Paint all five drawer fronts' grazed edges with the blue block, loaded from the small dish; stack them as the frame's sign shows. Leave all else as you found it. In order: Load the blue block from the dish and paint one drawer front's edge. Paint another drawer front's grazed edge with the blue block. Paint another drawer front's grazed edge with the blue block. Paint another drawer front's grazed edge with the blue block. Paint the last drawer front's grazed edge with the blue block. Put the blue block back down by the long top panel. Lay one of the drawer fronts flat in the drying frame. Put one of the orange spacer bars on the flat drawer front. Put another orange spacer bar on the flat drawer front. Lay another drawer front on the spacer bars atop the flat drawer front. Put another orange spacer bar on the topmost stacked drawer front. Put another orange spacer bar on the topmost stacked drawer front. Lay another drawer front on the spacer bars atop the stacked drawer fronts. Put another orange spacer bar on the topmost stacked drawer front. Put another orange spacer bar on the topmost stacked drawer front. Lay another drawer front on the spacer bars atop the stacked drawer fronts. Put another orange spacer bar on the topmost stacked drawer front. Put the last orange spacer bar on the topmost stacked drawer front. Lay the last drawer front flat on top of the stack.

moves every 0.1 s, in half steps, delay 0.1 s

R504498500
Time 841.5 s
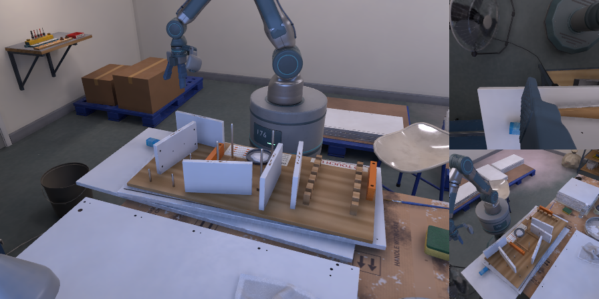C530 R451641630500600500576500435090e524516623

R504490498500496500500
R507478493500492500500
R509458485500484502500
R512438477500474502500
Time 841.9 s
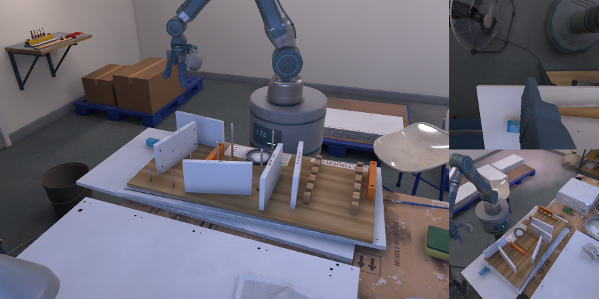C530 R451638628500600500579500439090e527515622

R517414469502462504500
R519394462502454504500
R522380456502448504500
R522376454502446504500
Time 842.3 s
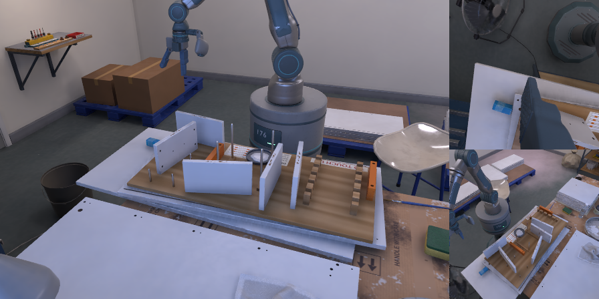C530 R455618621497600501594503465090e541510619

R522376454501444506500
R522374454501444506500
R522374454501444506500
R522374454503444506500
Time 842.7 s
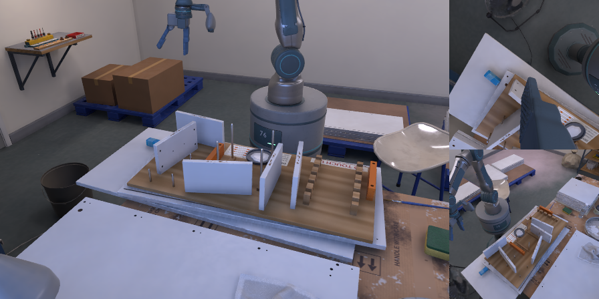C530 R458593612492600500600508504090e556508618

R522374454503444506500
R522374454503444508500
R522376454503444508500
R522374454505444508500
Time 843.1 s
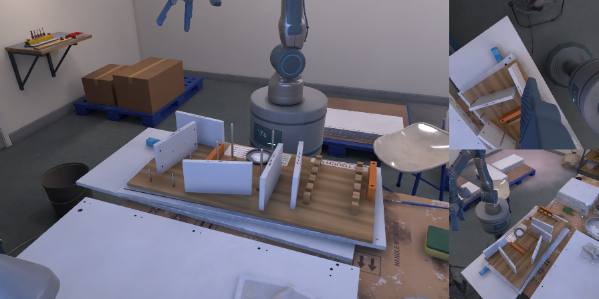C530 R462569602487599499590513542090e564507618

R522374454505444508500
R522376454505444508500
R520376454505444508500
R520376454505444510500
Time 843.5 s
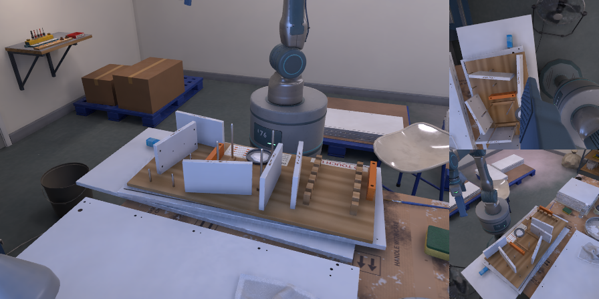C530 R466544593481598497566515574090e566507618

R520376454505444512500
R520378454505446512500
R518390459505452512500
R513408465505458512500
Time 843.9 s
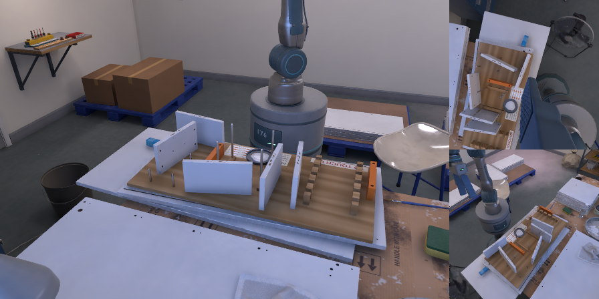C530 R470520584475597493533516593090e561507617

R510432475503468510500
R508454483501480506500
R505474490500490504500
R502488496
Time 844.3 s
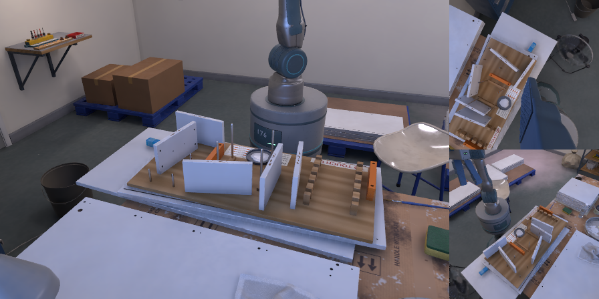C530 R472510580471595490516515598090e557508615

hold
hold
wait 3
R504496502
hold
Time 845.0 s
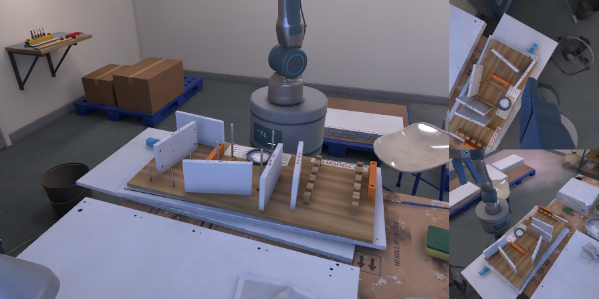C530 R471509580471595490516515597090e557508615

hold
hold
R500508500498506496462
R496520500497514494500
R488540501495524488500
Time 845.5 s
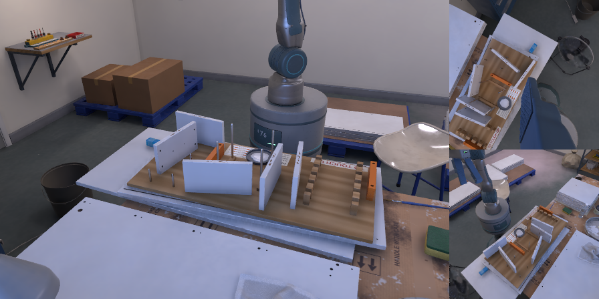C530 R471510579472596490519516597090e557508615

R484558501495536484500
R476576500494546479500
R472586498492554477500
R472590498494558475500
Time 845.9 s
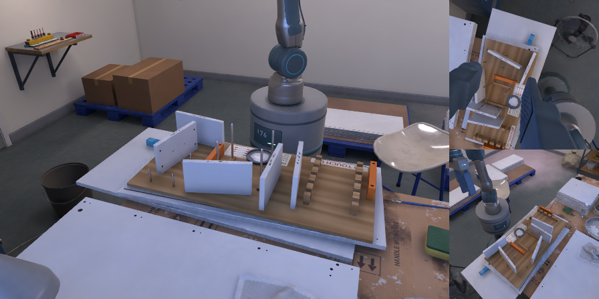C530 R467523579482598492545516588052e554508614

R472592500496560478500
R472592500496560478500
R472592500498560478500
R472592498500560478500
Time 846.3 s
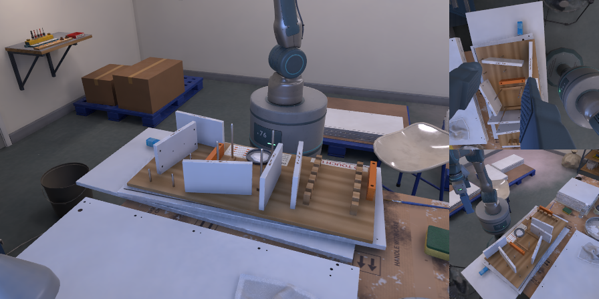C530 R461542579495600494579508561052e547509612

R470592497502560480500
R470590497502560482500
R472590498502562482500
R472592498504562482500
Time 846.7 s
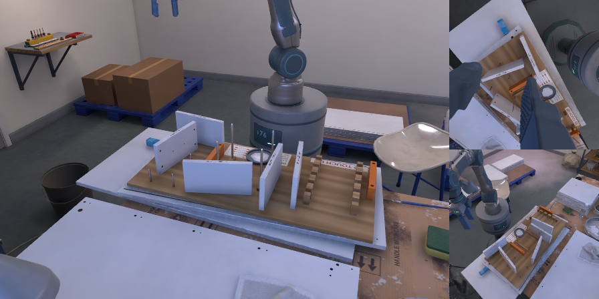C530 R454561578507600495597494522052e537511610

R470592497506560482500
R470592495508560483500
R470590495508560483500
R470590495509562483500
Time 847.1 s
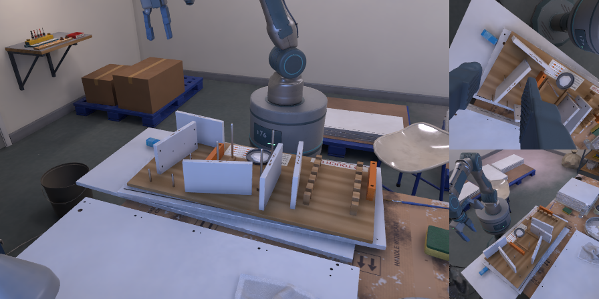C530 R447580577518598494596481479052e526516607

R470592497511562485500
R470592495511562485500
R470592495511560487500
R468590497513560487500
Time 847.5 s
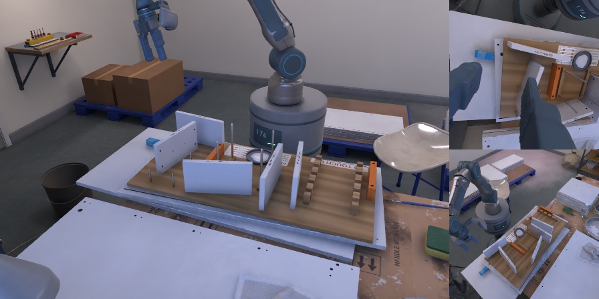C530 R441599576527596492575474440052e513522605

R468592497513560487500
R468592495515560487500
R468594495515560487500
R468592495515562489500
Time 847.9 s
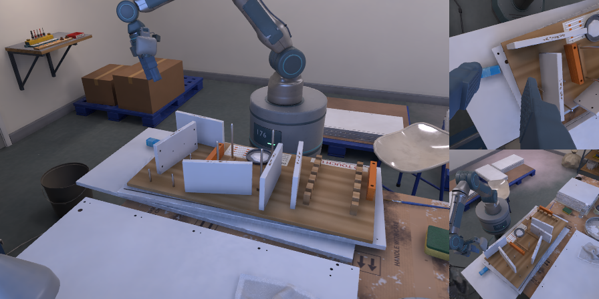C530 R434619576532594490541476412052e500532604

R468594497515562489500
R468592497517560489500
R466594495517560489500
R466596495517560489500
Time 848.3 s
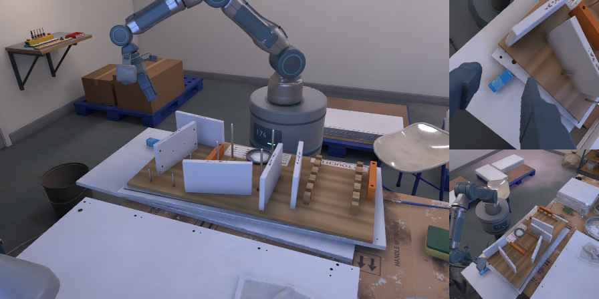C530 R426638575536592486499486401052e488543603

R470596495515558485500
R476596496508550475500
R484592495501540464500
R494578496492524457500
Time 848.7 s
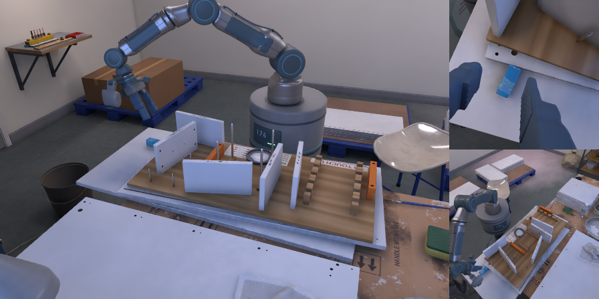C530 R420658574543588480461498408052e475563603

R502560496483512458500
R506540497483504468500
R508524499486500479500
R508508499
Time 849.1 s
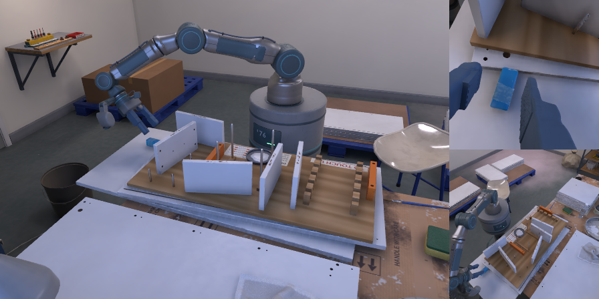C530 R419670573562572468453501412052e466586606

R506500501496498498500
hold
hold
hold
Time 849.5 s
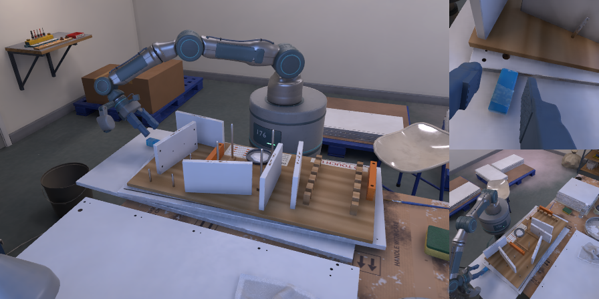C530 R420670573564570467454500411052e466588606

R506512503500500500494
R508528505
R509540507500502500500
R509542509
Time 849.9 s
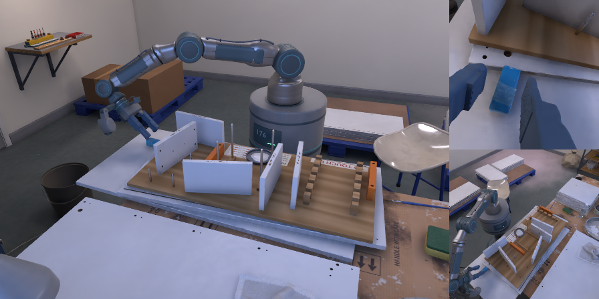C530 R421676574564569467454500411046e465590607

R507538509
R507532507
R506518504
hold
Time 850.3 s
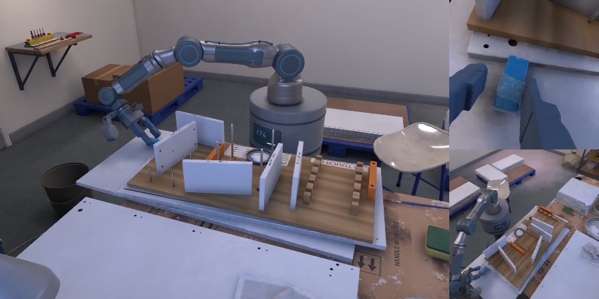C530 R421682575564569467453500412046e464594607

hold
hold
R504496500500500500470
hold
R504498502
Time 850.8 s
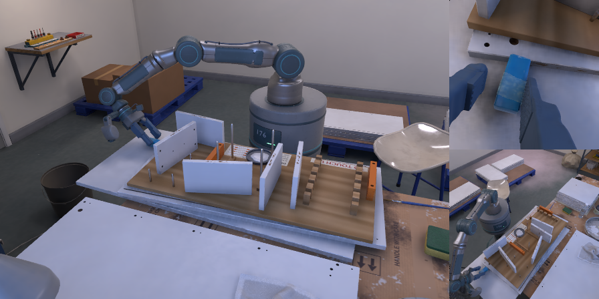C530 R421682575564569467453500412046e464594607

hold
hold
hold
hold
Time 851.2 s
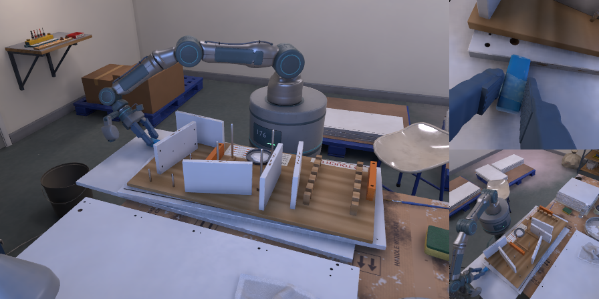C530 R421682575564569466453500412026e464594608

hold
R502482500
R500464502
R498438504
R500418504
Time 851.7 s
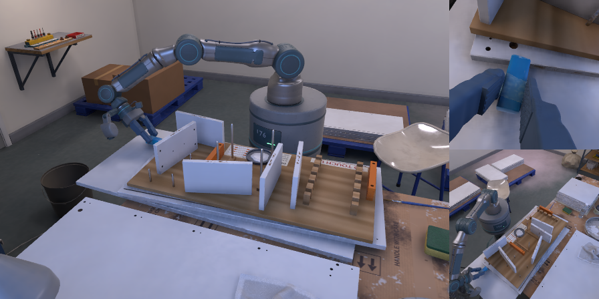C530 R421675576564569466453500412026e465590608

R502394502
R504376500
R506368499
R512370497504500498500
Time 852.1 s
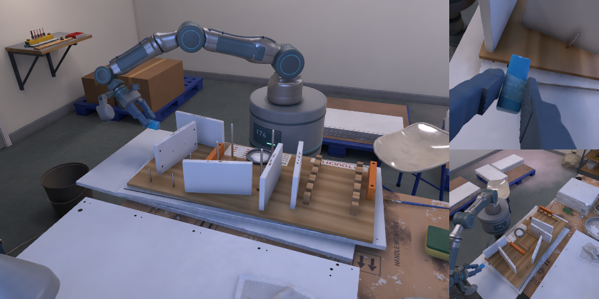C530 R421651576563570467453500412026e469576608

R527390494514504495500
R541414489525506494500
R558444483537508493500
R570468478545508496500
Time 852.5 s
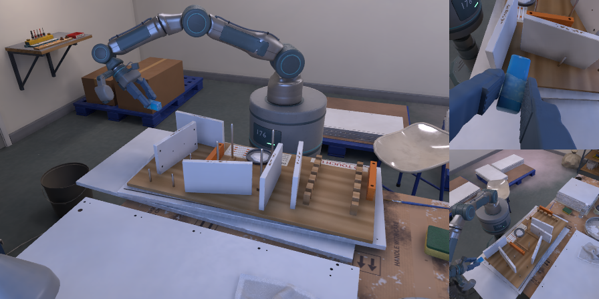C530 R427636574564572475450515415026e476561605

R582486475550506500500
R587494473554504507500
R593496468555502513500
R595496464555498519500
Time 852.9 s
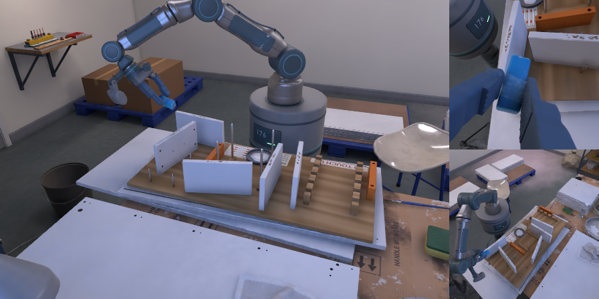C530 R444635568561579500446543428026e488546595

R600494460552494525500
R604494459548490530500
R608492455543486538500
R610492453537480541500
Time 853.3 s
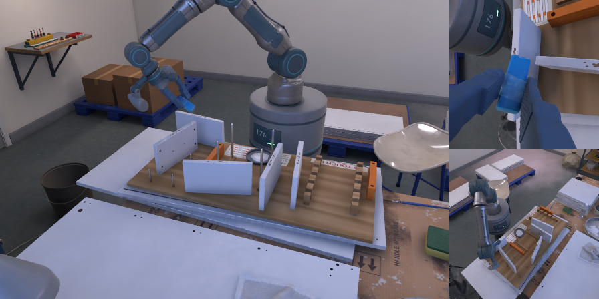C530 R464635560543584532439553441026e507533583

R612492453530476545500
R614494454522474546500
R614494454514470547500
R616496456506466545500
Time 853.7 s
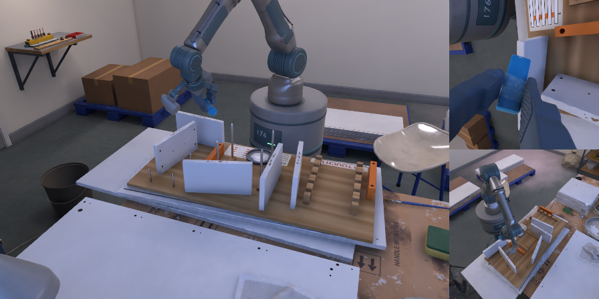C530 R487634551506586551435542437026e531522577

R616498460498464544500
R618498462490462541500
R615502466483460537500
R611510469477460530500
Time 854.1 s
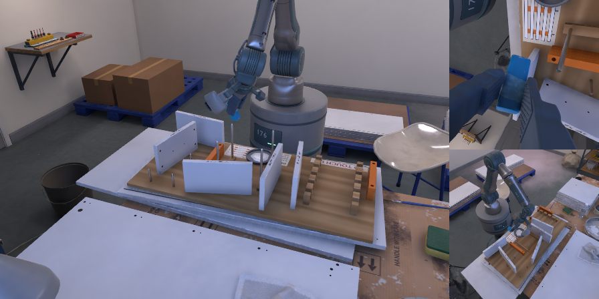C530 R510634543467584543445520419026e553515581

R592530478478464522500
R574550484481472514500
R547572490485482507500
R529582494490490503500
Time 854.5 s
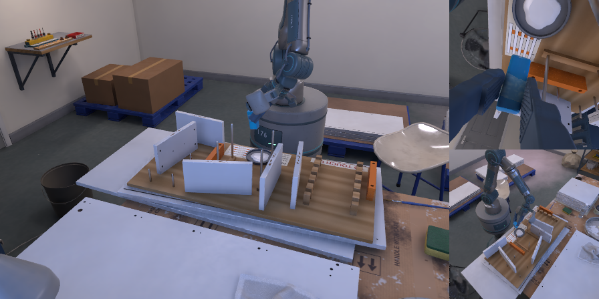C530 R526643539449583523462502408026e562514581

R512570499
R506548503
R502522504
hold
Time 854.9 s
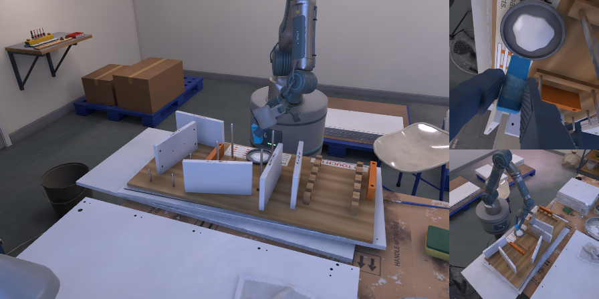C530 R528655538448583521463500407026e563518572

hold
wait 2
R500498502
hold
R498498504
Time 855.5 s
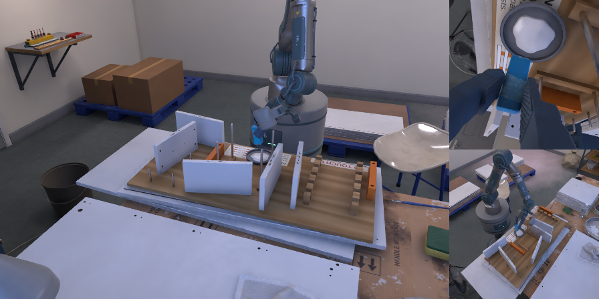C530 R528655538448583521463500407026e563518572

hold
hold
hold
R500508502
R502520502500498498500
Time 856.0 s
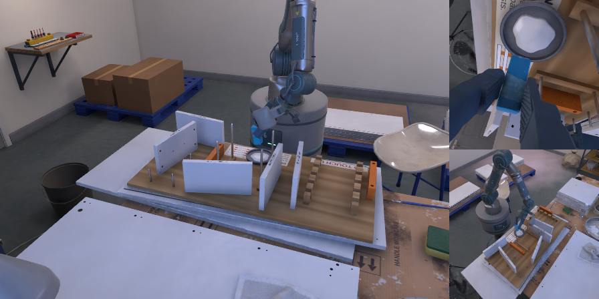C530 R527655538448583520463500407026e563519571

R504534504498498498500
R504540504498498496500
R504536504
R502528502
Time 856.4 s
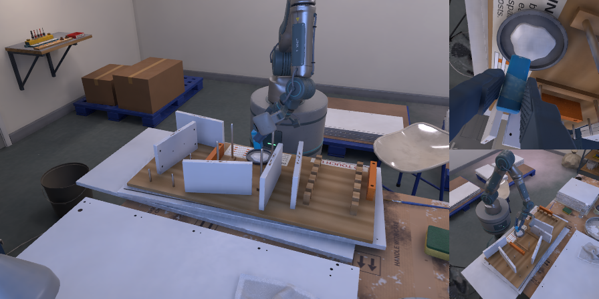C530 R528662539449584520464500407026e562522565

R502520502
R500516504
R500508504
hold
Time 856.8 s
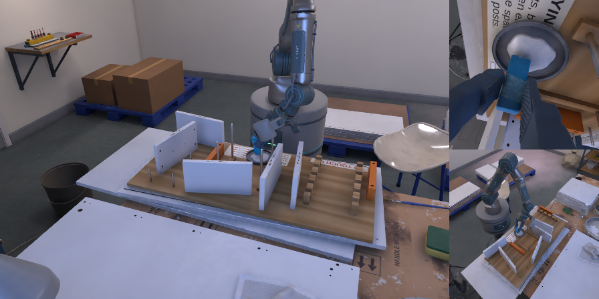C530 R528666539450584520464500407026e562524562

hold
R500486502
R500470502
R500450504
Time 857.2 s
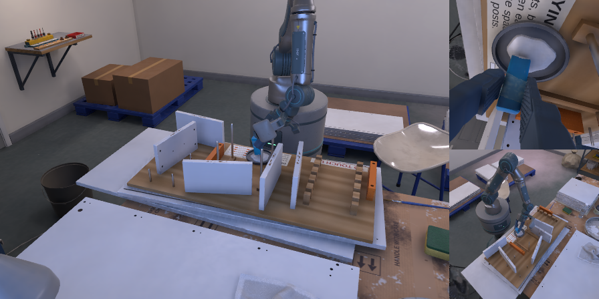C530 R528665538450584520464500407026e562523564

R500434504
R500412502
R500392500
R509386491502498502500
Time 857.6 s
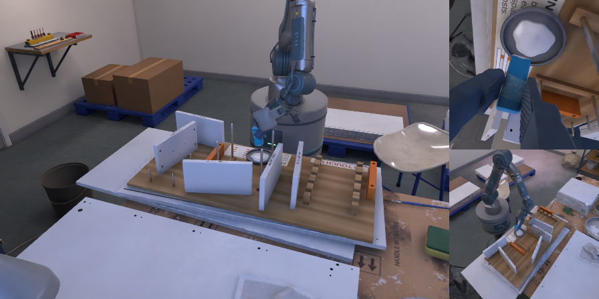C530 R528651538450584519464500407026e563515580

R520390476504496504500
R538412449505492506500
R554434428507488509500
R570456410507488513500
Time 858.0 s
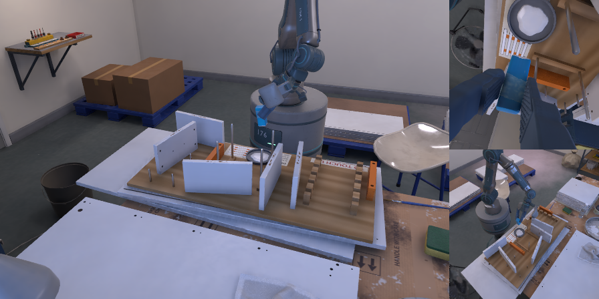C530 R533631532447583519468501405026e566512587

R577464400505488512500
R579470398503492512500
R577470400501494510500
R574476406499496510500
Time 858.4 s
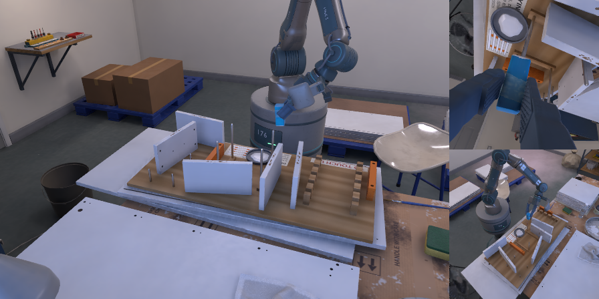C530 R548624511439577518474503403026e574518573

R568486413497498508500
R552514434497500506500
R534538455498500504500
R516550479
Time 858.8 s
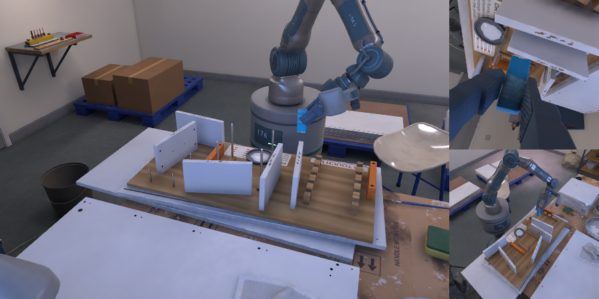C530 R561624495435574518475501403026e581527560

R506542495
R500524504
hold
hold
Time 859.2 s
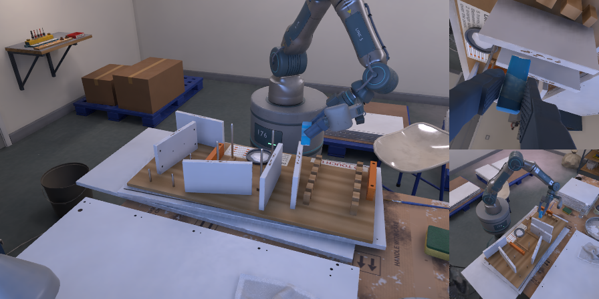C530 R562632493434574517476500403026e582529557

hold
R494508505
R487520507
R485528509
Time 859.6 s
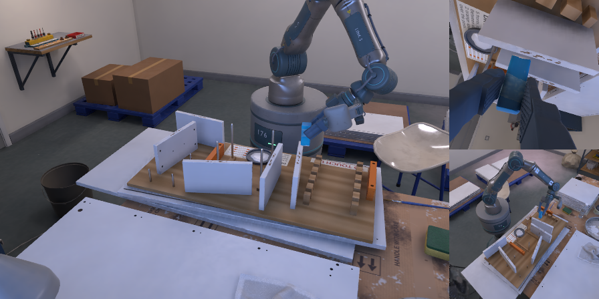C530 R562633494435574517475500403026e582530557

R489526507
R493522507
R496518504
hold
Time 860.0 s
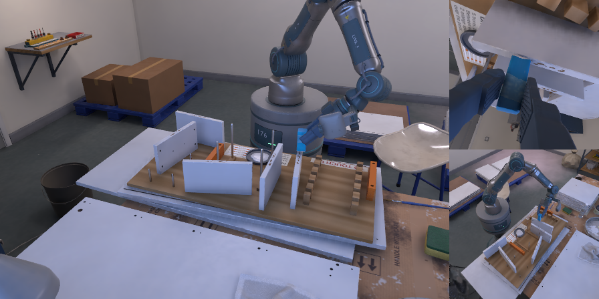C530 R560638494434574517476500403026e582531555

R500502504
hold
hold
R500500504
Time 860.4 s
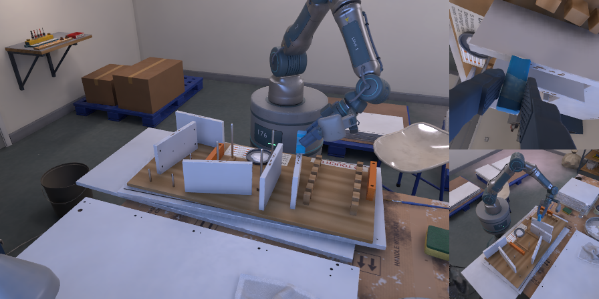C530 R559639494434573517476500403026e582531555

R500502504
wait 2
R497502494
R494502481
R489502463
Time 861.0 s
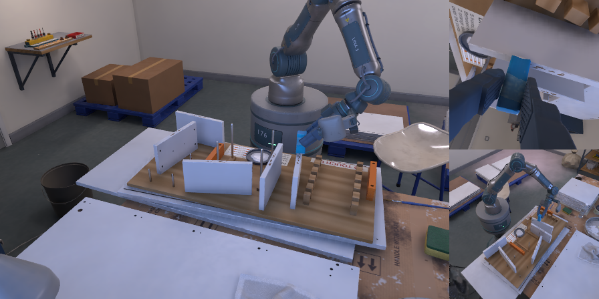C530 R559639493434573517475501403026e582533553

R488502455
R486500449
R486500451
R487500459
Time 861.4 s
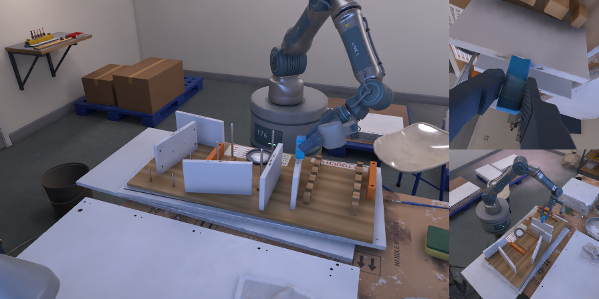C530 R557639483434573518475501403026e581538548

R490500471
R497500494
R503502516
R509502539
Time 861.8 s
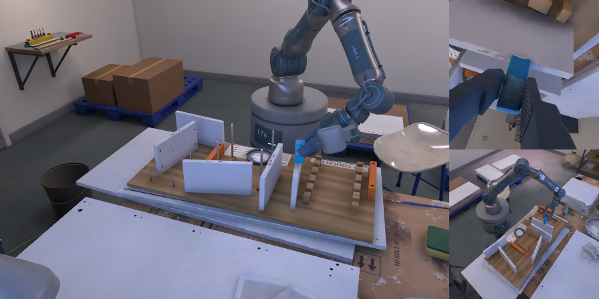C530 R556639480434573516476500403026e580538547

R514502553
R515502559
R513502557
R512502549
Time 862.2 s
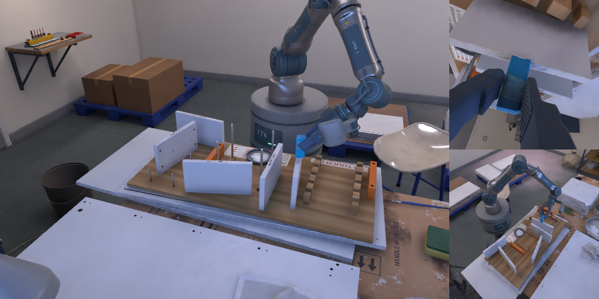C530 R558639490434573516476500403026e581533552

R509502535
R503502512
R495502492
R490502471
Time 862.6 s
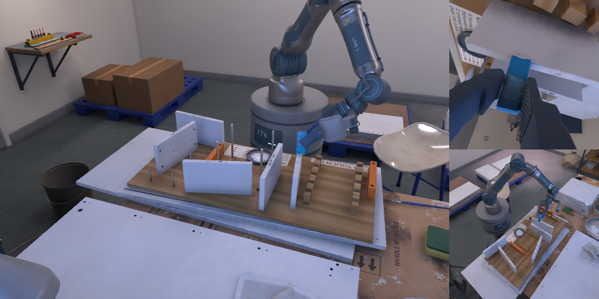C530 R559639493434573517475501403026e582533553

R486502455
R484502448
R486500451
R487500459
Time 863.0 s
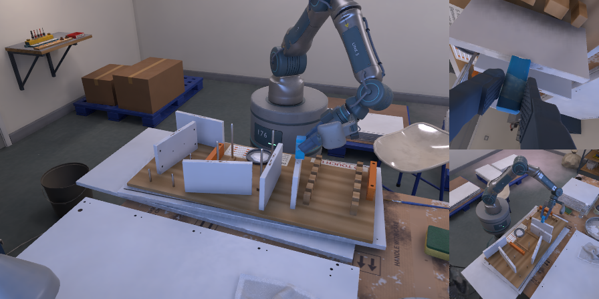C530 R557639483434573518475501403026e581538547

R490500471
R498500498
R506502525
R514502549
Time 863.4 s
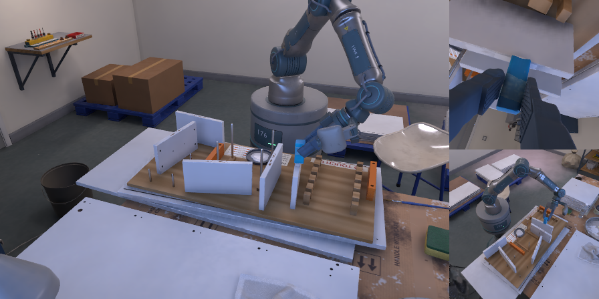C530 R556639481434573516476500403026e581538547

R517502564
R516502568
R513498561
R511484541
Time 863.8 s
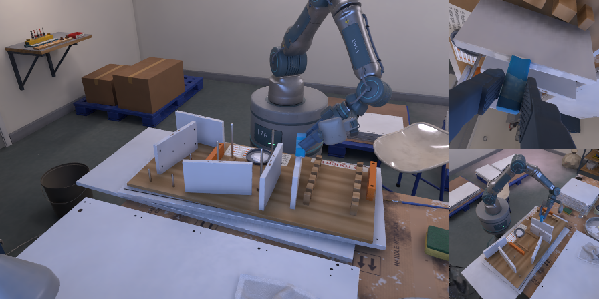C530 R559639492434574516476500403026e582532554

R506466519
R505456506
R506460504
R504476504
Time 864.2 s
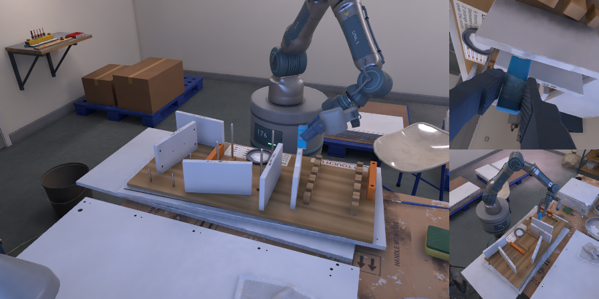C530 R560633494435574517475500403026e581529558

R502488502
hold
hold
hold
hold
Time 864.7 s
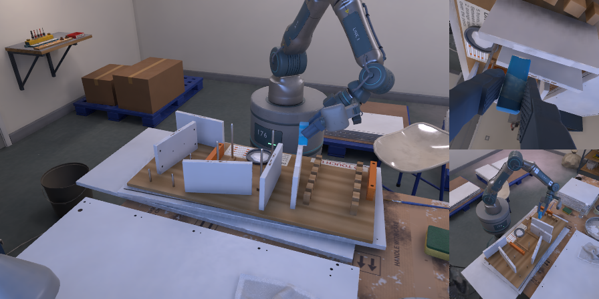C530 R561632494435574517475500403026e581529558

R490496503500502500500
R476496500500506500500
R456498496500510500500
R440498495500512502500
R432496494500512502500
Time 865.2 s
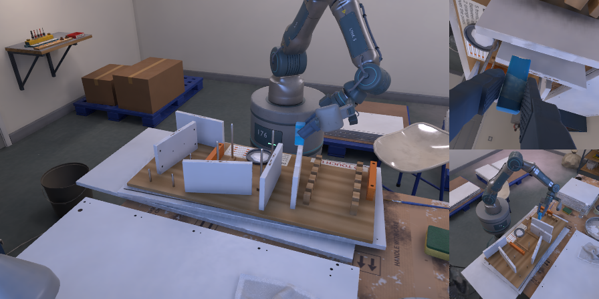C530 R555632493436574520471500404026e578529556

R434496494498510502500
R448496498498508500500
R466496499500506500500
R484496501
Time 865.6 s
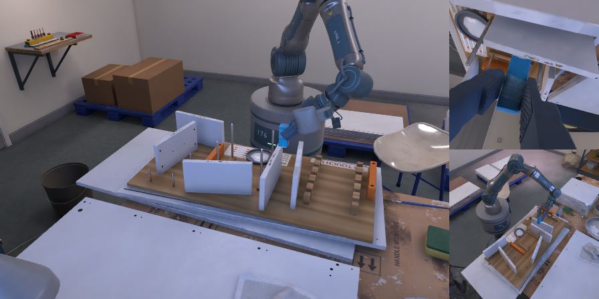C530 R543631492437574524464500407026e572530554

hold
hold
hold
hold
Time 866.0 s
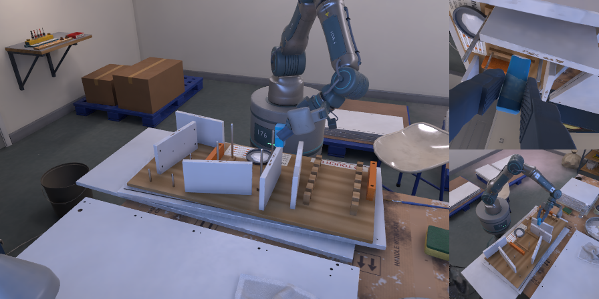C530 R541631492437573525464500407026e572530554

R494510505
R485524507
R483532507
R486530503
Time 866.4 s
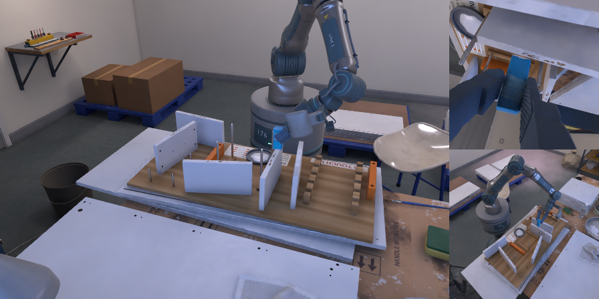C530 R539636492437573525463500407026e571532552

R492526503
R496520504
R500510504
R502506504498500500500
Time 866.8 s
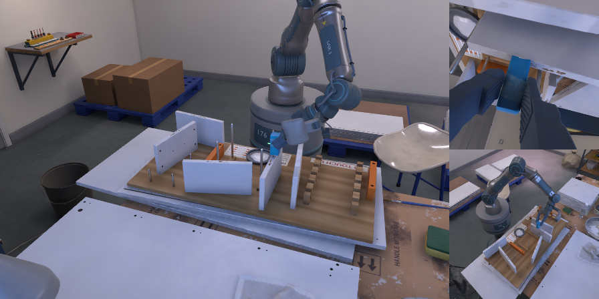C530 R538639492436573525464500407026e571533550

hold
hold
R495504494
R491502483
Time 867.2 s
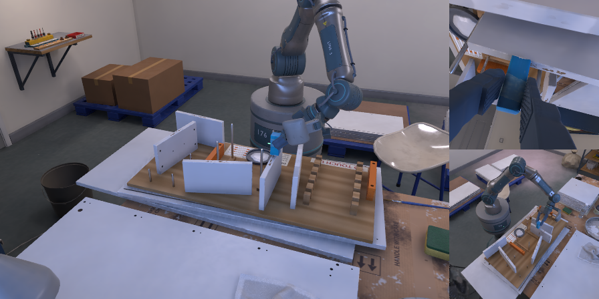C530 R538639492436573526463501407026e571534550

R485502467
R482502456
R478502450
R478502450
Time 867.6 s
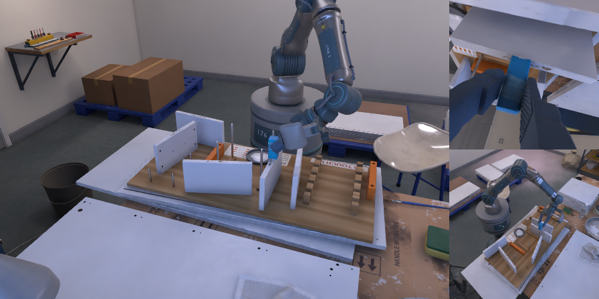C530 R535639484437573526463501407026e570538545

R481502458
R488502473
R496502496
R505502514
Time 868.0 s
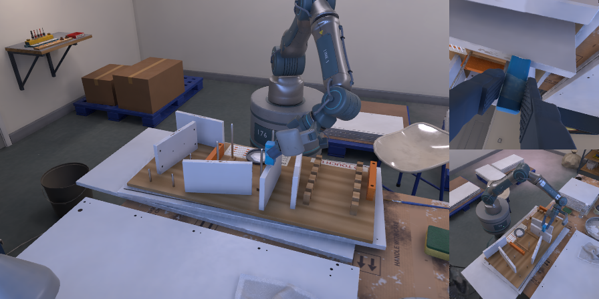C530 R533639478436573526463500407026e569542542

R513502535
R520502552
R521502558
R519502556
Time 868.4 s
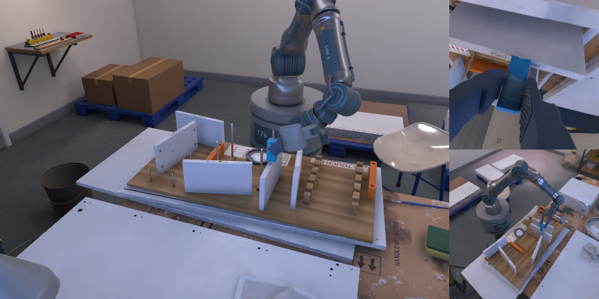C530 R536639485436573524464499407026e570536547

R516502548
R513502535
R505502514
R497502492
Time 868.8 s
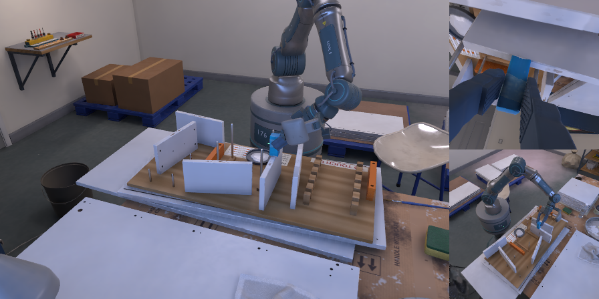C530 R538639491436573524464499407026e571533550

R486502471
R482502456
R480502450
R480502452
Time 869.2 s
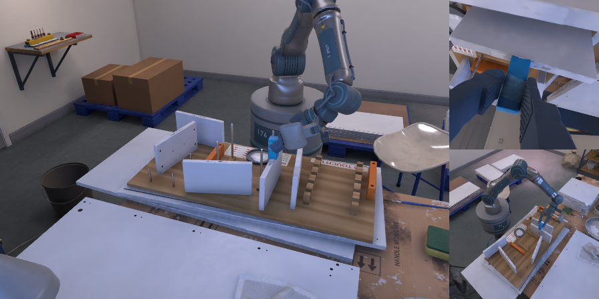C530 R535639484437573526463501407026e570538545

R481502458
R486502473
R496502498
R508502523
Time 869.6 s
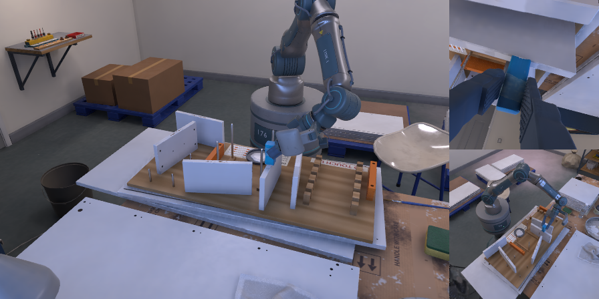C530 R533639478436573525463500407026e569541542

R518502546
R523502562
R525502564
R521500560
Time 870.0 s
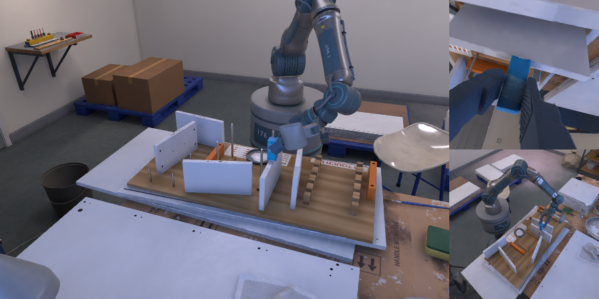C530 R536639487436573524464499407026e570535548

R515486539
R508470521
R506458504
R506462503
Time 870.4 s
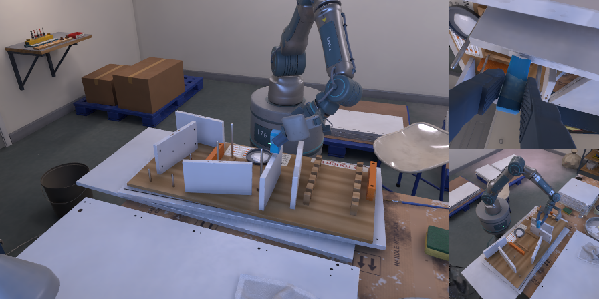C530 R539635492437574524463500407026e571531553

R506476503
hold
hold
hold
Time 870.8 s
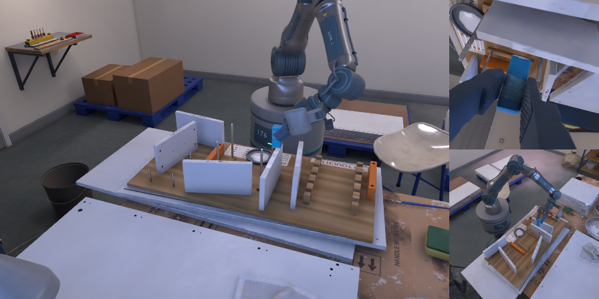C530 R539632492437573525463500407026e571530554

R498482504
R494470501500502500500
R478462498500508500500
R460470493502516500500
R435482484504524500500
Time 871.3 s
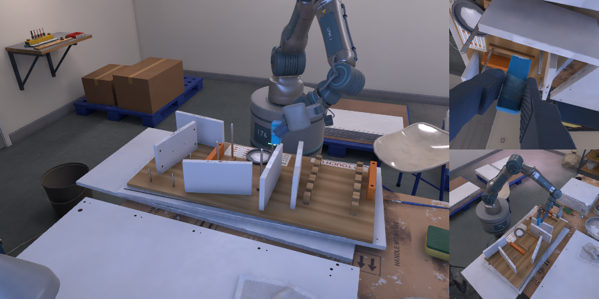C530 R537627491438573527460500408026e569530554

R413492481504532502500
R394496477502538502500
R388498476500540502500
R391496479498536502500
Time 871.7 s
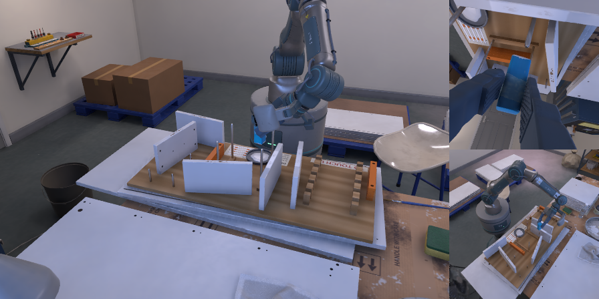C530 R519626486446573542440502420026e557540544

R401498484498532502500
R423506487498524502500
R445518491498518502500
R470528495
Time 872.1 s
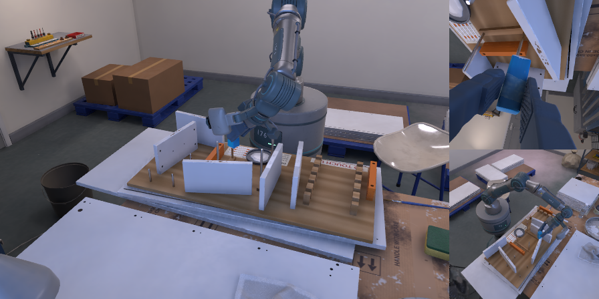C530 R500627482456573552424501435026e546551537

R488528501498504500500
R498518504
hold
hold
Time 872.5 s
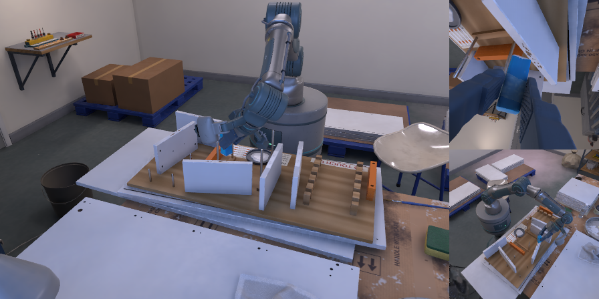C530 R498632482457573553422500437026e545553535

hold
hold
R500510504
R499522506
R497530508
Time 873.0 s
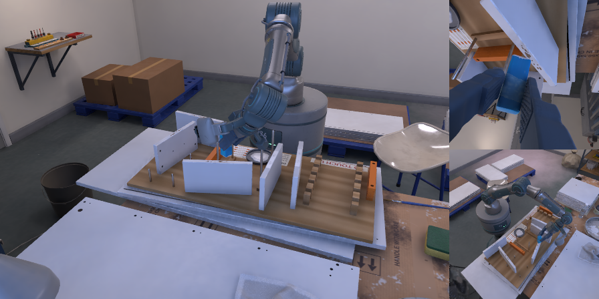C530 R498634482458574553422500437026e545554535

R497526506
R499522506
R502518504
hold
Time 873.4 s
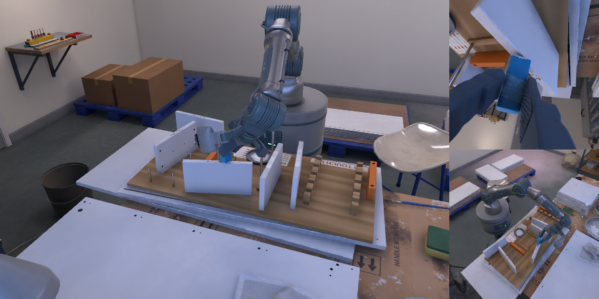C530 R497639482457573553422500437026e545555534

R500504502
hold
hold
R486504505
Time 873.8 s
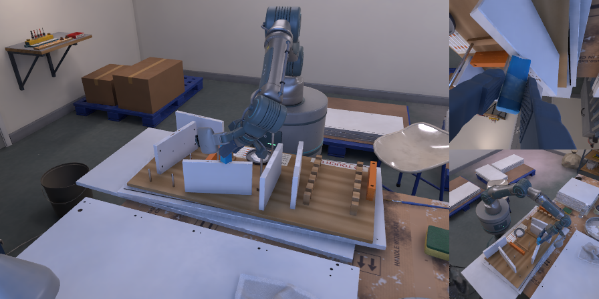C530 R497639482457573553422500437026e544556534

R471502506
R449502508
R439502511
R443502511
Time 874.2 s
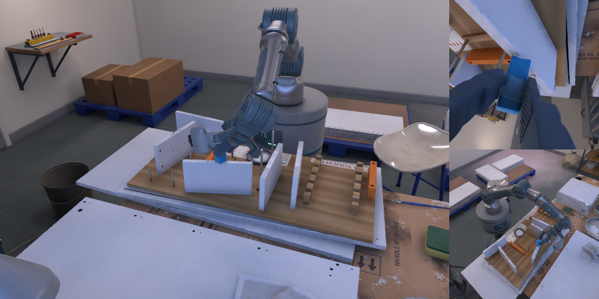C530 R490639483458573553422501437026e540557534

R457502508
R488502505498498502500
R516502501
R544502500
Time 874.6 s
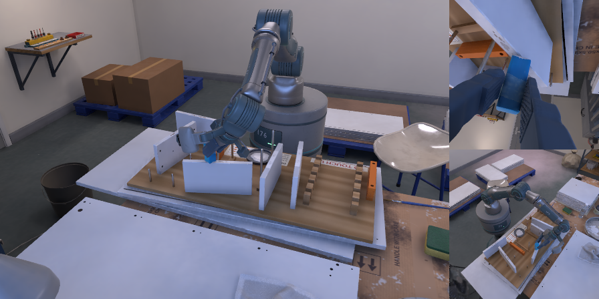C530 R486639483457573553423500437026e539557534

R560502497
R558502497
R542502500
R512502503
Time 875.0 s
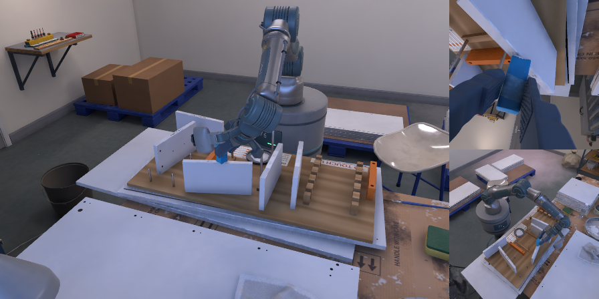C530 R496639482456573553423499436026e544555534

R481502506
R455502508
R441502509
R445502509
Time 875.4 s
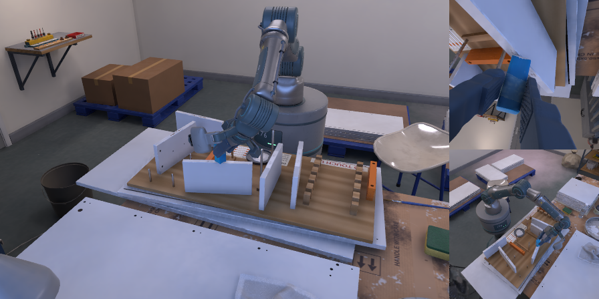C530 R490639483458574553422501437026e541557534

R457502508
R486502505
R512502501
R538502499
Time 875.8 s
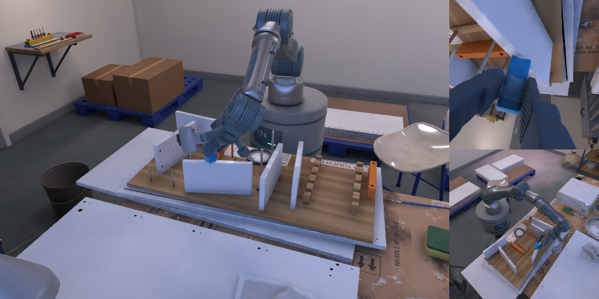C530 R486639483457573553423500437026e539557534

R556502499
R558500497
R548496498
R530482499
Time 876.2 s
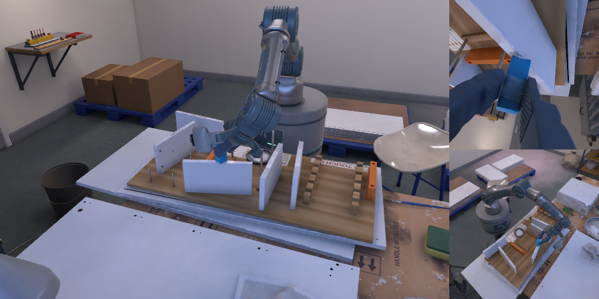C530 R496639482456573553423500437026e544555534

R512466501
R504458500
R504464500
R504480500
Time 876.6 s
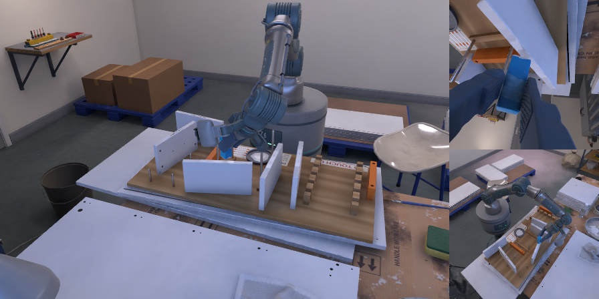C530 R498633482457574552423500437026e545553536

R502490502
hold
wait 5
R499480508
R499466514500502500500
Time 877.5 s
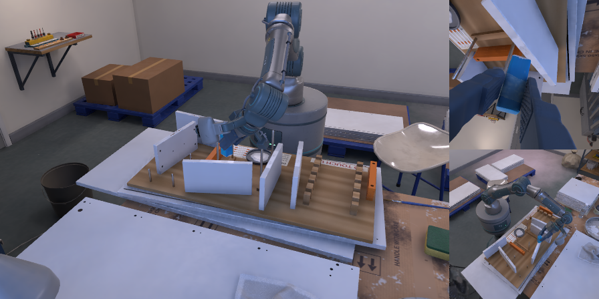C530 R498632481457574552423500437026e545552536

R491464533502506498500
R485476557504512498500
R475492586504522498500
R469500610504528498500
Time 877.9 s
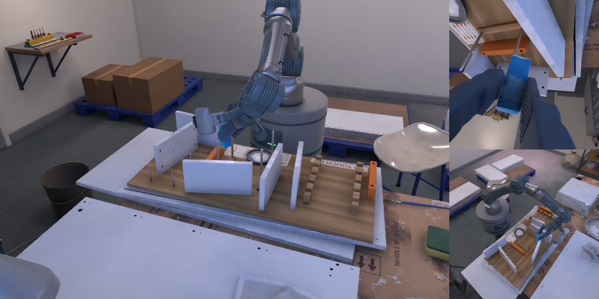C530 R496627489461573556419501441026e543546541

R463506627504534498500
R462506635502536498500
R464506637502538498500
R464506635502540498500
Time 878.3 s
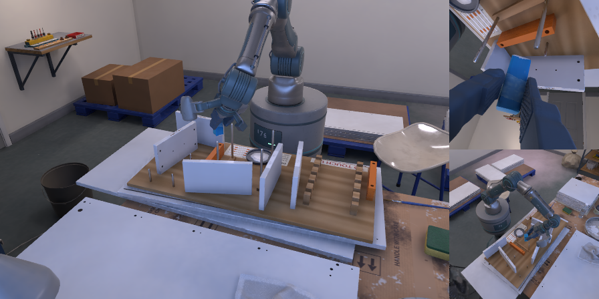C530 R489628514476572565408503461026e535537552

R464506635502544500500
R464508635500546502500
R466506636500546504500
R469506630498546504500
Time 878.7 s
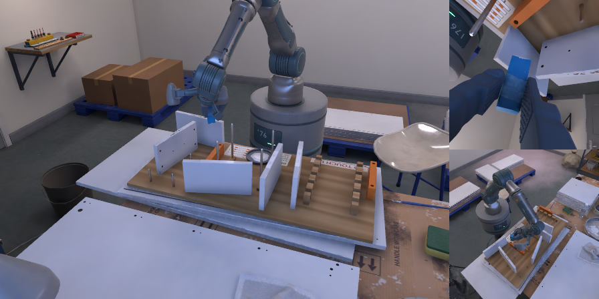C530 R482630541496572569400503491026e527531565

R472504614498542504500
R476504596498538504500
R484502569500526504500
R492500545500518502500
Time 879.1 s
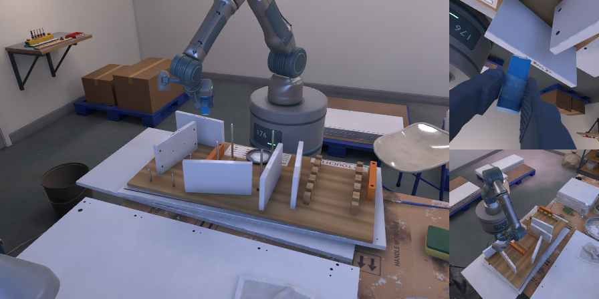C530 R476632562514574566402501519026e521528575

R498498520
hold
hold
hold
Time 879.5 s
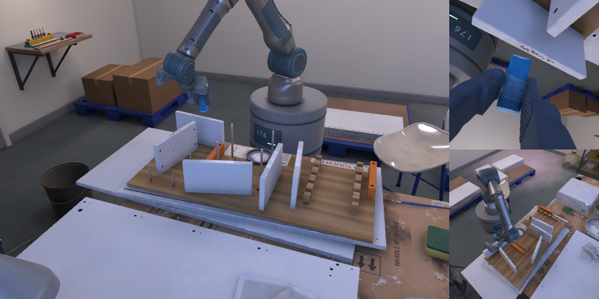C530 R475632566517574565403500525026e520528577

hold
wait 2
R504498498
hold
hold
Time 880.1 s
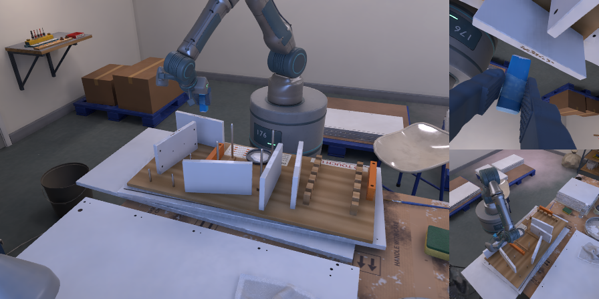C530 R476632566517574566403500524026e520528576

hold
R504508500
R508520501
R508526501
R506524501
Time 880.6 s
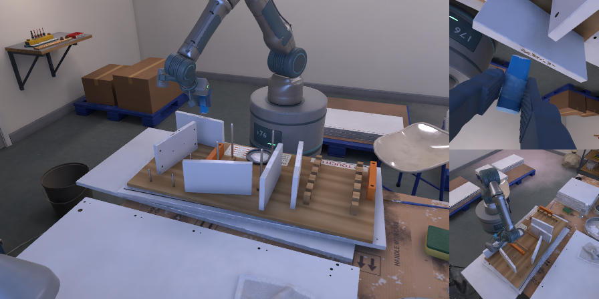C530 R476635566517574566403500524026e519529575

R504520500
R504518500
hold
hold
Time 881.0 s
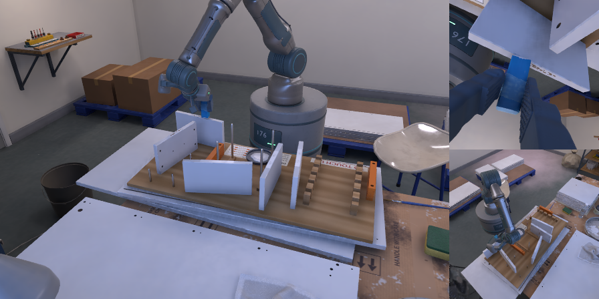C530 R477639566517573566403500524026e518530574

hold
hold
R502502502
R502504502
hold
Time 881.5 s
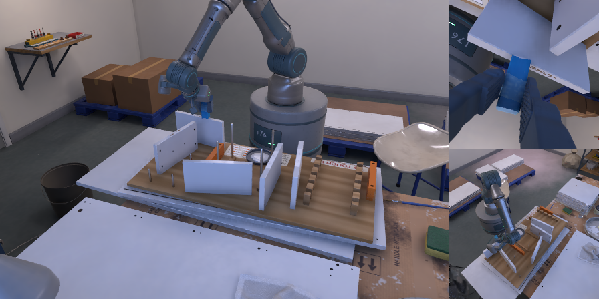C530 R477639566517573566403500524026e518530574

hold
R487502509
R472502518
R453502528
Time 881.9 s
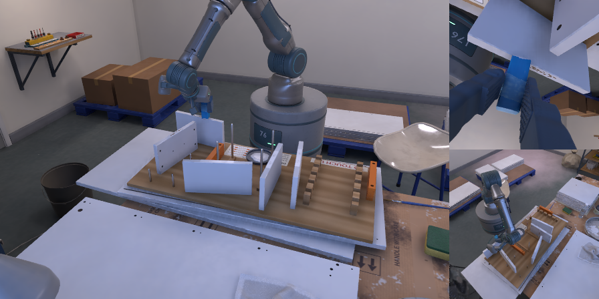C530 R476639566517573566403501525026e516531574

R445502533
R447502534
R460502527
R489502509
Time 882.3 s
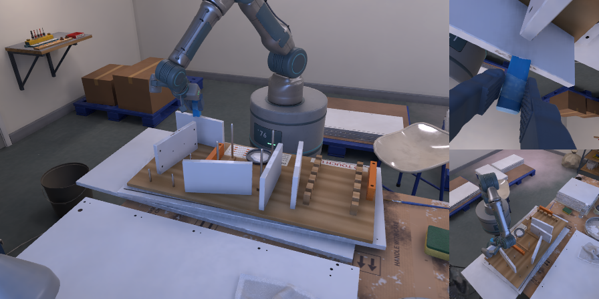C530 R466639572518573566403501525026e512533576

R519502492
R544502478
R559502469
R557502471
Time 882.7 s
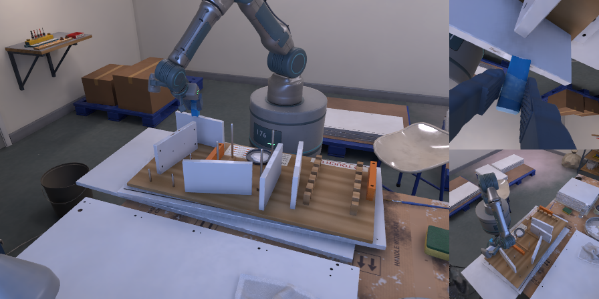C530 R471639569516573566403500524026e515531575

R544502478
R514502495
R487502511
R460502525
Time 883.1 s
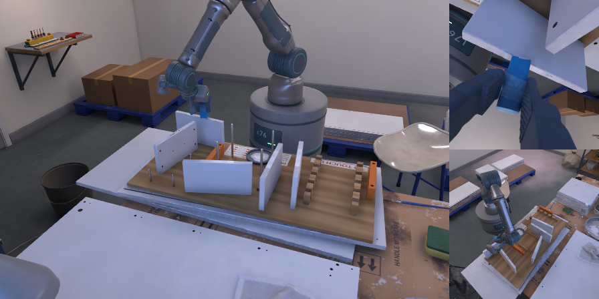C530 R475639566517573566403501524026e516531574

R447502534
R447502534
R460502527
R489502509
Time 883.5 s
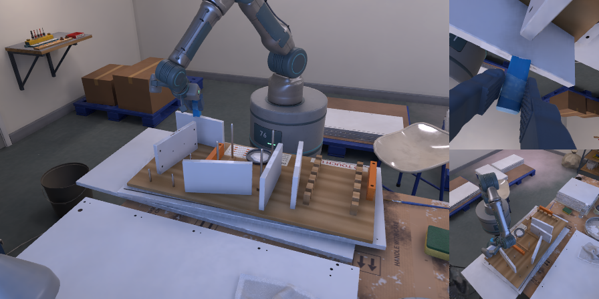C530 R466639572518573566403501525026e512533576

R515502493
R540502479
R555502471
R559500471
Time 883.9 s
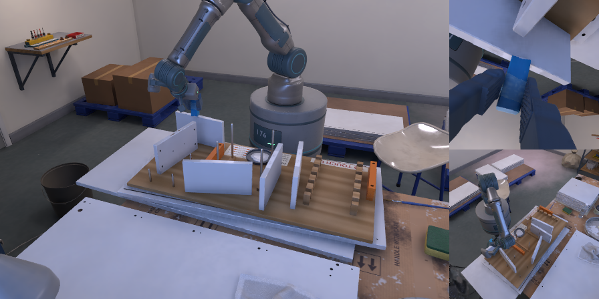C530 R469639570516573566403500524026e515531575

R550498474
R532482483
R515466491
R504456496
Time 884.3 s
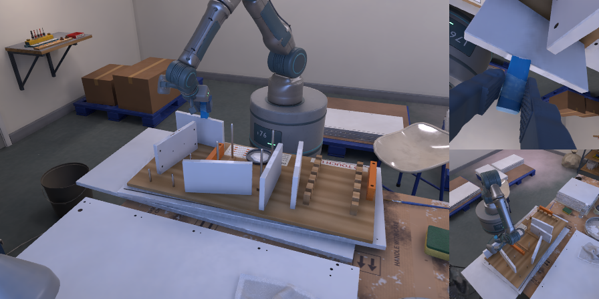C530 R476637565516574566403500524026e519529575

R500462496
R500476496
hold
hold
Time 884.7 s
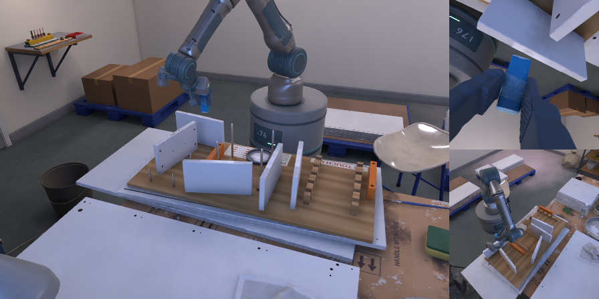C530 R476632564517574565403500524026e521528576

hold
R498496498500492502500
R493496489498482504500
R488496477496464504500
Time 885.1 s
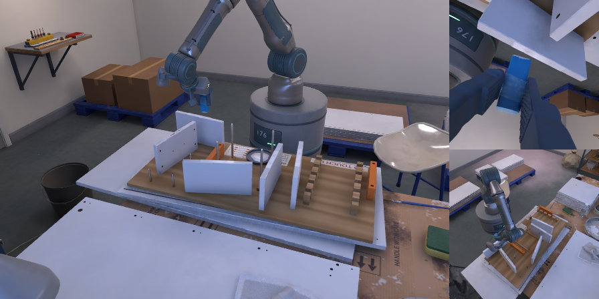C530 R476631564514574566402500521026e522527576

R483498466496452506500
R477496458496442506500
R474496454496436504500
R472498451498434502500
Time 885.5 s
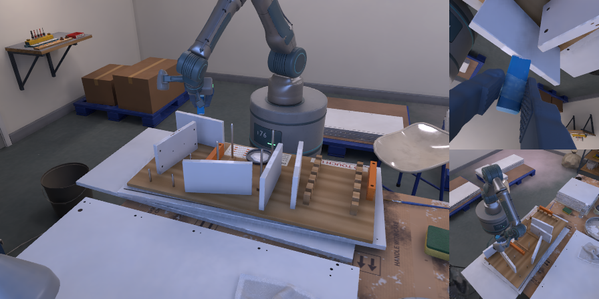C530 R472631557489576564401497487026e528525574

R472498451500434502500
R472498451502436502500
R470496451504436500500
R472498453504438500500
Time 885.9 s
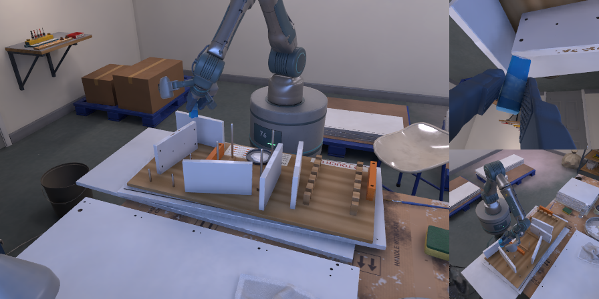C530 R466631547461575554417497445026e533523573

R475498458504444500500
R483498468504458500500
R490498479504472498500
R495498490502486500500
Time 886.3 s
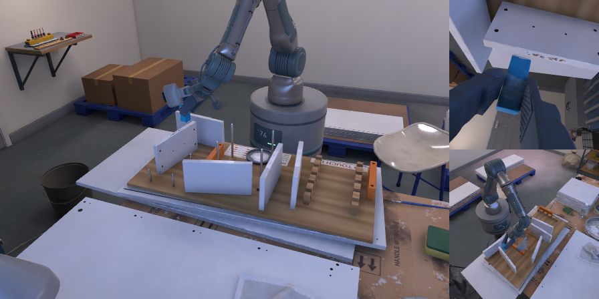C530 R461631539445573540441500419026e536522574

hold
hold
R500496502500500500500
hold
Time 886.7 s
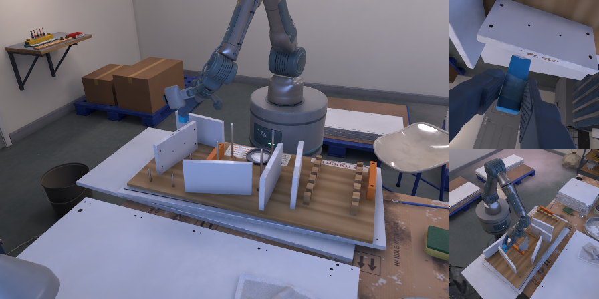C530 R461631538443573538444500417026e536522574

hold
R495510510
R489522515
R485532517
R489532513
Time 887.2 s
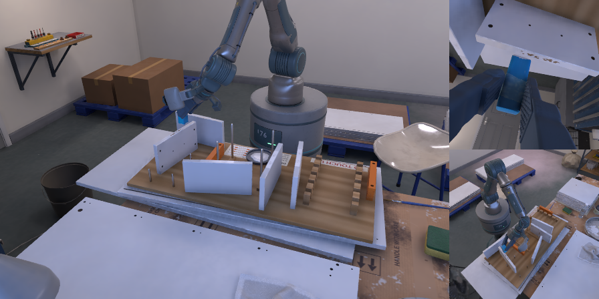C530 R459634539443573538444500417026e534523573

R493526509
R499520506
R502510504
hold
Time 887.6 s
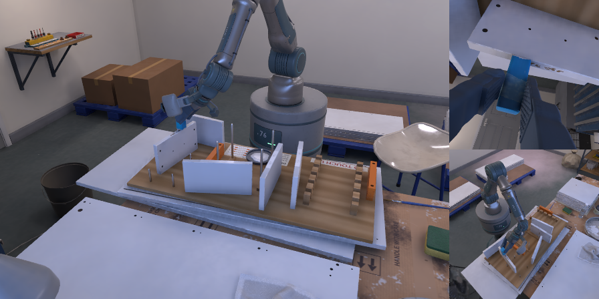C530 R457639540443573538444500417026e532525571

R502504502
hold
hold
R495504494
R489502483
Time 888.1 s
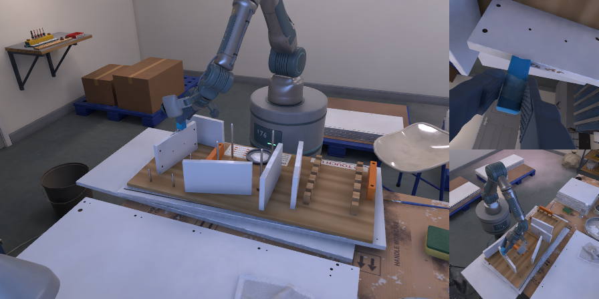C530 R457639540443572539444501417026e532525571

R479502468
R473502460
R470502455
R470502455
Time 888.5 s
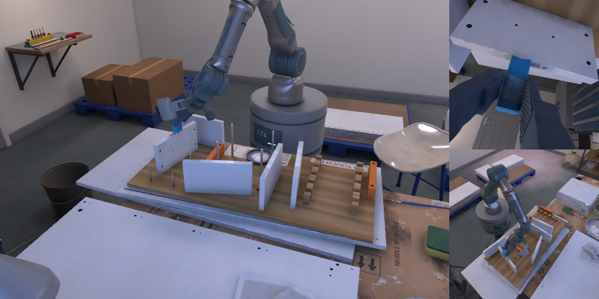C530 R453639533444573539444501417026e529529566

R475502462
R484502473
R497502492
R509502513
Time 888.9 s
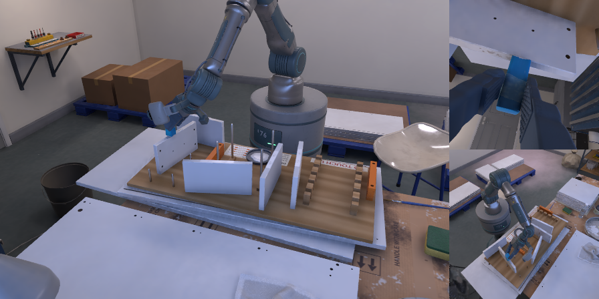C530 R449639528443573539444501417026e527532563

R519502532
R528502545
R534502551
R532504549
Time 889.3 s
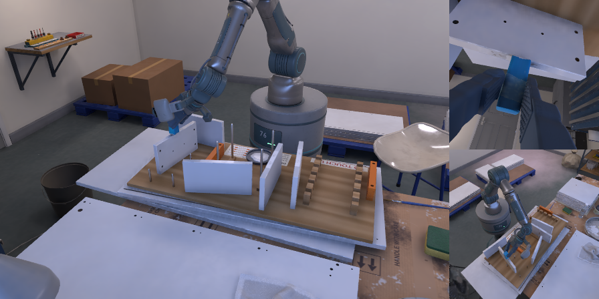C530 R453639534443573538445500417026e530528568

R526504542
R519504532
R507504513
R495504494
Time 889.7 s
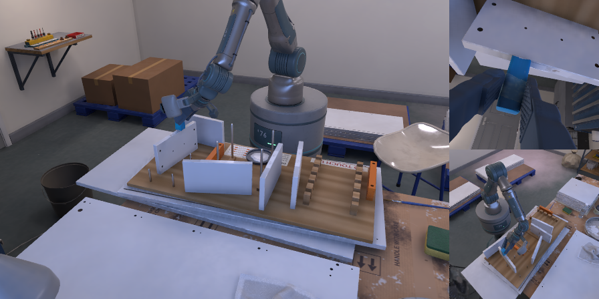C530 R457639539443573538445500417026e532525571

R484502475
R473502460
R470502453
R470502455
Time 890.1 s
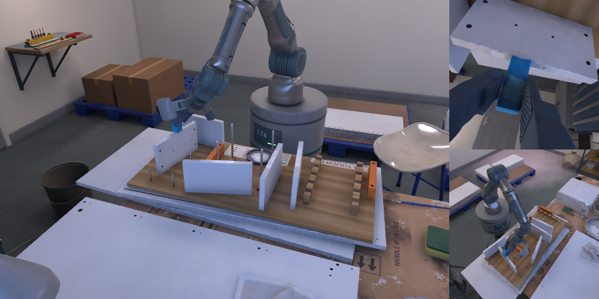C530 R453639533444573539444501417026e529529566

R475502462
R484502475
R498502496
R512502519
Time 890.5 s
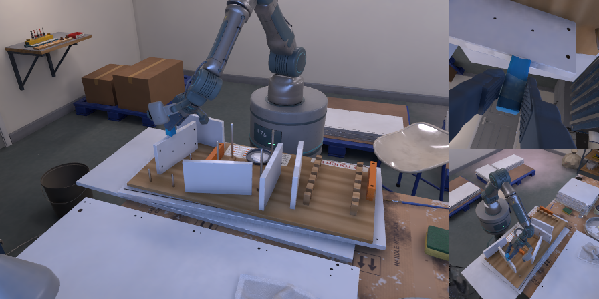C530 R449639528443573539444501417026e527532564

R527502540
R535502555
R537502557
R534500551
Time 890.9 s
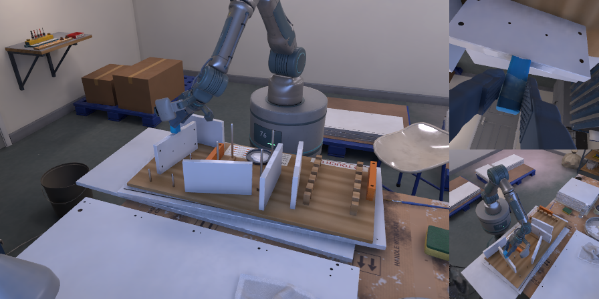C530 R455639536442573537445500416026e531527569

R523486534
R513470517
R508458505
R508462501
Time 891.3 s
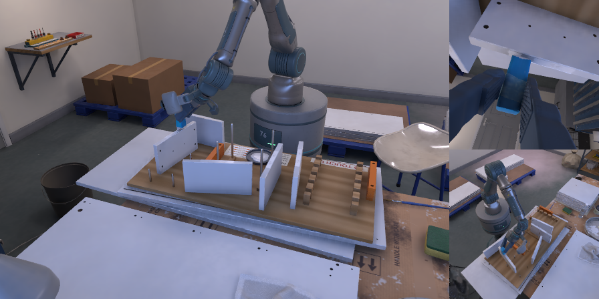C530 R458635540443573538444500417026e534523574

R506476501
R504490500
hold
hold
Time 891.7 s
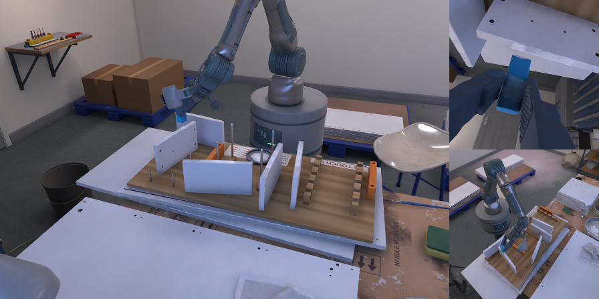C530 R458632540443573538444500417026e535522575

hold
B500496500
B498486500
B496471500
B493456500
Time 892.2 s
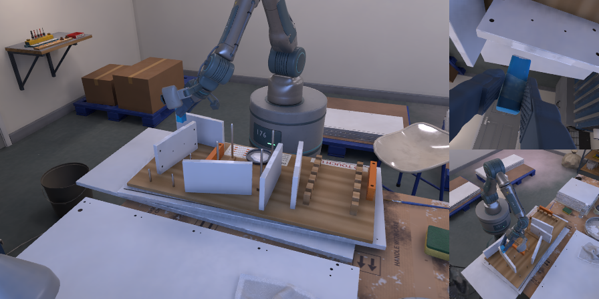C530 R457632541443573538444500417026e531522579

B492445500
B491439500
B492439500
B492444500
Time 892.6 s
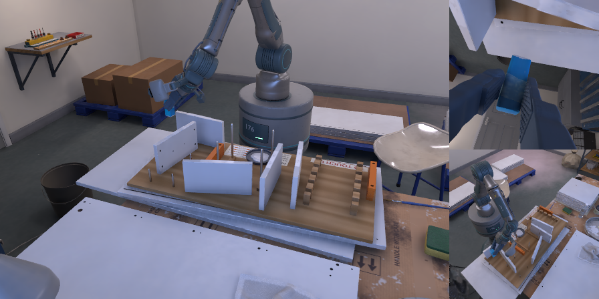C530 R442632560443573538444500417026e516522596

B494454500
B495467500
R504496498 B498483500
hold
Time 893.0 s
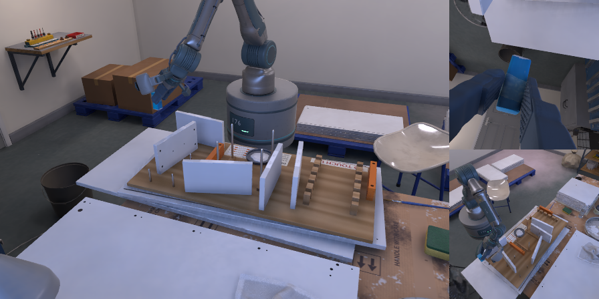C530 R430632573444573538444500417026e507522607

hold
hold
hold
R500504504503504494500
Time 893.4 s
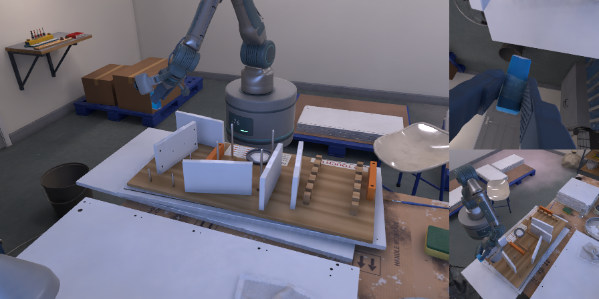C530 R430632572443573538444500417026e507522607

R498512502507508487500
R496526502510512473500
R494534503509516461500
R494542505506520450500
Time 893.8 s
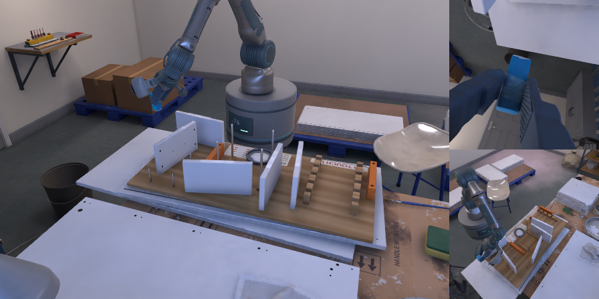C530 R430636572456577545440512421026e500527603

R496544506503520446500
R496544506497518444500
R496540506489516443500
R497538506483514442500
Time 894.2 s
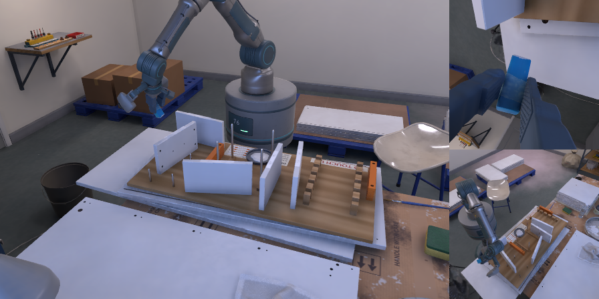C530 R429645573494587550439536429026e485538599

R498536504479512442500
R498534504473510445500
R498534504468508447500
R500532504464508449500
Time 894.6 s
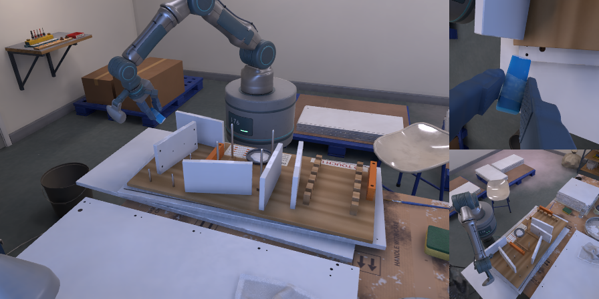C530 R428653573532588535450547427026e470549602

R502530502462508451500
R500528502460508454500
R500528504457506458500
R500528504453508460500
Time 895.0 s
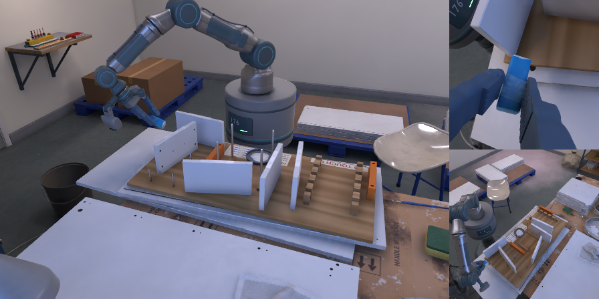C530 R427659574561578510462541417026e457561609

R502526502451508462500
R502524502449510466500
R502526502451510468500
R500532502454512472500
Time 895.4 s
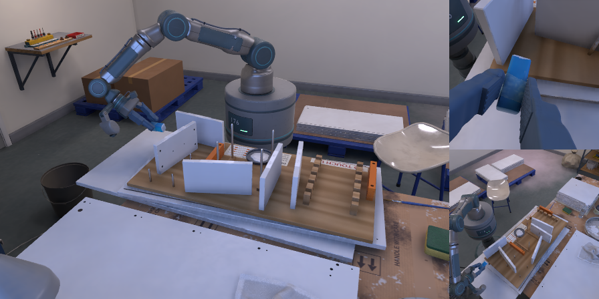C530 R426665574579559482465520408026e447575617

R500538502460510479500
R502538502473506488500
R504534500488504495500
R504520498
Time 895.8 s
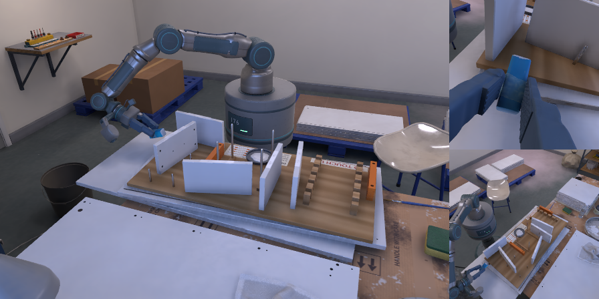C530 R426672574584541465461502408026e442587621

R504506500
hold
hold
hold
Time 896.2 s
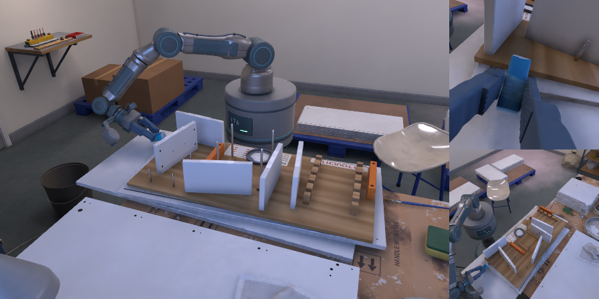C530 R426674574584541465461502408026e442587621

R504506498
R504514498500498500500
R504520498
R504518498
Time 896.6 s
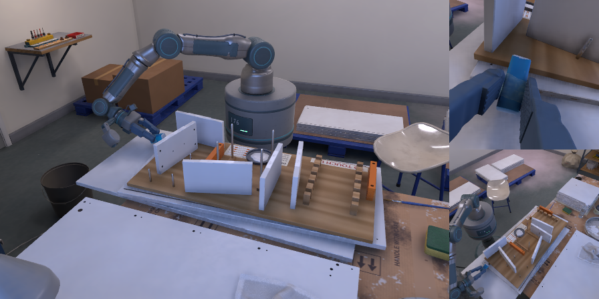C530 R426677574585541466461503408026e441590620

R506516499
R504512500
hold
hold
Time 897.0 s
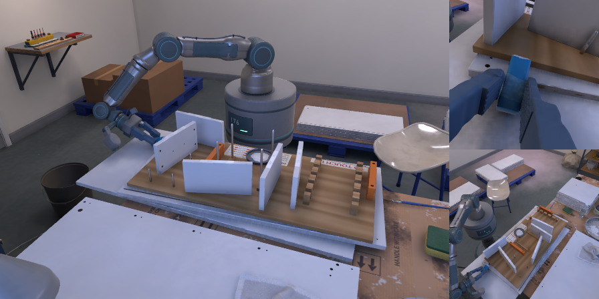C530 R426680574585541466461502408026e441592620

R502500500500500500518
hold
hold
hold
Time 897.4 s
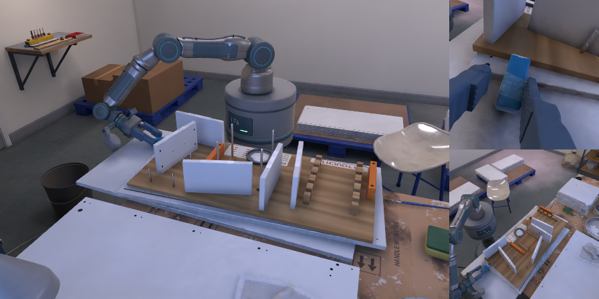C530 R426680574585541466461503408044e441593620

hold
hold
R502494498
R502484496
R502470496
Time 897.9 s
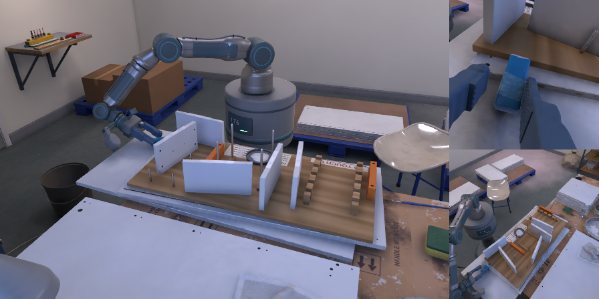C530 R426679573585541466461503408044e441592620

R502448496
R500430498
R502410498
R504396500
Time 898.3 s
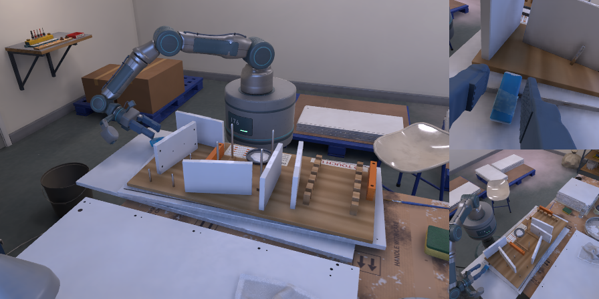C530 R426667573585541466461503408044e443583620

R506382499
R508380497500498502490
R523398488501494508500
R538426481503488516500
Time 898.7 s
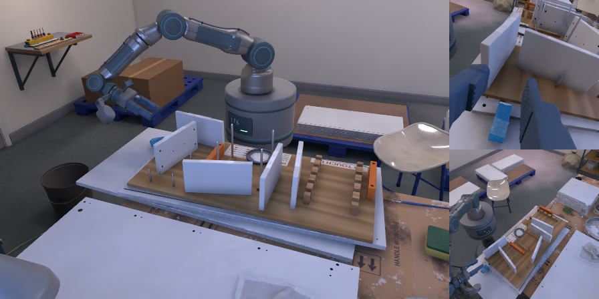C530 R427645572584543467463502407038e449566621

R557460471502480524500
R569486464501474532500
R580500457501466538500
R584504455498460542500
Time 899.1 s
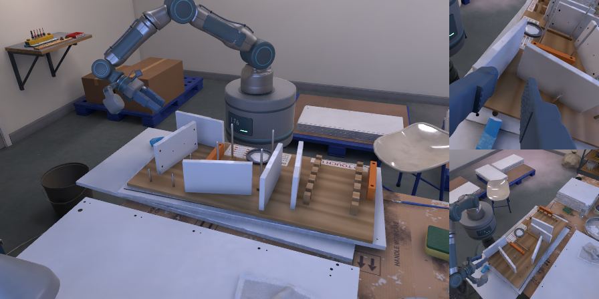C530 R440641565577560481479497402034e462550614

R584504455496456544500
R580504457492454542500
R576502458491452539500
R572504458491452537500
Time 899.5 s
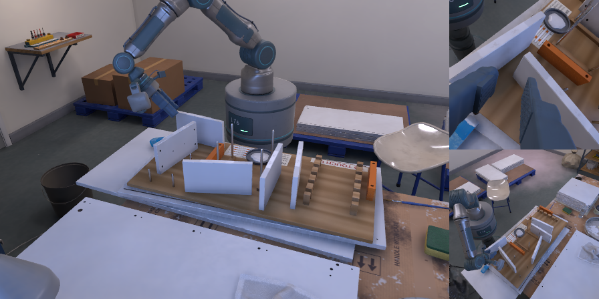C530 R456642556560580500513491401034e479538606

R570504458489452537500
R570502458487452535500
R568500460485450533500
R566500459485448531500
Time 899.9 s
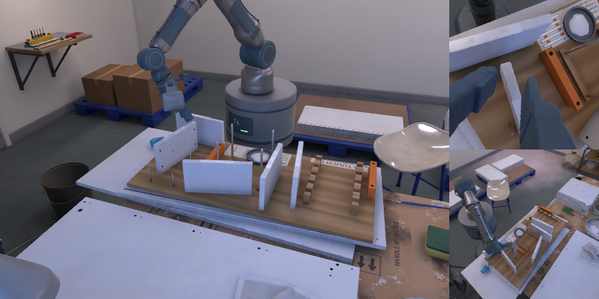C530 R470643548537593510548490413034e496529602

R566502459484448529500
R566502459484448527500
R564504459482448525500
R562508459482448523500
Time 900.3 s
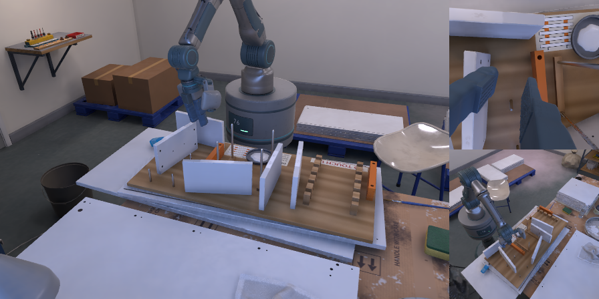C530 R483644539514599508578494437034e510524602

R555528465484454521500
R547548470487462517500
R532570481491474511500
R519578490494484505500
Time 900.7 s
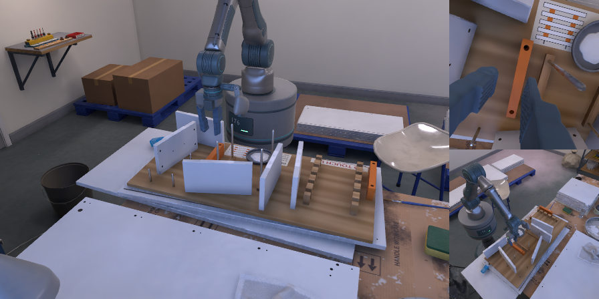C530 R492653532501600502592500462034e516525598

R508568497
R504546502
R500520502
R500506504
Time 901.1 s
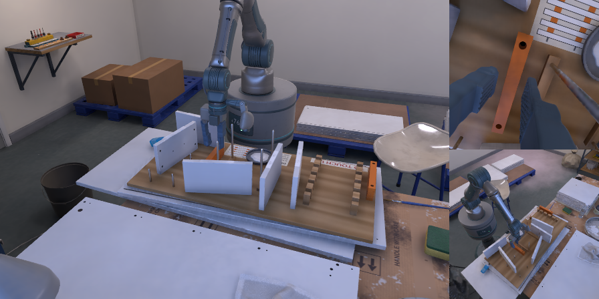C530 R493664532500600501593500464034e515529592

hold
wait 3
R498496504
hold
hold
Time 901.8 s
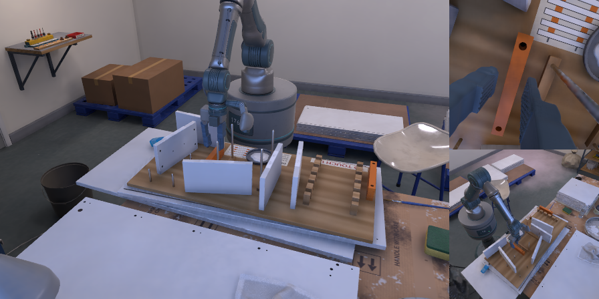C530 R493664532500600500593500464034e515529592

hold
R495506492
R492518481
R490542477
R493560483
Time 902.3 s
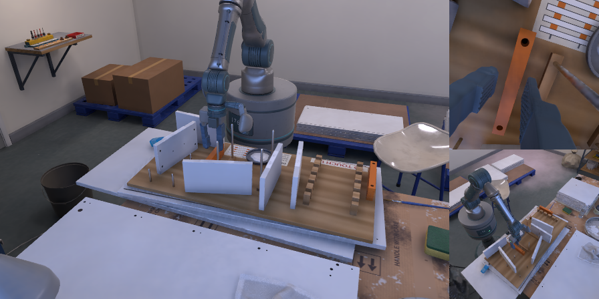C530 R492667529500600500593500464034e513532588

R495560494
R496548500498500502500
R489524507
R481508510
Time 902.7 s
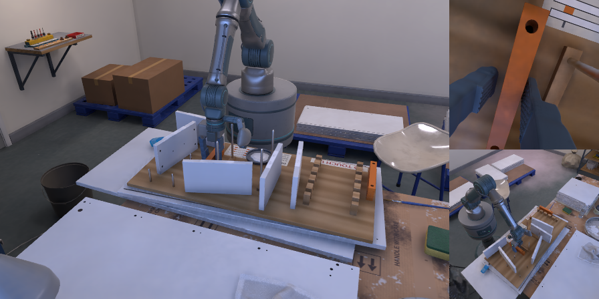C530 R491678527500600500593500464034e511538582

R473498514
R471498514
R481498510
hold
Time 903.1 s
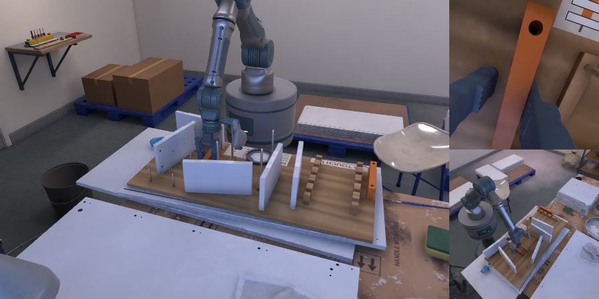C530 R486679529500600500593500464034e508538583

hold
hold
hold
R502482502
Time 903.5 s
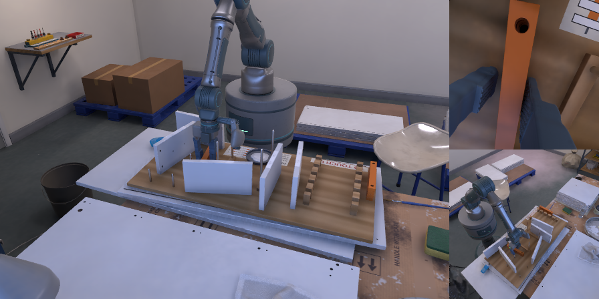C530 R486679529500600500593500464034e508538583

R504466500
R506450501
R504450502
R500468500500502500500
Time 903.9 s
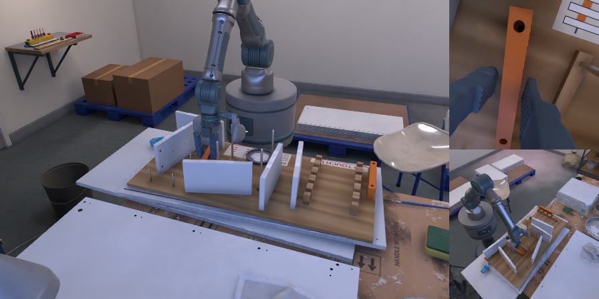C530 R486671529499600500593500464034e510534587

R498494500
R498514500500502498500
R498520500500502500500
R498522500500504500500
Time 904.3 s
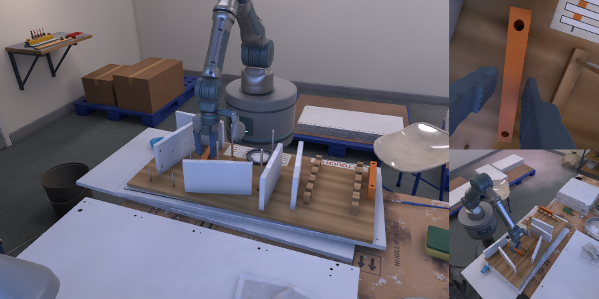C530 R486672529500600500593500463034e509535586

R498520500
R498520500500502500500
R496520500498502500500
R496516500498502500500
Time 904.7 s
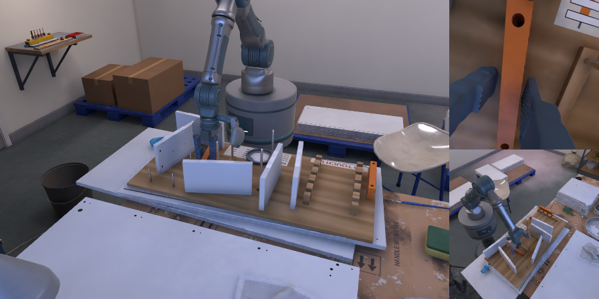C530 R486677528500600500592500461034e508538584

R492510503
R492504505500502500500
R490500505
R492498505
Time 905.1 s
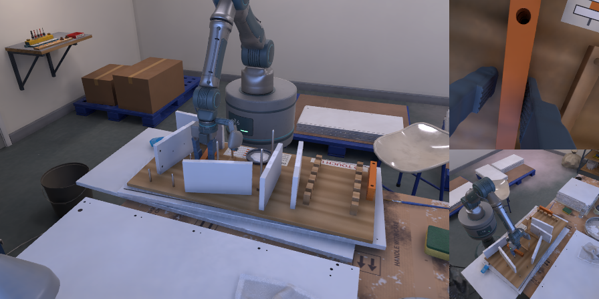C530 R484679528500600500592500460034e507539583

R496498504
hold
hold
R504482502
R506462501
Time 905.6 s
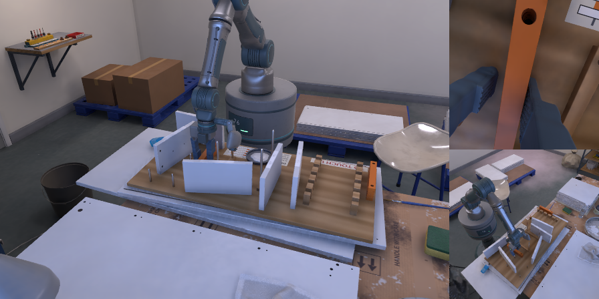C530 R484678528500600500592500460034e507539583

R506430501
R504406500
R502384502
R504376502500502500540
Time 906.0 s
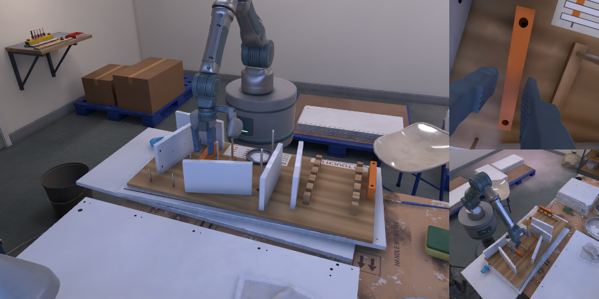C530 R484661528500600499592500460034e511530592

R512388503500508498540
R522412500500518498540
R540452497500532496540
R556486497501544494517
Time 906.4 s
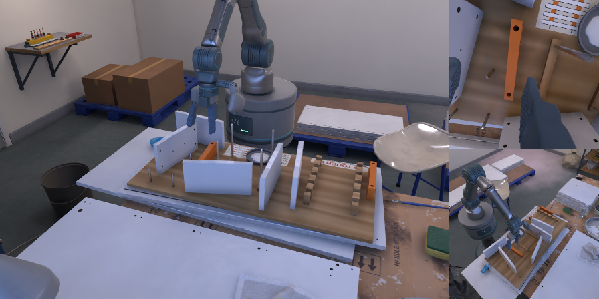C530 R489643528501600499586499449088e516523600

R571512496501554494500
R577524494499560494500
R581530495499562494500
R581530497501564492500
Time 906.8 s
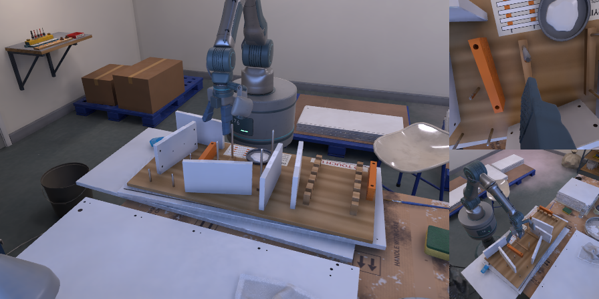C530 R504648526504600498559496419090e521523599

R581530497501564492500
R579528495501564492500
R579528495501562492500
R575528494503558492500
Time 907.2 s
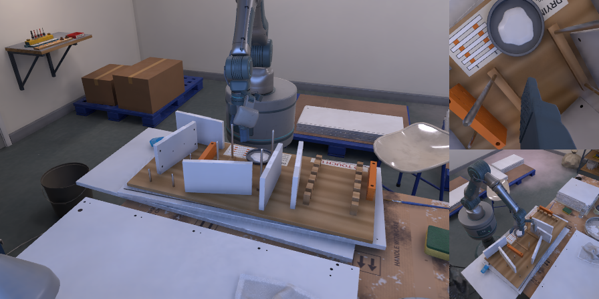C530 R520654525507600497518495402090e526524596

R564532497503550494500
R548536498501538494500
R528538500500522496500
R512534501500510498500
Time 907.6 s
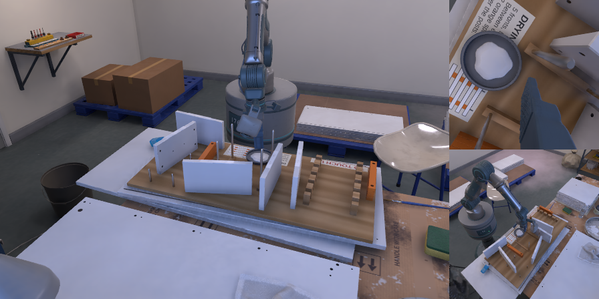C530 R530662524510599496490497401090e530527591

R502520502
hold
R500498504
hold
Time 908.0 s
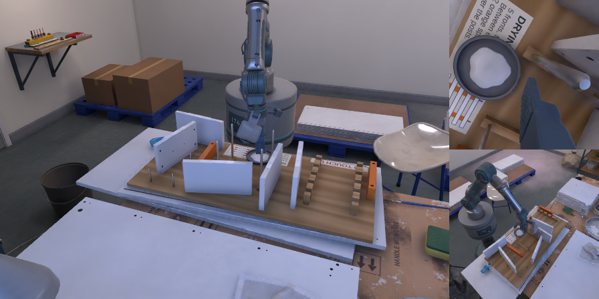C530 R530664524510599496489497401090e530528589

hold
R500510498
R500526496
R500548498
R500556502
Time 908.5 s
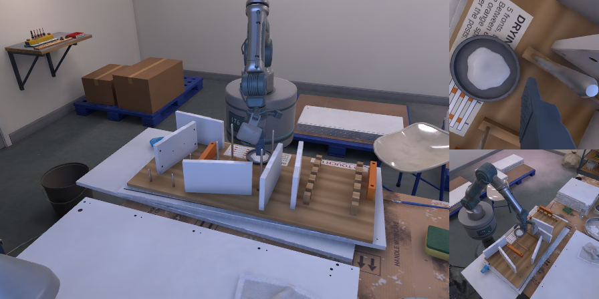C530 R530668523510599496489497401090e530531585

R499550506502500498500
R501534510504500498500
R500516518510500499500
R504502528516500499500
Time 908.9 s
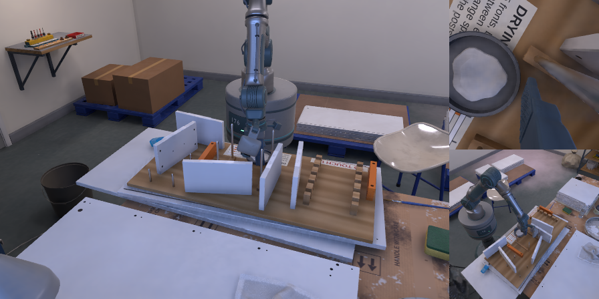C530 R531678524511599498489499401090e529536580

R505494539524500498500
R504494547530500497500
R502496542528500496500
R501496534522500498500
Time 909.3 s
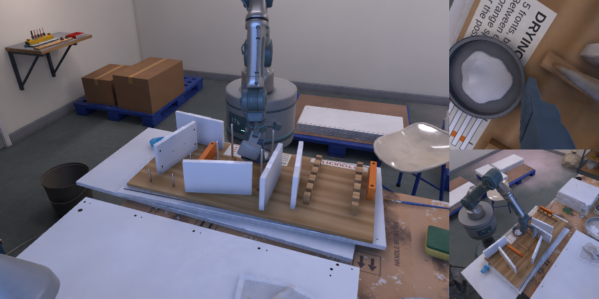C530 R531677531512598515489517402090e529538578

hold
R501496510
hold
hold
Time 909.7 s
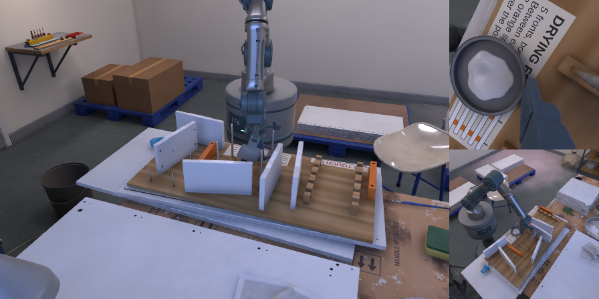C530 R531677534513597522489524403090e529539578

hold
R500482498
R500464496
R500444496500498500500
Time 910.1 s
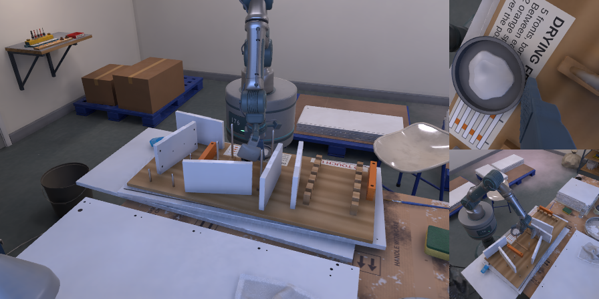C530 R532674533513597522489524403090e529537579

R500436502500494500500
R506448504498482504500
R511470509494468505500
R519488514491452509500
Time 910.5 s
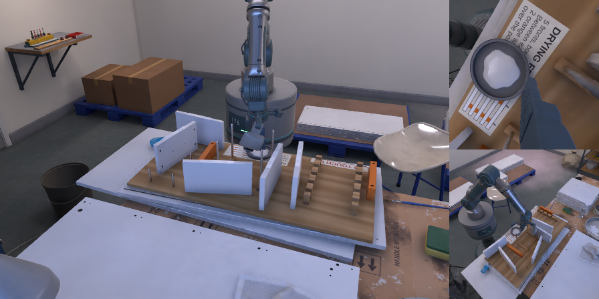C530 R533665534508597522500522402090e531532584

R521492516491442511500
R523490516491436511500
R523490516493436509500
R523490516493436509500
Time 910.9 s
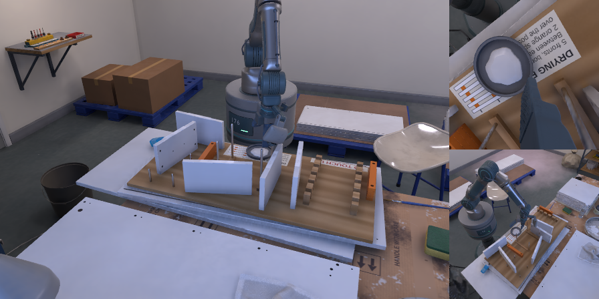C530 R537663536493599516540517410090e539528589

R523492514495436510500
R523492514495436510500
R523492514495438508500
R523492516495440508500
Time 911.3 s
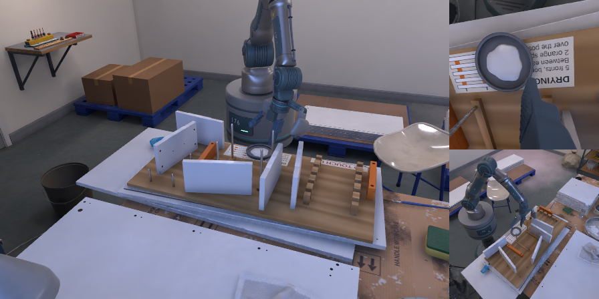C530 R542662539482598506574518435090e544525594

R521498514497444508500
R515522509499458506500
R510548505500476502500
R504564504500490500500
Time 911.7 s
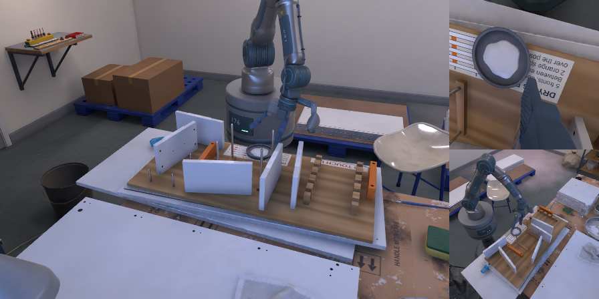C530 R545667540477597499589521460090e548526594

R500564504
R495546508
R489526509
R481508510
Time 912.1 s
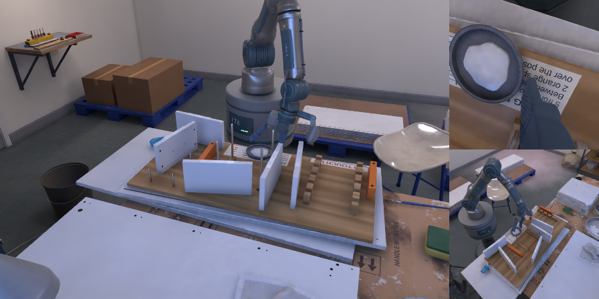C530 R544677541477597499590521462090e549531587

R475500512
R475496512
R477498514
R485498511
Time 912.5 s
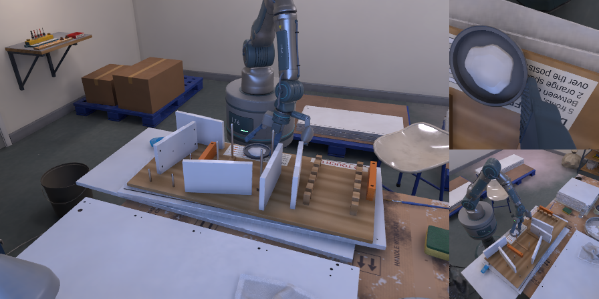C530 R539677543477597499590520462090e547530587

hold
hold
hold
R502484500
R504466500
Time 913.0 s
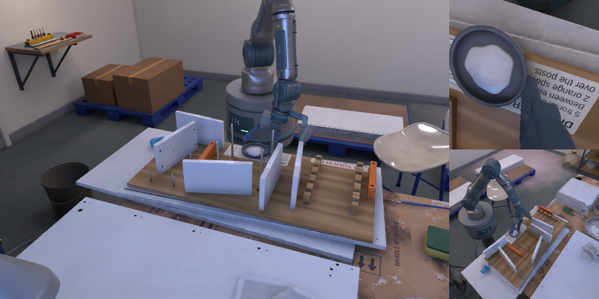C530 R539677543477597499590521462090e546529588

R506438501
R504416502
R502404502
R500406502
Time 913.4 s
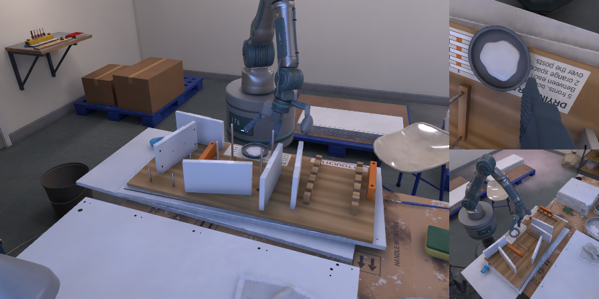C530 R540662543477597498590520462090e545522599

R500426502
R500450504
R500476504
R500490502
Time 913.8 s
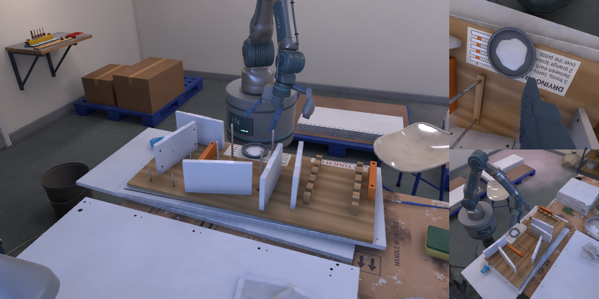C530 R540651543477597498590520461090e544517607

hold
hold
hold
B500502500
B498509500
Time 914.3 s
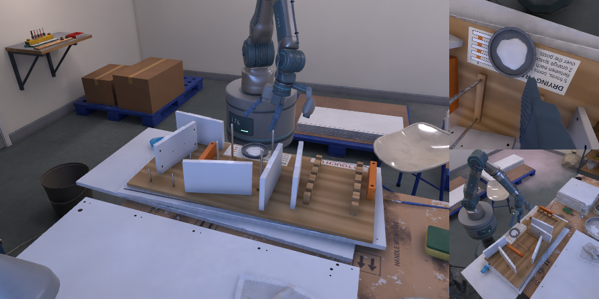C530 R540651543477597499590521462090e544518607

B496519500
B494530500
B492540500
B490548500
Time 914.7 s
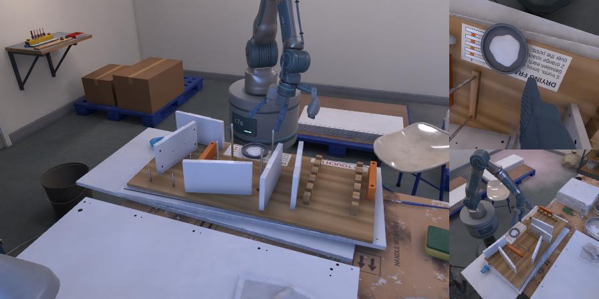C530 R547651539477597498590520462090e553518601

B489556500
B488562500
B486568500
B485571500
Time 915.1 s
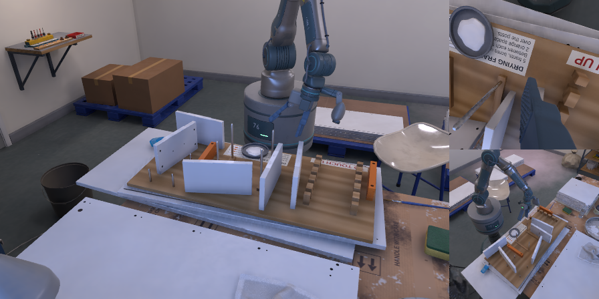C530 R567651527477597499590520462090e574518589

B485573501
B486573501
B486571500
B486568500
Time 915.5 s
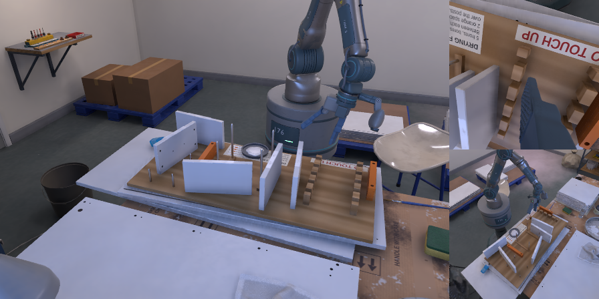C530 R593651512477597499590521462090e600518574

B487564500
B488558500
B490550500
B492541500
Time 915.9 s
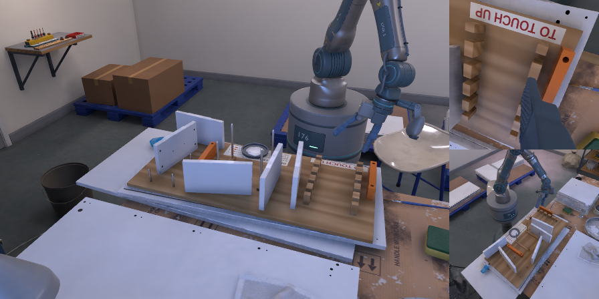C530 R615651499477597499590521462090e621517562

B494532500
B496522500
B497511500
hold
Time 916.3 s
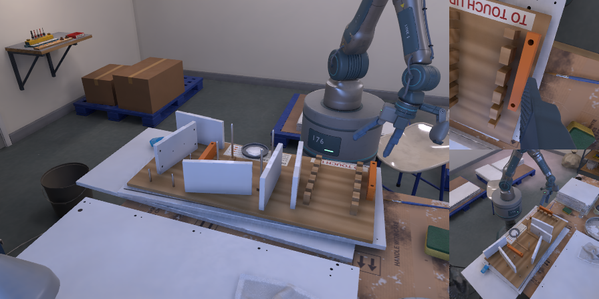C530 R626651493477597499590521462090e630517557

hold
hold
hold
hold
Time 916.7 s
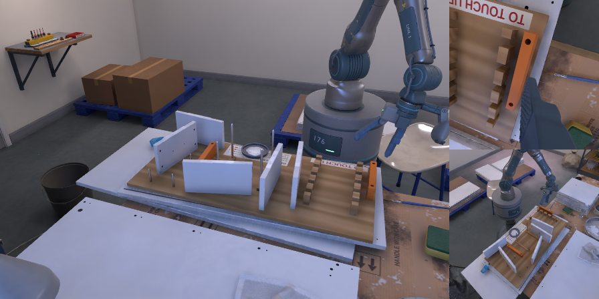C530 R626651493477597499590520462090e630518557

hold
hold
R500498504502492500460
R501500506504482498460
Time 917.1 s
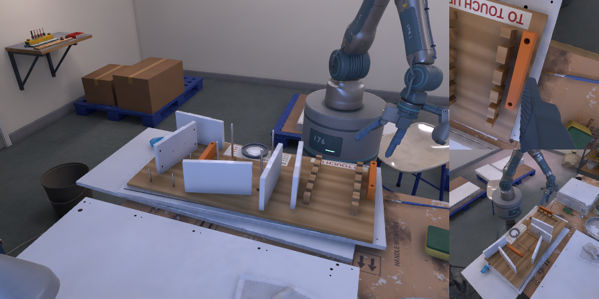C530 R626651493477597499591521463090e630518557

R503504510508466497460
R503506514510454495460
R503506516512444495463
R502506518512440495500
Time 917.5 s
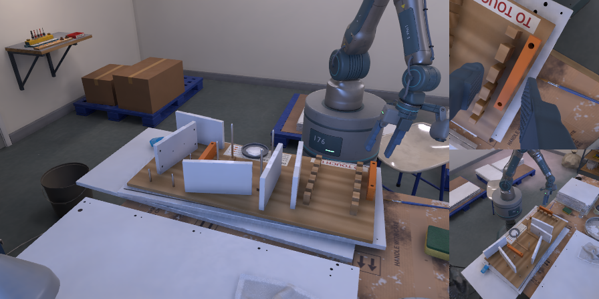C530 R627653495480598499598520493042e629517558

R502506518512440495500
R502506518510440495500
R503506516510440495500
R502506518510438495500
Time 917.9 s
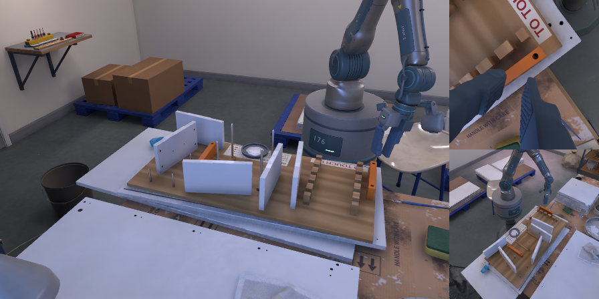C530 R627654498484599499592515535024e629517559

R503508516510438495500
R502508518508438495500
R504508518508438495500
R504506518508438497500
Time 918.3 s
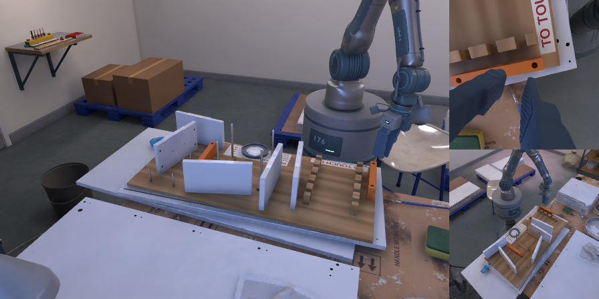C530 R628656501488599500569509572024e628517559

R503506516508438497500
R502506518506438497500
R502508518506438495500
R502508518506438495500
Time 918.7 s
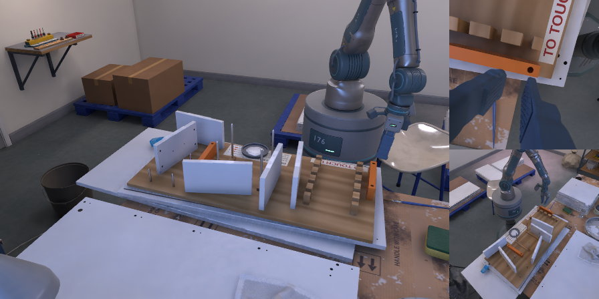C530 R628658504491600500532503595024e628516560

R503508516506438497500
R503506516504438496500
R505506516502438496500
R502506518502438496500
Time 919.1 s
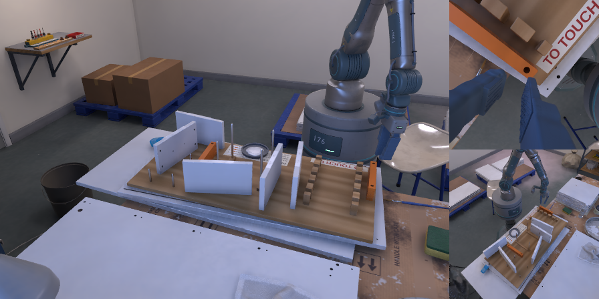C530 R629660507494600500489499599024e627516560

R502506518504438496500
R503506516504438496500
R503508516502438496500
R502508518502438496500
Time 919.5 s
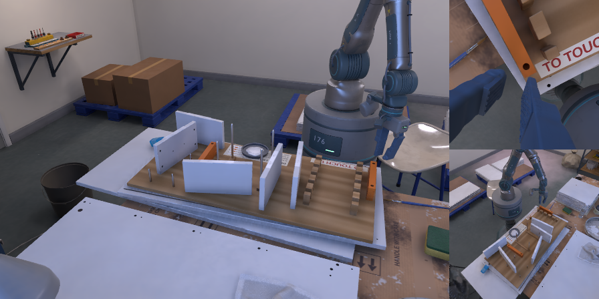C530 R630662510497600500448498586024e627516560

R502506518500438496500
R503506516500438496500
R503506516500440498500
R503506516500446498500
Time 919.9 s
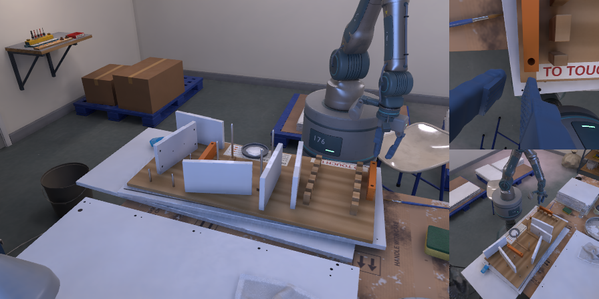C530 R630664513499600500417499556024e626516560

R503504514500458498500
R501502510500472498500
R499500506500484500500
hold
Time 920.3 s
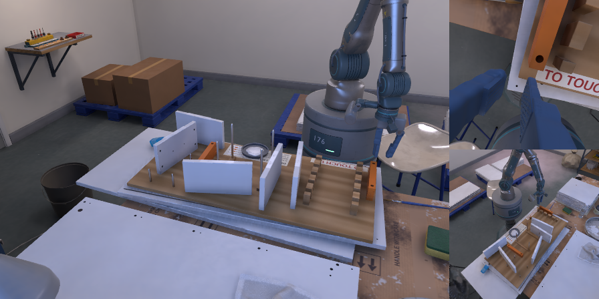C530 R630665515500600500407500536024e626516560

hold
R498512500500502500500
R494528497
R494548497500502500500
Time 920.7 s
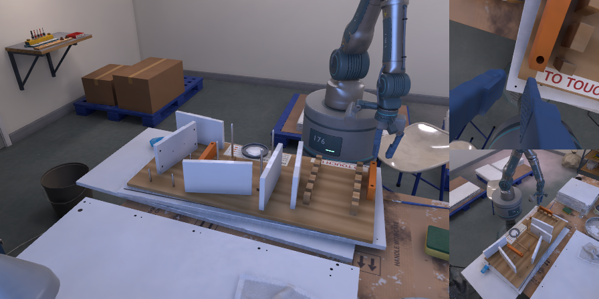C530 R630667514500600500407500536024e626518556

R498556500
R498550500
R496534496
R493514485
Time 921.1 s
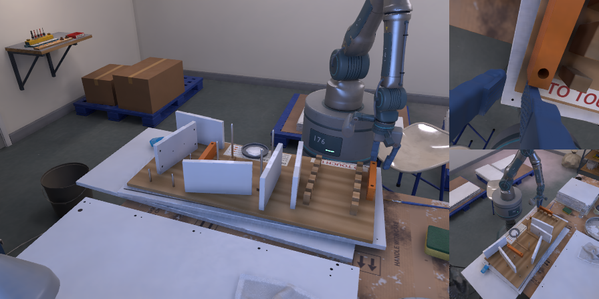C530 R629677513500600500407500537024e627524546

R490502477
R487496467
R483496460
R480498454
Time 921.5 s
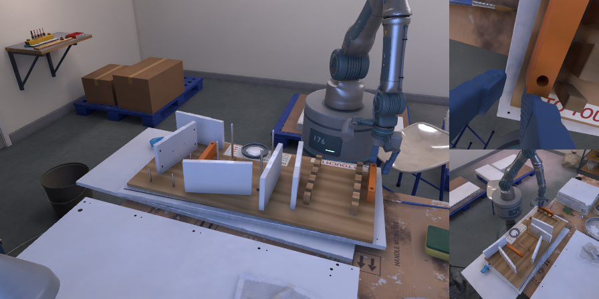C530 R627678507500600500407500537024e625526543

R480498454
R482498454
R482496454
R480498454
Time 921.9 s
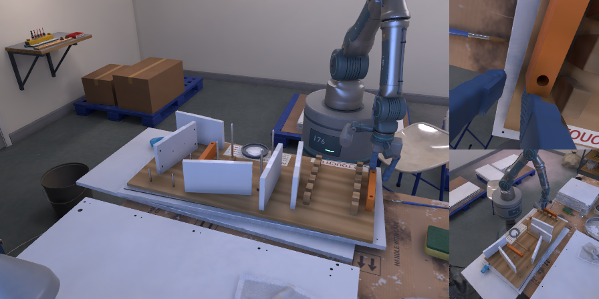C530 R623678497500600501407500537024e623528539

R480498454
R480498454
R482496456
R482496456
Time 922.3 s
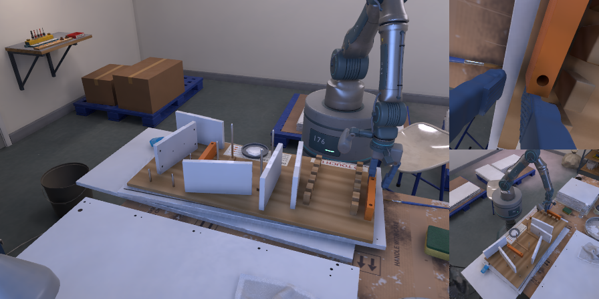C530 R619678488500600501407500537024e620531536

R482496454
R480498454
R480498456
R483498460
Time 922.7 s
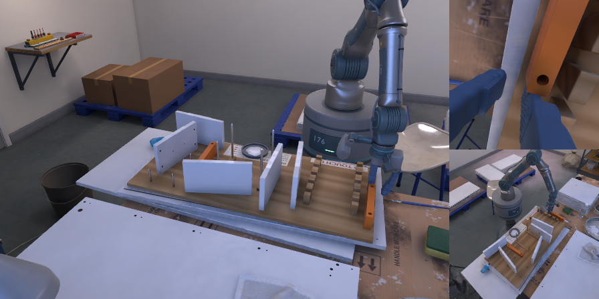C530 R615678478500600501407500537024e618535532

R487496469
R492496481
hold
hold
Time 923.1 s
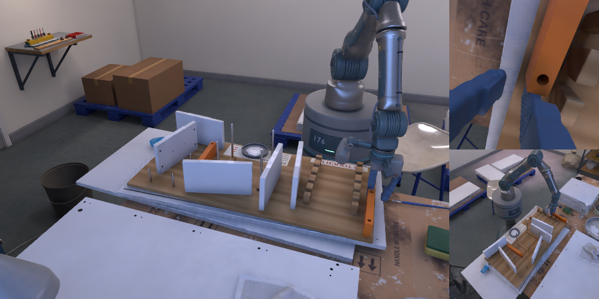C530 R614678473500600500407500537024e617537530

hold
R501482506
R503462508
R503434508
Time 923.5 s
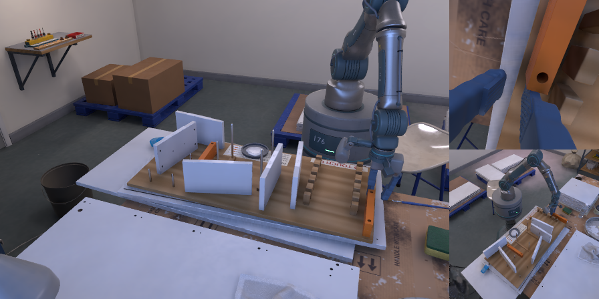C530 R614675474500600500407500537024e617535532

R501420506500502500506
R496426506500508500500
R492444505500518500500
R483466507500536500500
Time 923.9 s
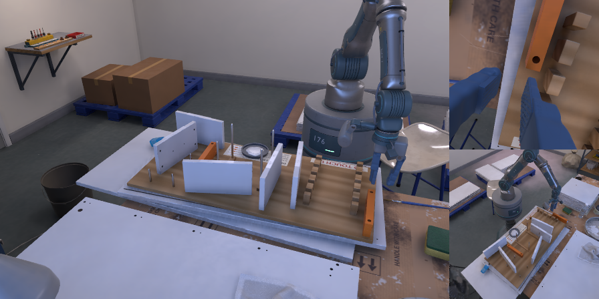C530 R613661475500600500409500542030e618528540

R477480506502552500500
R473488510502562500500
R473490510500564500500
R471490512500566500500
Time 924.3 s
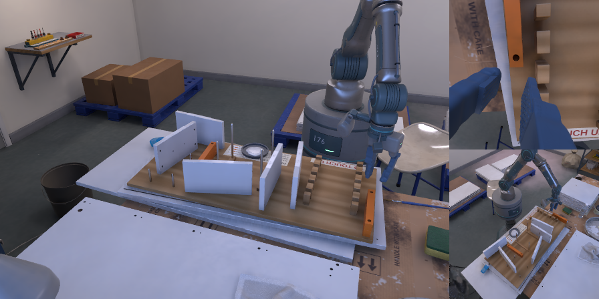C530 R608659476500600501433499574030e616526542

R471488510500566500500
R471488510502564500500
R473488510502564500500
R473488510502564500500
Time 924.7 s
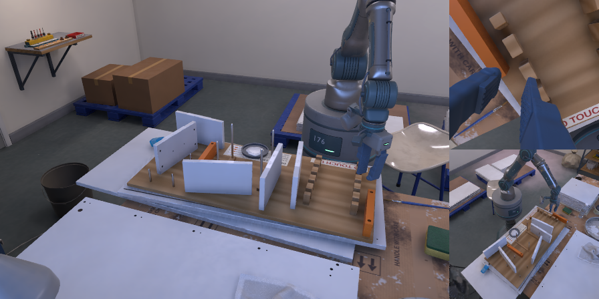C530 R603657477500600502472499596030e613526544

R473488510500564500500
R471488510500564502500
R471490510500566502500
R471488510500566500500
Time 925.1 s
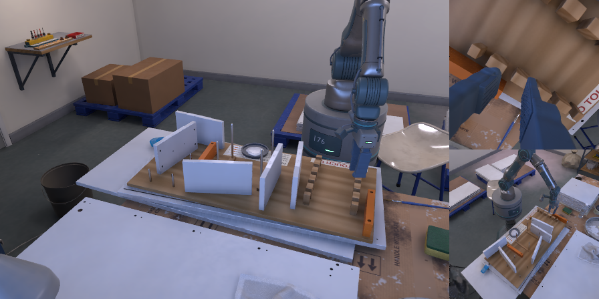C530 R597655478500600502517498598030e611525545

R471488510500564500500
R471488510502564500500
R473490510502564502500
R473490510500566502500
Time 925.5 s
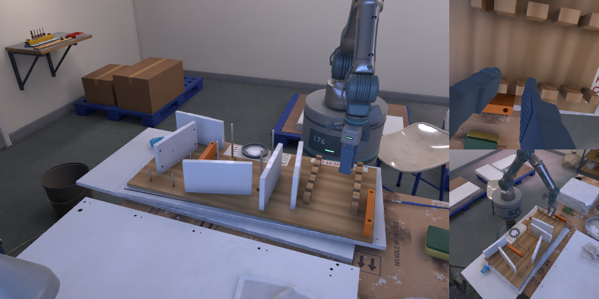C530 R591653480501600502559498581030e608524547

R473488512500564502500
R471488512500564500500
R471488510500564500500
R471488510500566502500
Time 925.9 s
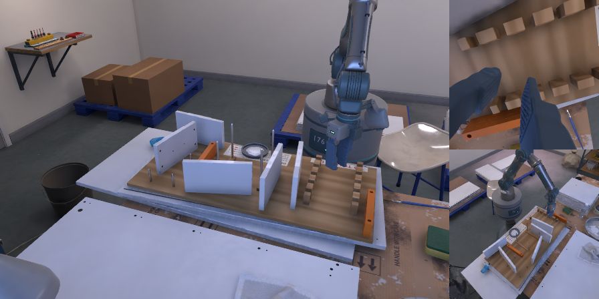C530 R586651481501600502589498547030e606524548

R471488510502566502500
R473488510502564502500
R473488510500564502500
R471488510500564502500
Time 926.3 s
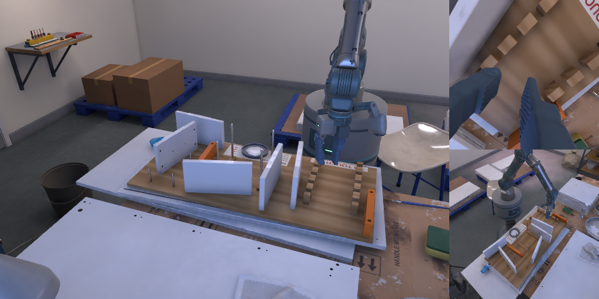C530 R580650483501600503600499503030e604523550

R471488510500564502500
R471488510500564502500
R473488510500566502500
R473488510500566502500
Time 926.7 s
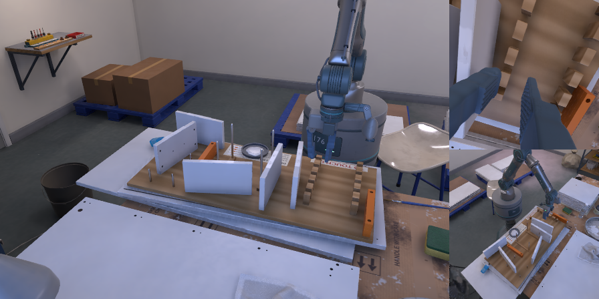C530 R574647484501600503588500453030e602523551

R471490510500564502500
R471490510500564502500
R471488510500564502500
R473488510500566502500
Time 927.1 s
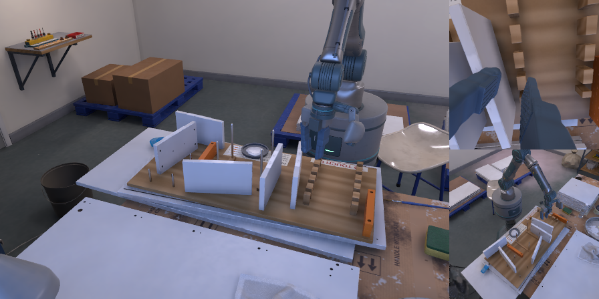C530 R569646485501600502563501422030e600523552

R473488510500564502500
R473488510500564500500
R471488510500564500500
R473490510500566502500
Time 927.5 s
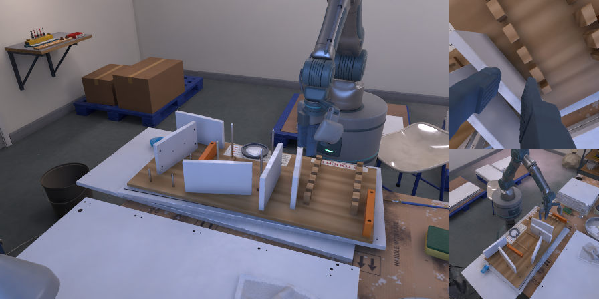C530 R563644487502600502523502403030e597523554

R471490510500566502500
R473488508500564502500
R471488508500564502500
R473488510500564502500
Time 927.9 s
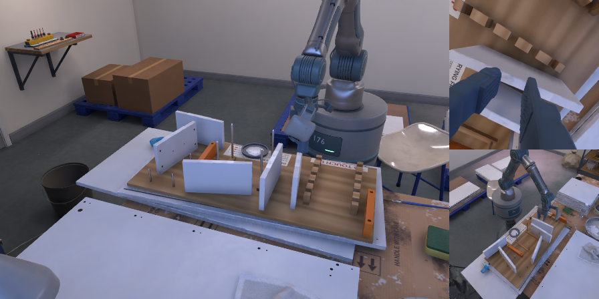C530 R557642488501600501477502403030e595523555

R473488510500564502500
R473488510500564502500
R471490510500564502500
R471490510500566502500
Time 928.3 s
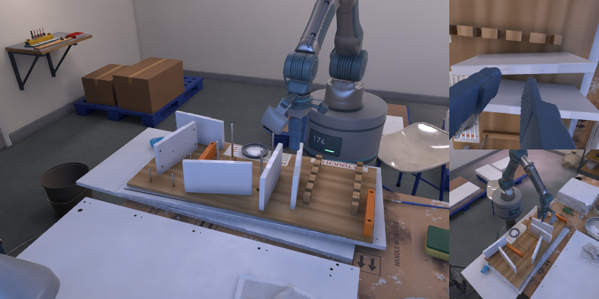C530 R552640490501600501437501422030e593523556

R473488510500566502500
R473488510500564500500
R473488508500564500500
R471488508500564502500
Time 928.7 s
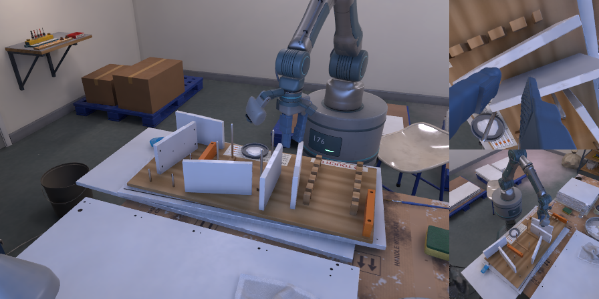C530 R546639491501600501409501458030e591523557

R471488510500564502500
R473488510500564502500
R473488508500564500500
R473490508500562500500
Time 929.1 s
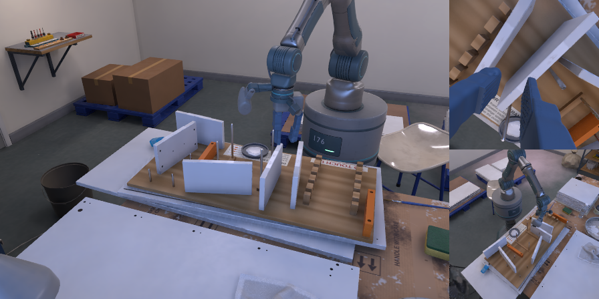C530 R540637492500600500400500502030e589523558

R475490508500558500500
R481492506500544502500
R488492505500530502500
R496496504500516502500
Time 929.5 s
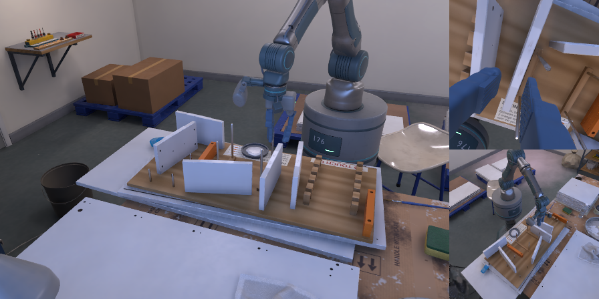C530 R536635493500600500406500534030e588524558

hold
R502498502500500500500
hold
R502498502
hold
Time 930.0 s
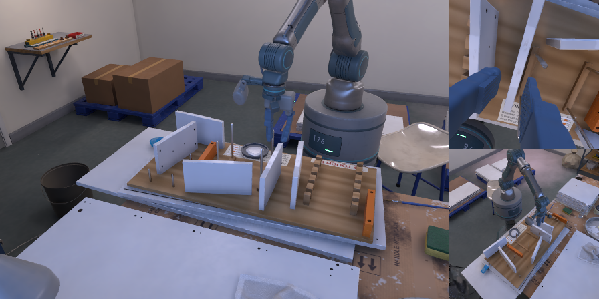C530 R535635493500600500407500537030e588524558

hold
R504498500
hold
hold
R502498502
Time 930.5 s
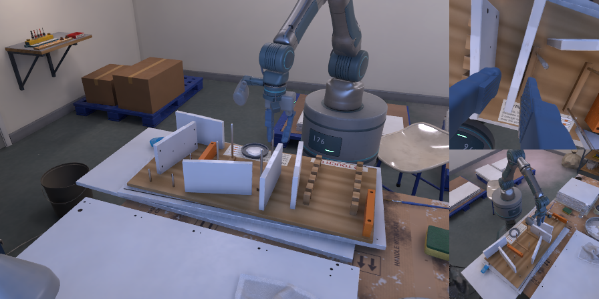C530 R536636493500600500407500537030e588524558

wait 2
R502514502500500500494
R500532504
R499556506
R497566506500498500500
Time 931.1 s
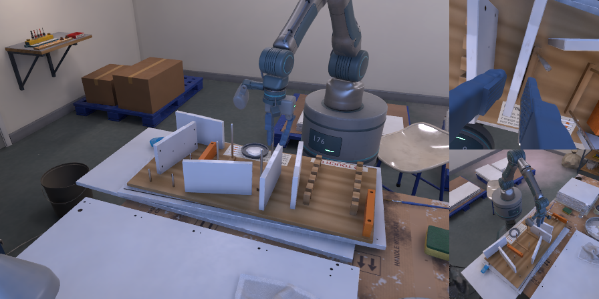C530 R536642494500600500407500537024e586526556

R502570504
R502564502
R502550502
R502538502
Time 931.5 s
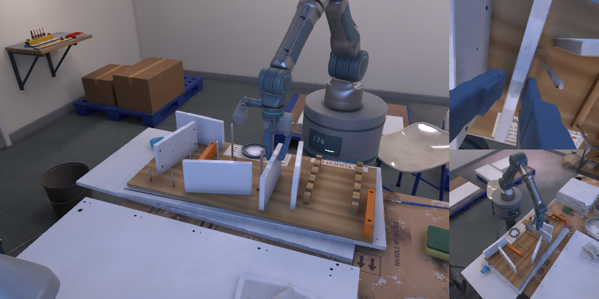C530 R536655494500600500407500536024e582530552

R504522502
R506506501
hold
hold
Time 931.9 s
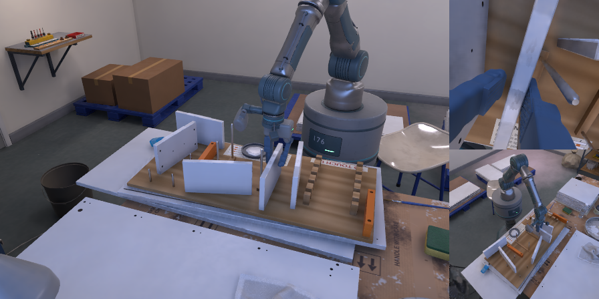C530 R536658494500600500407500536024e581531550

hold
R502498500500500500484
hold
hold
hold
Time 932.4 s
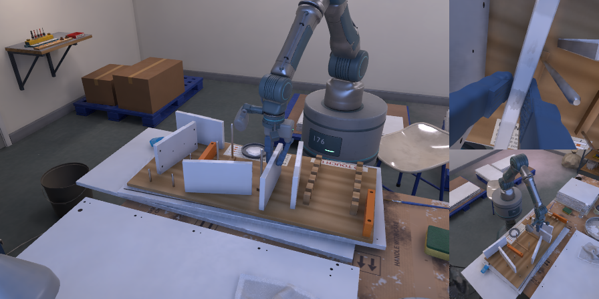C530 R536658494500600500407500536016e581531550

hold
hold
R502482502
R502464502
R502434502
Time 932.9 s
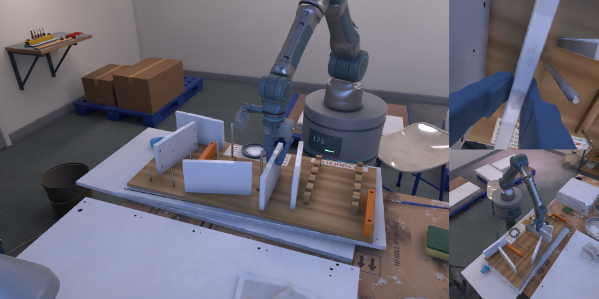C530 R536655494500600501407500536015e582530551

R502412502
R500388502
R500374502
R500366504498498504500
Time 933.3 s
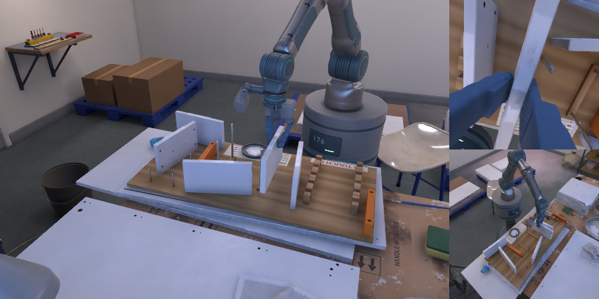C530 R536635494500600500407500536015e588523559

R499370506499496508500
R499392510499488516500
R495418512500480526500
R491450517499474534500
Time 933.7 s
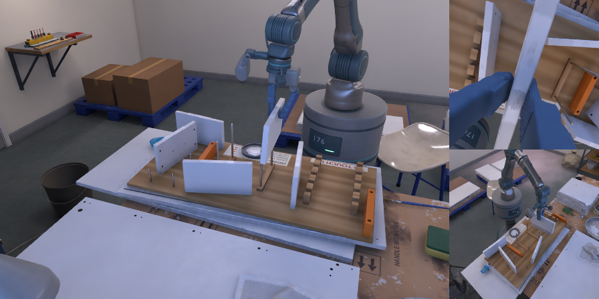C530 R535614495489599499405490528015e597517567

R488468519499470538500
R484486521499466538500
R484494521499462538500
R482500523497460536500
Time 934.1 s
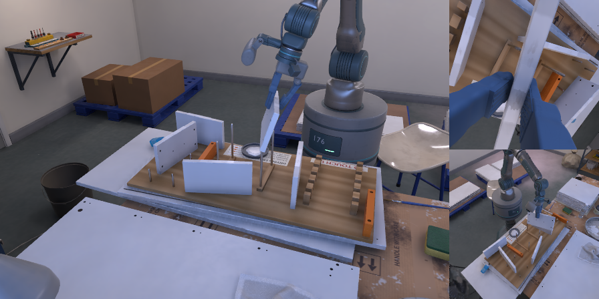C530 R532611499464593493407465506015e605512575

R482500525497460534500
R480500526497458532500
R478500526495458532500
R476500526496458528500
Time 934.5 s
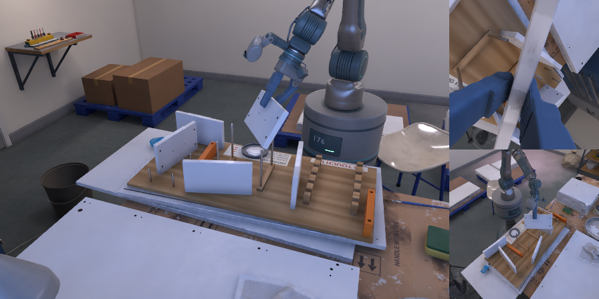C530 R528611503448583478419444481015e610510584

R478500524496460526500
R478500524496460522500
R478500524494460520500
R478500526494458518500
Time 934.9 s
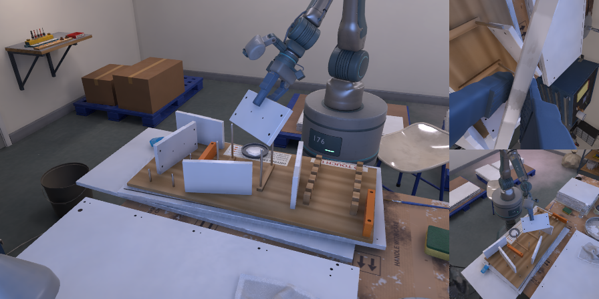C530 R523612508445573460437432462015e612509590

R476500526495458516500
R474500524495460514500
R474500522495462510500
R476508522497460506500
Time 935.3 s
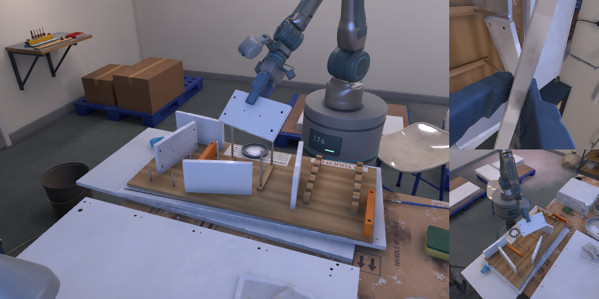C530 R518613512453566442457425449015e608509591

R478518522498460504500
R480534520498464502500
R485552517498470502500
R489582511498478502500
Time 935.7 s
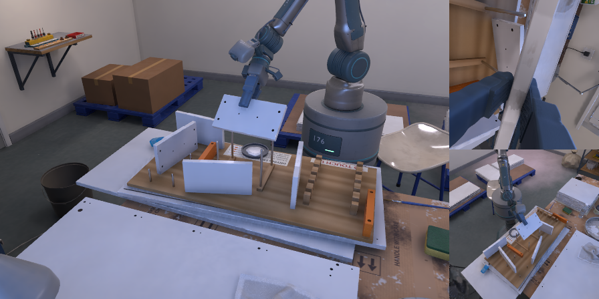C530 R514620516468565431472424441015e596512589

R494606505498486502500
R500616502
R502606502
R506578503
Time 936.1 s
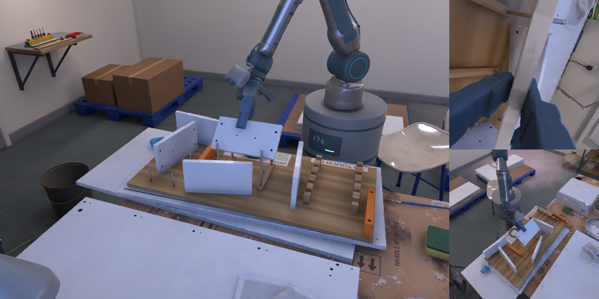C530 R512642516472564429477423440015e577520583

R506548503
R506520501
R504504500
R502496500
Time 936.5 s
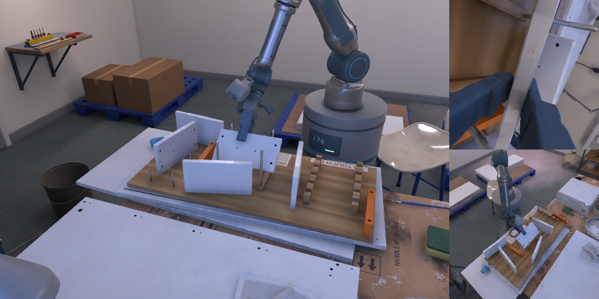C530 R512649517472564429477424440015e572524580

hold
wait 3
R504494498
R504494498498498500500
hold
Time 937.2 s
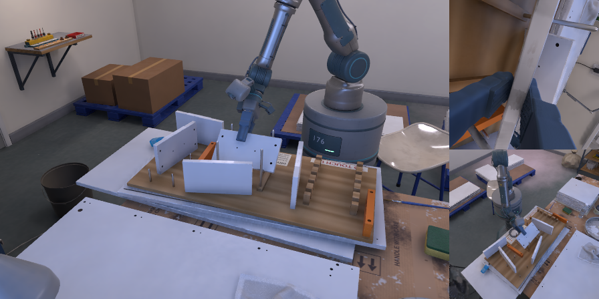C530 R513649516472564429477423440015e572523580

hold
hold
hold
R502510498
R500524496
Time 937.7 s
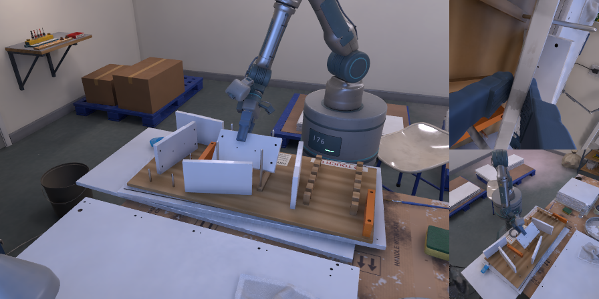C530 R512650516472564428477423440015e571524580

R499536494
R497538494
R500534496
R502526498
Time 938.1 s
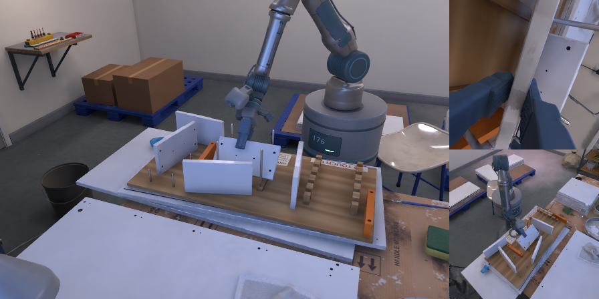C530 R511658515473564428477423440015e565529577

R502512500
R502504500500500500529
hold
hold
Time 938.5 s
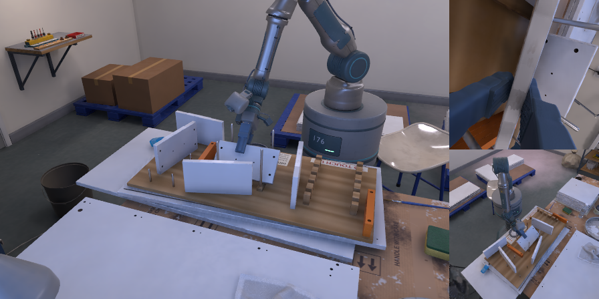C530 R511660515473564428477423440016e563531576

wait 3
R504496500
hold
hold
R504506500
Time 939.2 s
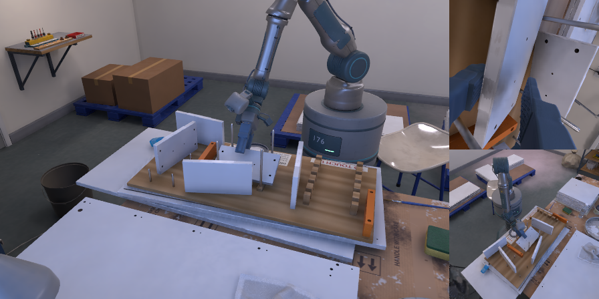C530 R511660515473564428477423440045e563531576

R504514502
R504522502
R504526504
R503526506
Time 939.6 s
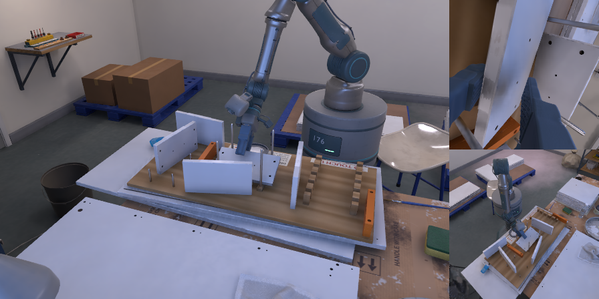C530 R512663515473564428477423440045e560534575

R505522508
R509512513
R510504519
R512498521
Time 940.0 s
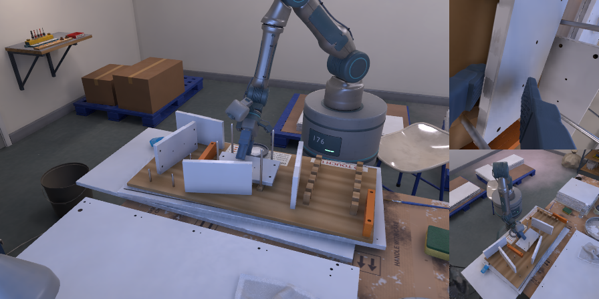C530 R512668517473564428477423440045e557536576

R510498519
R507498511
R504498504
hold
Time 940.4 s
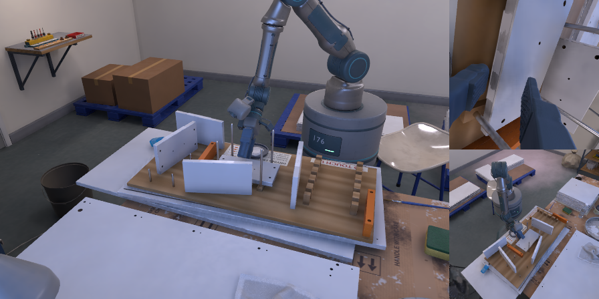C530 R513668520473564428477423440044e557535577

hold
R504482500
R504464502
R504440502
R504424502
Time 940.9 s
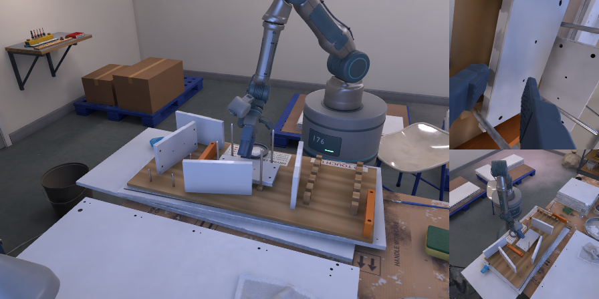C530 R514663521473564428477423440044e562531579

R506408499502498502500
R508406497503496506486
R515420489511488515500
R522444480518478526500
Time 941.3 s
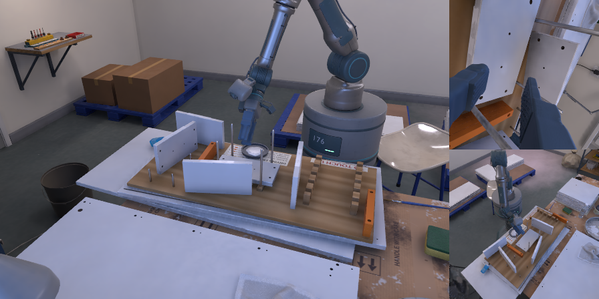C530 R514646520472565429480424438035e577520583

R530470472525468534500
R535490469529462539500
R537500469529460539500
R537500469529460539500
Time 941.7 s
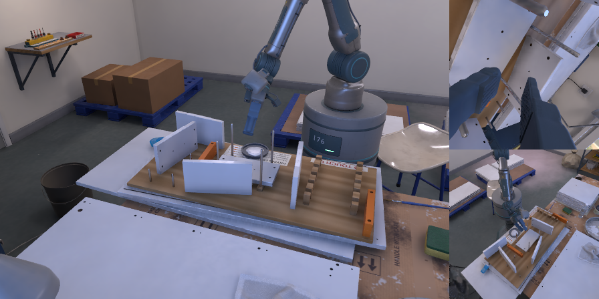C530 R521641514471571435518438424030e586516581

R539500469529458539500
R539500469529458537500
R537502471529456537500
R535502471527456534500
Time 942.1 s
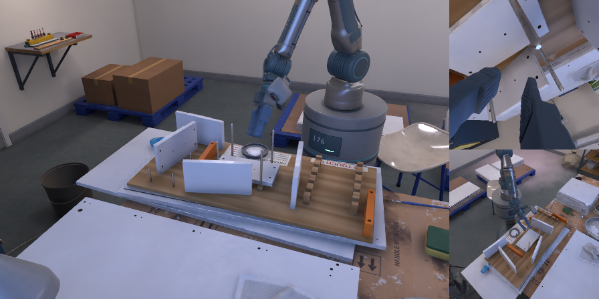C530 R527642509470575441549459423030e591515578

R537500469527456534500
R537500469529456533500
R537500469529454533500
R537502469530452531500
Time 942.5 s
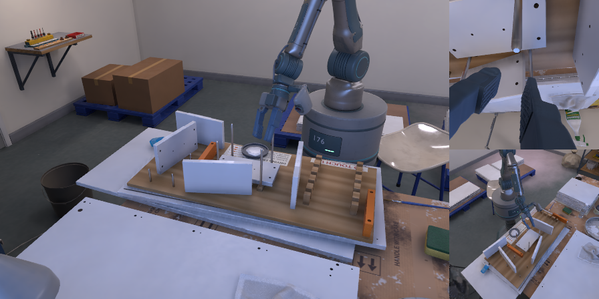C530 R534642502469579447578489438030e595515575

R537502469530452531500
R537502469530454531500
R537502471530452529500
R539502471528452528500
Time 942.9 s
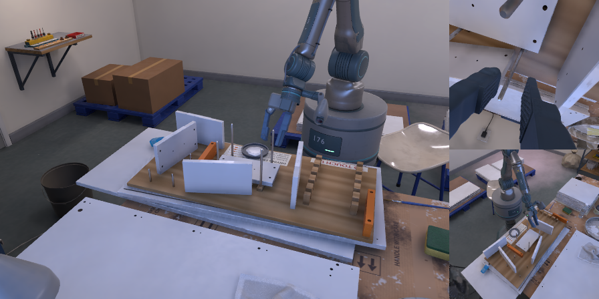C530 R541643496468583454593518468030e599515571

R539502471528452526500
R539502469530452525500
R537504469532452525500
R537502469532450523500
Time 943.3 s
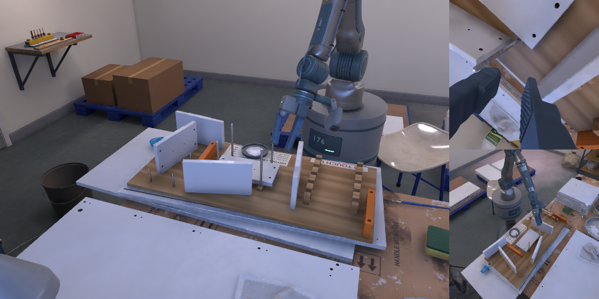C530 R548643489466585460592539506030e602516567

R539502471530450521500
R539500471530450521500
R539502471532448521500
R537502469533448519500
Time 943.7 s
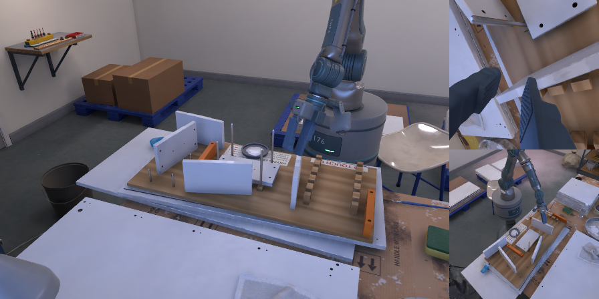C530 R555644483466588468576546545030e605517562

R537500467531448517500
R539500469531448517500
R539500469533448517500
R539500469533448515500
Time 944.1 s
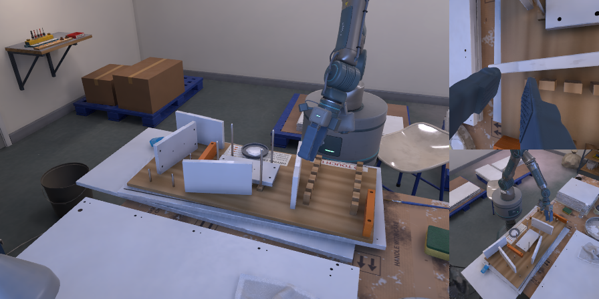C530 R563645476465590475548540578030e608519556

R539500467533448513500
R539500469533448511500
R539500467533448509500
R539500467532446507500
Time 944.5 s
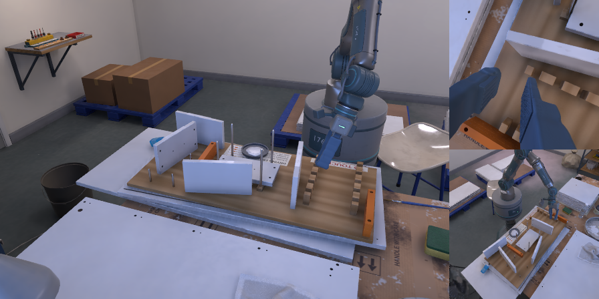C530 R571645469464592484513521597030e610523548

R539500467532446505500
R539500469532446505500
R539500467532446503500
R541500467532446501500
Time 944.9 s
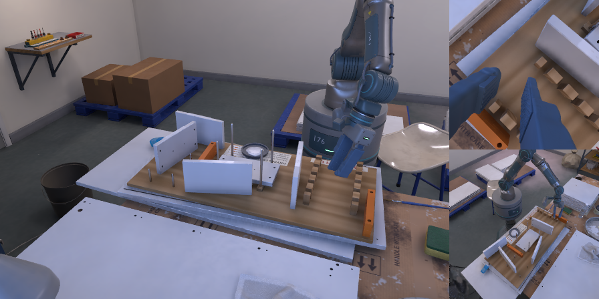C530 R579646462465594492475499597030e613528541

R541500467532446499500
R541500467530446497500
R541500467531444495500
R541500465529444492500
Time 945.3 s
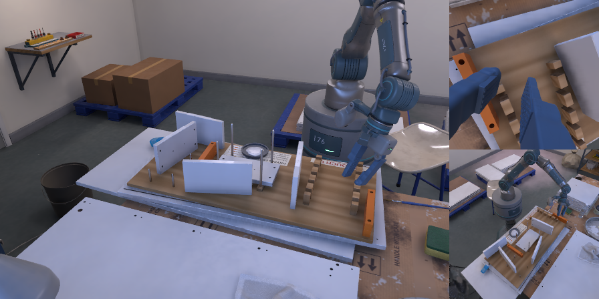C530 R588646454468595502437477574030e616534533

R541506467527446490500
R539516469525448488500
R530536476521458490500
R521554484515470493500
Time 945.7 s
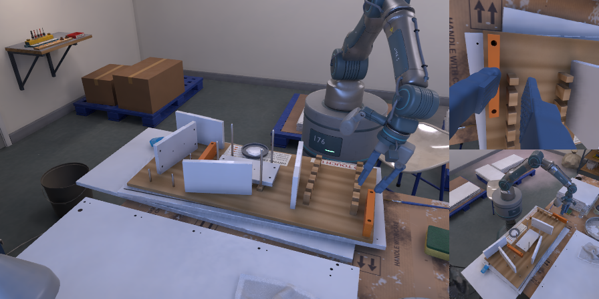C530 R595649448473596509416472546030e618542525

R513554493506484497500
R506540499
R500520504
hold
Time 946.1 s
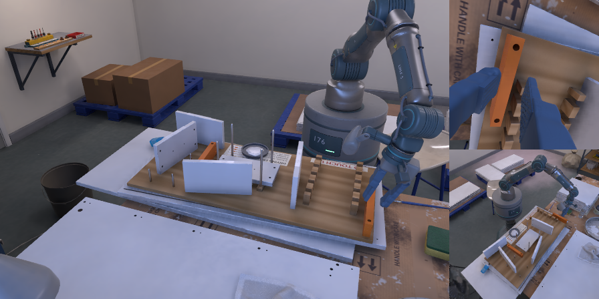C530 R597659446474596511411472536030e618547521

R500498502500500498500
R500496502
hold
hold
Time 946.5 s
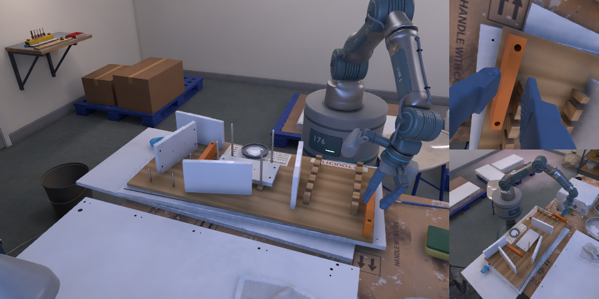C530 R597659446475596511411472536030e618547521

hold
hold
R497496506
hold
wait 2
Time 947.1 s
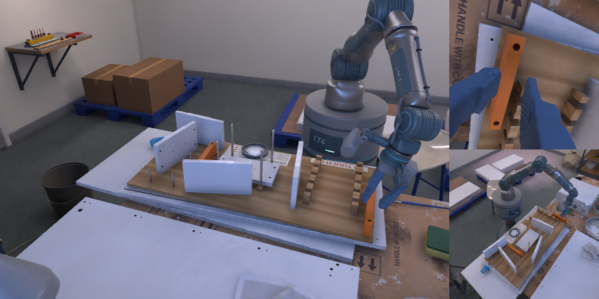C530 R597659446475596511411473536030e618547521

R500510502500500502497
R500524502498498502500
R500538502
R500542502
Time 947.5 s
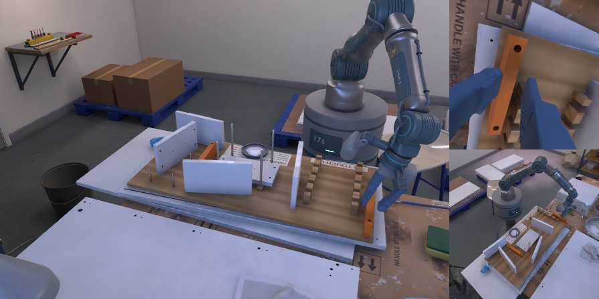C530 R597664446474596510411472535027e618549519

R500540502
R500530500
R502514502
hold
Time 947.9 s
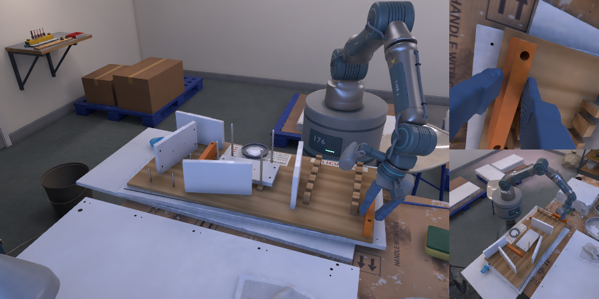C530 R597671446474596510411472535027e618552517

R502496502
hold
R502498502500500500482
hold
hold
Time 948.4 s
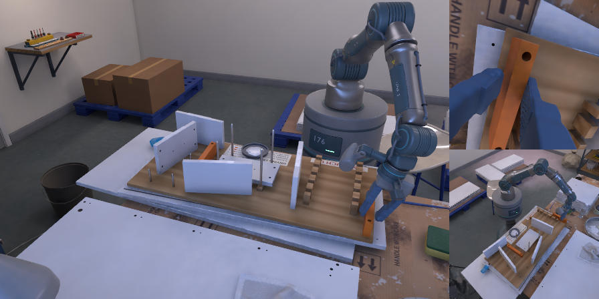C530 R597670446474596510411472535027e618552517

hold
hold
hold
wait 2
R500480504
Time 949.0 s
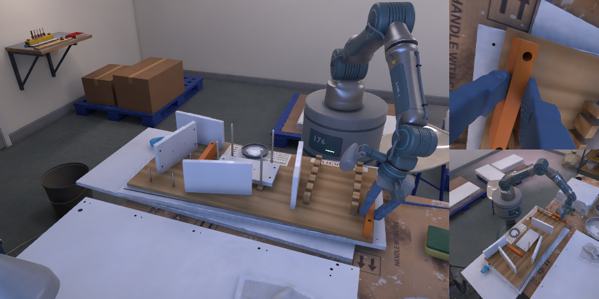C530 R597671446474596510411472535020e618552517

R500460504
R502430504
R499410506
R493404509500508500500
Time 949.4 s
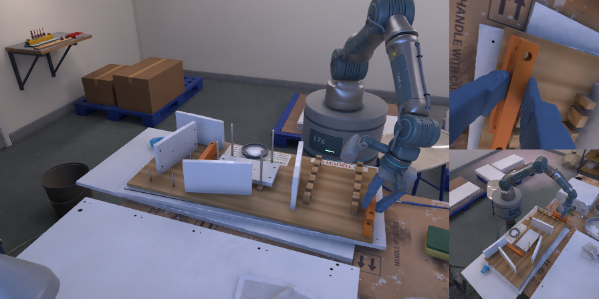C530 R597659446474596510411472535020e618546521

R482414519500516498500
R467442533498530496500
R452464546496544496500
R441482557496556496500
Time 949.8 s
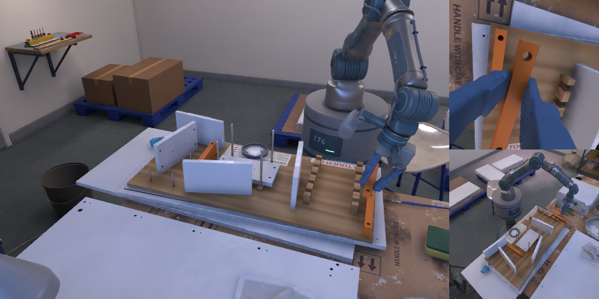C530 R592647452478597513419475552020e614539527

R437486561496560498500
R436490563498562498500
R436490563498564498500
R437490561498564496500
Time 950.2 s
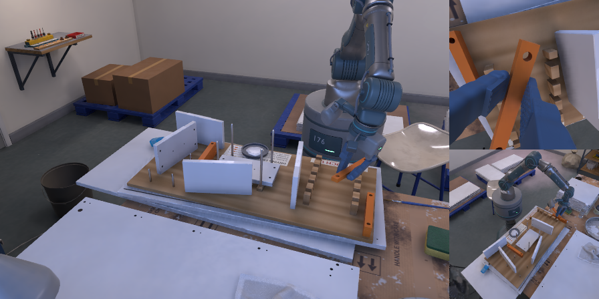C530 R579645463487597518448477582020e606535533

R437488561498562498500
R437488559498562498500
R439490559498562498500
R439490559500564498500
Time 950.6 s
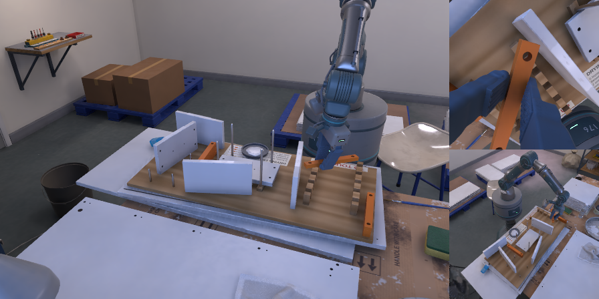C530 R566643475497598520488480597020e598532539

R439488559500564500500
R439490557500562500500
R439490557500562500500
R439488555500562498500
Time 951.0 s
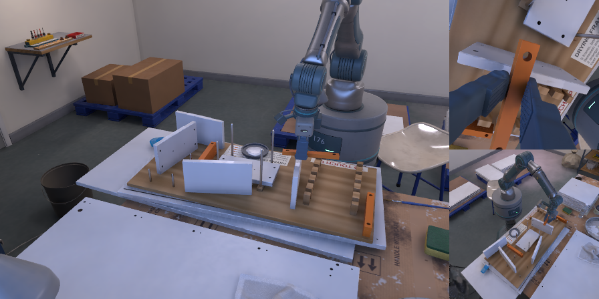C530 R554642486507598519531480593020e590530545

R441488555500562498500
R441490555500562498500
R441490557500562500500
R439490555500562500500
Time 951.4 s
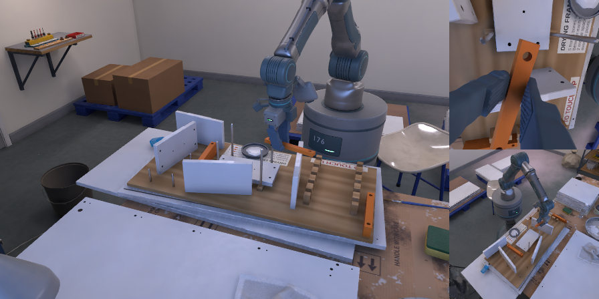C530 R542640496515598514567479571020e583529552

R441490555500562498500
R439490553502562498500
R439488553502564498500
R439488553502564498500
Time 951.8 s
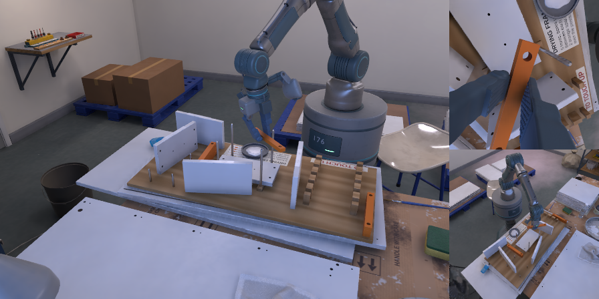C530 R529638507522597507591477535020e576529559

R441490555500562498500
R439490555500562496500
R439490553500560496500
R444490547500556496500
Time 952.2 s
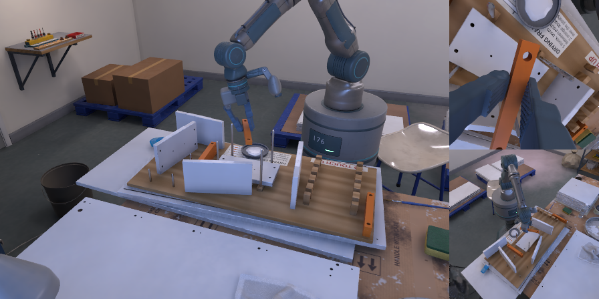C530 R516637518526597497596474493020e570529567

R454492542500548498500
R467494531500536498500
R480494520500524500500
R491496507
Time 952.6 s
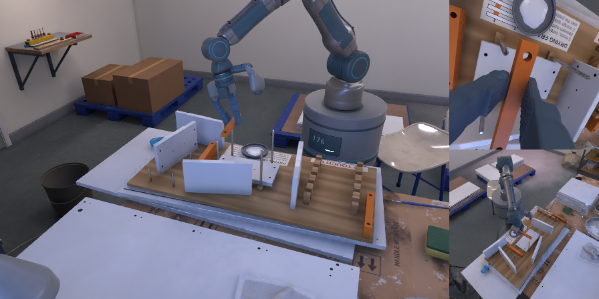C530 R508636524526596490590472467020e567530571

hold
R502498500500500500500
hold
hold
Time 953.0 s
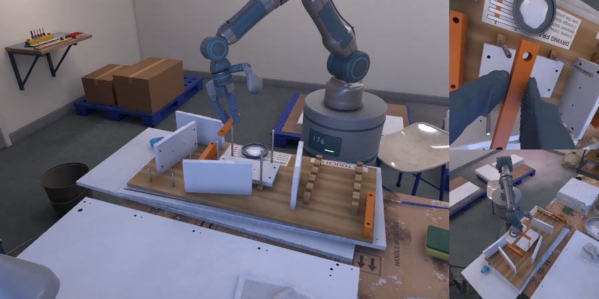C530 R508636524525596490590473466020e566530572

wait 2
R506498499
R506498497
hold
R504496500
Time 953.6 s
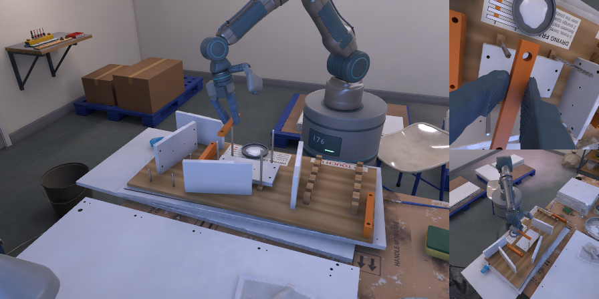C530 R508636524525596490590473466020e566530571

hold
hold
R492506497500502500500
R480516494
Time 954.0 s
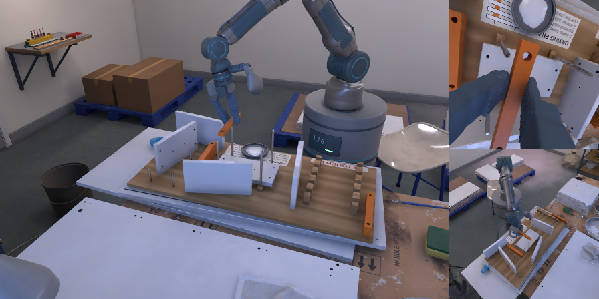C530 R508636524525596490590473466020e566530571

R478524494
R486524495
R498524498
R502526500
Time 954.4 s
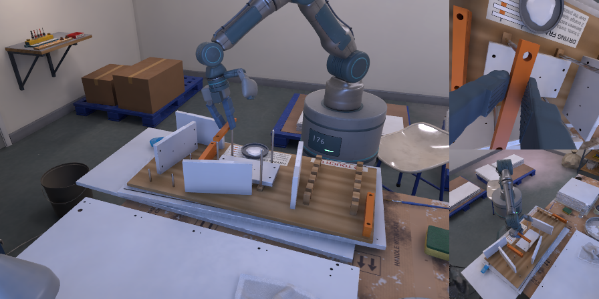C530 R504641523526596489589472465020e562534570

R504544500
R502562500
R502584500
R502594500
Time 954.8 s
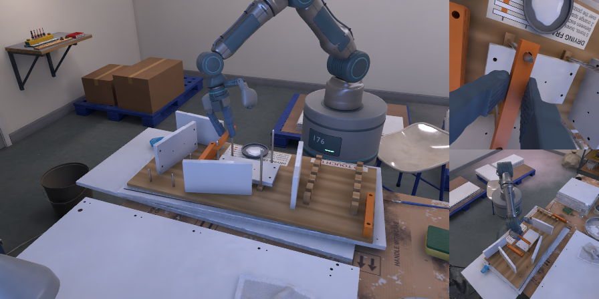C530 R504651523526596490589472465020e558539567

R504588500
R502570500
R502548500
R504532502
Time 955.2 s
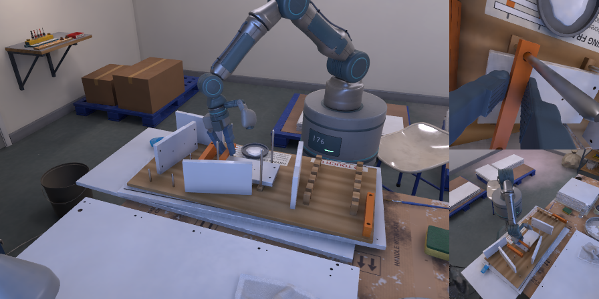C530 R504668523526596490589472465020e552546565

R504516502
hold
hold
hold
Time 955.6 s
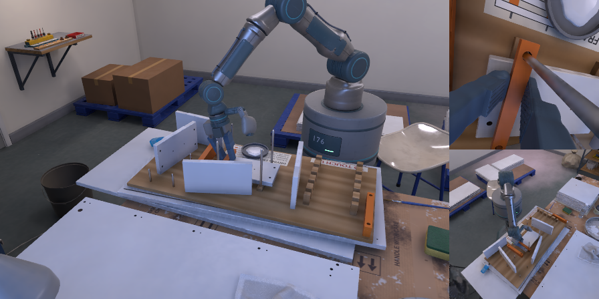C530 R504672523525596489590472465019e551547564

hold
R502494500500500500510
R502494500500500500508
hold
R504494500
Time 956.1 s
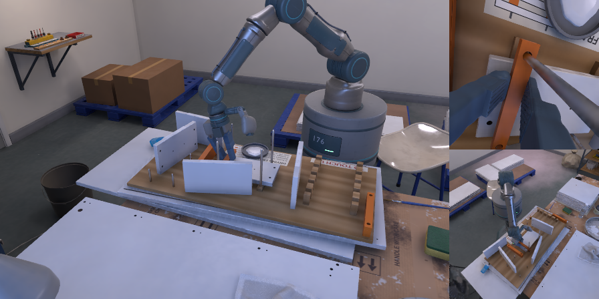C530 R504671523525596489589472465027e552546564

R504484498
R506464499
R506436499
R506412501
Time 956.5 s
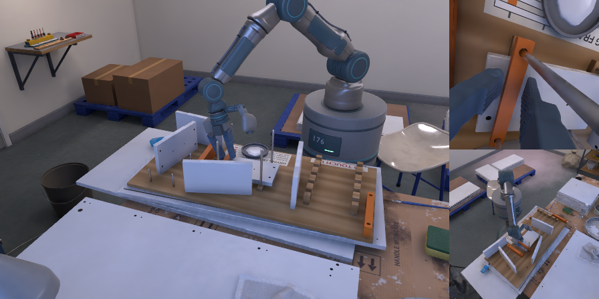C530 R505667523525596489589472465027e554543565

R504388500
R504374500
R506368497500498500500
R511374493502492500503
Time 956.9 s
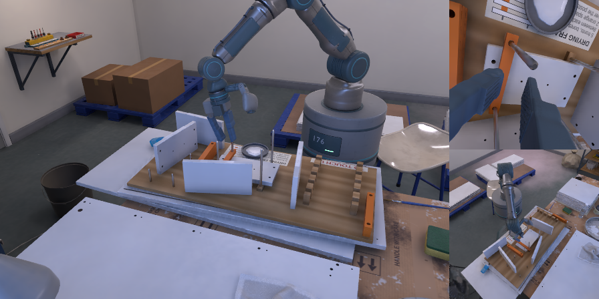C530 R505641523525596489590473465027e563533570

R523400484502480502500
R536432473502470502500
R552470460500456502500
R562496453500444502500
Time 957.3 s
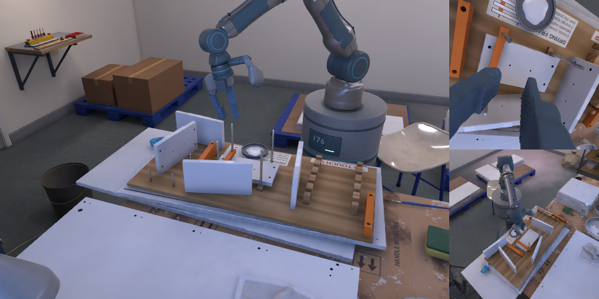C530 R510627519525597494594474479030e570529569

R569514448500438504500
R569518448502436504500
R569522448500438504500
R567522447500438502500
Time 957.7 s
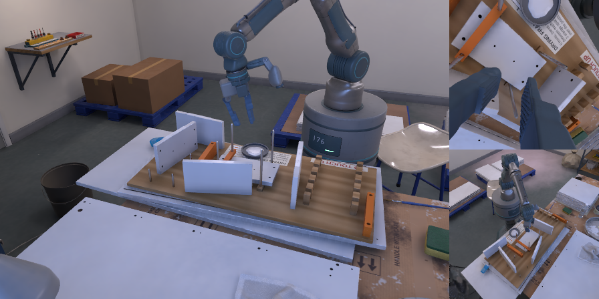C530 R523630509523597505595477520030e576528561

R567520449500436502500
R567520449500436502500
R567520449500438502500
R565520449500438502500
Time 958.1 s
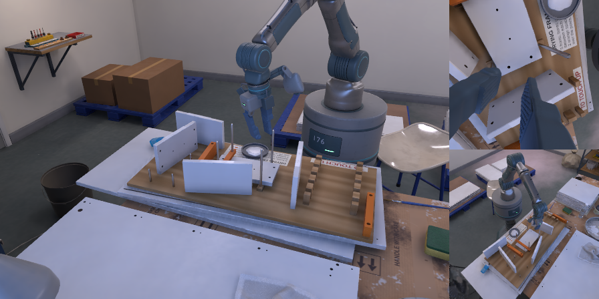C530 R536635498517598513577478559030e582529553

R563520449500438500500
R563520449500436500500
R563520449500436500500
R565518449500438500500
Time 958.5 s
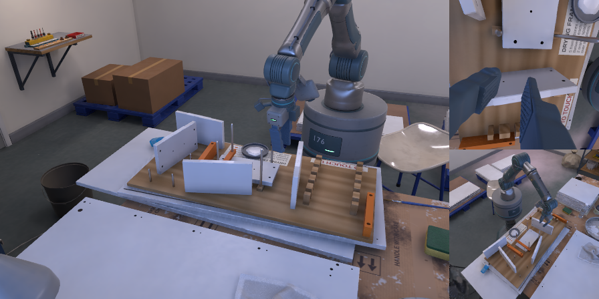C530 R550640486508598520539478589030e588531545

R565518449500438500500
R563520449500438500500
R563520449500438500500
R563520449500438500500
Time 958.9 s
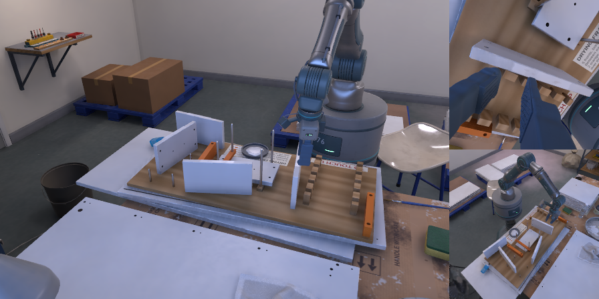C530 R561643477500597522503478597030e596534538

R563520449500436500500
R563520447500436500500
R563520447502438500500
R565520447502438502500
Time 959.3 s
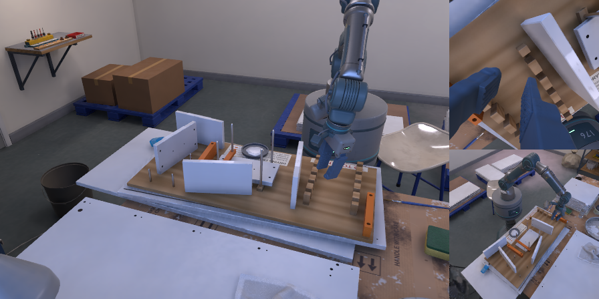C530 R574648466490597521460477589030e604538531

R565520445502438502500
R565520445502438502500
R563520445502438502500
R561520449502442502500
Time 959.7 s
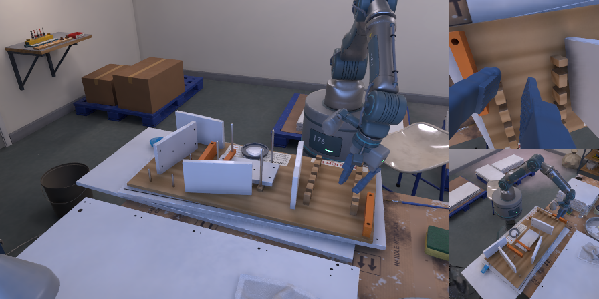C530 R587653454480597517427474563030e612543525

R552524458502452502500
R539530469500464502500
R521534484500480500500
R508532495500492500500
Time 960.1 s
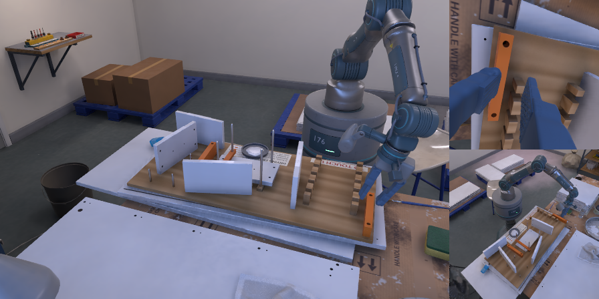C530 R596659446474596511411472537030e618548520

R502520500
hold
R500498504498500500500
hold
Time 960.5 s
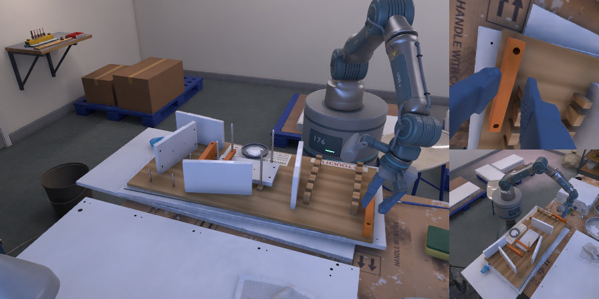C530 R597662445474596511411472535030e618549519

hold
R500508504500500500497
R499522506
R499536508498500498500
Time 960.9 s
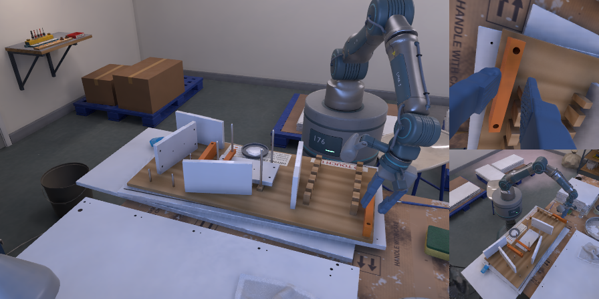C530 R597665446474596511411472535027e618550518

R499540506
R499538506
R502530504
R502514502
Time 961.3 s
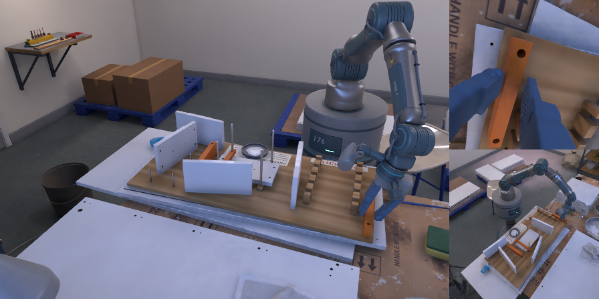C530 R597672446475596510411473536027e617553516

R502504502
hold
R502496502500498500482
hold
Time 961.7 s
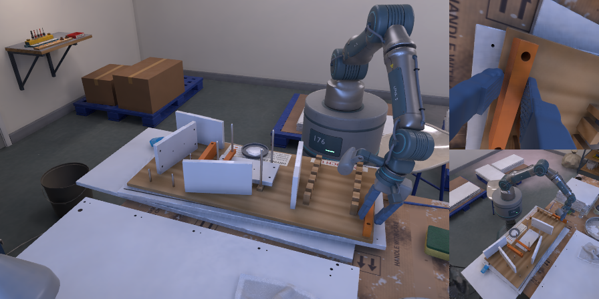C530 R597674446475596510411473536027e617554516

hold
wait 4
R500498504
R497498506
R497496506
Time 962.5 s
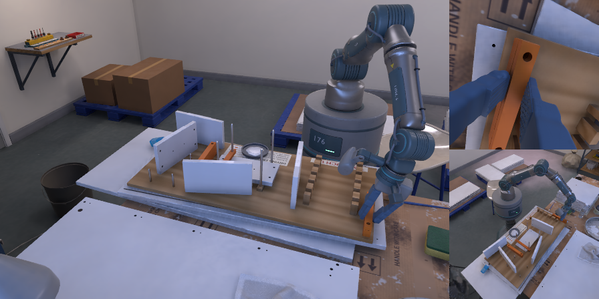C530 R597674446475596510410473535020e617554516

R497496506
hold
hold
R498484504
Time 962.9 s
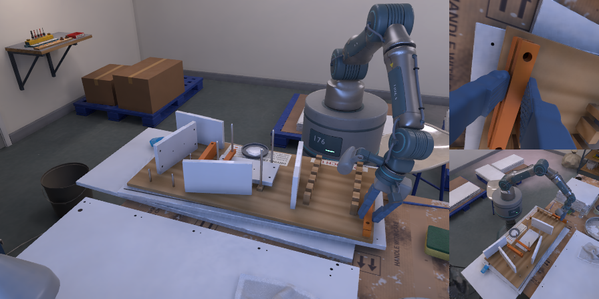C530 R597673446475596510410473535020e617553516

R496464506
R497432506
R497408506500502500500
R495400510498508500500
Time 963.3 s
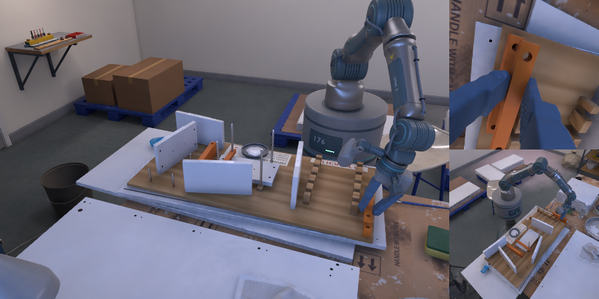C530 R596662447475596510410473535020e617547521

R489410515498516498500
R480438528496532498500
R471462540496546496500
R464480547494556496500
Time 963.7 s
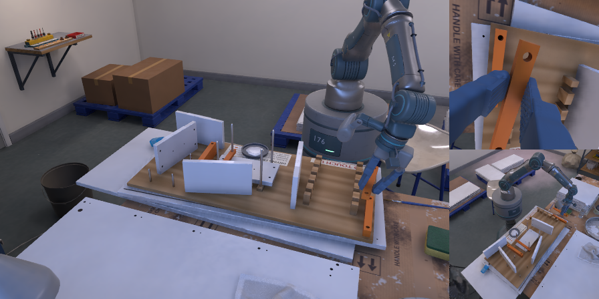C530 R593649451478597512419476553020e615540527

R462484551495560494500
R462486551494562496500
R461488553494562496500
R462488551494562496500
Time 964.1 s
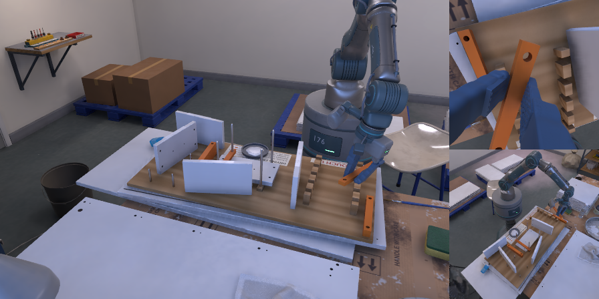C530 R585647461488598515448481583020e609535533

R462488551496562496500
R464486549496562496500
R464488549498562496500
R464486549498562496500
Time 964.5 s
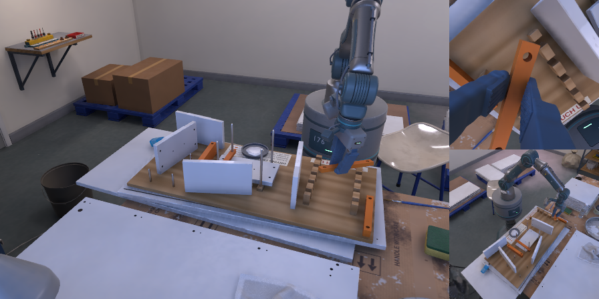C530 R577645470497599515488485598020e603531539

R464488549498562496500
R464486547498562498500
R464488547500562498500
R464488545500562496500
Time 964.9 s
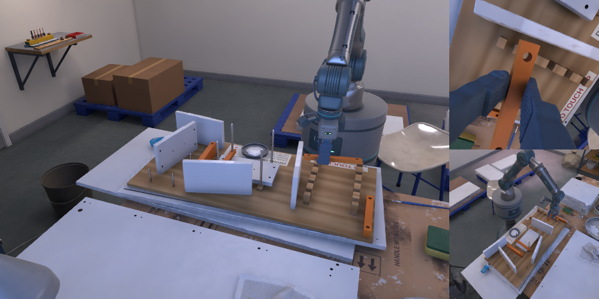C530 R570643480505599514531485594020e598528545

R462488545500562496500
R462488545500560496500
R464488547500560496500
R466488545500562496500
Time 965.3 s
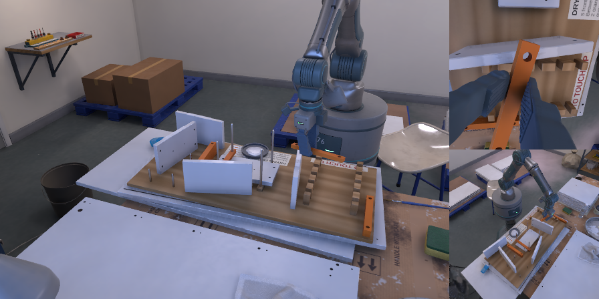C530 R563641488514599510567484573020e594525551

R464488545502562496500
R464486543503562494500
R464488545503562494500
R466488543503562494500
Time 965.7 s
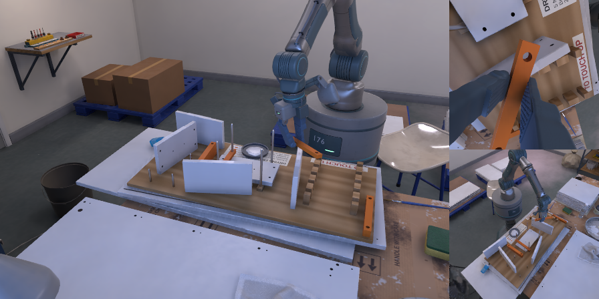C530 R555639497520598504591480537020e590523558

R466488543503562494500
R466488543504562494500
R464488543504560494500
R469488539503556494500
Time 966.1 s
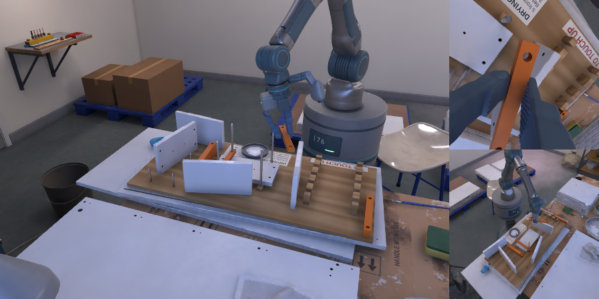C530 R548637505524597496597475495020e587521565

R471490536503550494500
R480492526502540496500
R486494519502526498500
R495496510500512498500
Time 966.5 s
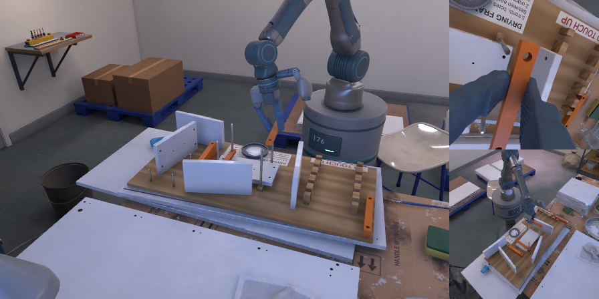C530 R543636510526596490590473467020e586520569

R500496504500504500500
R502498500
hold
hold
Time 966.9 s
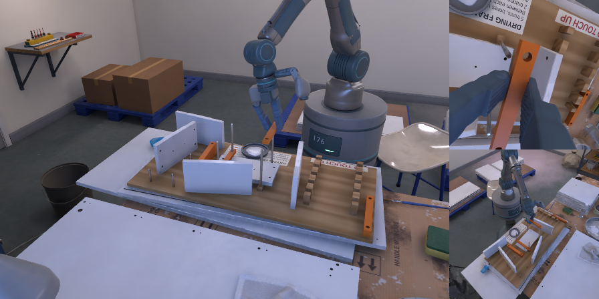C530 R543636511526596490590473465020e586520569

hold
hold
R502498500
hold
R504498500
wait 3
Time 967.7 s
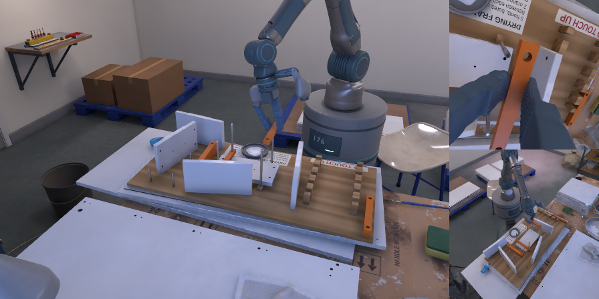C530 R543636511526596490590473465020e586520569

R490506497
R478516494
R478524494
R486524497
R496524500498502500500
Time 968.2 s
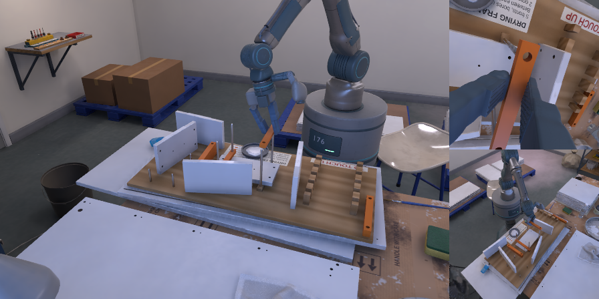C530 R540640509526596490590472465020e582523567

R502528502
R502546502
R502564500
R502586500
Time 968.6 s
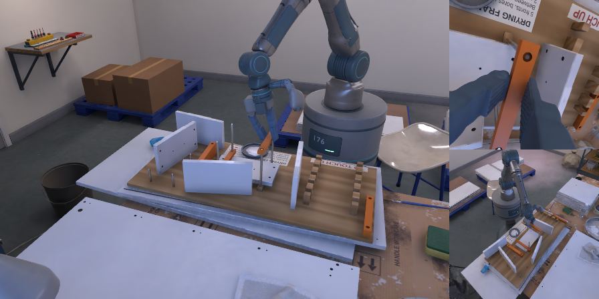C530 R539647509526596489589472465020e578526564

R502594500
R502588500
R502570500500500502500
R502548500
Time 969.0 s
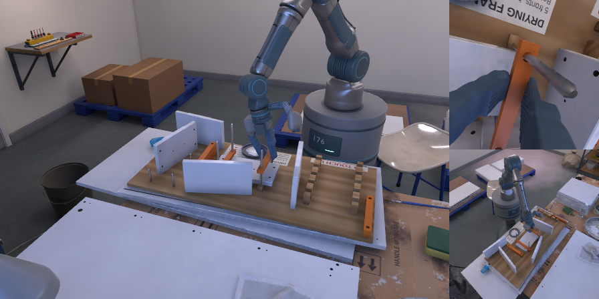C530 R539666509527596490589471465020e570534557

R502532502
R502516502
hold
hold
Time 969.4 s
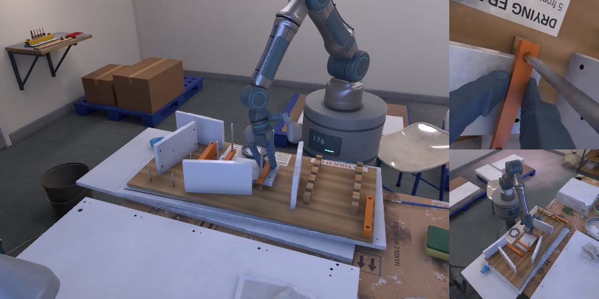C530 R539672509526596490589472465019e568536556

hold
R504496500500500500510
R504494500500500500508
hold
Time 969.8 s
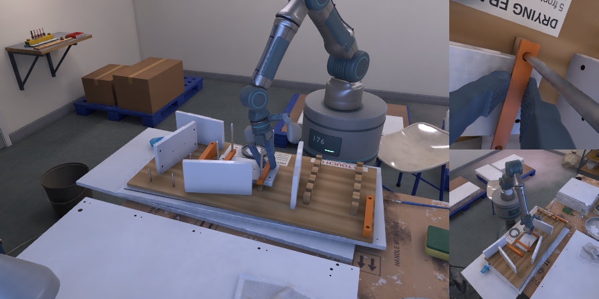C530 R539671509526596490589472465022e569536556

R502494500
R502488500
R502470500
R504442500
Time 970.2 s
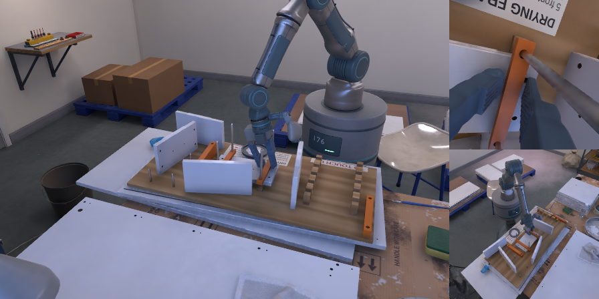C530 R539669509526596490589472465027e570534557

R504420502
R502398502
R494386505500500500507
R475394514502502500500
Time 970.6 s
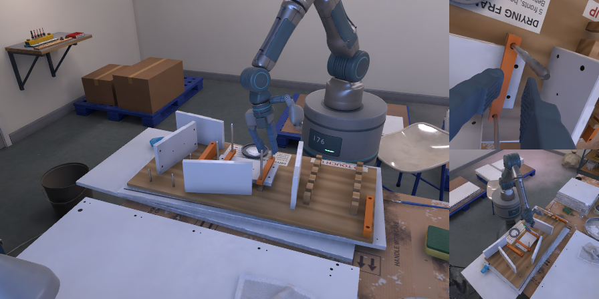C530 R539650509525596489590473465027e578526564

R456414524502506502500
R428444540504508504500
R405466550505510506500
R393480559505510508500
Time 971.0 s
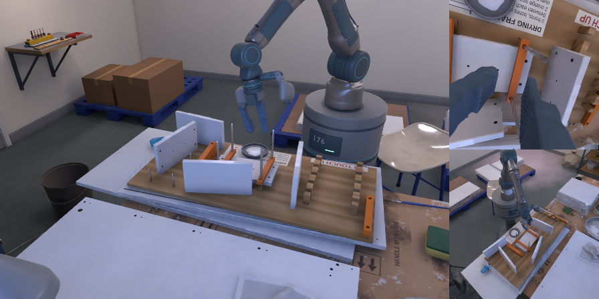C530 R526638516522597490588476460034e577524569

R388486561505510508500
R388488563505510510500
R386488561507510511500
R388486561507508513500
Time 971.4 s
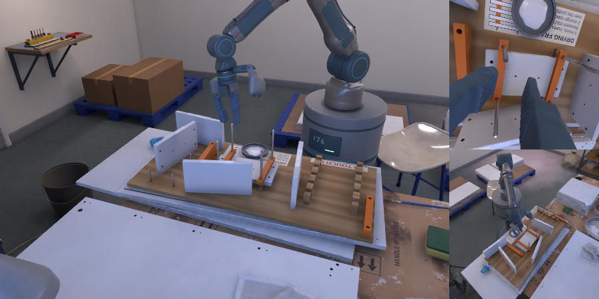C530 R500635530515599493586483452034e568528573

R388486561507508513500
R388486561507508515500
R391488559509508515500
R401490554509506515500
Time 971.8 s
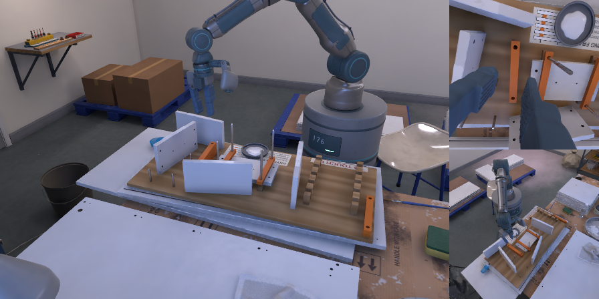C530 R480633540507600496585492448034e558535576

R416490545507506513500
R439492533505504510500
R462492521
R483496511502500504500
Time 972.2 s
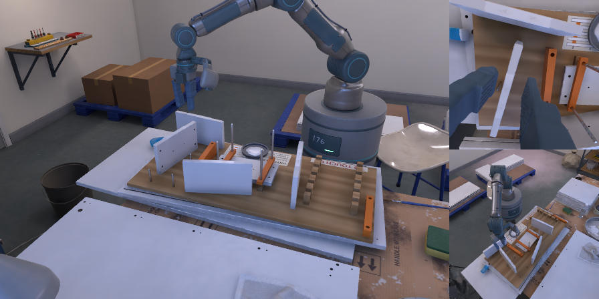C530 R466632548502600500584498445034e552540578

hold
hold
hold
hold
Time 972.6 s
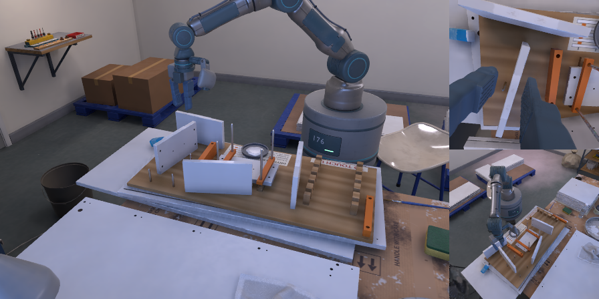C530 R465632548500600500584499445034e552540578

hold
hold
R506496499
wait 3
R497508492
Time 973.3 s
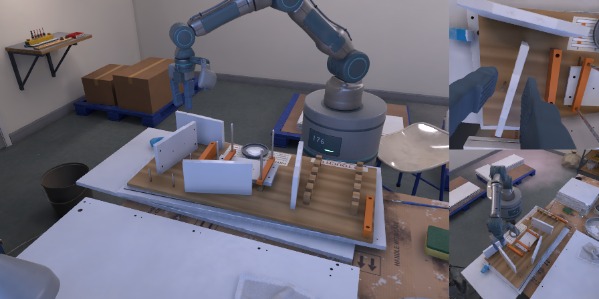C530 R465631548500600500584500445034e552540578

R490522481
R479544464500502500500
R470560451
R468568447
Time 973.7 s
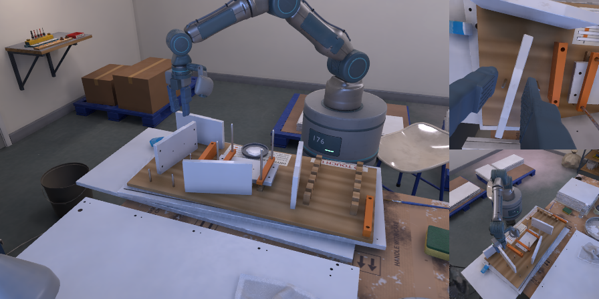C530 R461639541501600500583499444034e546548574

R472568451500500502500
R482562470
R493558487
R500548498
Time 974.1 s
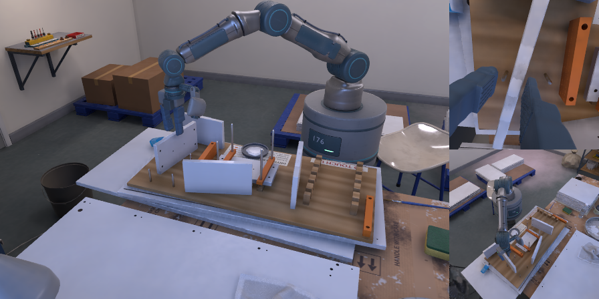C530 R456653535501600500583500444034e540559569

R504538500
R502520500
R500504502
hold
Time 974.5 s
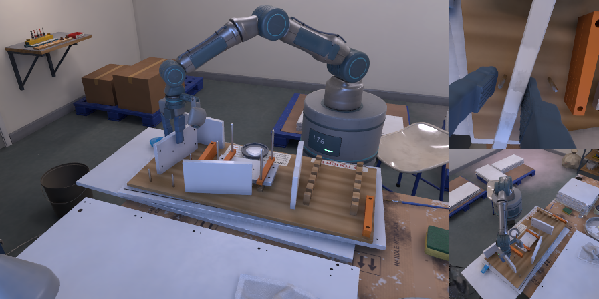C530 R456659535500600500583500444034e539561569

R502496502
R504498500500500500474
R502498500
hold
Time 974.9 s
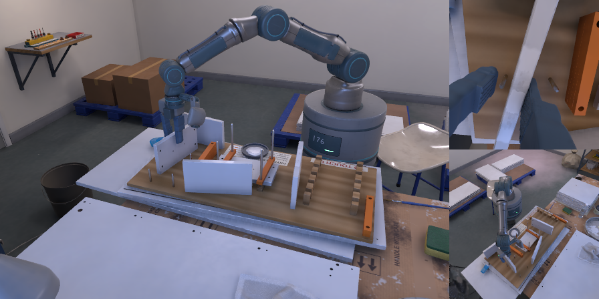C530 R456659535500600500583500444026e539561569

R502496502
hold
hold
hold
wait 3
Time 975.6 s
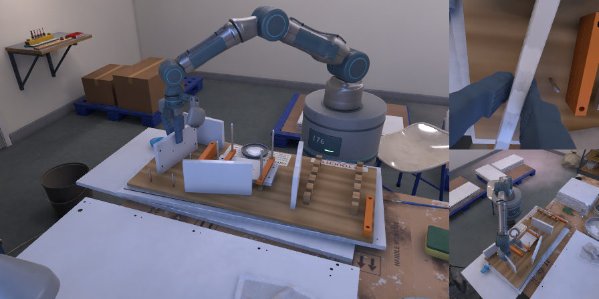C530 R456659535500600500583500444015e539561569

hold
R504494502
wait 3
R504480500
R504462502
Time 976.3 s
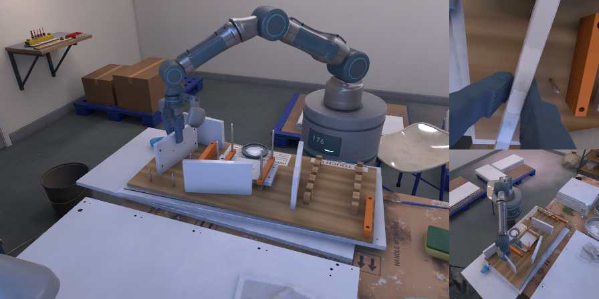C530 R456659535500600500583500444015e539561569

R502436502
R502414502
R502390500
R506376501
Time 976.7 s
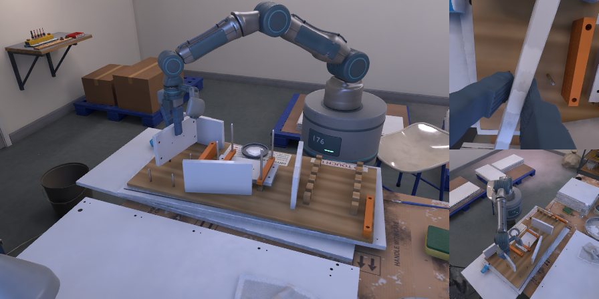C530 R456646535500600500583500444015e542556570

R514372497494504499500
R527380494486508497500
R541404491476516494500
R555430487469522491500
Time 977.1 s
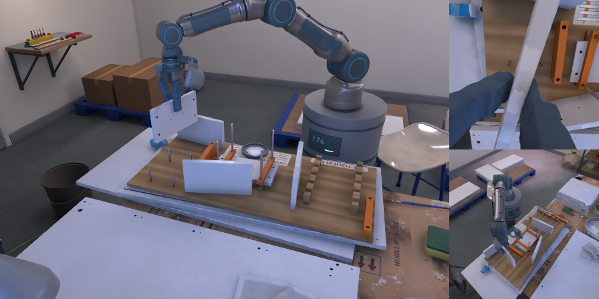C530 R459622535501600494581495441015e548546574

R564458481463528489500
R570472478461532489500
R570484480463536487500
R572486478465538487500
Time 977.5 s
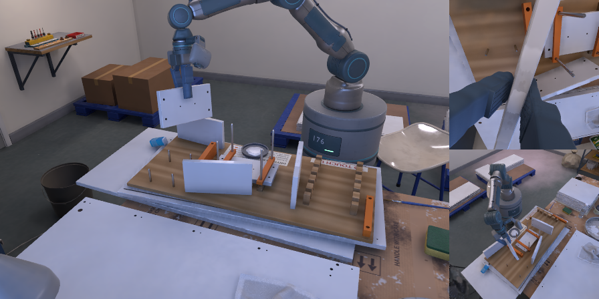C530 R471614531504595468567473430015e559533582

R570486478465540485500
R572486478467542485500
R572486478469542485500
R572486478473542486500
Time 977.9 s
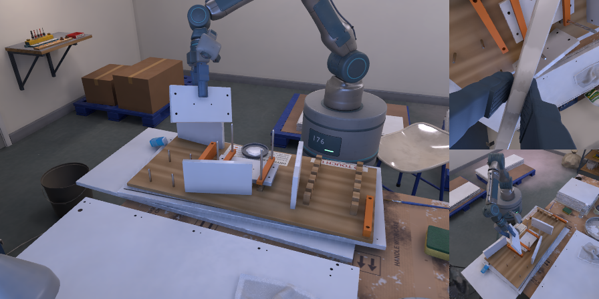C530 R484612526501584446542450424015e571522587

R570486476475542486500
R570486476477542486500
R572486476477542486500
R572486476479540486500
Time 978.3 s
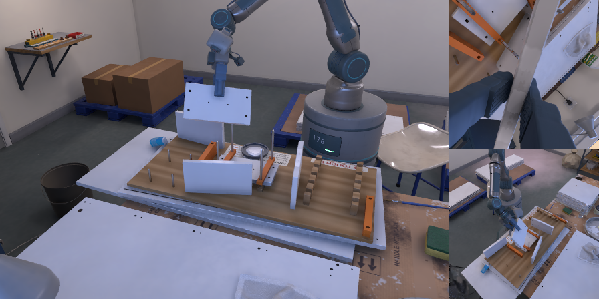C530 R498610521490574433513435426015e586515590

R574490474481540486500
R575500472483538487500
R564522475485532489500
R552546482489524491500
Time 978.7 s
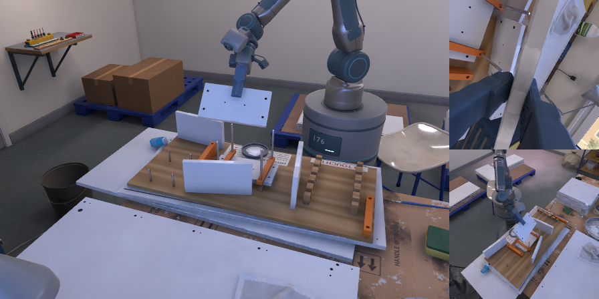C530 R512610516477566429486425435015e599511591

R533580491493516493500
R520606496496508496500
R508614501498504498500
R504602502
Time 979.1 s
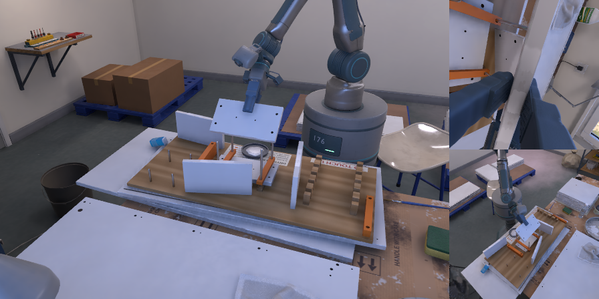C530 R518630514472564429477423440015e589514586

R504574504
R504546502
R504518502
R504504500
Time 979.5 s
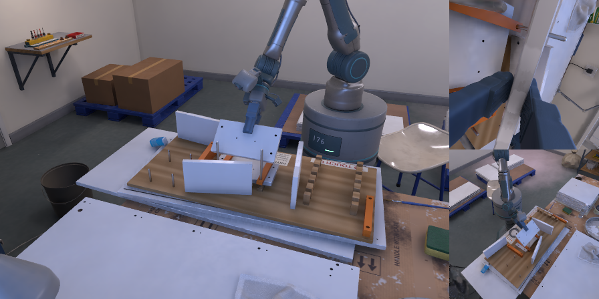C530 R518642514472564429477423440015e580519582

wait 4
R502496500
hold
hold
R500510498
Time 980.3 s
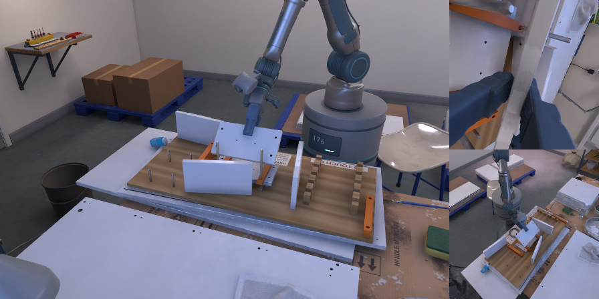C530 R518642514472564429477423440015e580519581

R498524496
R497536492
R497538492
R499534494
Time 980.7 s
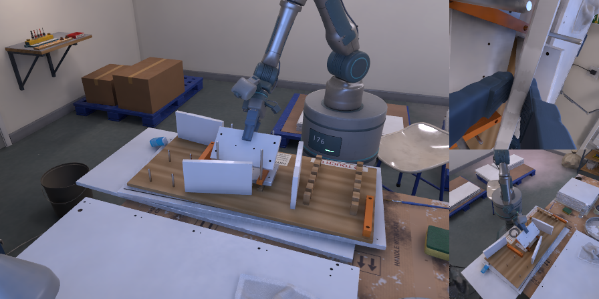C530 R517649513472564429477423440015e574523578

R500524498
R502510500
R504502500500500500529
hold
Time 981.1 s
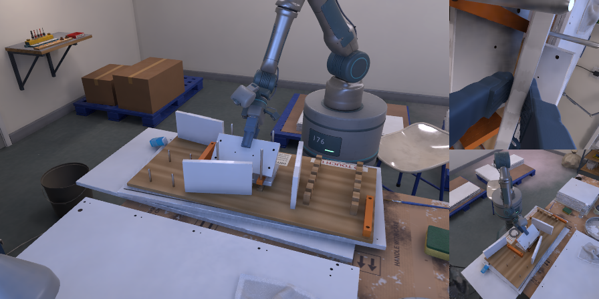C530 R516653512472564429477423440015e571525577

hold
hold
hold
hold
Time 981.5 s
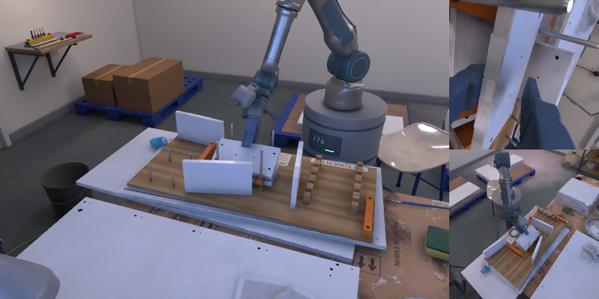C530 R517653512472564429477423440045e571525576

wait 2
R502498500
R502506500
R504516502
R504524502
R504526504
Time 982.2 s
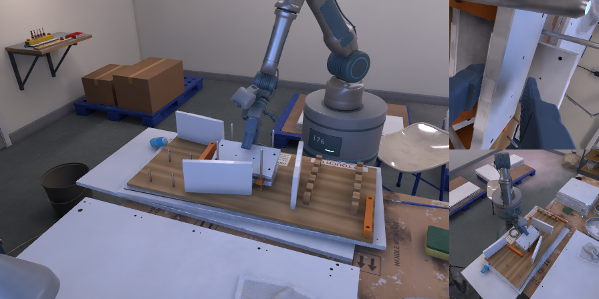C530 R517656513472564429477423440045e568527575

R504524504
R505522508
R509514515
R510504519
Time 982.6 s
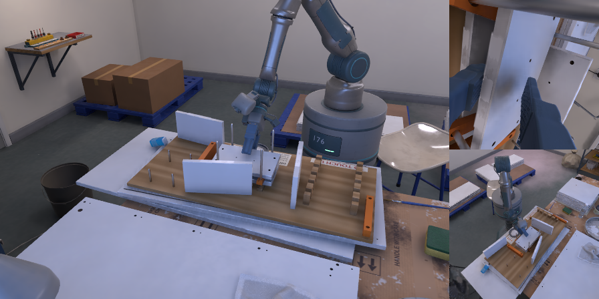C530 R517661514472564429477423440045e565530575

R512498521
R510496519
R507496511
hold
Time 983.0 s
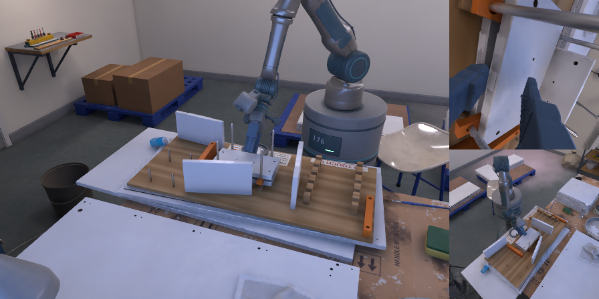C530 R519661518472564429477423440044e565529577

hold
hold
hold
R502482502
R504462502
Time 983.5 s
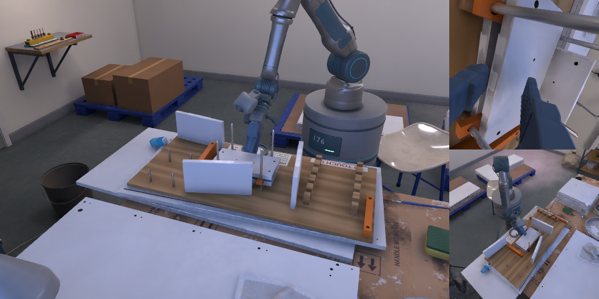C530 R519660518472564429477423440044e565529577

R504436502
R506418503
R502394502
R500380502500496502486
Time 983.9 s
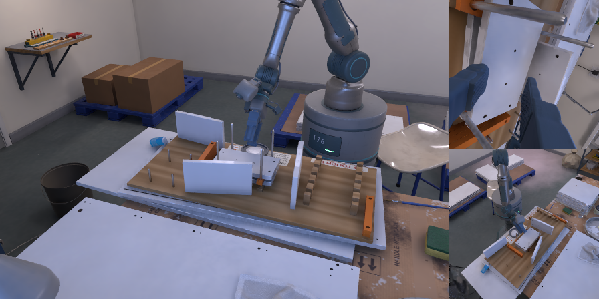C530 R519645518472564429476423440044e578519583

R492388503500486504500
R481416506501476508500
R469454511505464512500
R465480513509454515500
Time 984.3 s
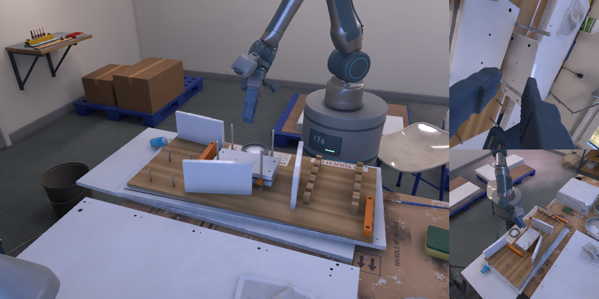C530 R515627519479564426490423436030e587515589

R464498517511448517500
R464502519511446517500
R466506521513444517500
R466506521515444517500
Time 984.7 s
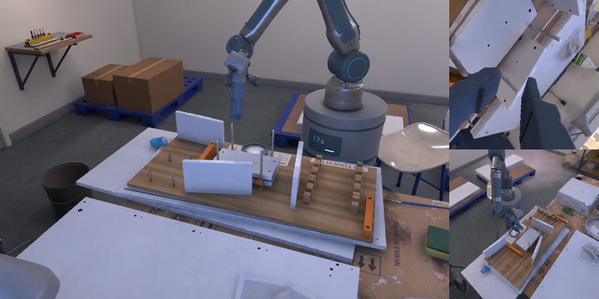C530 R507628523499569427523429433030e576520589

R466506519519442518500
R466504519521442516500
R466504519525442516500
R466506521527444516500
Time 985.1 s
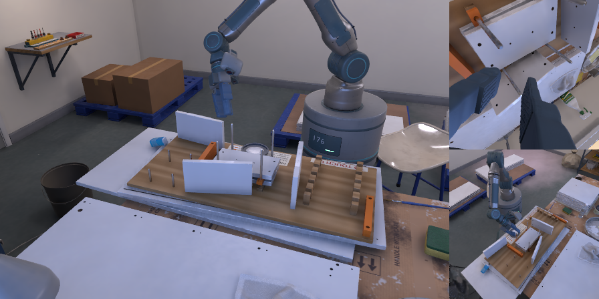C530 R499629527519581444561445442030e565526586

R466506521529444515500
R464508523533446515500
R464516523535450513500
R468528523535456511500
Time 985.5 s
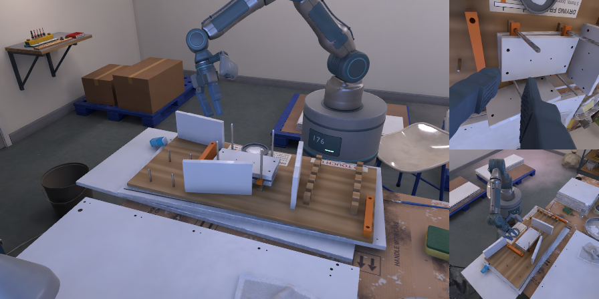C530 R492632531527591468581461457030e557534580

R472554520529462509500
R479580514523472508500
R489600509516484505500
R498602504508492503500
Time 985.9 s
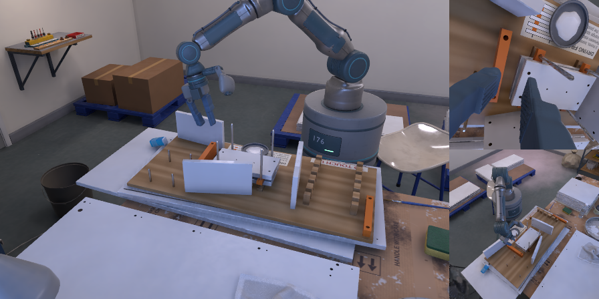C530 R487646534527596490591472469030e550544573

R502580502
R504552500
R504522500
hold
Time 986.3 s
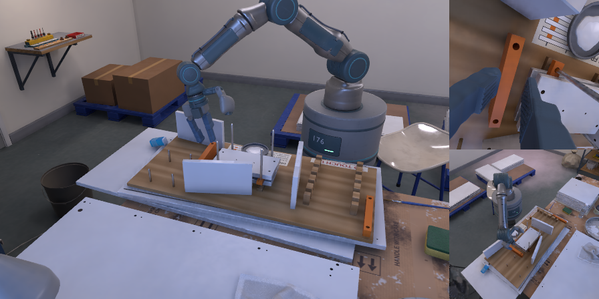C530 R487659535527596491591472470030e546549571

hold
hold
R501510494500500500497
R497522486
R496536482
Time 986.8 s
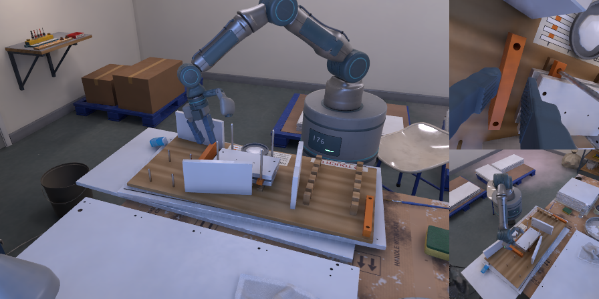C530 R486662533527596491591472470029e545551570

R495540484500500502500
R499540490
R500530496
R500516500
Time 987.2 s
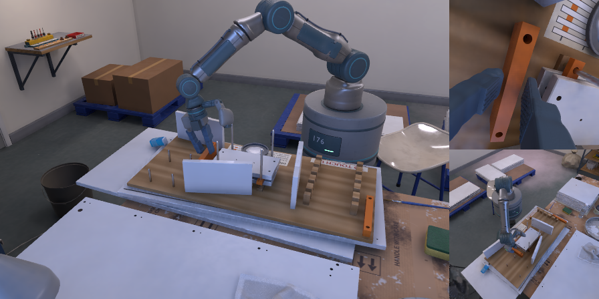C530 R485670531526596491591472470027e542556568

hold
R502498502
R502496502500500500482
hold
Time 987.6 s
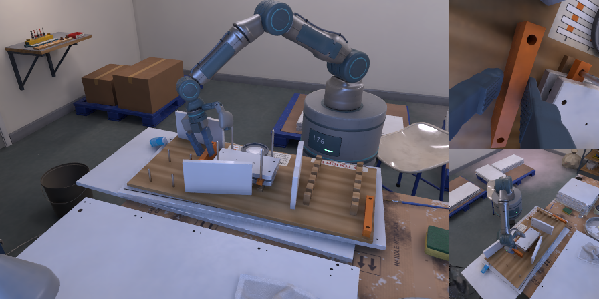C530 R485670531526596491591472470027e542557568

hold
hold
hold
hold
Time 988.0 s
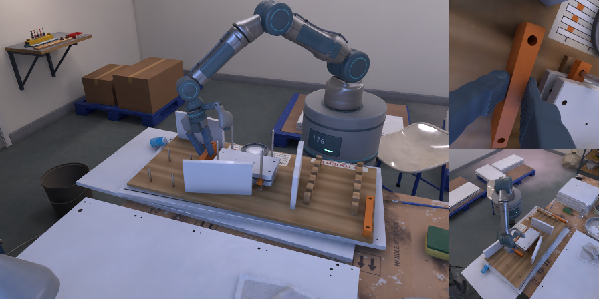C530 R485670531526596491591472470020e542557568

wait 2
R502482500
R502462500
R502432500
R504408500
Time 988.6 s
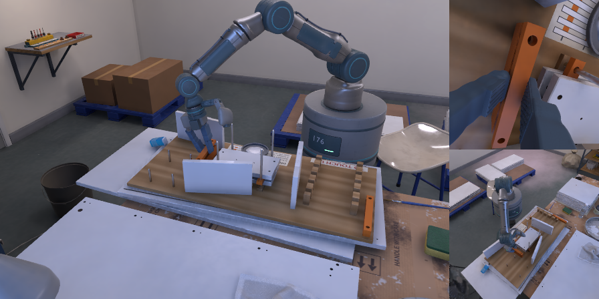C530 R485664531526596491591472470020e544554569

R510388497500502500500
R523384490
R546400478500502500500
R569424468500504498500
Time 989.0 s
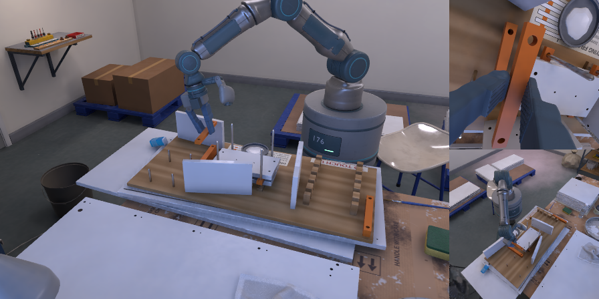C530 R488643529526596491591473469020e552542571

R586452459500506498500
R586472459500506500500
R571486468
R548490478500502500500
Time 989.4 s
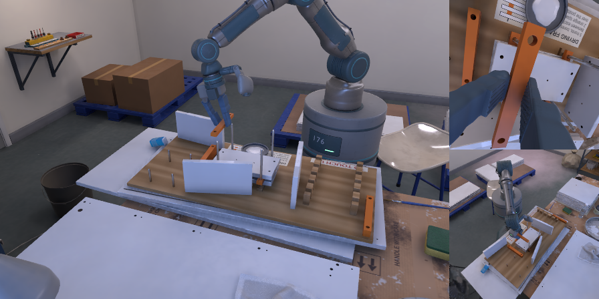C530 R504636521525596490590473465020e563533569

R525494490
hold
hold
hold
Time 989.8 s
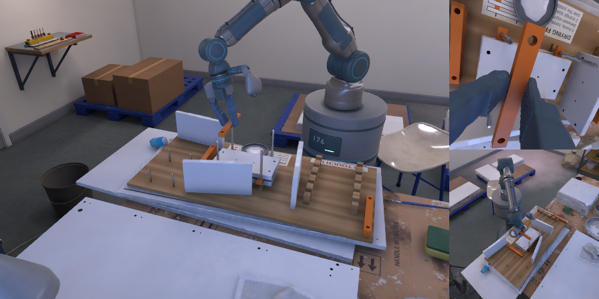C530 R507636520525596490590473465020e565532569

R492504499
R482512496
R478520494
R484520495
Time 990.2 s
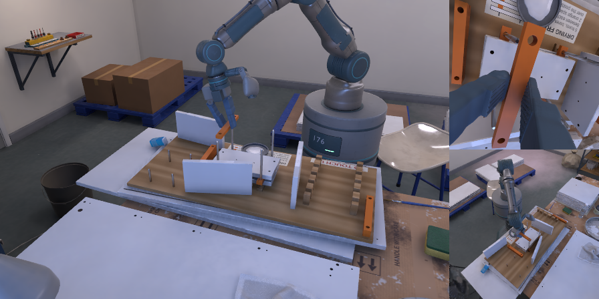C530 R504638519526596490590473465020e562534568

R494520497
R500522500
R504532500
R504544500
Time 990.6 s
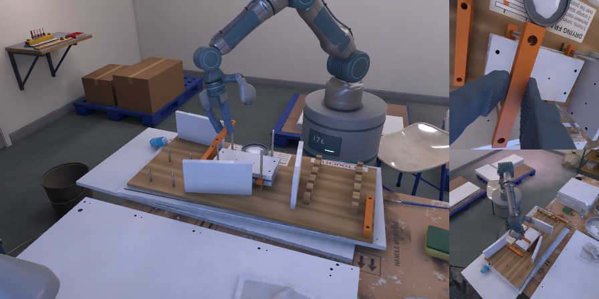C530 R503644519525596490590473465020e560537567

R502562500
R502576500
R504574500
R502558500
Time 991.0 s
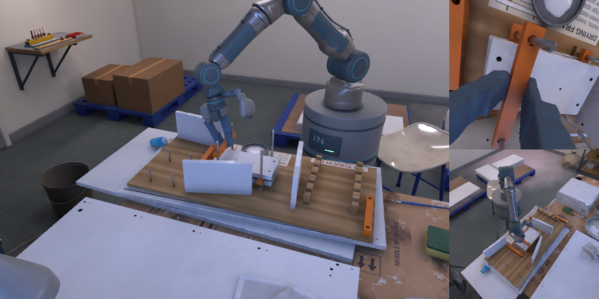C530 R503658519526596490590472465020e555543564

R502538500
R504526500
R504512500
hold
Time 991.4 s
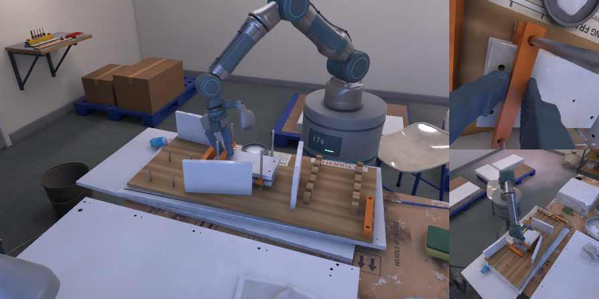C530 R503665519525596490590473465020e553545563

hold
hold
R502496500500500500510
R502494500500500500507
hold
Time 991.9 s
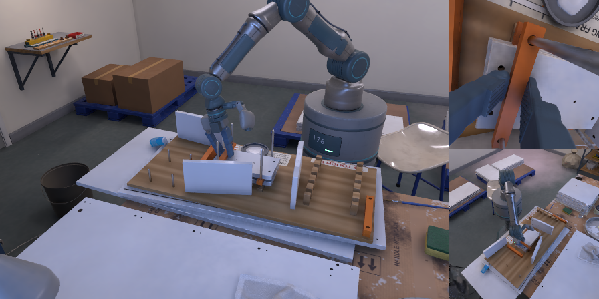C530 R503664519525596490590473465027e553545563

hold
R504490500
R504478502500500500504
R495472512
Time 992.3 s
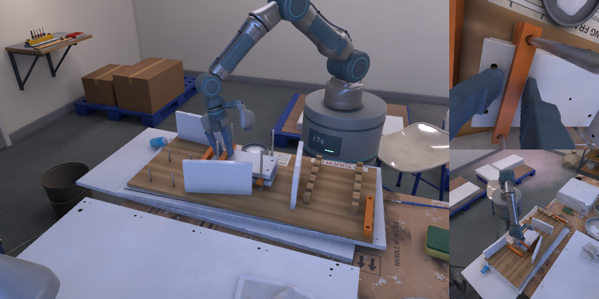C530 R503663519525596490590473465028e554544564

R482476525500498500500
R463490539500496500500
R449502552500496500500
R447508556500496500500
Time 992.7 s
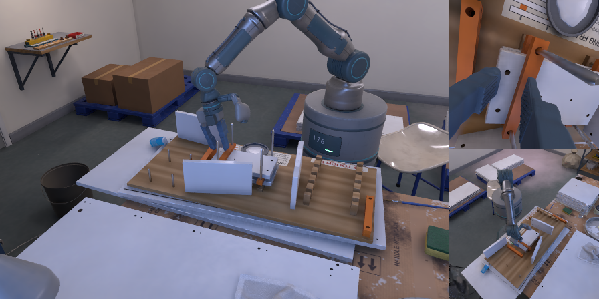C530 R496661526526596491590473467030e551546567

R451508552500496500500
R465504539500496500500
R478502526500496500500
R491500513
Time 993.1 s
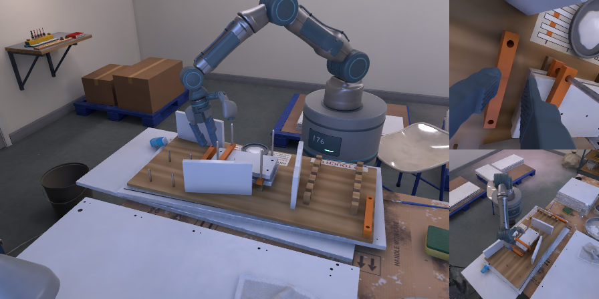C530 R488662534527596491591472469030e546550571

hold
hold
hold
R499508490500500502497
R494520479
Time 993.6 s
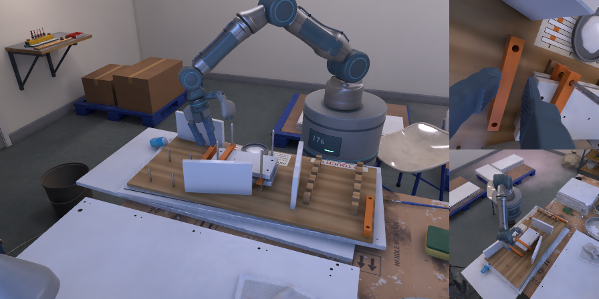C530 R487662535526596491591472470030e545551571

R493534469500502500500
R491540469
R494540479500502502500
R497532492
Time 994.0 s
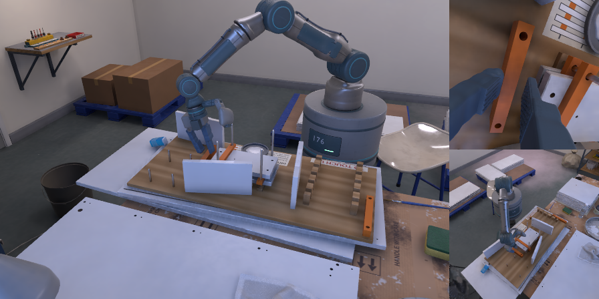C530 R485670529526596491591472469027e542558567

R502516500
R502504502
hold
R502498500
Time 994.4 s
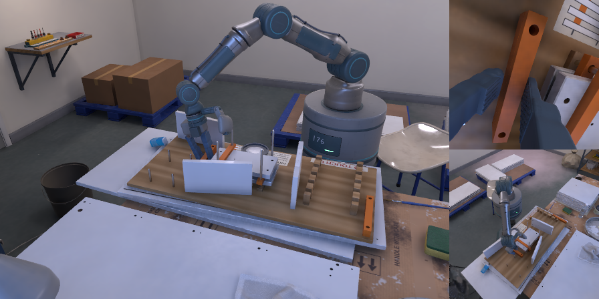C530 R484673529525596491591473469027e541559567

R502498500500500500482
hold
hold
hold
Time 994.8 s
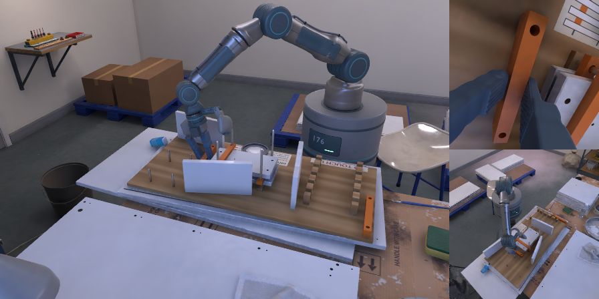C530 R484674529526596491591473469020e541559567

hold
hold
R502480500
R502460500
R502430500
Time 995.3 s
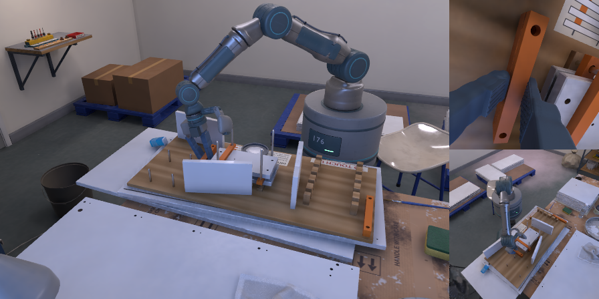C530 R484672529526596491591473469020e542557567

R506406501
R508382499
R514372497
R533384489502502498500
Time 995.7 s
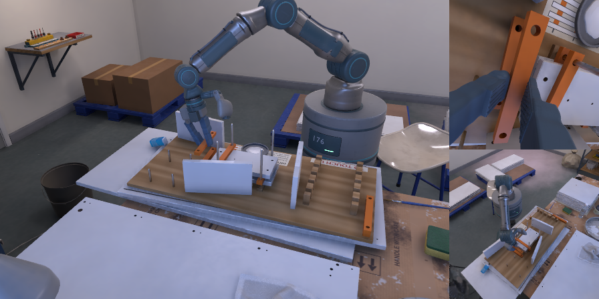C530 R485653529525596491591473469020e548547570

R556406479502502496500
R587440465502502496500
R608466457500504496500
R622486452
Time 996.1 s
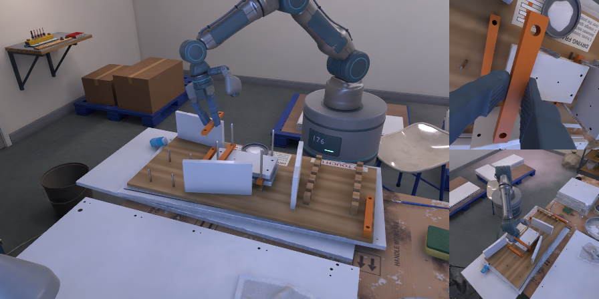C530 R497636524526596492590472467020e560536569

R627496451500504498500
R629500449
R627500451500502500500
R616500454498500502500
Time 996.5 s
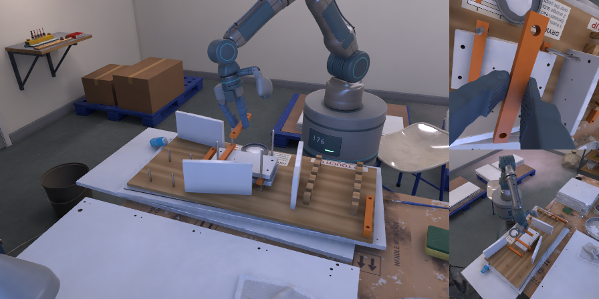C530 R522636514527596491589472465020e575526567

R602500460
R575498470498500502500
R548498480
R523498492498500500500
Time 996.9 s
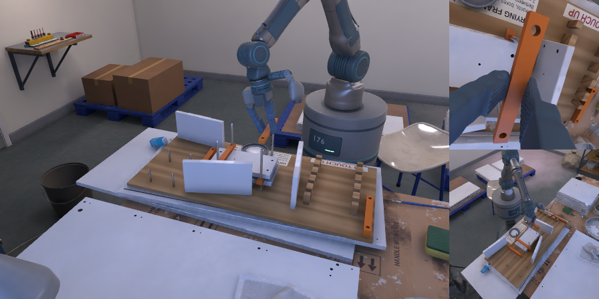C530 R540636506525596491590474465020e584522566

R510498499
hold
hold
hold
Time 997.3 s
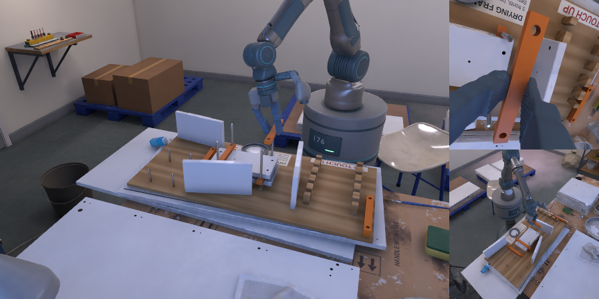C530 R542636506525596490590473465020e584522566

hold
R500498502
hold
hold
R502498502
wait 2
R490502495
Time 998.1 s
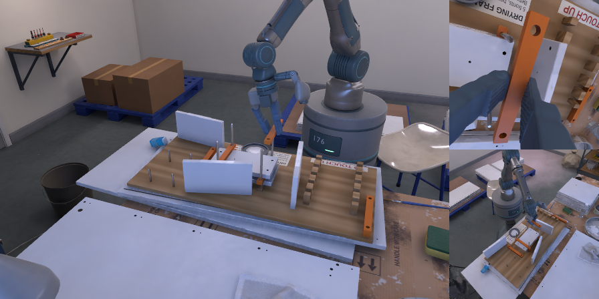C530 R542636506525596490590473465020e584522566

R481508490
R475516490
R481520492
R490520495
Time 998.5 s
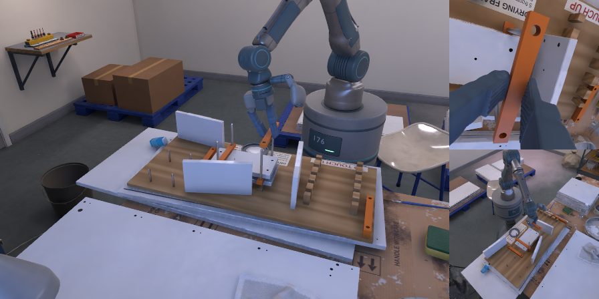C530 R537639504526596490590473465020e580525564

R498522498
R502530500
R502544502
R502564502
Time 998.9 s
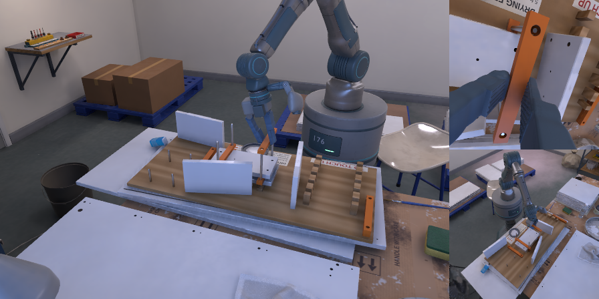C530 R537646503525596490590473465020e577527561

R502576500
R502574500
R502560500
R502542502
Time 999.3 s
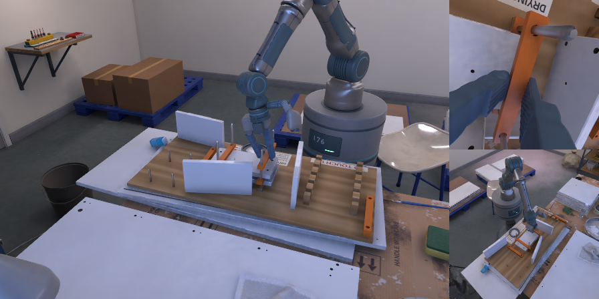C530 R537661503526596490590473465020e572533556

R502528502
R502512502
hold
hold
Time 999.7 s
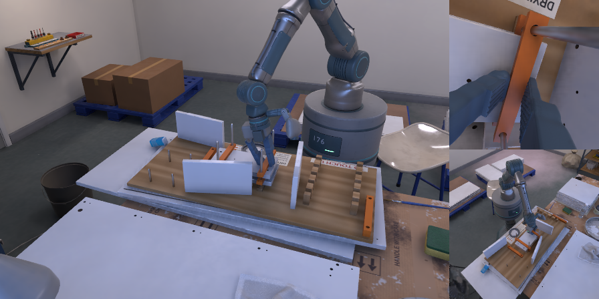C530 R537665503525596490590473465019e571535555

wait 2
R502496500500500500510
R502496502500500500508
hold
R502494502
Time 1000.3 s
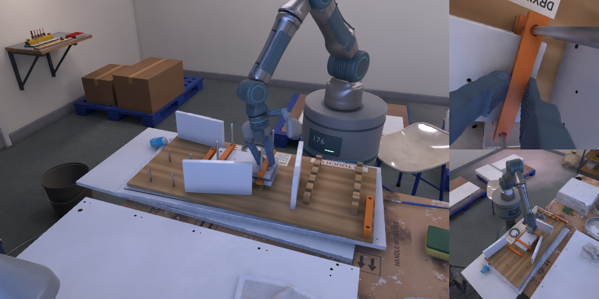C530 R537664503525596490590473465027e571534555

R502486500
R504464498
R506432501
R504410502500500500507
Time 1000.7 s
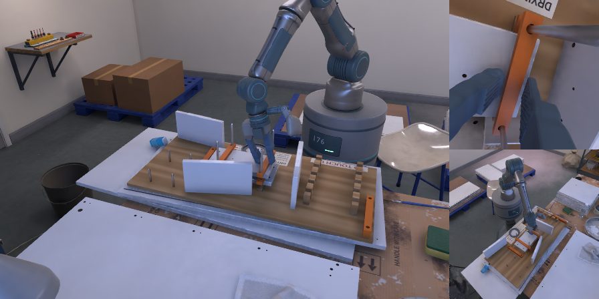C530 R537660503525596490590473465027e573532557

R495400510498496502500
R484408521498490502500
R462432541496482504500
R441458559496472506500
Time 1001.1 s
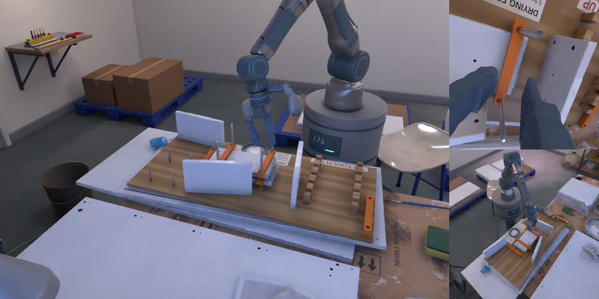C530 R535641506524596490592474469034e579525565

R421478580493462507500
R410486593491456511500
R405490600491452511500
R405488602493450513500
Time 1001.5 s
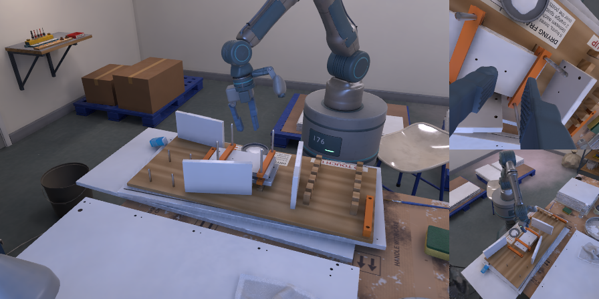C530 R519637522521597490598478496034e573525573

R403488600495450514500
R403488600497450516500
R403488600497448516500
R403488600499448516500
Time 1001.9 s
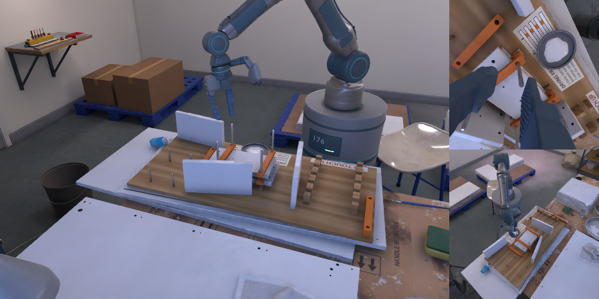C530 R499635542516598492594487531034e566527580

R403488600499448516500
R403488598501446514500
R403488598503446514500
R408488595505448516500
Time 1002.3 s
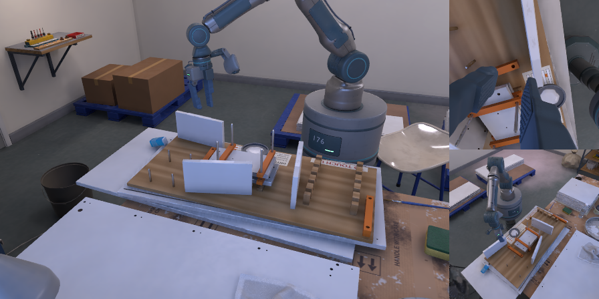C530 R479633561509599495577496564034e557532587

R418490585505452514500
R434490571505460512500
R452494550505472508500
R469494532503482506500
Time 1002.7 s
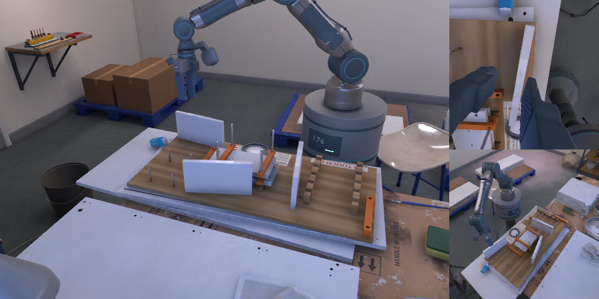C530 R463631578502600498554500584034e551537592

hold
R500496504
R504498500502500502500
hold
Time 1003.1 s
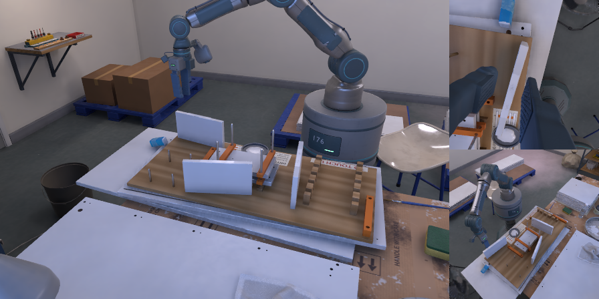C530 R460631580500600500549500587034e550538593

hold
R510508495
R523522488
R542544475
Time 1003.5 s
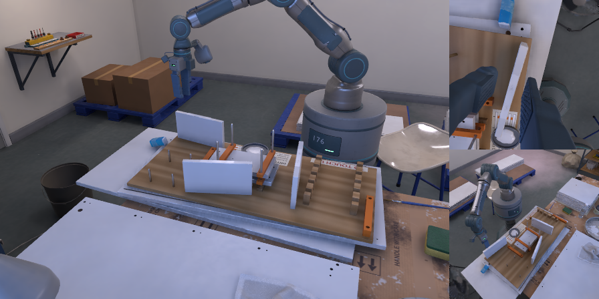C530 R461633580500600500549500587034e551537592

R555558469
R559568467
R553568472
R534566481
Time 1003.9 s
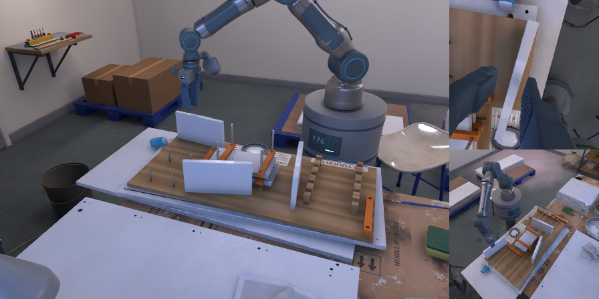C530 R471645574500600500549500587034e554535589

R517560491
R506550499
R504538500
R502520498
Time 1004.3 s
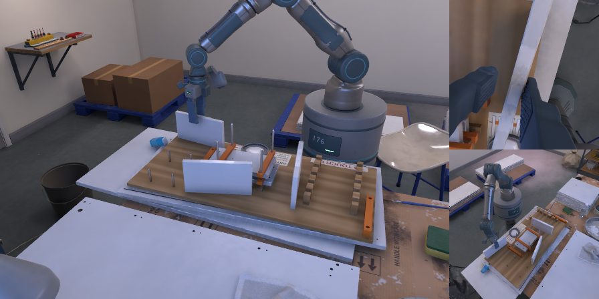C530 R474657572500600500549500587034e551538588

R500506496
hold
hold
hold
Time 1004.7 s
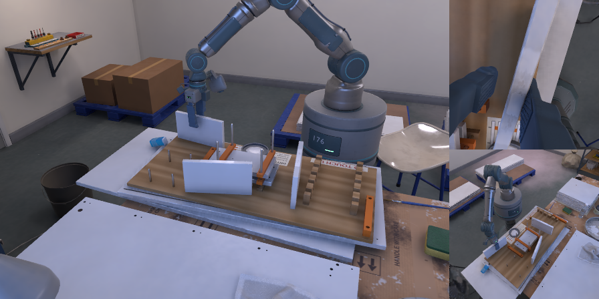C530 R473659572500600500549500587034e550539587

R502496500500500502473
R502496498
hold
hold
hold
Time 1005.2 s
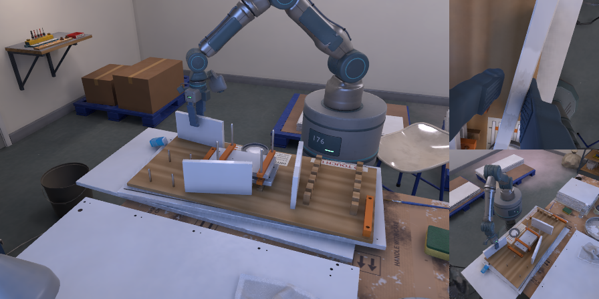C530 R473659571499600500549500587015e550539587

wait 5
R504498500
hold
hold
R504482500
R504462498
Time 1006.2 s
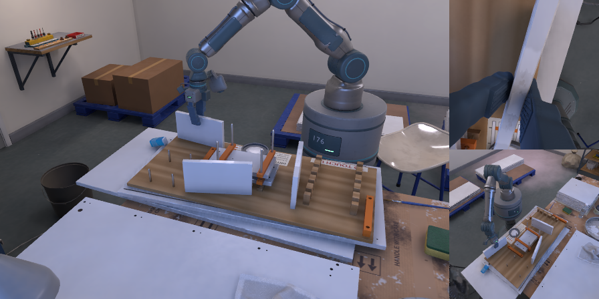C530 R473658571499600500549500587015e551539587

R502434498
R502410498
R504386500498502500500
R506376497498506500500
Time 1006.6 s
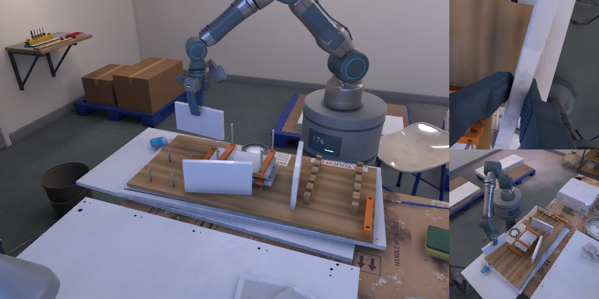C530 R473642571499600500549500587015e557533588

R513388489492518499500
R520410480488528499500
R528440474482540498500
R533464469480546498500
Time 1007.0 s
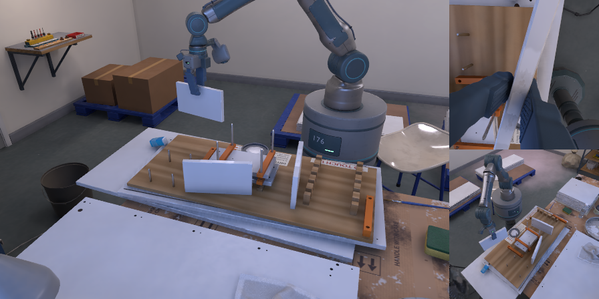C530 R477624568499600493564506576015e565526590

R535478467478550496500
R533482465478550494500
R533484465476552494500
R533484465477552492500
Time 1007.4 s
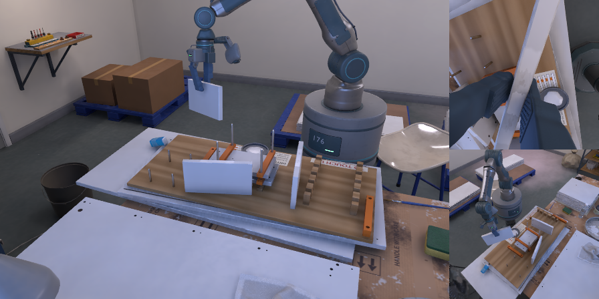C530 R483621561497598478587513547015e571522592

R533482465479550490500
R533482465479548488500
R531482465479548488500
R533484465479550486500
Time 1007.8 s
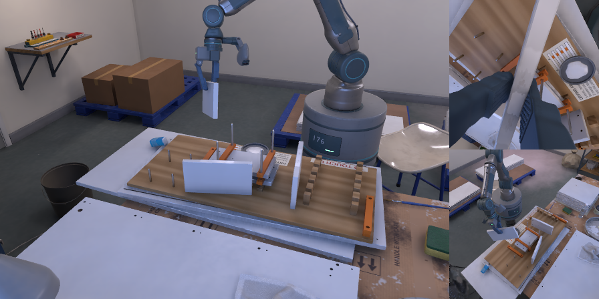C530 R489619553494594466599510512015e578518593

R531482463479550486500
R531482463477548484500
R531480465477546484500
R531482467477546482500
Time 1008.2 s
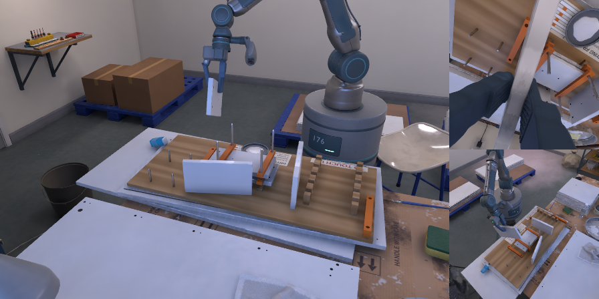C530 R494616546491589455597498477015e584516593

R531482465480548480500
R531482463480546478500
R531480463478546478500
R531482465478546478500
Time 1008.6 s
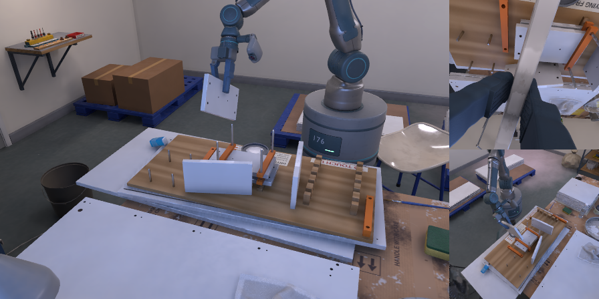C530 R500613538487583446583479448015e590513593

R531482465478546478500
R529482464478544476500
R529480462478542476500
R529480464478542474500
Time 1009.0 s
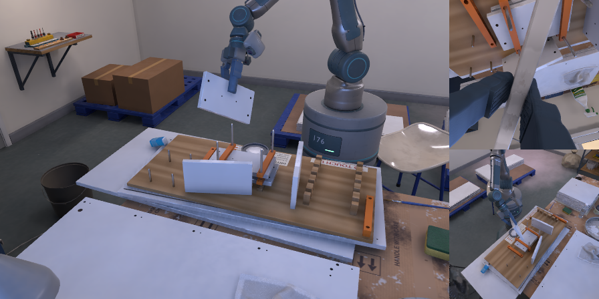C530 R505610531482577439557458430015e595511593

R531482465478542474500
R531482465476542472500
R529482464476542472500
R529482464476540470500
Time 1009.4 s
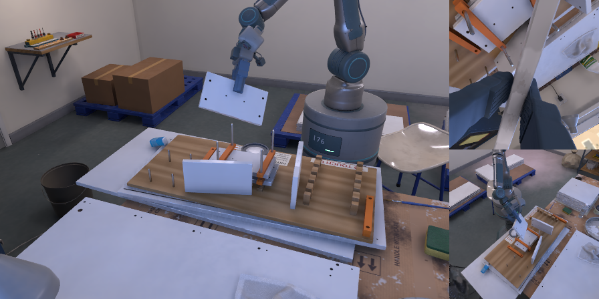C530 R511608524478571434525438425015e601510594

R529484464478540470500
R531490465476538470500
R529512468478534472500
R524540472480530476500
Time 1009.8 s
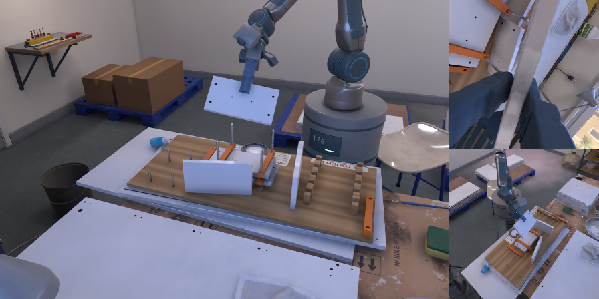C530 R516607517474566430491426434015e604509593

R516578481487520483500
R509604491493512489500
R504612498
R502604502
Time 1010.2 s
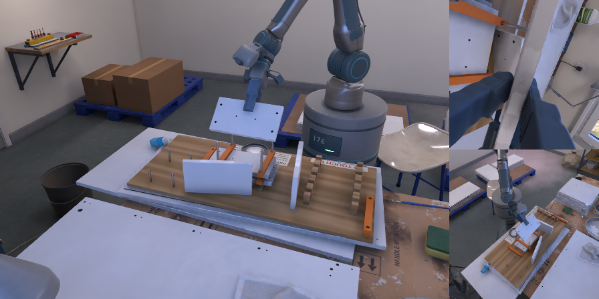C530 R518626514472564429477423440015e593513587

R504578502500500500500
R504552502
R504520502
R504504502
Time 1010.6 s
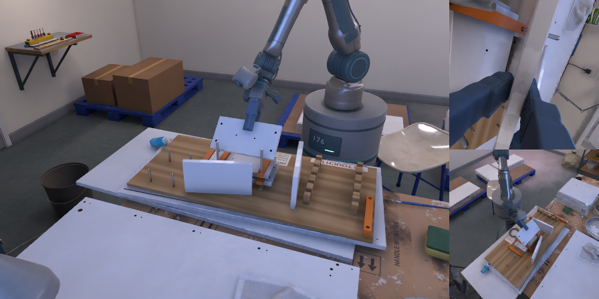C530 R518639514472564429477423440015e583517583

hold
hold
hold
R500504496
R499514494
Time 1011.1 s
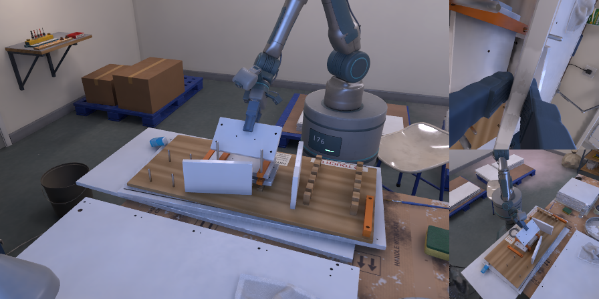C530 R518639514472564429477423440015e583518583

R499522492
R499524494
R500520496
R500516498
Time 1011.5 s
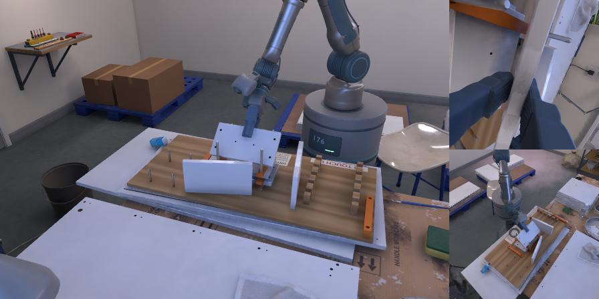C530 R517644512472564429477423440015e578520580

R502508498
R502502498500500500529
hold
hold
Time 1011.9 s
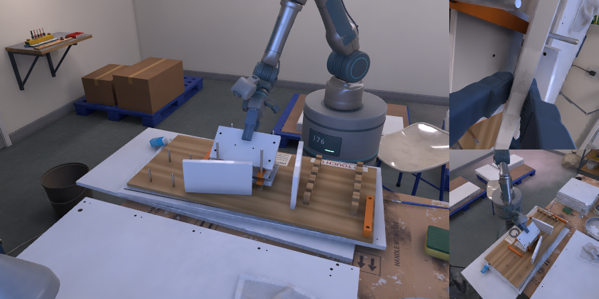C530 R517646512472564429477424440024e577521579

hold
hold
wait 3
R504498502
R504506502
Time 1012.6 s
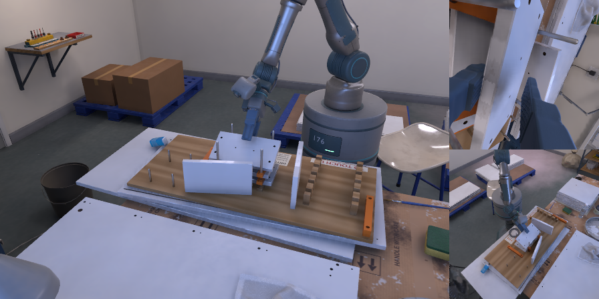C530 R517646512472564429477423440045e577521579

R504514502
R504522502
R504526502
R504526504
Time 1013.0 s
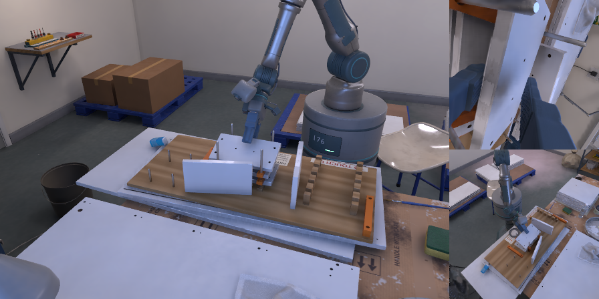C530 R517650513472564429477424440045e573523578

R505522508
R507512515
R510504519
R510498521
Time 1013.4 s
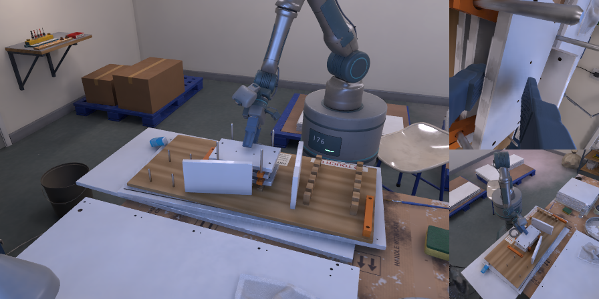C530 R518654515472564429477423440045e571525578

R510498519
R507498511
hold
R504498500
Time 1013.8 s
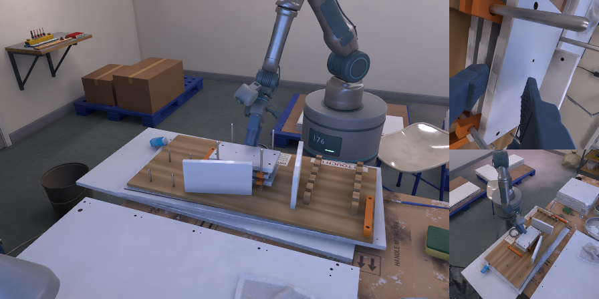C530 R519654517472564429477423440044e571525579

hold
hold
R504482502
R504466502
R504442504
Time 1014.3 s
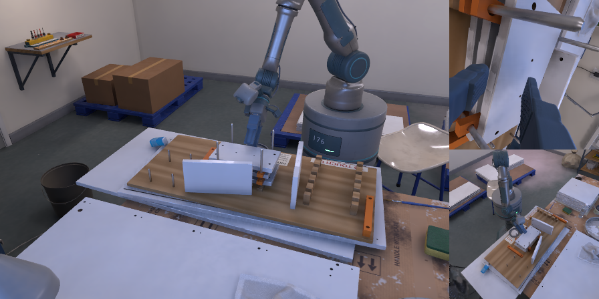C530 R519651518472564429477423440044e573523580

R504424502
R502402502
R502388500500498502486
R496396502502492504500
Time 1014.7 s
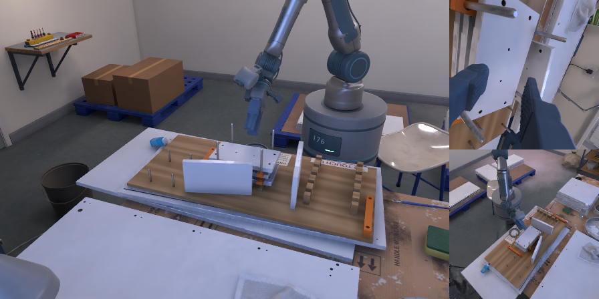C530 R519633518472564429477423440044e588514587

R490418505504484504500
R477458508507472507500
R469490513511462511500
R464516517515454513500
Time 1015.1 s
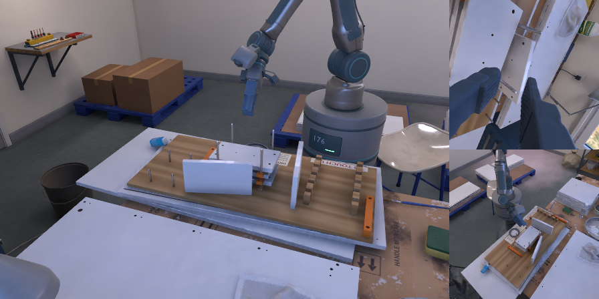C530 R515623519481567428492426433030e591513590

R464526519515448515500
R464530519517446515500
R466530519517446513500
R466530519519446514500
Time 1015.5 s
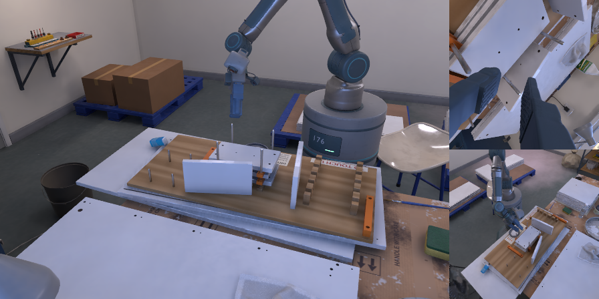C530 R507629523500574433525435429030e577519588

R466530521519446514500
R466530521521444514500
R466528521523444514500
R466528519525446514500
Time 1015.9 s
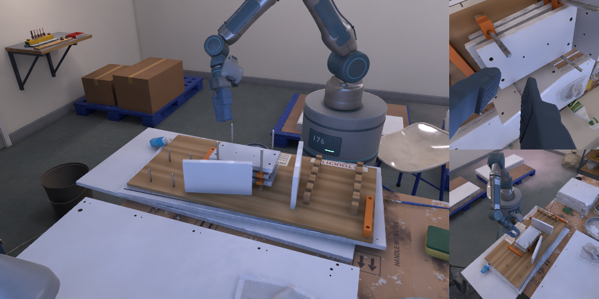C530 R499635527517583447558448437030e564528584

R466528521525446512500
R464532523529448511500
R464538523529450511500
R468554519529454509500
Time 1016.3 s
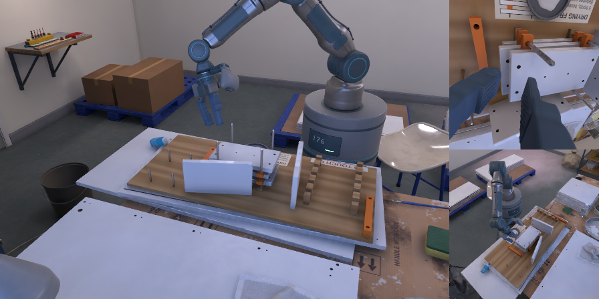C530 R492642532525593472582464455030e555537578

R474570518526462506500
R481584512520474504500
R489586507512484503500
R498570504
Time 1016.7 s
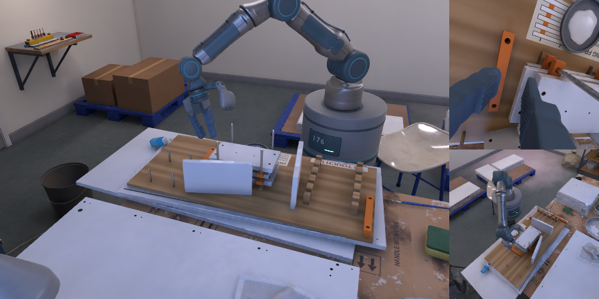C530 R487658534527596490590472468030e546549572

R502546502
R504520500500500502500
R504506500
hold
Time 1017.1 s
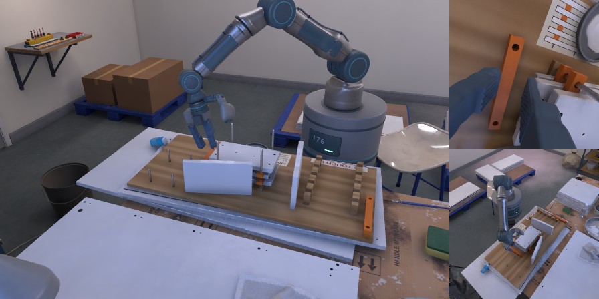C530 R487665534526596491591472469030e545552571

hold
R499508490500500500497
R496520480
R492536471
R492540471
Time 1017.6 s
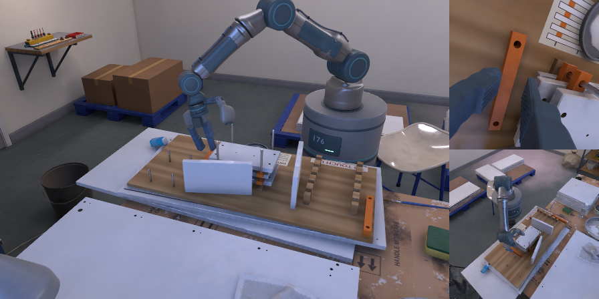C530 R486668532526596491591472469027e543556568

R496540482
R499532492498500502500
R500518500
R500504502
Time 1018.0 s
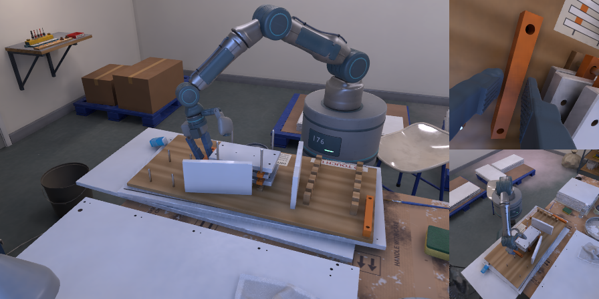C530 R485676528526596491591472469027e540561566

R500496502
R502496500500500500482
R502496500
hold
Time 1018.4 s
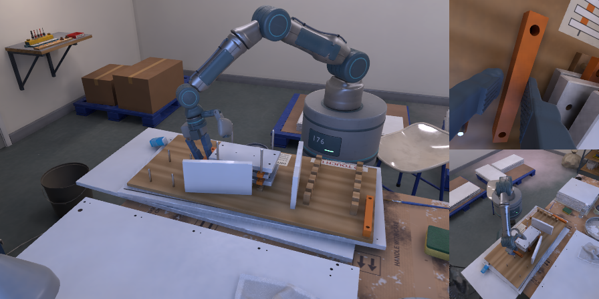C530 R484676529526596491591472469027e540561567

hold
hold
hold
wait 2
R502484500
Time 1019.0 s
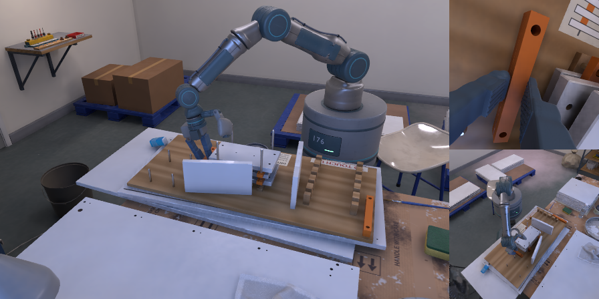C530 R484676529526596491591472469020e540561567

R502468500
R502444500
R504422500
R504400500
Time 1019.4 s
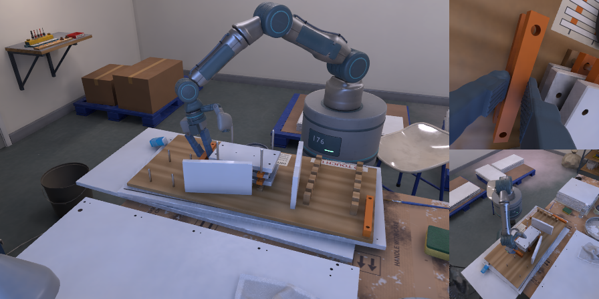C530 R484667529526596491591472469020e543556568

R506386499
R516384495
R533392489500502500500
R558414479500504498500
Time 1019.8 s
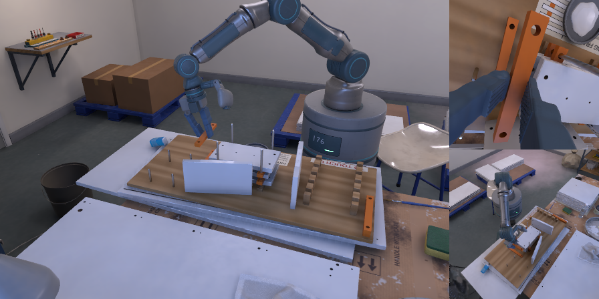C530 R487645528526596490591473469020e550545570

R577436470500504498500
R583462467502504498500
R579478469500504500500
R560490475
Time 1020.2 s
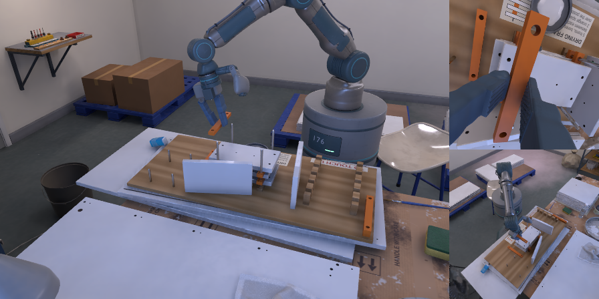C530 R502636522526596490590473466020e562534569

R542492483
R521496494
hold
R504498500
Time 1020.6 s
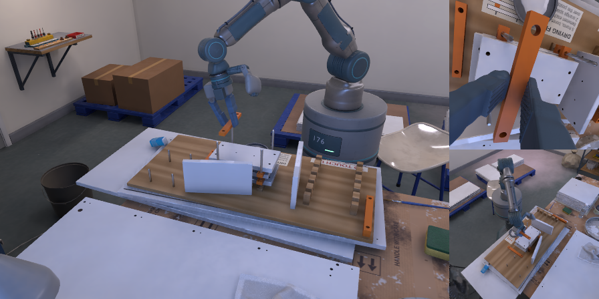C530 R507636519526596490590472466020e565532569

hold
hold
hold
R490504495500502500500
R479512490
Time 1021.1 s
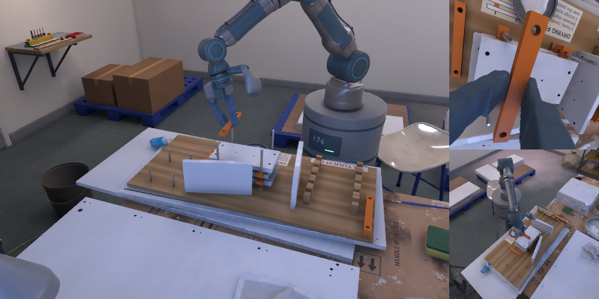C530 R507636519526596490590472466020e564532569

R475518488
R481520490500500502500
R490520495
R498524498
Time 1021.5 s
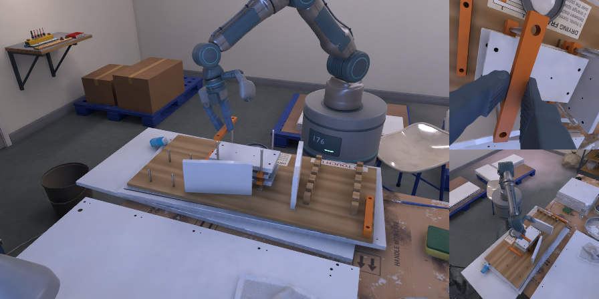C530 R502640517526596490589472465020e560537567

R502536500
R502550500
R502558500
R502558500
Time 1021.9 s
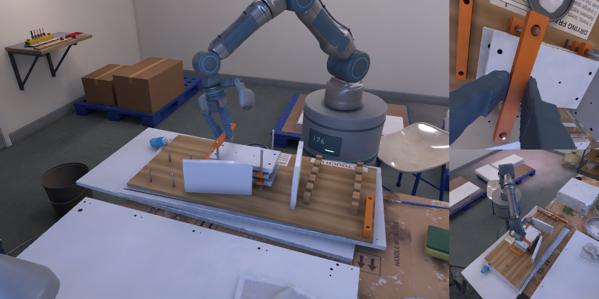C530 R502648517525596490590473465019e557540565

R502546502
R502532502
R502514500
hold
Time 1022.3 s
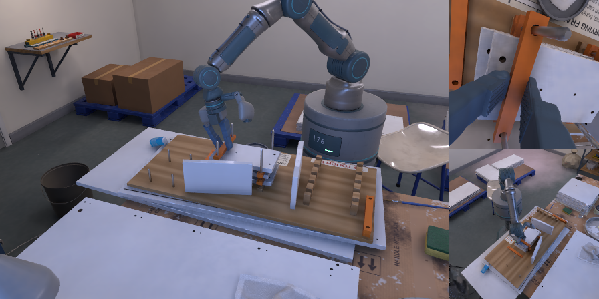C530 R502657517525596490590473465019e555543564

R502498500
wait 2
R502496500500502500510
R502494500500502500508
hold
R502492502
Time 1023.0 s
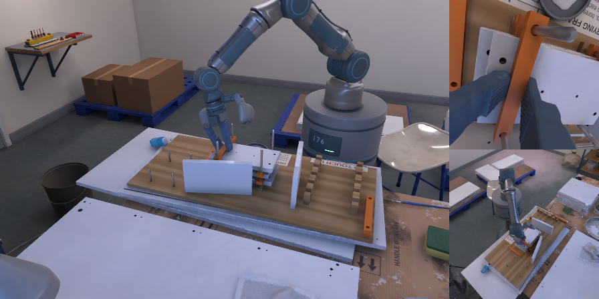C530 R502658517526596489589472465019e555543564

R502482502
R500474504500500500510
R489480515
R471494530500498500500
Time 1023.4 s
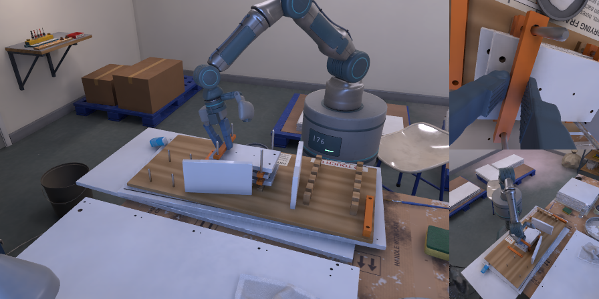C530 R501655517526596490589472465028e555542565

R454516548500496500500
R441532561502494500500
R443546559
R454550548500496502500
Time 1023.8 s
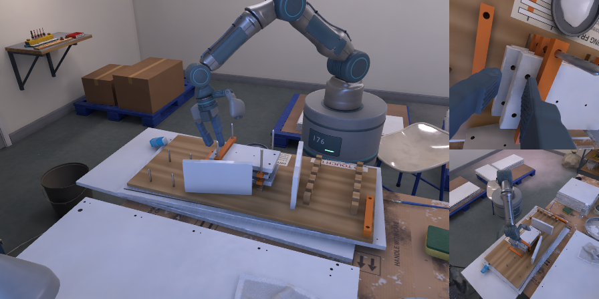C530 R491659527526596491590472467030e548549568

R475550530
R491540513
R500518502
hold
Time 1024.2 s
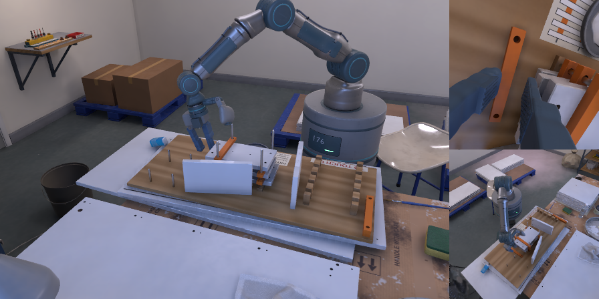C530 R486668532526596491591472469030e543554569

R502498500
hold
hold
R501508494500500500497
R499520488
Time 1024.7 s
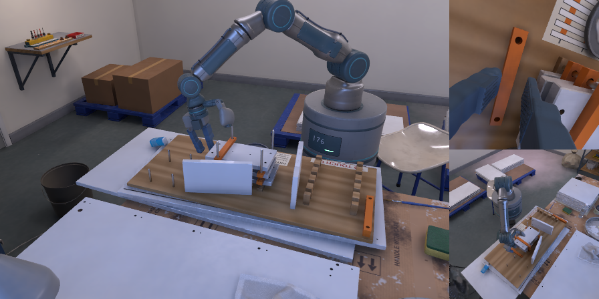C530 R486668532526596491591473469030e543555569

R498534482502500500500
R496538482
R497536488
R500528496
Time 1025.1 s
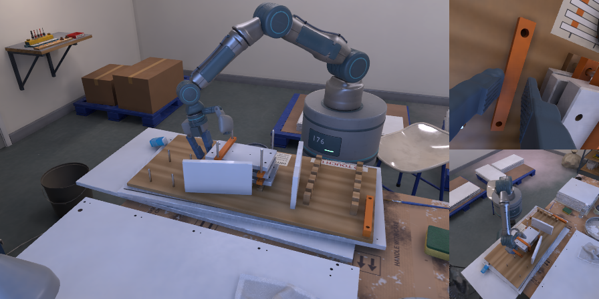C530 R484675529526596492591473468027e540561566

R502516500
R502506502500500500483
R502504502
R502506502
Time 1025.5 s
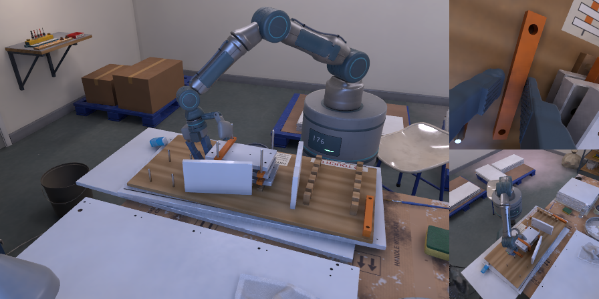C530 R484678529526596492591473468020e539562566

R502504500
hold
hold
hold
hold
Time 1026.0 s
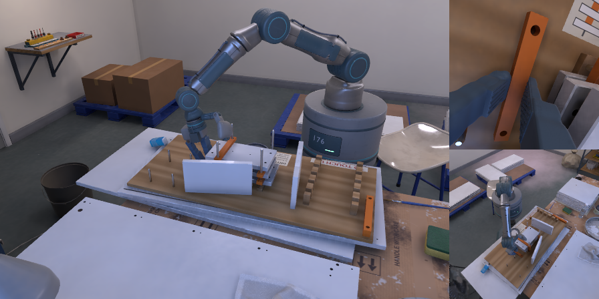C530 R484679529526596492591472468018e539563566

R502490500
R502472500
R504438500
R506410501
R504386500
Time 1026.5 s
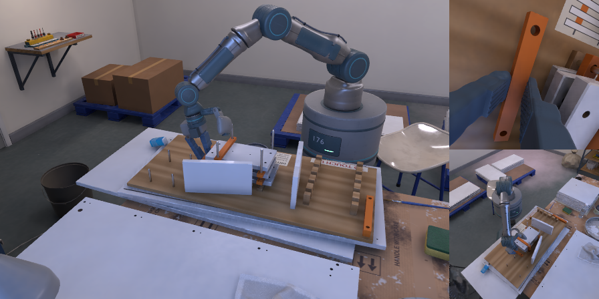C530 R484666529526596492591473468018e542557567

R504374498
R508370497
R521376494
R542398483500502498500
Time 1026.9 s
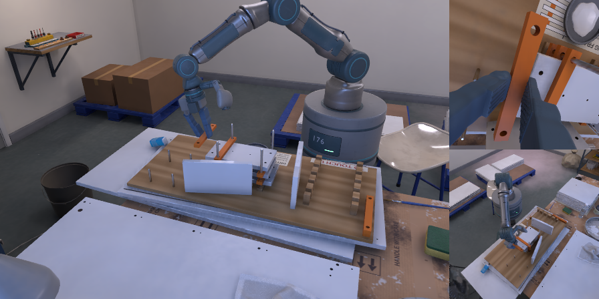C530 R485644528526596492591473468018e550546570

R564422473500504496500
R593454464500504496500
R610478457500504496500
R622494454
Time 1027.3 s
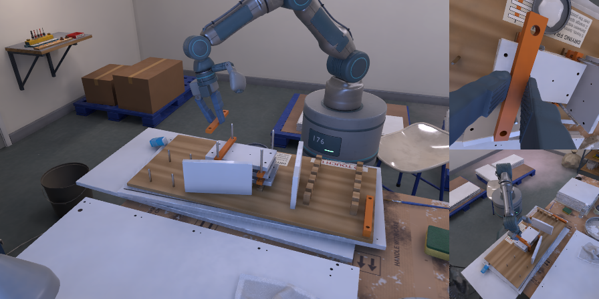C530 R502634521527596491590472466018e562534569

R622500452500502498500
R622502452500502500500
R621504452
R612502457498500502500
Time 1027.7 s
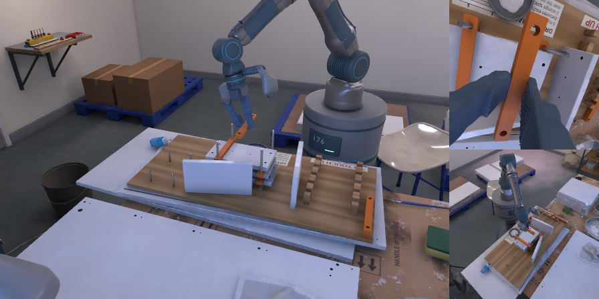C530 R526635512527596492589472464018e575526567

R598502462498500502500
R570500474498500502500
R546500482
R523498492
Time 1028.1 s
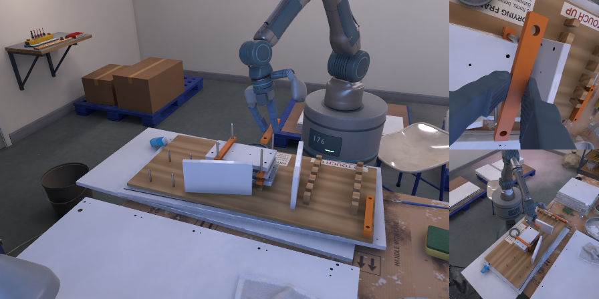C530 R541635506525596491590473465018e584522566

hold
hold
hold
hold
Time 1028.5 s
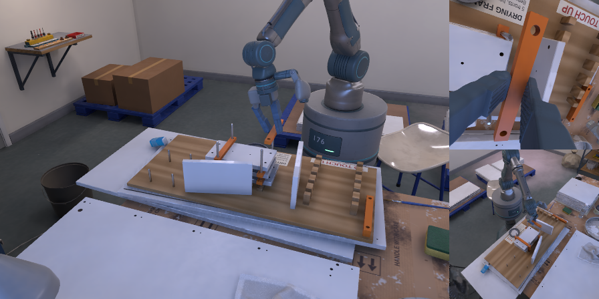C530 R542635505526596491589473465018e584522566

hold
R500498502
hold
hold
R502498502
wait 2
R490504497
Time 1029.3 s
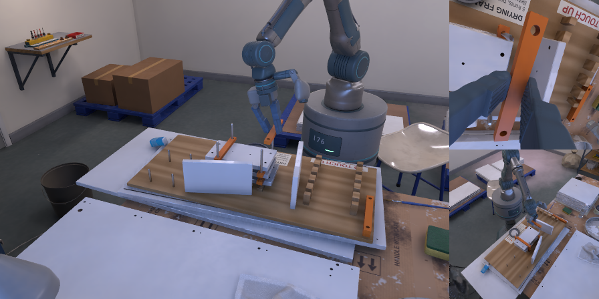C530 R542635505526596491590473465018e584522566

R479510492
R475518490
R481520492
R490522497
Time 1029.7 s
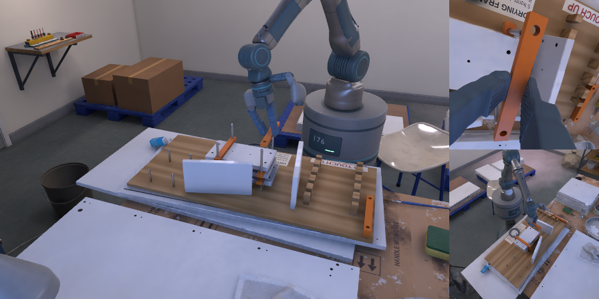C530 R537638504526596491589472465018e580525563

R498524500
R502536500
R502550500
R502560500
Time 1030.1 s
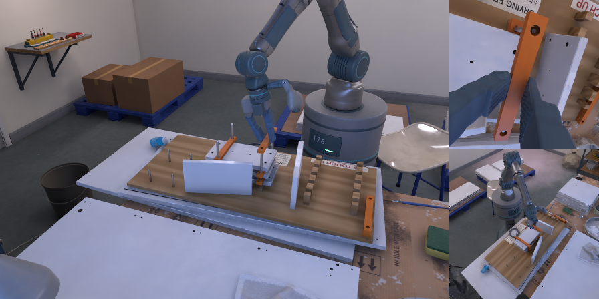C530 R537645503526596491589473465018e577528561

R502558502
R502546502
R502530502
R502514502
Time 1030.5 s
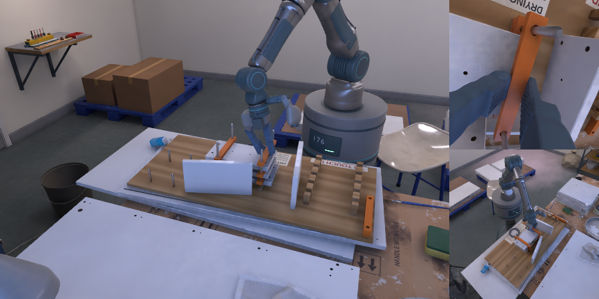C530 R536656503526596491589472465018e573531558

hold
hold
hold
R502496500500498500510
R502494500500498500509
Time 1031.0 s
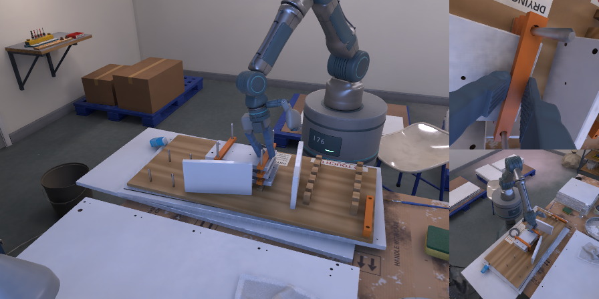C530 R537657504526596491590473465018e573532558

hold
R502494500
R502484500
R500470500498498502507
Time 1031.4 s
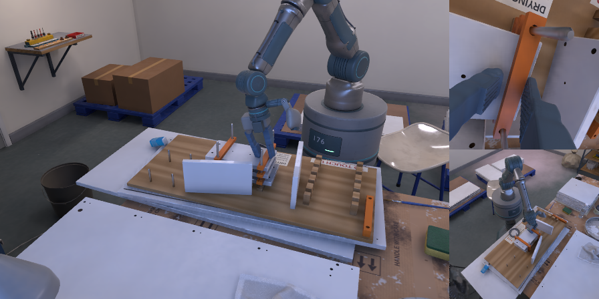C530 R537656503526596491590473466028e573531558

R488464497496488504500
R474468494494474505500
R457474490493458507500
R445476487491448509500
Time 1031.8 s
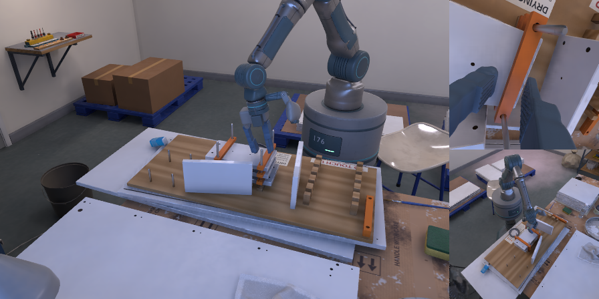C530 R533650502524597491594474477035e574531559

R437474487489442509500
R435474486489442509500
R433474486491440511500
R435474486491440513500
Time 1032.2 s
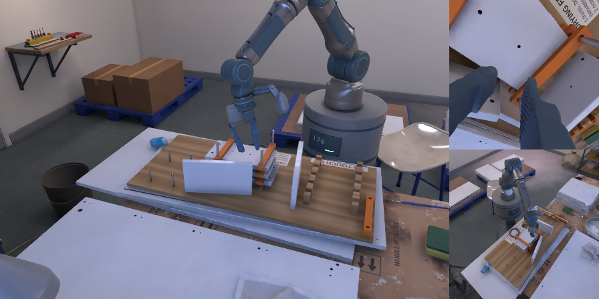C530 R520646499522597493596480518035e568535557

R435474484493440513500
R435474486493440511500
R433474486495440512500
R433474486495440512500
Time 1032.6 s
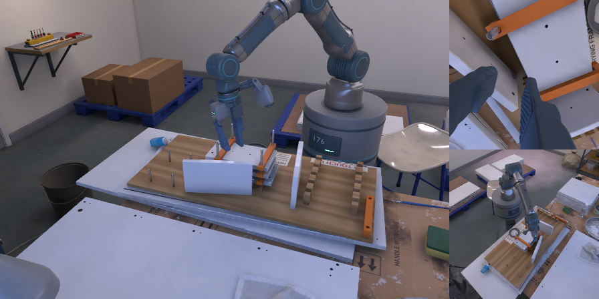C530 R506641496517599496581489557035e563541554

R433474484495440514500
R433474484497440514500
R433474486497440514500
R433474484499440514500
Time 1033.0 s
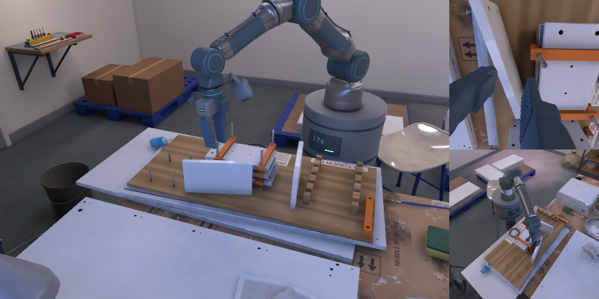C530 R492636493510600498551497586035e558549551

R439474487499446514500
R447478487501452512500
R462482493499466510500
R474488494499478508500
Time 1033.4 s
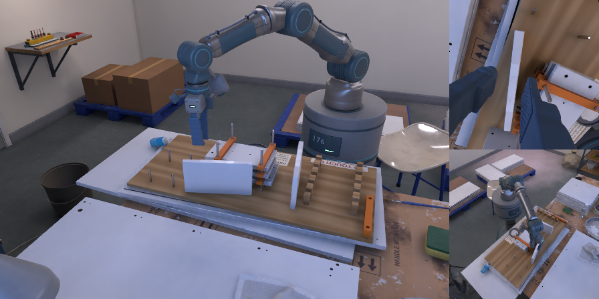C530 R480632490502600500517500599035e553557548

R490492499500490504500
hold
hold
hold
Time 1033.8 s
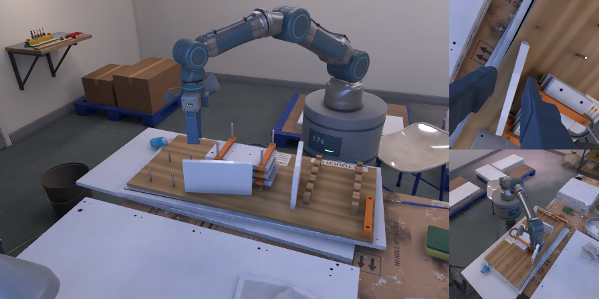C530 R477631489500600500510500600035e552558548

hold
hold
R504496500
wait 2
R506498501
hold
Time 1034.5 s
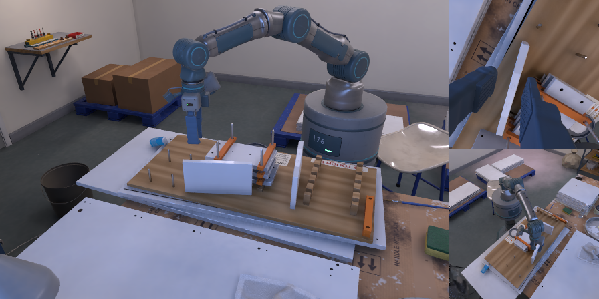C530 R477631489500600500510500599035e553558548

R506500501
R512508501
R524522498
R547542496
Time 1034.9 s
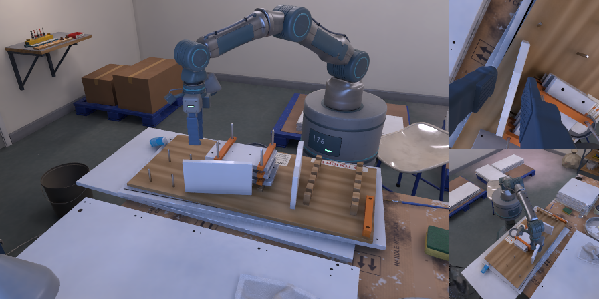C530 R479633489500600500510500599035e554556548

R561560495
R567570496500498500500
R558570497
R538564497
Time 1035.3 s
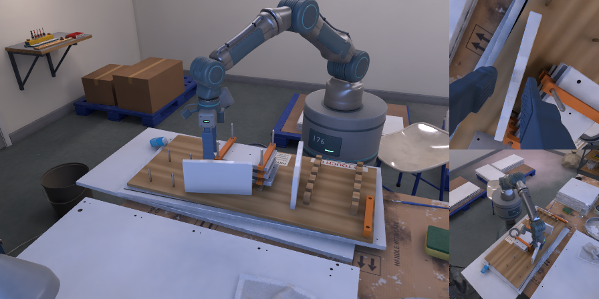C530 R491647488500600500509500600035e559551548

R518558500
R506550503
R502540500
R502520498
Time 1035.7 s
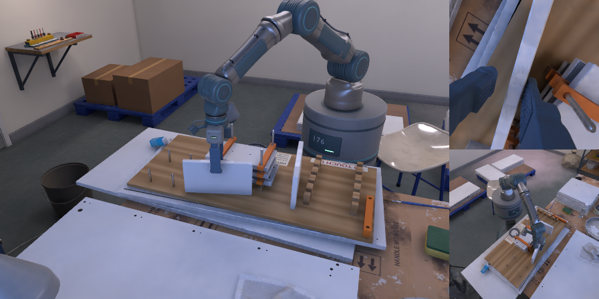C530 R493658488500600500509500600035e558553546

R502506496
hold
hold
R502496500500500502473
hold
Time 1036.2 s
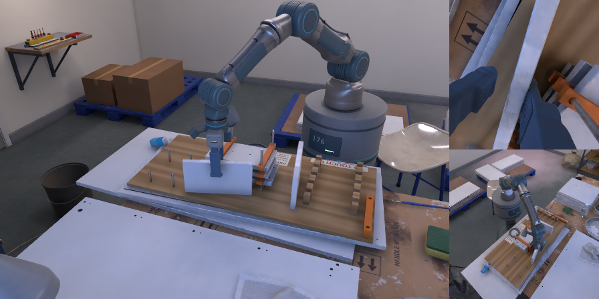C530 R493659487500600500509500600035e558554545

R502496500500500500500
hold
hold
hold
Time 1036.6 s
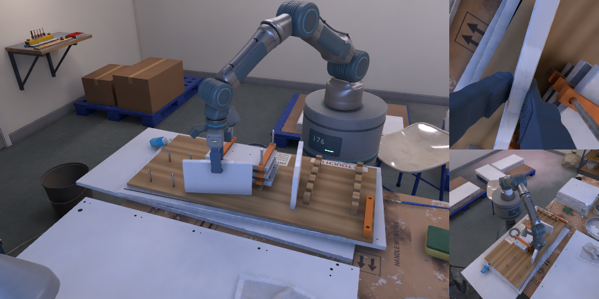C530 R493658487500600500509500600015e558554545

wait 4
R500498502
hold
hold
R502482502
R502462502
R502432500
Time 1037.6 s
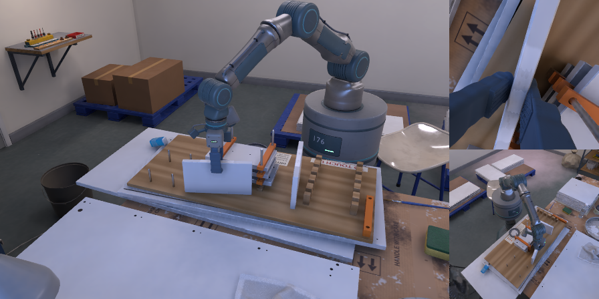C530 R493657487500600500509500600015e559553546

R504408500
R504382500
R504368502
R504362502498504500500
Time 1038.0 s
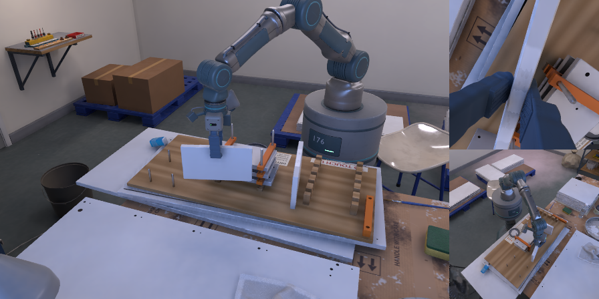C530 R493638487500600500509500600015e562546549

R506368504496510498500
R511390511491522493500
R515416515487534491500
R516448519483544487500
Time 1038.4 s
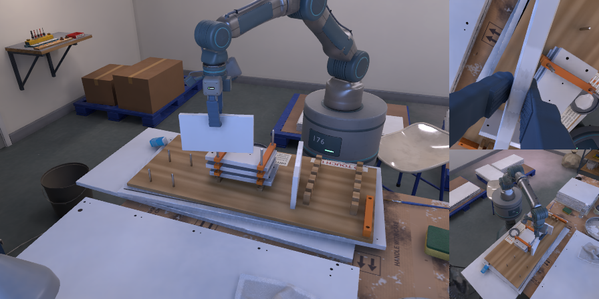C530 R494615488502600496520504598015e565540554

R518472520481548484500
R516490519481550482500
R519494518483550483500
R519496518484550481500
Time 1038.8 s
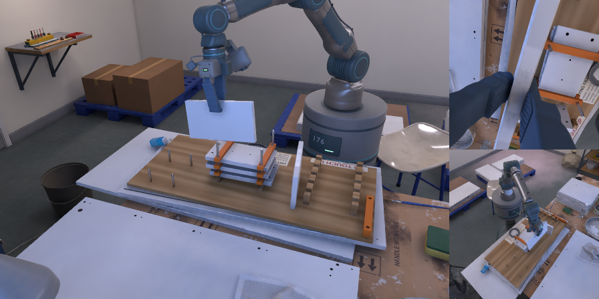C530 R497610492509598481552511585015e567534562

R519496518484550481500
R516494519486550481500
R519494518488550479500
R519494516488550479500
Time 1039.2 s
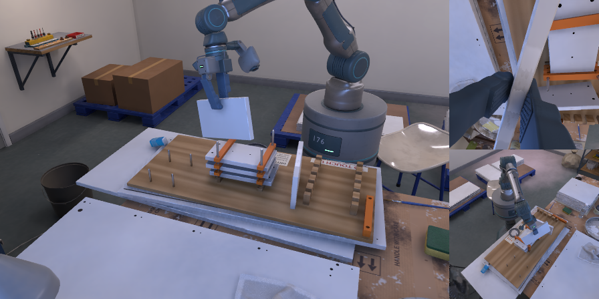C530 R500610495513594467580510560015e570529568

R519496516488550479500
R519496516488548479500
R519494516488548477500
R517494515488548477500
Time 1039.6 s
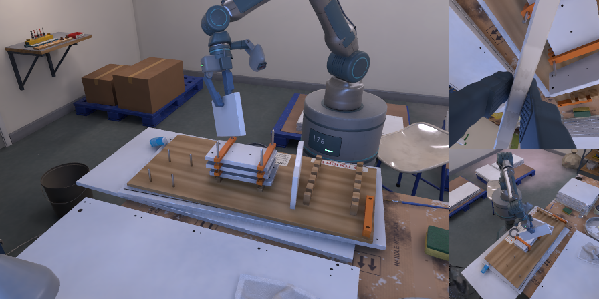C530 R503610499513587453597498524015e574524574

R517494515488550475500
R517494515490548475500
R517494515490548475500
R517494513490548475500
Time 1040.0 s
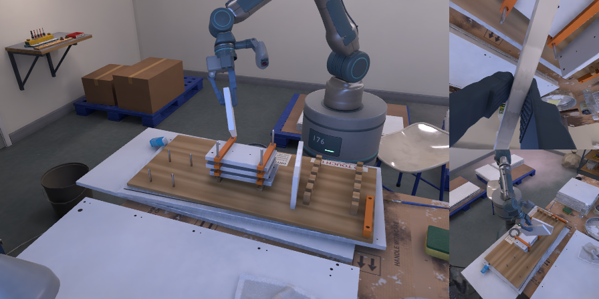C530 R506610501511582444598483494015e578520579

R517496513490548475500
R517494515490548475500
R517494515488548475500
R517494513488548473500
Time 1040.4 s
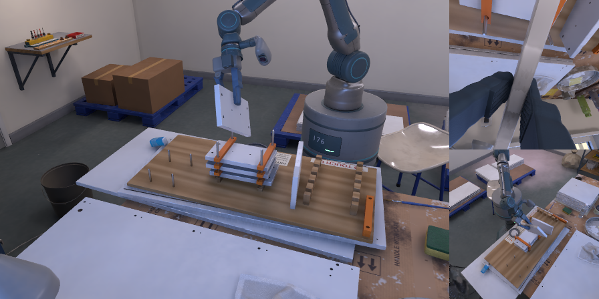C530 R509609504503576435584463460015e584517583

R517496513490546473500
R515496515490546473500
R515494515488546473500
R517494515488546471500
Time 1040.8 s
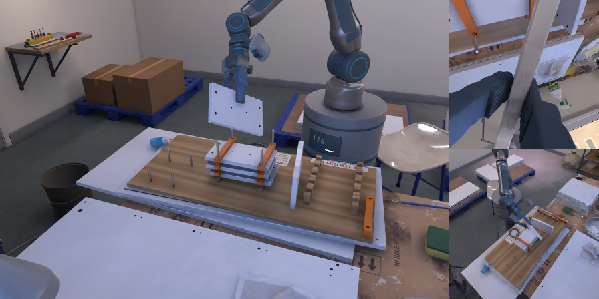C530 R511609507495571430558445440015e589514586

R517494515488546471500
R517494515488546473500
R517496515488546473500
R517498515488546473500
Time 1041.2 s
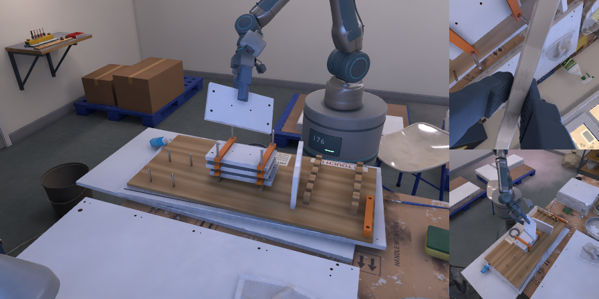C530 R513609510486568428528433432015e596512589

R515504515486546471500
R515520515486544473500
R515540515486540475500
R513566511490530481500
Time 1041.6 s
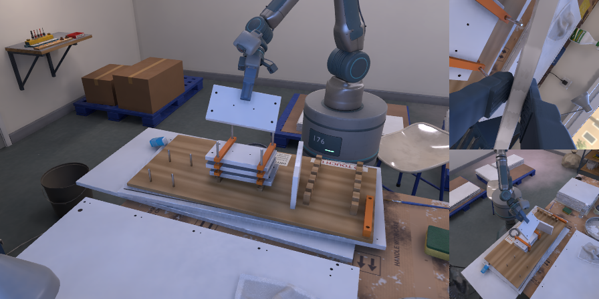C530 R516612513476565428492424435015e599511590

R509580509495520488500
R503572506499510494500
R502548504
R504522502
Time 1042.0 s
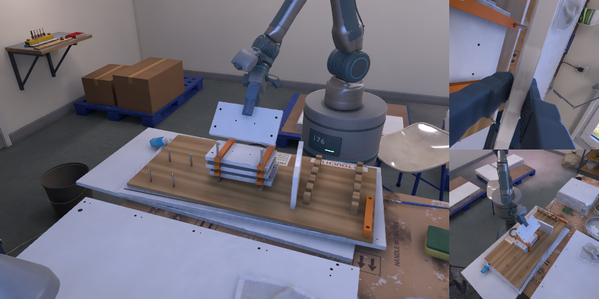C530 R517627514472564429478423440015e591514587

R504504502500500500500
R504496500
hold
hold
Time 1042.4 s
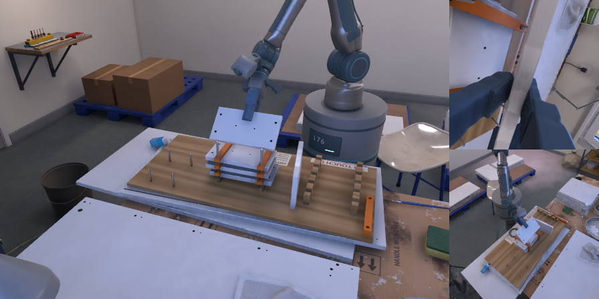C530 R517629514472564429478424440015e590514586

hold
R502508498
R500522496498500500500
R501534494
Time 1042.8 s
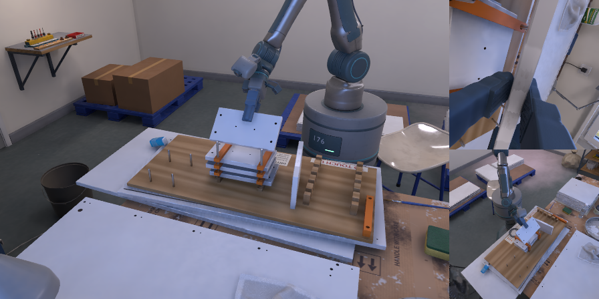C530 R517631514473564429478423440015e588515585

R499538494
R503532494
R502524496
R504510498
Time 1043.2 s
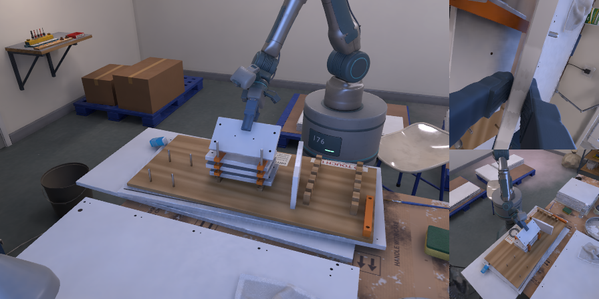C530 R516638512473564428477423440015e582518582

R504502500500500500529
hold
hold
R502498500
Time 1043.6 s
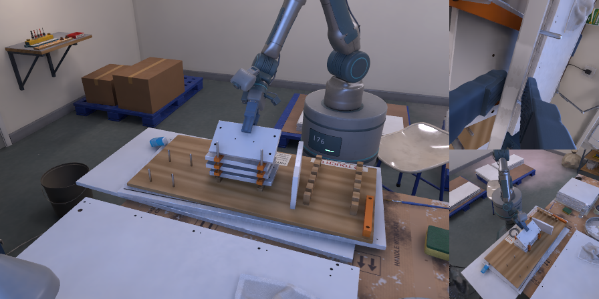C530 R517639512473564428477423440044e582518582

hold
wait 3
R502498500
R502506500
R504514502
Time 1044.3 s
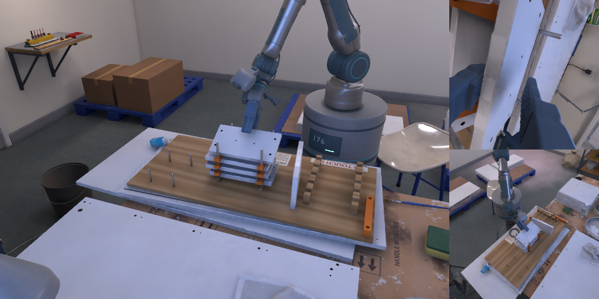C530 R516639512473564428477423440045e581518582

R504524502
R504526504
R505526506
R505520508
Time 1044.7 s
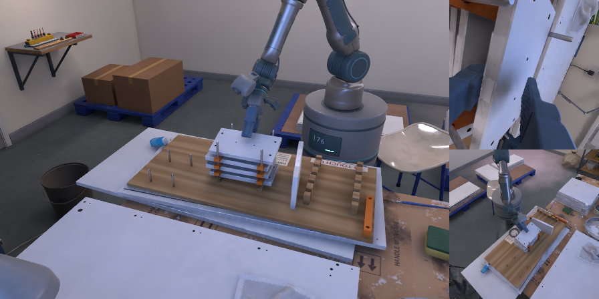C530 R517645513473564428477423440045e577521580

R509512515
R510504519
R510498521
R510496519
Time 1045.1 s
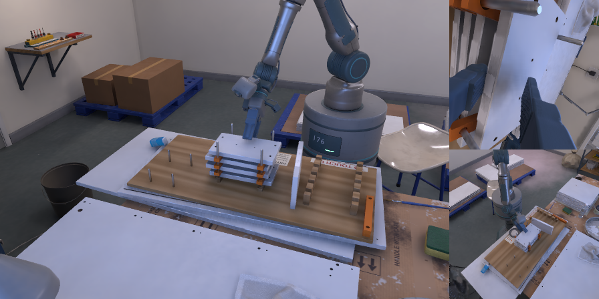C530 R518647516473564428477423440045e576521581

R507498511
hold
hold
hold
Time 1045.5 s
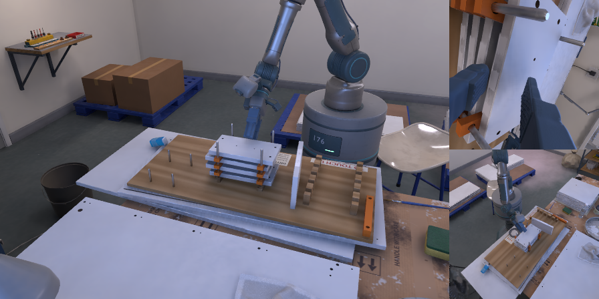C530 R519647518473564428477423440044e576521582

hold
R504480502
R504462502
R504438504
R504422502
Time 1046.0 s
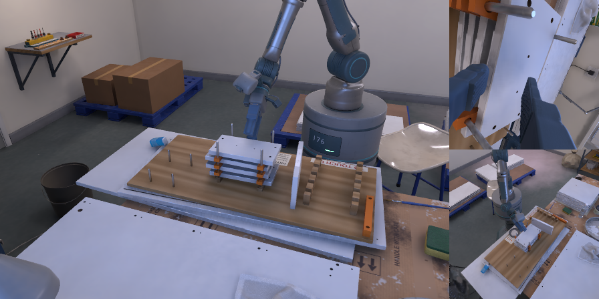C530 R519641518473564428477423440044e582518584

R506408499
R511406493502496500486
R526430480504488498500
R541462465506480497500
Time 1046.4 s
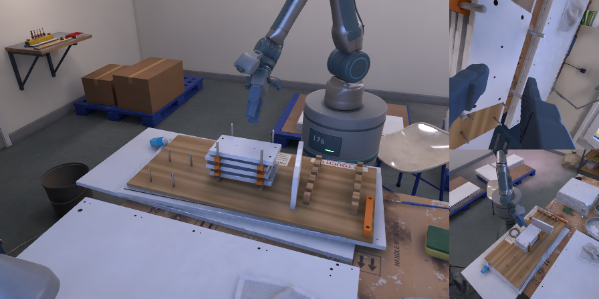C530 R521624517475565428479424438044e596512589

R561498445506470495500
R578520430508460495500
R593536420512452495500
R600542414514448495500
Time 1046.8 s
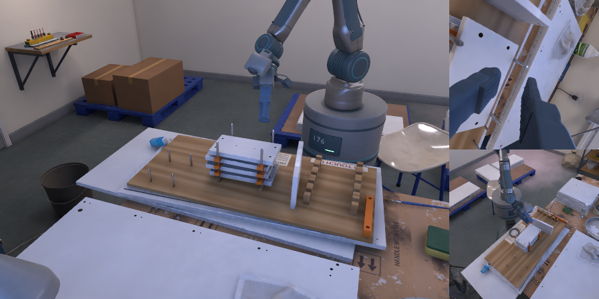C530 R535627504495571430493429429030e595513584

R604542412516446497500
R604542414516446497500
R604540414516444501500
R601542416516444503500
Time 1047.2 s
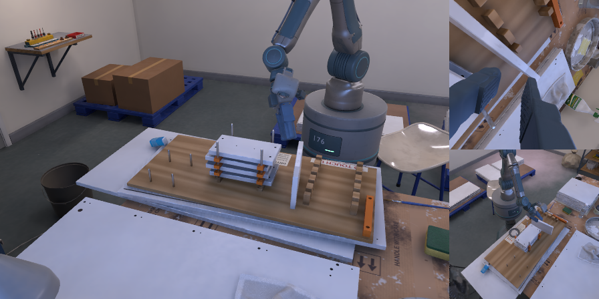C530 R555636486520579442520438424030e590518571

R599542416516444505500
R599542416515446507500
R597540416513448509500
R597540416513448513500
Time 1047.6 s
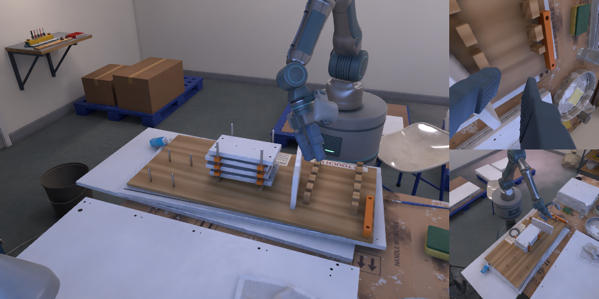C530 R574644469534586462551449431030e591525553

R595540416511448515500
R593542418511450517500
R589540421508454519500
R583538427506460521500
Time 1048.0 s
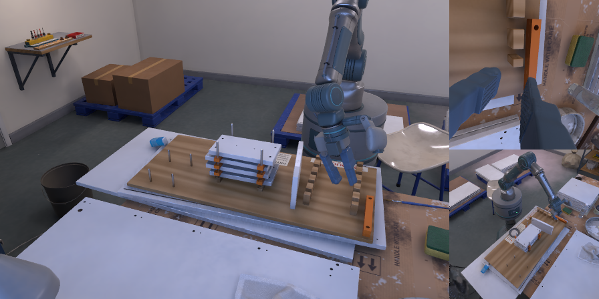C530 R593653452533593482578462450030e598536535

R565536439502468518500
R548538456501478514500
R526538476499488508500
R511534491500494502500
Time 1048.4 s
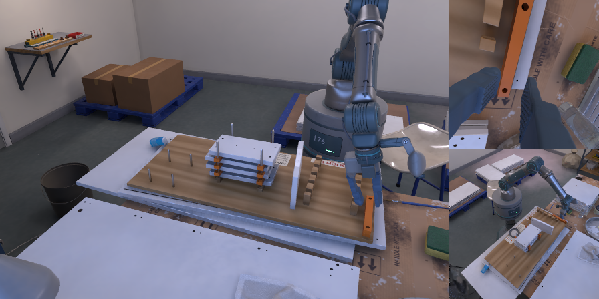C530 R604662442526596490589472464030e604544525

R500522500
R498506502
hold
hold
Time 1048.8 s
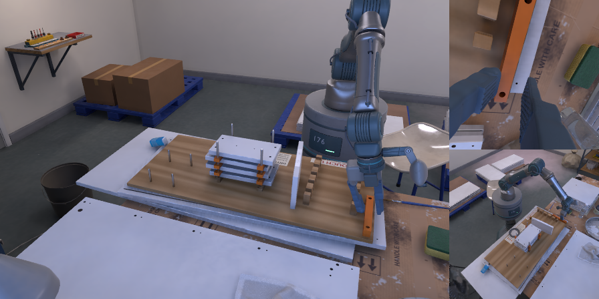C530 R604665442526596490589472465030e604546523

hold
hold
hold
R498496504
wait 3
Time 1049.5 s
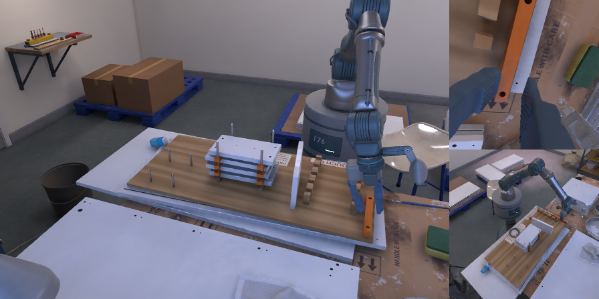C530 R604665442526596490589472465030e604546524

R501510506500500502497
R503522510500502502500
R503536514
R501538514
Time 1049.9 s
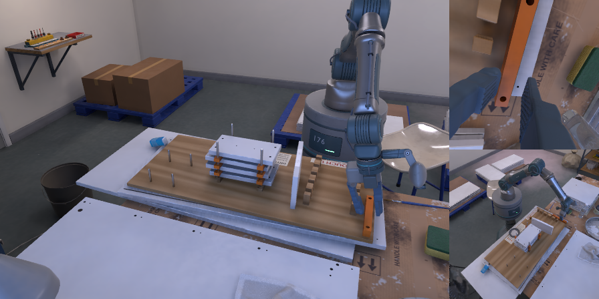C530 R604669443525596490589473464030e604547523

R499536510
R499528506
R497516506
hold
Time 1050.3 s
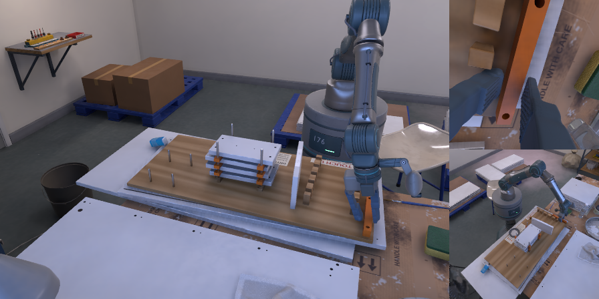C530 R604675444525596490589473464027e603550521

hold
hold
R500496502500500500482
hold
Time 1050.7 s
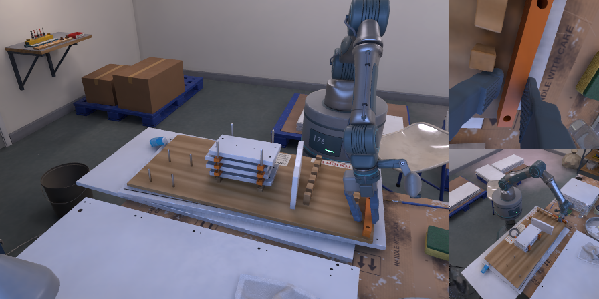C530 R604675444525596490589473464027e603550521

hold
hold
hold
hold
R500482504
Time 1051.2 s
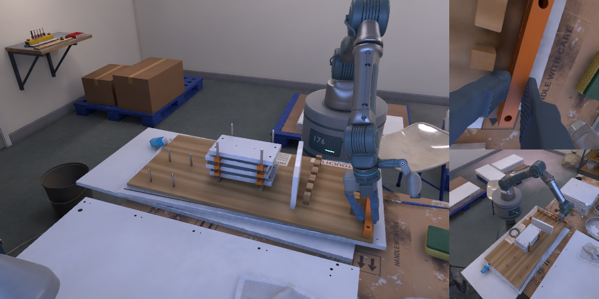C530 R604675444525596490589473464018e603550521

R500464504
R500434502
R500414504
R489402511
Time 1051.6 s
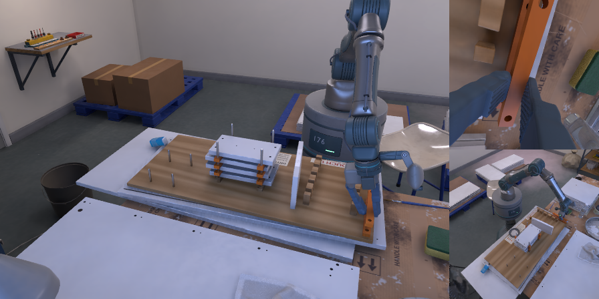C530 R604665444525596489589473464018e604544525

R476408524502498500500
R450430544504498498500
R429452560506498499500
R409468575506498499500
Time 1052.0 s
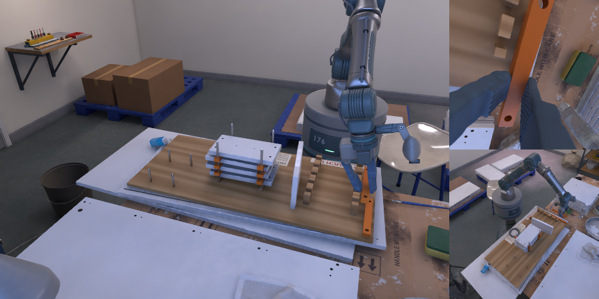C530 R595650451526596491589473464018e601536534

R403470582506498499500
R401472584
R403474584504498498500
R401476584
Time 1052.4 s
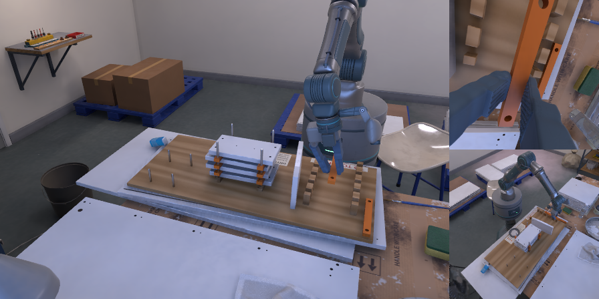C530 R575645467527596494589472465018e593531543

R401476584504500500500
R401474584
R401474584502500500500
R401474584500500498500
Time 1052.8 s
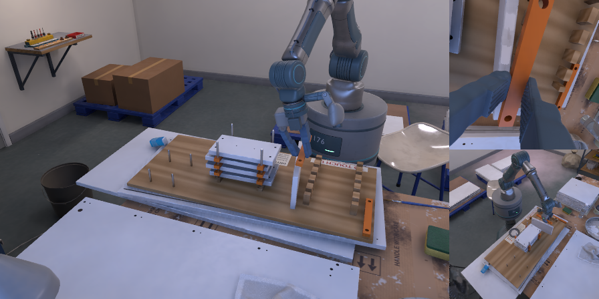C530 R553640485528596495589472465018e585528552

R401476582
R401476582500502500500
R399476580498502502500
R401474582498502504500
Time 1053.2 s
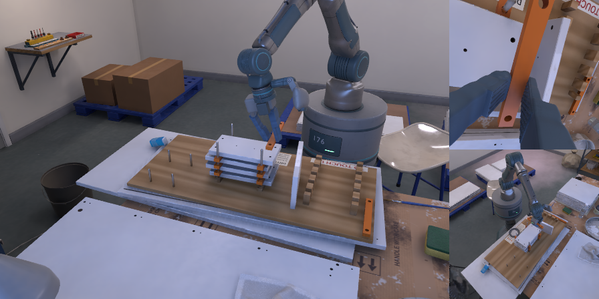C530 R535636499529595493589471464018e578528561

R401476580498500504500
R405476578498500504500
R412480573498500504500
R427490560498500504500
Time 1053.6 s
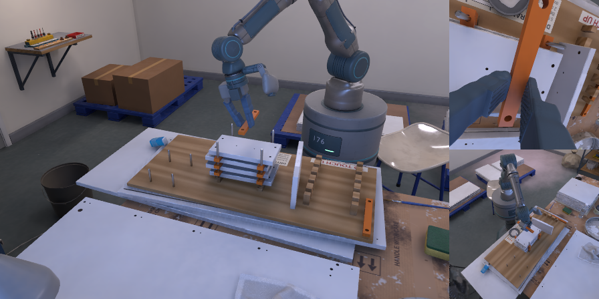C530 R515631515527596491589471464018e570529568

R446504544498500504500
R472520526
R489526511
R502520502
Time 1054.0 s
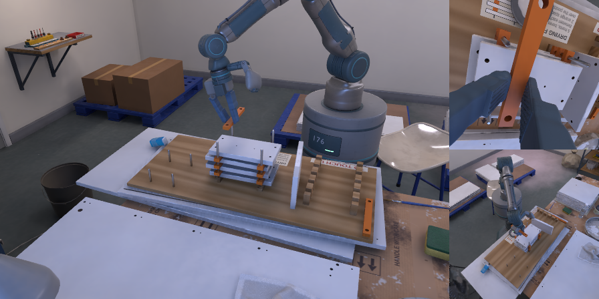C530 R507635521526596490589472465018e566531570

hold
R504498500500500502500
hold
hold
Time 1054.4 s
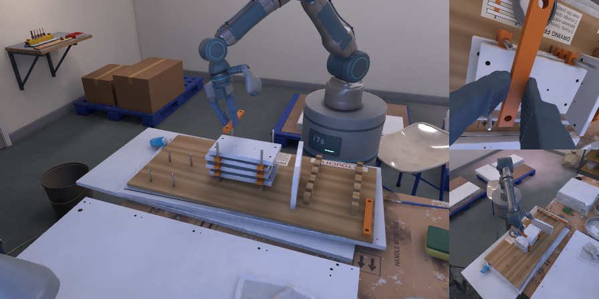C530 R507636521525596490590473465018e566531570

R495498490
R486500479
R479502468
R475504464
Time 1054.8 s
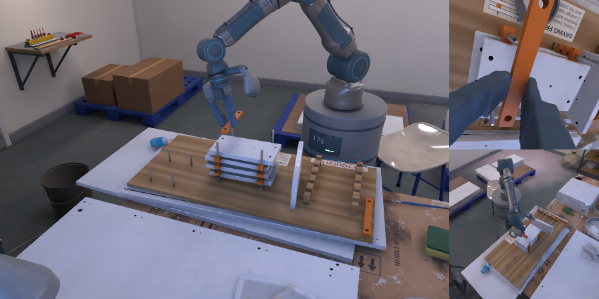C530 R504636518525596490589473465018e563534568

R475502464
R476504470
R486510481
R497518492
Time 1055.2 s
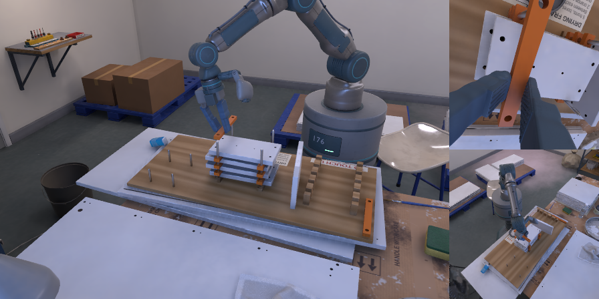C530 R499638512526596490589473465018e559539564

R502522498
R504524500
R502530500
R502538500
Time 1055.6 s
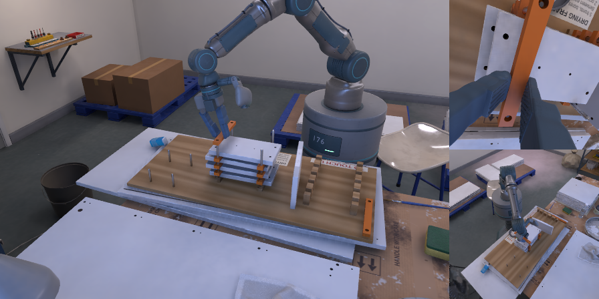C530 R499643511525596490589473465018e557541563

R504534500
R504524500
R504512502
hold
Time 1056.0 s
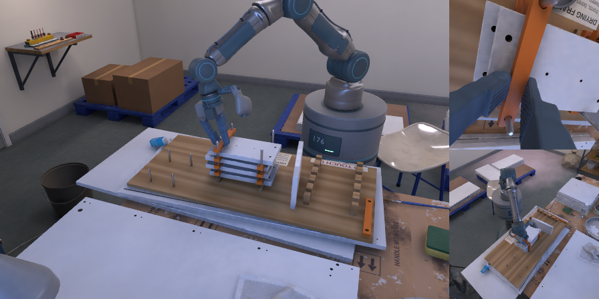C530 R499649511525596490589473465018e556543562

R502498500
hold
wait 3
R506496499
hold
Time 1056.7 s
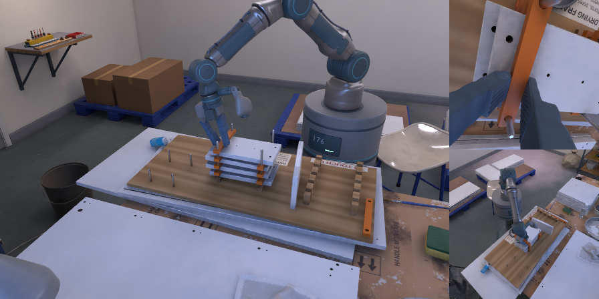C530 R499650511525596490589473465018e556543562

hold
hold
R504496500500500500510
R504494500500500500509
hold
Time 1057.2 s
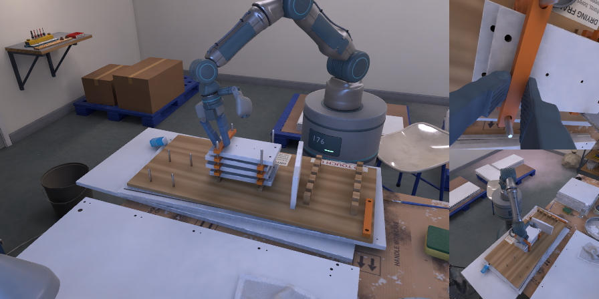C530 R500649511525596490589473465026e556543562

R504494500
R504482498
R504462498
R506432499
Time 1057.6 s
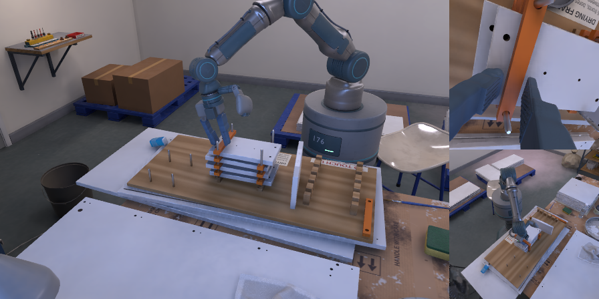C530 R500646511525596490589473465027e557542562

R508412501500500500503
R514406495
R525418486
R551450468502500496500
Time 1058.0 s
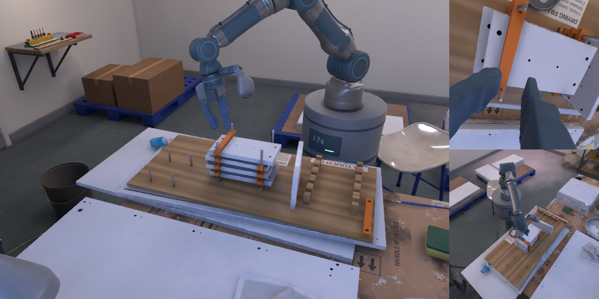C530 R502629510525596489590473465030e562536564

R574484454504500494500
R597512440504500494500
R608524431504500496500
R615530427504500496500
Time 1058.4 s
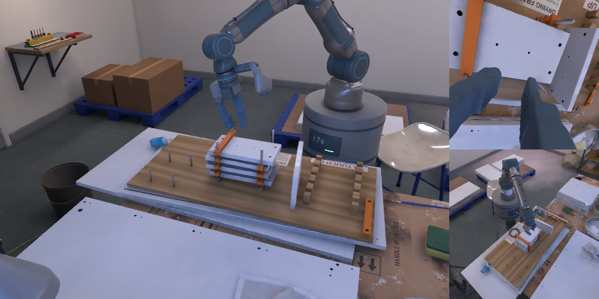C530 R519630499528596493589471464030e570533559

R615532427
R615532427502500498500
R615532427502500500500
R615532427
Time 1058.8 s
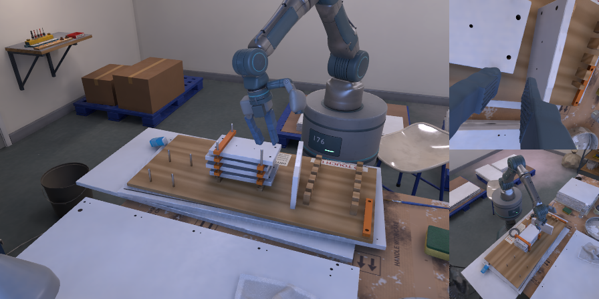C530 R545638482528596496589472463030e579532552

R615532427
R613530427500498500500
R613532427498498502500
R613532427
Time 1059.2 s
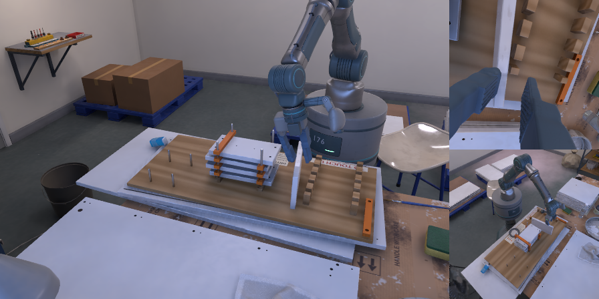C530 R565644469528596496589473464030e588533543

R612530429496500502500
R611530427496500502500
R611532427494500501500
R606534429492502501500
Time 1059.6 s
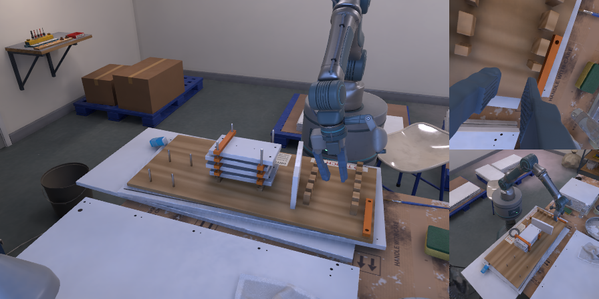C530 R587651454526596495590474464030e598537534

R600540434492502501500
R576554450492502499500
R551568466
R523564484
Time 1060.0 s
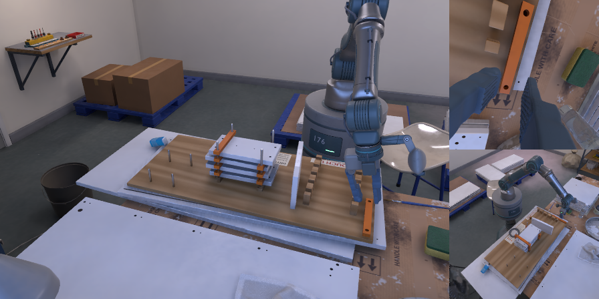C530 R604662443525596491589473464030e604544525

R506548495
R500522502
hold
R500496504
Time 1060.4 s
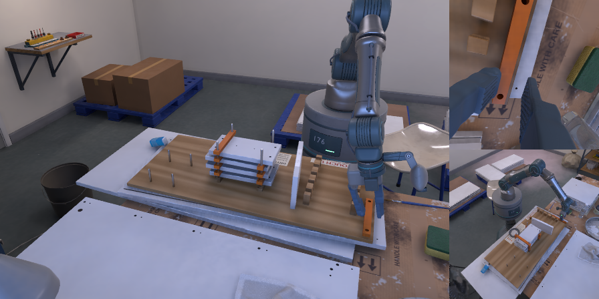C530 R605668442526596490589473464030e604548522

hold
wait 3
R497496506
hold
hold
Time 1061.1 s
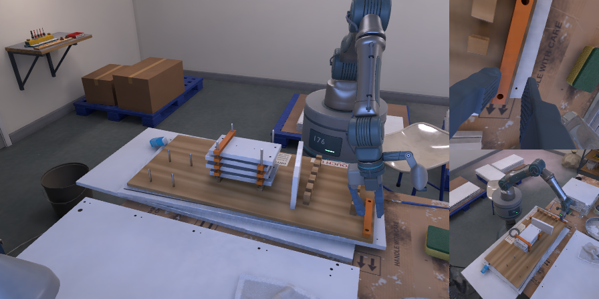C530 R605668442526596490589472464030e604547522

hold
R498510504500500502496
R497522506
R497534508
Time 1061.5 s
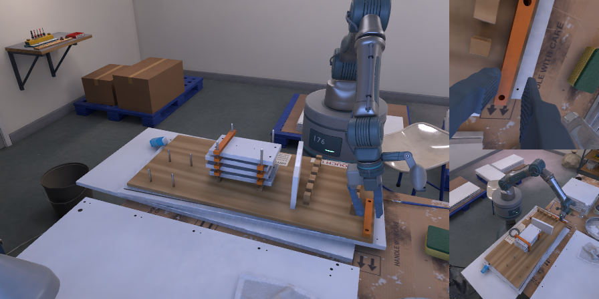C530 R604671443525596490590473464027e604548522

R497538508498500500500
R496534506
R498526504
R498514504
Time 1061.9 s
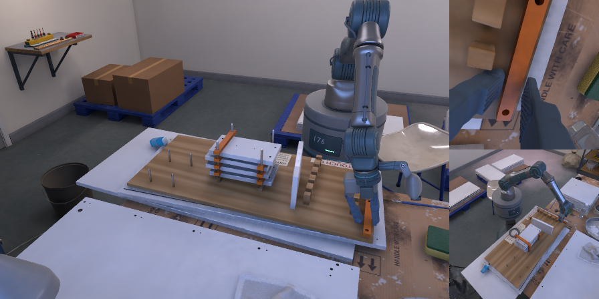C530 R604678443525596490590473465026e603552520

R498506504500500500483
R498504504
hold
R500504502
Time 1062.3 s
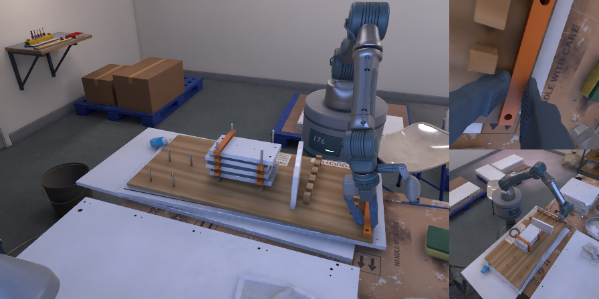C530 R603679444525596490590473465018e603552519

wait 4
R500488502
R500472502
R500440502
R499414506
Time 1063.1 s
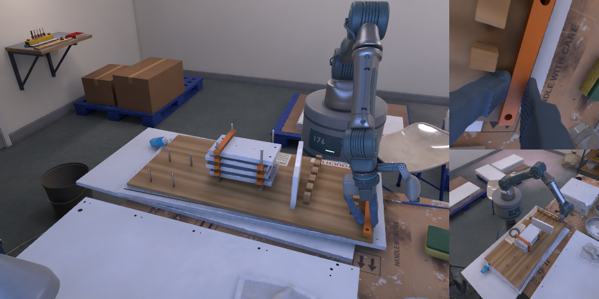C530 R603676443525596490590473465018e603549521

R493398513
R482402525
R460422543502498498500
R442444563504496498500
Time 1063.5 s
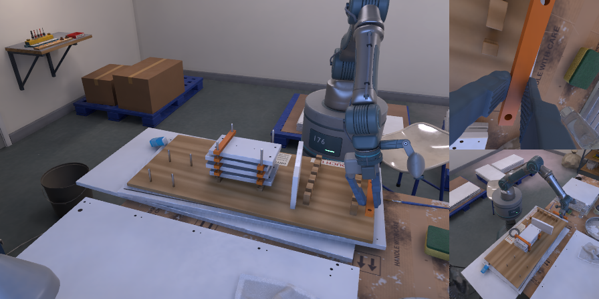C530 R601657446525596489590473465018e603539530

R425460580506496501500
R418466589506496501500
R414468593
R414470595
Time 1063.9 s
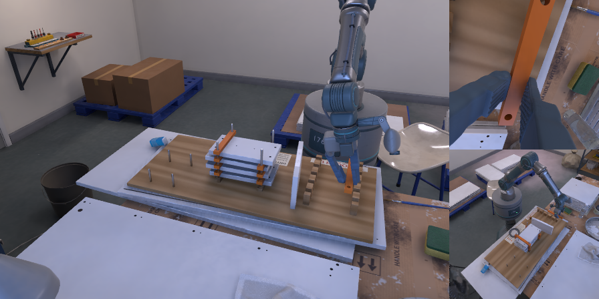C530 R586649462526596493590473466018e597531541

R414470595502498500500
R414470593
R412468593502500500500
R412468593500502500500
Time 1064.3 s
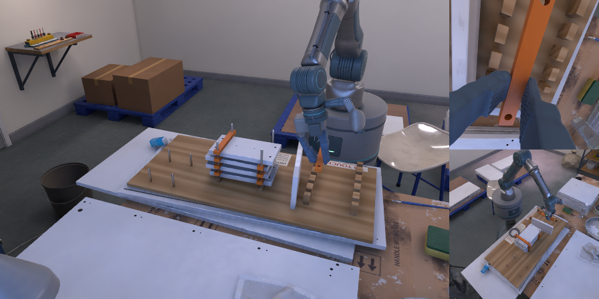C530 R569644480526596493590473467018e591526553

R414470595
R414470591498502502500
R421474584498502502500
R432476570498502502500
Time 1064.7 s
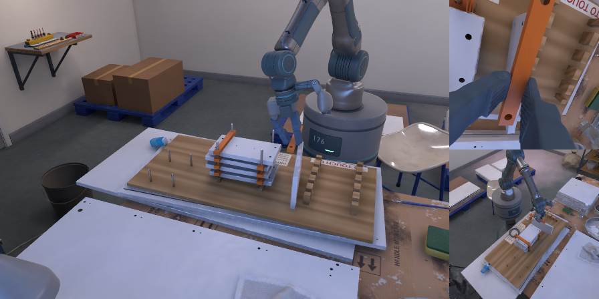C530 R551638498526596491590472466018e587522564

R451482552500502502500
R469488535
R486494519
hold
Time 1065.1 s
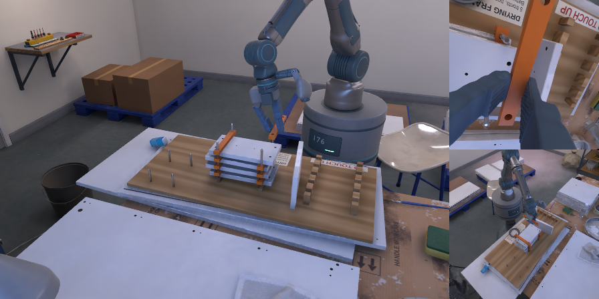C530 R542635507525596490590473465018e585521568

hold
hold
hold
R502498500
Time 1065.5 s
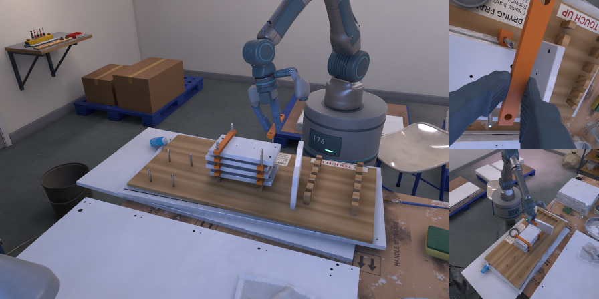C530 R542635507525596490590473465018e585521568

R504498498
hold
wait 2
R495500492
R486504481
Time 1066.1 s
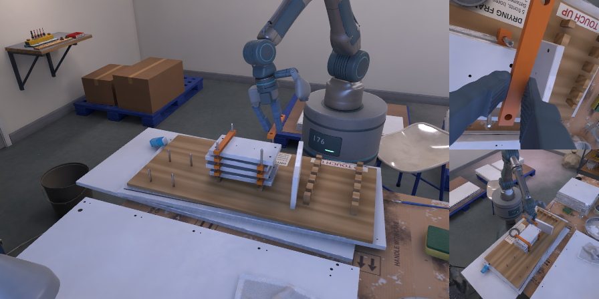C530 R542635507525596490590473465018e585521567

R476508470
R473508466
R473508466498502502500
R477508468
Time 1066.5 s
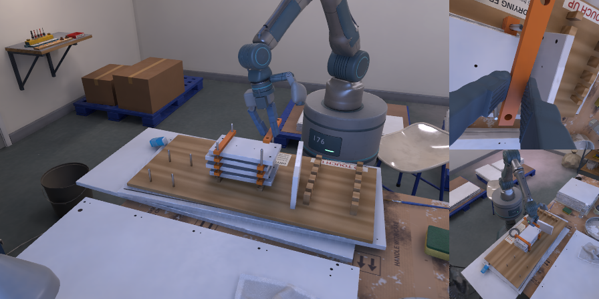C530 R537637501526596490590473465018e580526562

R486512481
R495518492500500500500
R500522500
R502526502
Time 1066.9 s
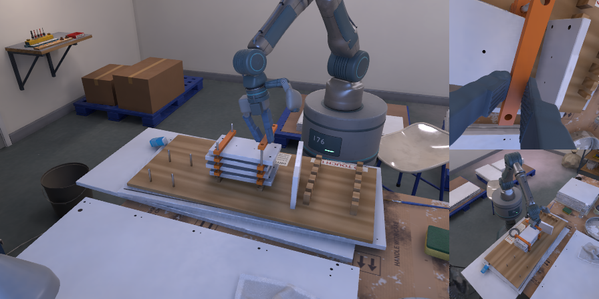C530 R534640497525596490590473465018e577528559

R502532502
R502536500
R500534500
R500526500
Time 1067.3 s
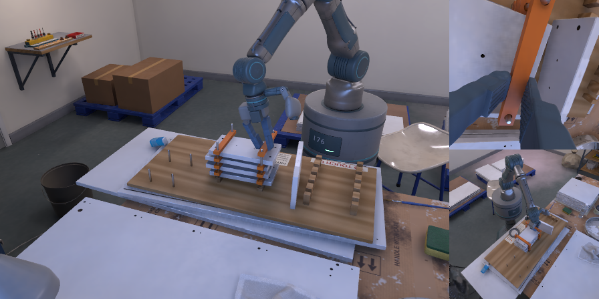C530 R534647497525596490589473465018e575531557

R502512502
hold
R502498502
hold
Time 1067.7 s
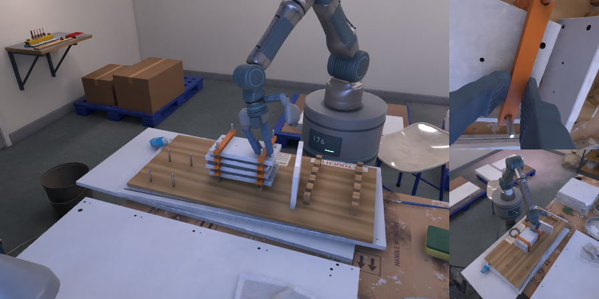C530 R534650497525596490590473465018e574532557

hold
R502496502500500500510
R502494502500500500509
hold
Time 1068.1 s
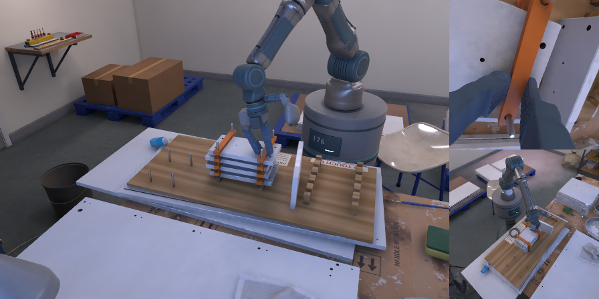C530 R534650497525596490590473465028e574532557

R502494500
R504484500
R506472499502504500507
R508468497504516500500
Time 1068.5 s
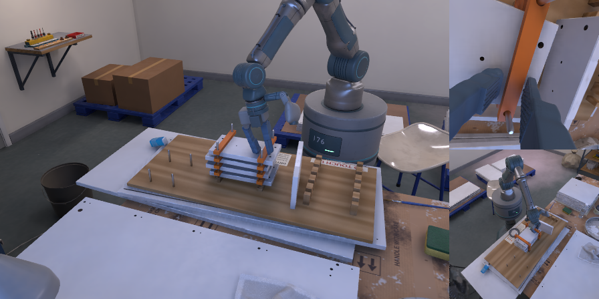C530 R534647497525596490589473464028e575531557

R509472493508530499500
R511480489514544499500
R513486485516554499500
R515488483518558500500
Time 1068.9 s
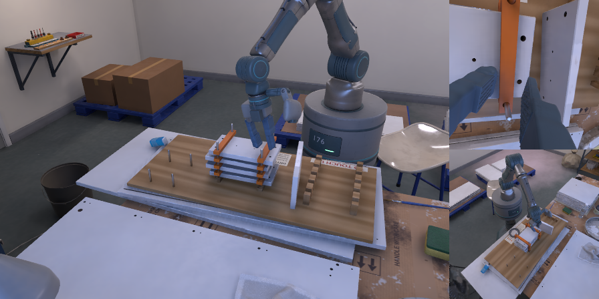C530 R536643494523597491575477439035e578529557

R513488485516560499500
R513488485516560499500
R513488487514560501500
R513488485514560501500
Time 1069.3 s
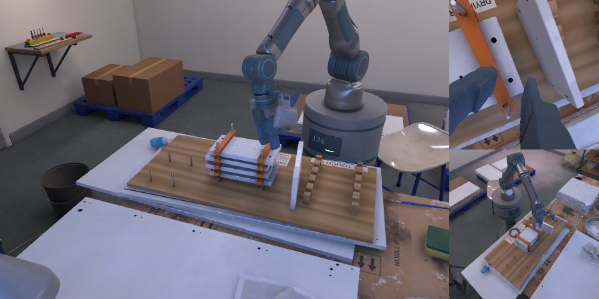C530 R538641491520598494543486411035e580528556

R513486485514562501500
R513488485514562501500
R513488485514560503500
R513488485512560503500
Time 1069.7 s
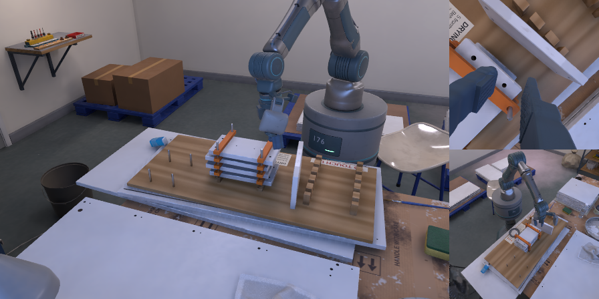C530 R541639488516599496502495400035e583528554

R513488487510562503500
R513488487510562503500
R513488485510562503500
R511488485510562505500
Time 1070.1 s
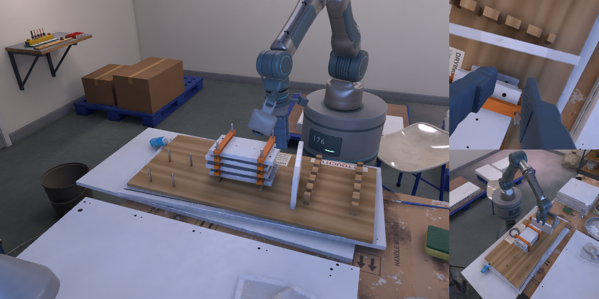C530 R543637485513599497460502408035e586527553

R511488485510560505500
R513486485508560505500
R513488485506562504500
R513488487506562504500
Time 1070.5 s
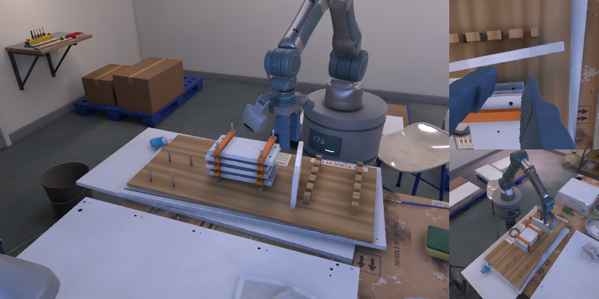C530 R545635481509600498426505433035e588527552

R511488487506562504500
R511488485506562504500
R513488485504562504500
R513488487504562504500
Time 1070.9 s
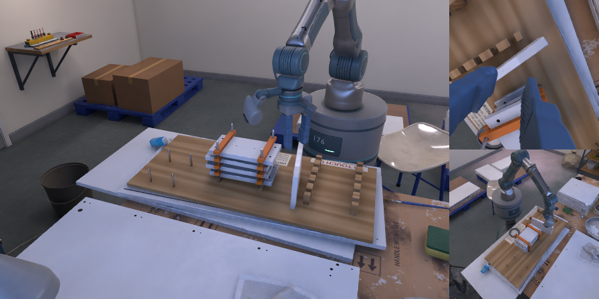C530 R548634478505600499404504471035e590527551

R511486487503562506500
R511488487501560506500
R511490487500554504500
R509492493500542502500
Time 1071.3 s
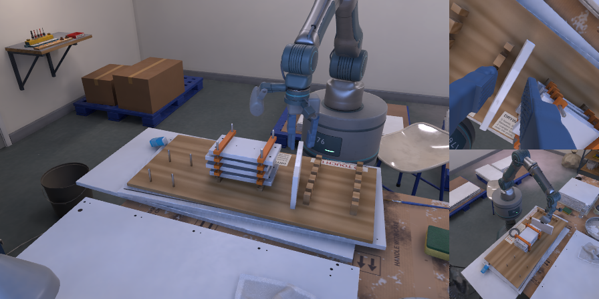C530 R550632475501600499401501512035e593526550

R504492494502528502500
R502496498500514502500
R502498502500504500500
R502498504
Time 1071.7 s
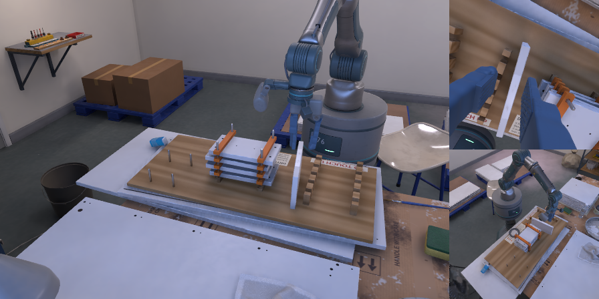C530 R551631474500600500403500525035e593526550

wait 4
R500496504
hold
hold
hold
R503508514
R506524527
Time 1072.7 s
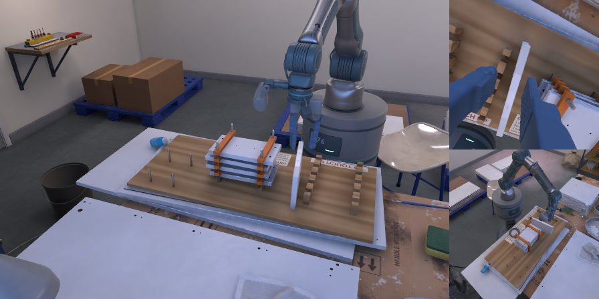C530 R550631474500600500403500525035e593526550

R510544545
R513560557
R515568563
R513568557
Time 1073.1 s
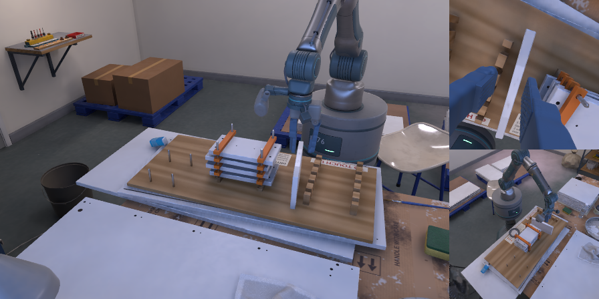C530 R552641483500600500403500525035e593525553

R509564539500502500500
R502560518
R500550504
R502540502
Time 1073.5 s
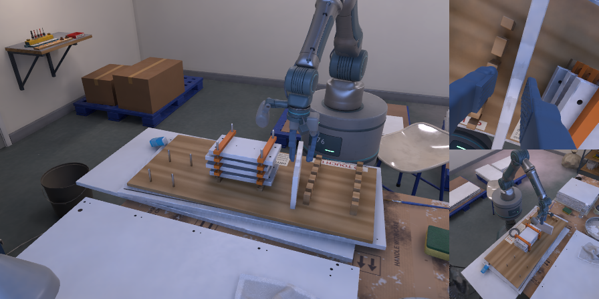C530 R554654489500600500403500526035e591527550

R504520502
R506506503
R504496500
hold
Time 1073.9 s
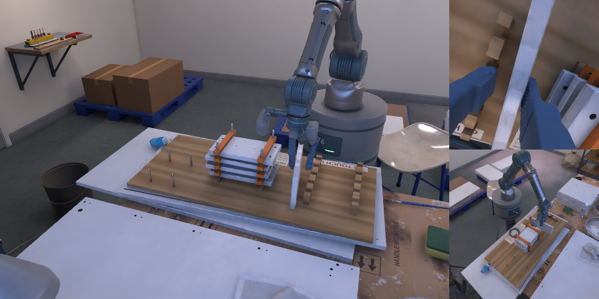C530 R554659490500600500403500526035e590528549

hold
R502498502500500500473
hold
hold
hold
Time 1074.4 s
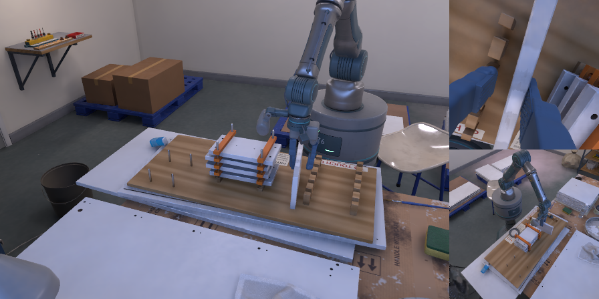C530 R555658489500600500403500526030e590528549

hold
hold
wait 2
R500482502
R500464502
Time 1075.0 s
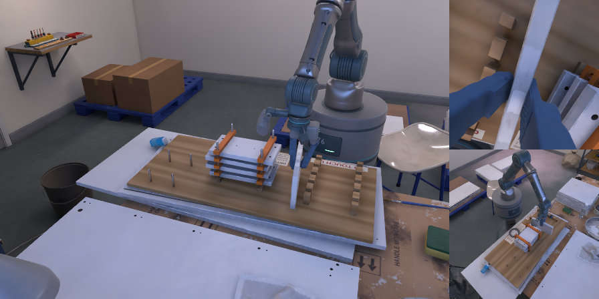C530 R555658489500600500403500525015e590528549

R502436502
R502414504
R502390504
R500376504
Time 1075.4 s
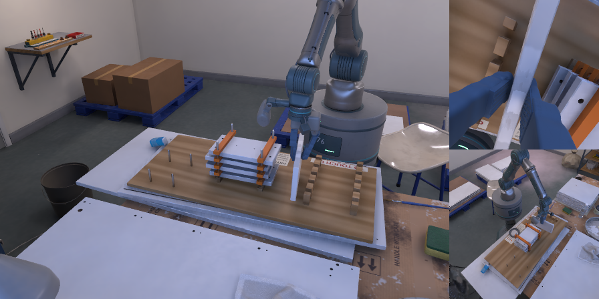C530 R555645490500600500403500525015e595522556

R500368504500498502500
R498372504499496506500
R493390507497488516500
R487414513496482524500
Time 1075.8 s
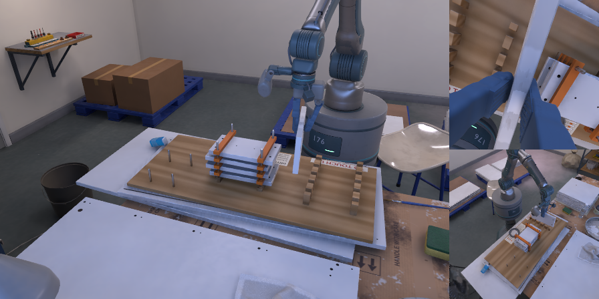C530 R554620490497600499403497524015e602516566

R483444517495474532500
R478466518495470536500
R476484520493468538500
R474492522493466538500
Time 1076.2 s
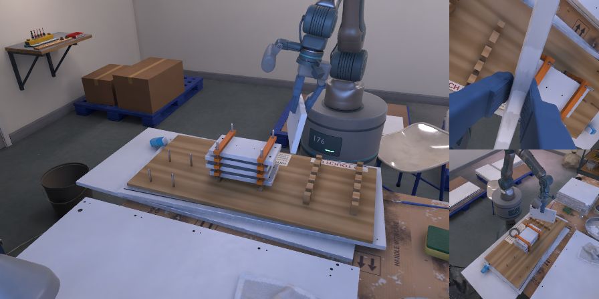C530 R550611493475597493403476506015e609511576

R474498524493462536500
R472500524493462534500
R468502525493460532500
R466502527493460532500
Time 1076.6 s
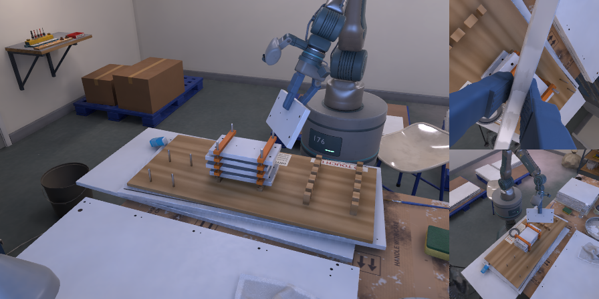C530 R544611497456587479413453484015e614509585

R466502527494462528500
R468502527496462526500
R466502527496464522500
R464502527494464520500
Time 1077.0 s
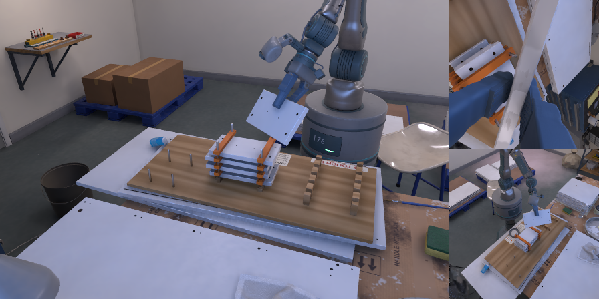C530 R537612502449577463432437464015e615508591

R461502529494464518500
R459502529494462518500
R459500529495464514500
R459500529495464512500
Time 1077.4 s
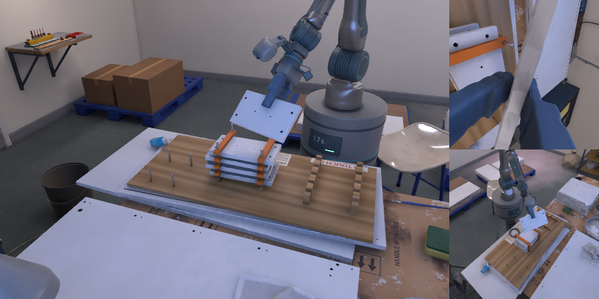C530 R529613507452569446451428451015e613508592

R459502529497464508500
R457504528497462508500
R462510527497466506500
R468518521496472504500
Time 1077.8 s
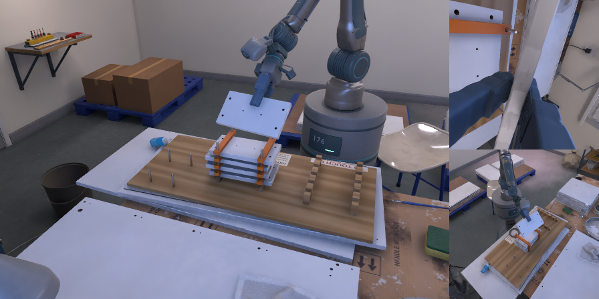C530 R521615512465566433469425442015e604510591

R483528513498482502500
R494530505
R502518502
R504504502
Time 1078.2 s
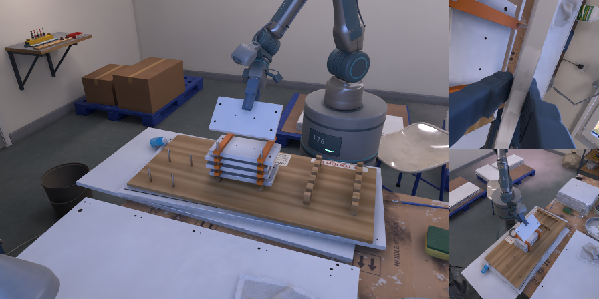C530 R517621514472565429476424440015e596512589

hold
hold
R502496500498498500500
hold
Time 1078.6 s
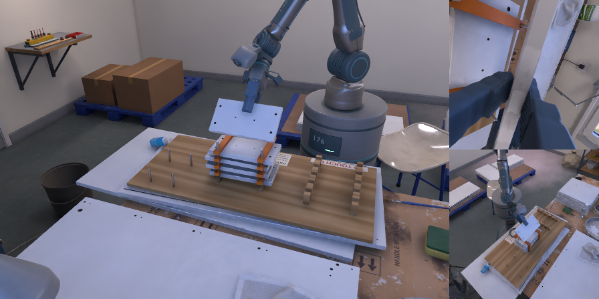C530 R517621514471565429476424440015e596512589

hold
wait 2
R504496500
R506496499
hold
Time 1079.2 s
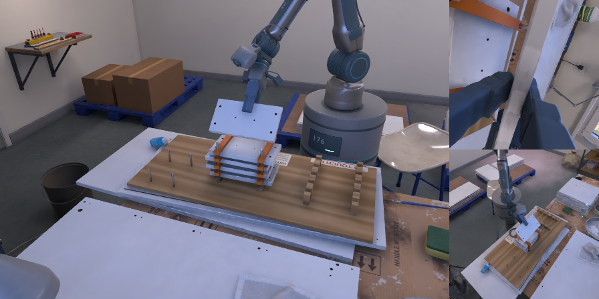C530 R517621514472564429476423440015e596512589

hold
hold
R500508498
R500522496
R499536494
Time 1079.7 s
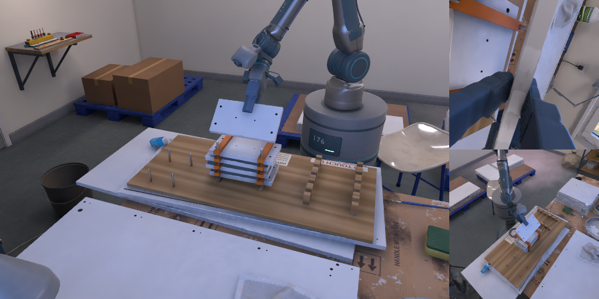C530 R517623514472564429477423440015e594512588

R499540494
R500534496
R500524496
R502510498
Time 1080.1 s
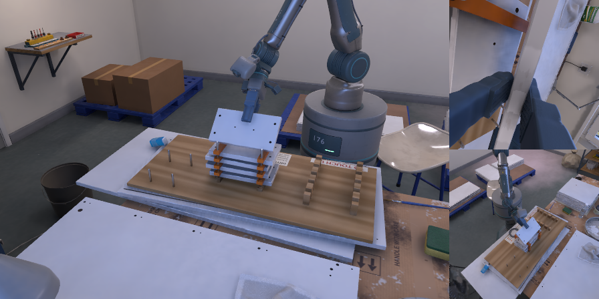C530 R516630512472564429476423440015e588515585

R502504500500500500529
hold
hold
R504496500
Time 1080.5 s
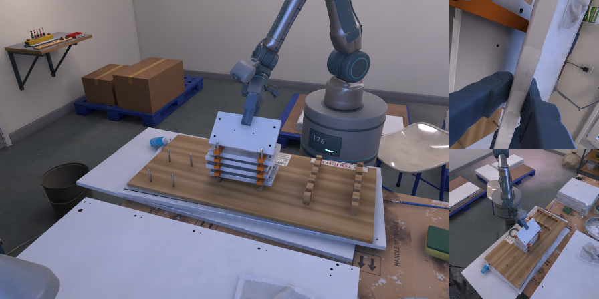C530 R516632512472564429476423440030e587515584

hold
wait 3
R502498500
R502506500
R504514502
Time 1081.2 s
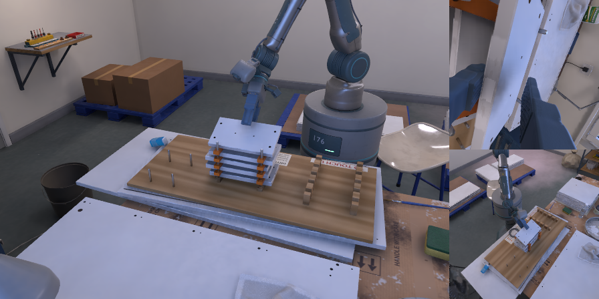C530 R516632512472564429476423440045e587515584

R504522502
R504526504
R503526506
R505522508
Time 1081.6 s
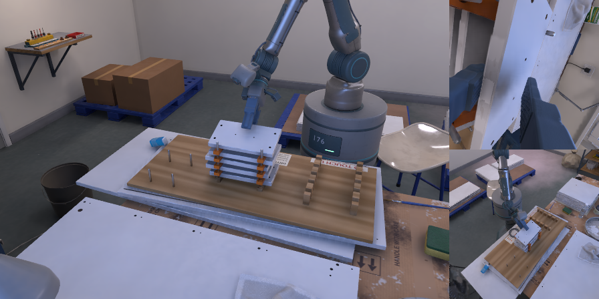C530 R517637513472564429476423440045e583517583

R509512515
R512504519
R510498521
R510498519
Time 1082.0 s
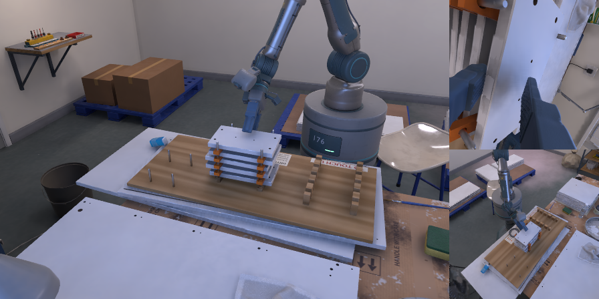C530 R518640516472564428477423440045e582517584

hold
R504498502
hold
hold
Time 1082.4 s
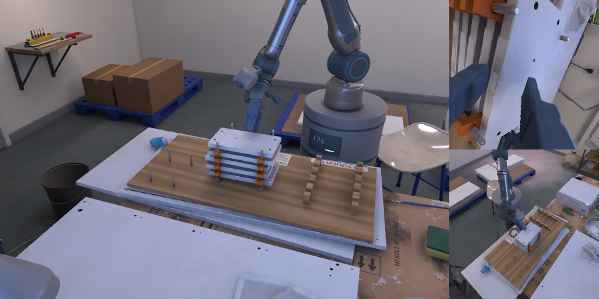C530 R518640518472564429476423440044e582517584

hold
R504484502
R504466504
R509444515
R514432527
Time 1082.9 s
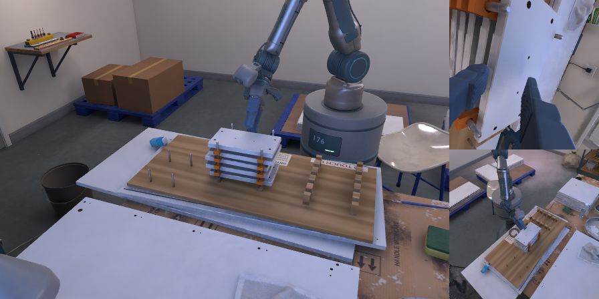C530 R519634519472564429476423440044e588515587

R519424540
R520424546
R519440542
R514458529
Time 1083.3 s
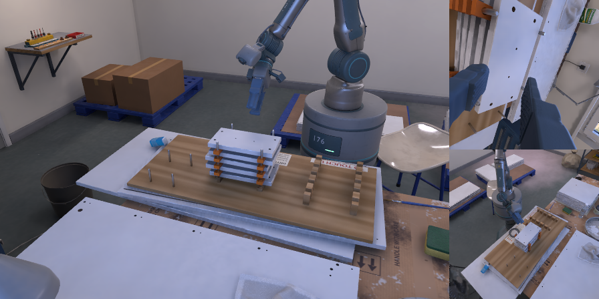C530 R522620527472564428477423440044e602510594

R507480513
hold
hold
hold
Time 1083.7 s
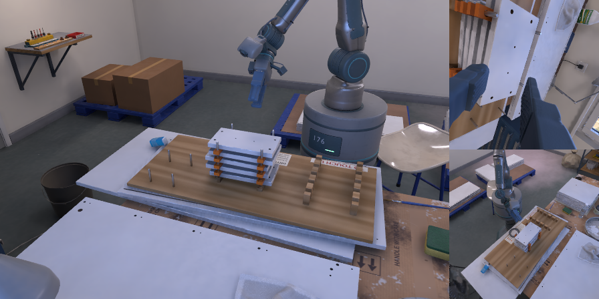C530 R523618528472564429476423440044e605509596

hold
R494500501503504506500
R482504498509506515500
R466510497518510524500
R454514498528514528500
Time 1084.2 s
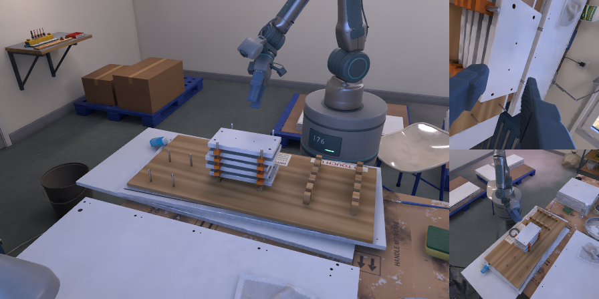C530 R520619528466565432480424438044e605509595

R446520499538518527500
R442522501544518526500
R446522501547516518500
R450522504545514510500
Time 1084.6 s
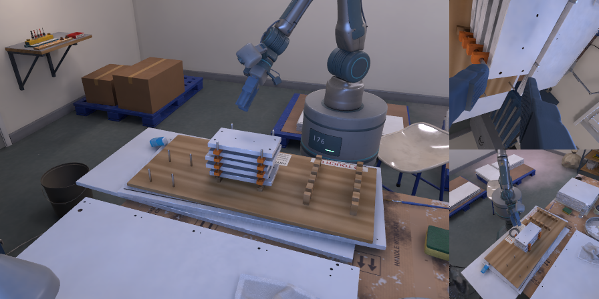C530 R509623528448572455485440422044e601510589

R451518504542514502500
R453516504539514495500
R460518503535514487500
R462518503534512483500
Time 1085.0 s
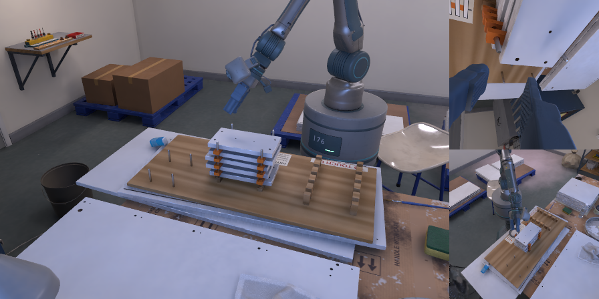C530 R499628529445582482477464409044e593514581

R462522501530510474500
R460524501525510468500
R458528498518508459500
R460530497510506453500
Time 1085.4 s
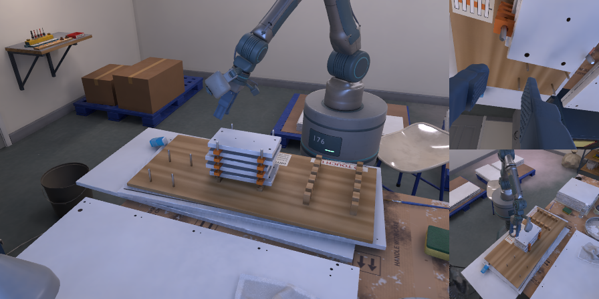C530 R491633528462592503465489407044e578523571

R466540493500502454500
R470552493494500457500
R478574496491498467500
R486596497492498479500
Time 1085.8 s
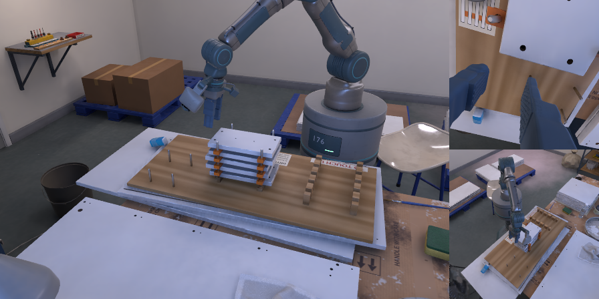C530 R483642527493600504463501407044e560537567

R496608498495498490500
R502602498
R504578498
R510550497
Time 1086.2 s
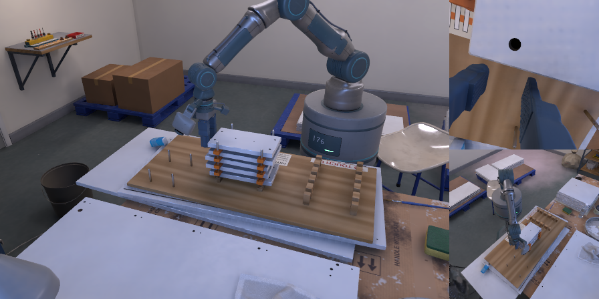C530 R482663526500600501464501407044e551547564

R514522495
R518506496
R516498495
R518498496
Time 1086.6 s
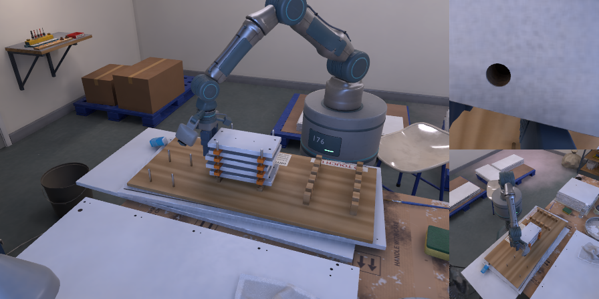C530 R484668526500600501464500407045e552547563

R519498494
R519498494
R521498492
R521498492
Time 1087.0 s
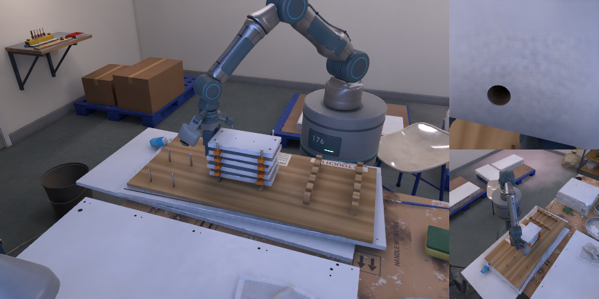C530 R485668525499600500464500407045e553546563

hold
hold
hold
R498496500
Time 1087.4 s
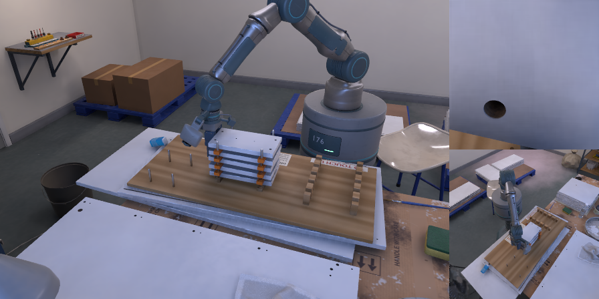C530 R487669525500600500465500407045e553546562

R488492505
R481476508
R483456511
R487426507
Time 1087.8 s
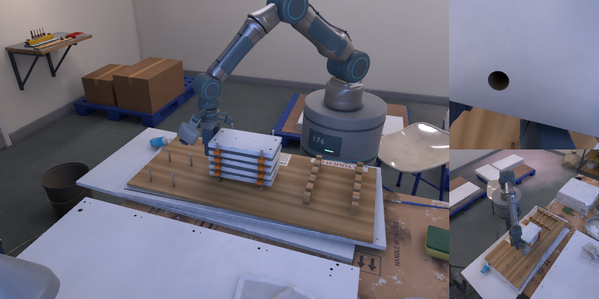C530 R484665526500600501464500407044e553546564

R492406505
R494390505
R495390512
R496390524
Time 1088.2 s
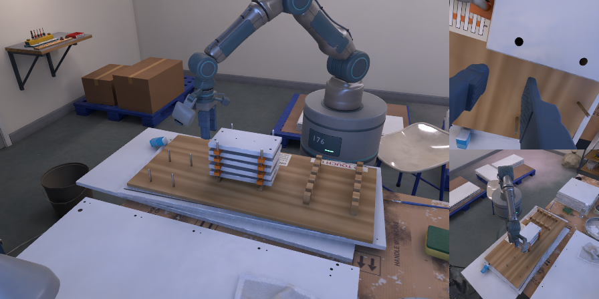C530 R481642527499600500464500407044e558538567

R497398538500500500500
R500408550
R501424554
R504446547
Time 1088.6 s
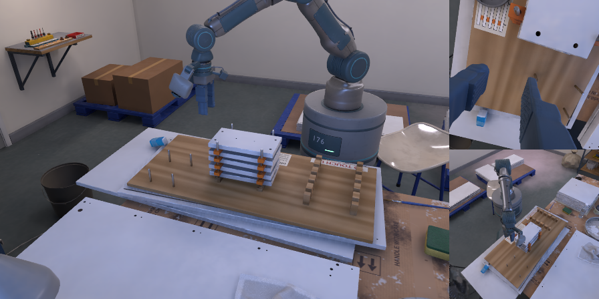C530 R481627536499600500464500407044e563531574

R503464532
R503482514
R504492504
hold
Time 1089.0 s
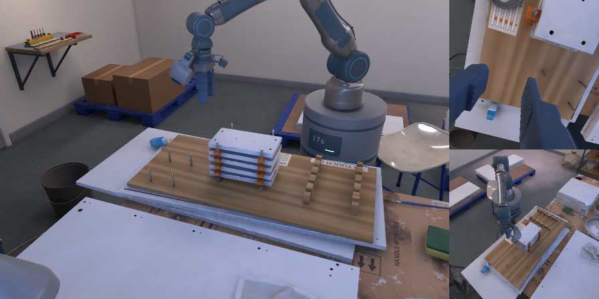C530 R481622540500600500464500407044e565529577

hold
hold
hold
hold
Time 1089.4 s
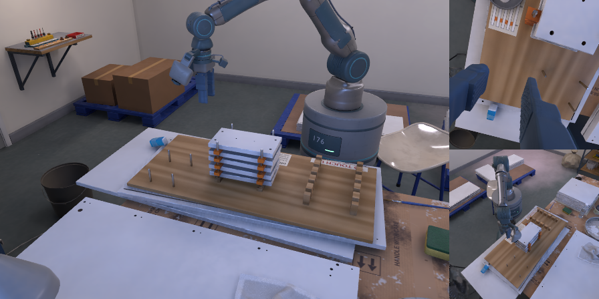C530 R481622540500600500464500407044e565529577

hold
hold
hold
hold
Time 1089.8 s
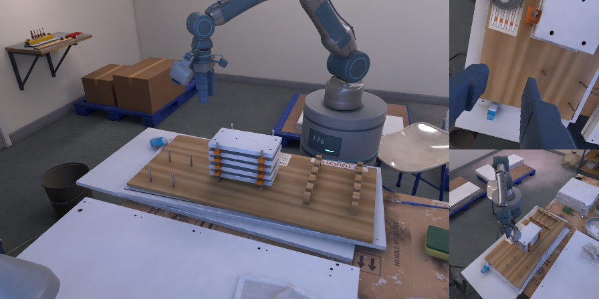C530 R481622540500600500464500407044e565529577

done
